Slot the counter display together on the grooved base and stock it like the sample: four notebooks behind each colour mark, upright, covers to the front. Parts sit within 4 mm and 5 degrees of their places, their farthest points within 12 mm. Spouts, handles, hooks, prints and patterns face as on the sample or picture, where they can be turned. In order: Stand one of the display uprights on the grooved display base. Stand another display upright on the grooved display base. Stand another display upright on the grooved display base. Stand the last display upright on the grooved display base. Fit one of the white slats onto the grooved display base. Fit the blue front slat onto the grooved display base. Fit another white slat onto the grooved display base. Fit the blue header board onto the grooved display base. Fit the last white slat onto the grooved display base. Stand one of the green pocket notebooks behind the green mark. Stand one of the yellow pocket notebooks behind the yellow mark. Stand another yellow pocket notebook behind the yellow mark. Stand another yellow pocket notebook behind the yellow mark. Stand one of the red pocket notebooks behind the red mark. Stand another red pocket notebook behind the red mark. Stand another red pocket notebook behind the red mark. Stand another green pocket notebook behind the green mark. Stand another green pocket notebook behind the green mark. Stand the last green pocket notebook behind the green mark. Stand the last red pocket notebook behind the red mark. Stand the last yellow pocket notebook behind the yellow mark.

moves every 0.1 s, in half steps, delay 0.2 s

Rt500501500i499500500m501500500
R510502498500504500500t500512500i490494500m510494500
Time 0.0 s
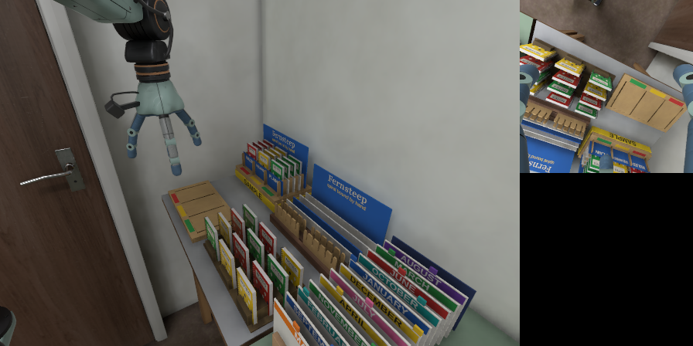C529 R448559383499600499456500590142t500418647i571541647m429541647e433476299

R524504495500512500500
R541508491500524500500t500511499i491495499m509495499
R556512486500532500500t500507499i491495499m509495499
R566514485500536500500t500506500i490495500m510495500
R567512483500536500500t500505500i490494500m510494500
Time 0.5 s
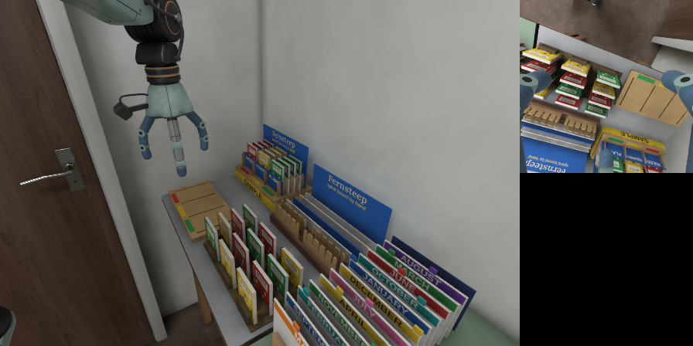C529 R455560381499600500468500595122t500431647i560535647m440535647e433476299

R567512483501538499500t500506500i489494500m511494500
R569514484500538497500t500507500i490494500m510494500
R567514483499536499500t500508500i490494500m510494500
R567514483499538499500t500508500i490494500m510494500
R569514484501538499500t500508500i490494500m510494500
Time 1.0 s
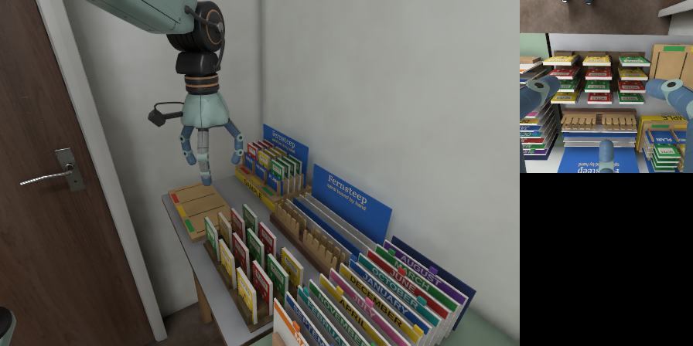C529 R475564377499600500506500600089t500442647i543525647m457525647e438478301

R567512486501536499500t500509500i490494500m510494500
R566512485499538499500t500509500i490494500m510494500
R567514483499538499500t500512500i490494500m510494500
R567514483500536500500t500512500i489494500m511494500
R569514484501538499500t500512500i489494500m511494500
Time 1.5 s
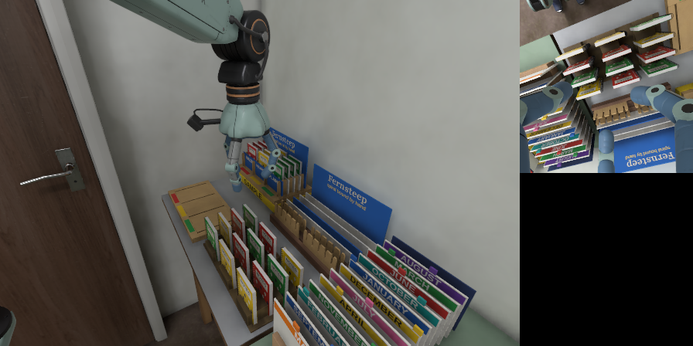C529 R491568373499600500537501593061t500454647i530518647m470518647e443480303

R569514484500538497500t500512500i489494500m511494500
R569512484500538497500t500512500i490494500m510494500
R566516485500538500500t500512500i495497500m505497500
R566524485500536500500t500512500i496498500m504498500
R563540485500534497500t500503499i494497498m506497498
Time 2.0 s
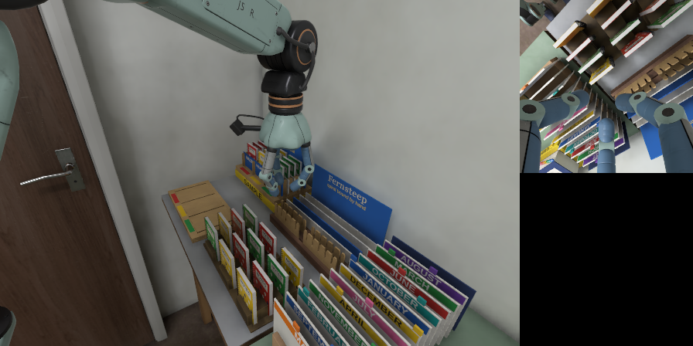C529 R512572368499600500570500571024t500475647i515509647m485509647e454485308

R556560486500532497500t500511494i483490490m517490490
R545576490500526500500t500504499i495497498m505497498
R532586494500516500500t500512496i489493493m511493493
R517578496501508499500t500514494i484492489m516492489
R506562500t500497502i503503502m497503502
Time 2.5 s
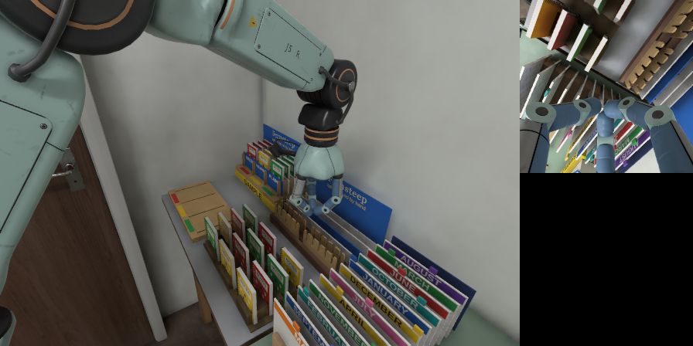C529 R526589365499600500586501551002t500487644i507503643m493503643e465493313

R500538500t500495504i508506504m492506504
R500516500
hold
Rm498502501
hold
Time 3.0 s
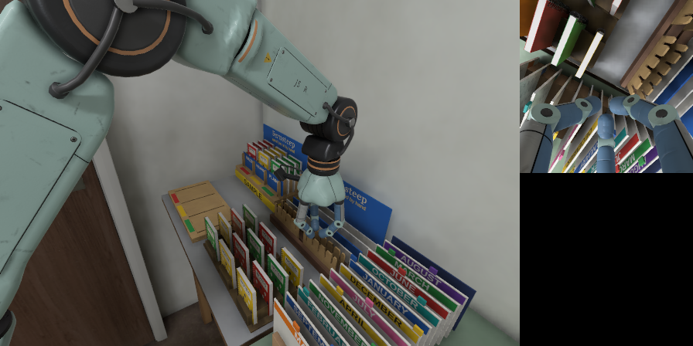C529 R526598365500600500587500550012t500485646i512506646m488506646e467495314

B500502500
B502506500
B503511500
B505517500
B506522501
B507527501
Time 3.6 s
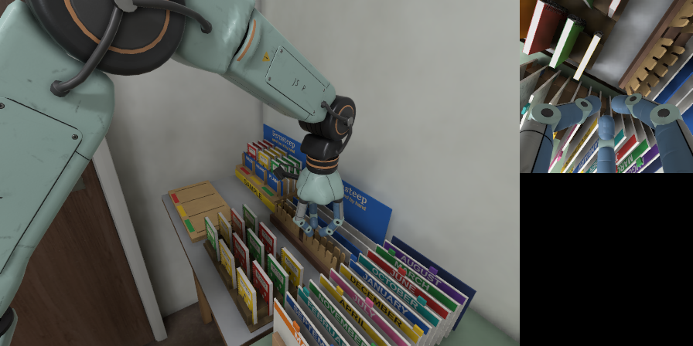C529 R526598368500600500587500550014t500485647i513507646m487508646e466495319

B508530501
B510533500
B510535500
B510536501
B510536501
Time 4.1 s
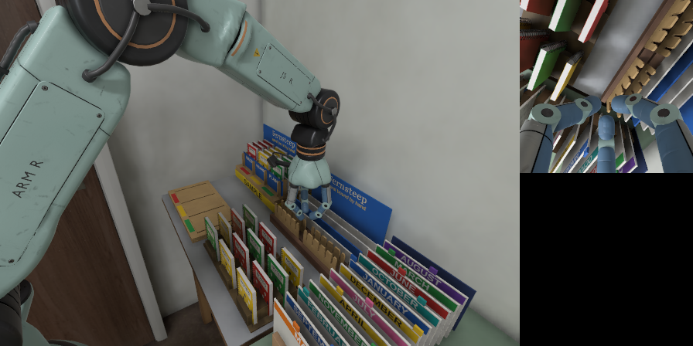C529 R523598384500600500586500550014t500485647i513507646m487508646e463495336

B510536501
B509534500
B509531500
B508527501
B507523501
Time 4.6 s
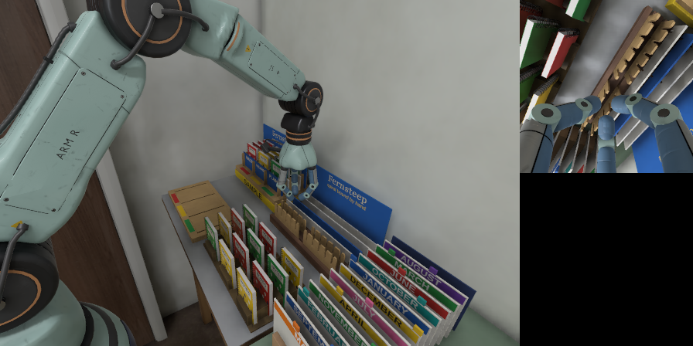C529 R519598404500600500586500550014t500485647i513507646m487508646e460495355

B505519500
B504514500
B502508500
hold
hold
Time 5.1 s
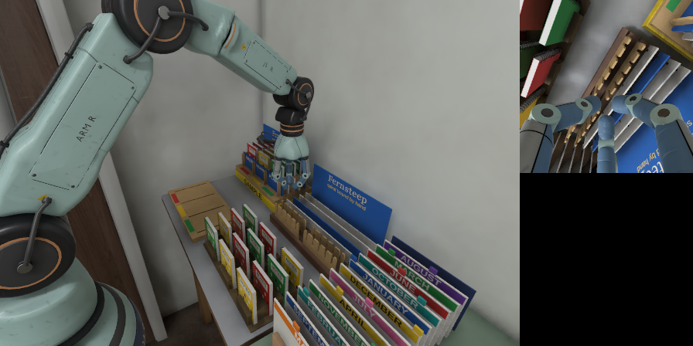C529 R517598416500600500586500551014t500485647i513507646m487508646e458495365

hold
hold
hold
R501526501
R503554500
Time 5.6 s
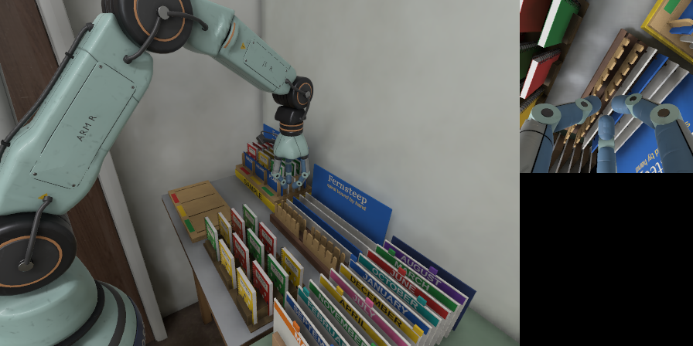C529 R517598415500600500586500551014t500485647i513507646m487508646e458495364

R503578500
R503588503500502500500
R501580501
R500560500
R500532500
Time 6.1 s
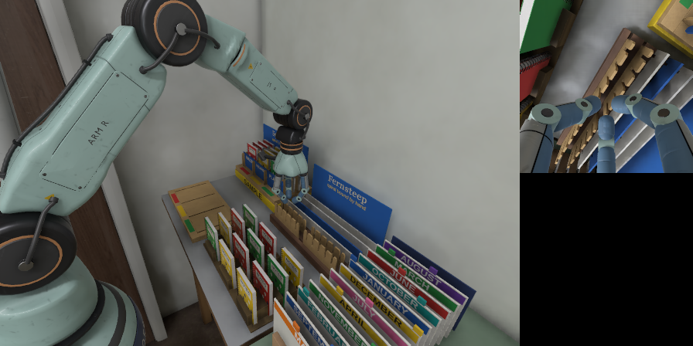C529 R517614416500600500587500550014t500485647i513507646m487508646e463501369

hold
hold
hold
R501510499
R503524497
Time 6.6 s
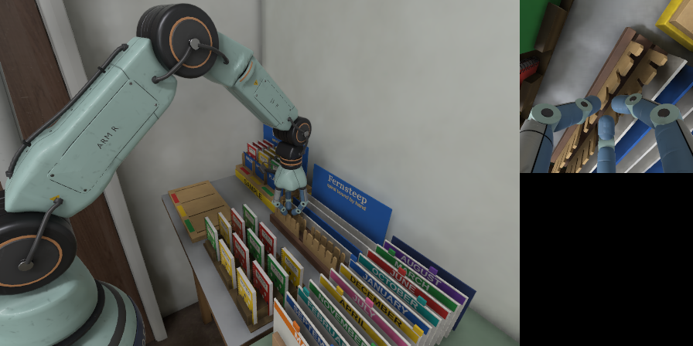C529 R517622416500600500587500550014t500485647i513507646m487508646e465505371

R503528497
R500526500
hold
R500504500
hold
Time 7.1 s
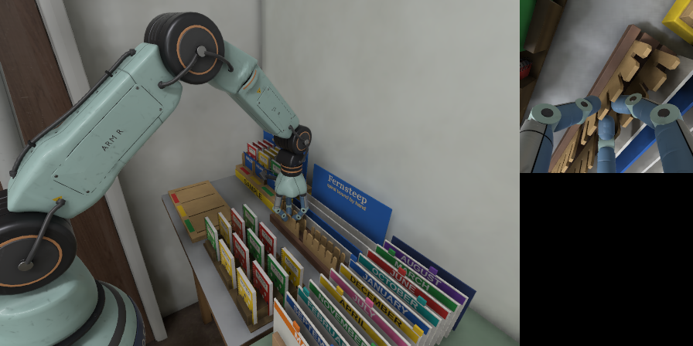C529 R518628415500600500587500550014t500485647i513507646m487508646e467507372

hold
Rt500505500i496498500m504498500
hold
R500502500t500505500m504497500
Rt500501500i496498500m504497500
Rt500506497i494496497m506496497
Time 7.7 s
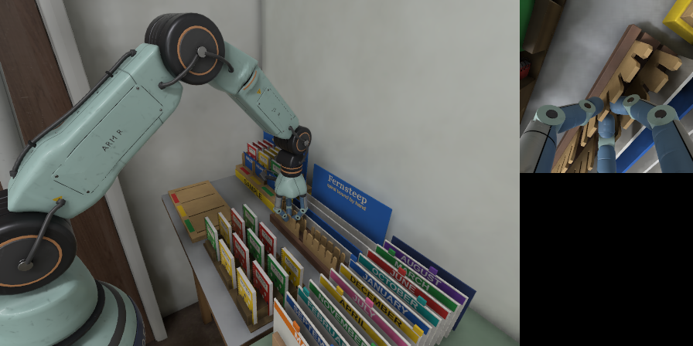C529 R518628415500600500587500550008t500488647i511506647m490506647e467508372

Rt500517490i482489487m518489487
Rt500526483i472483476m528483476
Rt500528481i472482474m527482474
R500496500i474482476
R500476500t500526482i473483475m527482474
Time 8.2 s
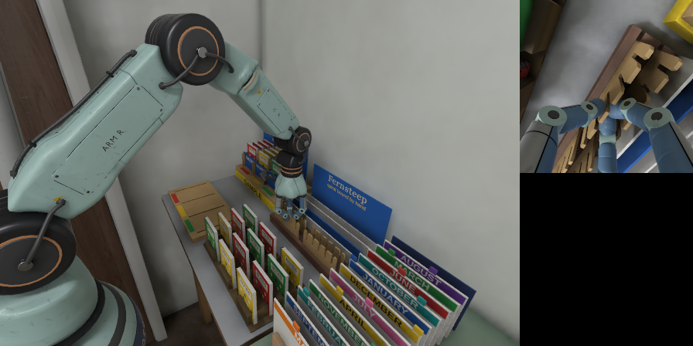C529 R518628415500600500587500550000t500491646i505505644m495505644e468508372

R499456501500502500500
R486440512500508500500
R468436523500514500500
R446452538499526499500
R429476551496534499500
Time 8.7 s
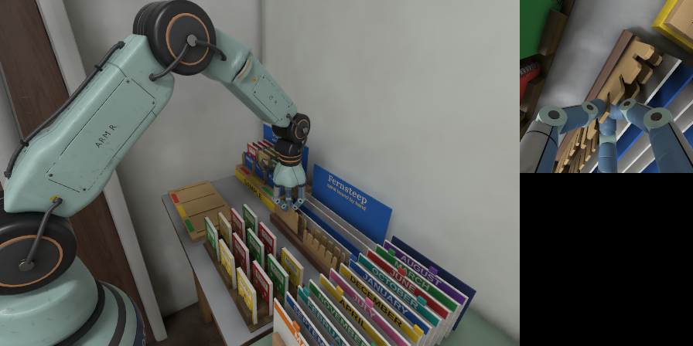C529 R514616418500600500589500545000t500491646i505505644m495505644e462501370

R422492558497538500500
R418498560497540500500
R418500560497540500500
R419502559497540500500
R419502559497540500500
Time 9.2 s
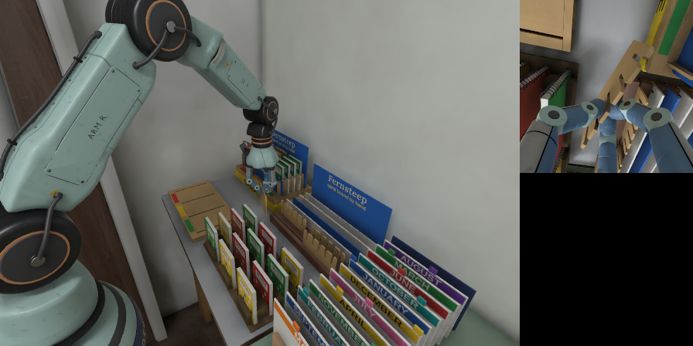C529 R493613432501600496599500512000t500491646i505505644m495505644e452499376

R419500559497540500500
R419498559500538500500
R419500559500540500500
R420500557497540500500
R420500560497540500500
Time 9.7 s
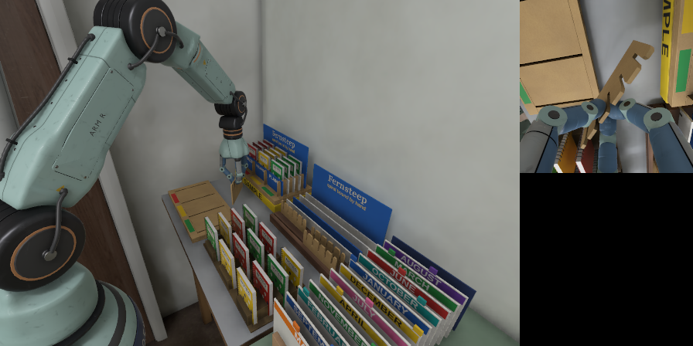C529 R471613448500600494597499475000t500491646i505505644m495505644e444501385

R422500558497538500500
R419500559497540500500
R419500559499540501500
R420500557499538501500
R420500557497538500500
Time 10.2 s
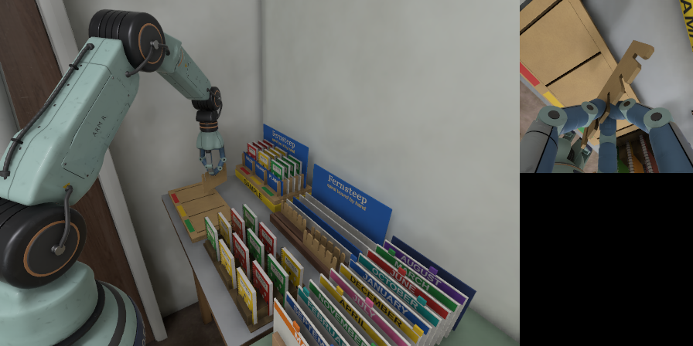C529 R449613464497600491581497441000t500491646i505505644m495505644e435507395

R419502559499540499500
R422508558499540499500
R426516554497536500500
R451530536499524501500
R477538517500512500500
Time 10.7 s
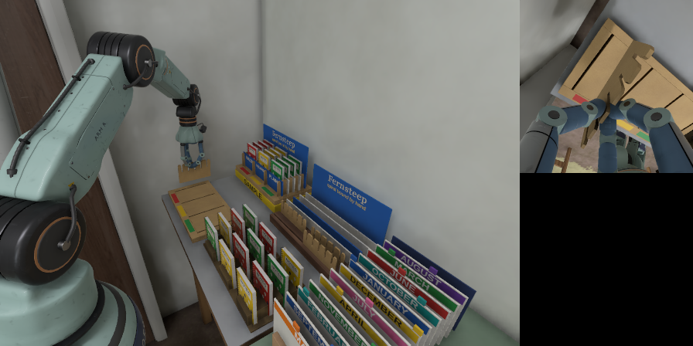C529 R427615479495599489555494417000t500491646i505505644m495505644e425517406

R493526505
R499510501
R500502500501500501500
hold
hold
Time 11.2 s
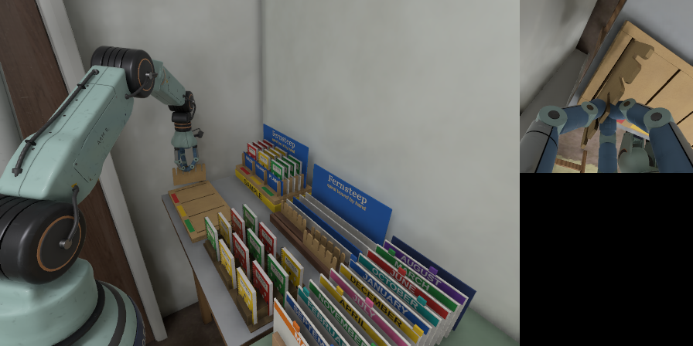C529 R424620481494599489551494414000t500491646i505505644m495505644e423521408

hold
R500504500
R499508499499502499500
R500512497496502499500
R499512499
R499512499
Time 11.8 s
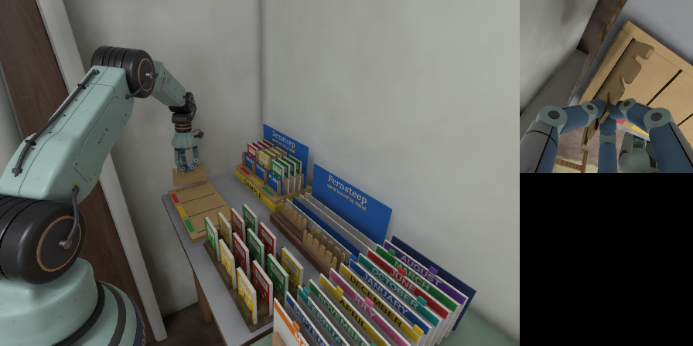C529 R424621481494599489550493414000t500491646i505505644m495505644e423522409

R500508497499500499500
R500506497
R499504501500500500500
R497502506503500503500
R500502503506500503500
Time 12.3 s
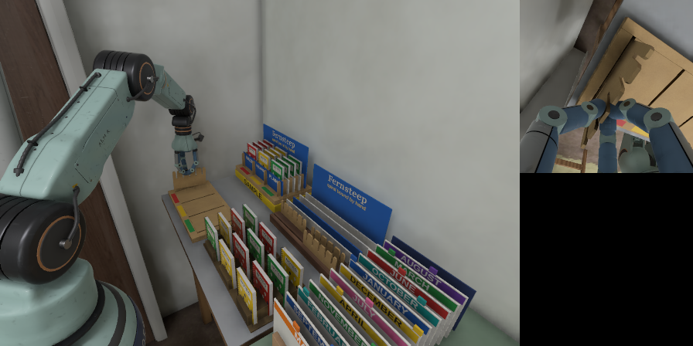C529 R424624480495599487550491414000t500491646i505505644m495505644e423523410

R504502496510500501500
R504502490513500501500
R502504491511500500500
R503506494508500497500
hold
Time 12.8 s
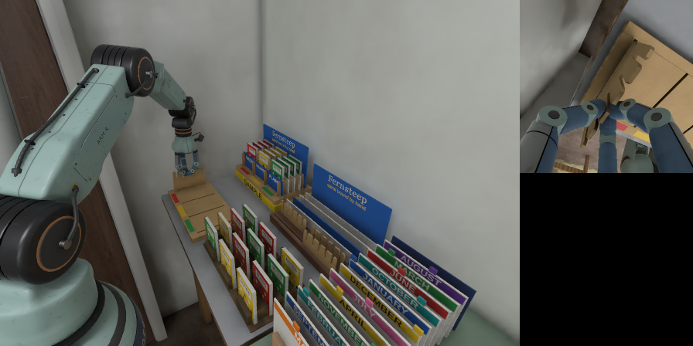C529 R424624480493600495550499413000t500491646i505505644m495505644e424518407

hold
hold
R501504501500500497500
R501508501503500494500
R500512500503500494500
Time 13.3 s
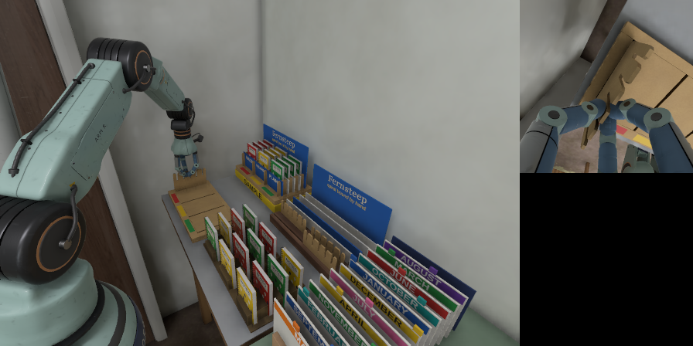C529 R425625479495600498550500413000t500491646i505505644m495505644e424517406

R500514500501500496500
R500516500
R499516499
R499518499
R499518499
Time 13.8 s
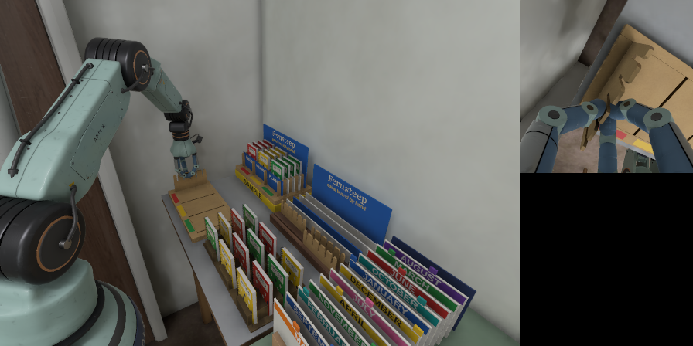C529 R424627479498600499550500413000t500491645i505505644m495505644e423517406

R500518500
R501516501
hold
hold
hold
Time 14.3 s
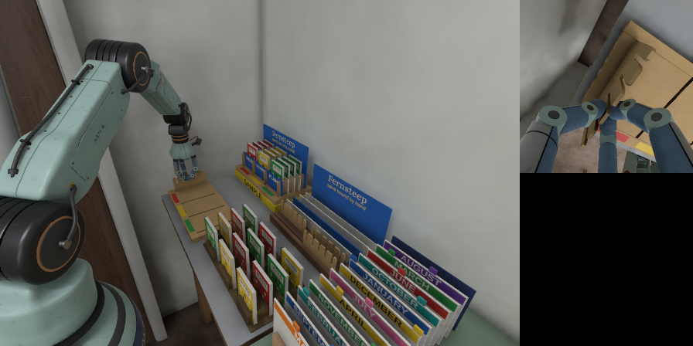C529 R424629479499600499550500413000t500492645i505505644m495505644e423518407

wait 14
R499508499t500521487i478485481m523485481
R499506499t500508496i491494494m509494494
R500502500t500499500i501500500m499500500
R500496500t500497500i502501500m498501500
R500478500t500497500i502501500m498501500
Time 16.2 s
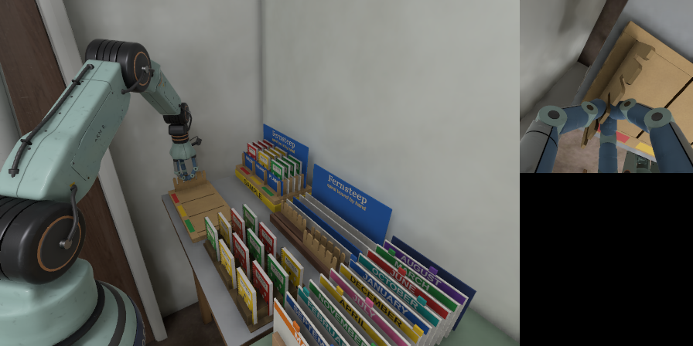C529 R424628479499600499550500413001t500490646i506506644m494506645e423518406

R501454499
R511430491500498500500
R522420479500492500500t500499500i501500500m498500500
R546432458500480500500t500498500i503500501m496501501
R568456438500472500500i504500501m496501501
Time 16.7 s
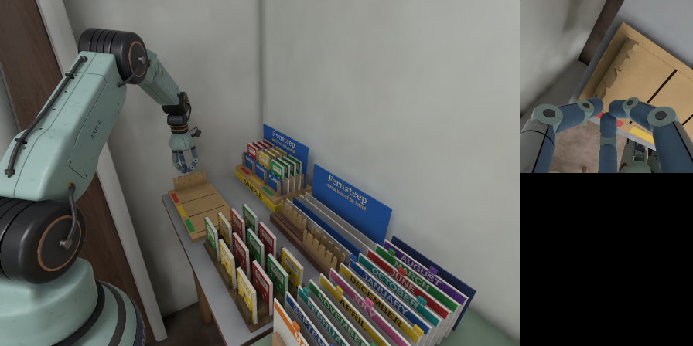C529 R425617478499600499551500414006t500487646i508507645m492507645e423513403

R581478430499468499500t500498501i504501502m496501502
R585494426499466499500m497500501
R585500426499466499500
R585500426499466499500i501500500
R585500426499466499500i501500500
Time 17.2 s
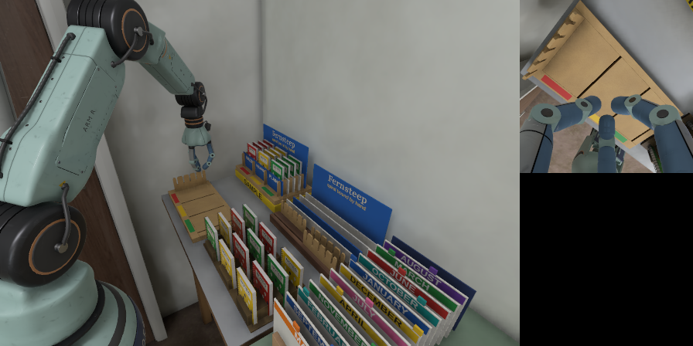C529 R447609459499600500575500434014t500485647i512508646m487508646e433498387

R585502426500466500500
R586500424500464500500
R585500426499464499500
R585500426499466499500
R585500426499466499500
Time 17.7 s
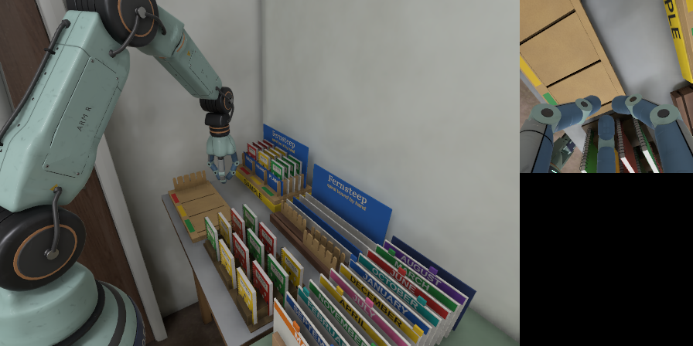C529 R471609439499600500592501461014t500485647i513508646m487508646e442493376

R585500426499466499500
R586500424499464499500
R585500426499464499500
R585500426499466499500
R585500426499466499500
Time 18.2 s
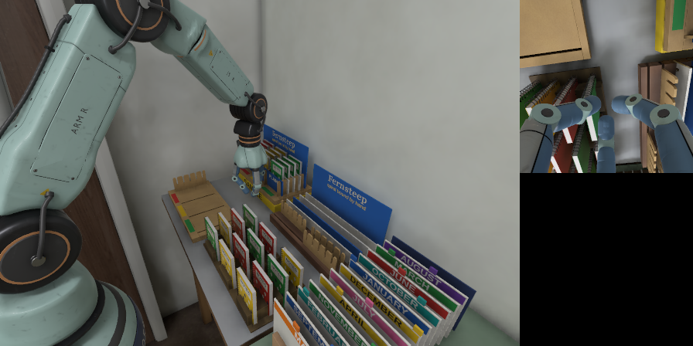C529 R494609419499600500600501493014t500485647i513508646m487508646e450491366

R582502426499466499500
R585502423499464499500
R586500424499464499500
R585502426499464499500
R583508427500466500500
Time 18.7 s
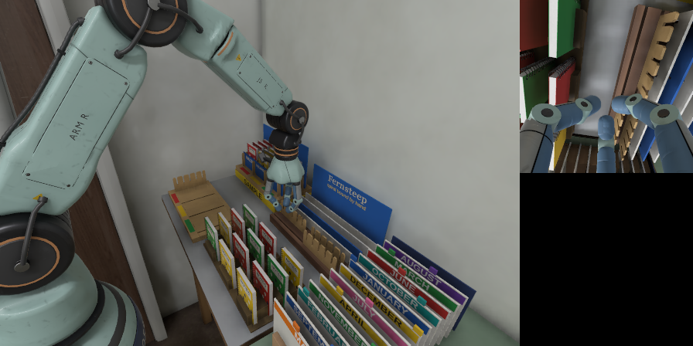C529 R517609398499600500597501525014t500485647i513508646m487508646e459493359

R578528433500470500500
R567548442499474499500
R542556466500482497500
R518552487
R503532497
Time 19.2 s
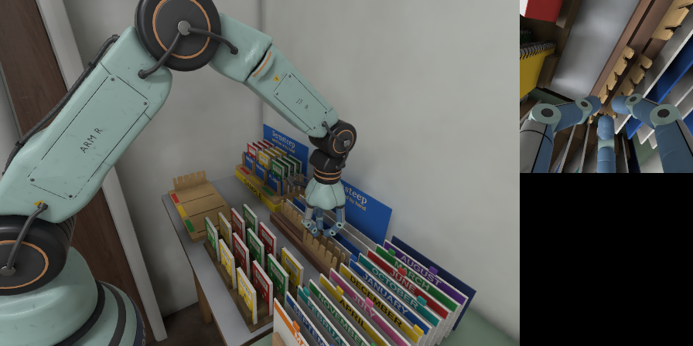C529 R536618382499600501587500549014t500485647i513508646m487508646e472502355

hold
hold
hold
R501512501
R501524501
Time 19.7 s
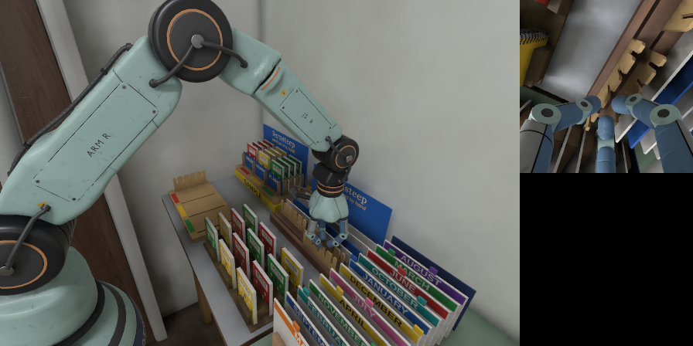C529 R536622382500600501587500549014t500485647i513508646m487508646e474504355

R501530501
R501526501
R500516500
hold
hold
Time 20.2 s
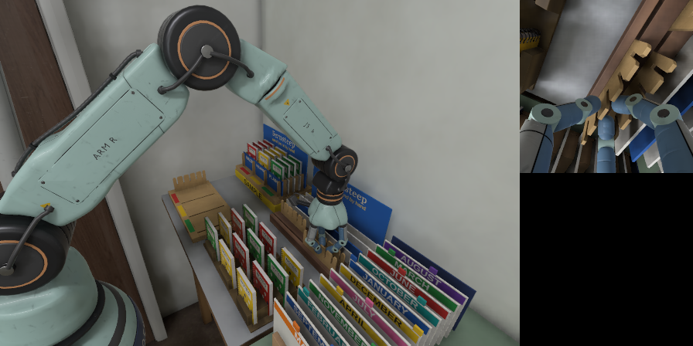C529 R536628382500600500587500549014t500485647i513508646m487508646e476507356

hold
Rt500505500i496498500m504498500
hold
Rt500506500i496498500m504498500
Rt500502500i496497500m504497500
Rt500506497i493496496m507496496
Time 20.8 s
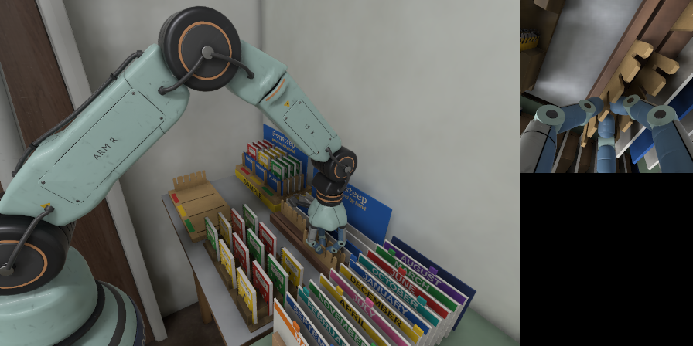C529 R536628382500600500587500549008t500489647i510506647m490506647e476507356

Rt500516490i481488486m519488486
Rt500526482i472483475m528483475
Rt500527480i473482474m527482474
R500488500i474482476m526482476
R500468500t500526482
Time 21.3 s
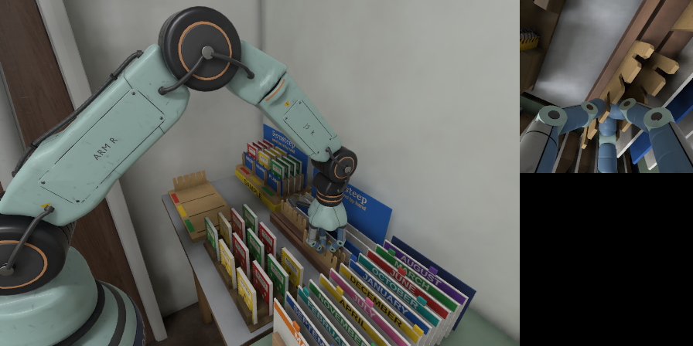C529 R536628382500600500587500549000t500491646i505505644m495505644e476507356

R500444500i473482475m527482475
R500426500t500525483
R494410503499502501500
R488400508499506501500
R471406522499512499500
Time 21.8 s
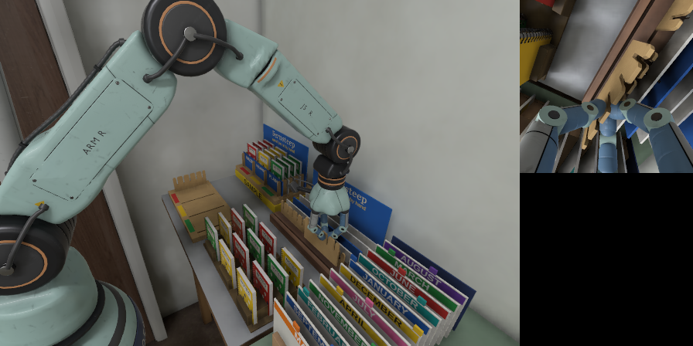C529 R536612382500600500587500549000t500492645i505505644m495505644e470499354

R448424542499522499500
R429452557497532500500
R419478564497536500500
R416494567497538500500
R414500567497538500500
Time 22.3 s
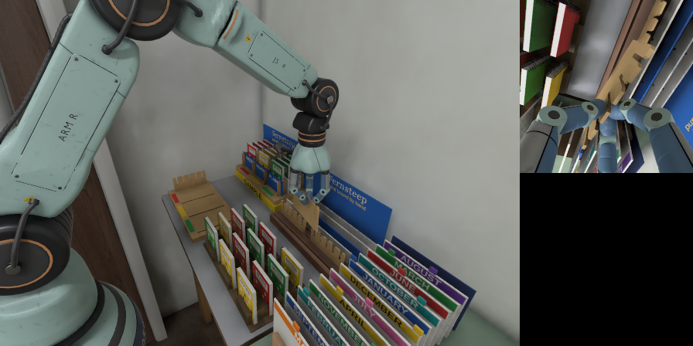C529 R524595392501600498595499531000t500492645i505505644m495505644e458491354

R415500566497538500500
R416500567497538500500
R415500569497540500500
R416500567499540499500
R416500564500538500500
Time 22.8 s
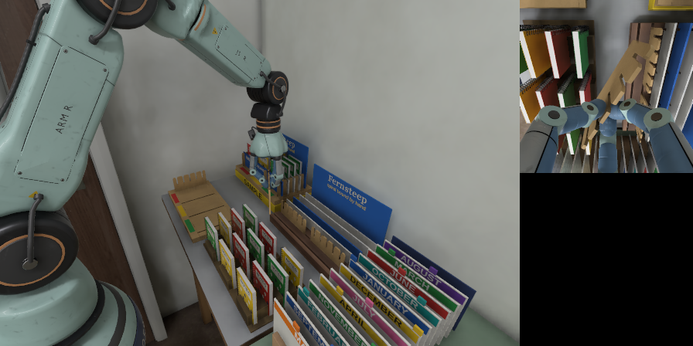C529 R498595412501600494600499492000t500492645i505505644m495505644e447487361

R415500566499538501500
R414502567497538500500
R415502569497540500500
R415500569497540500500
R416500567497538500500
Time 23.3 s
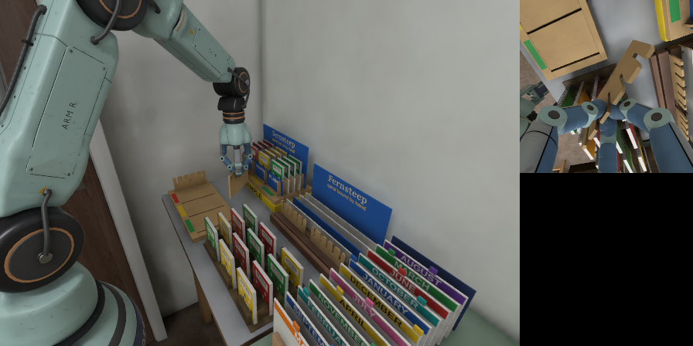C529 R474595430499600491590497457000t500492645i505505644m495505644e440488369

R416500567499538499500
R414500567499540499500
R414502567499538501500
R416508567499538501500
R425526561497536500500
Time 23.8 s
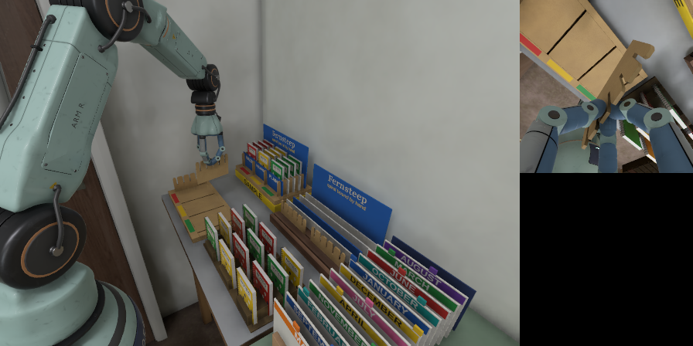C529 R451595448497599488570494428000t500492645i505505644m495505644e433492380

R433554552499530499500
R452578537500522500500
R474596522500512500500
R492592509
R499574501501502501500
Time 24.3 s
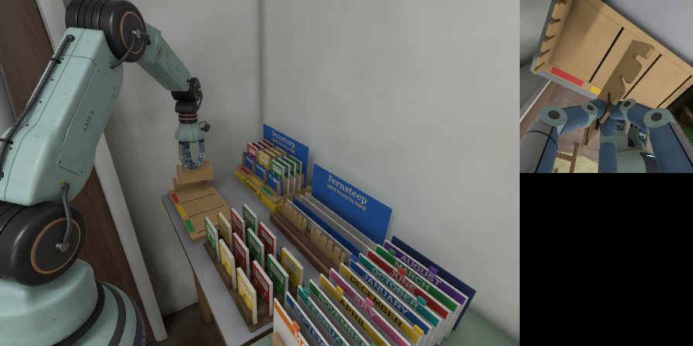C529 R436608459495599487551491414000t500492645i505505644m495505644e429501391

R500544500
R501518499
hold
hold
hold
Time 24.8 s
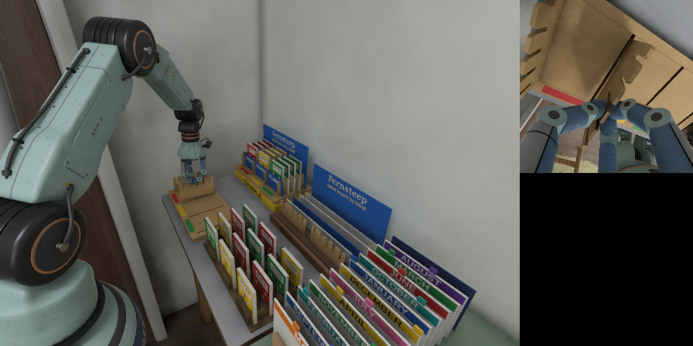C529 R435622460494599487550492414000t500492645i505505644m495505644e430508398

R499502501
R499506501499500499500
R499510501
R499508501
R500504503
R500502503
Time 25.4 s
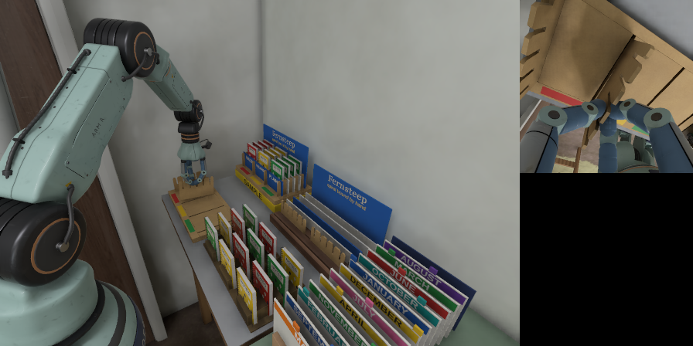C529 R435623460495599487550491414000t500492645i505505644m495505644e430509399

R499502504504500501500
R500502500509500502500
R504502493511500502500
R505504491513500498500
R504506493510500495500
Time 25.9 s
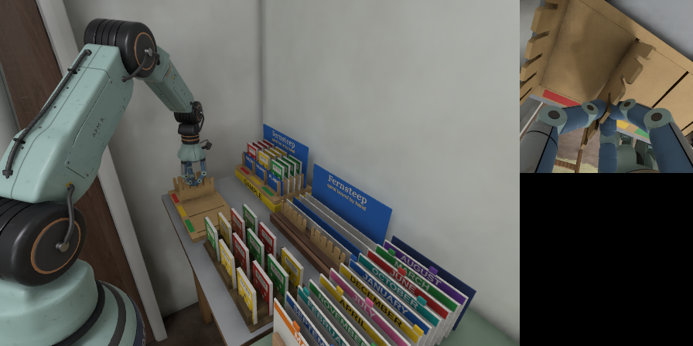C529 R435624461494599491550495413000t500492645i505505644m495505644e431507397

R501504496506500497500
hold
hold
R500504500501500499500
R501508501503500497500
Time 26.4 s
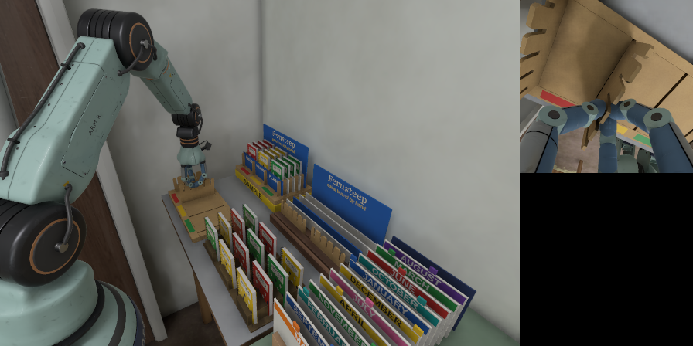C529 R436625459496600497549500413000t500492645i505505644m495505644e430505395

R500510503503500494500
R499512501
R499516499501500496500
R499516499
R499516499
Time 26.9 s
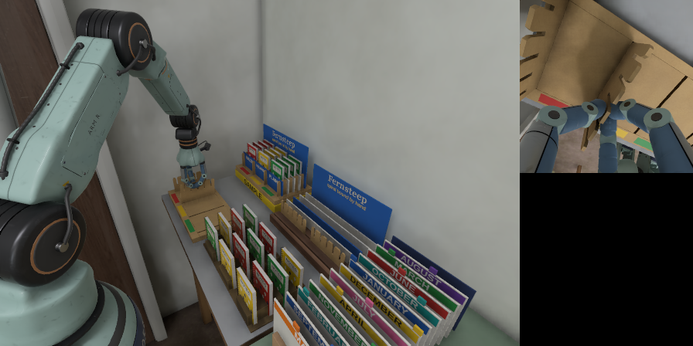C529 R436626460498600499549500413000t500492645i505505644m495505644e430505395

R499516499
R499518499
R500518500
hold
hold
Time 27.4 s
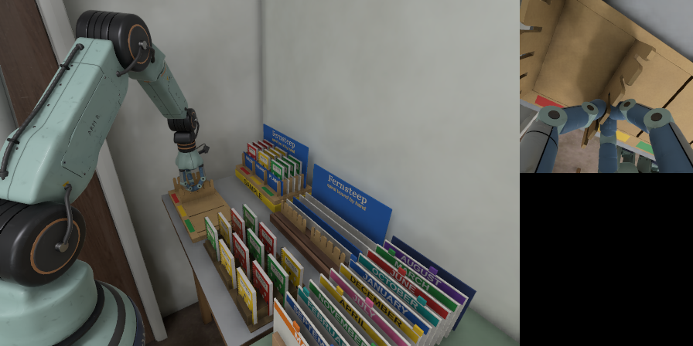C529 R435628459500600500549500413000t500492645i505505644m495505644e429506396

hold
R500508500t500513492i485490489m515490489
R500506500t500499500i499500500m501500500
R500502500t500498500i502501500m498501500
R500496500t500497500i502501500m498501500
R500478500
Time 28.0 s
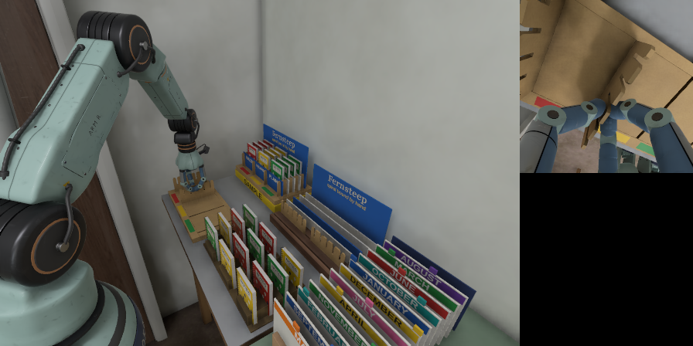C529 R435629459500600499549500413003t500490646i506507645m494507645e429506396

R503456497
R517442491500492500500
R535440483500482500500t500499500i501500500m499500500
R556458475500472500500t500498501i503501501m497500501
R569480469500464500500i504501502m496501502
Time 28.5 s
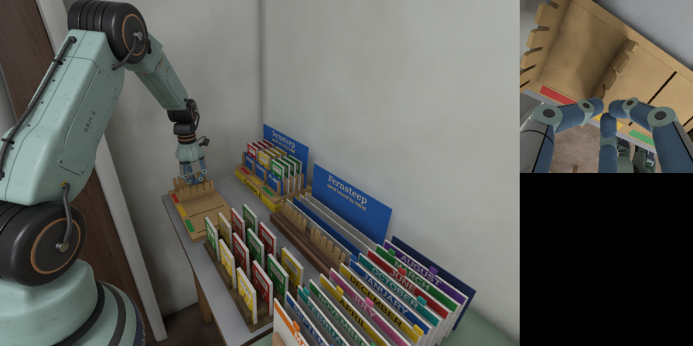C529 R439617457500600500555500416006t500488645i508507645m492507644e430500390

R578494466499462499500t500498501i504501502m496501502
R576498464499462499500i503500501m497501501
R575500466500460500500
R575500466500460500500t500499500
R575500466499462499500i501500500m499500500
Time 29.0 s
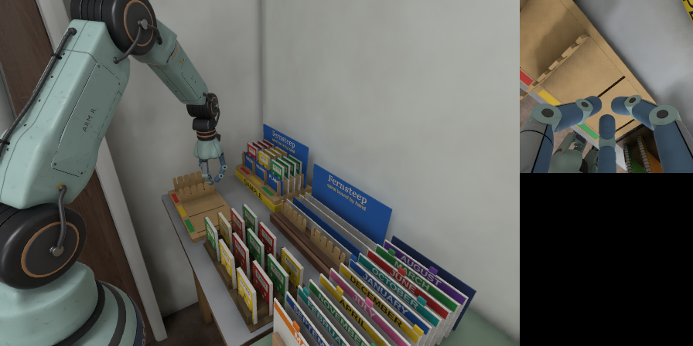C529 R459615449499600500580500440013t500485646i512508646m488508646e438497384

R575500466499462499500
R574500467500462500500
R575500466500460500500
R576500464499460499500
R575500466499462499500
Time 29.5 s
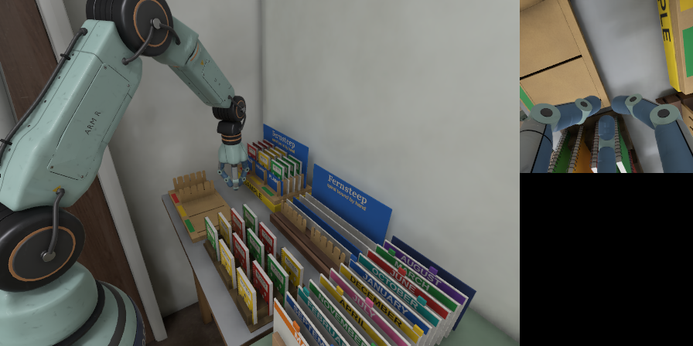C529 R479615439499600500596501473014t500485646i513508646m487508646e447498379

R575500466500462500500
R574500464500462500500
R575500466500460497500
R575500466500460497500
R574500467500462500500
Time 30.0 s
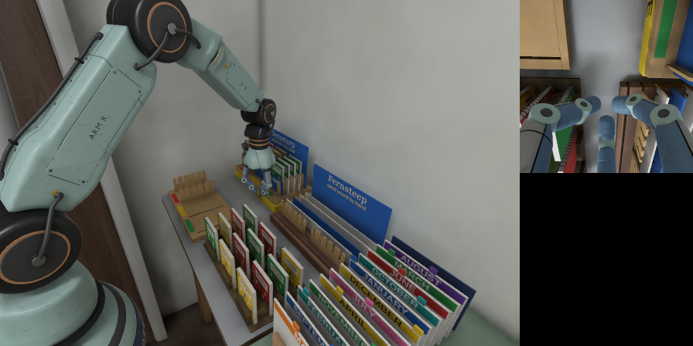C529 R498614431499600500600501505014t500485646i513508646m487508646e454499376

R575502466500462500500
R575510466499462499500
R571518467499464499500
R549530477500474500500
R526536489501486499500
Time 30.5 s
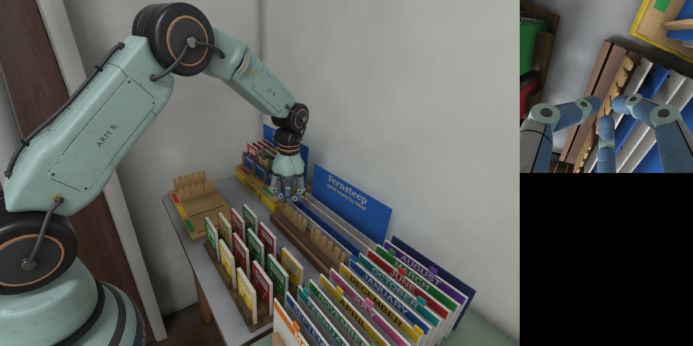C529 R520617421499600500590501543014t500485646i513508646m487508646e465506372

R511526497500494497500
hold
hold
R500498500500500500500
hold
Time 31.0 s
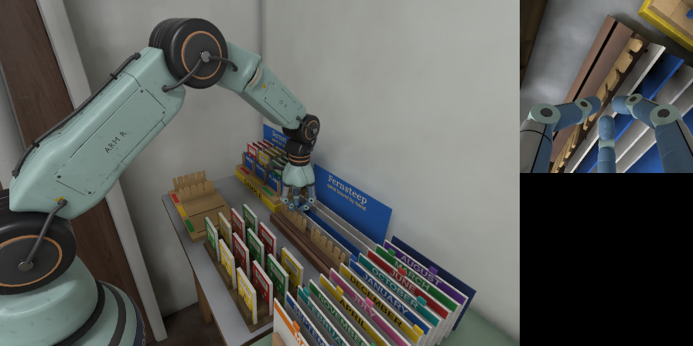C529 R523622420500600500587500549014t500485646i513508646m487508646e468509373

R500502500
R499514499
R497524497
R499528499
R500526500
R500518500
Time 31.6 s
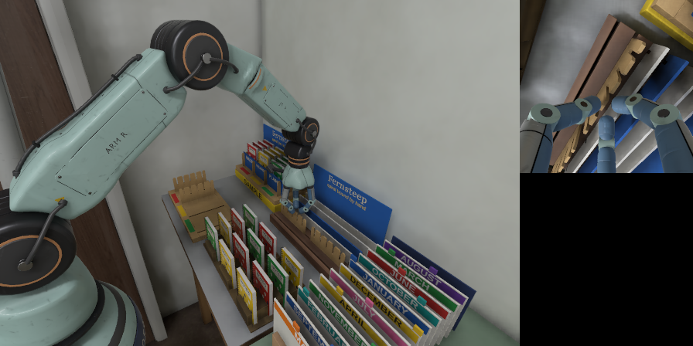C529 R523625419500600500587500549014t500485646i513508646m487508646e469511374

hold
hold
hold
Rt500505500i496498500m504498500
hold
Ri496498500m504497500
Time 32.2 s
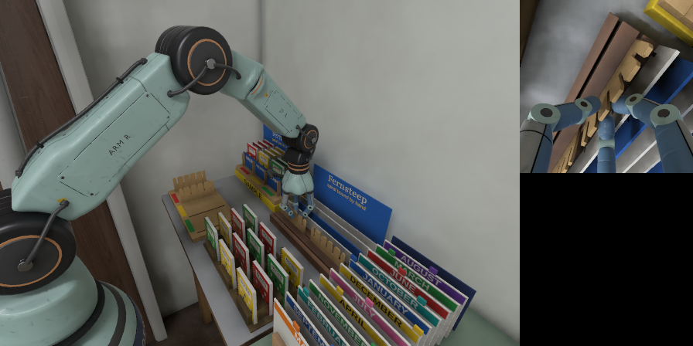C529 R523628419500600500587500549014t500485646i513508646m487508646e470512374

Rt500503500i496497500m504497500
Rt500505498i495496497m505496497
Rt500515491i482489487m517489487
Rt500525483i473483476m527483476
Rt500527481i472482474m528482474
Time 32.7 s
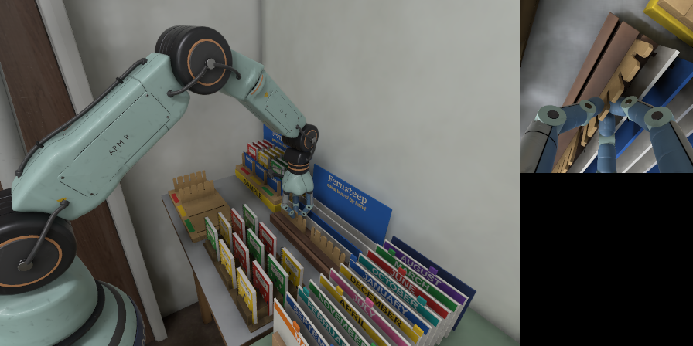C529 R523628419500600500587500549004t500489647i508505646m492505646e470512374

R500488500i474482476m526482476
R500466500i473483475m527483475
R500442500t500525483
R500424500
R493408502500504500500
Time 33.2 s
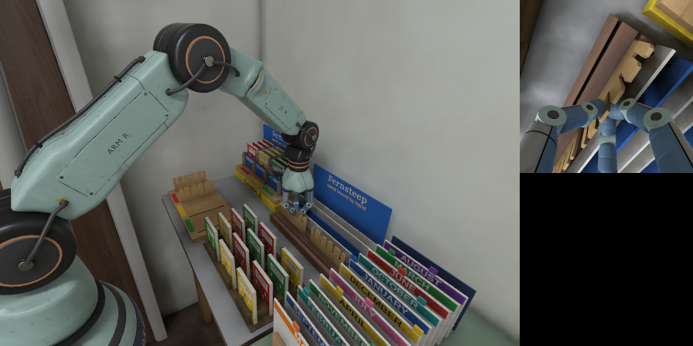C529 R523623419500600500587500549000t500491645i505505644m495505644e468509373

R482398505500510500500
R466410510500520500500
R448436515497530500500
R444468516496532499500
R452488513497528500500
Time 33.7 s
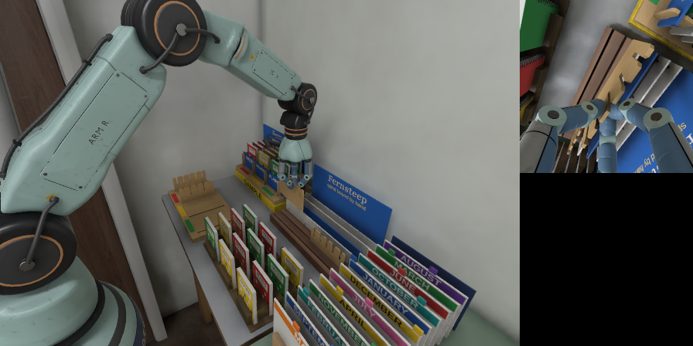C529 R519601420501600500591499542000t500491645i505505644m495505644e460499368

R464498510499522501500
R468500508497520500500
R469500510497520500500
R468500511500518500500
R466500510500520500500
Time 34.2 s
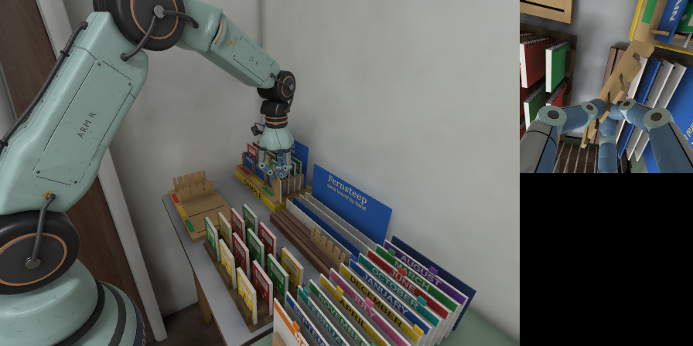C529 R506596424501600497599500517000t500491645i505505644m495505644e453494368

R465500509497520500500
R466502510497518500500
R466500510499520499500
R466500510500520500500
R468500508499520501500
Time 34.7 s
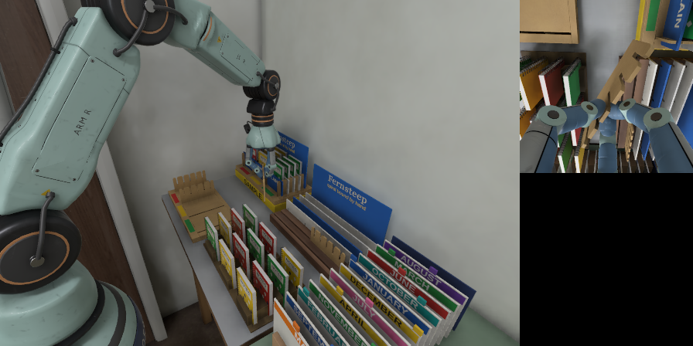C529 R497597426501600495600499499000t500491645i505505644m495505644e449492369

R468500508497520500500
R466500510499520499500
R466500510500518500500
R466500510499520501500
R466500510497520500500
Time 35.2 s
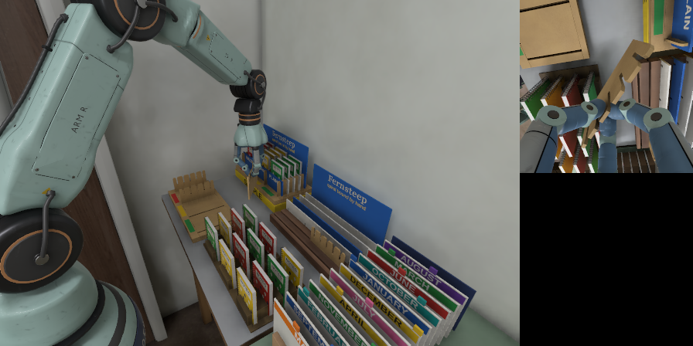C529 R488597429500600494598498480000t500491645i505505644m495505644e445491369

R468500508499518499500
R466500510499520499500
R466500510497520500500
R466500510499520501500
R469500510500520500500
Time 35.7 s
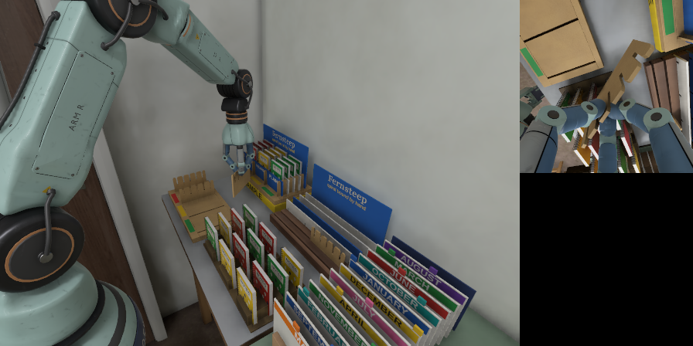C529 R480597431500600492593497464000t500491645i505505644m495505644e443490370

R468500508499520499500
R466500510499518499500
R466500510497520500500
R466500510499520501500
R468500508500520500500
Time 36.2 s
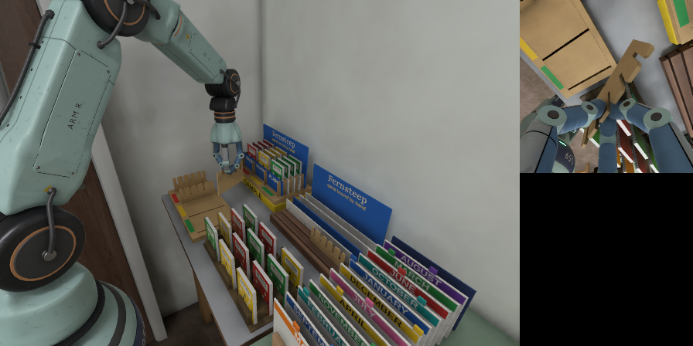C529 R470597434499600490584496446000t500491645i505505644m495505644e439489372

R466500510499520499500
R466500510497518500500
R466500510497518500500
R468500508500520500500
R468502508500520500500
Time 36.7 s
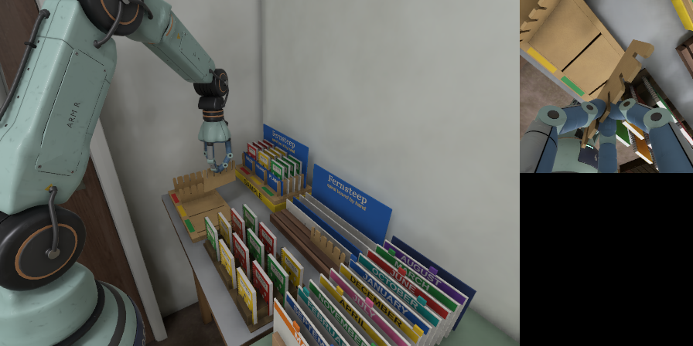C529 R461597436497599488573494431000t500491645i505505644m495505644e436489373

R462516511497524500500
R450540516497530500500
R453568516497528500500
R471592508499518499500
R486594503500508500500
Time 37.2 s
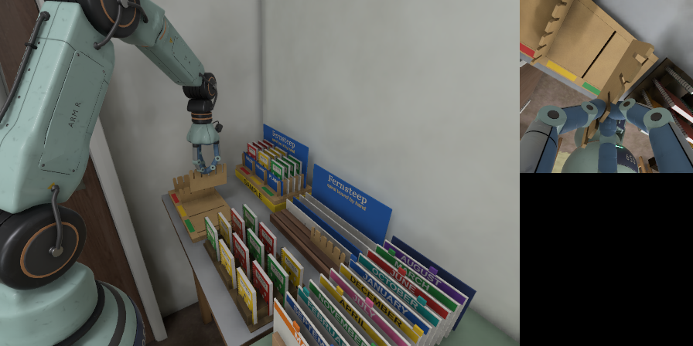C529 R449602439495599488555492417000t500491645i505505644m495505644e434492379

R496574502
R500546500
R500518500
hold
hold
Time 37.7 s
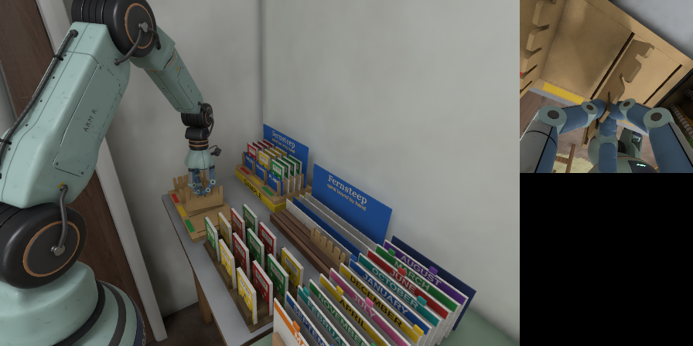C529 R447622440494599487550491414000t500491645i505505644m495505644e436499387

R501500499
R500504500
R501508501501500499500
R500510503
R499508501501502499500
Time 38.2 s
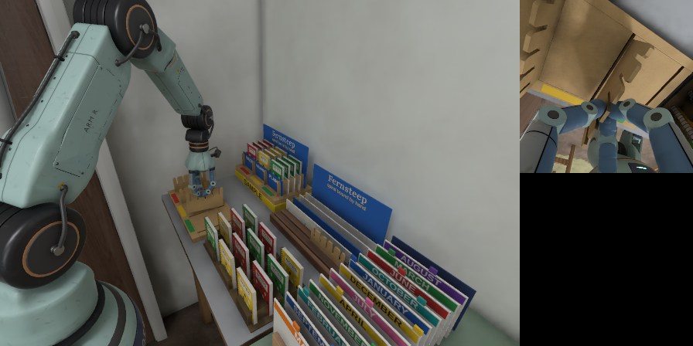C529 R447622440495599488550492414000t500491645i505505644m495505644e436499387

hold
R499502501501500501500
R499502504504500501500
R501502499507500501500
R504502493510498501500
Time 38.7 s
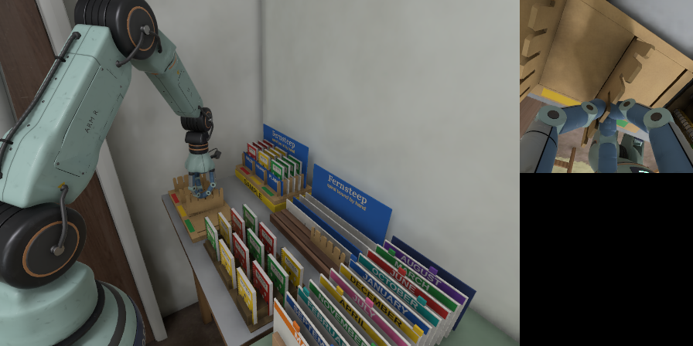C529 R446624441495599490549493413000t500491645i505505644m495505644e436499387

R505504491511500500500
R503506494511500497500
R501506496
hold
hold
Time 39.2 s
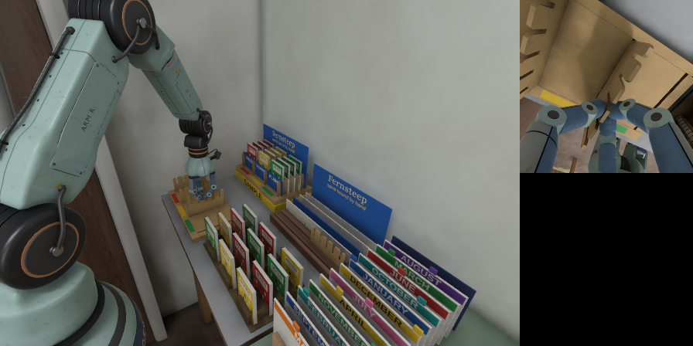C529 R447624439496600498549500413000t500491645i505505644m495505644e436497384

R501502501501500499500
R501504501
R501508501501500496500
R500512500503500494500
R499514501
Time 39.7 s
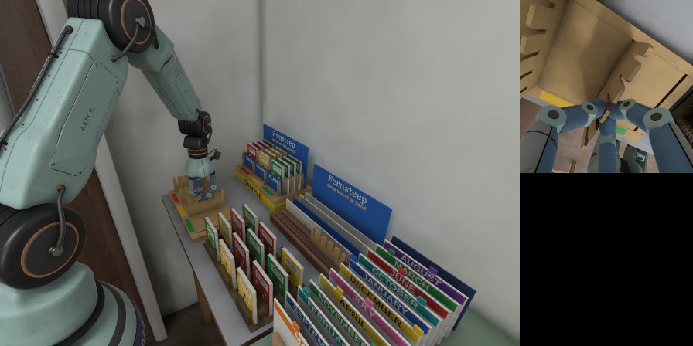C529 R447625439497600499549501413000t500491645i505505644m495505644e436496384

R497516500501500499500
R499516499
R499518499
R499518499
R500518500
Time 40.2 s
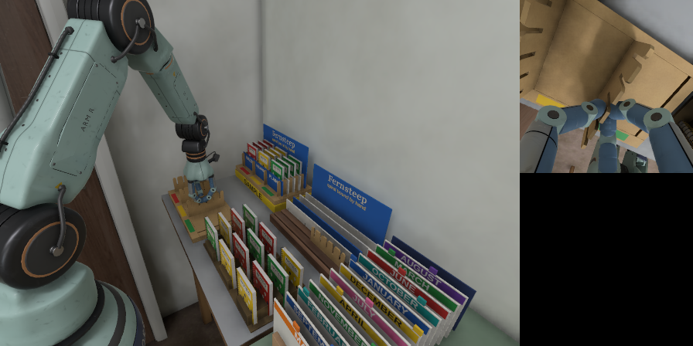C529 R447628439499600500549501413000t500491645i505505644m495505644e436497385

R501516501
R500514500499500499500
hold
hold
R500510500t500519489i479486483m521486483
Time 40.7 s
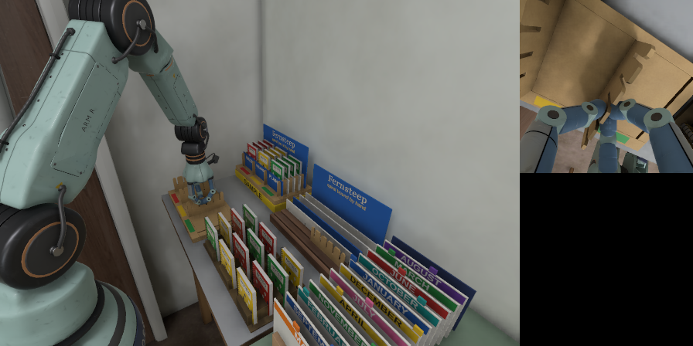C529 R447628439500600501550501413000t500492645i505505644m495505644e436497385

R500506500t500507496i492495495m508495495
R500502500t500499500i501500500m499500500
R500496500t500497500i502501500m498501500
R500480500
R501458499
R508434494500498500500
R519424488500492500500i501500500m499500500
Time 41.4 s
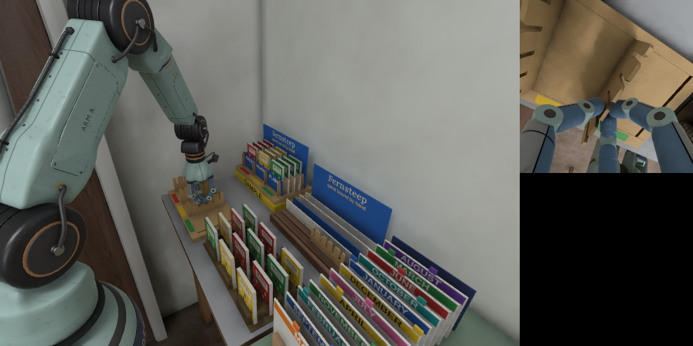C529 R447625439500600500550500413005t500488645i507507645m493507644e435495382

R541436476500480500500t500498500i503501501m497501501
R564454463499470499500t500497501i504501502m496501502
R576476456497464500500i504501502m496501502
R580490454497462500500t500498501i503501501
R579498456500462500500i502500501m498500501
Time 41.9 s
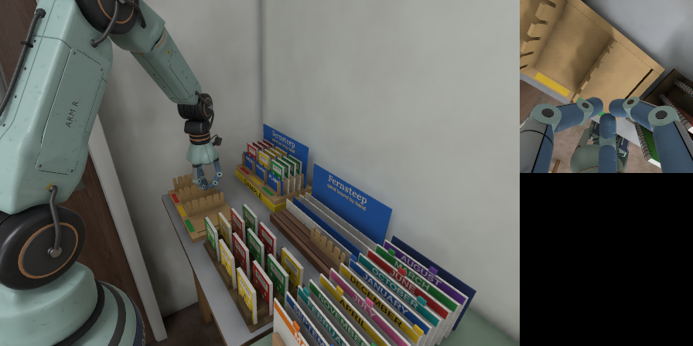C529 R457609433500600501564500423010t500486646i510507646m490507645e437488370

R579500456500462500500
R579502456499462499500
R580502454499462499500m499500500
R579500456499462499500
R580500454499462499500
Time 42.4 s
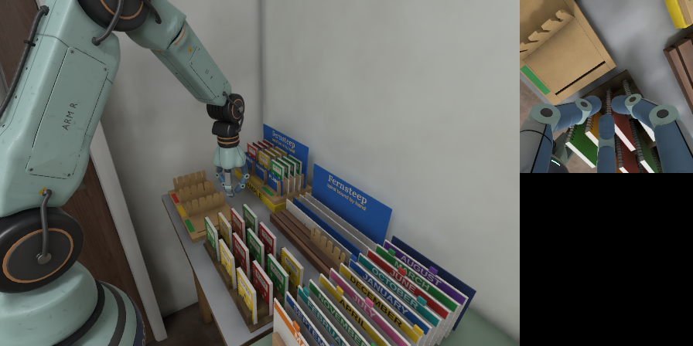C529 R477609422499600500585501447013t500485646i513508647m488507647e443488366

R580500454500462497500
R577500454500462497500
R577500454499462499500
R579500456499462499500
R579500456499462499500
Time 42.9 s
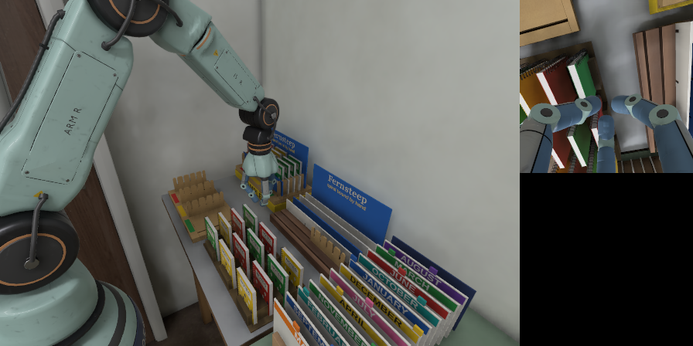C529 R499609410500600501598500480014t500485646i513508647m487507646e451490362

R580500454499462499500
R579500456500462500500
R579500456500462500500
R577502454499462499500
R577510454499462499500
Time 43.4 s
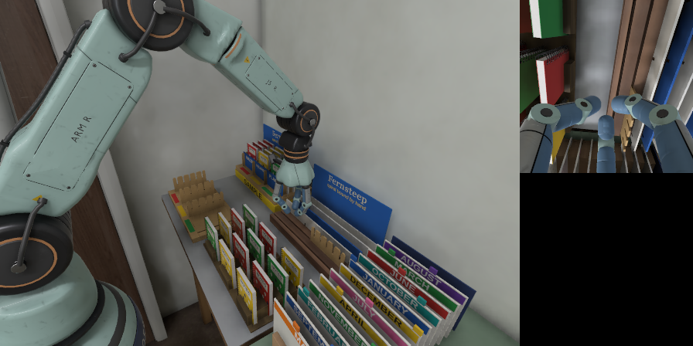C529 R520609398499600500599501515014t500485646i513508647m487507646e461495359

R572530460499466499500
R565552465500470497500
R540558477501482499500
R517550491500492500500
R503528500
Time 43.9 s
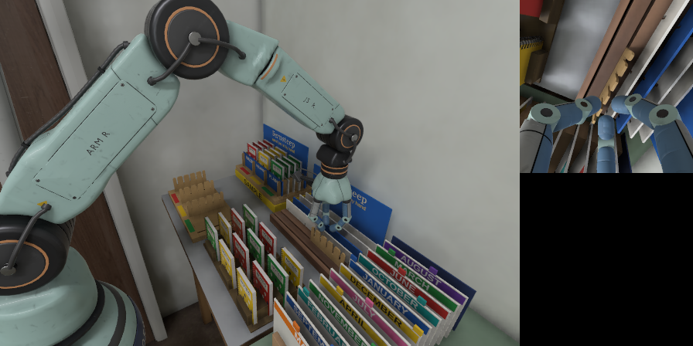C529 R541617386500600500588500548014t500485646i513508647m487507646e475506356

R499508501
hold
hold
R500512500
R501524501
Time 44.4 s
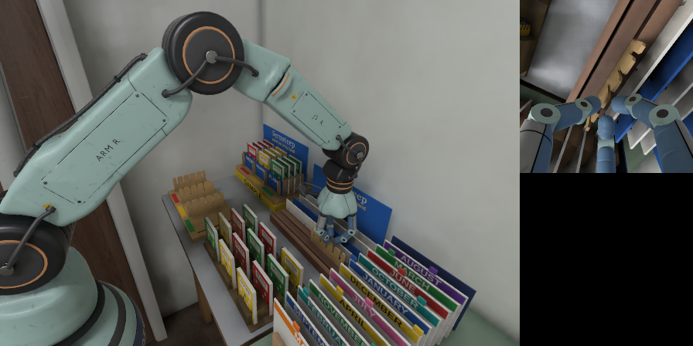C529 R542622385499600500587500549014t500485646i513508647m487507646e477508357

R501530501
R501526501
R500516500
hold
hold
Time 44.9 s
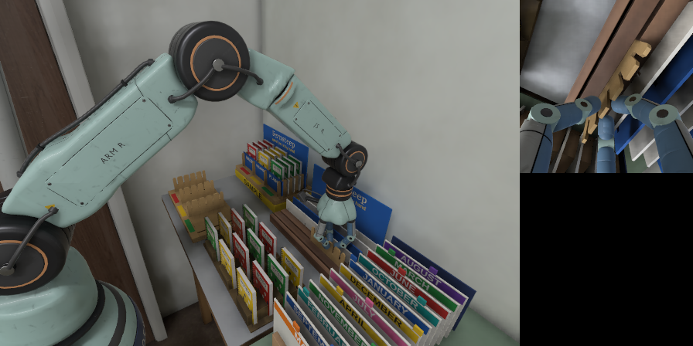C529 R542628386499600500587500549014t500485646i513508647m487507646e479511358

hold
Rt500504500i495497500m504498500
hold
Rt500505500i495497500m504498500
Rt500501500m505497500
Rt500499500i500499499
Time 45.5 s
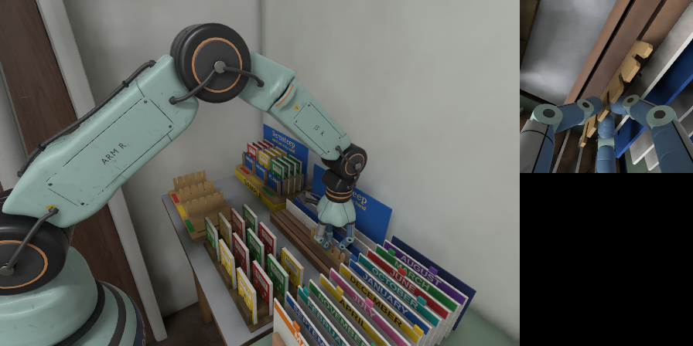C529 R542628386500600500587500549008t500488647i510506647m489506647e479511358

Rt500510494i487491491m512493492
Rt500521487i475485480m522487481
Rt500529481i468481471m529482472
R500488500t500527482m528483473
R500468500
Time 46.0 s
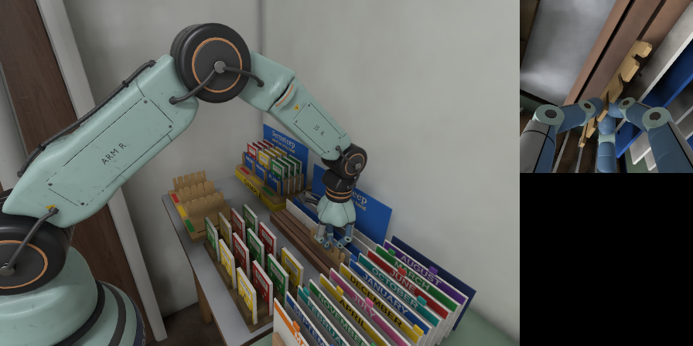C529 R542628385500600500587500549000t500489646i505504645m495504645e479511358

R500446500
R500428500
R497412500500502500500
R490400502500506500500
R475404510499514499500
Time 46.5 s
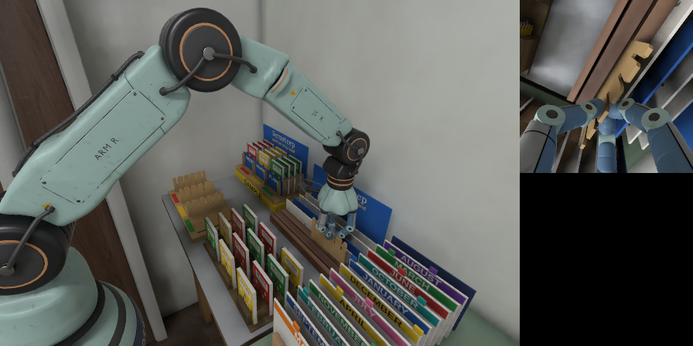C529 R542615386500600500587500549000t500490645i505504645m495504645e474504356

R454422520497524500500
R439448528497532500500
R433476528497536500500
R430494528497538500500
R429500530497538500500
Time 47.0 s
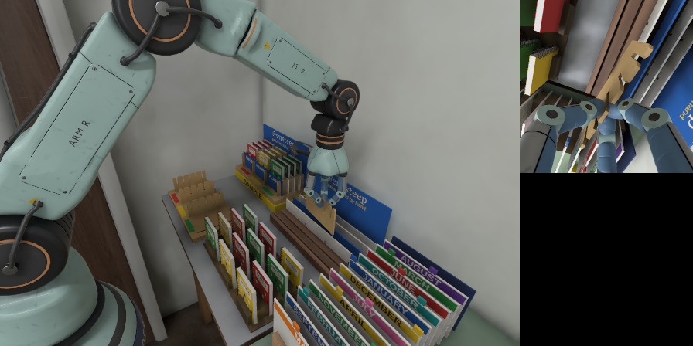C529 R533595389501600499594500534000t500490645i505504645m495504645e463494354

R429502530496538499500
R431502531496538499500
R431500531497538500500
R431500531499538499500
R429500530499538499500
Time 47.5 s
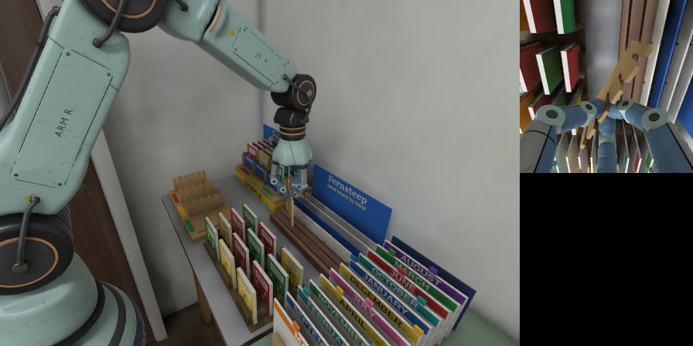C529 R512595398501600494600499495000t500490645i505504645m495504645e451487356

R429500530497538500500
R429500530497538500500
R432500530497538500500
R432500530497538500500
R429500530497538500500
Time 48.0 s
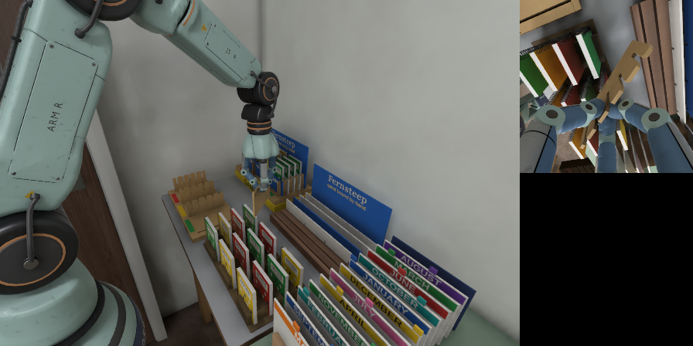C529 R495595405500600492593497464000t500490645i505504645m495504645e444484357

R429500530499538499500
R429500530497540500500
R431502531497540500500
R432506530497538500500
R433524528497536500500
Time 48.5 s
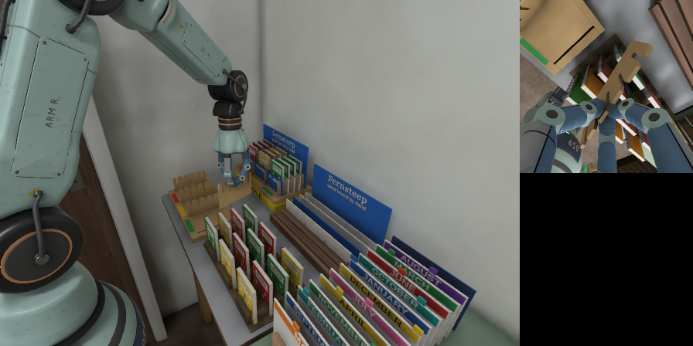C529 R474594414498599488572494431000t500490645i505504645m495504645e437483360

R442554525499532499500
R457582520500524500500
R478598512500512500500
R493592505500504500500
R497570500
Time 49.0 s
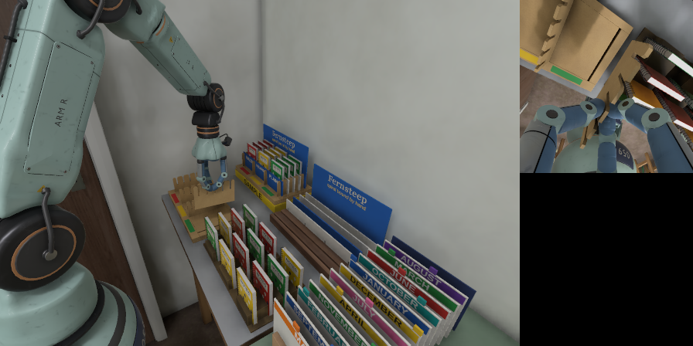C529 R459608420495599487550491414000t500490645i505504645m495504645e438488370

R499542499501500501500
R500518500
hold
hold
hold
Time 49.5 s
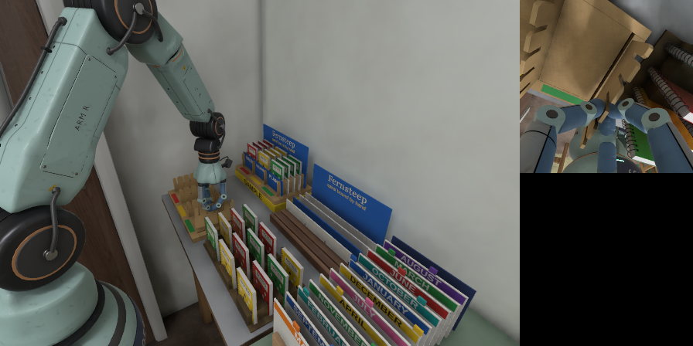C529 R458622420495599487549491413000t500490645i505504645m495504645e441492376

R500502500501500499500
R500506500
R499510501501498499500
R500508500501498499500
R500506500501500499500
R499502504503500500500
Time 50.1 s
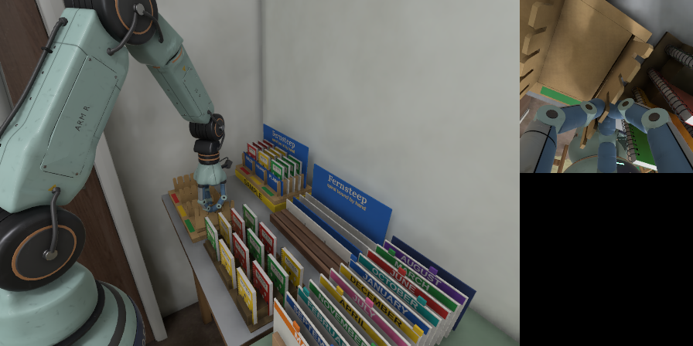C529 R458623420496599488550492414000t500490645i505504645m495504645e441493376

R497502506504500501500
R500502500507500501500
R504502493511500502500
R505504491511500500500
R504506493510500498500
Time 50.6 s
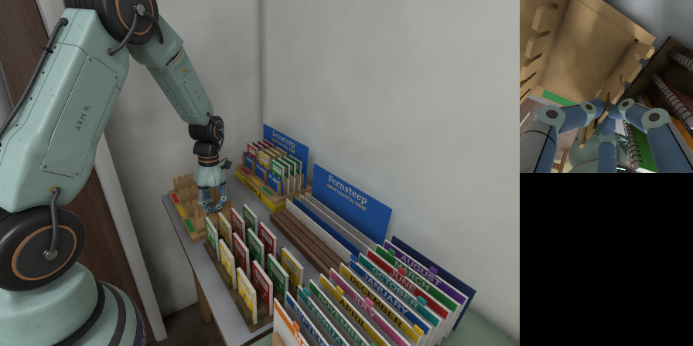C529 R458624421496600492550496414000t500490645i505504645m495504645e441492375

R501504496506500497500
R501502499503500497500t500525483
hold
hold
hold
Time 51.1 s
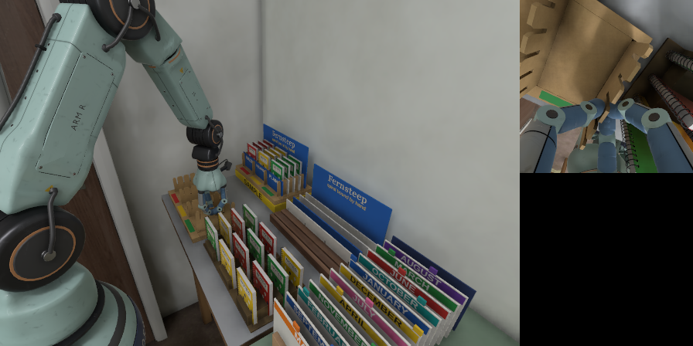C529 R459624419497600499550500413000t500490645i505504645m495504645e441491373

R500504500501500499500
R500508500503500497500
R500512500501500496500
R500514500501500496500
R499514499503500497500
R499514499
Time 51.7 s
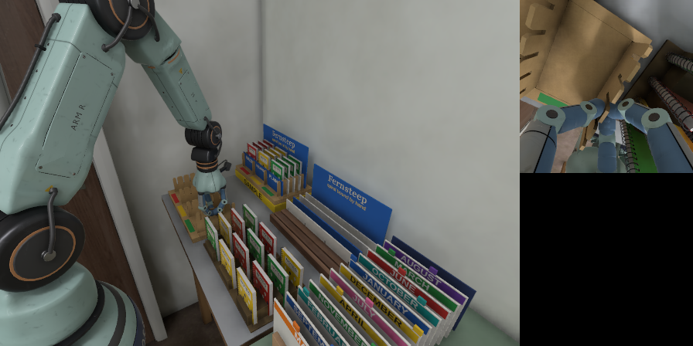C529 R459626419499600500550500413000t500490645i505504645m495504644e441491374

R497516500
R497516500
R500516500
R500516500
hold
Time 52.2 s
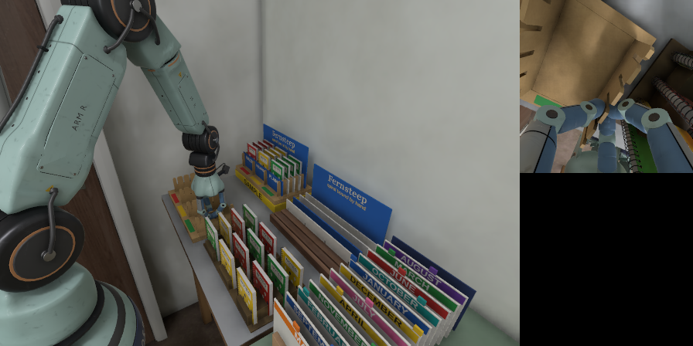C529 R458628419500600501550501413000t500490645i505504645m495504644e441492375

hold
R500510500t500514492i482489487m517489488
R500506500t500501499i498499499m502499499
R499502499t500498500i501501500m499501500
R499496499t500498500i502501500m498501500
R500478500
R500456500
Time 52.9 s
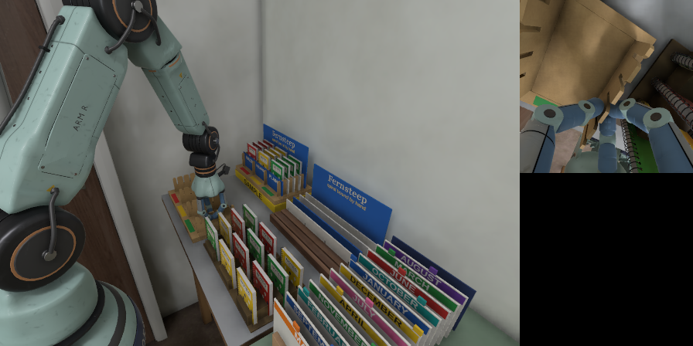C529 R458628419500600501550501413004t500488645i507506646m493506645e441491374

R504434498499496499500
R514422497499492499500i502501500m499500500
R535430494500480500500t500500501i504501501m497501501
R556446492499468501500t500499501i504501501m496501501
R566472490499464501500t500498501i504501501
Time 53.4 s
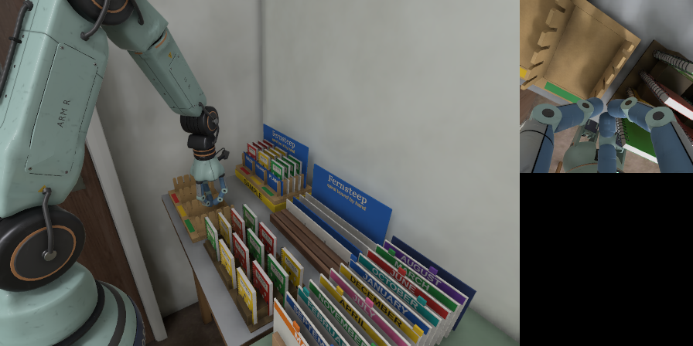C529 R462612418501600501556501417006t500488645i509506645m491506645e437484364

R570490491499462499500
R568498492499462499500
R565500492499462499500
R566500490499462499500
R566500490500462500500
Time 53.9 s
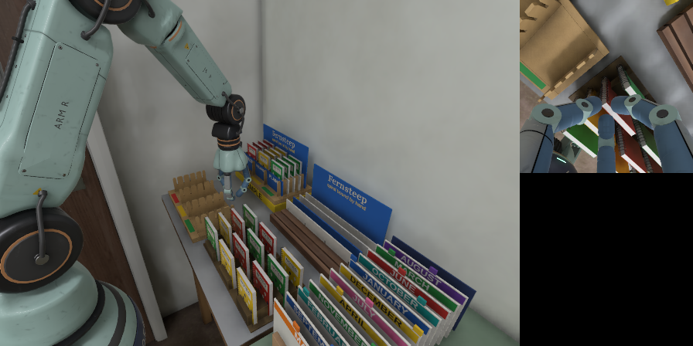C529 R480608416500600501582500442012t500486646i512507646m488507646e443486363

R568502492500462500500
R568500492499462499500
R566500490499462499500
R565500489499462499500
R566500490501462499500
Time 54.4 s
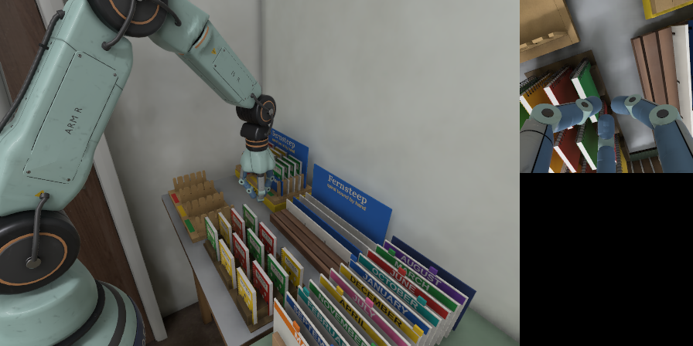C529 R498608414499600500597501474012t500486646i512507646m488507646e451491364

R568500492500462500500
R568500492499462499500
R566502490499462499500
R566500490500462500500
R566500490500462500500
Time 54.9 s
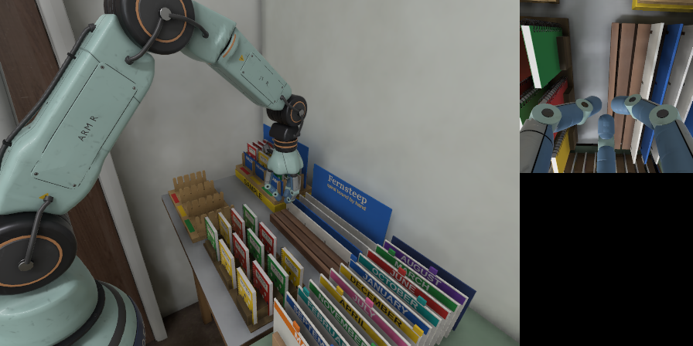C529 R517608411500600500599500510012t500486646i512507646m488507646e460497365

R566506490500462497500
R563518490500464497500
R555546493500468500500
R546572494500474500500
R527572497499486499500
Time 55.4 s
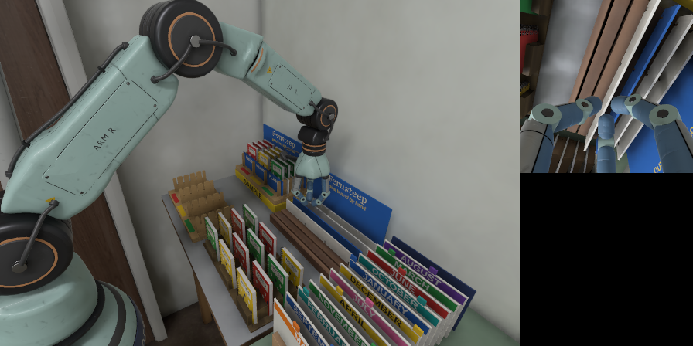C529 R534613409499600500590501543012t500486646i512507646m488507646e471507366

R510556498
R501528501501498499500
R500510500
hold
hold
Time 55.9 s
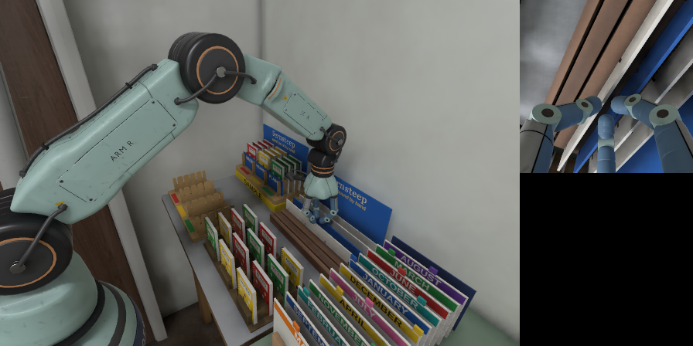C529 R537625409500600500587500549012t500486646i512507646m488507646e476514368

R500510500
R499522499
R499526499
R500524500
R500514500
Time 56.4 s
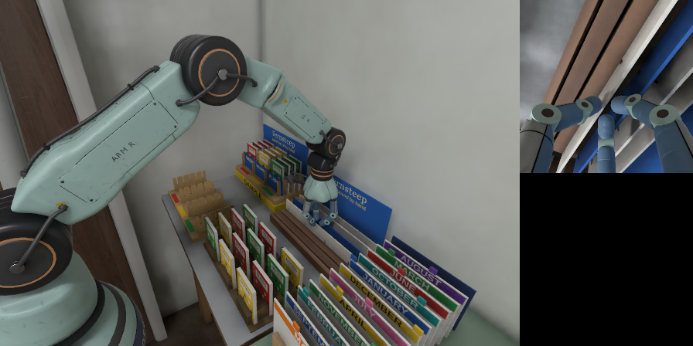C529 R537628408500600500587500549012t500486646i512507646m488507646e476515369

hold
hold
R500500500
Rt500505500i496498500m503498500
hold
Ri496498500m503498500
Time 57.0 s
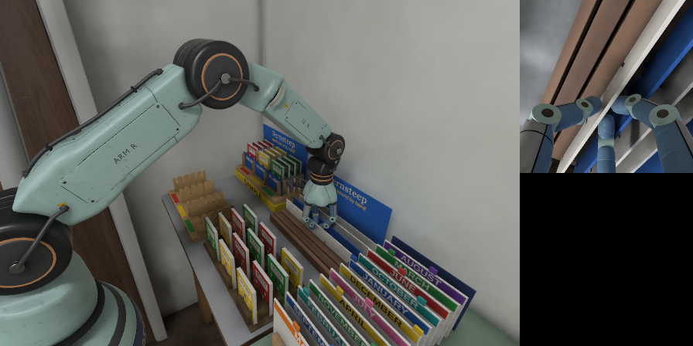C529 R537630408500600500587500549011t500486646i512507646m488507646e477517369

Rt500499500i496497500m504498500
Ri501499500m504497500
Rm505497500
Rm505497500
Rt500511495i487492493m512493492
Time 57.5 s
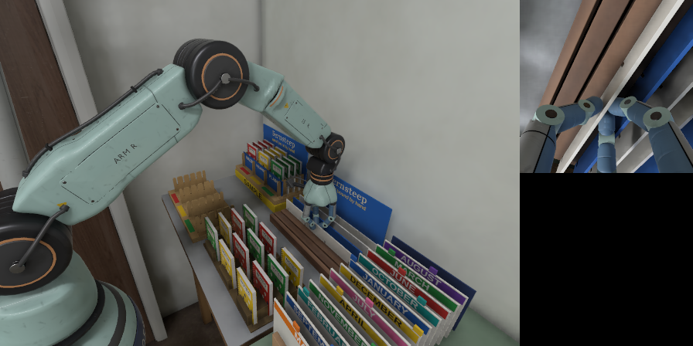C529 R537630408500600500587500549006t500487647i509505647m493505647e477517369

Rt500521488i474486482m522486481
Rt500528481i467481471m529482470
R500496500t500526483i470483473m528483472
R500478500i470483473
R500458500m528483473
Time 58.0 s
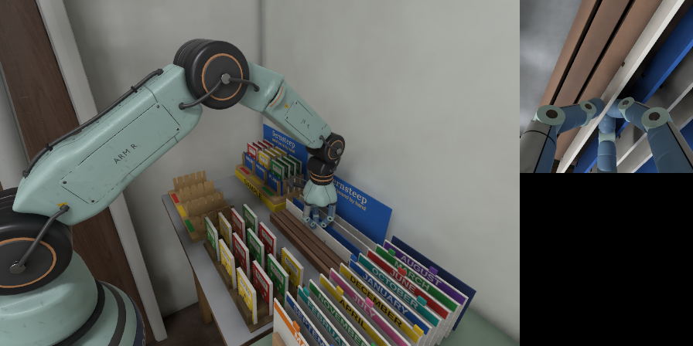C529 R537630408500600500587500549000t500490646i506503645m496503645e477517369

R500436500
R497420500
R493408502
R485402508
R463412520
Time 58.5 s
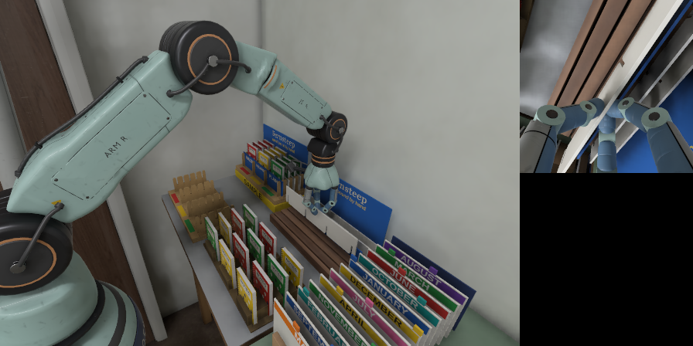C529 R537615409500600500587500549000t500490646i506503645m496503645e474510367

R439430534
R420456543
R410480548
R407496551
R407500551
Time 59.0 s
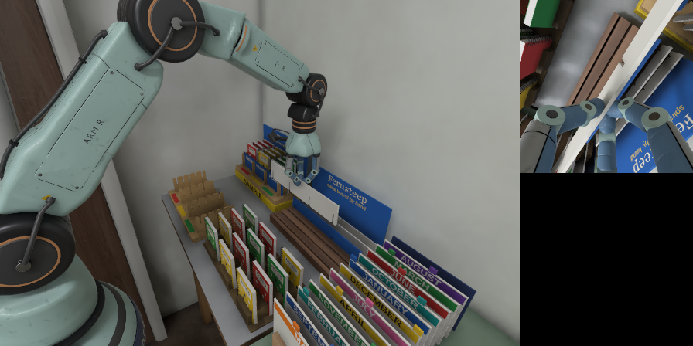C529 R520596418500600500587500549000t500490646i506503645m496503645e459497366

R409500552
R407500551500500503500
R407500551
R407500551
R409500549
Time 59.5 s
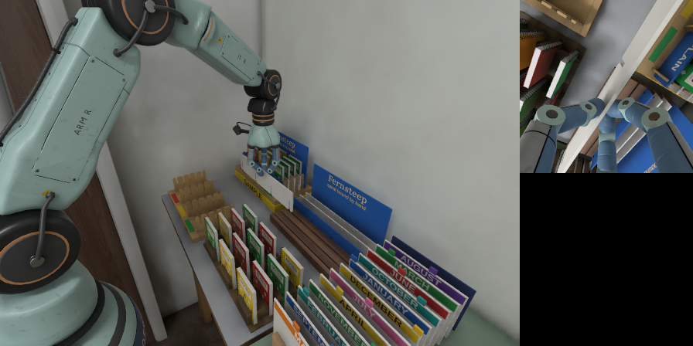C529 R494596431500600500587500549000t500490646i506503645m496503645e448492369

R409500549
R407500551
R406500552500500503500
R407504551
R411512549
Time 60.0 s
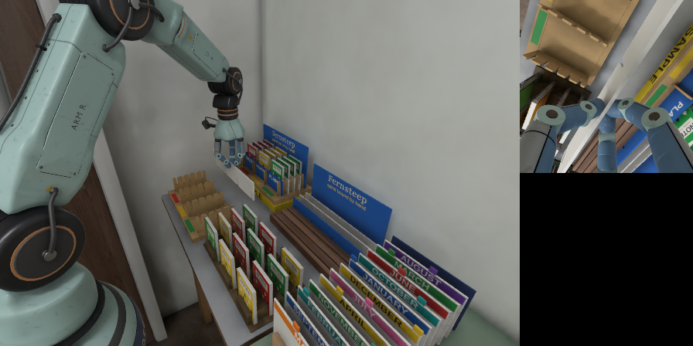C529 R468596445499600499587501549000t500490646i506503645m496503645e439491375

R421532544
R434554537
R460558523
R485548508
R499528499
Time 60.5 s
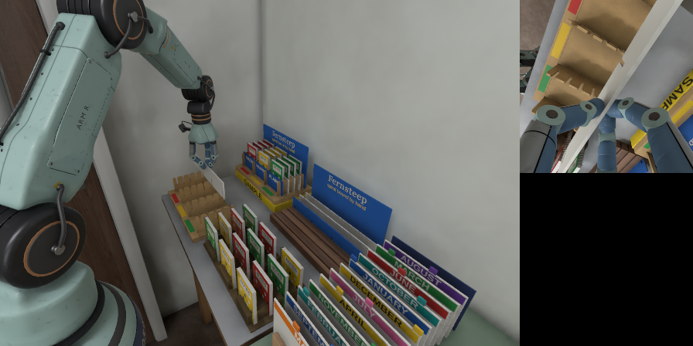C529 R450605455499600499587502549000t500490646i506503645m496503645e434494382

hold
hold
hold
R501504499503500500500
R500512497506500500500
R500520497
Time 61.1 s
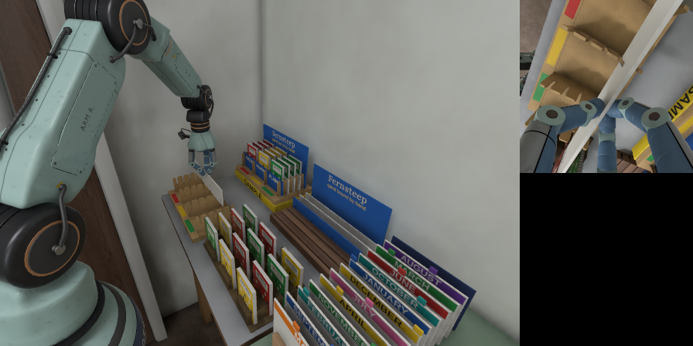C529 R449610455499600500587501549000t500490646i506503645m496503645e434497385

R501524499
R501528499
R501530499
R500530497
R500532497
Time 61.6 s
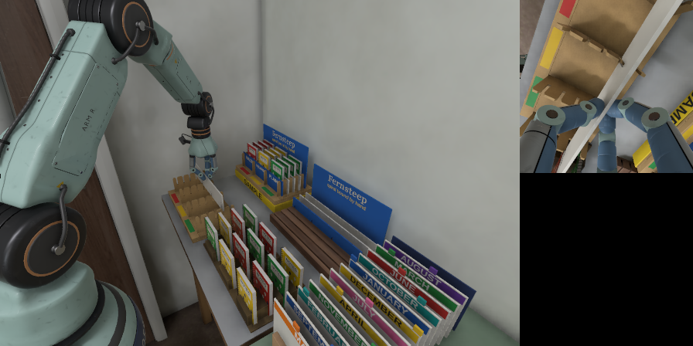C529 R449616455499600502587500549000t500490646i506504645m496503645e435498387

R500532497
R500528497
R501526499
R500524500
R497526503
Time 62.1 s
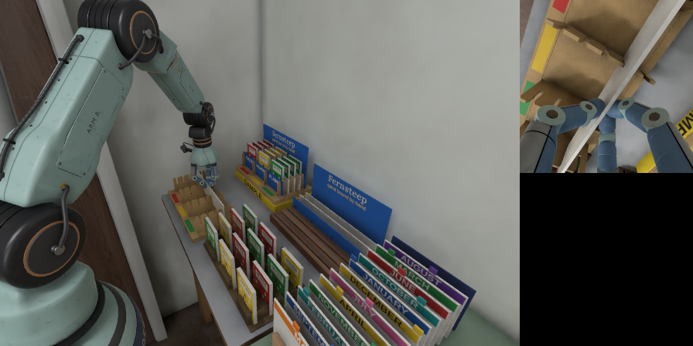C529 R450623454499600502587500549000t500490646i505504645m496504645e436501390

R497528503
R499520501
R499508499
hold
hold
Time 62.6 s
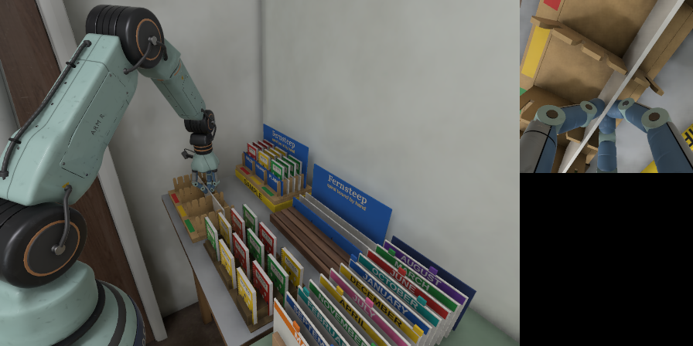C529 R449627454499600502587500549000t500490645i505504645m496504645e436503392

Rt500513493i484490489m516490488
R499502499t500501500i499500500m501500500
R500500500t500498500i502501500m498501500
R500496500t500497500i503501500m497501500
R500478500
R504458496
R528450485i500500499
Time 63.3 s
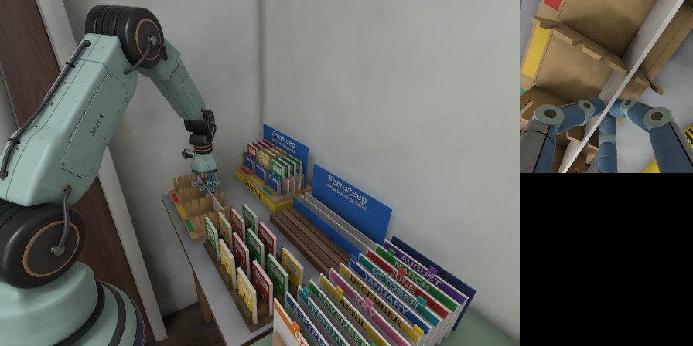C529 R449627454499600502587500549006t500487646i508506646m493506646e436503391

R554452474t500501500i502501500m497501500
R579468464t500500501m496502500
R593486458i503501501
R600496453499500499500t500499501m497501501
R600500453t500499500
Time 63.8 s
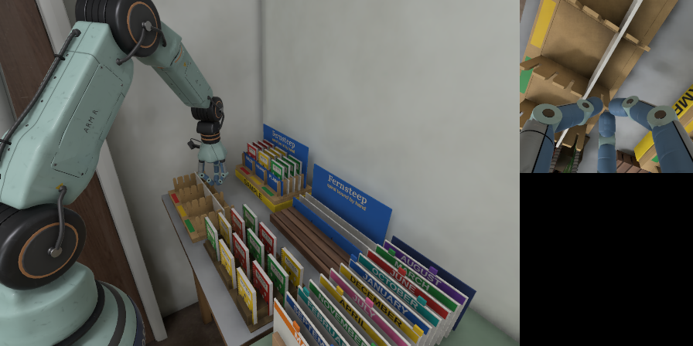C529 R462616448498600502587500549009t500487646i510507646m490507646e442497382

R599500455499500499500
R599500455i501500501
R597500454
R599500455499500499500
R597500456
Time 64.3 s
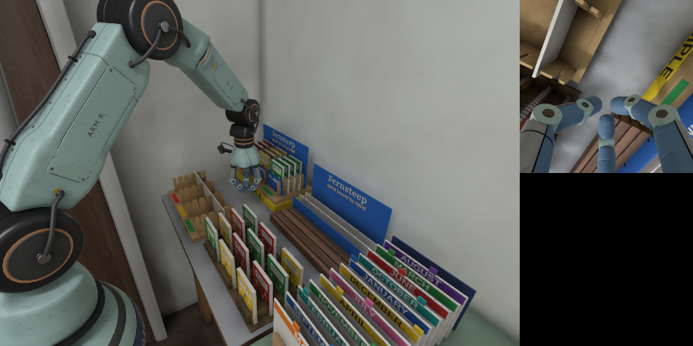C529 R490616436499600502587500549012t500486647i512507647m488507647e453499377

R600500453
R600502453499502499500
R599500455
R596500455497500497500
R596504455
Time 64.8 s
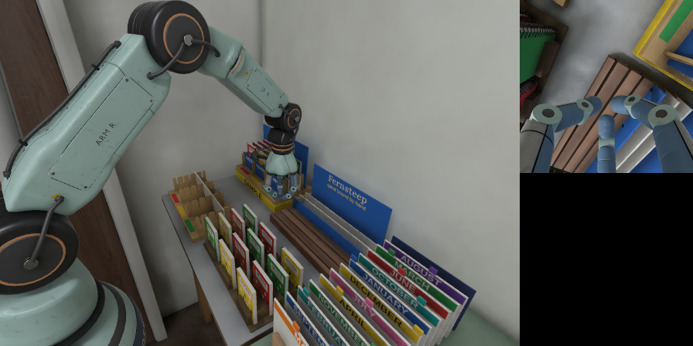C529 R517616424499600501587501549012t500486647i512507647m488507647e465506372

R593516458
R585528461
R558538472
R526540489
R508528497
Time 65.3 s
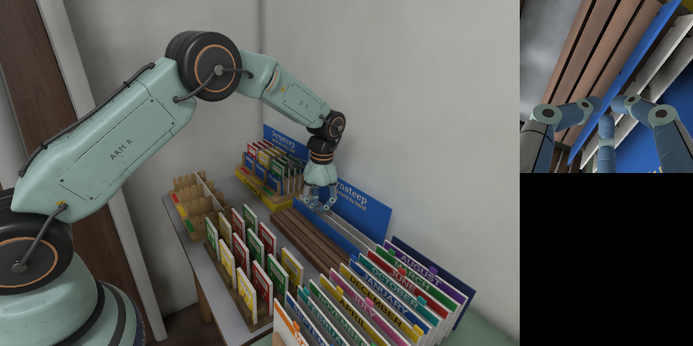C529 R541620412499600500587501549012t500486647i512507647m488507647e478517370

hold
R500500500
hold
R499502501
R499510501
R500520500
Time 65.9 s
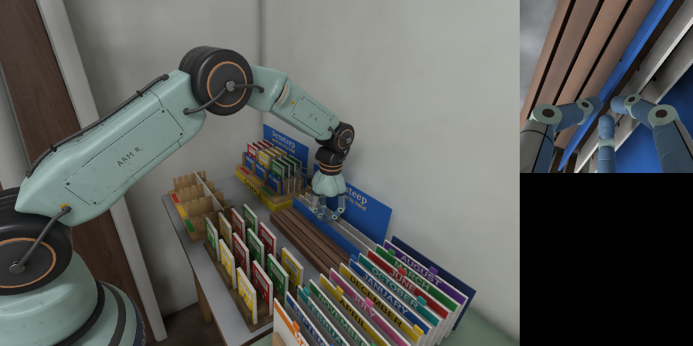C529 R543625412500600500587500549012t500486647i512507647m488507647e479520370

R500524500
R500522500
R499514501
hold
hold
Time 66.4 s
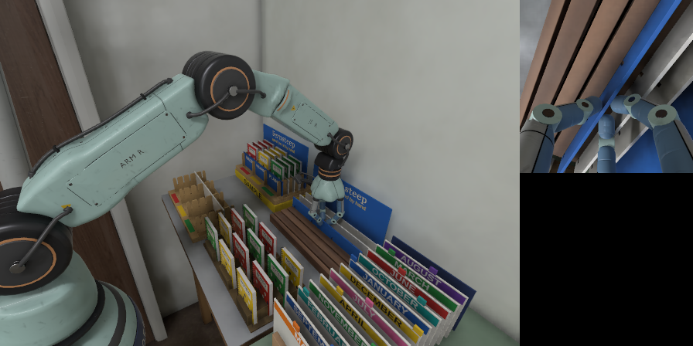C529 R543630412500600500587500549012t500486647i512507647m488507647e480522371

hold
Rt500505500i495497500m504497500
hold
Rt500505500i495497500m505497500
Rt500500499i499500499m505497499
Rm506496499
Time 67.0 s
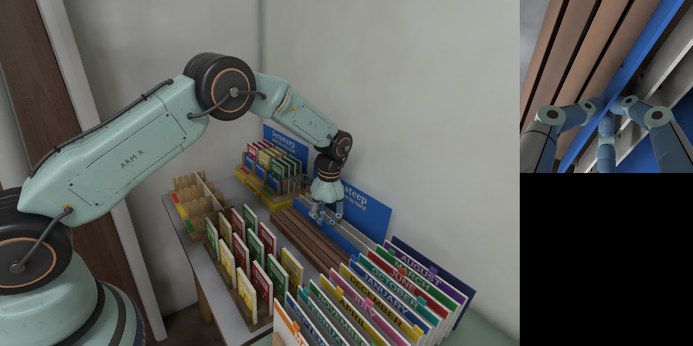C529 R543630412500600500587500549007t500488647i510506648m490506647e480522371

Rt500507497i492494495m507495496
Rt500518491i479487486m518488486
Rt500527484i470482475m528483474
R500488500t500528481i469481472m530482471
R500468500
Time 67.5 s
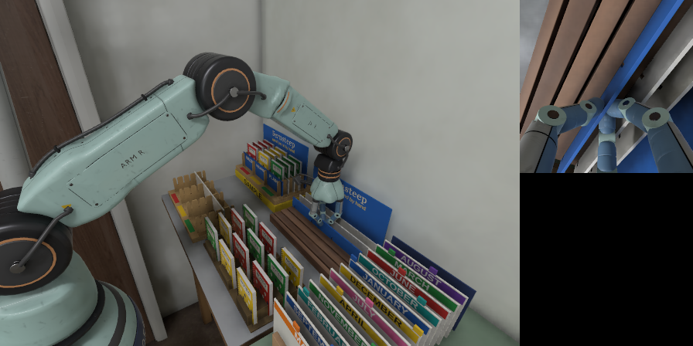C529 R543630412500600500587500549000t500489647i506504646m495504646e480522371

R500444500t500527482m529482472
R500426500
R496410496500496500500
R487402491500488500500
R470408483500474500500
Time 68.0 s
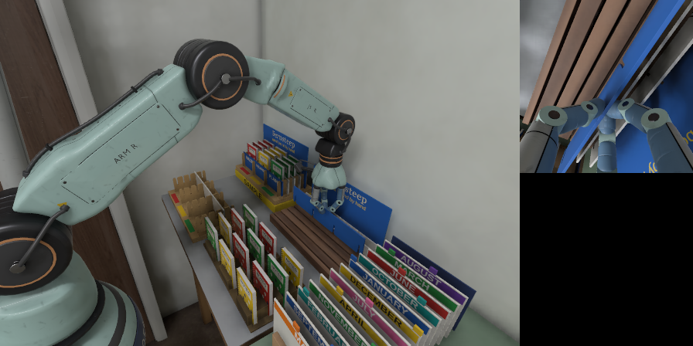C529 R543617412500600500587500549000t500491646i505504645m495504646e477517369

R449430472499456501500
R435456464499444501500
R429482462499438501500
R428496463499438501500
R428500469499436501500
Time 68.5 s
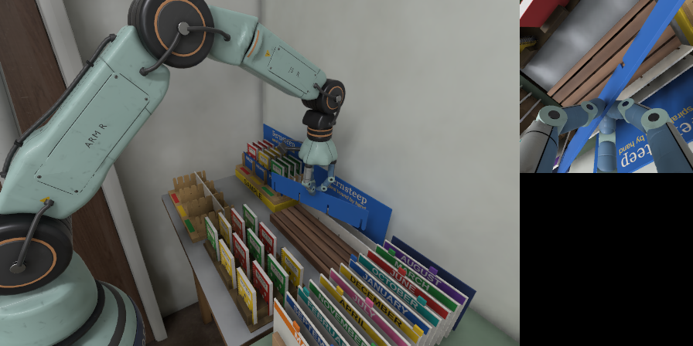C529 R529598404500600500559500581000t500491646i505504645m495504646e463497360

R428500477500436500500
R426500489500436500500
R424500500499438501500
R426500513499438501500
R423500524499436501500
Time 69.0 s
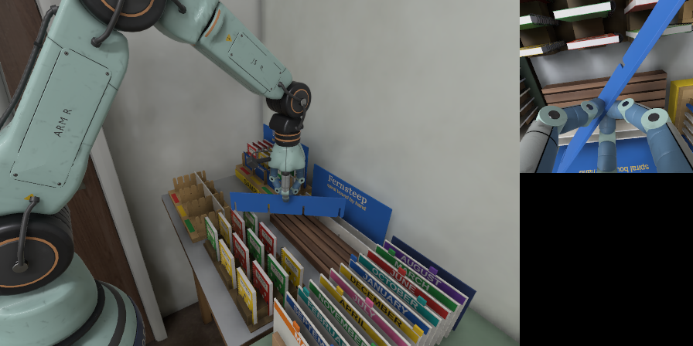C529 R509598399500600501504499600000t500491646i505504645m495504646e451487355

R422500537499436501500
R421500544499438501500
R423500549500438500500
R420500551500438500500
R420500551501438501500
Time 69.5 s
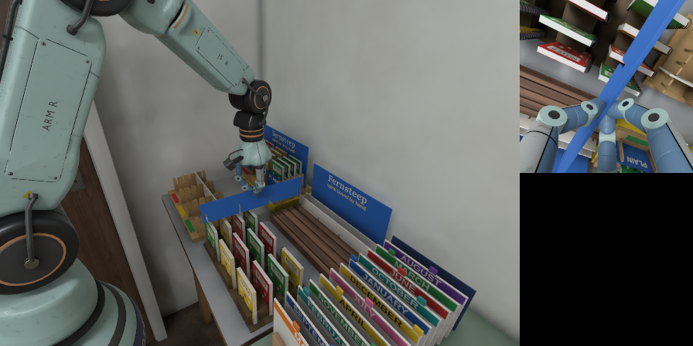C529 R488598409500600500446500584000t500491646i505504645m495504646e441483356

R421500550500438503500
R421500550499436501500
R420500551500436500500
R420500551501438501500
R420500551501438501500
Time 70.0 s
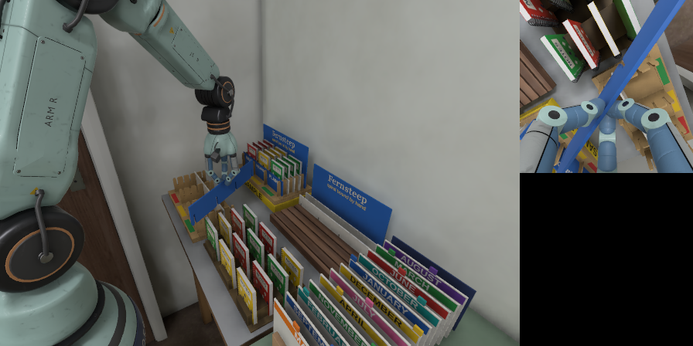C529 R468598421500600499411501545000t500491646i505504645m495504646e436482359

R420500551501438501500
R420500551500438500500
R421502550499436501500
R424514550500438503500
R428534548501442501500
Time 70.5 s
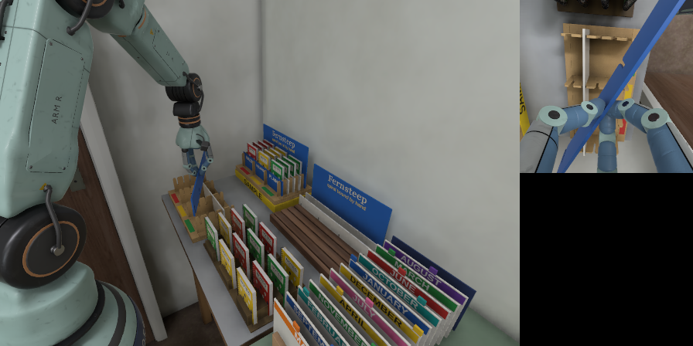C529 R444598436501600499402500481000t500491646i505504645m495504646e429484367

R445546536501458501500
R471550520501478501500
R492538506501492501500
R499518499
hold
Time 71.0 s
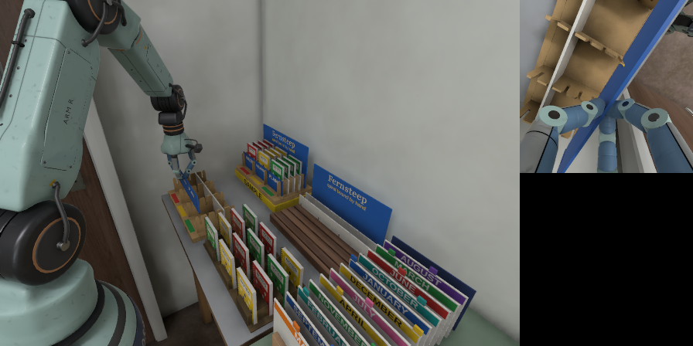C529 R432609444500600500413500450000t500491646i505504645m495504646e426489378

hold
hold
R503506500501502499500
R503512500
R501520501
R500524500
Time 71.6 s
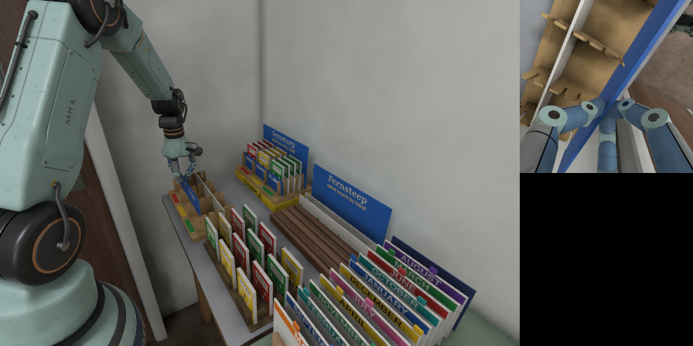C529 R432610444500600500413500451000t500491646i505504645m495504646e427489378

R499528501
R499530501
R499534501
R499534501
R499530501
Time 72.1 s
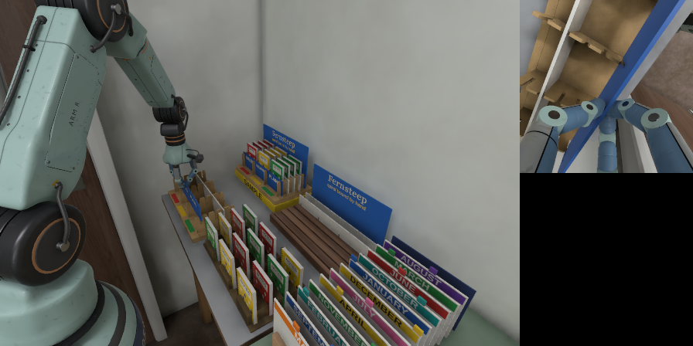C529 R432617444500600501413501451000t500491646i505504645m495504646e427492382

R499528501
R500528500
R500530497
R503528494
R504528493
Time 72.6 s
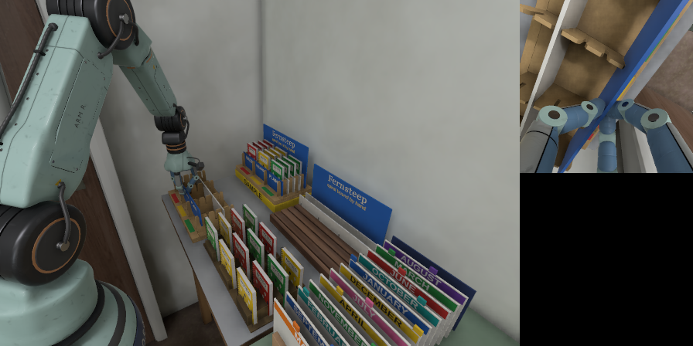C529 R431623445500600501413501451000t500491646i504504645m495504646e428496386

R500516497
R500508497
R501508499
hold
hold
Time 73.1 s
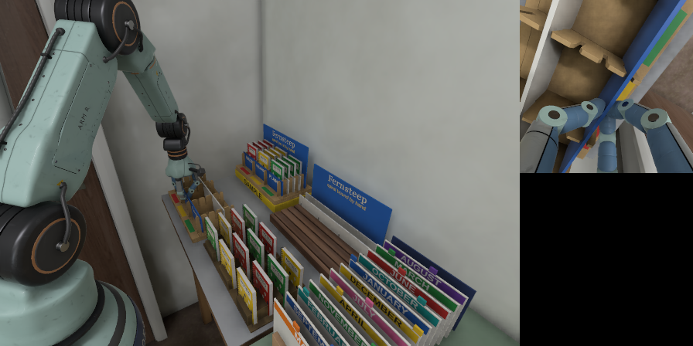C529 R432627444500600501413501451000t500491646i504504645m495504646e428497388

R500506497t500514492i484490488m516490488
R500504497t500501500i499500500m501500500
R500502500t500498500i502501500m498501500
R500496500t500496500i503502500m497502500
R500478500i503501499
R506458497500504500500
R528450490500522500500t500500499
R553454486500540500500t500501500i503501501m497501500
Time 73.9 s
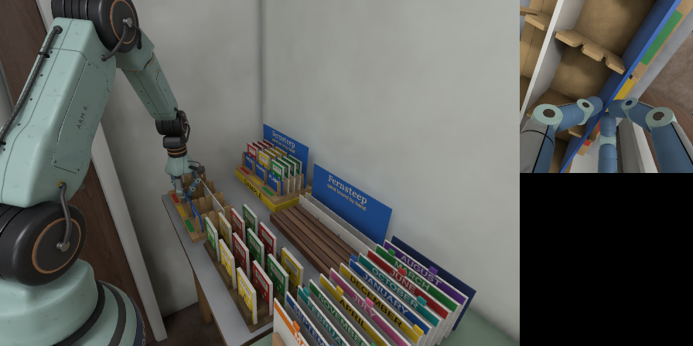C529 R432623444500600501412501452007t500486646i508507645m491507646e428495385

R573470483500554500500t500499500
R580488478501562501500i503500501m497500500
R583498478501564501500
R583500478500564500500i502500501
R583500478500564500500
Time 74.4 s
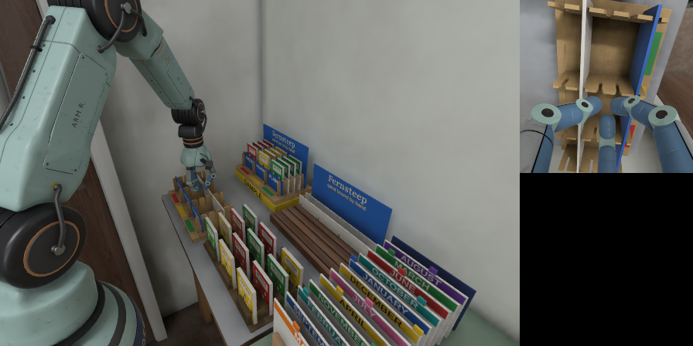C529 R451616439500600501400500500011t500485646i511507646m488507646e435492378

R584500480503564500500
R581500480503564500500
R583500478500564500500
R583500478500564500500
R583500478501564499500
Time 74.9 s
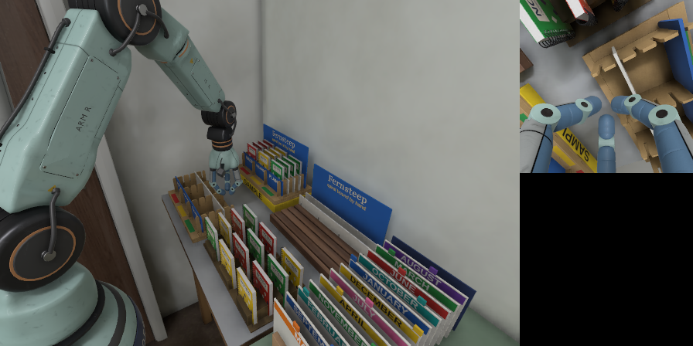C529 R474616434500600502418499557012t500485646i512507647m488507646e444493375

R583500478501564499500
R583500478501564501500
R583500478501564501500
R584500480501564499500
R583500478501564499500
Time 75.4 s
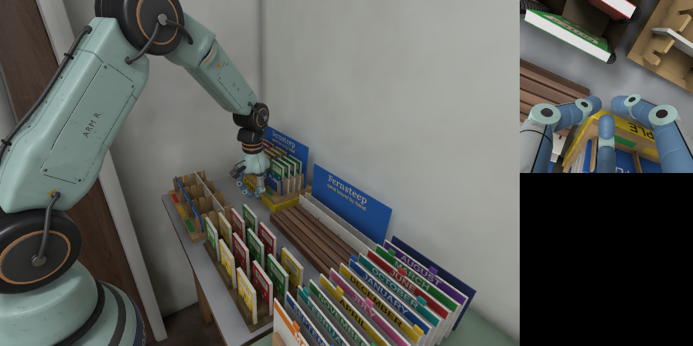C529 R496616428501600503465497594012t500485646i512507647m488507646e454497373

R581500480503564500500
R583500478501564501500
R583500478500564500500
R583500478501564499500
R583500478501564499500
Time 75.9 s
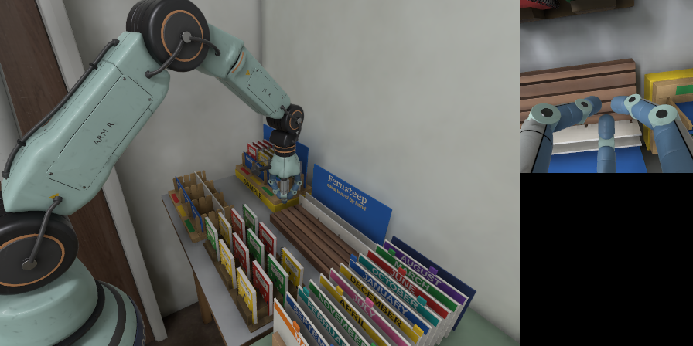C529 R519616423502600503525497597012t500485646i512507647m488507646e464504372

R581500480503562500500
R581504480503564500500
R581514480503564500500
R577526481501558499500
R553538486500540500500
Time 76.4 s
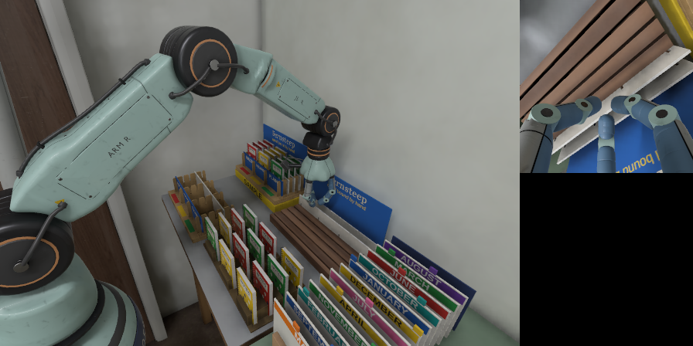C529 R541617417503600503576496565012t500485646i512507647m488507646e475515371

R527544492500520500500
R508528497501508499500
hold
hold
R499512501
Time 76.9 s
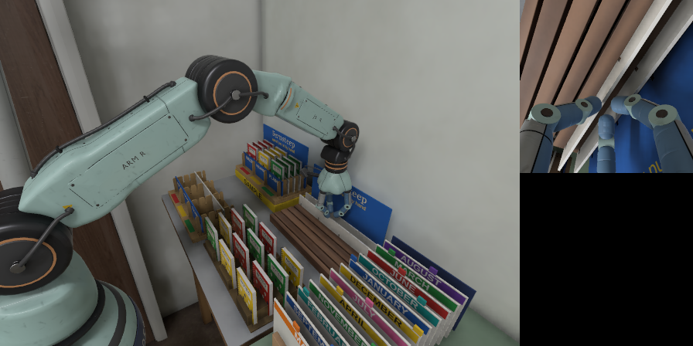C529 R549625415503600502587496548012t500485646i512507647m488507646e481523371

R500522503
R501526501
R501522501
R500514500
hold
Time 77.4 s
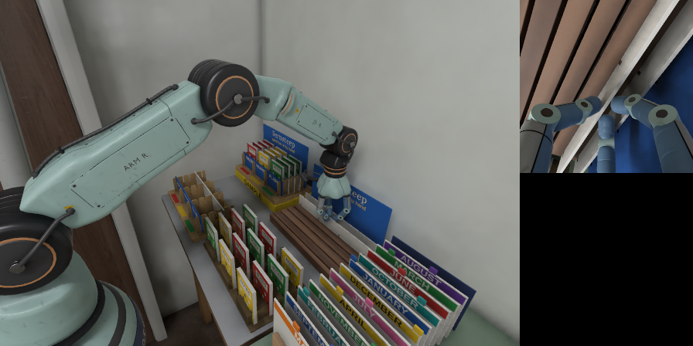C529 R549629415504600502587496549012t500485646i512507647m488507646e482526372

hold
Rt500504501i495497500m503498501
hold
Rt500505500m504498500
Rt500501499i499499499m505497499
Rt500500499m506496499
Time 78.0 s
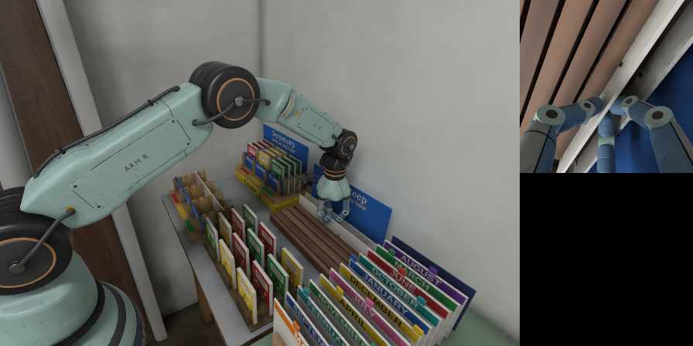C529 R549630415504600502587496549007t500488647i509506647m490506647e482526372

hold
Rt500507497i493496496m506496496
Rt500517491i481489487m517489486
Rt500526484i471483476m527484474
Rt500527482i470482473m529482471
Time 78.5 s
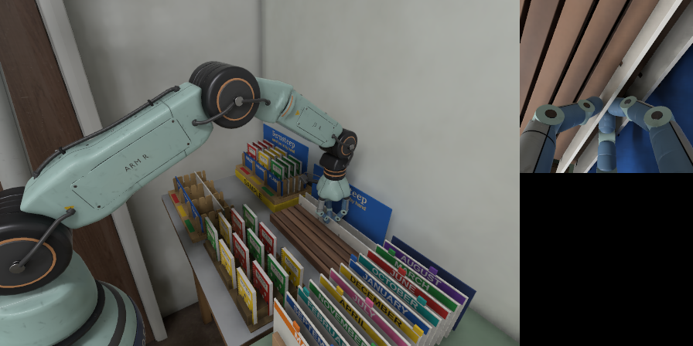C529 R549630415504600502587496549001t500489646i507504645m495504646e482526372

R500496500m529482473
R500478500
R500456500
R500432500
R499412499
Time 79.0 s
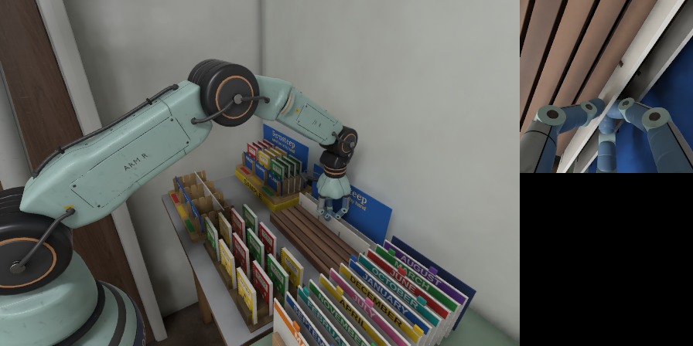C529 R549626415504600502587496549000t500490646i505504645m495504645e481524371

R487404493
R473402486
R448420471499500501500
R425446461
R408474459497500503500
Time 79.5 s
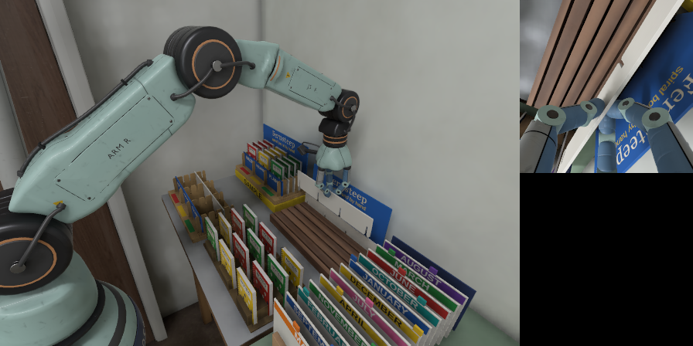C529 R543602412504600503587495549000t500490646i505504645m495504645e472507366

R398492466
R393500486
R391500506499500504500
R395500526
R400502544
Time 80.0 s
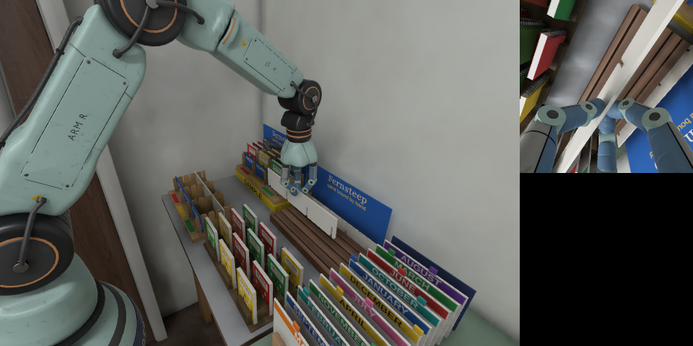C529 R515598406503600501587497549000t500490646i505504645m495504645e455490359

R405502556499500504500
R408500562
R411500565
R411500565
R411500565500500503500
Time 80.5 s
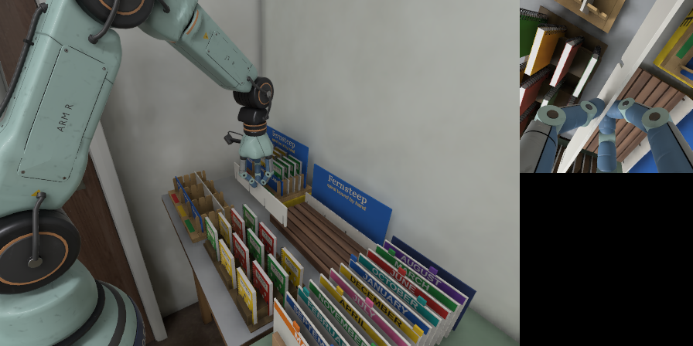C529 R489598420501600500587499549000t500490646i505504645m495504645e444486362

R409500566
R409500566500500503500
R409500566
R411500565500500503500
R409506563499500504500
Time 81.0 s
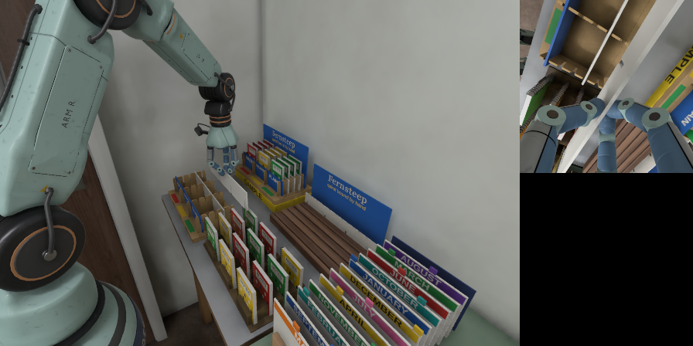C529 R465598437500600499587500549000t500490646i505504645m495504645e437487370

R418524560
R427542553
R453550533
R481548515
R497528503
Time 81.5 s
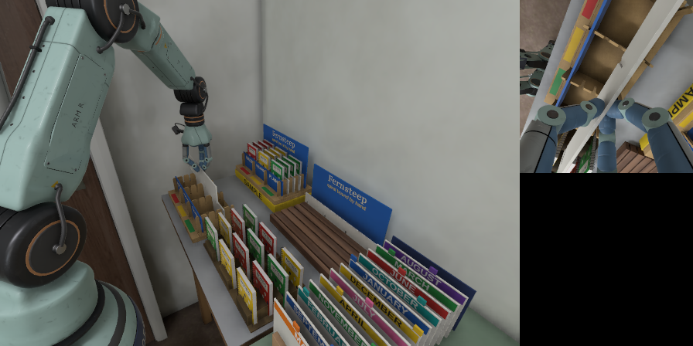C529 R444606451499600498587502549000t500490646i505504645m495504645e431493382

hold
hold
hold
R500506500503498500500
R499514501506498497500
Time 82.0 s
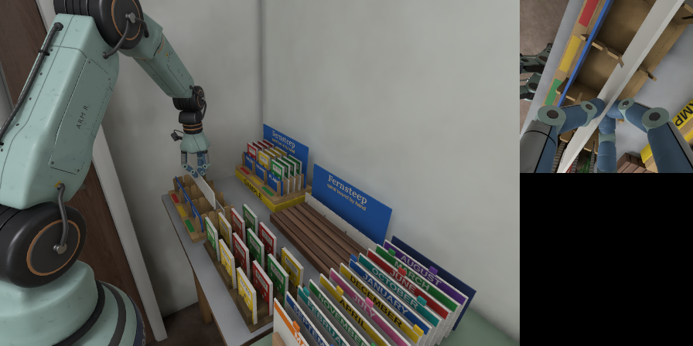C529 R444610452498600499587502549000t500490646i505504645m495504645e432495383

R499520501
R500524500
R501528499
R501532499
R500534497
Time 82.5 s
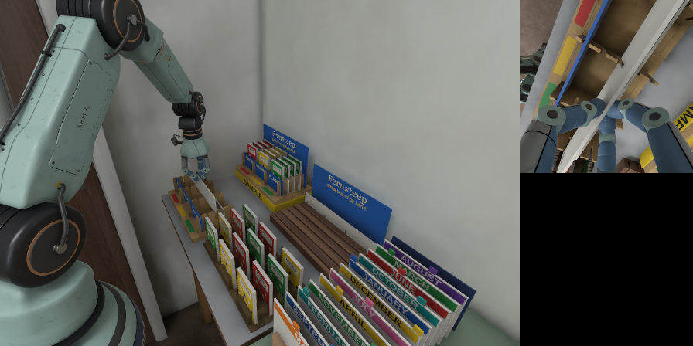C529 R444615452500600501587500549000t500490646i505504645m495504645e432496385

R501534496
R501532496
R501528496
R501528499
R499526501i472483474
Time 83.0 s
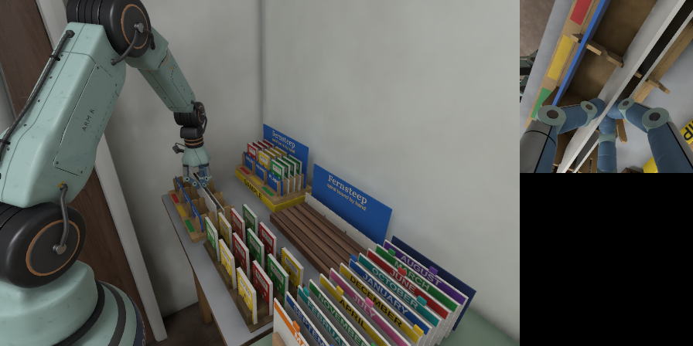C529 R444622451500600501587500549000t500490646i505504645m495504645e433499388

R497526503
R496528504t500525484
R499516501
R500508500
R500508500
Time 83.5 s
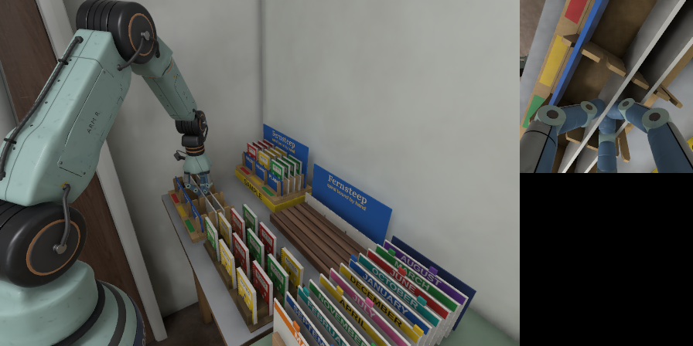C529 R444627451500600501587500549000t500490646i505504644m495504645e434501391

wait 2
R500506500t500513493i484490489m516490488
R500504500t500500499i499500500m501500500
R500502500t500498500i502501500m498501500
R500496500t500496500i503502500m497502500
R499478499t500494500i506503500m492504500
R499454499t500493500i506503501m492503500
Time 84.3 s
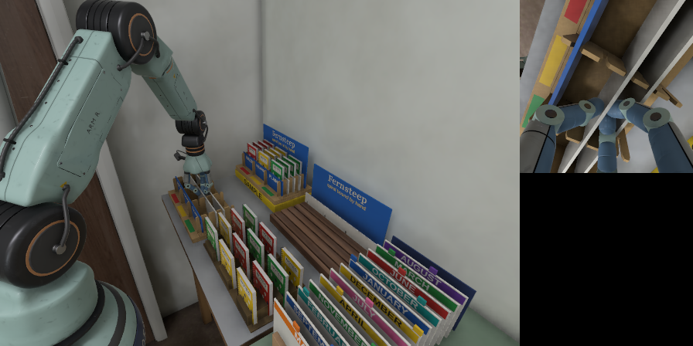C529 R444627451500600501587500549004t500488646i507506645m493505646e434501390

R500428497t500497500i506502501
R501410499t500499501i504501501
R507398498
R518396495
R545412487
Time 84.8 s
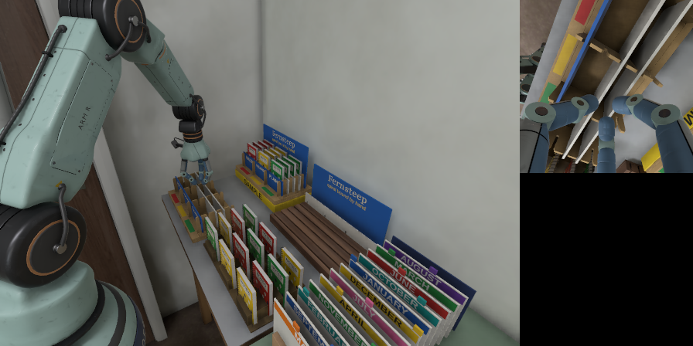C529 R444613451500600502587499549018t500482646i514508646m485509646e432495383

R571432481
R592460476
R602482475
R606496473499500499500
R605500472
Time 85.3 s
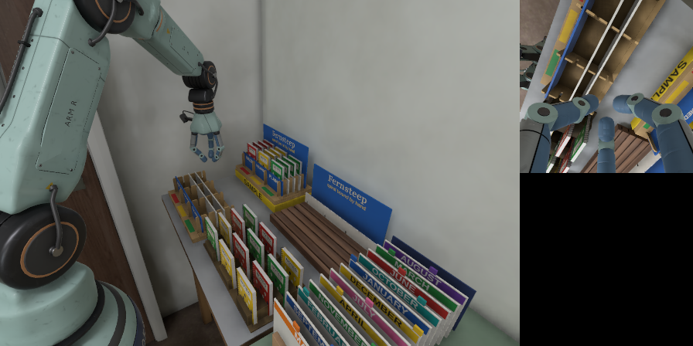C529 R461592447499600502587500549018t500482647i514508646m485509646e436489372

R608500471499502499500
R606500473
R605502474499500499500
R605500474
R606500473
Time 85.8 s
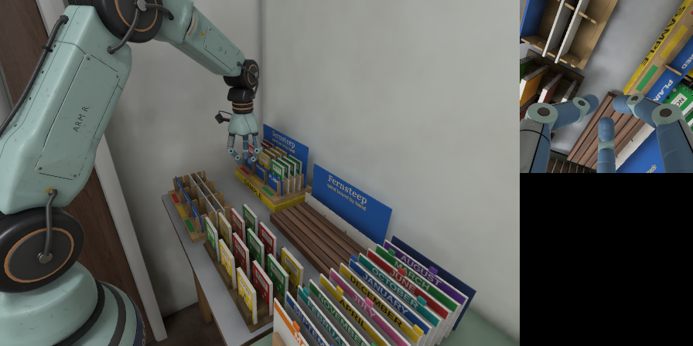C529 R487591440499600501587500549018t500482647i514508646m485509646e445492372

R606500470
R605500472
R606500473
R606500473
R606500473499502499500
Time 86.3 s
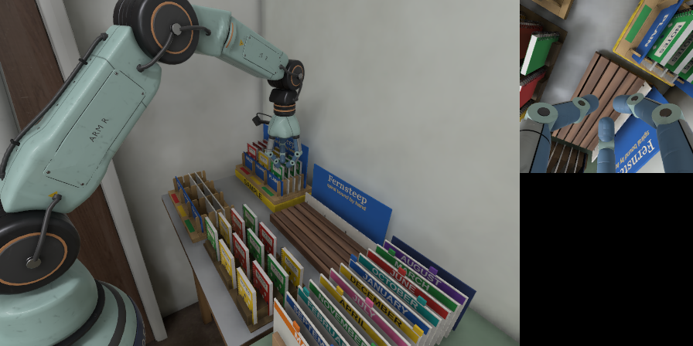C529 R519591432499600501587500549018t500482647i514508646m485509646e462504373

R606500473
R604502473
R590508476
R576512483500500497500
R566514487
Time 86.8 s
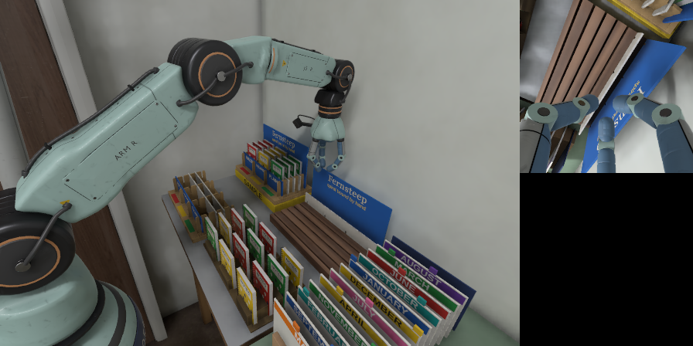C529 R548592425499600500587501549018t500482647i514508646m485509646e479524374

R549526488
R529536492500500497500
R514524497
R504508501501500499500
hold
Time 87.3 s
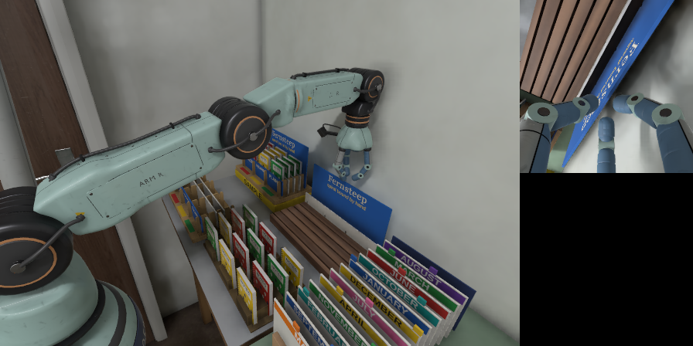C529 R561598422500600500587500549018t500482647i514508646m485509646e487544375

R500498500
hold
hold
R500516500
R500530500
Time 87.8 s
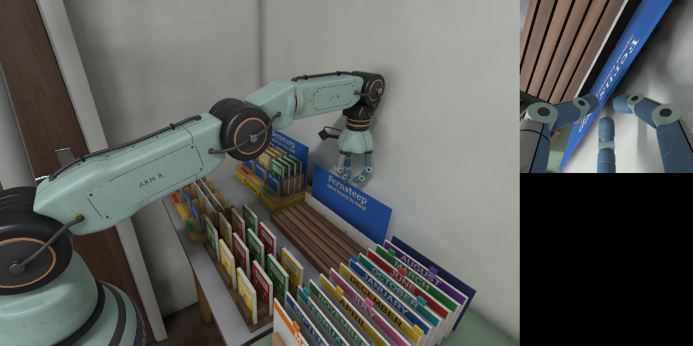C529 R561598422501600501587499549018t500482647i514508646m485509646e487543375

R499536501499498501500
R499532501
R500520500
hold
R500500500
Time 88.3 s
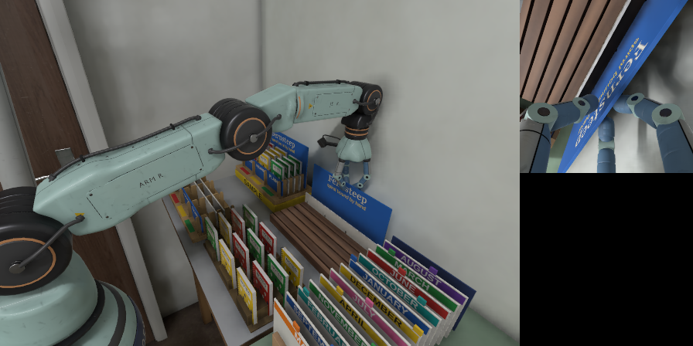C529 R561606422500600500587500549018t500482647i514508646m485509646e487543375

hold
Rt500505500i496498501m503498501
hold
Rt500506500i496497500m504498500
Rt500505500i494497500m505497500
Rt500505500i495497500m505497500
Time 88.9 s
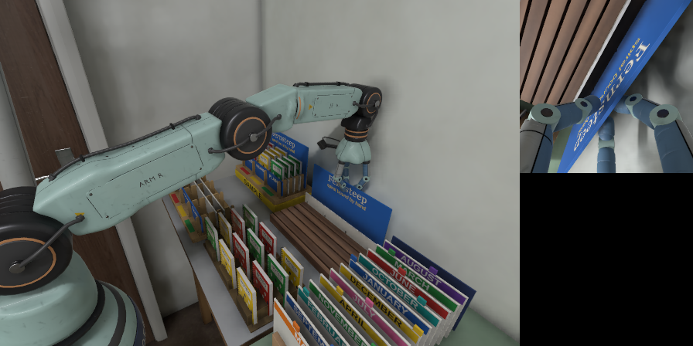C529 R561606422500600500587500549012t500486647i512507647m487508647e487543375

Rt500501500i499499500m505497500
Rt500500499i501499499m506496499
Rt500503498i497497498m503498498
Rt500515493i483490490m514491491
Rt500525486i471483478m525484478
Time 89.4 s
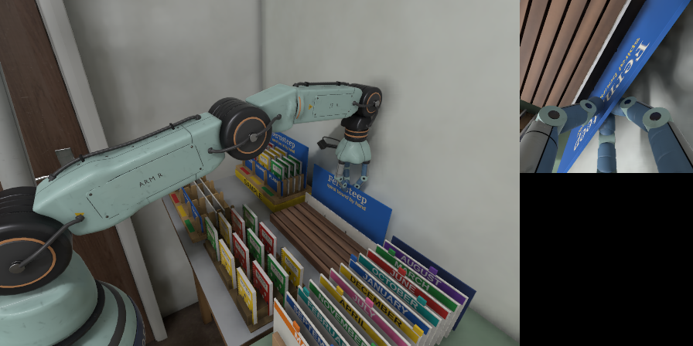C529 R561606422500600500587500549005t500488647i509506647m493505648e487543375

R500496500t500531479i466479468m532480468
R500478500i469479469
R500458500i468480469
R500436500503500497500t500528480
R499418499504500496500
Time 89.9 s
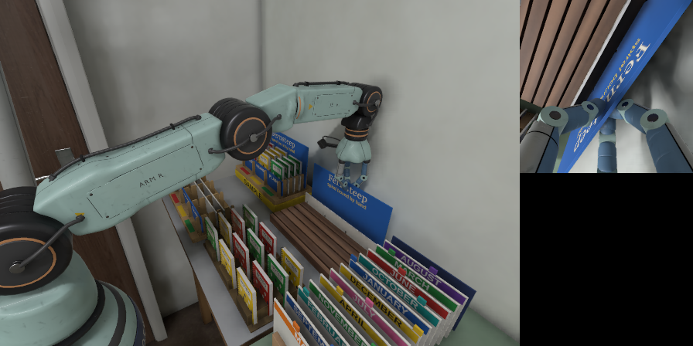C529 R561603422500600500587500549000t500491646i505505646m495505646e487544375

R491402495504500496500
R484402491
R464410480499500501500
R444432470495502506500
R426456462495502506500
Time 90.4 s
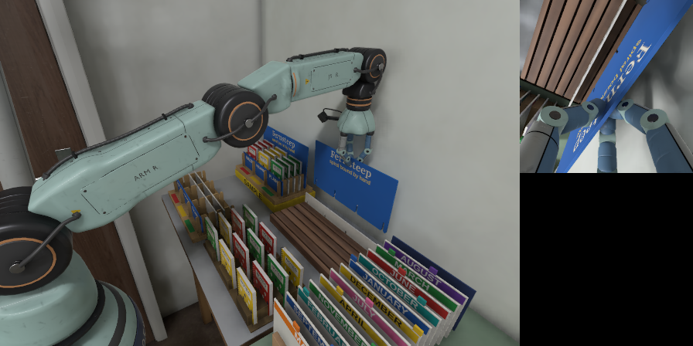C529 R559580421503600503587496549000t500491646i504505646m494505646e483529373

R423482462
R415496468
R402500480
R395500499
R396500518
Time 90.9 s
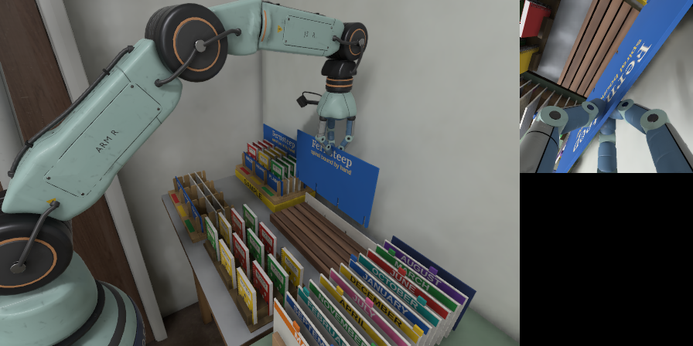C529 R538572412500600500587500549000t500491646i504505646m494505646e463498362

R401500537
R406500549
R410500556
R413500559500500503500
R413500562
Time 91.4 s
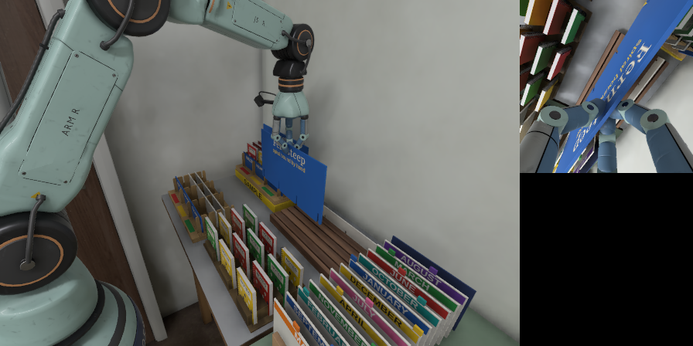C529 R511572419500600500587500549000t500491646i504505646m494505646e448488361

R413500562
R413498562
R413498562
R413500562499502501500
R415500560
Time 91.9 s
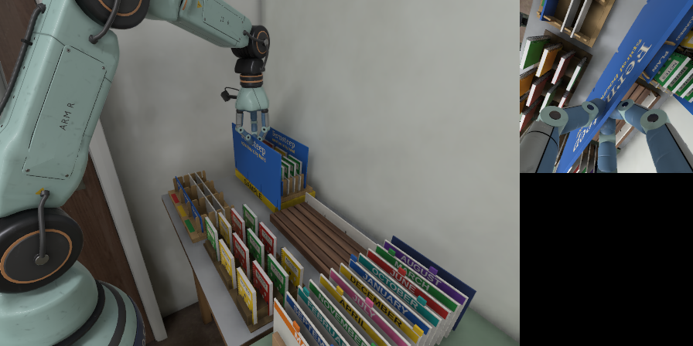C529 R487572436500600499587501549000t500491646i504505646m494505646e441487366

R415502560
R415504560
R420520557
R429544551
R451558536
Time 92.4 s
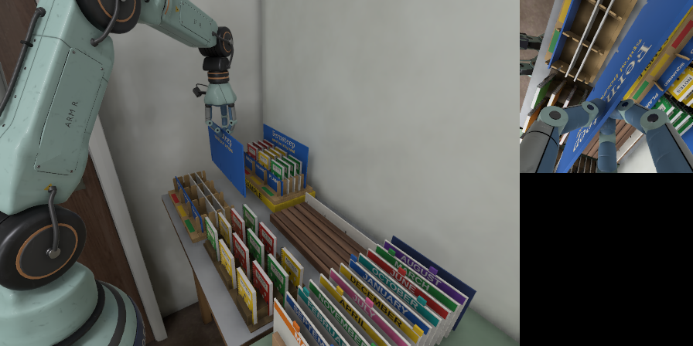C529 R463573452500600498588501548000t500491646i504505646m494505646e434489375

R477554517
R496538504501500501500
R500518500
R500502500
hold
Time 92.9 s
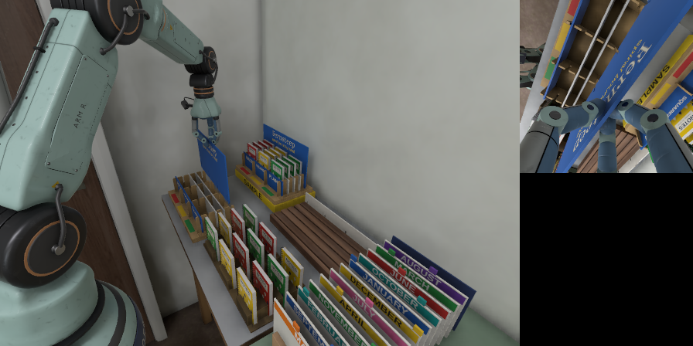C529 R455586458499600498588502548000t500491646i504505646m494505646e433493380

hold
hold
R500504497501496501500
R500510497501492501500
R500518497
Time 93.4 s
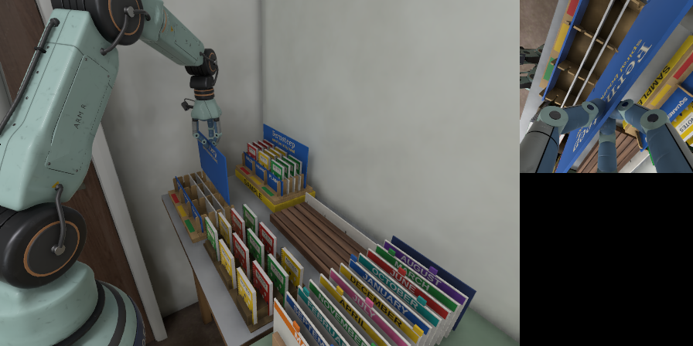C529 R454586458499600499587502549000t500491646i504505646m494505646e433492380

R500524500500496500500
R500528500
R501530499
R501532496
R501534496
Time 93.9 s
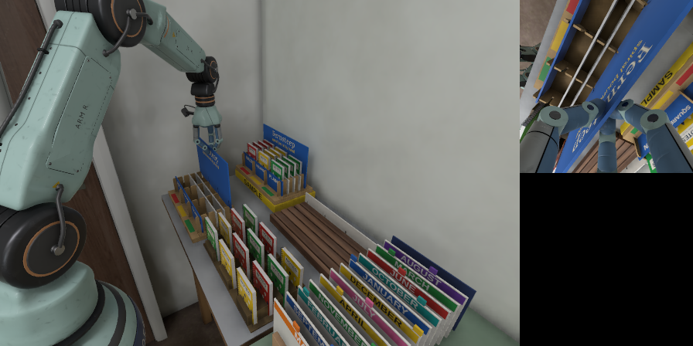C529 R454592458499600499586502552000t500491646i504505646m494505646e434494381

R501532499
R501528499
R504528498499500501500
R503532503499500504500
R502532507497500506500
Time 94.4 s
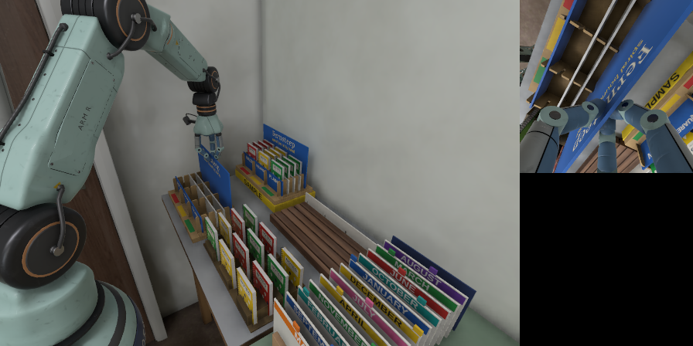C529 R455598457498600499586502552000t500491646i504505645m494505646e435495383

R500528508
R503520500m531480470
R503512497499500501500
hold
hold
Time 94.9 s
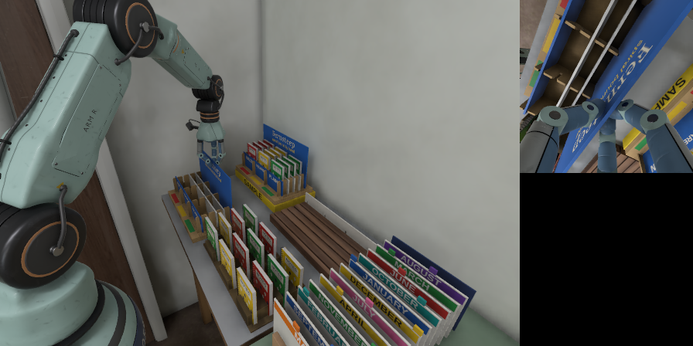C529 R455603458495600498585505552000t500491646i504505646m495505646e437498386

R501506499t500522486i475484478m525484479
R501504499t500508496i491494494m509494494
R501502499t500499500i501500500m499500500
R501496499t500497500i502501500m497501500
R501478499t500496500i503502500m496502500
R504456496
R521444489t500498499
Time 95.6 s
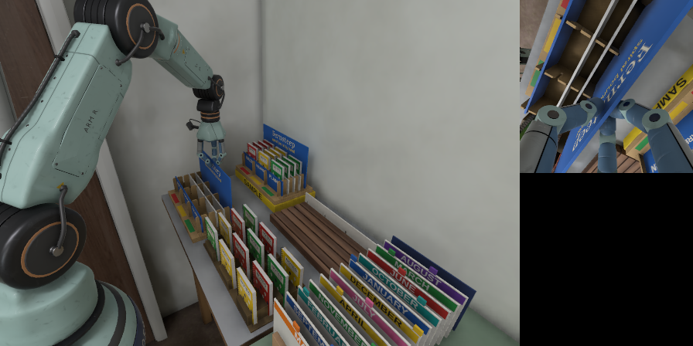C529 R456602458495600497585506552005t500488647i506506646m492506646e437498385

R542444481501502499500t500500499i503501500m498501500
R572460472t500501500i504500500
R595480462t500500501m498500500
R604494457499500499500
R606498456
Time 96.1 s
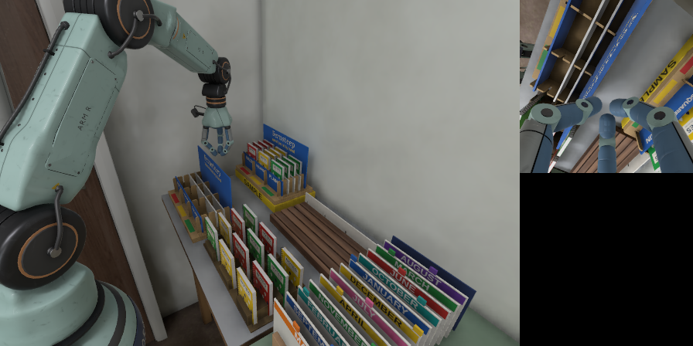C529 R467590453496600498586505551010t500486646i510507646m489508646e440494379

R603500456500500497500i501500501
R604500457
R604500457500502497500
R604502457500502497500
R604500457
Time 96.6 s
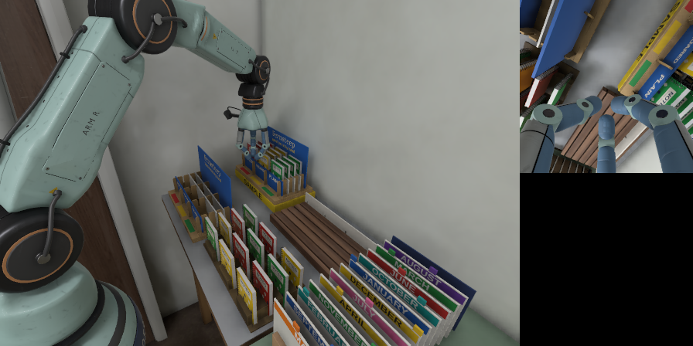C529 R496589442496600499586504551012t500486647i512507647m488507646e452498375

R604500457500500497500
R602500458501500496500
R604500457
R604500457500502497500
R603506459
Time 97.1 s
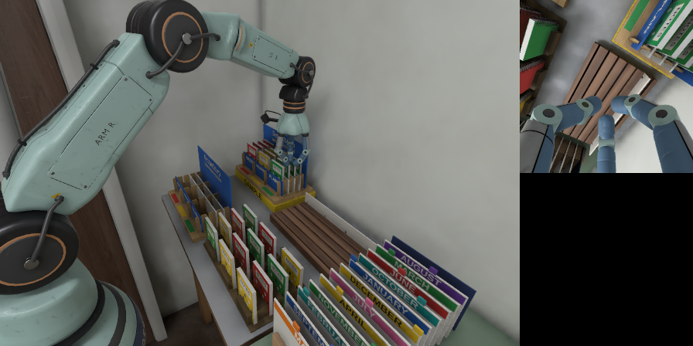C529 R525589430498600499586502550012t500486647i512507647m488507646e465506373

R599522461500502497500
R590544464
R565572473
R539594484
R518606495
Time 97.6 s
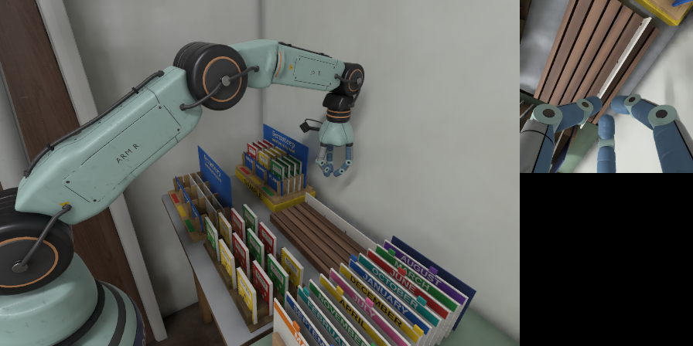C529 R551596420499600500587501549012t500486647i512507647m488507646e480524372

R507606498
R500588500501500499500
R500562500
R500532500
hold
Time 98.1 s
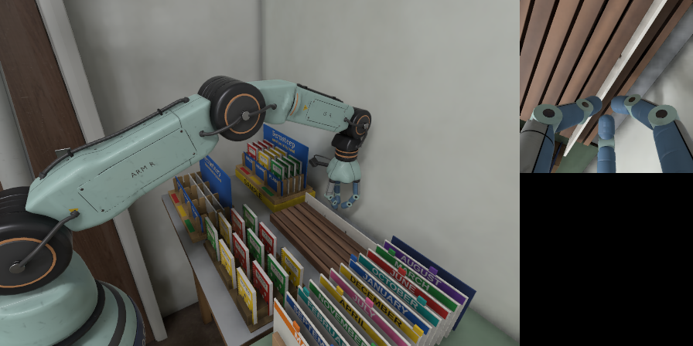C529 R554622418499600500587501549012t500486647i512507647m488507646e485534374

hold
hold
R499510501
R500522503
R501528501
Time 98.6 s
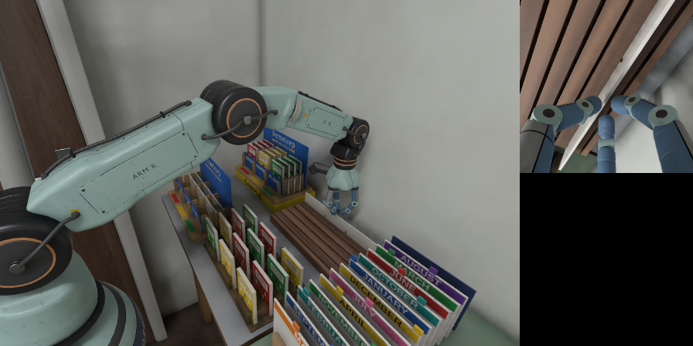C529 R554625418500600500587500549012t500486647i512507647m488507646e485535374

R501522501
R500514500
hold
hold
hold
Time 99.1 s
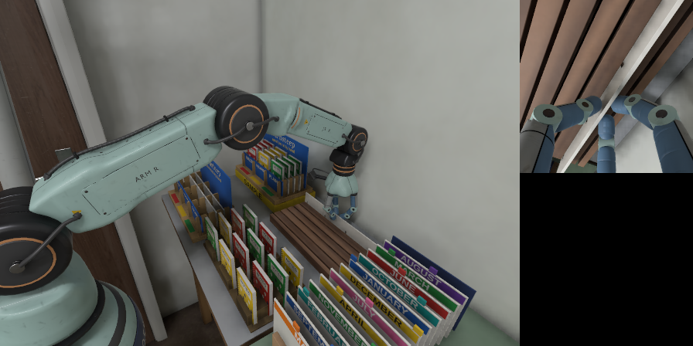C529 R554630419500600500587500549012t500486647i512507647m488507646e486537374

Rt500506500i495497500m503498501
hold
Rt500506499i495497499m504498500
Rt500500499i499499499m505497499
Rt500500499m506496499
hold
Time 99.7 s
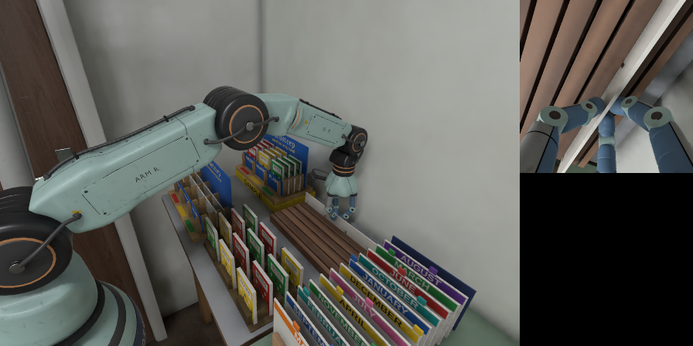C529 R554630419500600500587500549006t500489648i509506648m490507647e486537374

Rt500503499i498498499m501498499
Rt500513493i486491491m513492490
Rt500522487i475485481m524485480
Rt500528481i469482472m530481471
R500488500
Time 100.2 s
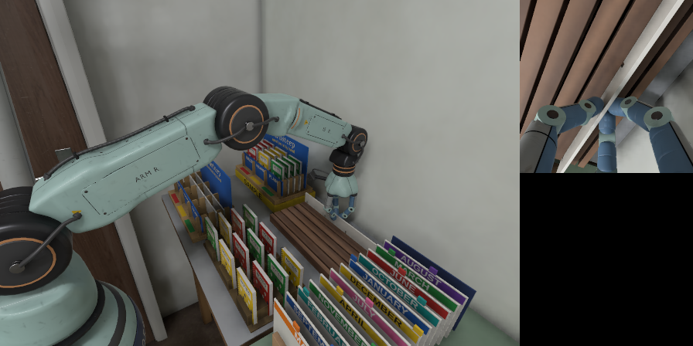C529 R554630419500600500587500549001t500489647i507505646m495505646e486537374

R500468500m528482473
R500444500t500526483
R500424500
R500408500
R499398499
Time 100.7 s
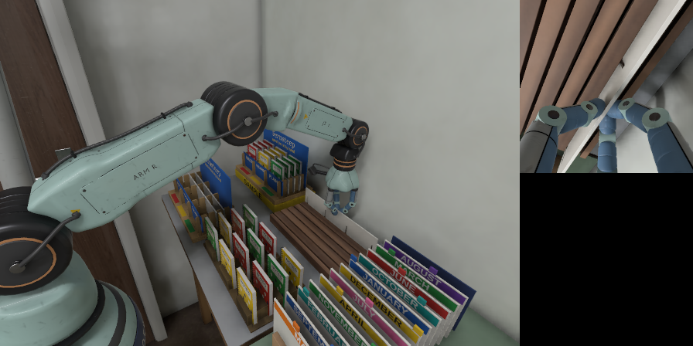C529 R555621419500600500587500549000t500491646i505504645m495504645e484532373

R497394500
R494392500
R482396505
R459408509
R433430517
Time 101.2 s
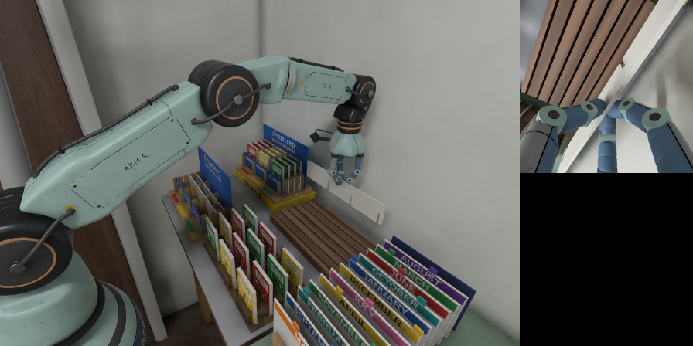C529 R554593419500600500587500549000t500491646i505504645m495504645e480522371

R410458524
R399480527
R395492528
R395500528
R395500528
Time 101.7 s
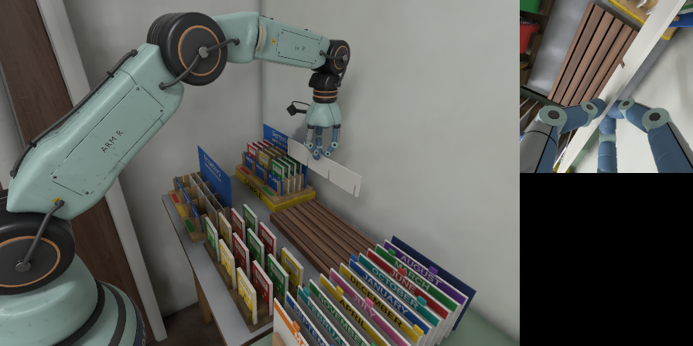C529 R532580424500600500587500549000t500491646i505504645m495504645e463502369

R396500527
R396500527
R395500528500500503500
R395500528
R396500530
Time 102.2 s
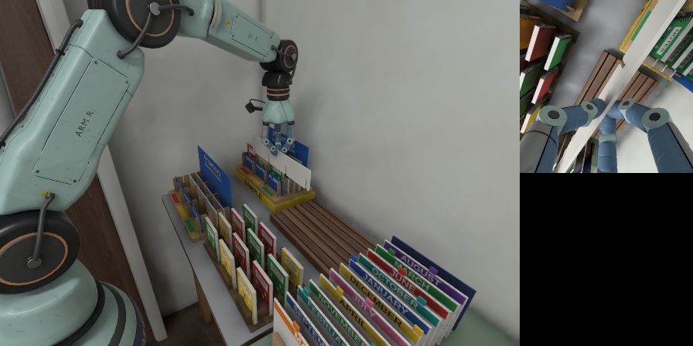C529 R503580432500600500587500549000t500491646i505504645m495504645e448491367

R398500528
R395500528
R395500528
R395498528499498501500
R395500528
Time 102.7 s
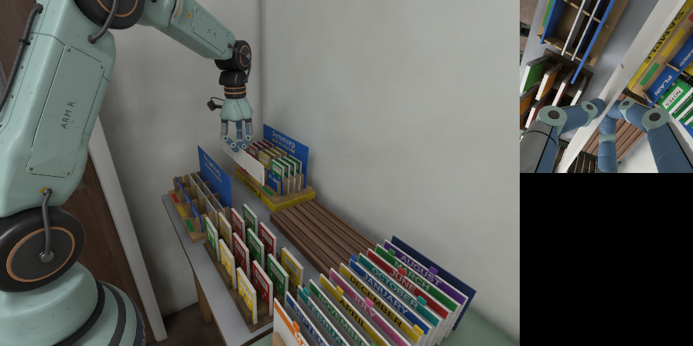C529 R477580439500600499587500549000t500491646i505504645m495504645e439486367

R395506528500500503500
R396514527
R410536524
R430566520
R455588516
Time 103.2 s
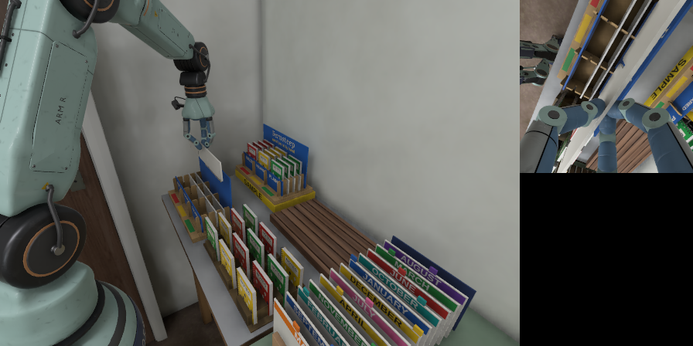C529 R446582446499600499587501550000t500491646i505504645m495504645e428485370

R478600509
R493592502
R500572500
R501542499
R501518499
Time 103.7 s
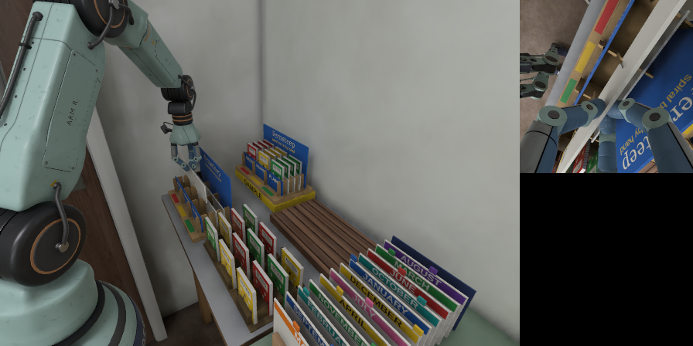C529 R438606449499600498587502549000t500491646i505504645m495504645e429492381

hold
hold
hold
R501508499501500501500
R503516500
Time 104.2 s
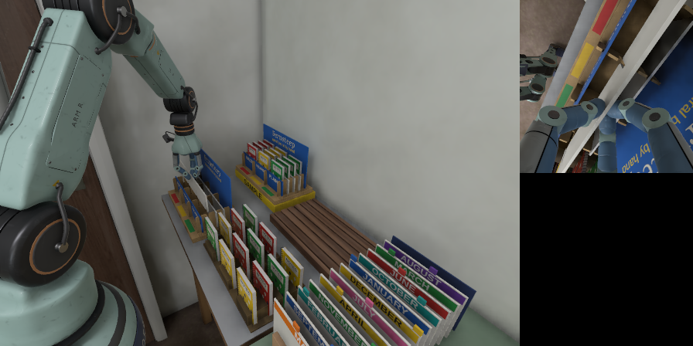C529 R438610449499600499587502549000t500491646i505504645m495504645e429492381

R503522500501500501500
R501526499
R501528499
R501530499
R501532499i472482474
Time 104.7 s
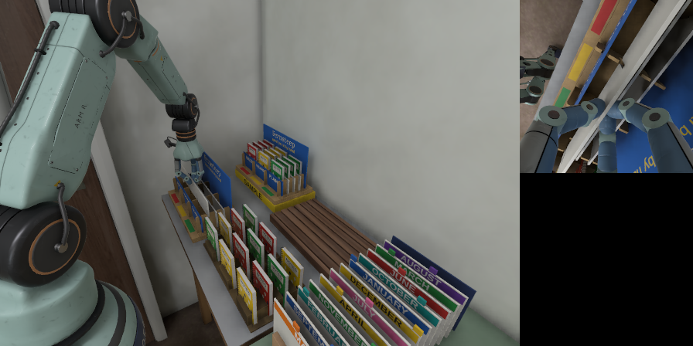C529 R439615448498600500587502549000t500491646i505504645m495504645e430494384

R500534497
R500528497
R500524497
R501526499
R500524500
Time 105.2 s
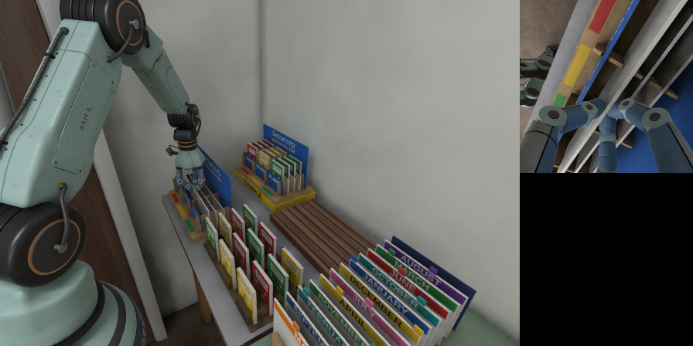C529 R439623448498600500587502549000t500491646i505504645m495504645e431498387

R500522500
R500520497
R503514497
R503512497
R501512499499498501500
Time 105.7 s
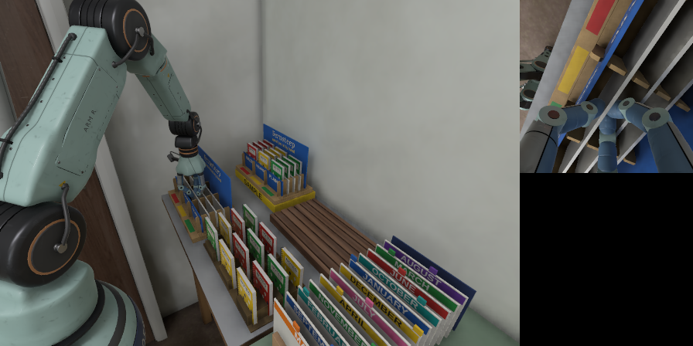C529 R439627448498600500587502549000t500491646i506504645m496504645e432500390

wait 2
R500508497t500520488i477486482m522486481
R500506497t500507497i492495495m508495495
R503502497t500499500i501500500m499500500
R503496497t500497500i503501500m498501500
R501478499t500495500i504502500m496502500
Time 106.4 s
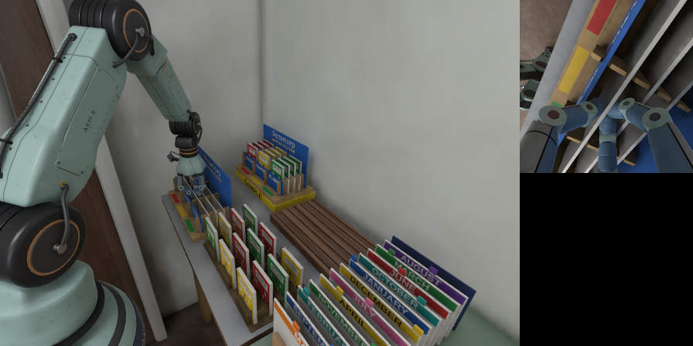C529 R438627448497600500587502550000t500490646i506505645m495505645e432500389

R501454499t500483499i514507500m483508500
R505426491501500499500t500477499i518509501m480510501
R516412480501500496500t500485500m483508501
R536420457503500494500t500495501
R554440435504502493500
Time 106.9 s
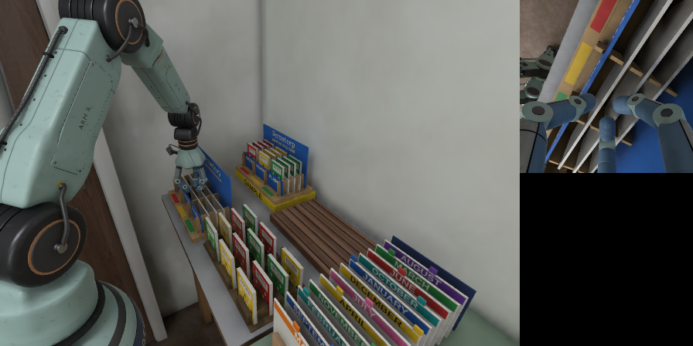C529 R440616447498600501587501550036t500470646i520512646m479513646e431492381

R566466422504502490500t500501500
R570488415504500487500
R571500414504500487500
R573500415505500488500
R574500416507500487500
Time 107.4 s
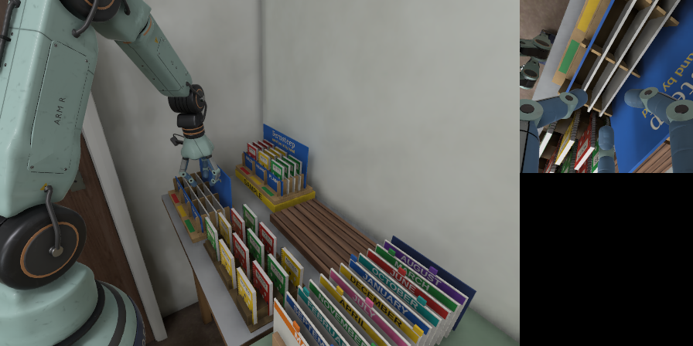C529 R454604430506600504587493549045t500469647i526515647m474515646e432483365

R577500419505500486500
R585502434505502486500
R587504455505502486500
R570512483502500489500
R544520505501500493500
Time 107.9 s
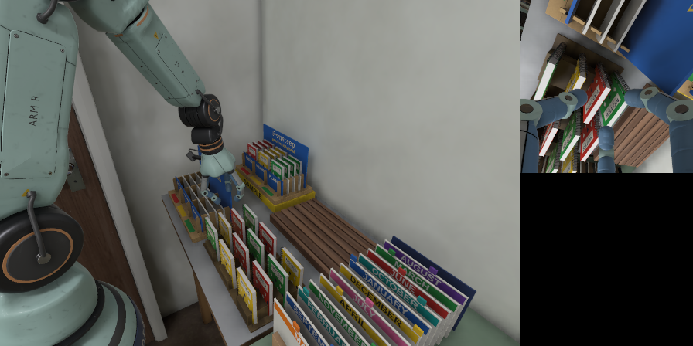C529 R478605408518598511585479548045t500469646i526515647m473515646e434479351

R520516510501500496500
hold
hold
R500500500
hold
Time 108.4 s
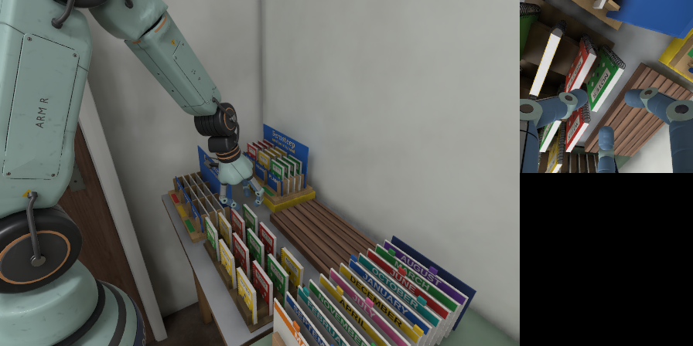C529 R486608408522597513584474548045t500469646i526515647m473515646e438481354

B496499500
B484499500
B468498500
B455498500
B449497500
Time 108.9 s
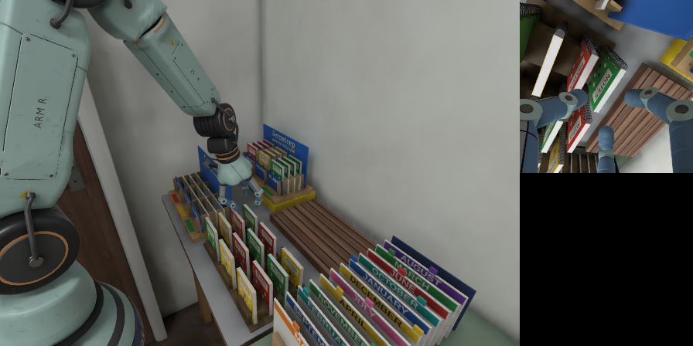C529 R484608406522597512584475548045t500469646i526515647m473515646e432481351

B451497500
B462498500
B478499500
hold
hold
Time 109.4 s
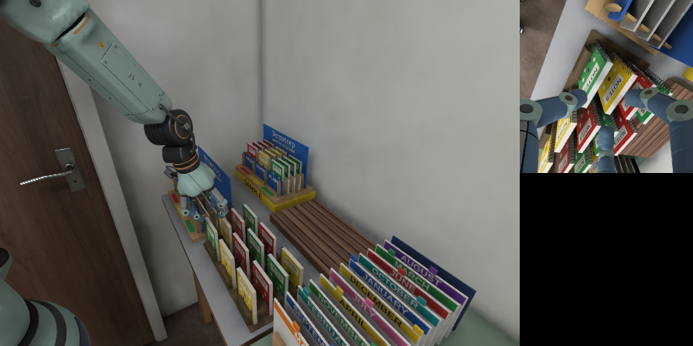C529 R461607394523596513584474547045t500469646i526515647m473515646e413481340

hold
hold
hold
hold
hold
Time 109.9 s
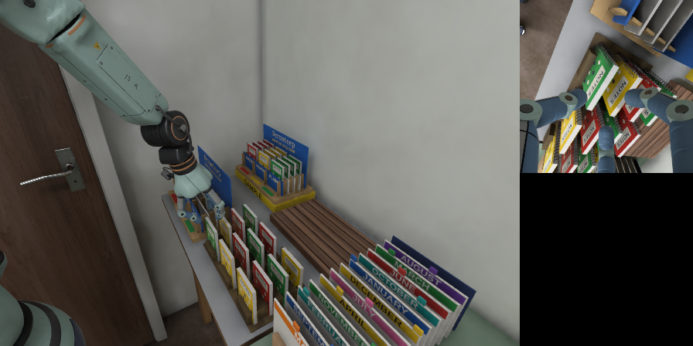C529 R462608394522597513584474548045t500469646i526515647m473515646e413481340

R503516497
R504530496500502500500
R503538497
R500540497
R497536497
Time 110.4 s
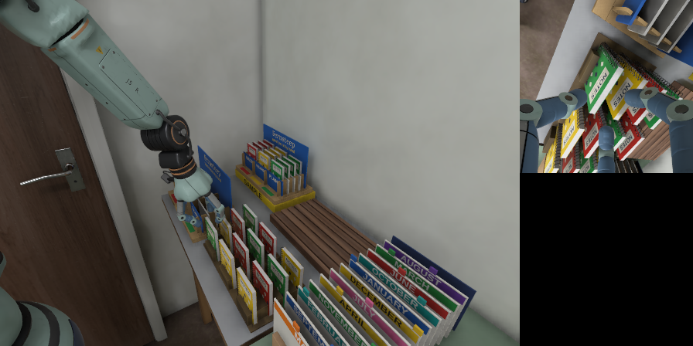C529 R462612393523597513585474547045t500469646i526515647m473515646e416483343

R497530497
R499516499
R499506499
hold
hold
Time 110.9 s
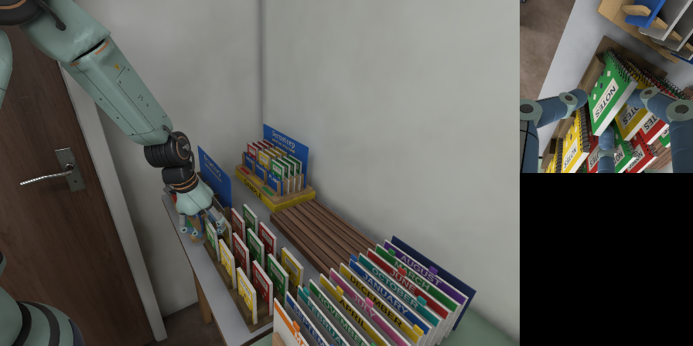C529 R462619393523597512584474547045t500469646i526515647m473515646e419485346

Rt500506501
hold
Rt500510498
Rt500512496
Rt500512496
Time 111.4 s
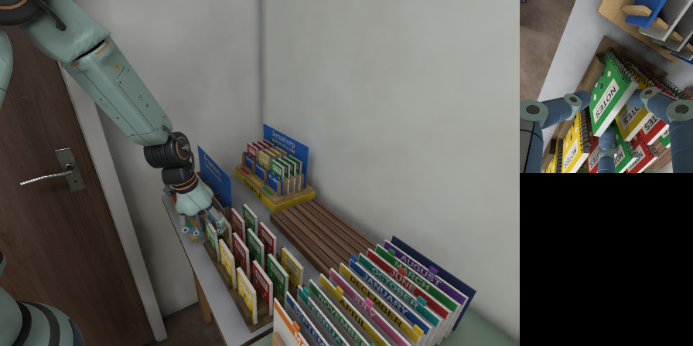C529 R462619393523597512585474547042t500474647i526515647m473516647e419485346

Rt500510497
Rt500509497
Rt500509497
Rt500509497
Rt500508497
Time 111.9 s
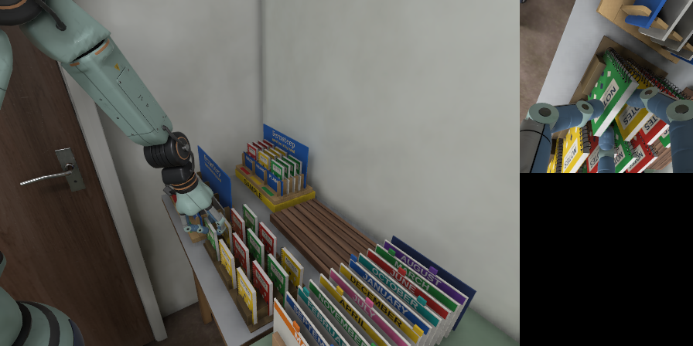C529 R462619393523597512585474547030t500491641i526515647m473516647e419485346

Rt500508498
Rt500507498
R500498500t500507498
R499482501t500508496
R497462503
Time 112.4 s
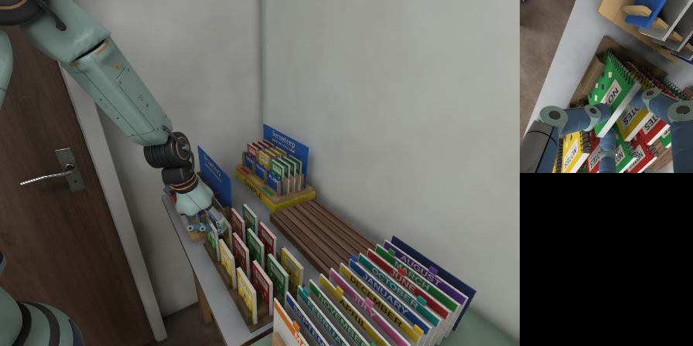C529 R462619393523597512584474547028t500497641i527518647m473518647e419485346

R497446503m500496500
R499438501
R500424503
R499410510501500499500
R496410528503500497500
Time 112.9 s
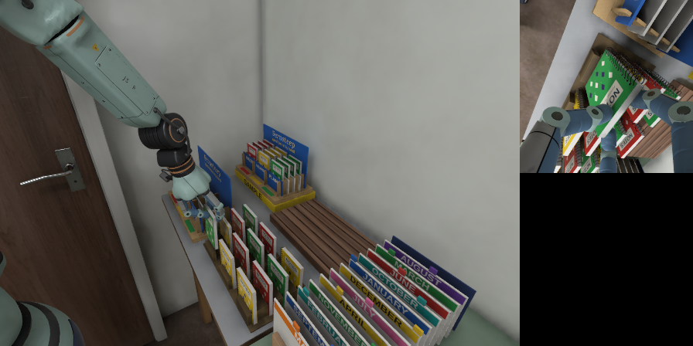C529 R461604394523597513584474547028t500499641i527519647m473519647e411480338

R495422550504500493500
R495448574504500490500
R492470591507500487500
R490494599508500486500
R491512595507500487500
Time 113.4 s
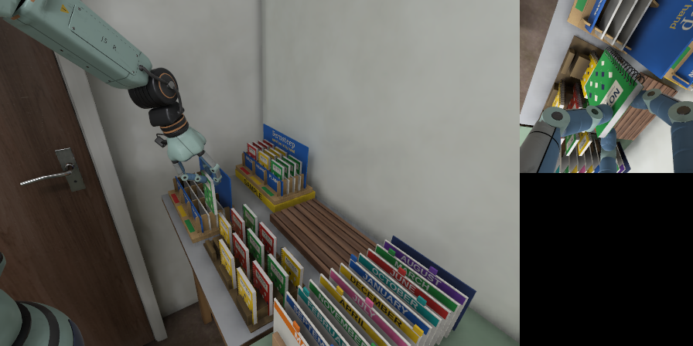C529 R460587409530594516582466546028t500499641i527519647m473519647e406478336

R492536585508500488500
R494554568507500490500
R496556540
R498548514
R499526501
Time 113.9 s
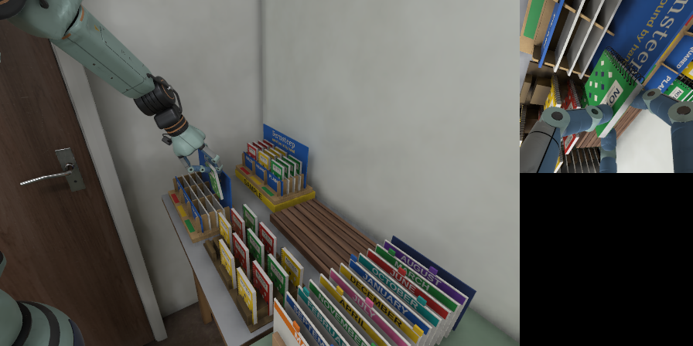C529 R458596429539590520579457544028t500499641i527519647m473519647e410485352

hold
hold
hold
R507510504501498499500
R513522509
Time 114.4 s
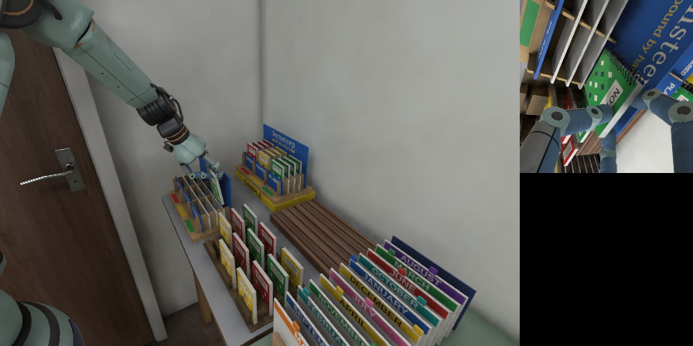C529 R458600429539590521579456544028t500499641i527519647m473519647e411486354

R512534508
R506542505
R504544501
R506544503
R506540503
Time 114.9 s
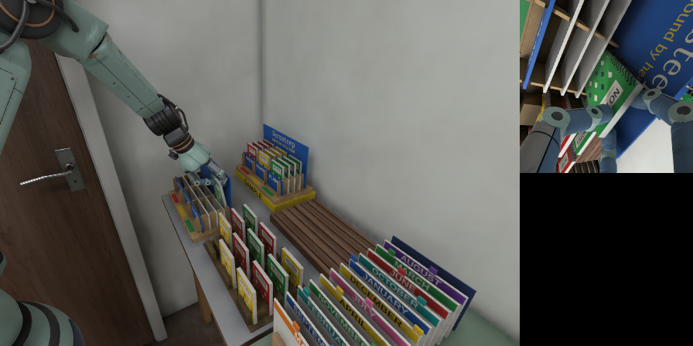C529 R460609431539590521578456544028t500499641i527519647m473519647e414490360

R501534501
R500526500
R500518500
hold
hold
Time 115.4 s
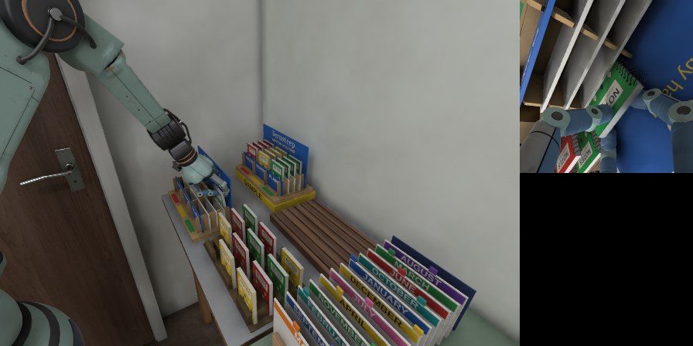C529 R461617431539590521578456544028t500499641i527519647m473519647e416494365

R500502500
hold
Rt500490504
Rt500494501
Rt500494501
Rt500494501
Rt500494500
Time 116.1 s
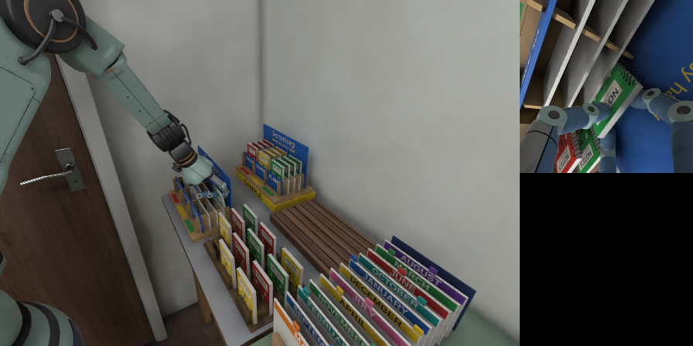C529 R461618431539590521578455544031t500493642i527517647m473516647e416494365

R500500500t500494500
Rt500495499
Rt500493500
Rt500492501
Rt500491502
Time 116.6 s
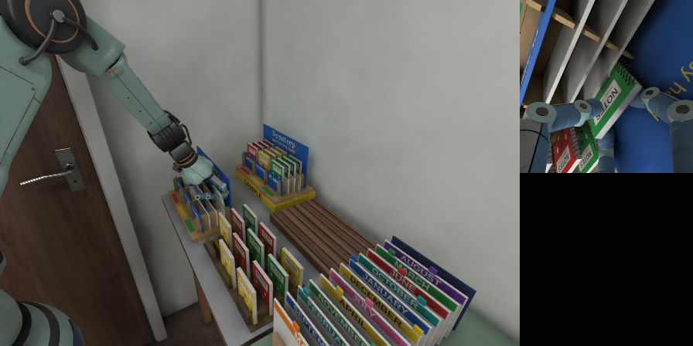C529 R461618431539590521578455544035t500486642i527516647m473515647e416494365

Rt500491502
Rt500491502
Rt500491501
R500498500t500491502i505502500m496503500
R500484500m495504500
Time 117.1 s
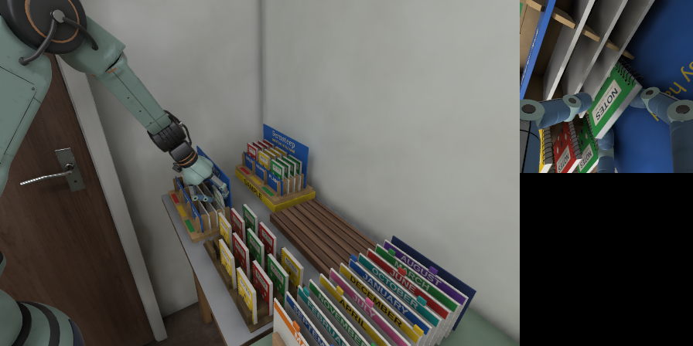C529 R461618431539590521578455544044t500472645i527516647m473515647e416494365

R496470499i506502500m496503500
R484470491i503502500
R472482483i501501500
R470502483i499500500
R474516487
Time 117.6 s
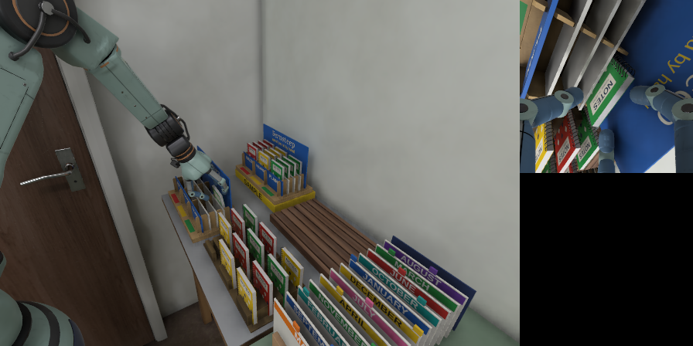C529 R459612430539590522578455544057t500464646i532518647m469518647e414491361

R487522493
R500520500
R510512504
R516504509
R512500508
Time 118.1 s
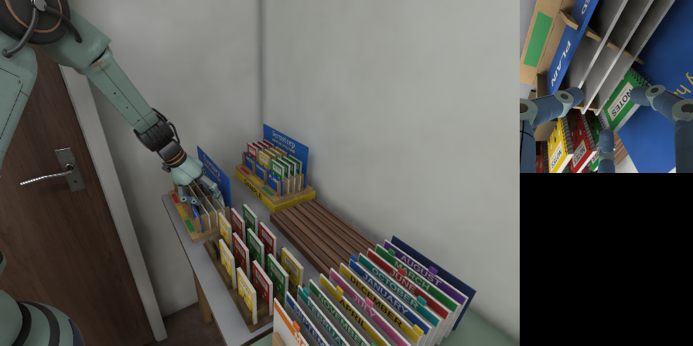C529 R455616428539590521578456544056t500464646i532518647m469518647e414492362

hold
hold
hold
hold
hold
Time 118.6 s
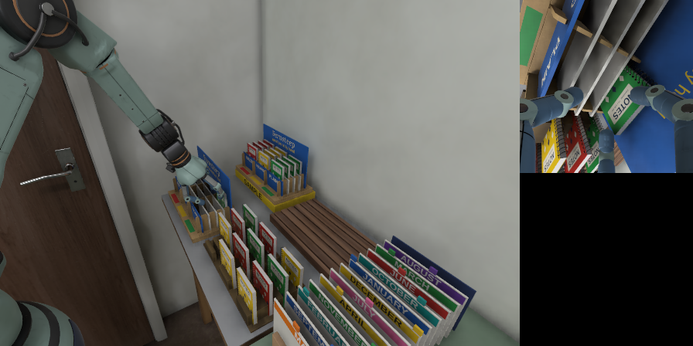C529 R457616429539590521578456544056t500464646i532518647m469518647e414492363

R499478499t500504501i495497500m505497500
R501460493
R511462461500500503500t500501500i498499500m502499500
R523476428497500506500t500506498i493496498m507496498
R530488408495500509500t500501500i499499500m501499500
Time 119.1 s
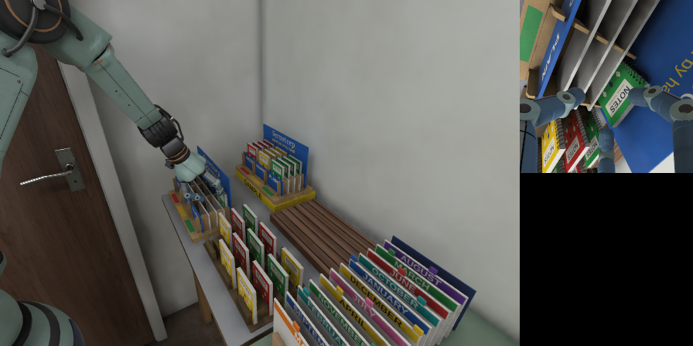C529 R457611427539590522578456544048t500468647i528516647m472516647e413488357

R533496400493500510500t500501500
R533500397495502509500i502501501
R532500394495502509500
R532500394493500510500
R533500397493500510500
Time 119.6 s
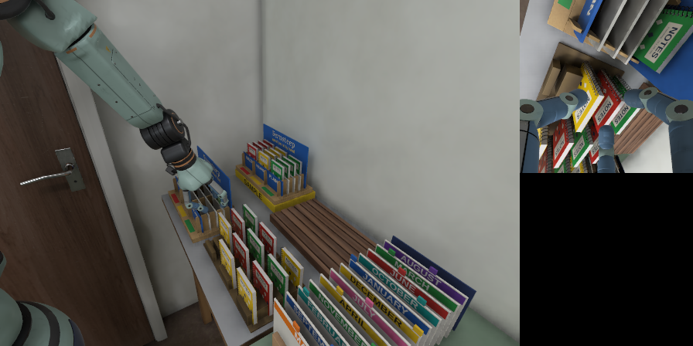C529 R465609402532593518581463545045t500469647i526515647m474515647e414482342

R531504398493500507500
R530508405493500507500
R523514428495500506500
R515520454496500504500
R506514479
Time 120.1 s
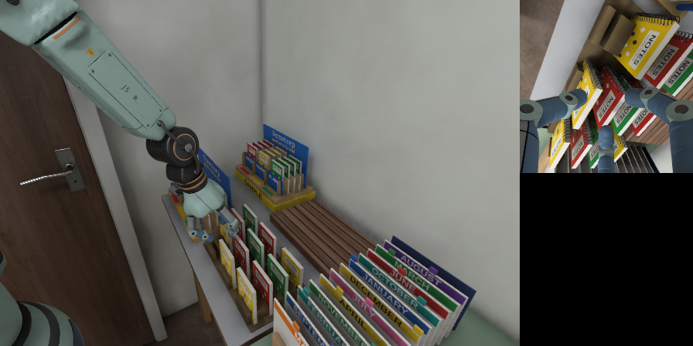C529 R473610375524596514584472546045t500469647i527515647m474515647e416480333

R503506494
R500500500
hold
hold
hold
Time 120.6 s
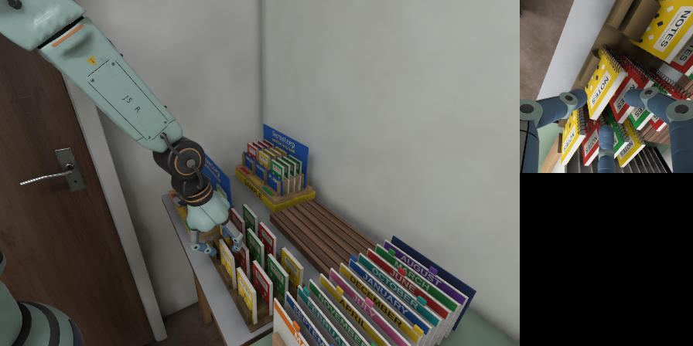C529 R475612371523597513584474547045t500469647i527515647m474515647e418481333

R501514501
R501530501
R500534500499500504500
R499530499497500506500
R499518499
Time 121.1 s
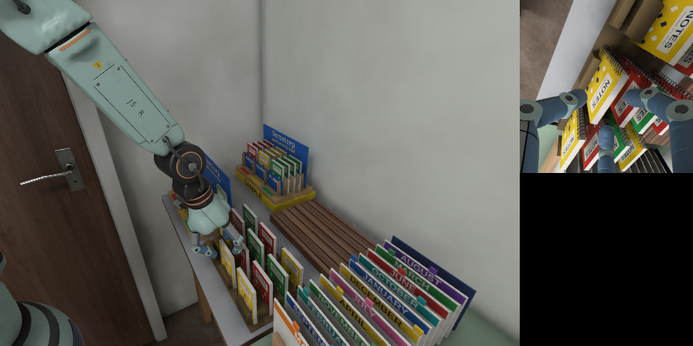C529 R475616371522597512585474547045t500469647i527515647m474515647e422483336

hold
hold
Rt500506501
hold
Rt500510498
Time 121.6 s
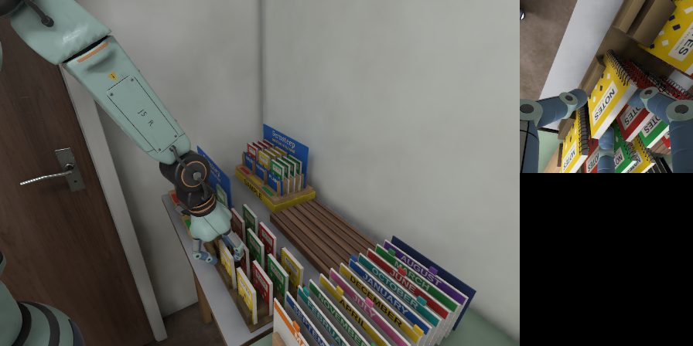C529 R475619371520597511585477547045t500470647i527515647m474515647e423484337

Rt500512496
Rt500512496
Rt500510497
Rt500509497
Rt500509497
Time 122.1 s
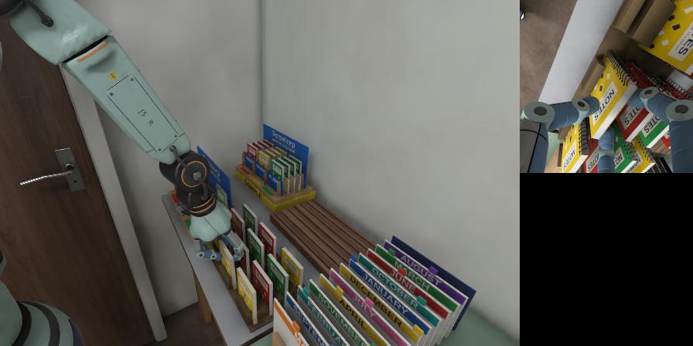C529 R475619371520597511585477547034t500486643i527515647m474515647e423484337

Rt500509497
Rt500509497
Rt500508497
Rt500508497
R499496499t500508496
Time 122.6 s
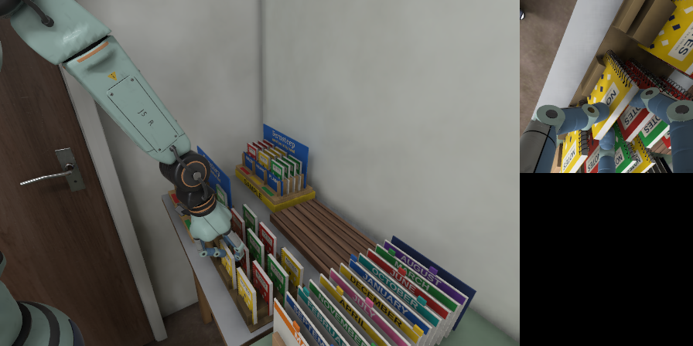C529 R475619371520597511585477547028t500496641i527517647m474517647e423484337

R499480499t500508496
R500460500m500497499
R499444501m500496499
R499432501
R496418507
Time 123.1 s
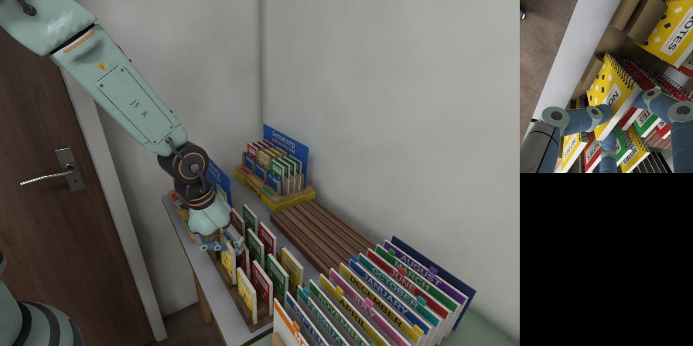C529 R474612371520597512585477547028t500499641i527519647m473519647e418481333

R491408519500500500500
R481416542501500496500
R472436566503500494500
R464464586504500496500
R460486594504500496500
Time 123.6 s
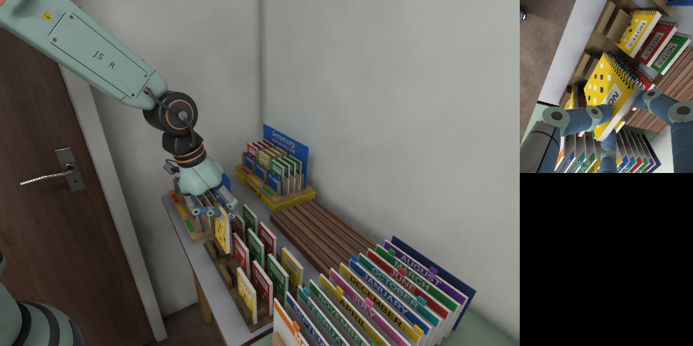C529 R470590379523596512584474547028t500499641i527519647m473519647e405476326

R457496599504500493500
R456500598505500494500
R456500598505498494500
R457500597505498494500
R457500597505500494500
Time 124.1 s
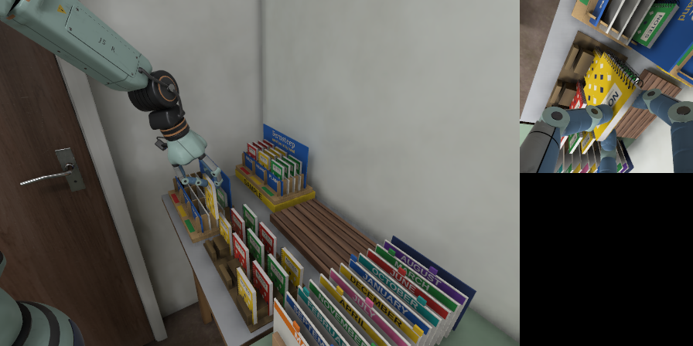C529 R459588405529595515583468546028t500499641i527519647m473519647e406477335

R457500597505500494500
R457500597505500494500
R459500598505500494500
R462500601505498494500
R470504597505498491500
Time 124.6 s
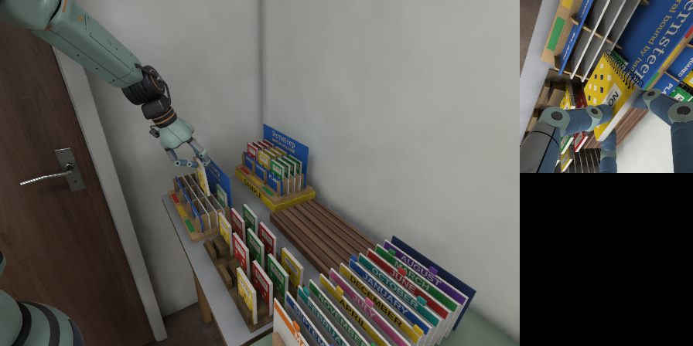C529 R447588432534592518580461545028t500499641i527519647m473519647e406483350

R495524577
R515544552504500496500
R517552526
R509548508
R500528500
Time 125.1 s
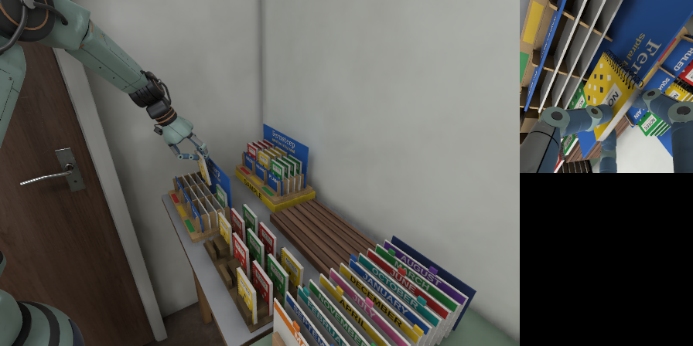C529 R446596450539590521578456544028t500499641i527519647m473519647e407491365

R499510499
hold
hold
hold
R507508504503496500500
R512520508
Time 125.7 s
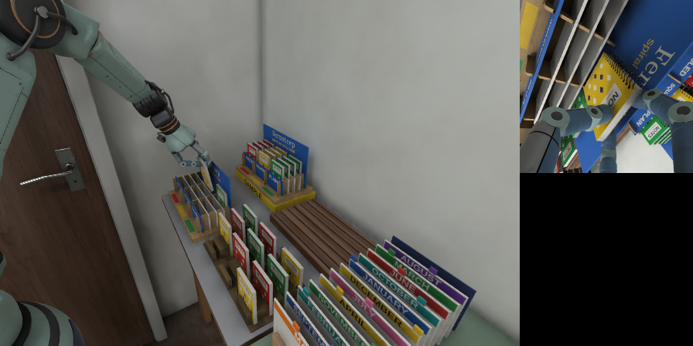C529 R446600450539590521578456544028t500499641i527519647m473519647e407493367

R510534507
R507544504500498500500
R506544503
R506542503
R503536503
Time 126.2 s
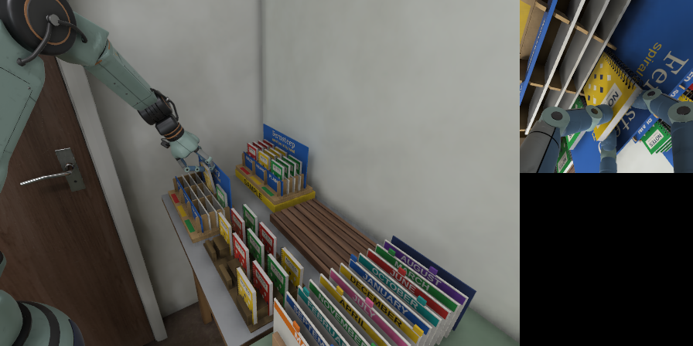C529 R448608451538590523577455545028t500499641i527519647m473519647e410497371

R501532501
R501524501
R501518501
R500510500
hold
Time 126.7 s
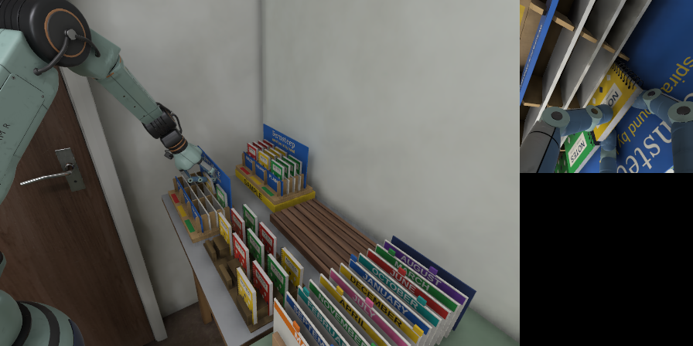C529 R449616452538589523577455545028t500499641i527519647m473518647e411500375

hold
hold
Rt500494500
hold
Rt500494501
R500500500t500494501
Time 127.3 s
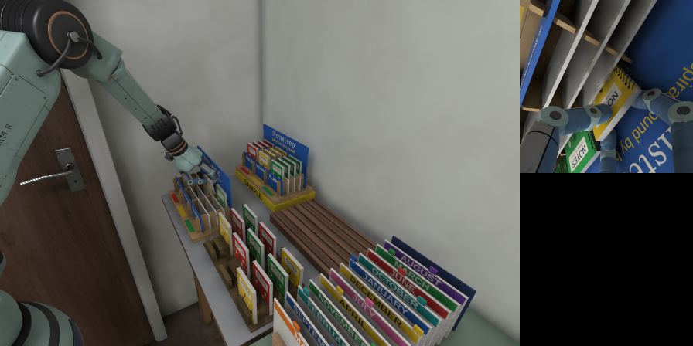C529 R449618452538589523577455545029t500496641i527518647m473517647e411501375

R500500500t500494500
Rt500494500
Rt500493501
hold
hold
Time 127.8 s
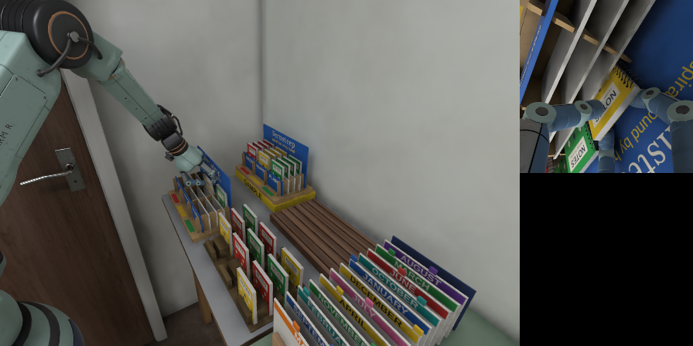C529 R449618452538589523577455545035t500486641i527517647m473516646e411501375

hold
R499484499500502500500t500494501i500499500
R496470499499504499500t500498500m500499500
R483470492t500501500i501501500m499501500
R471482484t500493501i505503500m495504500
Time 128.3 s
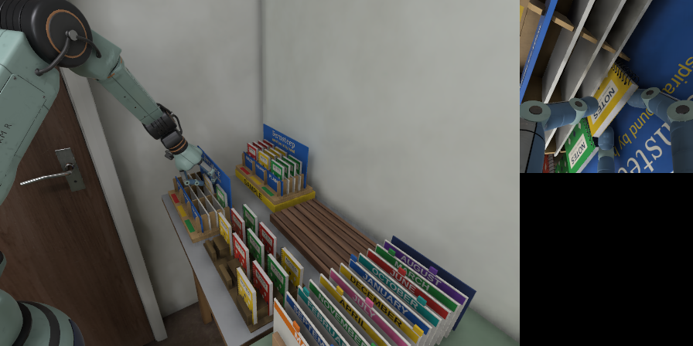C529 R449614452539589523578455544039t500480643i527516647m473515646e410499374

R470500483t500487503i504502500m496503500
R475516485t500486503
R487522493t500490502
R500520500t500495501
R510512504t500497501
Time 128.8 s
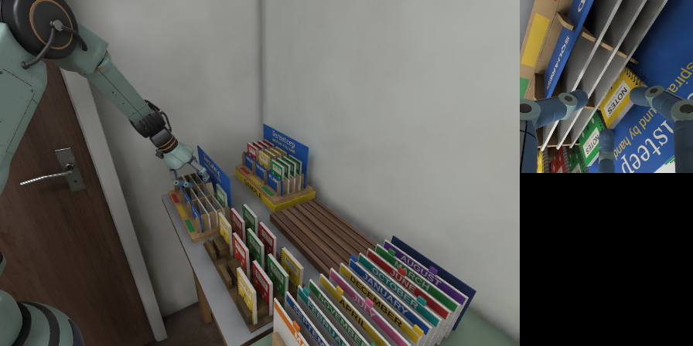C529 R442615448539589522577455544053t500467645i531518647m469518647e408497373

R516504509
R512500508
hold
hold
hold
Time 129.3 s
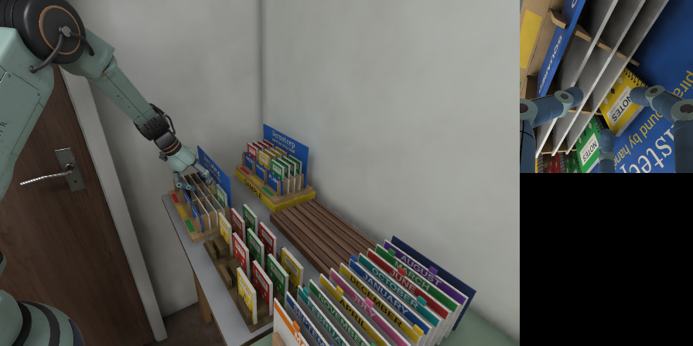C529 R445616450539589522578455544055t500464646i531518647m469518647e409499374

hold
hold
hold
R500478500t500509500i491494499m508495500
R503456494t500511500i489493499m510494500
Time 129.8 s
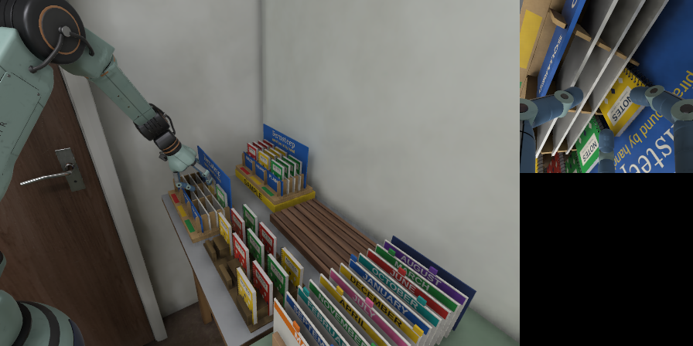C529 R445616450539589522578455544055t500464646i531518647m469518647e409499374

R516454465499500504500t500512500i489493499m510494500
R528464434495500509500t500512500i490494500m511494500
R540478412493500510500t500503499i496498499m504498499
R544492402492500512500t500503500i497498500m503498500
R545498398492502512500t500503499i497498498m504498498
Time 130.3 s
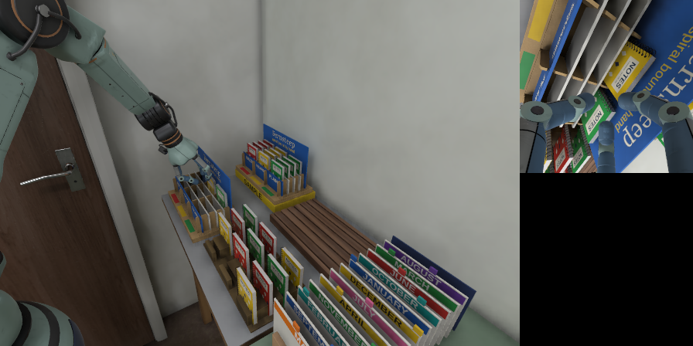C529 R450607437535592520580460546024t500480646i518510646m482510647e410491362

R544500399492502512500t500508497i491495496m510494496
R545500400492500512500t500501500i499499500m502499500
R545500400492500512500t500504499i494497498m506497498
R545500400492500512500t500498501i502501501m498501501
R545500398492500512500t500504499i495497498m505497498
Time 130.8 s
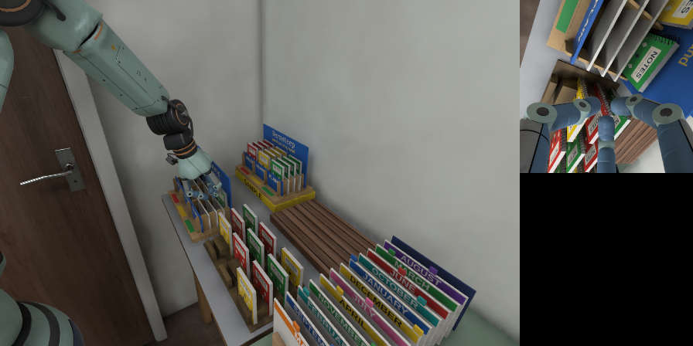C529 R462607410524596514584472547014t500484645i513507645m488507645e415485348

R547500399492500512500t500499501i501501501m499500501
R545500398492500512500t500504499i495497498m505497498
R545500400492500512500t500497502i504503503m495503503
R544500399492500512500
R545500400492500512500i505503503
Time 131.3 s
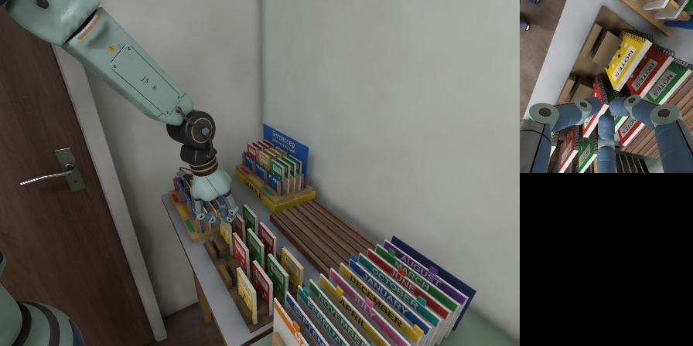C529 R473607385514599509586483548008t500486645i510506644m491505644e418483339

R547502399491500510500
R547508399491500510500
R543514406491500510500
R530524432493500507500
R515532463496500504500
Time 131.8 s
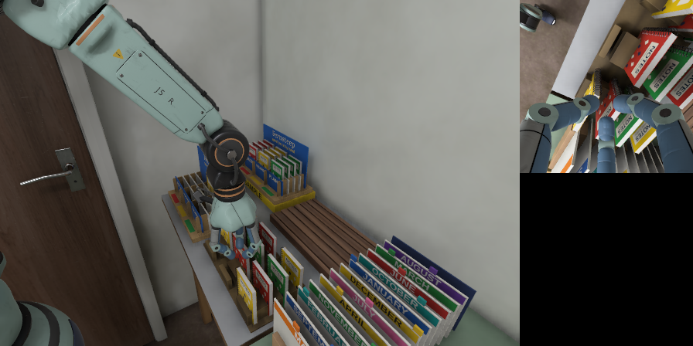C529 R487608355502600502587497549018t500483647i515509647m485509647e427484331

R508524486
hold
hold
hold
R501512501
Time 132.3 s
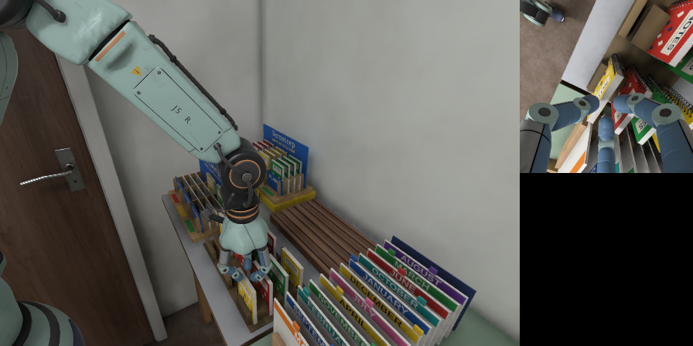C529 R489613350500600501587500549018t500483647i515509647m485509647e431487331

R502522504
R502526504
R501524501
R500516500
hold
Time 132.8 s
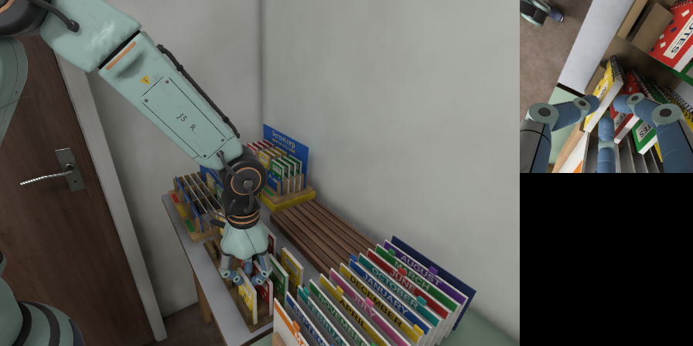C529 R489618351500600500587500549018t500483647i515509647m485509647e434489332

hold
Rt500505500i496497500m505497500
hold
Rt500505500i495497500
Rt500500499i500500499m506496499
Rm506496499
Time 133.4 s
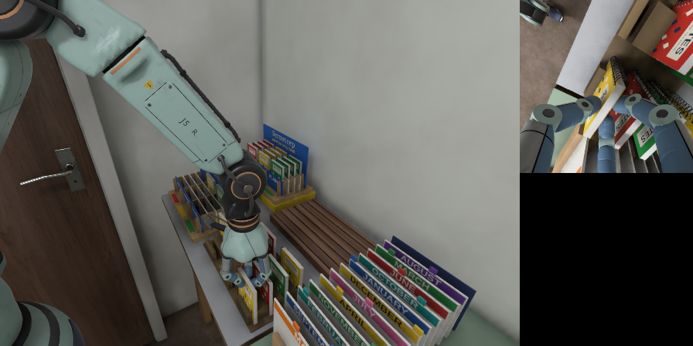C529 R489618351500600500587500549013t500485648i512507647m488508648e435489332

Ri501500499m506496499
Rt500506498i495497498m504497497
Rt500512496i489493495m508494494
Rt500516493i484490491m513490490
Rm513489490
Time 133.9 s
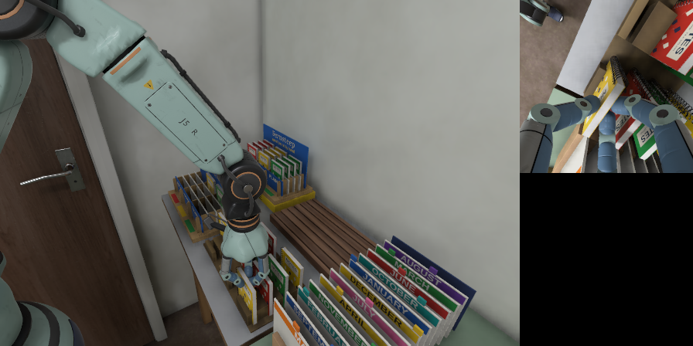C529 R489618351500600500587500549008t500485647i509507645m493506647e435489332

R500496500t500515493i490491493
R500478500t500514493i491491493m511488491
R501458499i491490493
R500444500
R500432500
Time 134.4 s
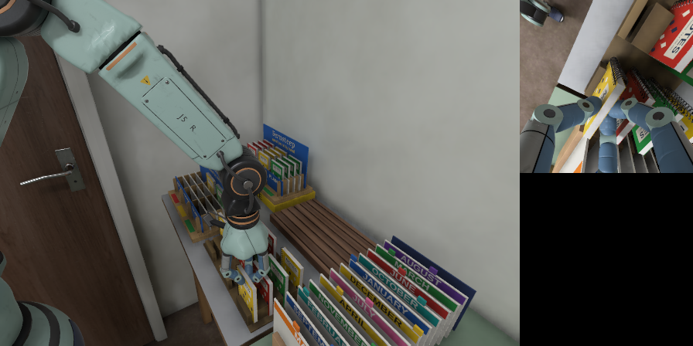C529 R489614351500600500587500549005t500486647i507506645m494506646e432487331

R499416504
R495406512i492490494m510487492
R484410535
R475424556499500501500
R468452579t500515492i492490494m509487492
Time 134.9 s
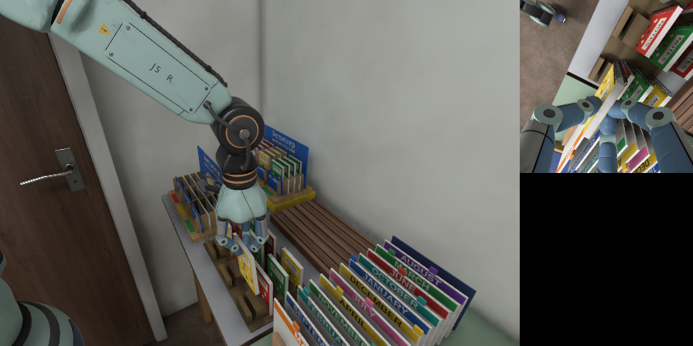C529 R488592354501600501587499549004t500486647i507505645m494505646e419480328

R463478591
R459492598
R460498599
R460500599i488492492m513491490
R460502599
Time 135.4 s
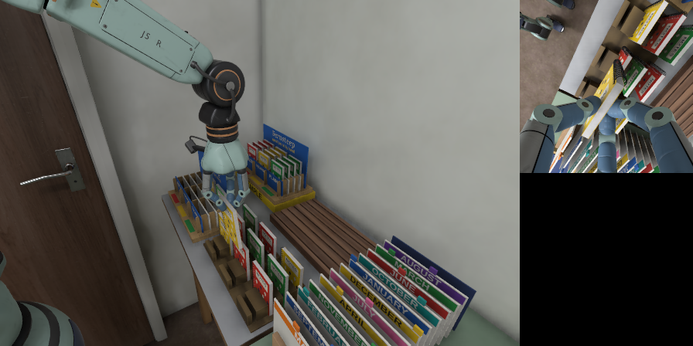C529 R479585375500600499587500549004t500485647i507505645m494505646e415479331

R459500601
R459500601
R459500598
R459500598
R460500599
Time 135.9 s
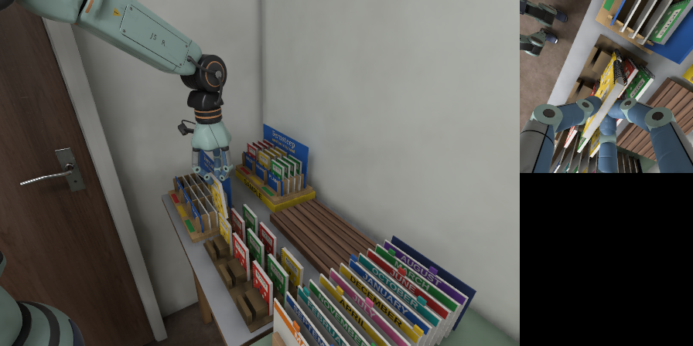C529 R466585405500600499587500549004t500486647i506506645m495506645e417484344

R462500598
R462500598501498501500
R459500598
R459504598501500501500
R460512596
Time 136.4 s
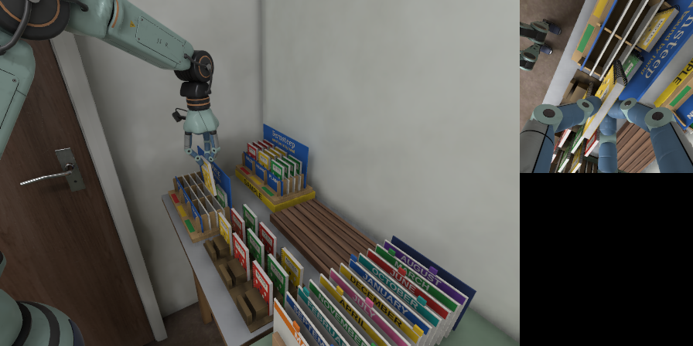C529 R456585429500600499587501550004t500486647i506506645m495506645e417489356

R465534585
R472554569
R483558542
R495548517
R500526503
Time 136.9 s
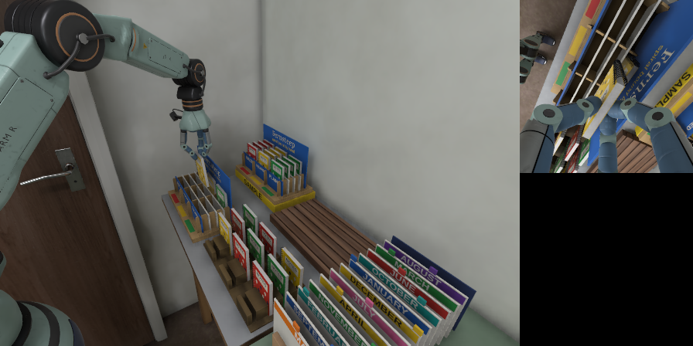C529 R446595452499600499587501549004t500486647i506506645m495506645e417504375

Rt500514493i489491492m512489491
hold
hold
R500512500502500504500
R501524501503502506500
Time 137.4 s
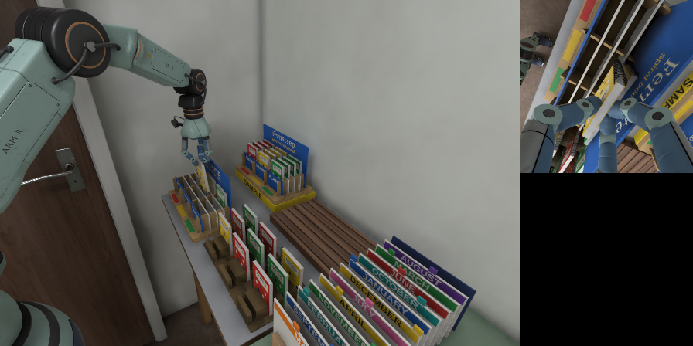C529 R446598452499600499587501549004t500486647i506505644m495505645e417505376

R503536500502502504500
R501544499
R500550500
R500548500
R500540500
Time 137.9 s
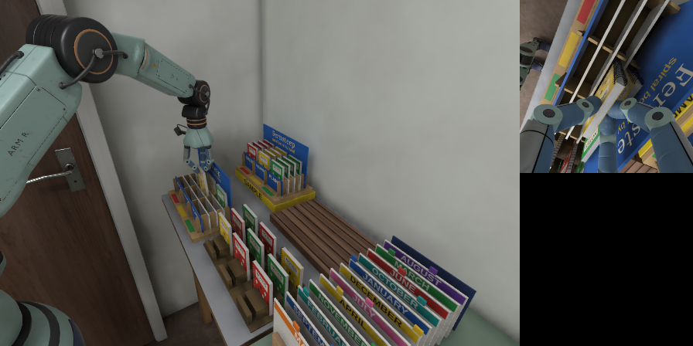C529 R446608452496600500587503549004t500486647i506505644m495505645e419508379

R500530500
R500520500
R500516500
R500510500
hold
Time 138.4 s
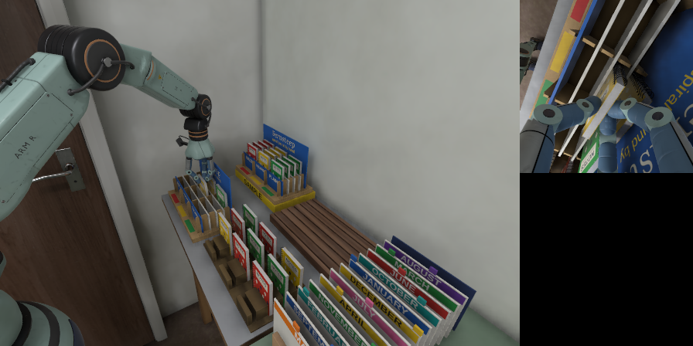C529 R446616452496600500587503549004t500486647i506505644m495505645e420511381

hold
Rt500507497i494495496m506494496
R500502500t500500501i499500500m501500500
R500500500t500498500i502501500m498501500
R499498501t500496500i504502500m496502500
R500496500t500497499
R501490501
R501488501t500501500i502501501m496502501
R501488501t500501500i503501502m496501501
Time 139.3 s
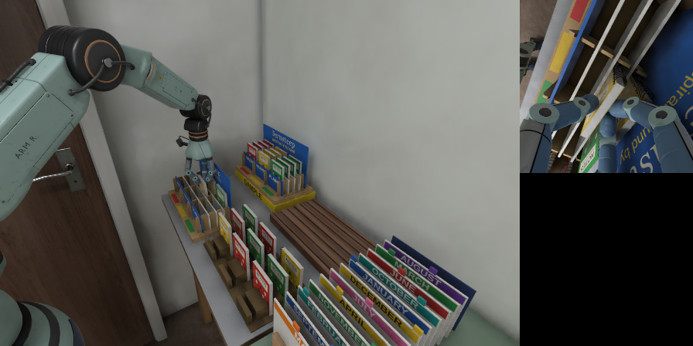C529 R446615452496600500587503549012t500481647i510507644m491507646e420511380

R501486501i504501502m496501501
R504482498t500501499m497500500
R507470490
R513460474i502501500
R525466447499500499500
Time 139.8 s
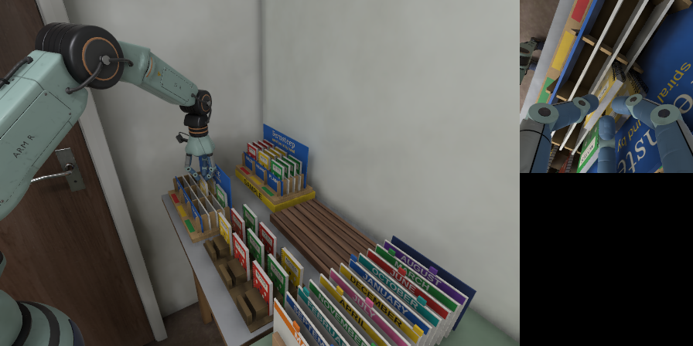C529 R447611452496600500587503549017t500483647i514508646m486508646e420509379

R536478422
R543490412500500497500
R544496408
R543500409m499500500
R543500409499500499500
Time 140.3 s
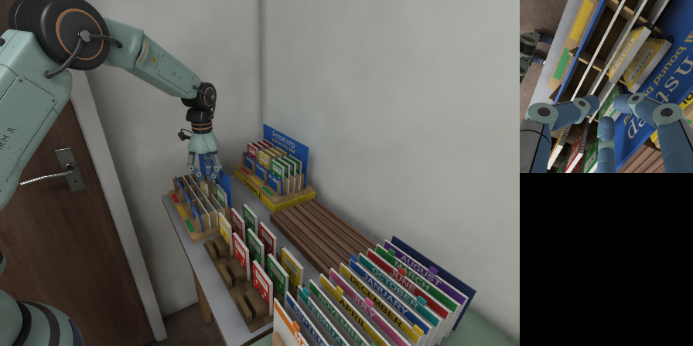C529 R456605435498600501587501549018t500483646i515509646m486508646e422498365

R544502410
R543504409499500499500
R540514415497500497500
R538526423
R525536449499500499500
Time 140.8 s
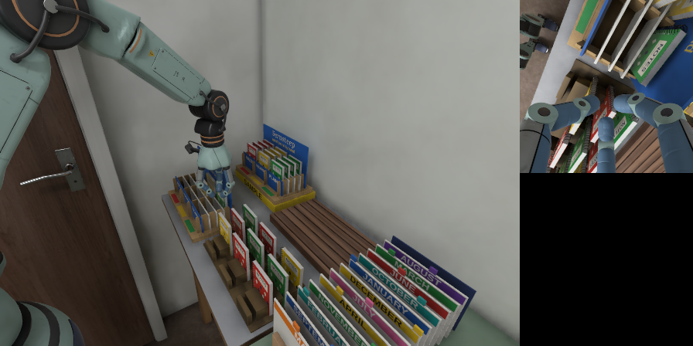C529 R468605410499600501587501549018t500483646i515509646m485508646e425491353

R510536477
R503522494
hold
R500500500
hold
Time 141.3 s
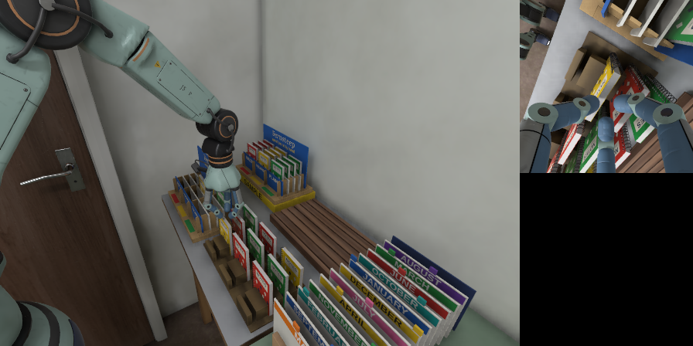C529 R472613401500600500587500549018t500483646i515509646m485508646e428492352

R500502500
R497512500
R494522500
R496526502
R499524501
R500514500
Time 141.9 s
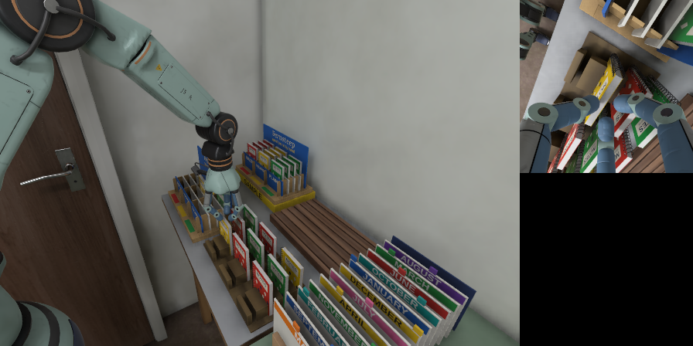C529 R472616401500600500587500549018t500483646i515509646m485508646e429494354

hold
hold
Rt500504500i496498500m504498500
hold
Rt500504500i496498500
Rt500499500i498499500m504497500
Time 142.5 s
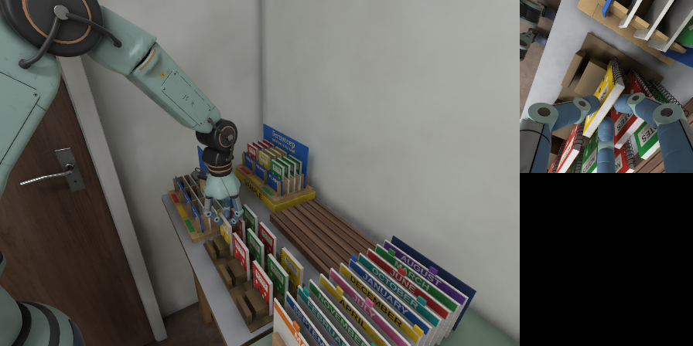C529 R472618401500600500587500549016t500484646i514508646m486508647e429495354

Ri501500500m505497500
hold
Rt500502499i499498499m502498499
Rt500508497i492495496m506495496
Rt500513494i486492492m511492491
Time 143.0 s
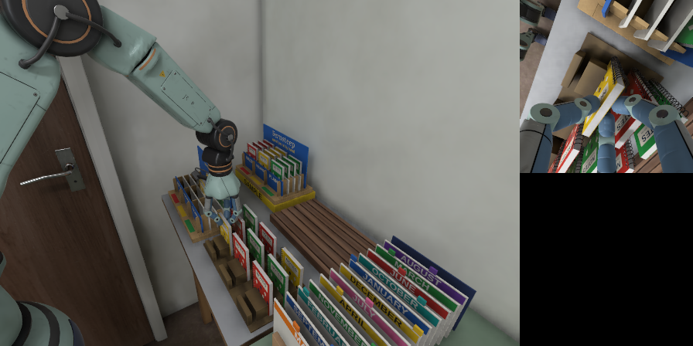C529 R472618401500600500587500549013t500483647i513508647m491506647e429495354

Rt500515493i484491491m514490490
R500496500i490491493
R500480500i492491494m511490492
R500460500t500513494
R500444500m510489493
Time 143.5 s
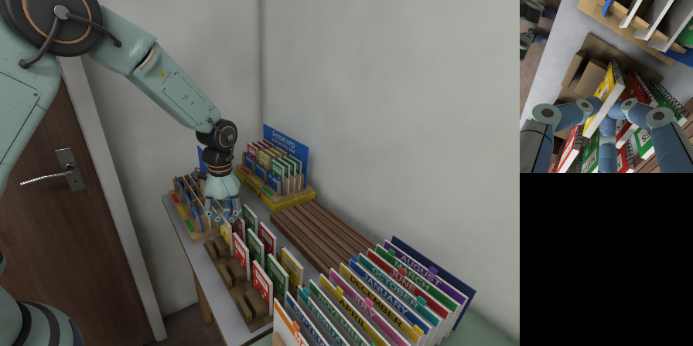C529 R472618401500600500587500549005t500486646i506506644m494506645e429494354

R500434500
R499418499i493491494m509489492
R494410503i489492493m512491491
R477434528
R458466557
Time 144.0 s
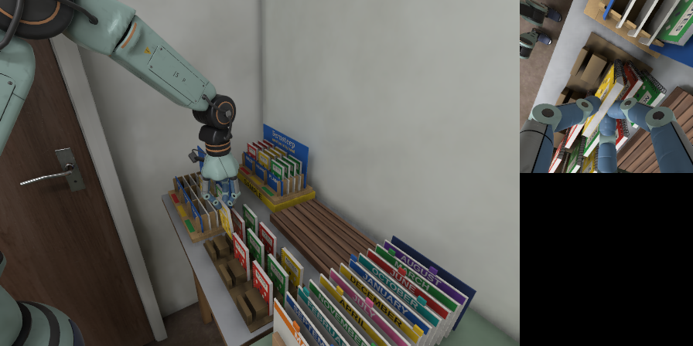C529 R471599401500600500587500549004t500485647i507505644m494505645e422487347

R449490579
R444498587499500501500
R444500590
R447500590500500503500
R447500593
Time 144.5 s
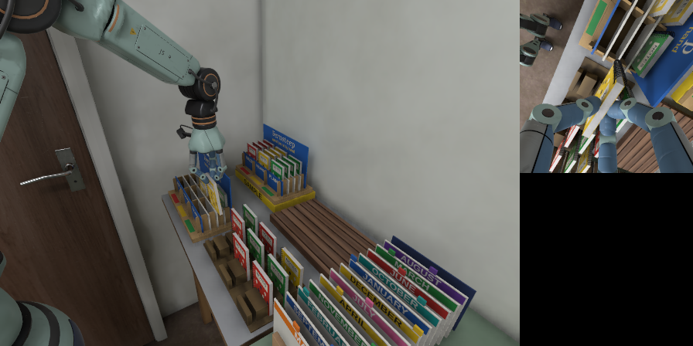C529 R459592419500600499587501549004t500485647i506505644m494505645e418489355

R447502593
R448506588
R451512580500500503500
R467524557
R482530532
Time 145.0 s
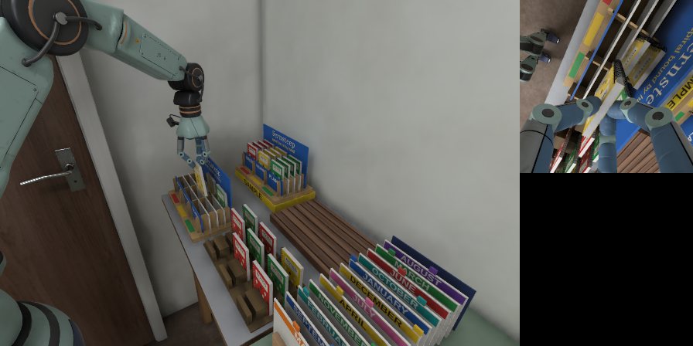C529 R445593443499600498587502549004t500485647i506505644m494505645e415498370

R493520513
hold
hold
hold
R501518499501500501500
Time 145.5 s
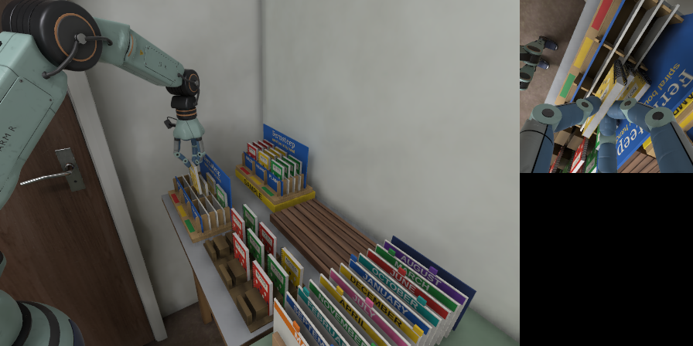C529 R441598449498600498587503549004t500485647i506505644m494505645e415502374

R501538499
R503552500501500501500
R500556500
R499552499
R500546500
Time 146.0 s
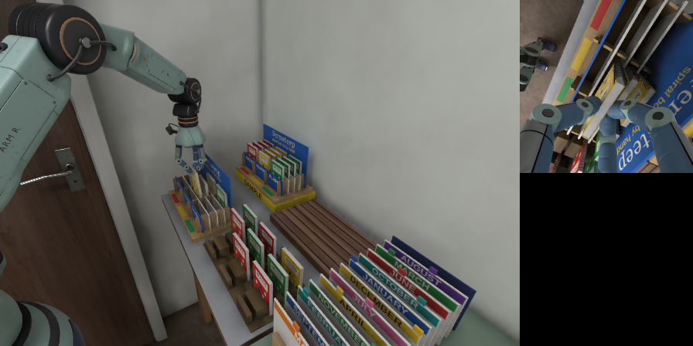C529 R441607449497600499587503549004t500485647i506505644m494505645e417505377

R500532500
R500522500
R500510500
Rm511491492
hold
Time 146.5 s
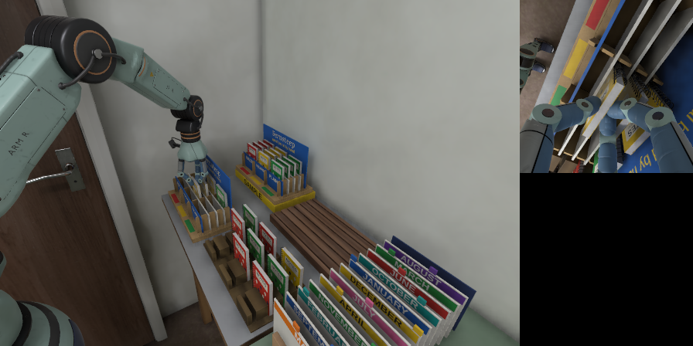C529 R441616449497600500587503549004t500486647i506505644m494505645e418508379

hold
Rt500507497i495496497m505495497
R499502501t500499500i499500500m501500500
R499500501t500498500i502501500m498501500
R500500500t500496500i504502500m497502500
R500496500t500490499i510505500m489506500
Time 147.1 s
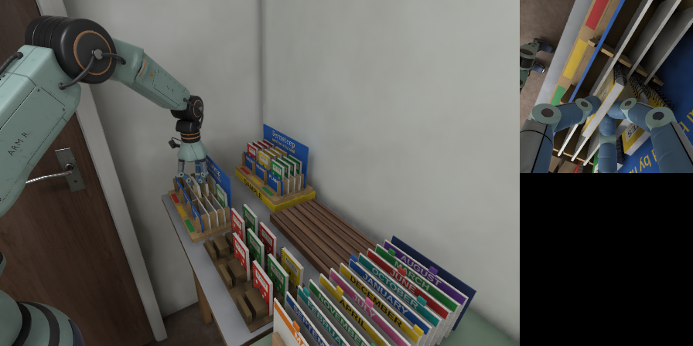C529 R441616449497600500587503549007t500483647i507506645m493506646e418508379

R501490501t500482499i517508502m481509501
R501486501t500488500i516508502
R503486500t500494500
R501486501i506503501
R503484500t500501500
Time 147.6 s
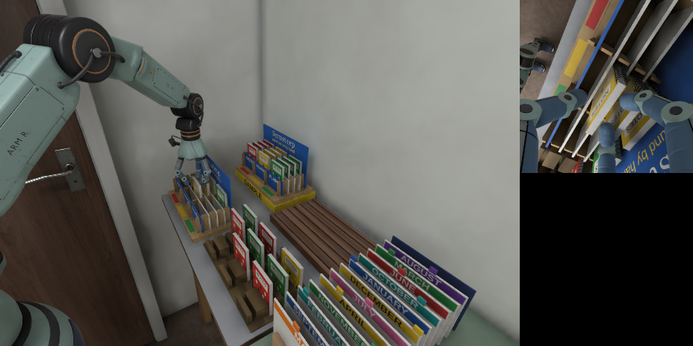C529 R441614449497600500587503549041t500468646i523514646m477514646e418507378

R508472488
R516460471500500497500
R529466445503498494500
R542478422504498493500
R550490410505500491500
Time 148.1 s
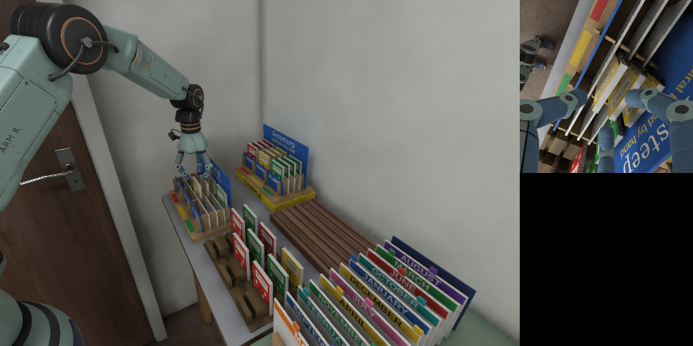C529 R445606443499600501587501549045t500469646i526516647m474516646e417500372

R550498410504500490500
R549500409504500490500
R549500409504500490500
R550500407504500490500
R550500410504498490500
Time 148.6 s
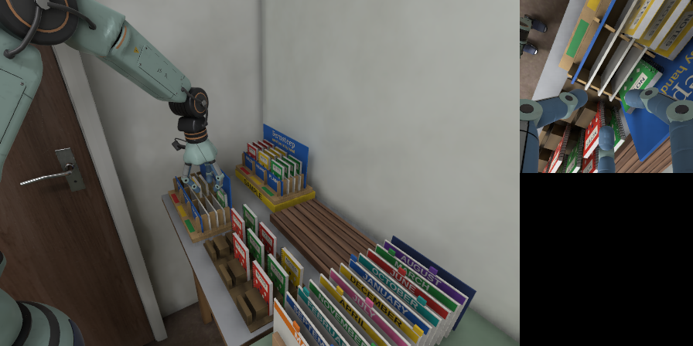C529 R459604419507600506587491549045t500469646i526516647m474516646e419489355

R549500412504498490500
R549500409504500490500
R550500407504500490500
R550504410502500491500
R547514413502500491500
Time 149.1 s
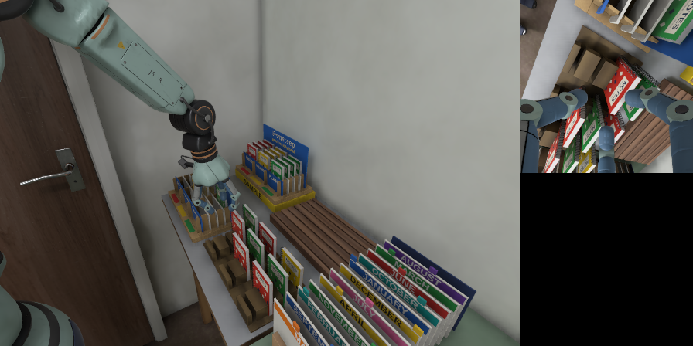C529 R473604394516598511585480549045t500469646i526516647m474516646e418483341

R543524420502500491500
R530532446501500493500
R516536474
R505524491
hold
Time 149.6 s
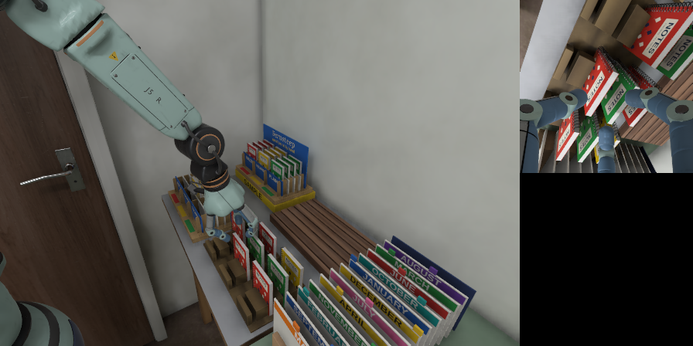C529 R483611378522597513583474549045t500469646i526516647m474516646e422484337

hold
hold
hold
hold
hold
R499516499503502500500
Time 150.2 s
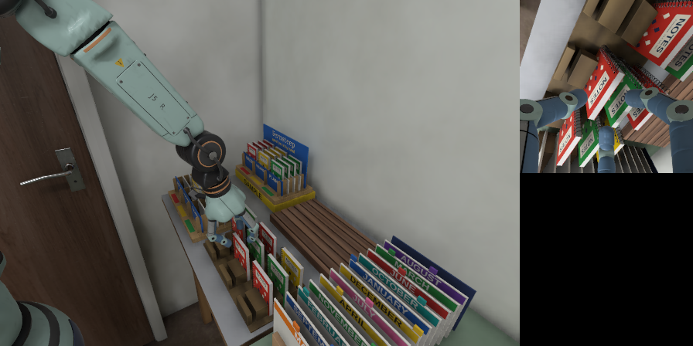C529 R483612377522597513583475549045t500469646i526516647m474516646e423484337

R498530496
R498534496
R499532499
R497520500
hold
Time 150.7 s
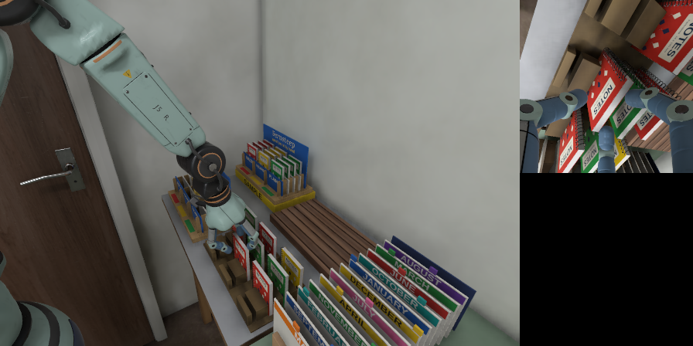C529 R483619377522597514584474548045t500469646i526516647m474516646e427487339

hold
hold
Rt500506501
hold
Rt500510498
Rt500512496
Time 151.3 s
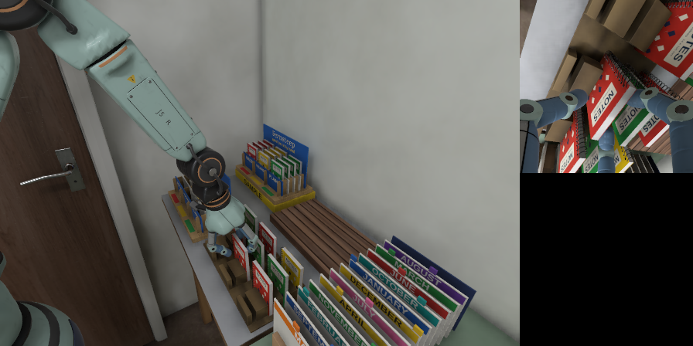C529 R482619377522597514584474548044t500472647i526516647m474516646e427487340

Rt500512496
Rt500510497
Rt500509497
Rt500509497
Rt500509497
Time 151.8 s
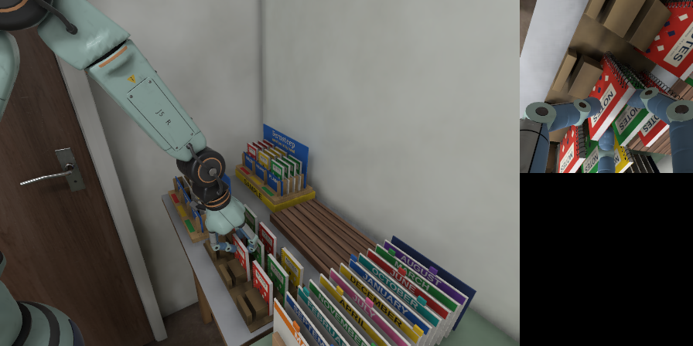C529 R482619377522597514584474548033t500488643i526516647m474516646e427487340

Rt500509497
Rt500508497
Rt500508497
R500496500t500508496
R500478500t500508496
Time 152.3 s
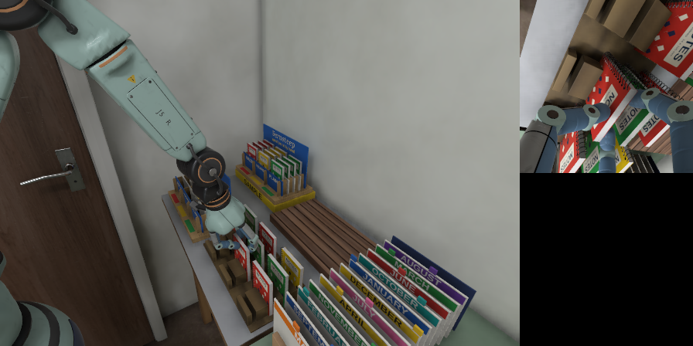C529 R482619377522597514584474548028t500497641i526518647m474518646e427487340

R500458500i500496499m500497500
R499440499
R499430499
R497414503
R493402510
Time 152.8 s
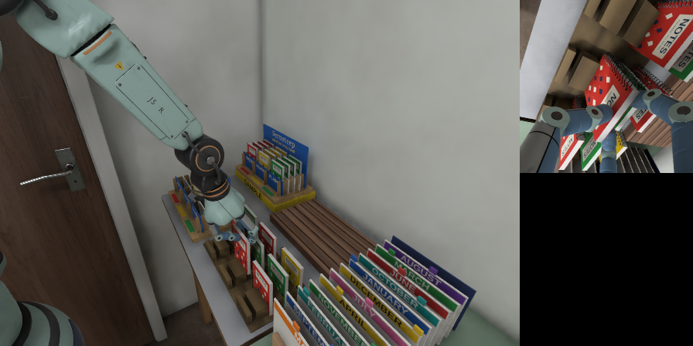C529 R482609377522596514584474548028t500499641i526519647m473519647e420482335

R483406530501500499500
R472422554
R461450575501500496500
R454474588503500494500
R450492595504500496500
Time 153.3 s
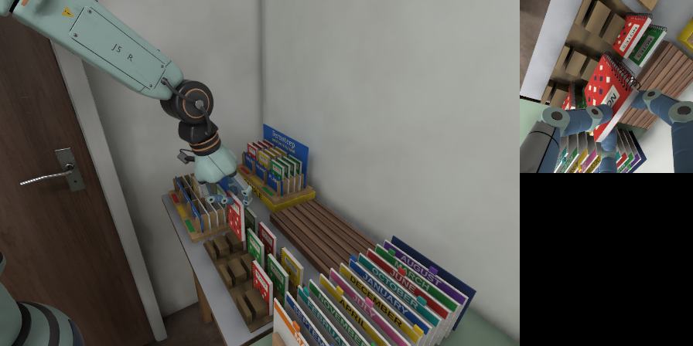C529 R478586385524596515583472548028t500499641i526519647m473519647e407477329

R450498598504500496500
R449500597504500496500
R449500597504500496500
R447500598504500496500
R449500597504500496500
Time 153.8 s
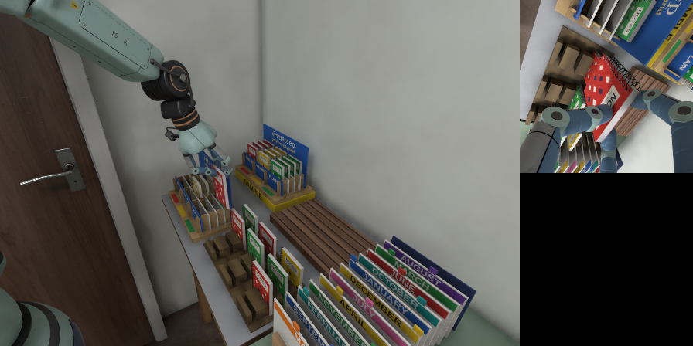C529 R464584411529594516582467547028t500499641i526519647m473519647e408479338

R449500597504498496500
R449500597504498496500
R449500597504500496500
R449500597504500496500
R450500595504500496500
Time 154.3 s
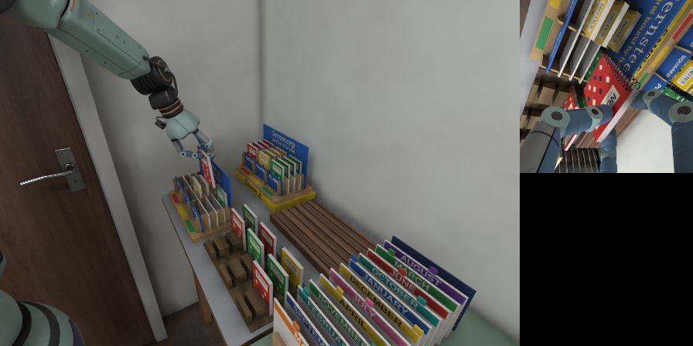C529 R451584435532593518580463546028t500499641i526519647m473519647e407483351

R450500595505498494500
R450500598504498493500
R456506592503500494500
R474538563503500497500
R496570531
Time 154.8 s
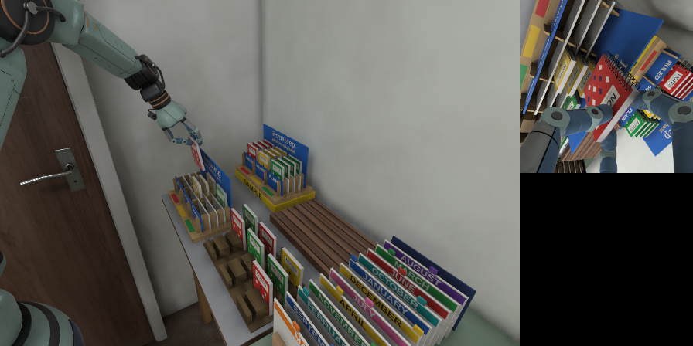C529 R436584464538590521578457546028t500499641i526519647m473519647e402495372

R503572511
R503556503
R501532499
hold
hold
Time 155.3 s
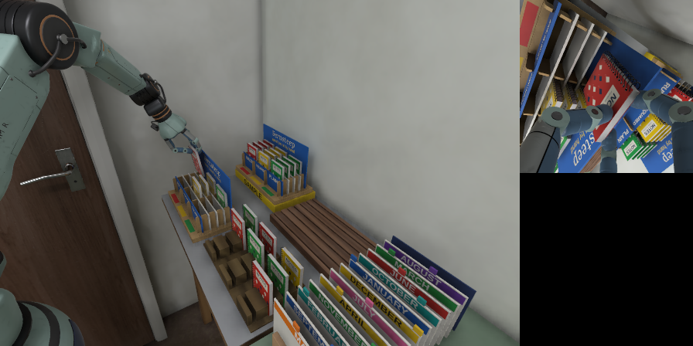C529 R434600470538590522578456545028t500499641i527519647m473519647e402502380

hold
R506510503503500500500
R510522507506498500500
R510536507504498501500
R504542504
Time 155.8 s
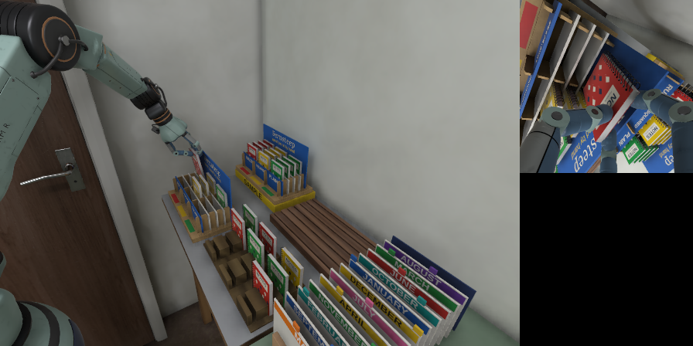C529 R435601470539589523578455545028t500499641i527519647m473519647e403502380

R504544504
R504544504
R506538503
R503532500
R500524500
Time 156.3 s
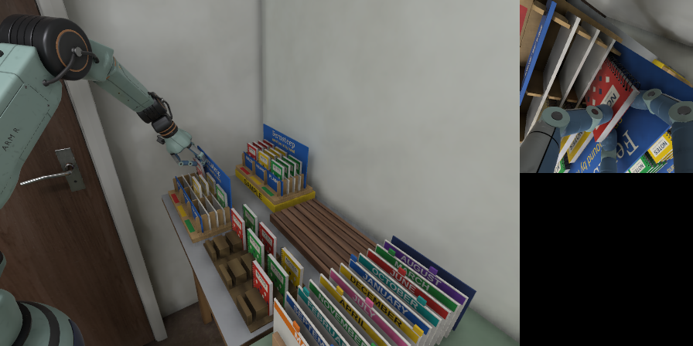C529 R437613472538589524578455544028t500499641i526519647m473519647e405509385

R500518500
R500510500
hold
hold
hold
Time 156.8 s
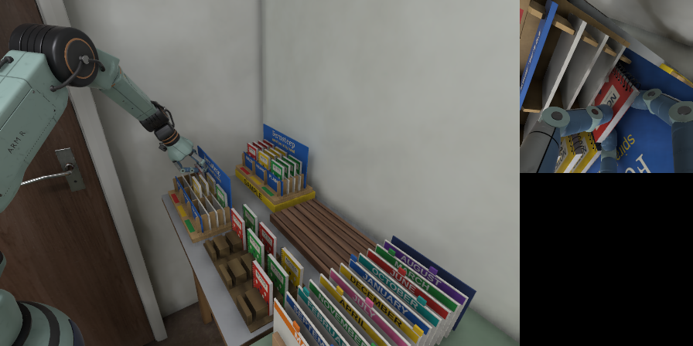C529 R437618472538589525577455544028t500499640i527519647m474519647e405510386

hold
Rt500495500
Rt500494500
hold
Rt500494501
Rt500494500
Rt500494500
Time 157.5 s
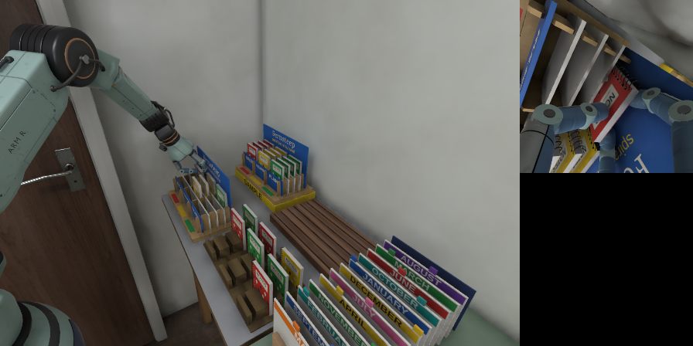C529 R437618472538589525577455544031t500493641i527517646m473517647e405510386

Rt500494500m500499500
hold
hold
hold
R500484500499502499500t500494501i500498500
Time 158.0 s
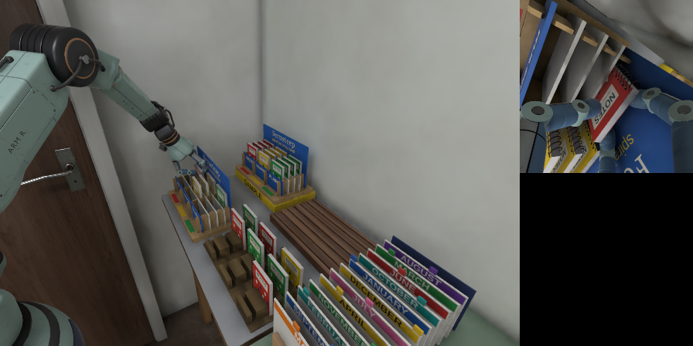C529 R437618472538589525578455544036t500485641i527517646m473517647e405510386

R496468499496502499500t500498500i500499500m500499500
R483468492t500501500i501501500m499501500
R471480484t500494501i505504500m495503500
R470500483t500487503i504503500m496502500
R475518485t500484504i503501500
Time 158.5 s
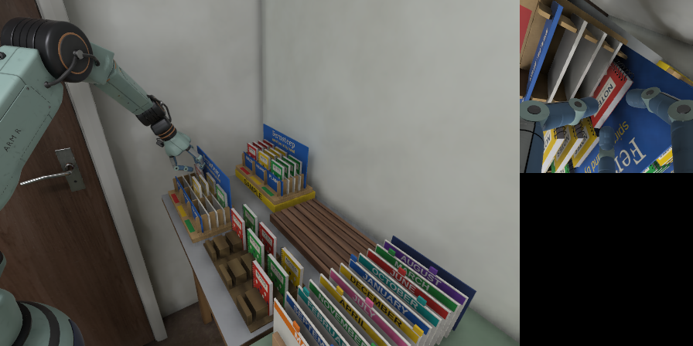C529 R435613471539589523578455544038t500483641i527517646m473517647e404508384

R487522493t500488504
R499518501m499500500
R510512507t500497501
R517504508
R512500505t500499500
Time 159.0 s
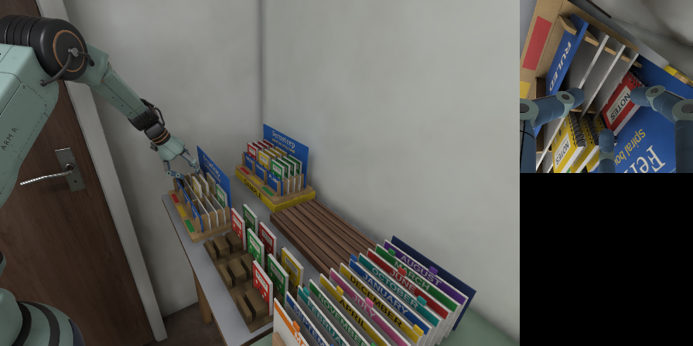C529 R432616469539589523578455544055t500465646i531519646m469518647e402508385

hold
R500500500
hold
R500496500t500505500i495497500m505497500
R500478500t500511500i490494500m511494500
R503458497t500511500i490494500m511494500
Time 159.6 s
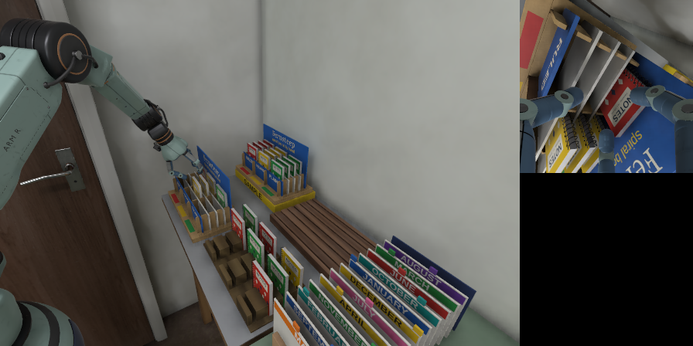C529 R433616469539589523578455544056t500465646i531518646m469518647e403508385

R511440483t500511500i490494500m511493500
R520434464497500503500t500503500i498498500m502499499
R533450438496500507500t500504499i494496498m506496498
R545472419495502509500t500504500i496497500m504498500
R553488410495502509500i496498500m503498500
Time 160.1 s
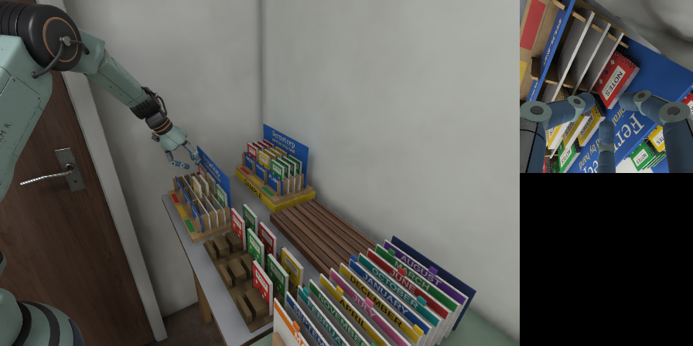C529 R435604466538590522578456545028t500478646i520512647m481511647e403501378

R554496406493500510500t500503501i497499501m502499501
R553500404493500510500t500503499i495497498m505497498
R553500407493500510500t500499500i500499500m500499500
R553500407492500509500t500501500i500500501m500500501
R554500406492502509500t500500501i501501501m498501501
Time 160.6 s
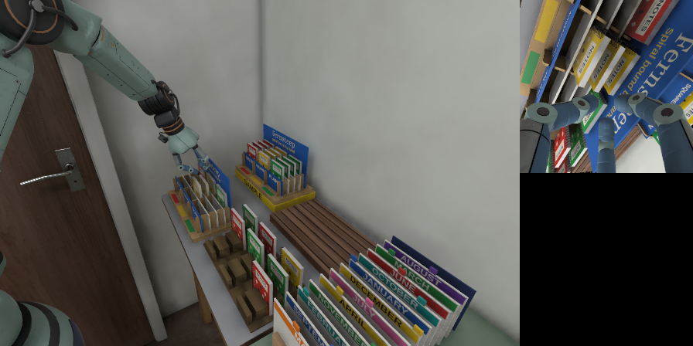C529 R449601442530594518581465546019t500482646i515509646m485509646e410490362

R551500406493502510500
R553500407493500510500
R553500407493500510500
R553500407493500507500
R554500406493500507500
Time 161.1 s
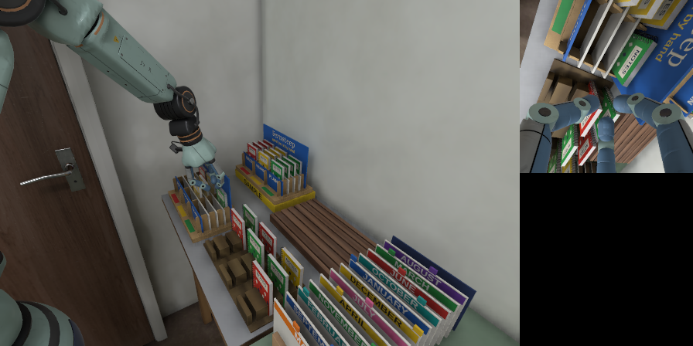C529 R464601414520597512585476548018t500483647i515509647m485509647e416484347

R553500407493500510500
R551500406493500510500
R553500407492500509500
R551500409492502509500
R554502406492502509500
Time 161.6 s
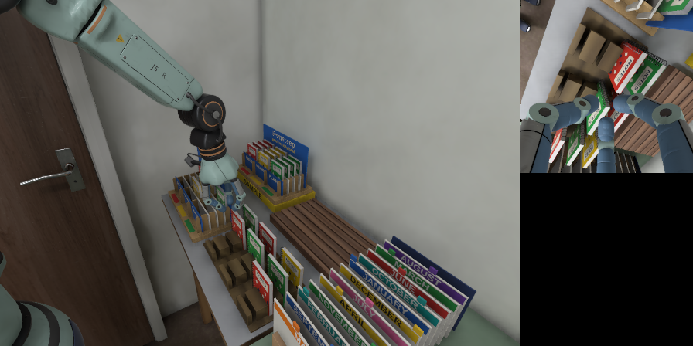C529 R479601388511599508586486549018t500483647i515509647m485509647e420483338

R553504407493500507500
R551508409495500509500
R547526416495500509500
R541546429493500507500
R527552456
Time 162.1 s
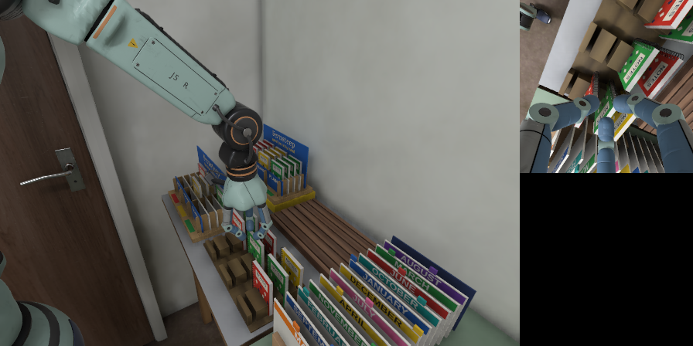C529 R493602363503600503587496549018t500483647i515509647m485509647e430486333

R511546483
R500528497
hold
hold
hold
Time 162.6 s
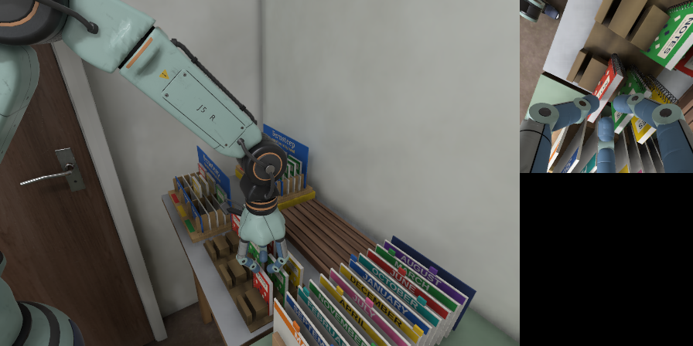C529 R497613355500600500587500549018t500483647i515509647m485509647e436491333

R501510501
R502522504
R503526503
R501524501
R500514500
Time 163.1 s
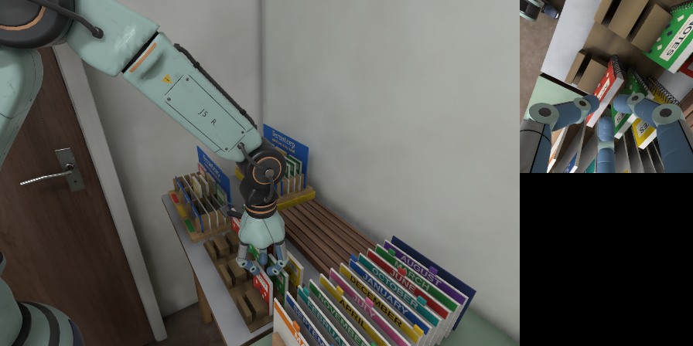C529 R497616356501600500587499549018t500483647i515509647m485509647e438492334

hold
hold
Rt500506500i496497500m504498500
hold
Rt500506500i496497500m504498500
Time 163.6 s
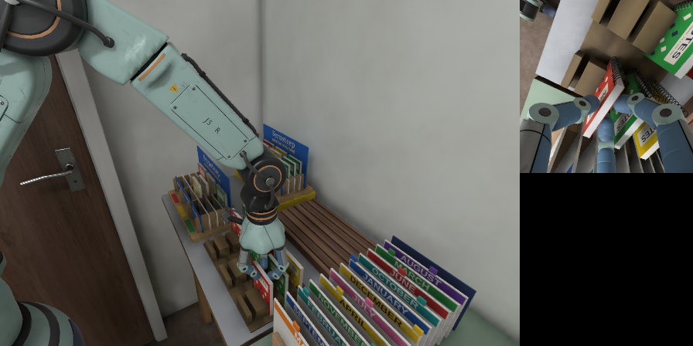C529 R498618356501600500587499549017t500484647i514508647m485509647e439493334

Rt500500499i500500499m505497499
Rm505496499
Rm505496499
Rt500505498i497497498m502498498
Rt500511496i490494496m507495495
Rt500516493i485491492m513491491
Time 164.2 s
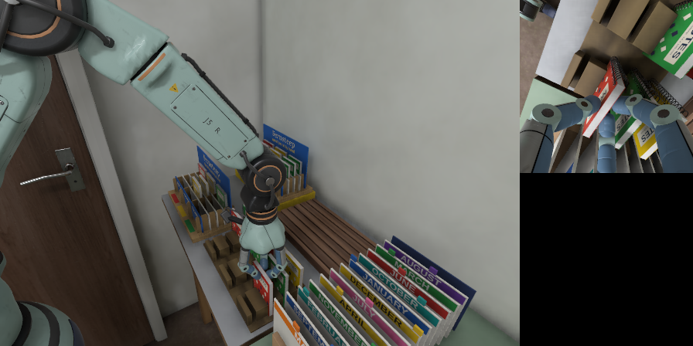C529 R498618356501600500587499549012t500484647i513508646m490507647e439493334

Ri485490491m514489490
R500496500t500514493i490490493m512489492
R500480500m510489492
R500458500i492490494
R500440500m509489493
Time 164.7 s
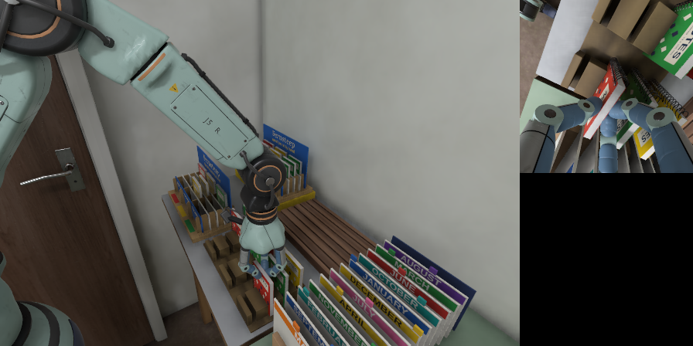C529 R497618356500600500587500549005t500487647i507507644m494507645e438492334

R499430501
R496414504i493489494m508488493
R493402513500500503500
R482410535
R468428558
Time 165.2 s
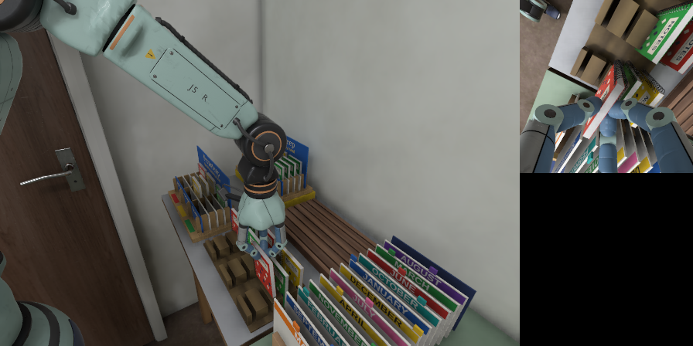C529 R497601356501600501587499549005t500486647i507506644m494506645e430486331

R457454580
R451478591t500515492i494489494m507488493
R449494597
R447500596
R447502596
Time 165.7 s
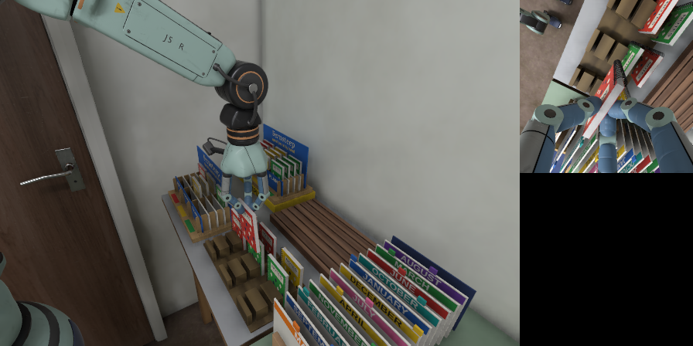C529 R487584375500600500587500549005t500486647i507506644m493506645e420482335

R449500597i495489494m506488494
R450500595
R450500595501500501500
R447500596
R447500596t500516491i496489495m505488494
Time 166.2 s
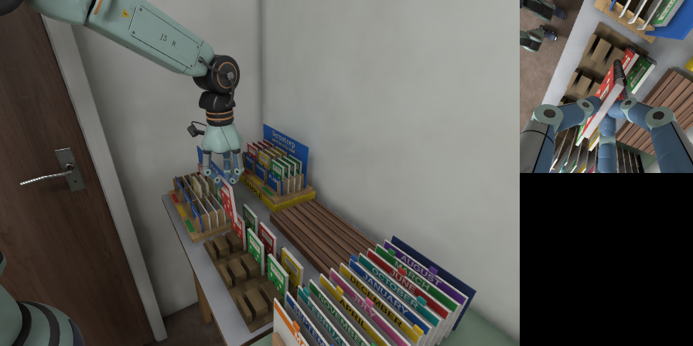C529 R472585401500600499587501549005t500486647i507505644m493505645e419485345

R447500596501500501500
R449500597
R449500597m504488495
R449500594
R447500596501500501500i497488495
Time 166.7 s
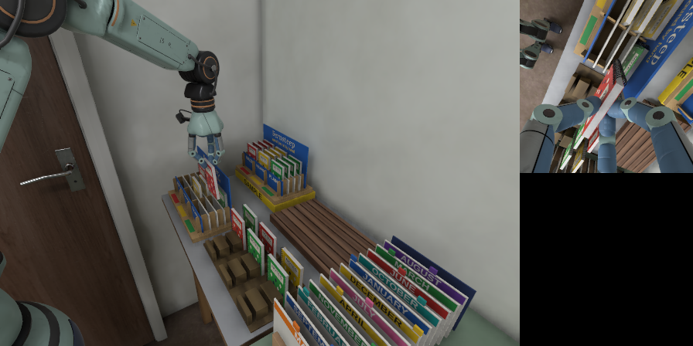C529 R458585427499600499587501549005t500486647i507505644m493505645e418491359

R449500597t500515493i489493493m512492492
R450500595
R449500594
R449500597500500503500
R453504593
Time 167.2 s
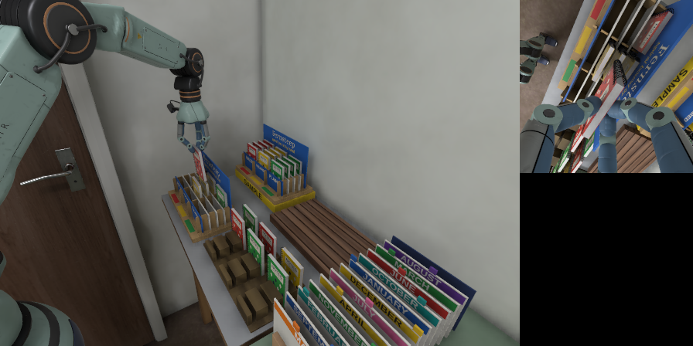C529 R445585451498600499587502549005t500486647i506506644m494506645e415500372

R468532571i490491493m511490492
R486556544
R497562521
R500552506
R501528499
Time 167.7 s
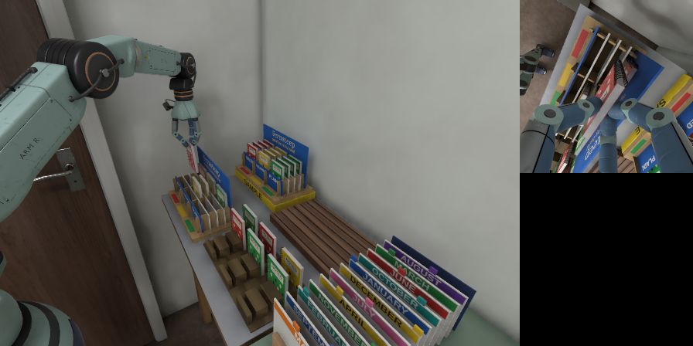C529 R435591471497600498587503549004t500486647i506506644m494506645e412518389

R501510499
hold
hold
R500512503
R499526504
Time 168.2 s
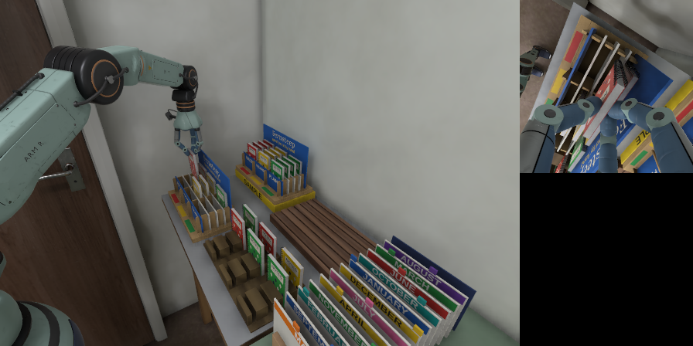C529 R435598472497600499587503549004t500486647i506506644m494506645e413520390

R500538503
R501544501501498501500i490490493m510489492
R500546500
R500546500500500500500
R499538501i490492493m511491492
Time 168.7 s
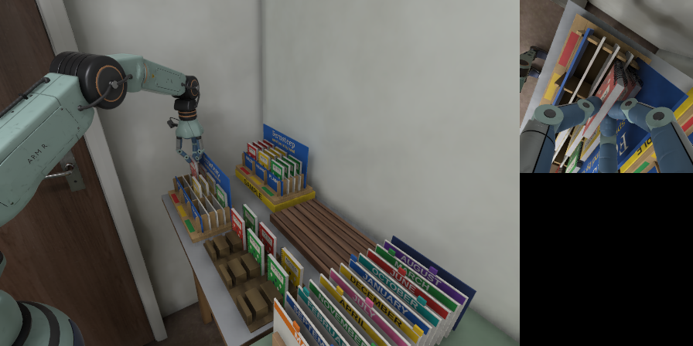C529 R435607472497600499587503550004t500486647i506506644m494506645e414522391

R499530501
R500520500
R501514499
R500508500
hold
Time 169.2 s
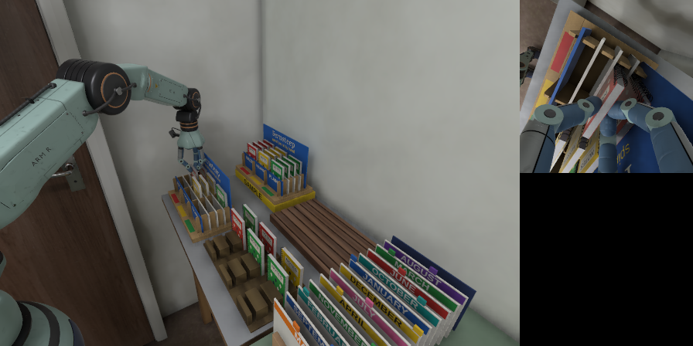C529 R435616472497600499587503549004t500486647i506506644m494506645e414526393

hold
Rt500508496i495496496m506495496
R500502500t500501500i499500500m501500500
R500500500t500498500i502501500m498501500
Rt500496500i503502500m496502500
R501496501i503501500
R501490501
R501486501i503500501m497501501
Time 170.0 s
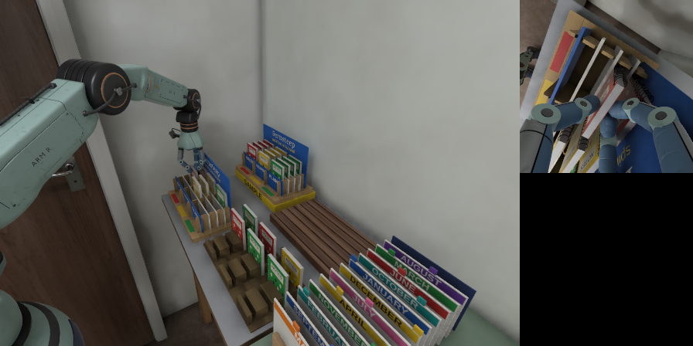C529 R435616472497600499587503549011t500483647i508508644m491508645e414526393

R501488501
R501486501
R503482500m499500500
R507464493m499500500
R515446478
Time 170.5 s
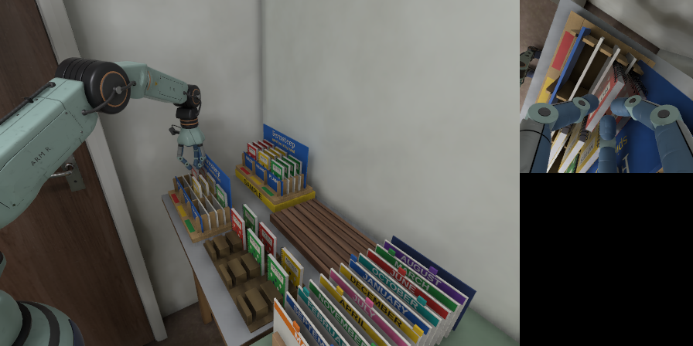C529 R435612473497600499587503549014t500482647i511508645m488509646e414525392

R530446449i501501500
R546462423i502501501m498500501
R557478408t500501499i503501501
R560492403500500497500
R558500404i502500501
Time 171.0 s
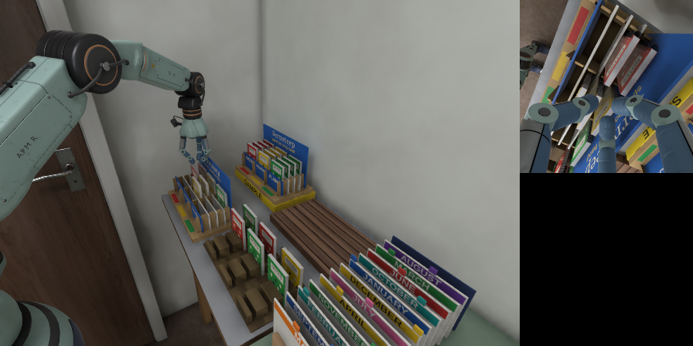C529 R445601458497600500587503549016t500482647i513508646m487508646e418509380

R558500404m499500500
R560500403
R560500403499500499500
R558500404
R560500406499500499500
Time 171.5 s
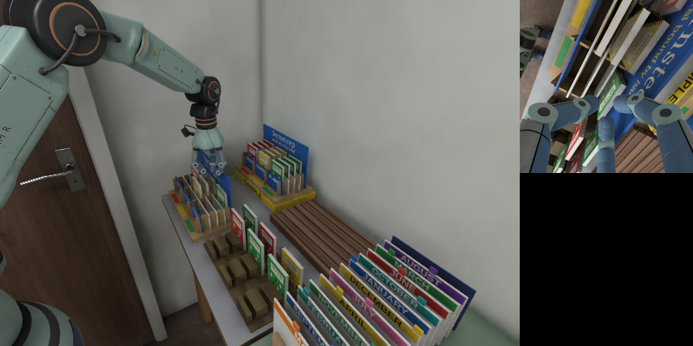C529 R461601432498600500587501549018t500483646i515509647m486508646e423497364

R560500406
R560504411499500499500
R554524433
R545546460
R526556483499500499500
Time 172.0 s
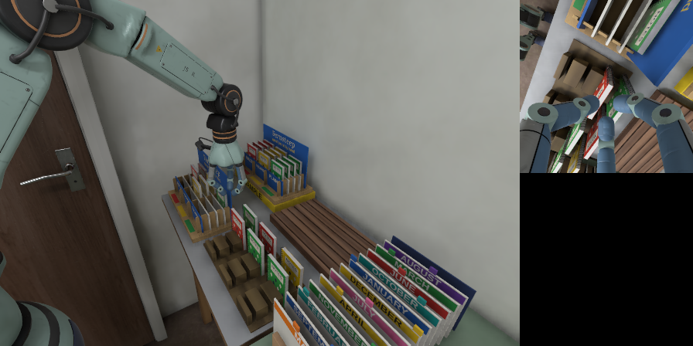C529 R477603408499600501587500549018t500483646i515509647m485508646e428493353

R508552497
R500532500
hold
hold
hold
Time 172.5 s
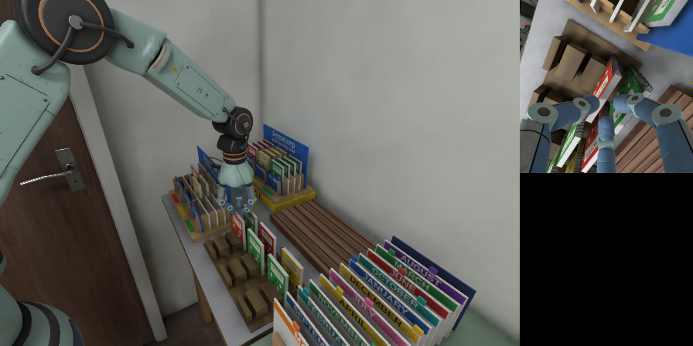C529 R481613406500600500587500549018t500483646i515509647m485508646e432497356

R499512501
R499522501
R500526500
R500522500
R500514500
hold
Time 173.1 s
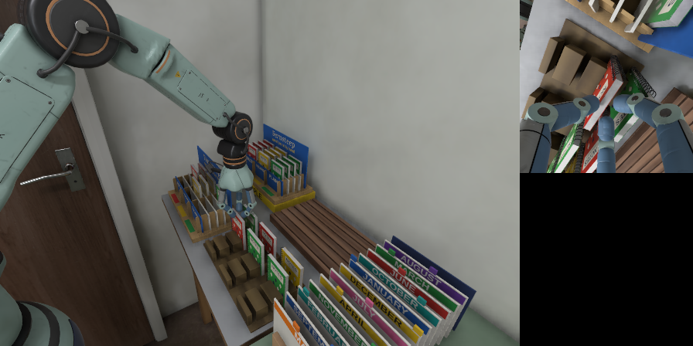C529 R480617406500600500587500549018t500483646i515509647m485508646e434499357

hold
hold
Rt500504500i496497500m504498500
hold
Rt500504500i496497500m504498500
Rt500499500i500500499m504497500
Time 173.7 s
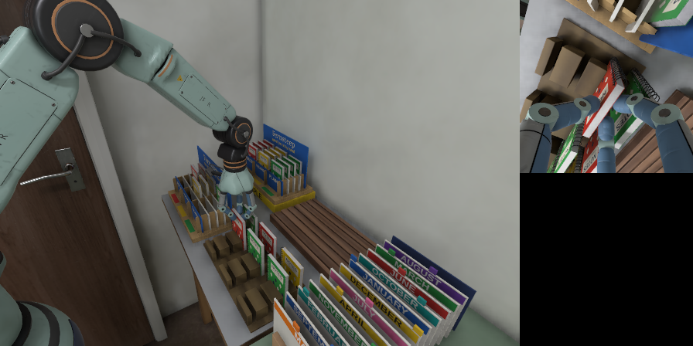C529 R480618406500600500587500549014t500485647i513508647m487508647e434500357

Rm505497500
Rm505496499
Rt500504499i497498499m503498498
Rt500510496i490494496m507495495
Rt500514494i485491492m512492491
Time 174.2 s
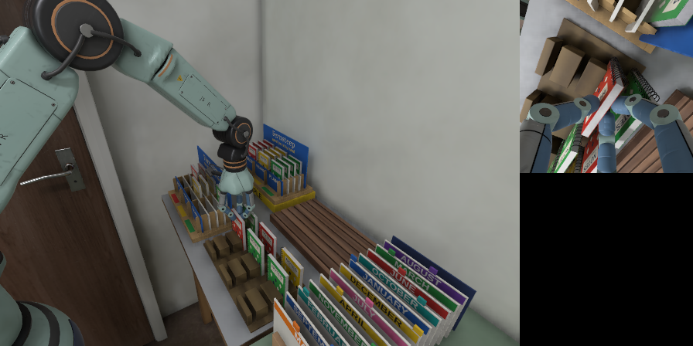C529 R480618406500600500587500549011t500483647i512507646m492506647e434499357

Rt500514493i486491491m513490490
R500488500t500514493i490491493m512489491
R500466500m511489492
R500446500
R500432500m510489492
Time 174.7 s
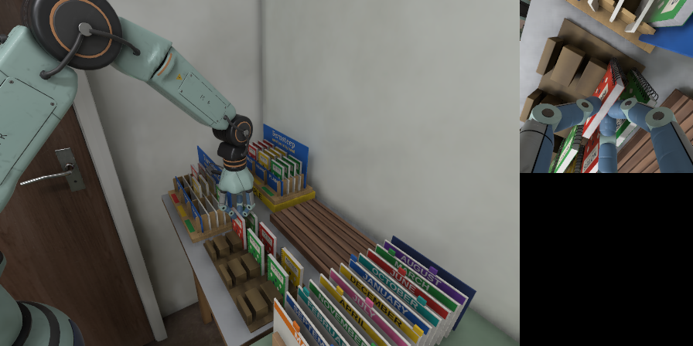C529 R480615406500600500587500549004t500486646i507506644m494506645e433498356

R499416499
R499400499i489492492m513491491
R493392507
R484394520
R468410541
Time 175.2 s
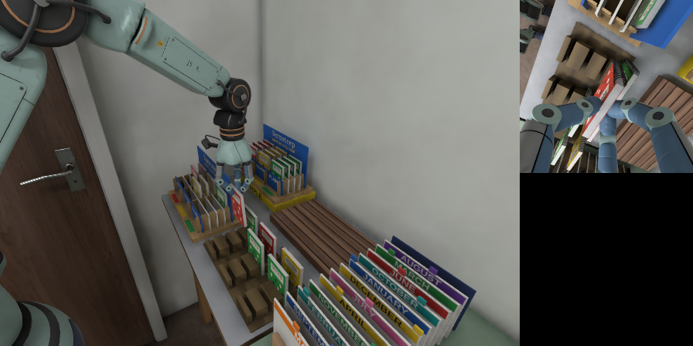C529 R480591407500600500587500549004t500486646i506506644m494506645e425490350

R449438564
R437468580
R432488589
R430498591500500503500
R430500591
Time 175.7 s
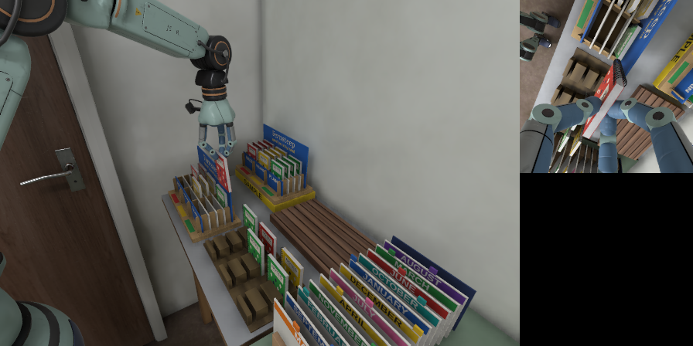C529 R466577424500600500587500549004t500486646i506506644m495506645e419489354

R432500589
R430500588
R429502589500500503500
R430502588
R433510588
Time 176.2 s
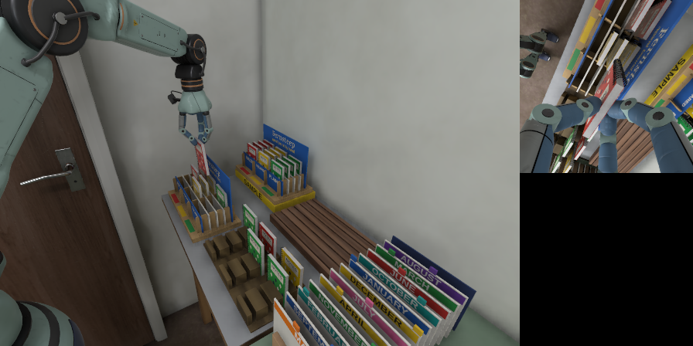C529 R446577448498600499587502549004t500486646i506506644m495506645e415497369

R436524585
R446552570
R461580551501500501500
R479586529m512490491
R492570509
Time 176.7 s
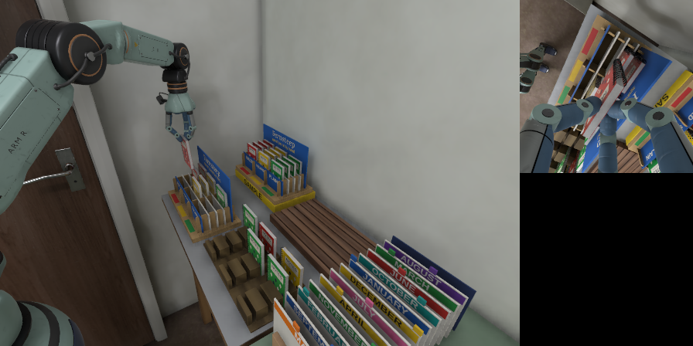C529 R431588468498600498587503549004t500486646i506506644m495506645e410512385

R497546500
R501520499
hold
hold
hold
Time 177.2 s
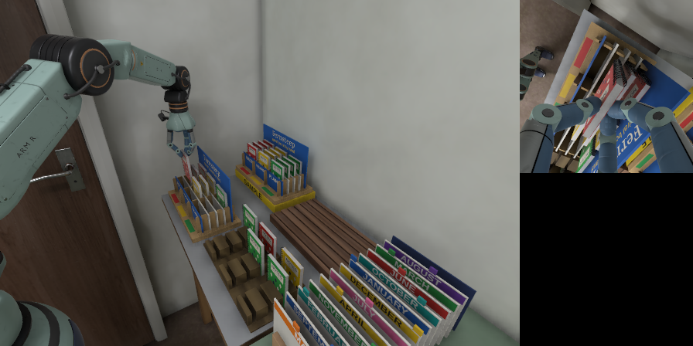C529 R430598469497600499587503549004t500486646i506506644m494506645e411515387

R499518501
R497538503
R499552501
R500554500
R500552500
R500546500
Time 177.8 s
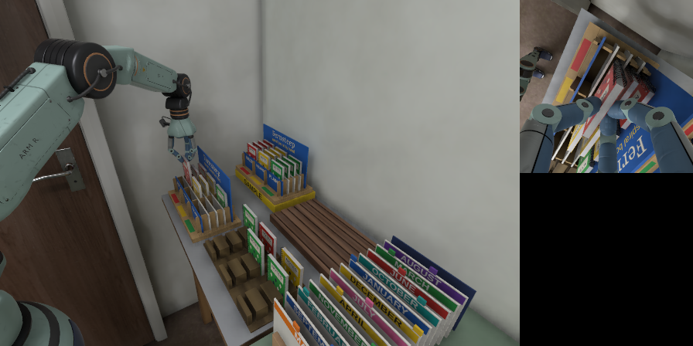C529 R429607469497600499587503549004t500486646i506506644m494506645e411518389

R500532500
R500520500
R500510500
hold
hold
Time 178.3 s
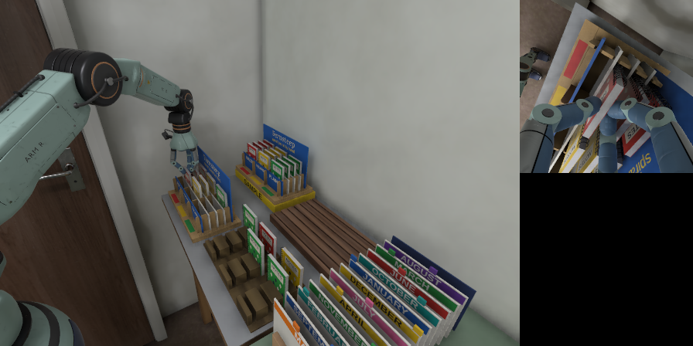C529 R429616469498600499587503549004t500486646i506506644m495506645e412521391

Rt500507497i495496497m506495496
R500502500t500501500i499500500m501500500
R500500500t500498500i502501500m498501500
Rt500497500i503501500m497501500
R501496501
R501490501
R503486503
R503486503m497501500
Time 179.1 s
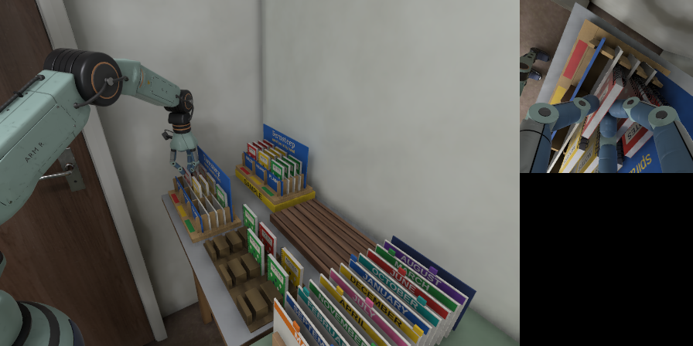C529 R429615470497600499587503549011t500482647i509507644m492507645e412521391

R503486500t500501500i503501501m496502501
R503484497i504501502m495501501
R509470487i504501502m496501501
R520460469i503501501
R537466442501502499500
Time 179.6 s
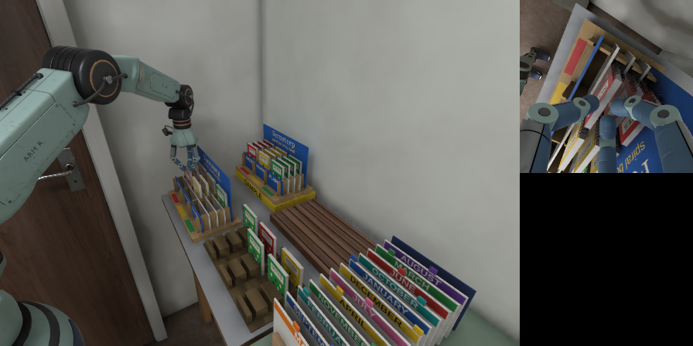C529 R430611469497600499587503549015t500483647i512508646m488508646e412518389

R550480419
R558490407
R560496408m499500500
R559500410
R558500407499500499500
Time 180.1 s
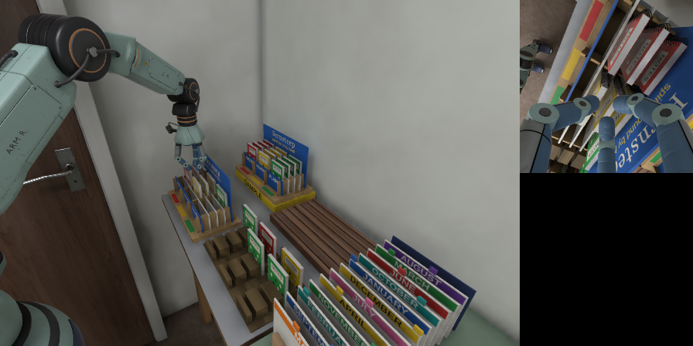C529 R442604451498600500587502549017t500483647i514509646m486509646e417503375

R558500407
R558500407
R561500407
R559500410499500499500
R558502407
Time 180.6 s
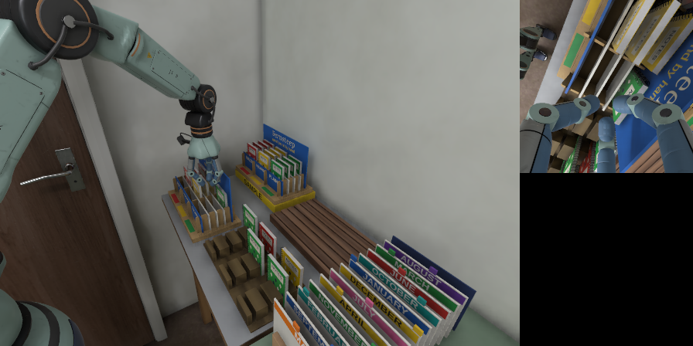C529 R459604426498600500587501549018t500483647i514509646m485509646e422494360

R558500407
R560500408
R561500407499500499500
R563500408
R562500415
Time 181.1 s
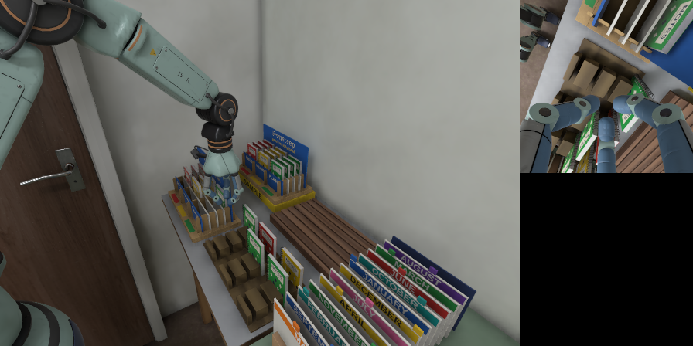C529 R475605401499600501587501549018t500483647i514509646m485509646e427490348

R565510435
R565522456
R543536480
R517544496
R503530503500500497500
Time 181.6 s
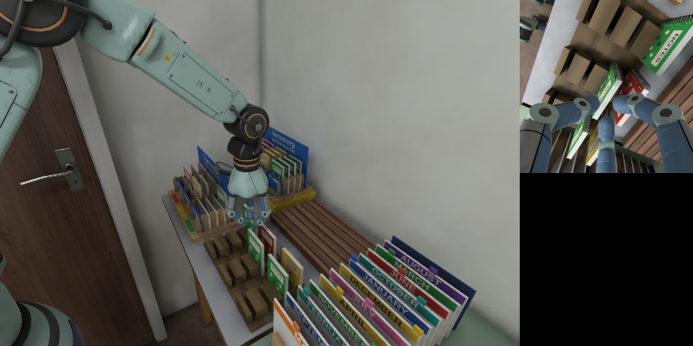C529 R491607384499600501587501549018t500483647i514509646m485509646e433492344

hold
hold
R499510501
R500522503500498500500
R500526503
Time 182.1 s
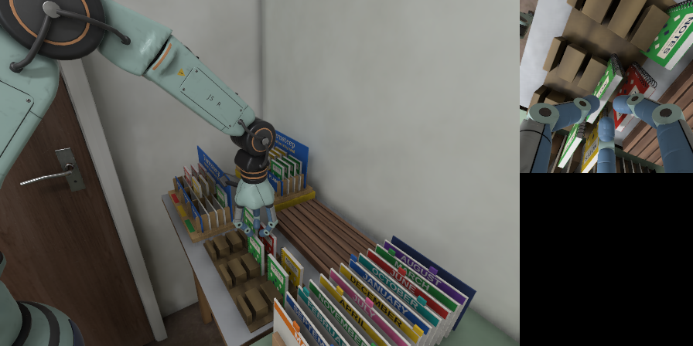C529 R493613383500600500587500548018t500483647i514509646m485509646e437495345

R500524503
R500514500
hold
hold
hold
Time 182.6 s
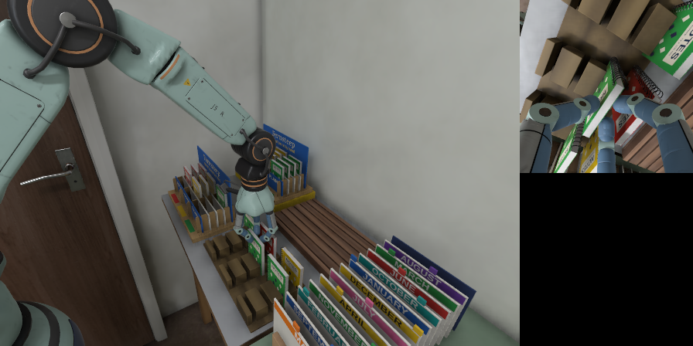C529 R493618383500600500587500549018t500483647i514509646m485509646e439497347

Rt500505500i497498501m504498501
hold
Rt500505500i496497500m504497500
Rt500500499i500500499m506496499
Rm506496499
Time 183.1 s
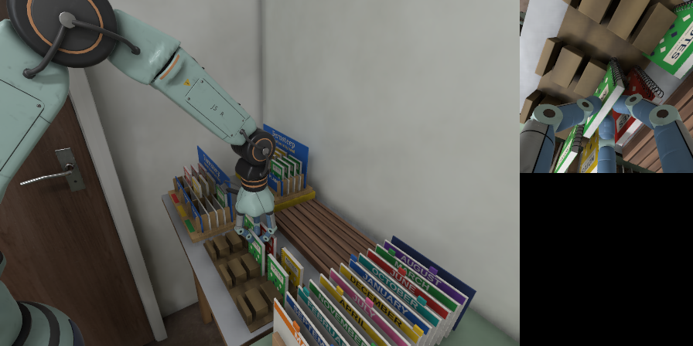C529 R493618383500600500587500549013t500486648i513508648m487508648e439497347

Ri501500499m504497499
Rt500509497i493495497m505496496
Rt500514495i487492494m510493493
Rt500517493i483489491m514490490
Ri487490492m512489491
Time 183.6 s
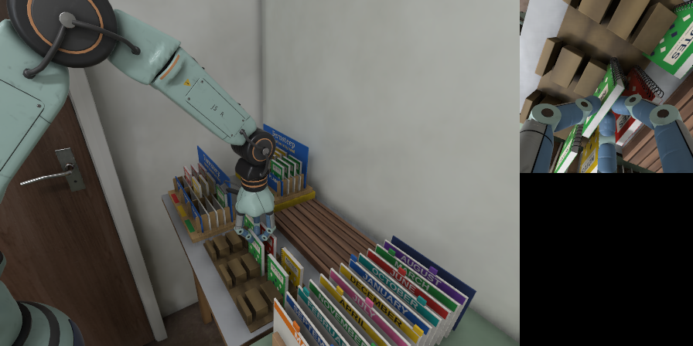C529 R493618383500600500587500549008t500486647i509507645m492507646e439497347

R500490500t500515492i490490493m511488491
R500470500t500514493i491489493m510488492
R500450500
R500436500
R499424501
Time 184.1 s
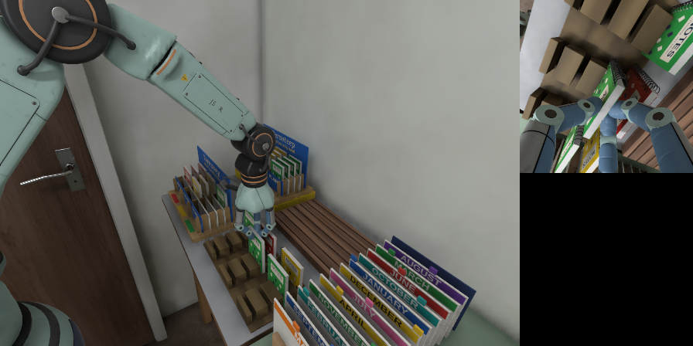C529 R493612383500600500587500549005t500487647i507507645m494507646e436495345

R497408503i488491492m512490491
R488404513
R476410532
R461430554
R449456573
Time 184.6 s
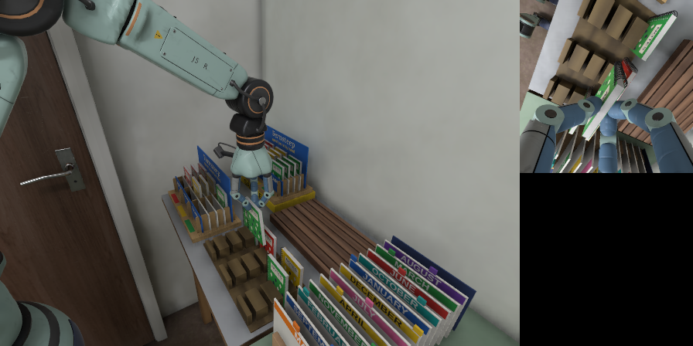C529 R491589387500600500587500549004t500487647i506506645m494506645e427487341

R441480585500502503500
R439492587
R439500587500500503500
R440502586
R440504586t500515492i490490492
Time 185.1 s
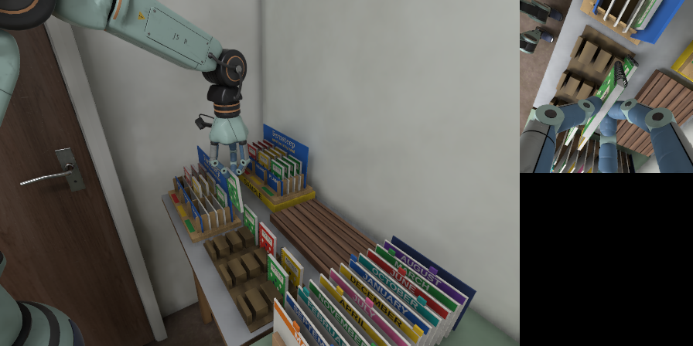C529 R475583409499600500587501549004t500487647i506506645m494506645e422487348

R439510587500500503500
R444528579
R455556564
R471566544
R487560520
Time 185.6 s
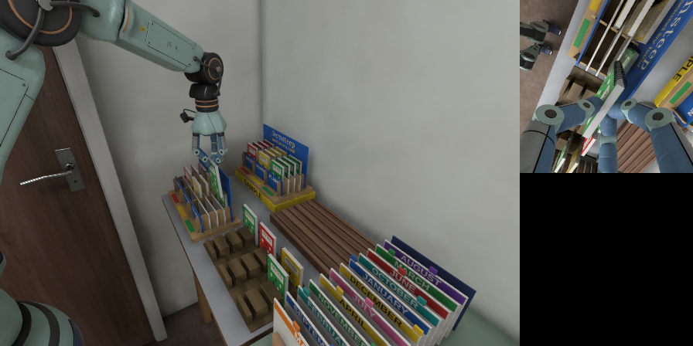C529 R459589430498600499587502549004t500487647i506506645m494506645e420493360

R496540504
R500516500
hold
R501500499
hold
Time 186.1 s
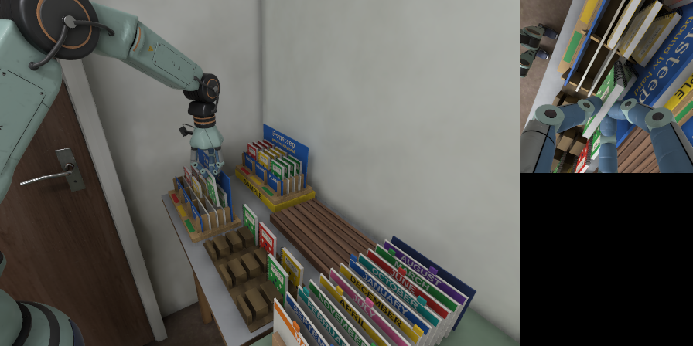C529 R458598432498600499587502549004t500487647i506506645m494506645e421496364

hold
R499518501500498503500
R500536503
R500550503500498503500
R499554501
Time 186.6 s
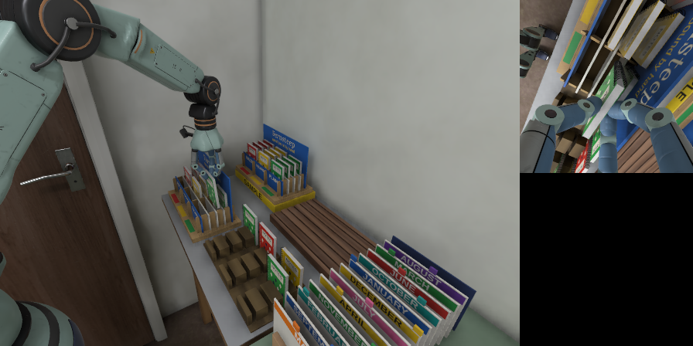C529 R458601432496600499587503549004t500487647i506506645m494506645e422497365

R500552500
R500546500
R500534500
R500522500
R500510500
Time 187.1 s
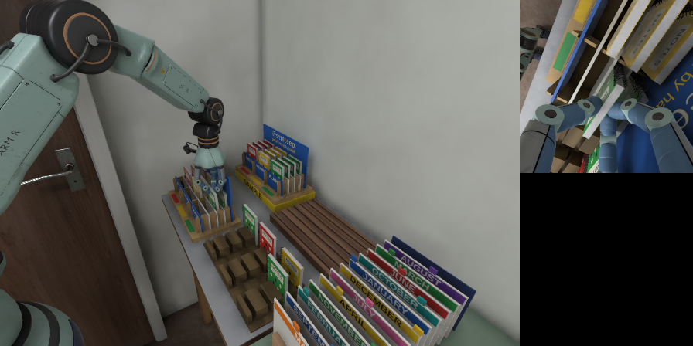C529 R458615433496600499587504550004t500487647i506506645m494506645e425503370

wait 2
R500504500t500511494i493492495m508492494
R500502500t500504498i498497498m503497498
Rt500499500i501501500m499501500
R500498500t500497500i503502500m497502500
R500494500t500496500i504502500m496502500
R501490501i503501500
R501488501m497501500
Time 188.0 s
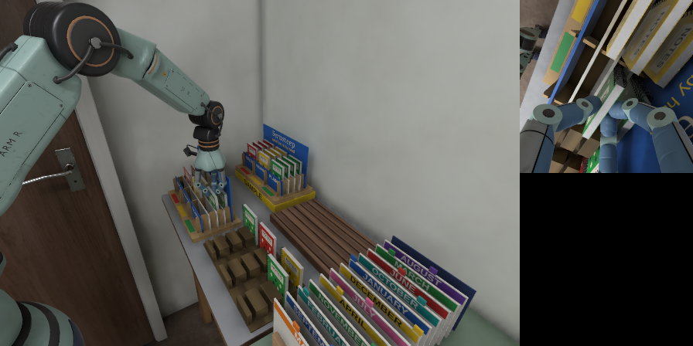C529 R458615433496600499587504550009t500484647i508508644m492508645e425503370

R501488501t500500499i503500501m497501501
R501486501t500501500m497501501
R504482498m497501501
R509466490
R516452477
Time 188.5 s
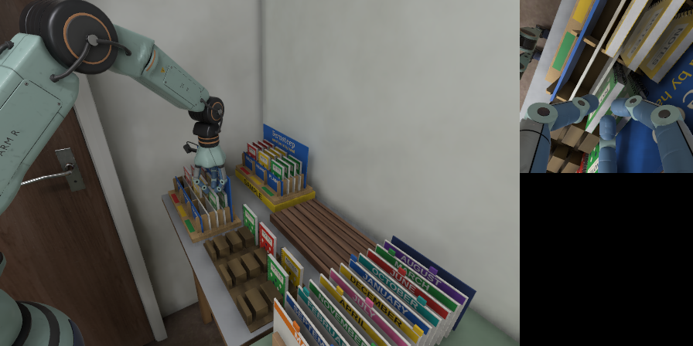C529 R458612433496600499587504550015t500482647i512508645m488508646e425502369

R533456449
R549470423499500499500i501500501m499500500
R559486410500500497500i502500501
R560496406
R558500407t500500499
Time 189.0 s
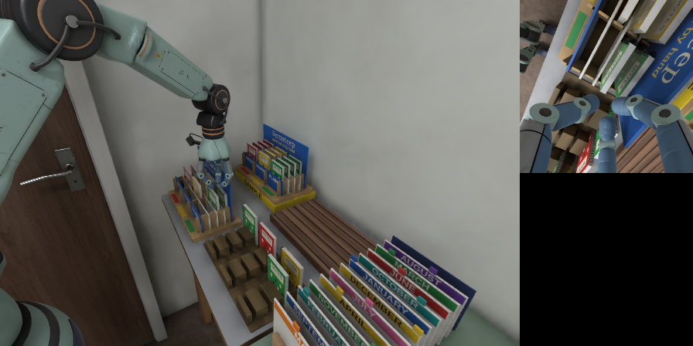C529 R467602420496600500587503550017t500483647i513508646m486509646e425494357

R559500410499502499500
R560500408i501500500
R559500410499500499500
R560500408498500496500
R560500408
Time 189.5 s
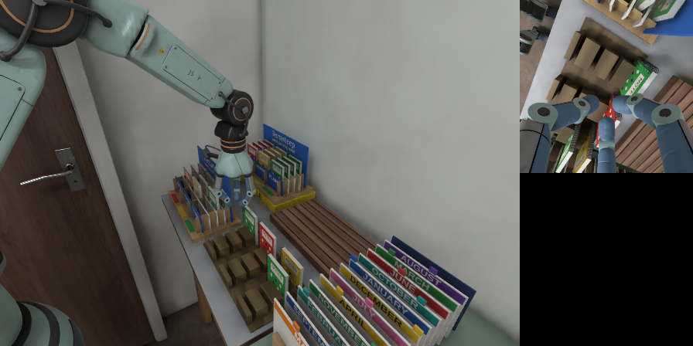C529 R483602395497600500587502549018t500483646i514508646m486509646e430491346

R558502407
R559506410
R557520414
R549534423499500499500
R533544449
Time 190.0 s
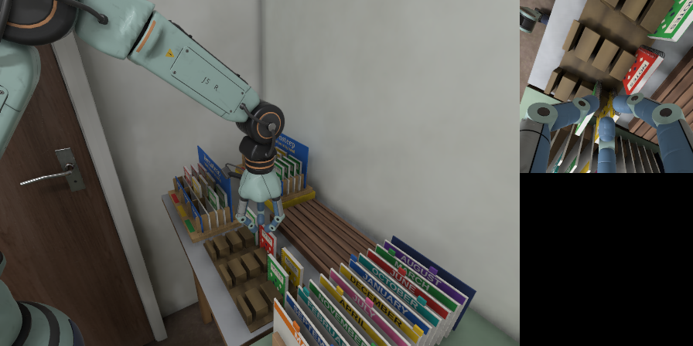C529 R500603370499600501587501549018t500483646i515508646m486509646e436492337

R516546477
R504530496
R500510500500500497500
hold
hold
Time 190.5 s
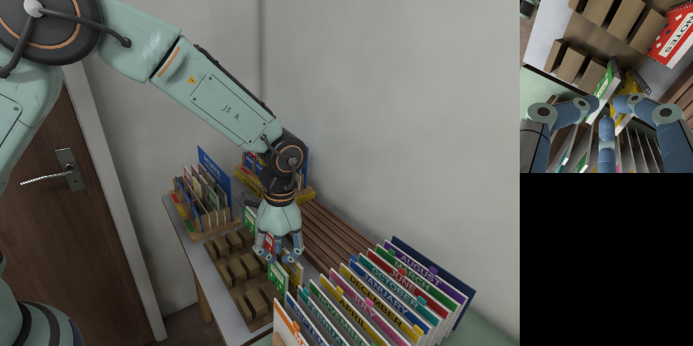C529 R506613361499600500587501549018t500483646i515508646m486509646e442495336

R501510499
R503522497
R503526497
R501524499
R500514500
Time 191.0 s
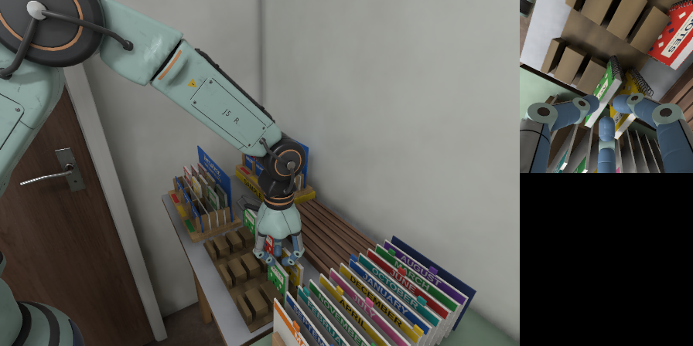C529 R506616361500600500587500549018t500483646i515508646m486509646e443497337

hold
hold
Rt500504500i497498500m503497500
hold
Rt500504500i496498500
Rt500499500i501500500m504497500
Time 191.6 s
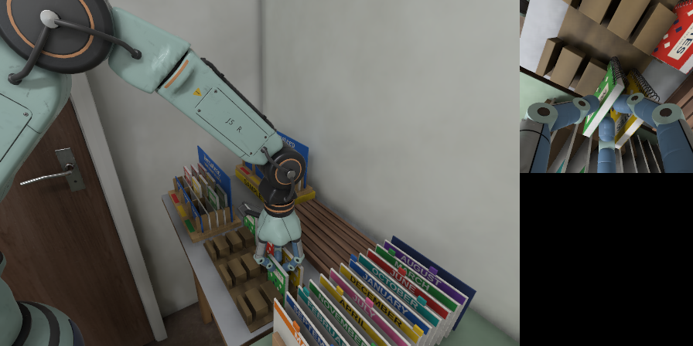C529 R506618361500600500587500549015t500484646i514508646m486508646e444498337

Rm504497500
Rm505497500
Rt500504498i496498498m503498498
Rt500510496i489494495m508495494
Rt500514493i484491491m512492490
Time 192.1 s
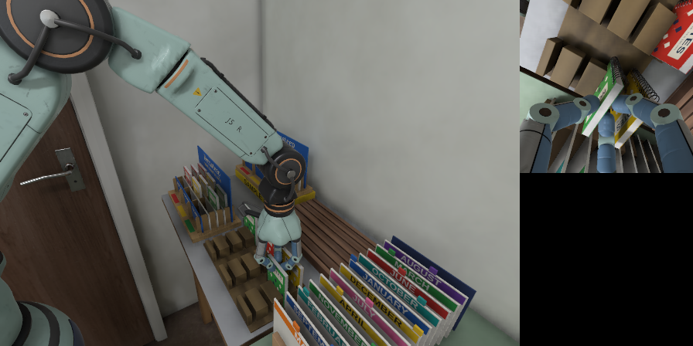C529 R506618361500600500587500549013t500483647i513507646m491506647e444498337

Rt500514493m512491491
R500496500i491492494m510490493
R500478500i493491495m509490494
R500458500m508490494
R500440500
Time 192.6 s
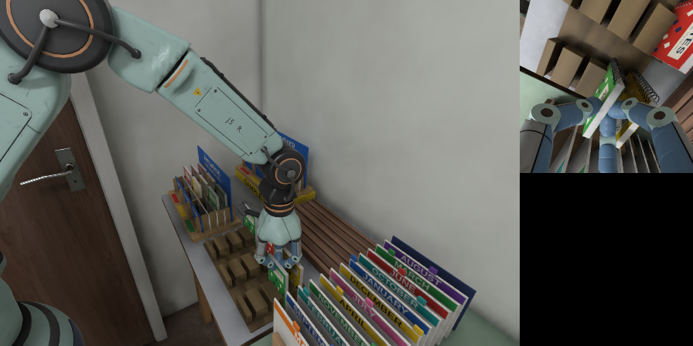C529 R506616361500600500587500549005t500486646i507506644m494506645e443497337

R499428499
R496414502t500512494i493490494m507489493
R492402509
R480404528
R465420547
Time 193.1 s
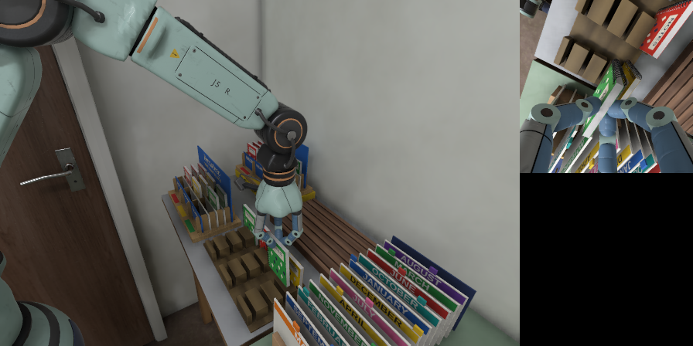C529 R505595361501600500587499549005t500485646i507505644m494505644e434489333

R449448567500500503500t500514493i494491494m506489494
R438474579
R434490586
R434498586499500501500i495490495m505489494
R436500588
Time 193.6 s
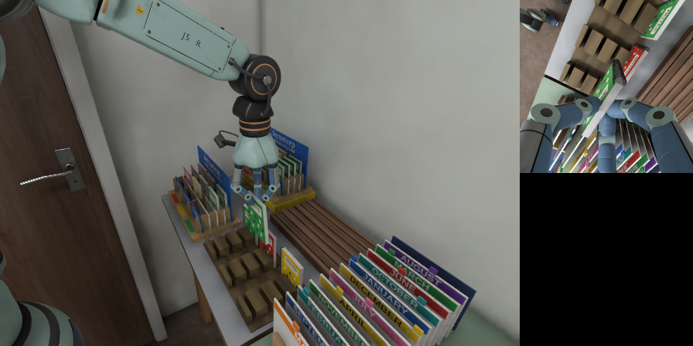C529 R491583379500600500587500549005t500485646i507505644m494505644e424484336

R436502588500500503500
R433500588
R434500586i496490496m504488495
R434500586
R434502586
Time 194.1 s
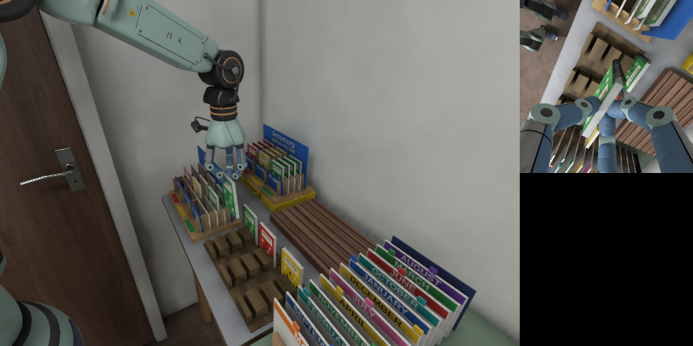C529 R473583403499600499587502549005t500485646i507505644m494505644e420485344

R436506585500500503500t500513494i489493493m512493492
R436516585
R445540574
R458562557
R477564531
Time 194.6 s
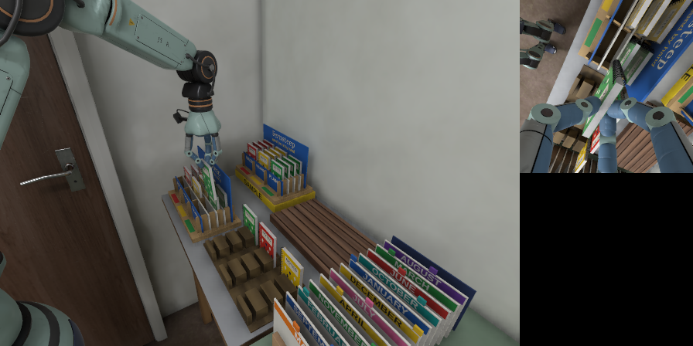C529 R456587425498600498587503549004t500485646i506505644m494506644e417490357

R492554512
R499530501i490492493m510491492
R499510499501500501500
hold
hold
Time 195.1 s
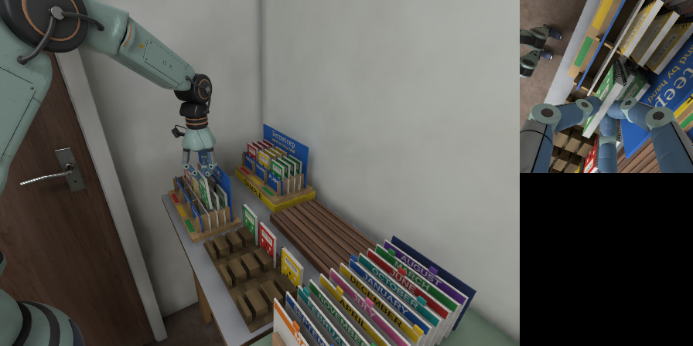C529 R452598429497600498587503549004t500485646i506505644m494505644e419494362

hold
hold
R501510501504500501500
R501524501
R500536500504500501500
R500544500
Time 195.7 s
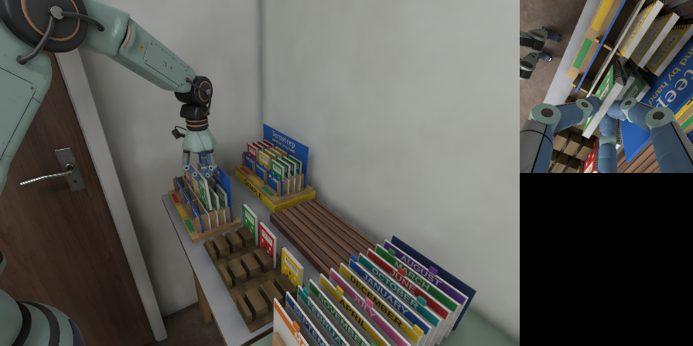C529 R453601429496600500587503549004t500485646i506505644m494505644e419494362

R500548500
R500548500
R500538500
R500528500
R500520500
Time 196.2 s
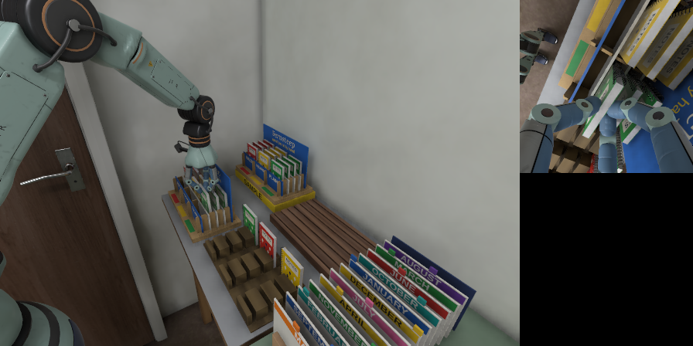C529 R452613430496600501587503549004t500485646i506505644m494505644e422498366

R500516500
hold
Ri491491493m509490493
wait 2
Rt500507497i495496497m505495497
R500502500t500501500i499500500m501500500
R500500500t500498500i502501500m498501500
R500500500t500498500i502501500m498501500
R500496500
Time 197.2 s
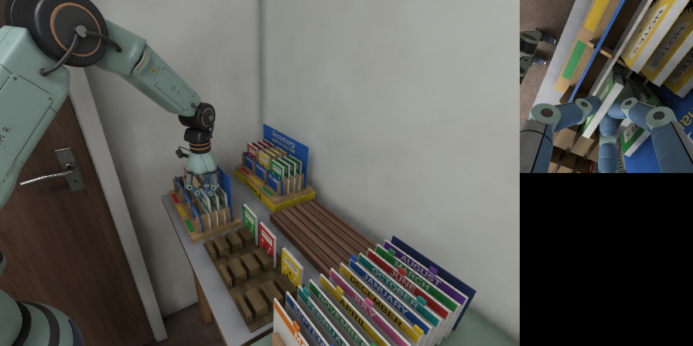C529 R452615430496600501587503549007t500484647i507506644m494506645e423499367

R503490500
R504486501
R503486503
R501486501i501500500m498501500
R501482499i504501501m496501501
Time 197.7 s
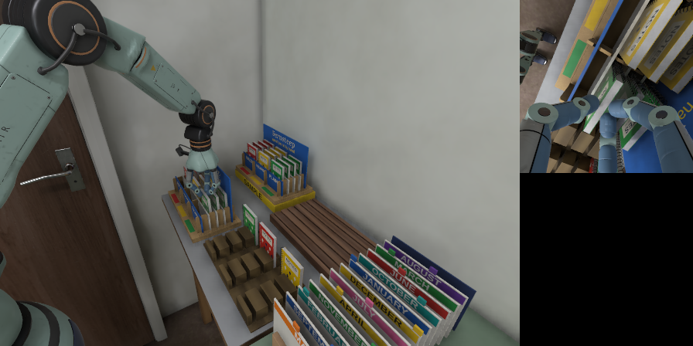C529 R453613430496600502587503549009t500483647i509507644m492507645e422499366

R505462494i505502502m495501502
R514442488m495501502
R537440466499500499500i503501501
R561452445i502500501
R579472432499500499500m498501500
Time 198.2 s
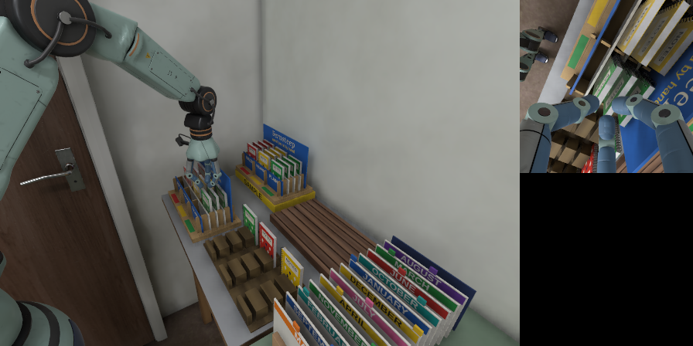C529 R457602426497600501587502549016t500483647i513508646m487508646e421494361

R586490430498500496500
R592498435m499500500
R596506449498500496500
R580534481
R556562508497500497500
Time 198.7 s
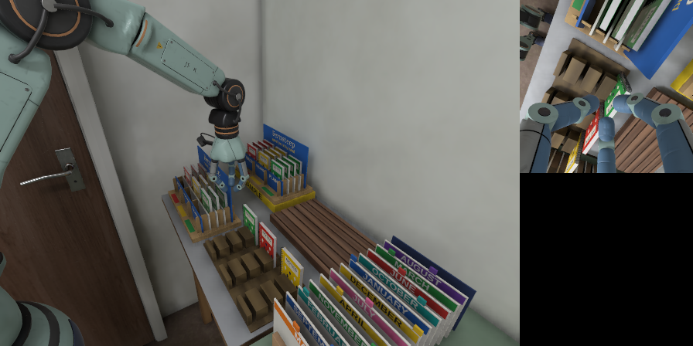C529 R478598411498600501587501549018t500483647i515508647m485509646e427493354

R530568514
R512556508
R500530500
R499510499
hold
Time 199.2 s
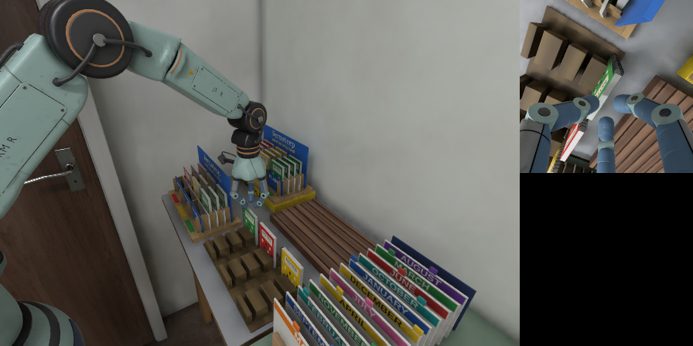C529 R489612411500600500587500549018t500483647i515508647m485509646e437503359

hold
hold
hold
hold
hold
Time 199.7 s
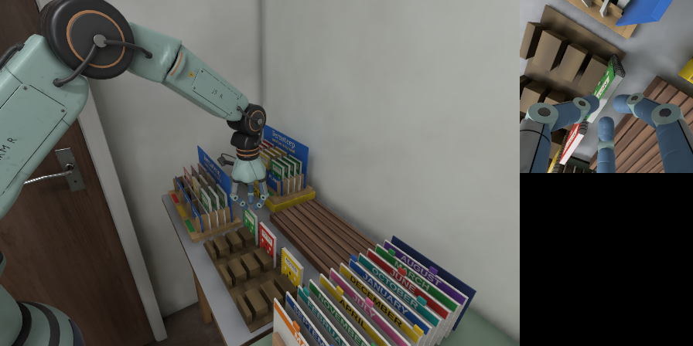C529 R489613411500600500587500549018t500483647i515508647m485509646e437503359

R500510500
R501522501
R501528501
R501524501501502501500
R500514500
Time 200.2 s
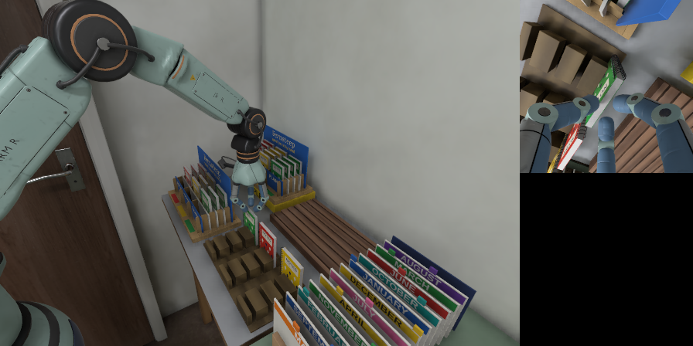C529 R489616411500600500587500549018t500483647i515508647m485509646e438504360

hold
hold
hold
Rt500505500i496498500m504498500
hold
Rt500505500i495497500m504498500
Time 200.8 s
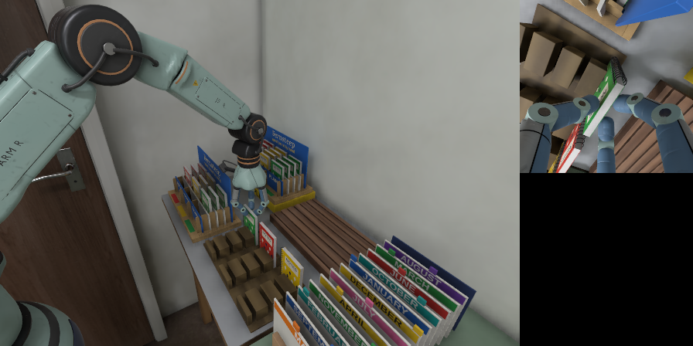C529 R489618411499600500587500549017t500484647i514508647m485508647e438505360

Rt500499500i500499500m505497500
hold
Rt500499499i501500499m505496499
Rm506496499
Rm506496499
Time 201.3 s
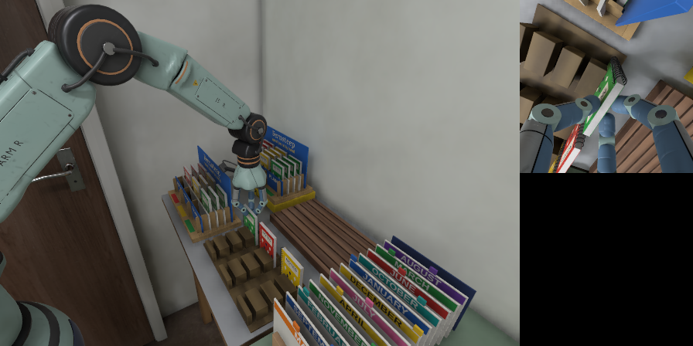C529 R489618411499600500587500549012t500483647i513507647m490506647e438505360

Rt500502499i498499499m502498498
Rt500507497i492496496m507495495
Rt500512495i486492493m512492491
Rt500514493i485491491m515489489
R500490500i489492493
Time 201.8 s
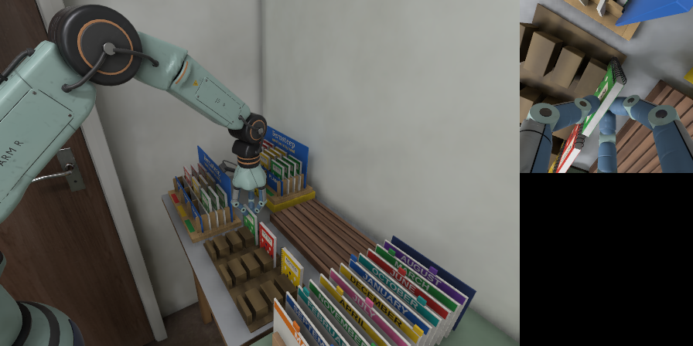C529 R489618411499600500587500549006t500485646i508506645m495505646e438505360

R500470500t500514494
R500450500
R499438499
R499424499
R500410500
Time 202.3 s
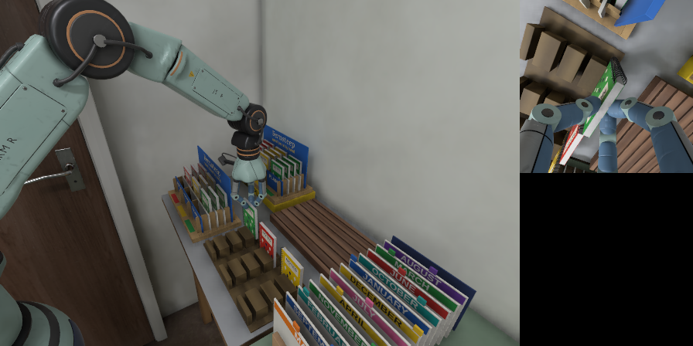C529 R489609411500600500587500549004t500485647i507505644m495505646e436501358

R499400499t500513493i488492492m512489490
R493396496
R474410490
R447438481
R423464489499500501500
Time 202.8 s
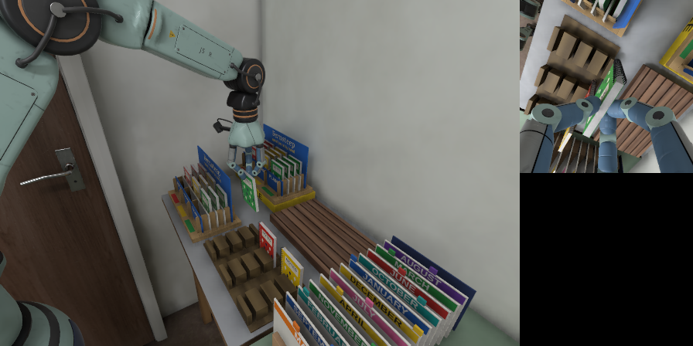C529 R487583410500600501587500549004t500485647i507505644m495505646e428492351

R409484514
R405498538497500503500
R409502552
R415510557
R420524557500498503500
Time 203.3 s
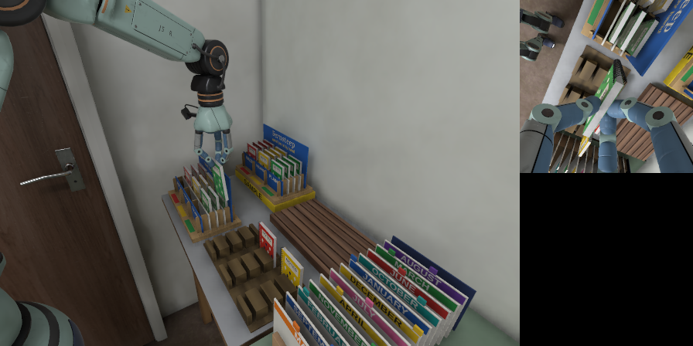C529 R463579415499600499587501549004t500485647i507505644m495505645e417485348

R434546548t500514493m511489492
R453572536500500503500
R473580521
R489564509
R499538501
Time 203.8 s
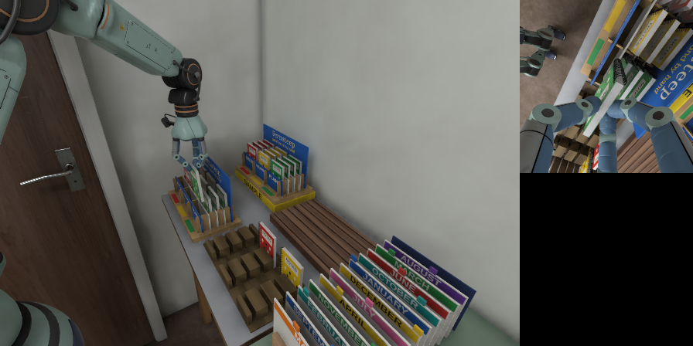C529 R447593426498600498587503549004t500485647i507505644m495505646e415489357

R500516500
R500504500
R500500500
hold
R501508499
R501528499501500501500
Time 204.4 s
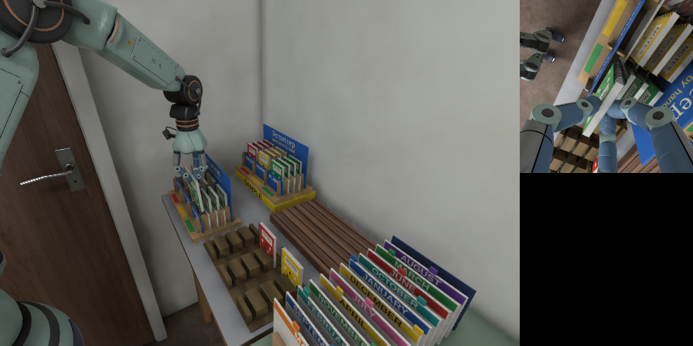C529 R447598426497600499587503549004t500485647i507505644m495505646e416491359

R501544501
R501554501
R500554500
R500548500
R500538500
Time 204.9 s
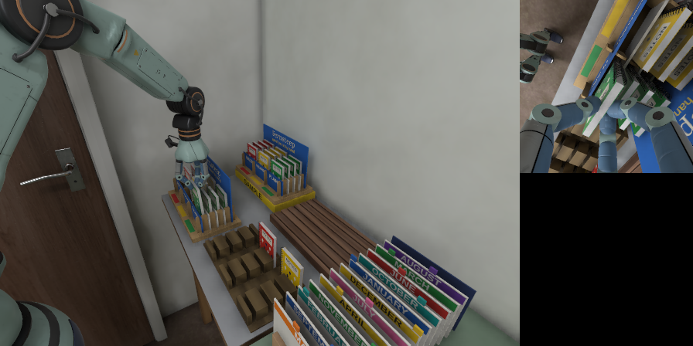C529 R447608426497600499587503549004t500485647i507505644m495505646e419494363

R500526500
R499516499
hold
Rm510488492
hold
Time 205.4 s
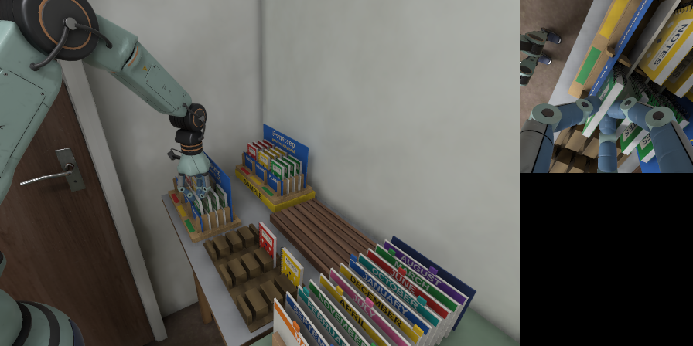C529 R447615426497600499587503549004t500485647i507505644m495505646e420497366

hold
R500502500t500507496i494496496m505494496
Rt500501500i499500500m501500500
R500500500t500498500i502501500m498501500
R500498500t500496500i503502500m497502500
R500494500
R501490501m498501500
R503488503t500501500i502501501m494502500
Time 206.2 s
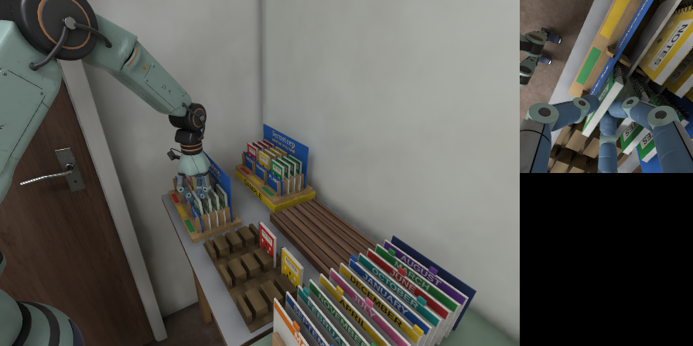C529 R447615426497600499587503549011t500481647i509507644m492507646e420497365

R504488501t500502500i504501502
R503486500i504501502m494501501
R503482500
R511466494i502501501
R525450482
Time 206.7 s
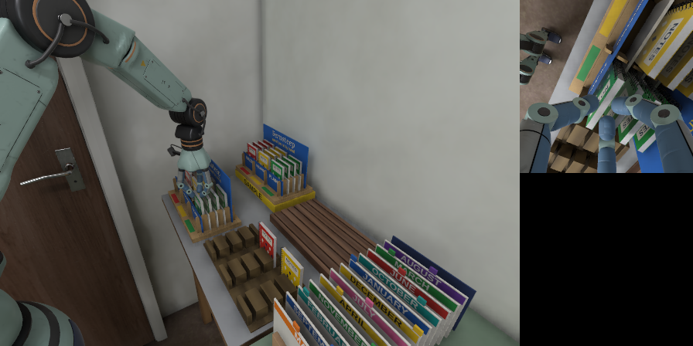C529 R448611426497600499587503549017t500483647i513508646m486508647e419495364

R552456461
R578472444i501500500
R591488437500500497500
R594496434
R591500434
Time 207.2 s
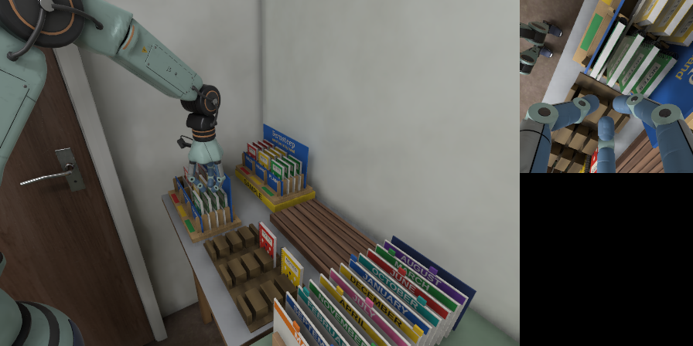C529 R464602416497600500587502549018t500483647i514509647m485508647e423492355

R591500434
R592500435500500497500
R592504435
R588520437498502496500
R580536443
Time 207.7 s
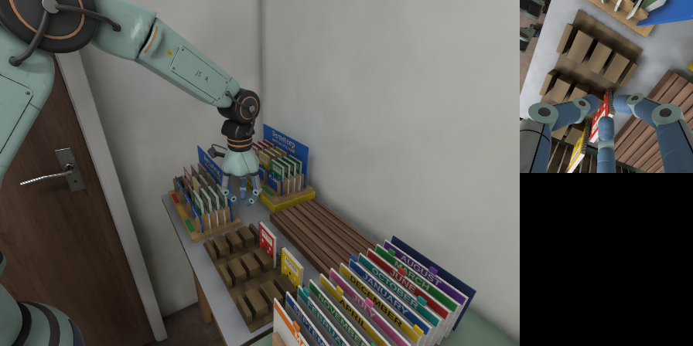C529 R489602398498600501587501549018t500483647i515509646m485508647e433494349

R551546465
R523546486
R506530497
R500512500
hold
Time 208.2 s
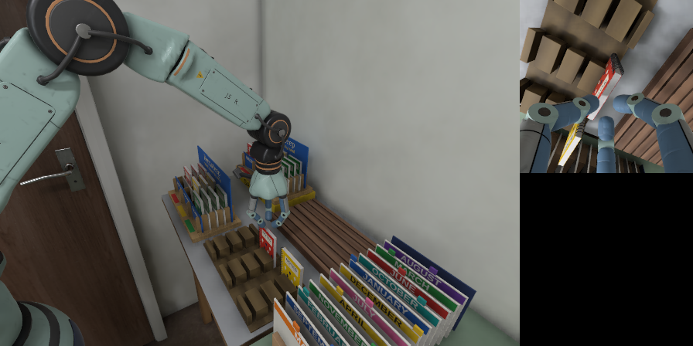C529 R501612389499600500588501548018t500483647i515509646m485508647e441500349

hold
hold
hold
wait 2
R500512500
R500522500501498501500
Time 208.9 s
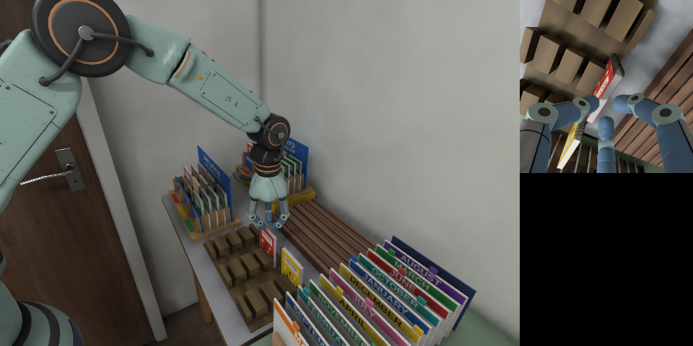C529 R501613390500600500588500548018t500483647i515509646m485508647e441500349

R501528501
R501524501503498500500
R500514500
hold
hold
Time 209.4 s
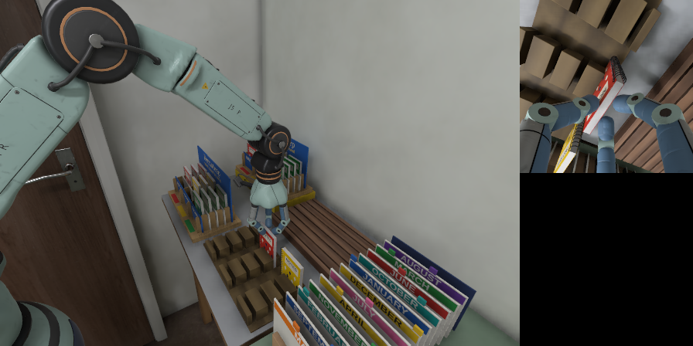C529 R501618390499600501587500549018t500483647i515509646m485508647e443503350

R500500500
Rt500505500i496498500m505497500
hold
Rt500505500i496498500m505497500
Rt500500499i495497500m500500499
hold
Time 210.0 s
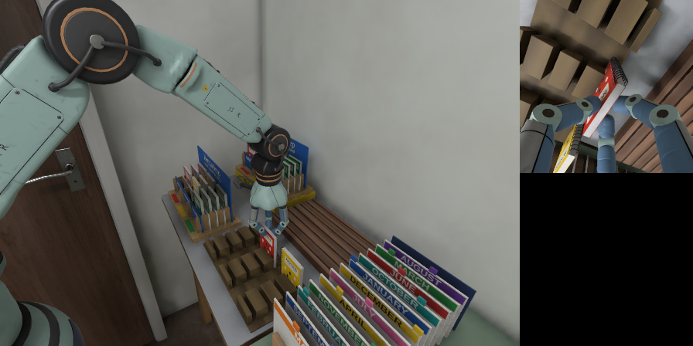C529 R501618390499600501587500549012t500485648i512508647m488507648e443503350

Ri495496499
Rt500502499i498498499m501498499
Rt500508497i494495495m508495496
Rt500513495i488492492m514492493
Rt500515493i485490490m516490491
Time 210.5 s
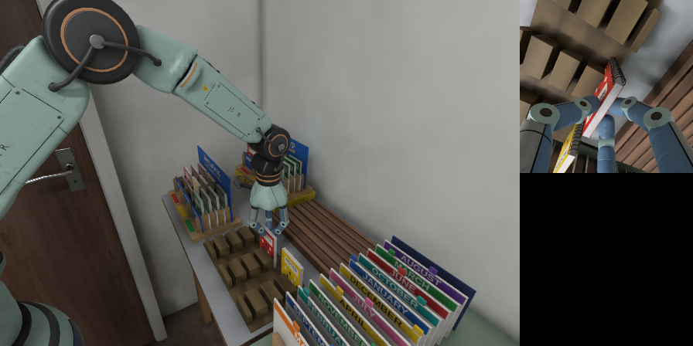C529 R501618390499600501587500549010t500484647i508506647m489507646e443503350

R500496500m511491493
R500480500i488489491
R500458500m509491493
R500442500i489489491
R500432500
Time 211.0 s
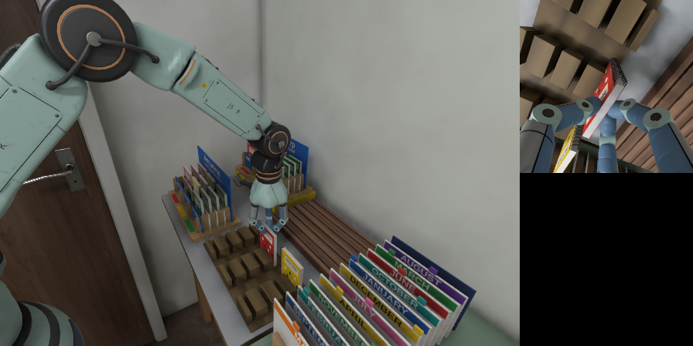C529 R501614390499600501587500549004t500486647i506506645m493506645e442501349

R499416499
R496402499i490489492m508490493
R487400493
R473406488
R443440494499500501500i491488493m508490494
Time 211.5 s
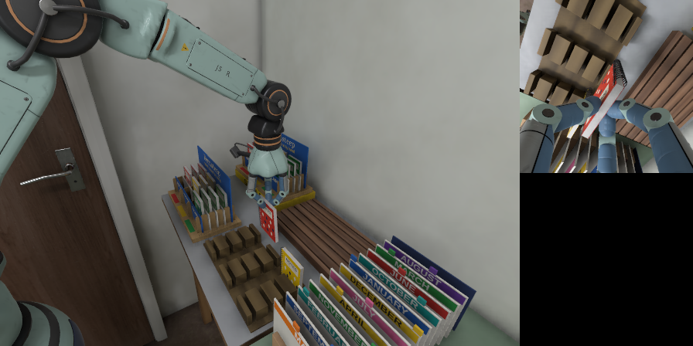C529 R500590389500600502587499550004t500485647i506505645m493505644e434492344

R418474506
R415494536
R421498563499500501500
R427502579
R434502583t500515492i492488492m507490494
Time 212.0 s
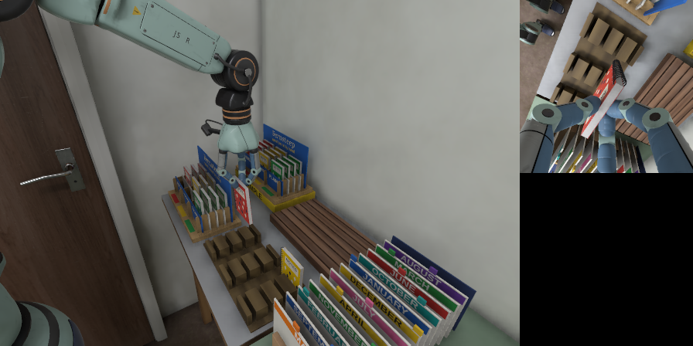C529 R481582395500600501587500550004t500485647i506505646m493505645e421484341

R436500585500500503500
R434500583
R434500586
R436500585i493488493m506490494
R434500583
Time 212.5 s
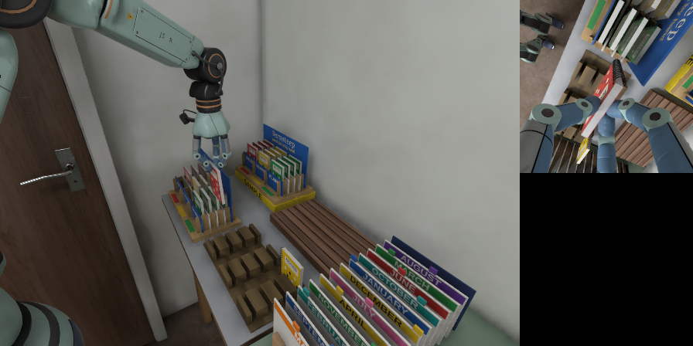C529 R463582418499600500587501550004t500485647i506504645m493504645e418487351

R434500583
R436500585500500503500
R436500585
R436500585i494488494m505490495
R436500585
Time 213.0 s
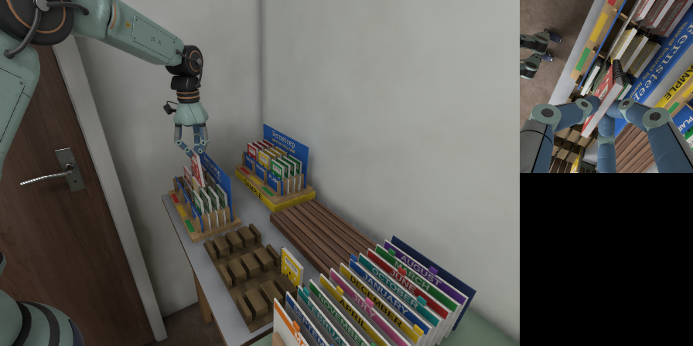C529 R445582441498600499587503549004t500485647i506504645m493504645e414493364

R436506585
R437518580
R446542570
R460562553t500516491m504489495
R477564531
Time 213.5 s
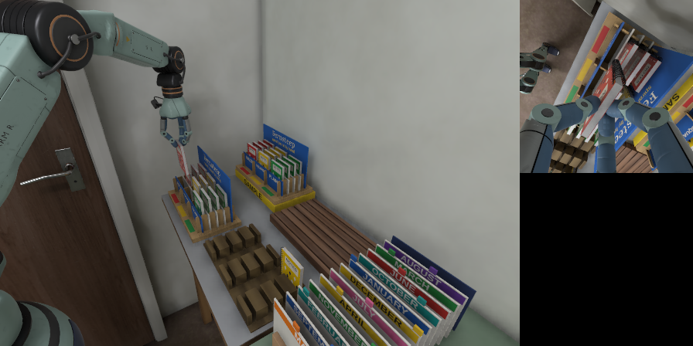C529 R427587462498600499587503550004t500485647i506504645m493504645e409505380

R493550510
R499526501501500501500
R500510500
hold
R501500499
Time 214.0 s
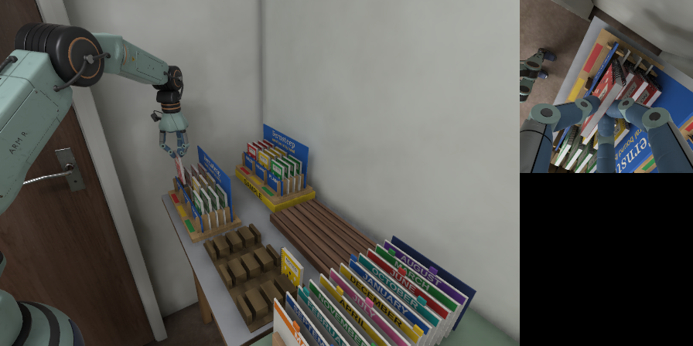C529 R424598466497600499587503550004t500484647i506504645m493504645e408510385

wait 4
Rt501517491m503490496
hold
hold
R499510501501498499500
R499522504503496497500
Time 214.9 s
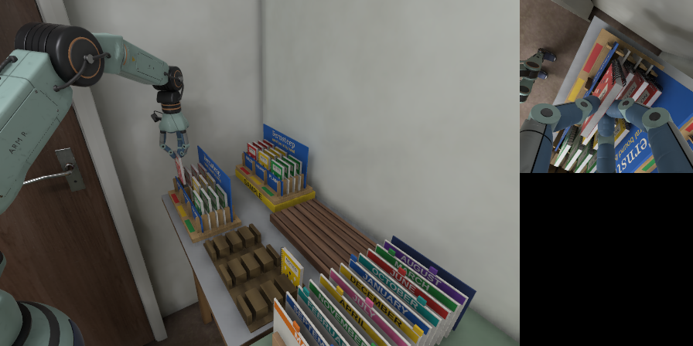C529 R424598466497600499587503550004t500484647i506504645m493504645e409510385

R499536504
R499546501
R500548500
R500546500
R500540500
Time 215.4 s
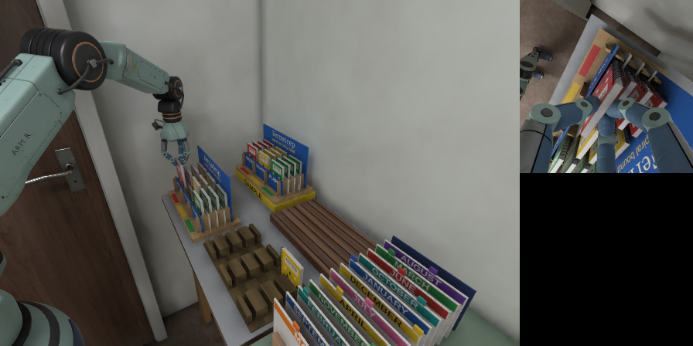C529 R424606467498600500586501551004t500484647i506504645m493504645e409512386

R500532500
R500522500
R500514500
R500508500
hold
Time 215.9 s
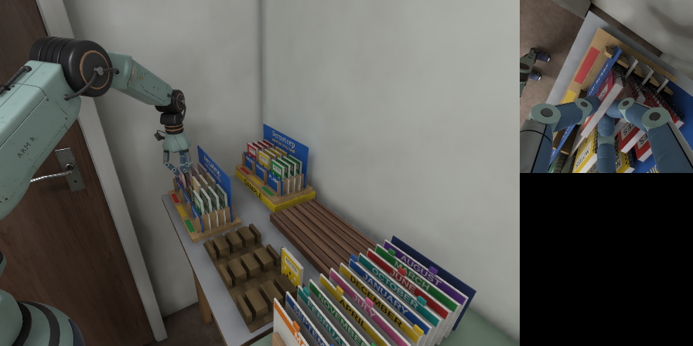C529 R424616467498600500586501551004t500484647i506504645m493504645e409516389

hold
R500502500t500509496i497495497m502495498
R500500500t500500501i499500500m501500500
Rt500498500i502501500m498501500
R500498500t500497500i503501500m497501500
R500494500t500498499m497501500
R501490501
R503488503
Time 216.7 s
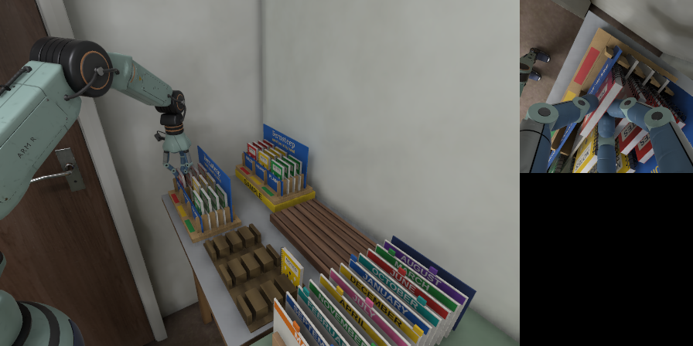C529 R424615467498600500586501551010t500481647i508506645m490505645e409516388

R504488501t500501500i503502500m498501500
R503486500t500502500i505503501m497502501
R501482499m497502501
R508470488i504502501m497502501
R520460472
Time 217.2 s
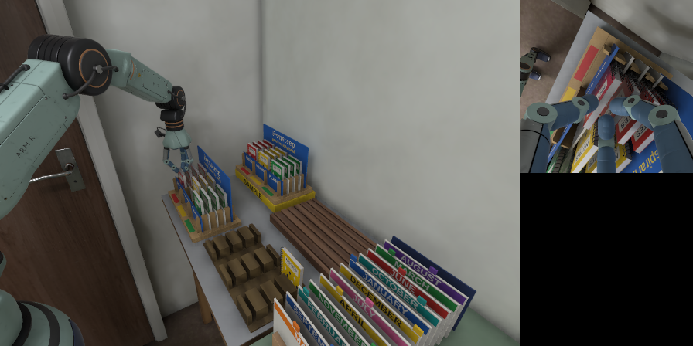C529 R425612467498600501586501551014t500482647i512507646m488507645e409515388

R539466446
R553480424
R560490414499500499500
R563496414
R563500414
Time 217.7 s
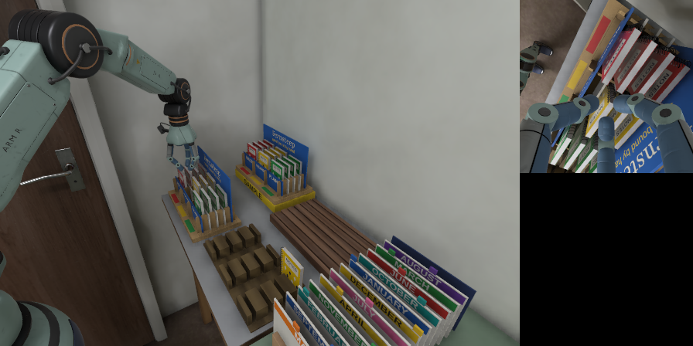C529 R436604451499600501586501551018t500483647i515509647m486508646e414503376

R563500414
R561500413499502499500
R561500413
R563500414
R563500414
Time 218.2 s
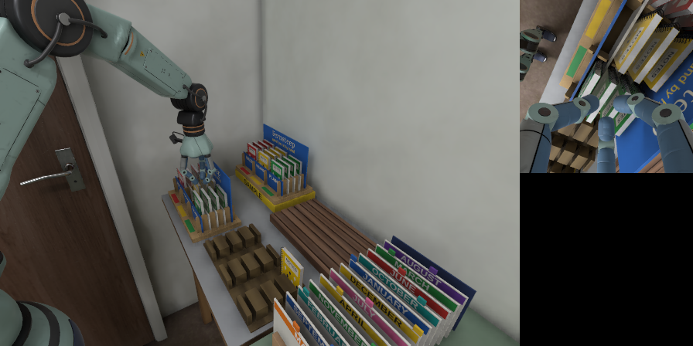C529 R453604428499600501586500550018t500483647i515509647m486508646e419494362

R563500414
R561500413
R560500414
R562500415
R563500414499502499500
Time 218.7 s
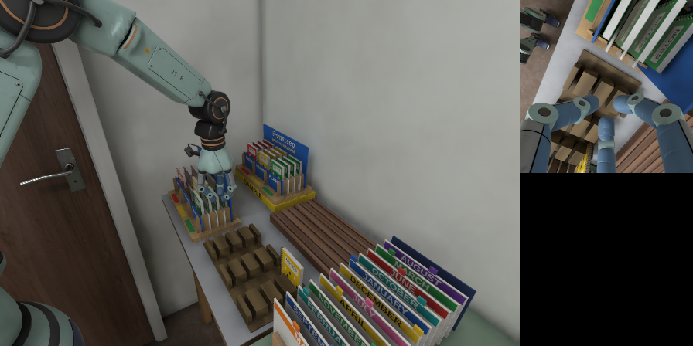C529 R470604405499600501586500550018t500483647i515509647m486508646e424490351

R561502413
R563500414
R563500414
R563500414
R566500417
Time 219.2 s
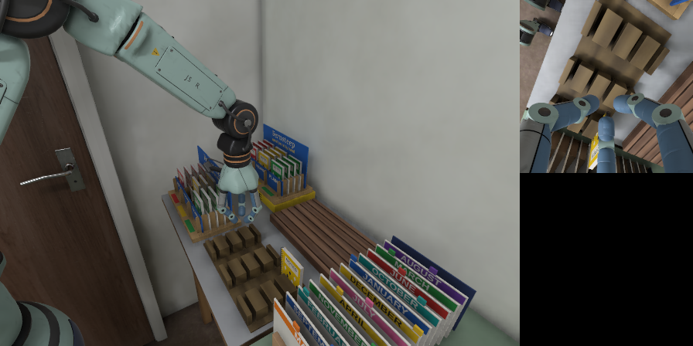C529 R486604384499600501587500549018t500483647i515509647m486508646e429489343

R570500423499502499500
R577502435
R582512470
R581522501
R550536513
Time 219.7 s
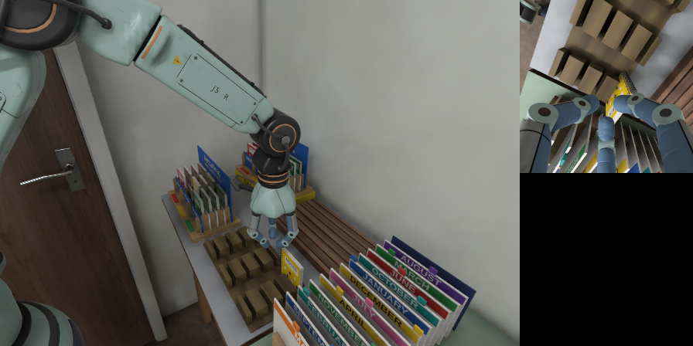C529 R508605364499600501587500549018t500483647i515509647m486508646e440494336

R520542508499500499500
R503528503
hold
hold
hold
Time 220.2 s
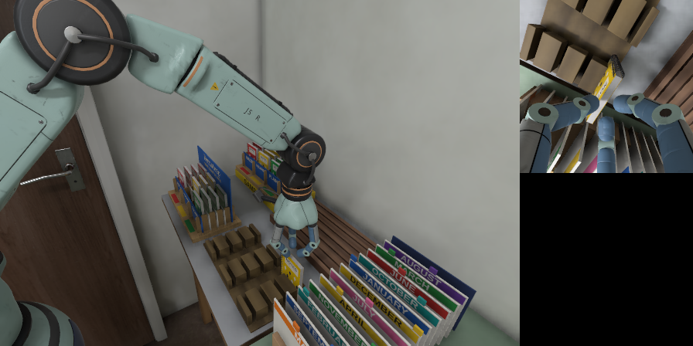C529 R515612366500600500587500549018t500483647i515509647m486508646e447501339

hold
R503510500
R503522500500498500500
R503528500
R503526500
R500514500
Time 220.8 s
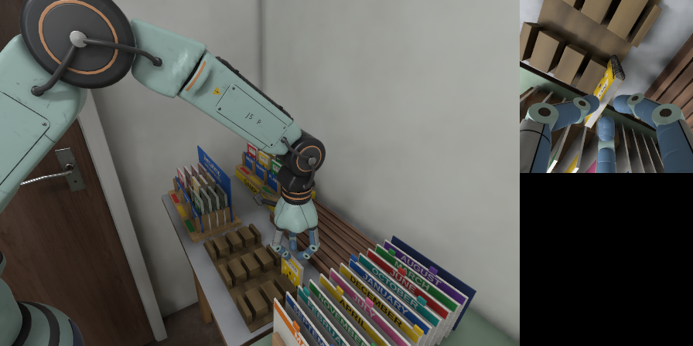C529 R515616366500600500587500550018t500483647i515509647m486508646e449503339

hold
R500500500
hold
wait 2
Rt500505500i496497500m503498500
hold
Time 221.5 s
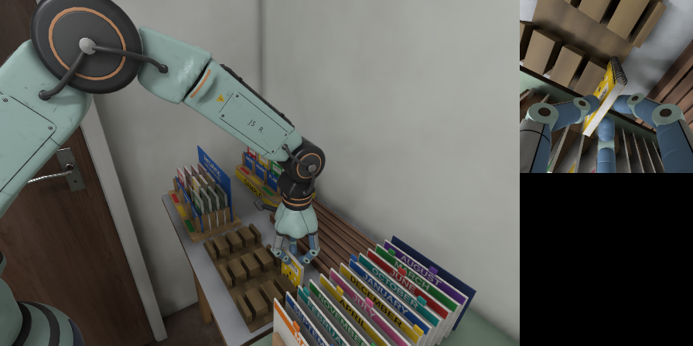C529 R515618366500600500587500550018t500483647i515509647m486508646e449504340

Rt500505500i496497500m504498500
Rt500500499i495497499m499500500
Ri495496499
Rt500500499i494496499
Rt500505498i497498498m503498498
Rt500510496i493495495m510494495
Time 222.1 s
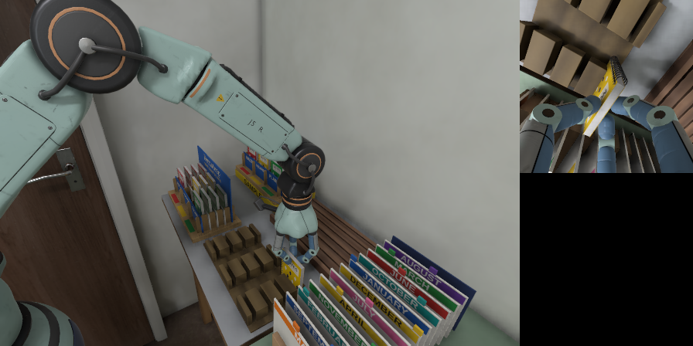C529 R515618366500600500587500550013t500484647i510506647m487508647e449504340

Rt500515494i488491491m516491492
Rt500515493i486489490m514491492
R500488500i488489491m509491494
R500468500t500513493i489489491
R500446500
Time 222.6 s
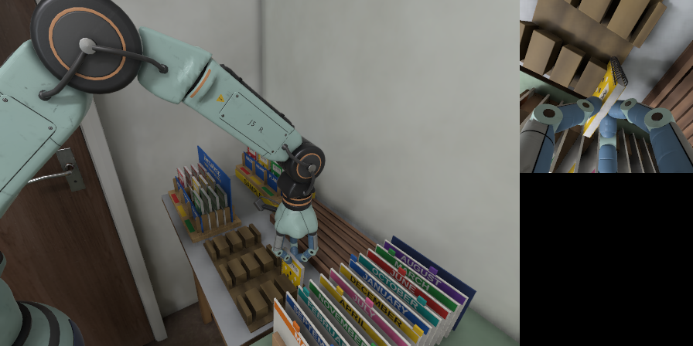C529 R515618366500600500587500550005t500486647i506506645m493506644e449503339

R500432500i490488492m507491495
R500420500
R500406500
R493396505i492488493m506491495
R484394515
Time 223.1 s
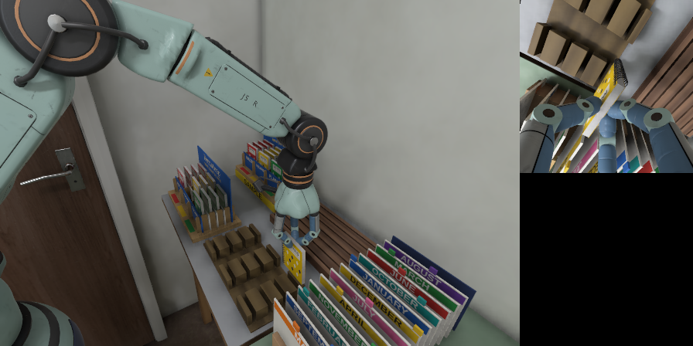C529 R515601366500600500587500550005t500486647i506506645m493506644e442496337

R467408532
R447436555
R432460571
R427484577t500515492i493487493m505490495
R424496577
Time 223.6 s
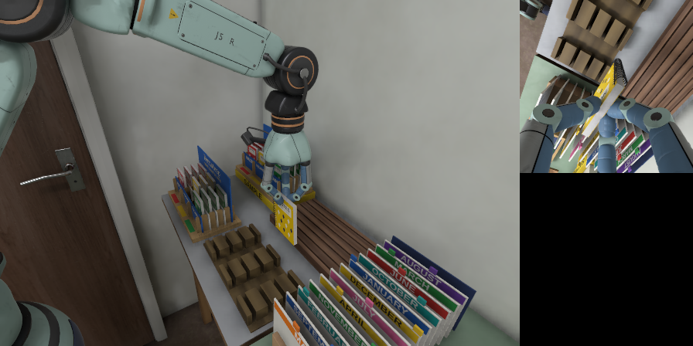C529 R508579373500600500587500550005t500486647i506505645m493505644e433489336

R424500577
R423500581
R424500580i494487493m504491496
R424500580500500503500
R424500580
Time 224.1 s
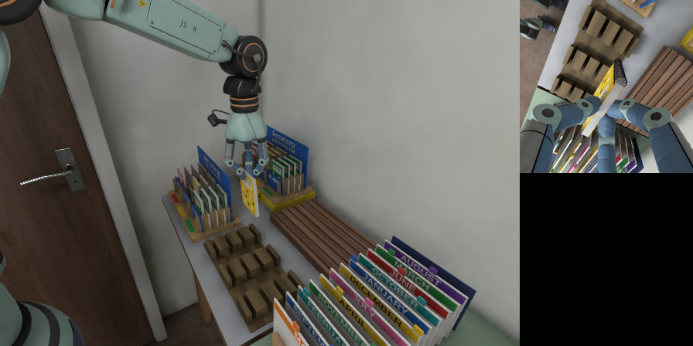C529 R485576396500600500587500550005t500485647i506505645m493505644e422485342

R424502580
R423500578i495487494m503490497
R421500580
R424500580
R425500578
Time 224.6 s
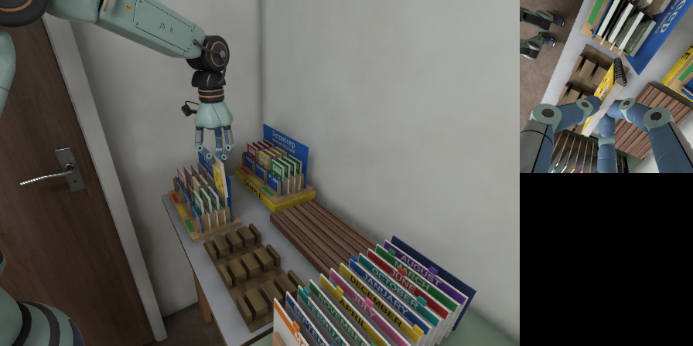C529 R464576417499600499587501550005t500485647i506505645m493505644e417486350

R425500578m502490496
R425510578501498501500
R428528575
R440554562500500503500
R461578540
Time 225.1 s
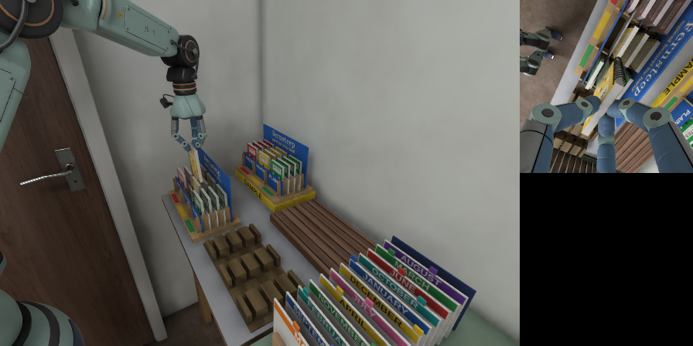C529 R443578438499600499586501550005t500485647i506504645m493504645e412491363

R478584524t501517491i495488494
R492570509
R499544501503500500500
R501518499
hold
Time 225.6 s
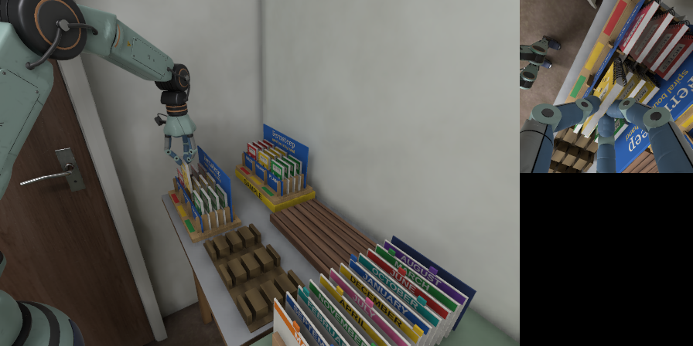C529 R435596446498600498587502550005t500485647i506504645m492504645e412497371

hold
hold
R500504503499498499500
R499510504496498496500
R499526504
R500542503
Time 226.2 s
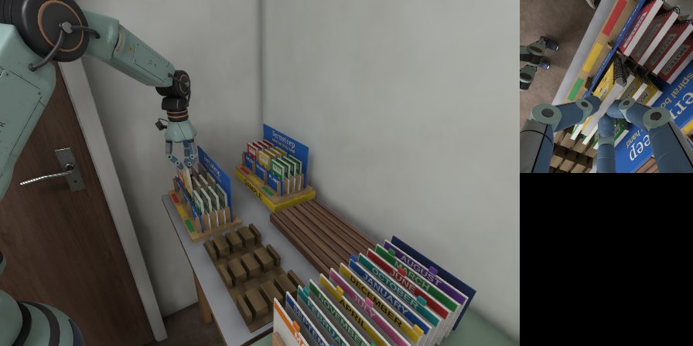C529 R436598446499600499586502551005t500485647i506504645m492504645e413498371

R501550499
R500548500
R500540500
R500532500
R500522500500500500500
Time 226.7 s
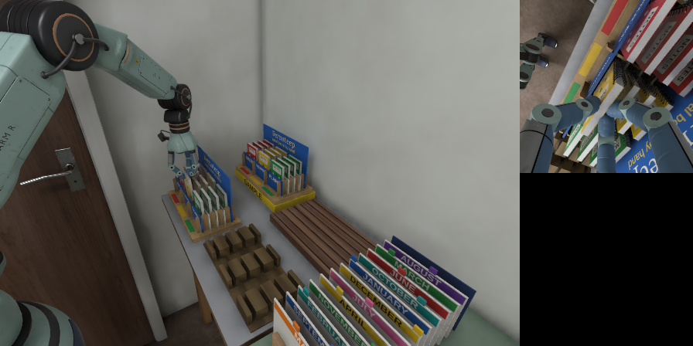C529 R435610447500600497586501551005t500485647i506504645m492504645e414503376

R499516499
R500508500
hold
hold
hold
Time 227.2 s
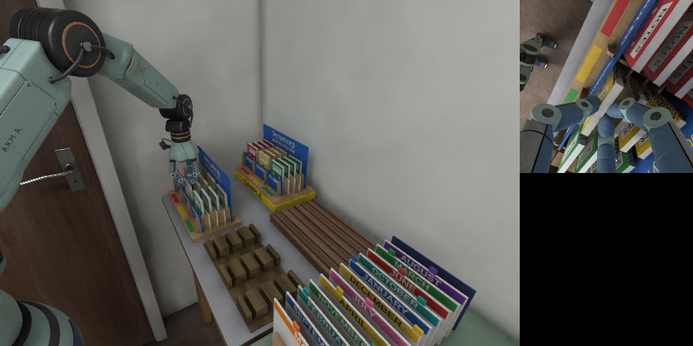C529 R435615447500600497586501551005t500485647i506504645m492504645e414505378

R500502500
R500504500
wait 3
Rt500509496i497495498m501496499
Rt500501500i499500500m501500500
Rt500498500i502501500m498501500
Rt500496500i504502500m496502500
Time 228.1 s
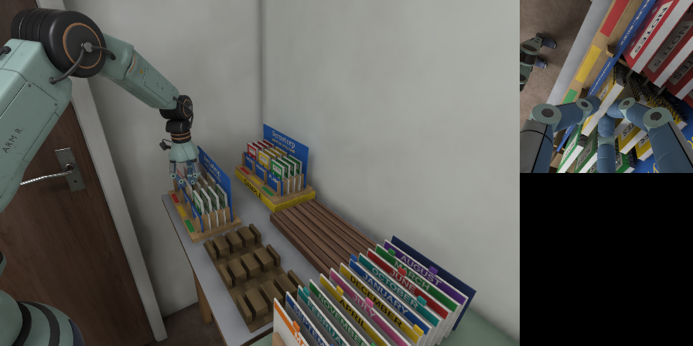C529 R435615447500600497586501551006t500484647i506505646m492505645e414505378

Rt500496500i505502500m495502500
Rt500497499i504501500
Rt500500499i505502500m496502500
Ri505502500m497502501
Rt500501500i505502501m497502501
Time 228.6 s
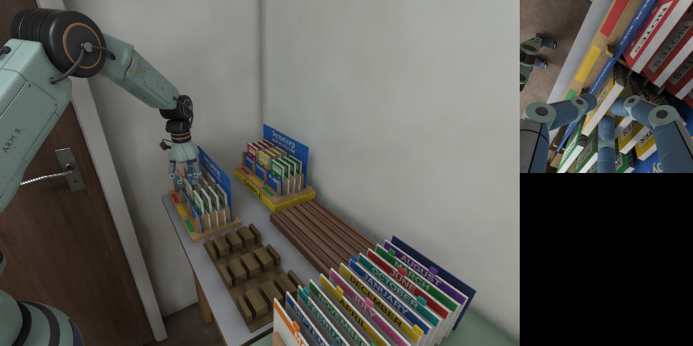C529 R435615447500600497586501551015t500480647i511507645m488507645e414505378

R500498500
R500496500m498501501
R500492500
R501490501
R503488503
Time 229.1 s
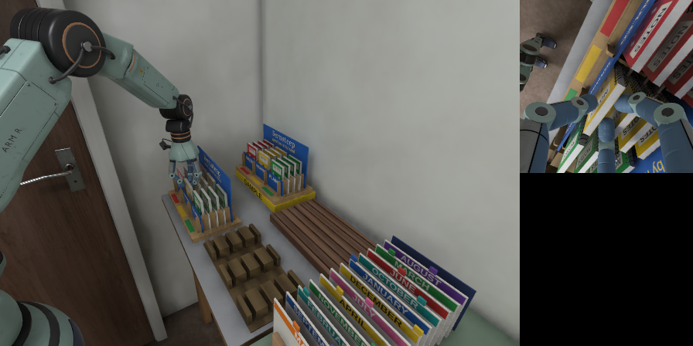C529 R435614447500600497586501551021t500481647i516509646m484509646e414504378

R503488503
R503486500
R500476497
R497458497
R488438495
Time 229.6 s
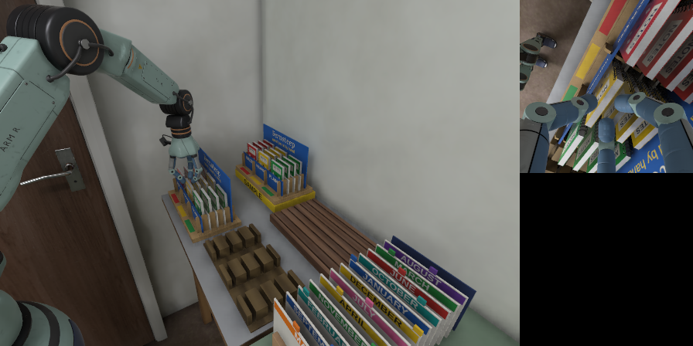C529 R436611447500600497586501551021t500481647i516509646m484509646e414504377

R478420488
R467416480
R458420475
R459434476
R467450483
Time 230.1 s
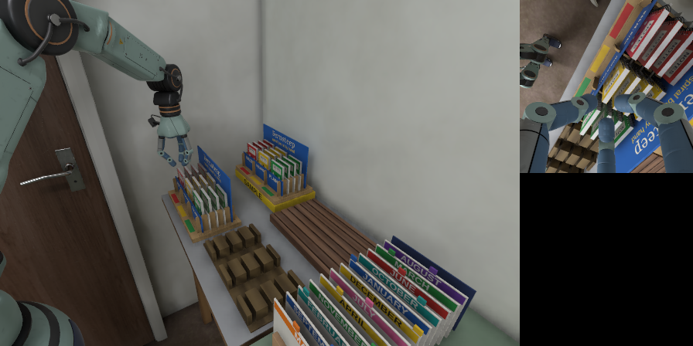C529 R429590443500600498586501551021t500481647i516509646m484509646e409493367

R480470490
hold
hold
hold
R500500500
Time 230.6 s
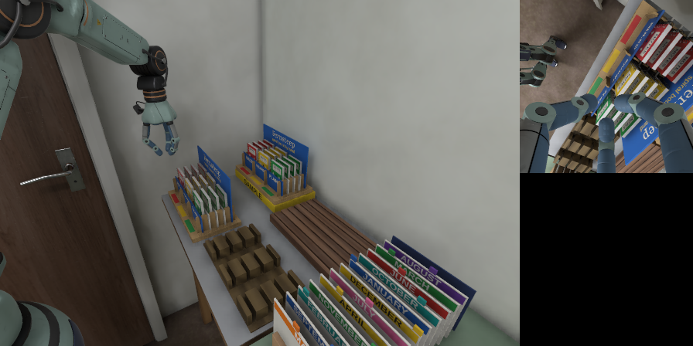C529 R425583440500600497586501551021t500481647i516509646m484509646e406489362

hold
hold
hold
hold
hold
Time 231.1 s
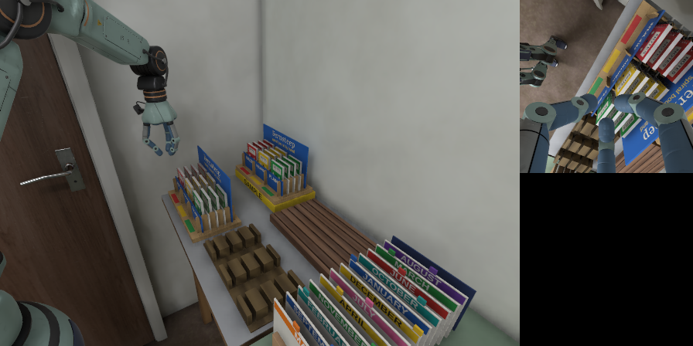C529 R425583440500600497586501551021t500481647i516509646m484509646e406489362

hold
hold
hold
hold
hold
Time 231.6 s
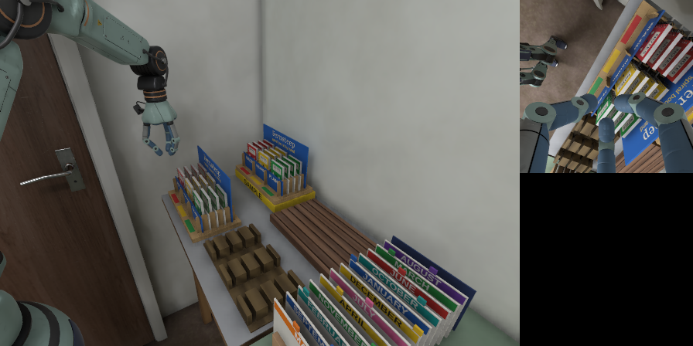C529 R425583440500600497586501551021t500481647i516509646m484509646e406489362

done
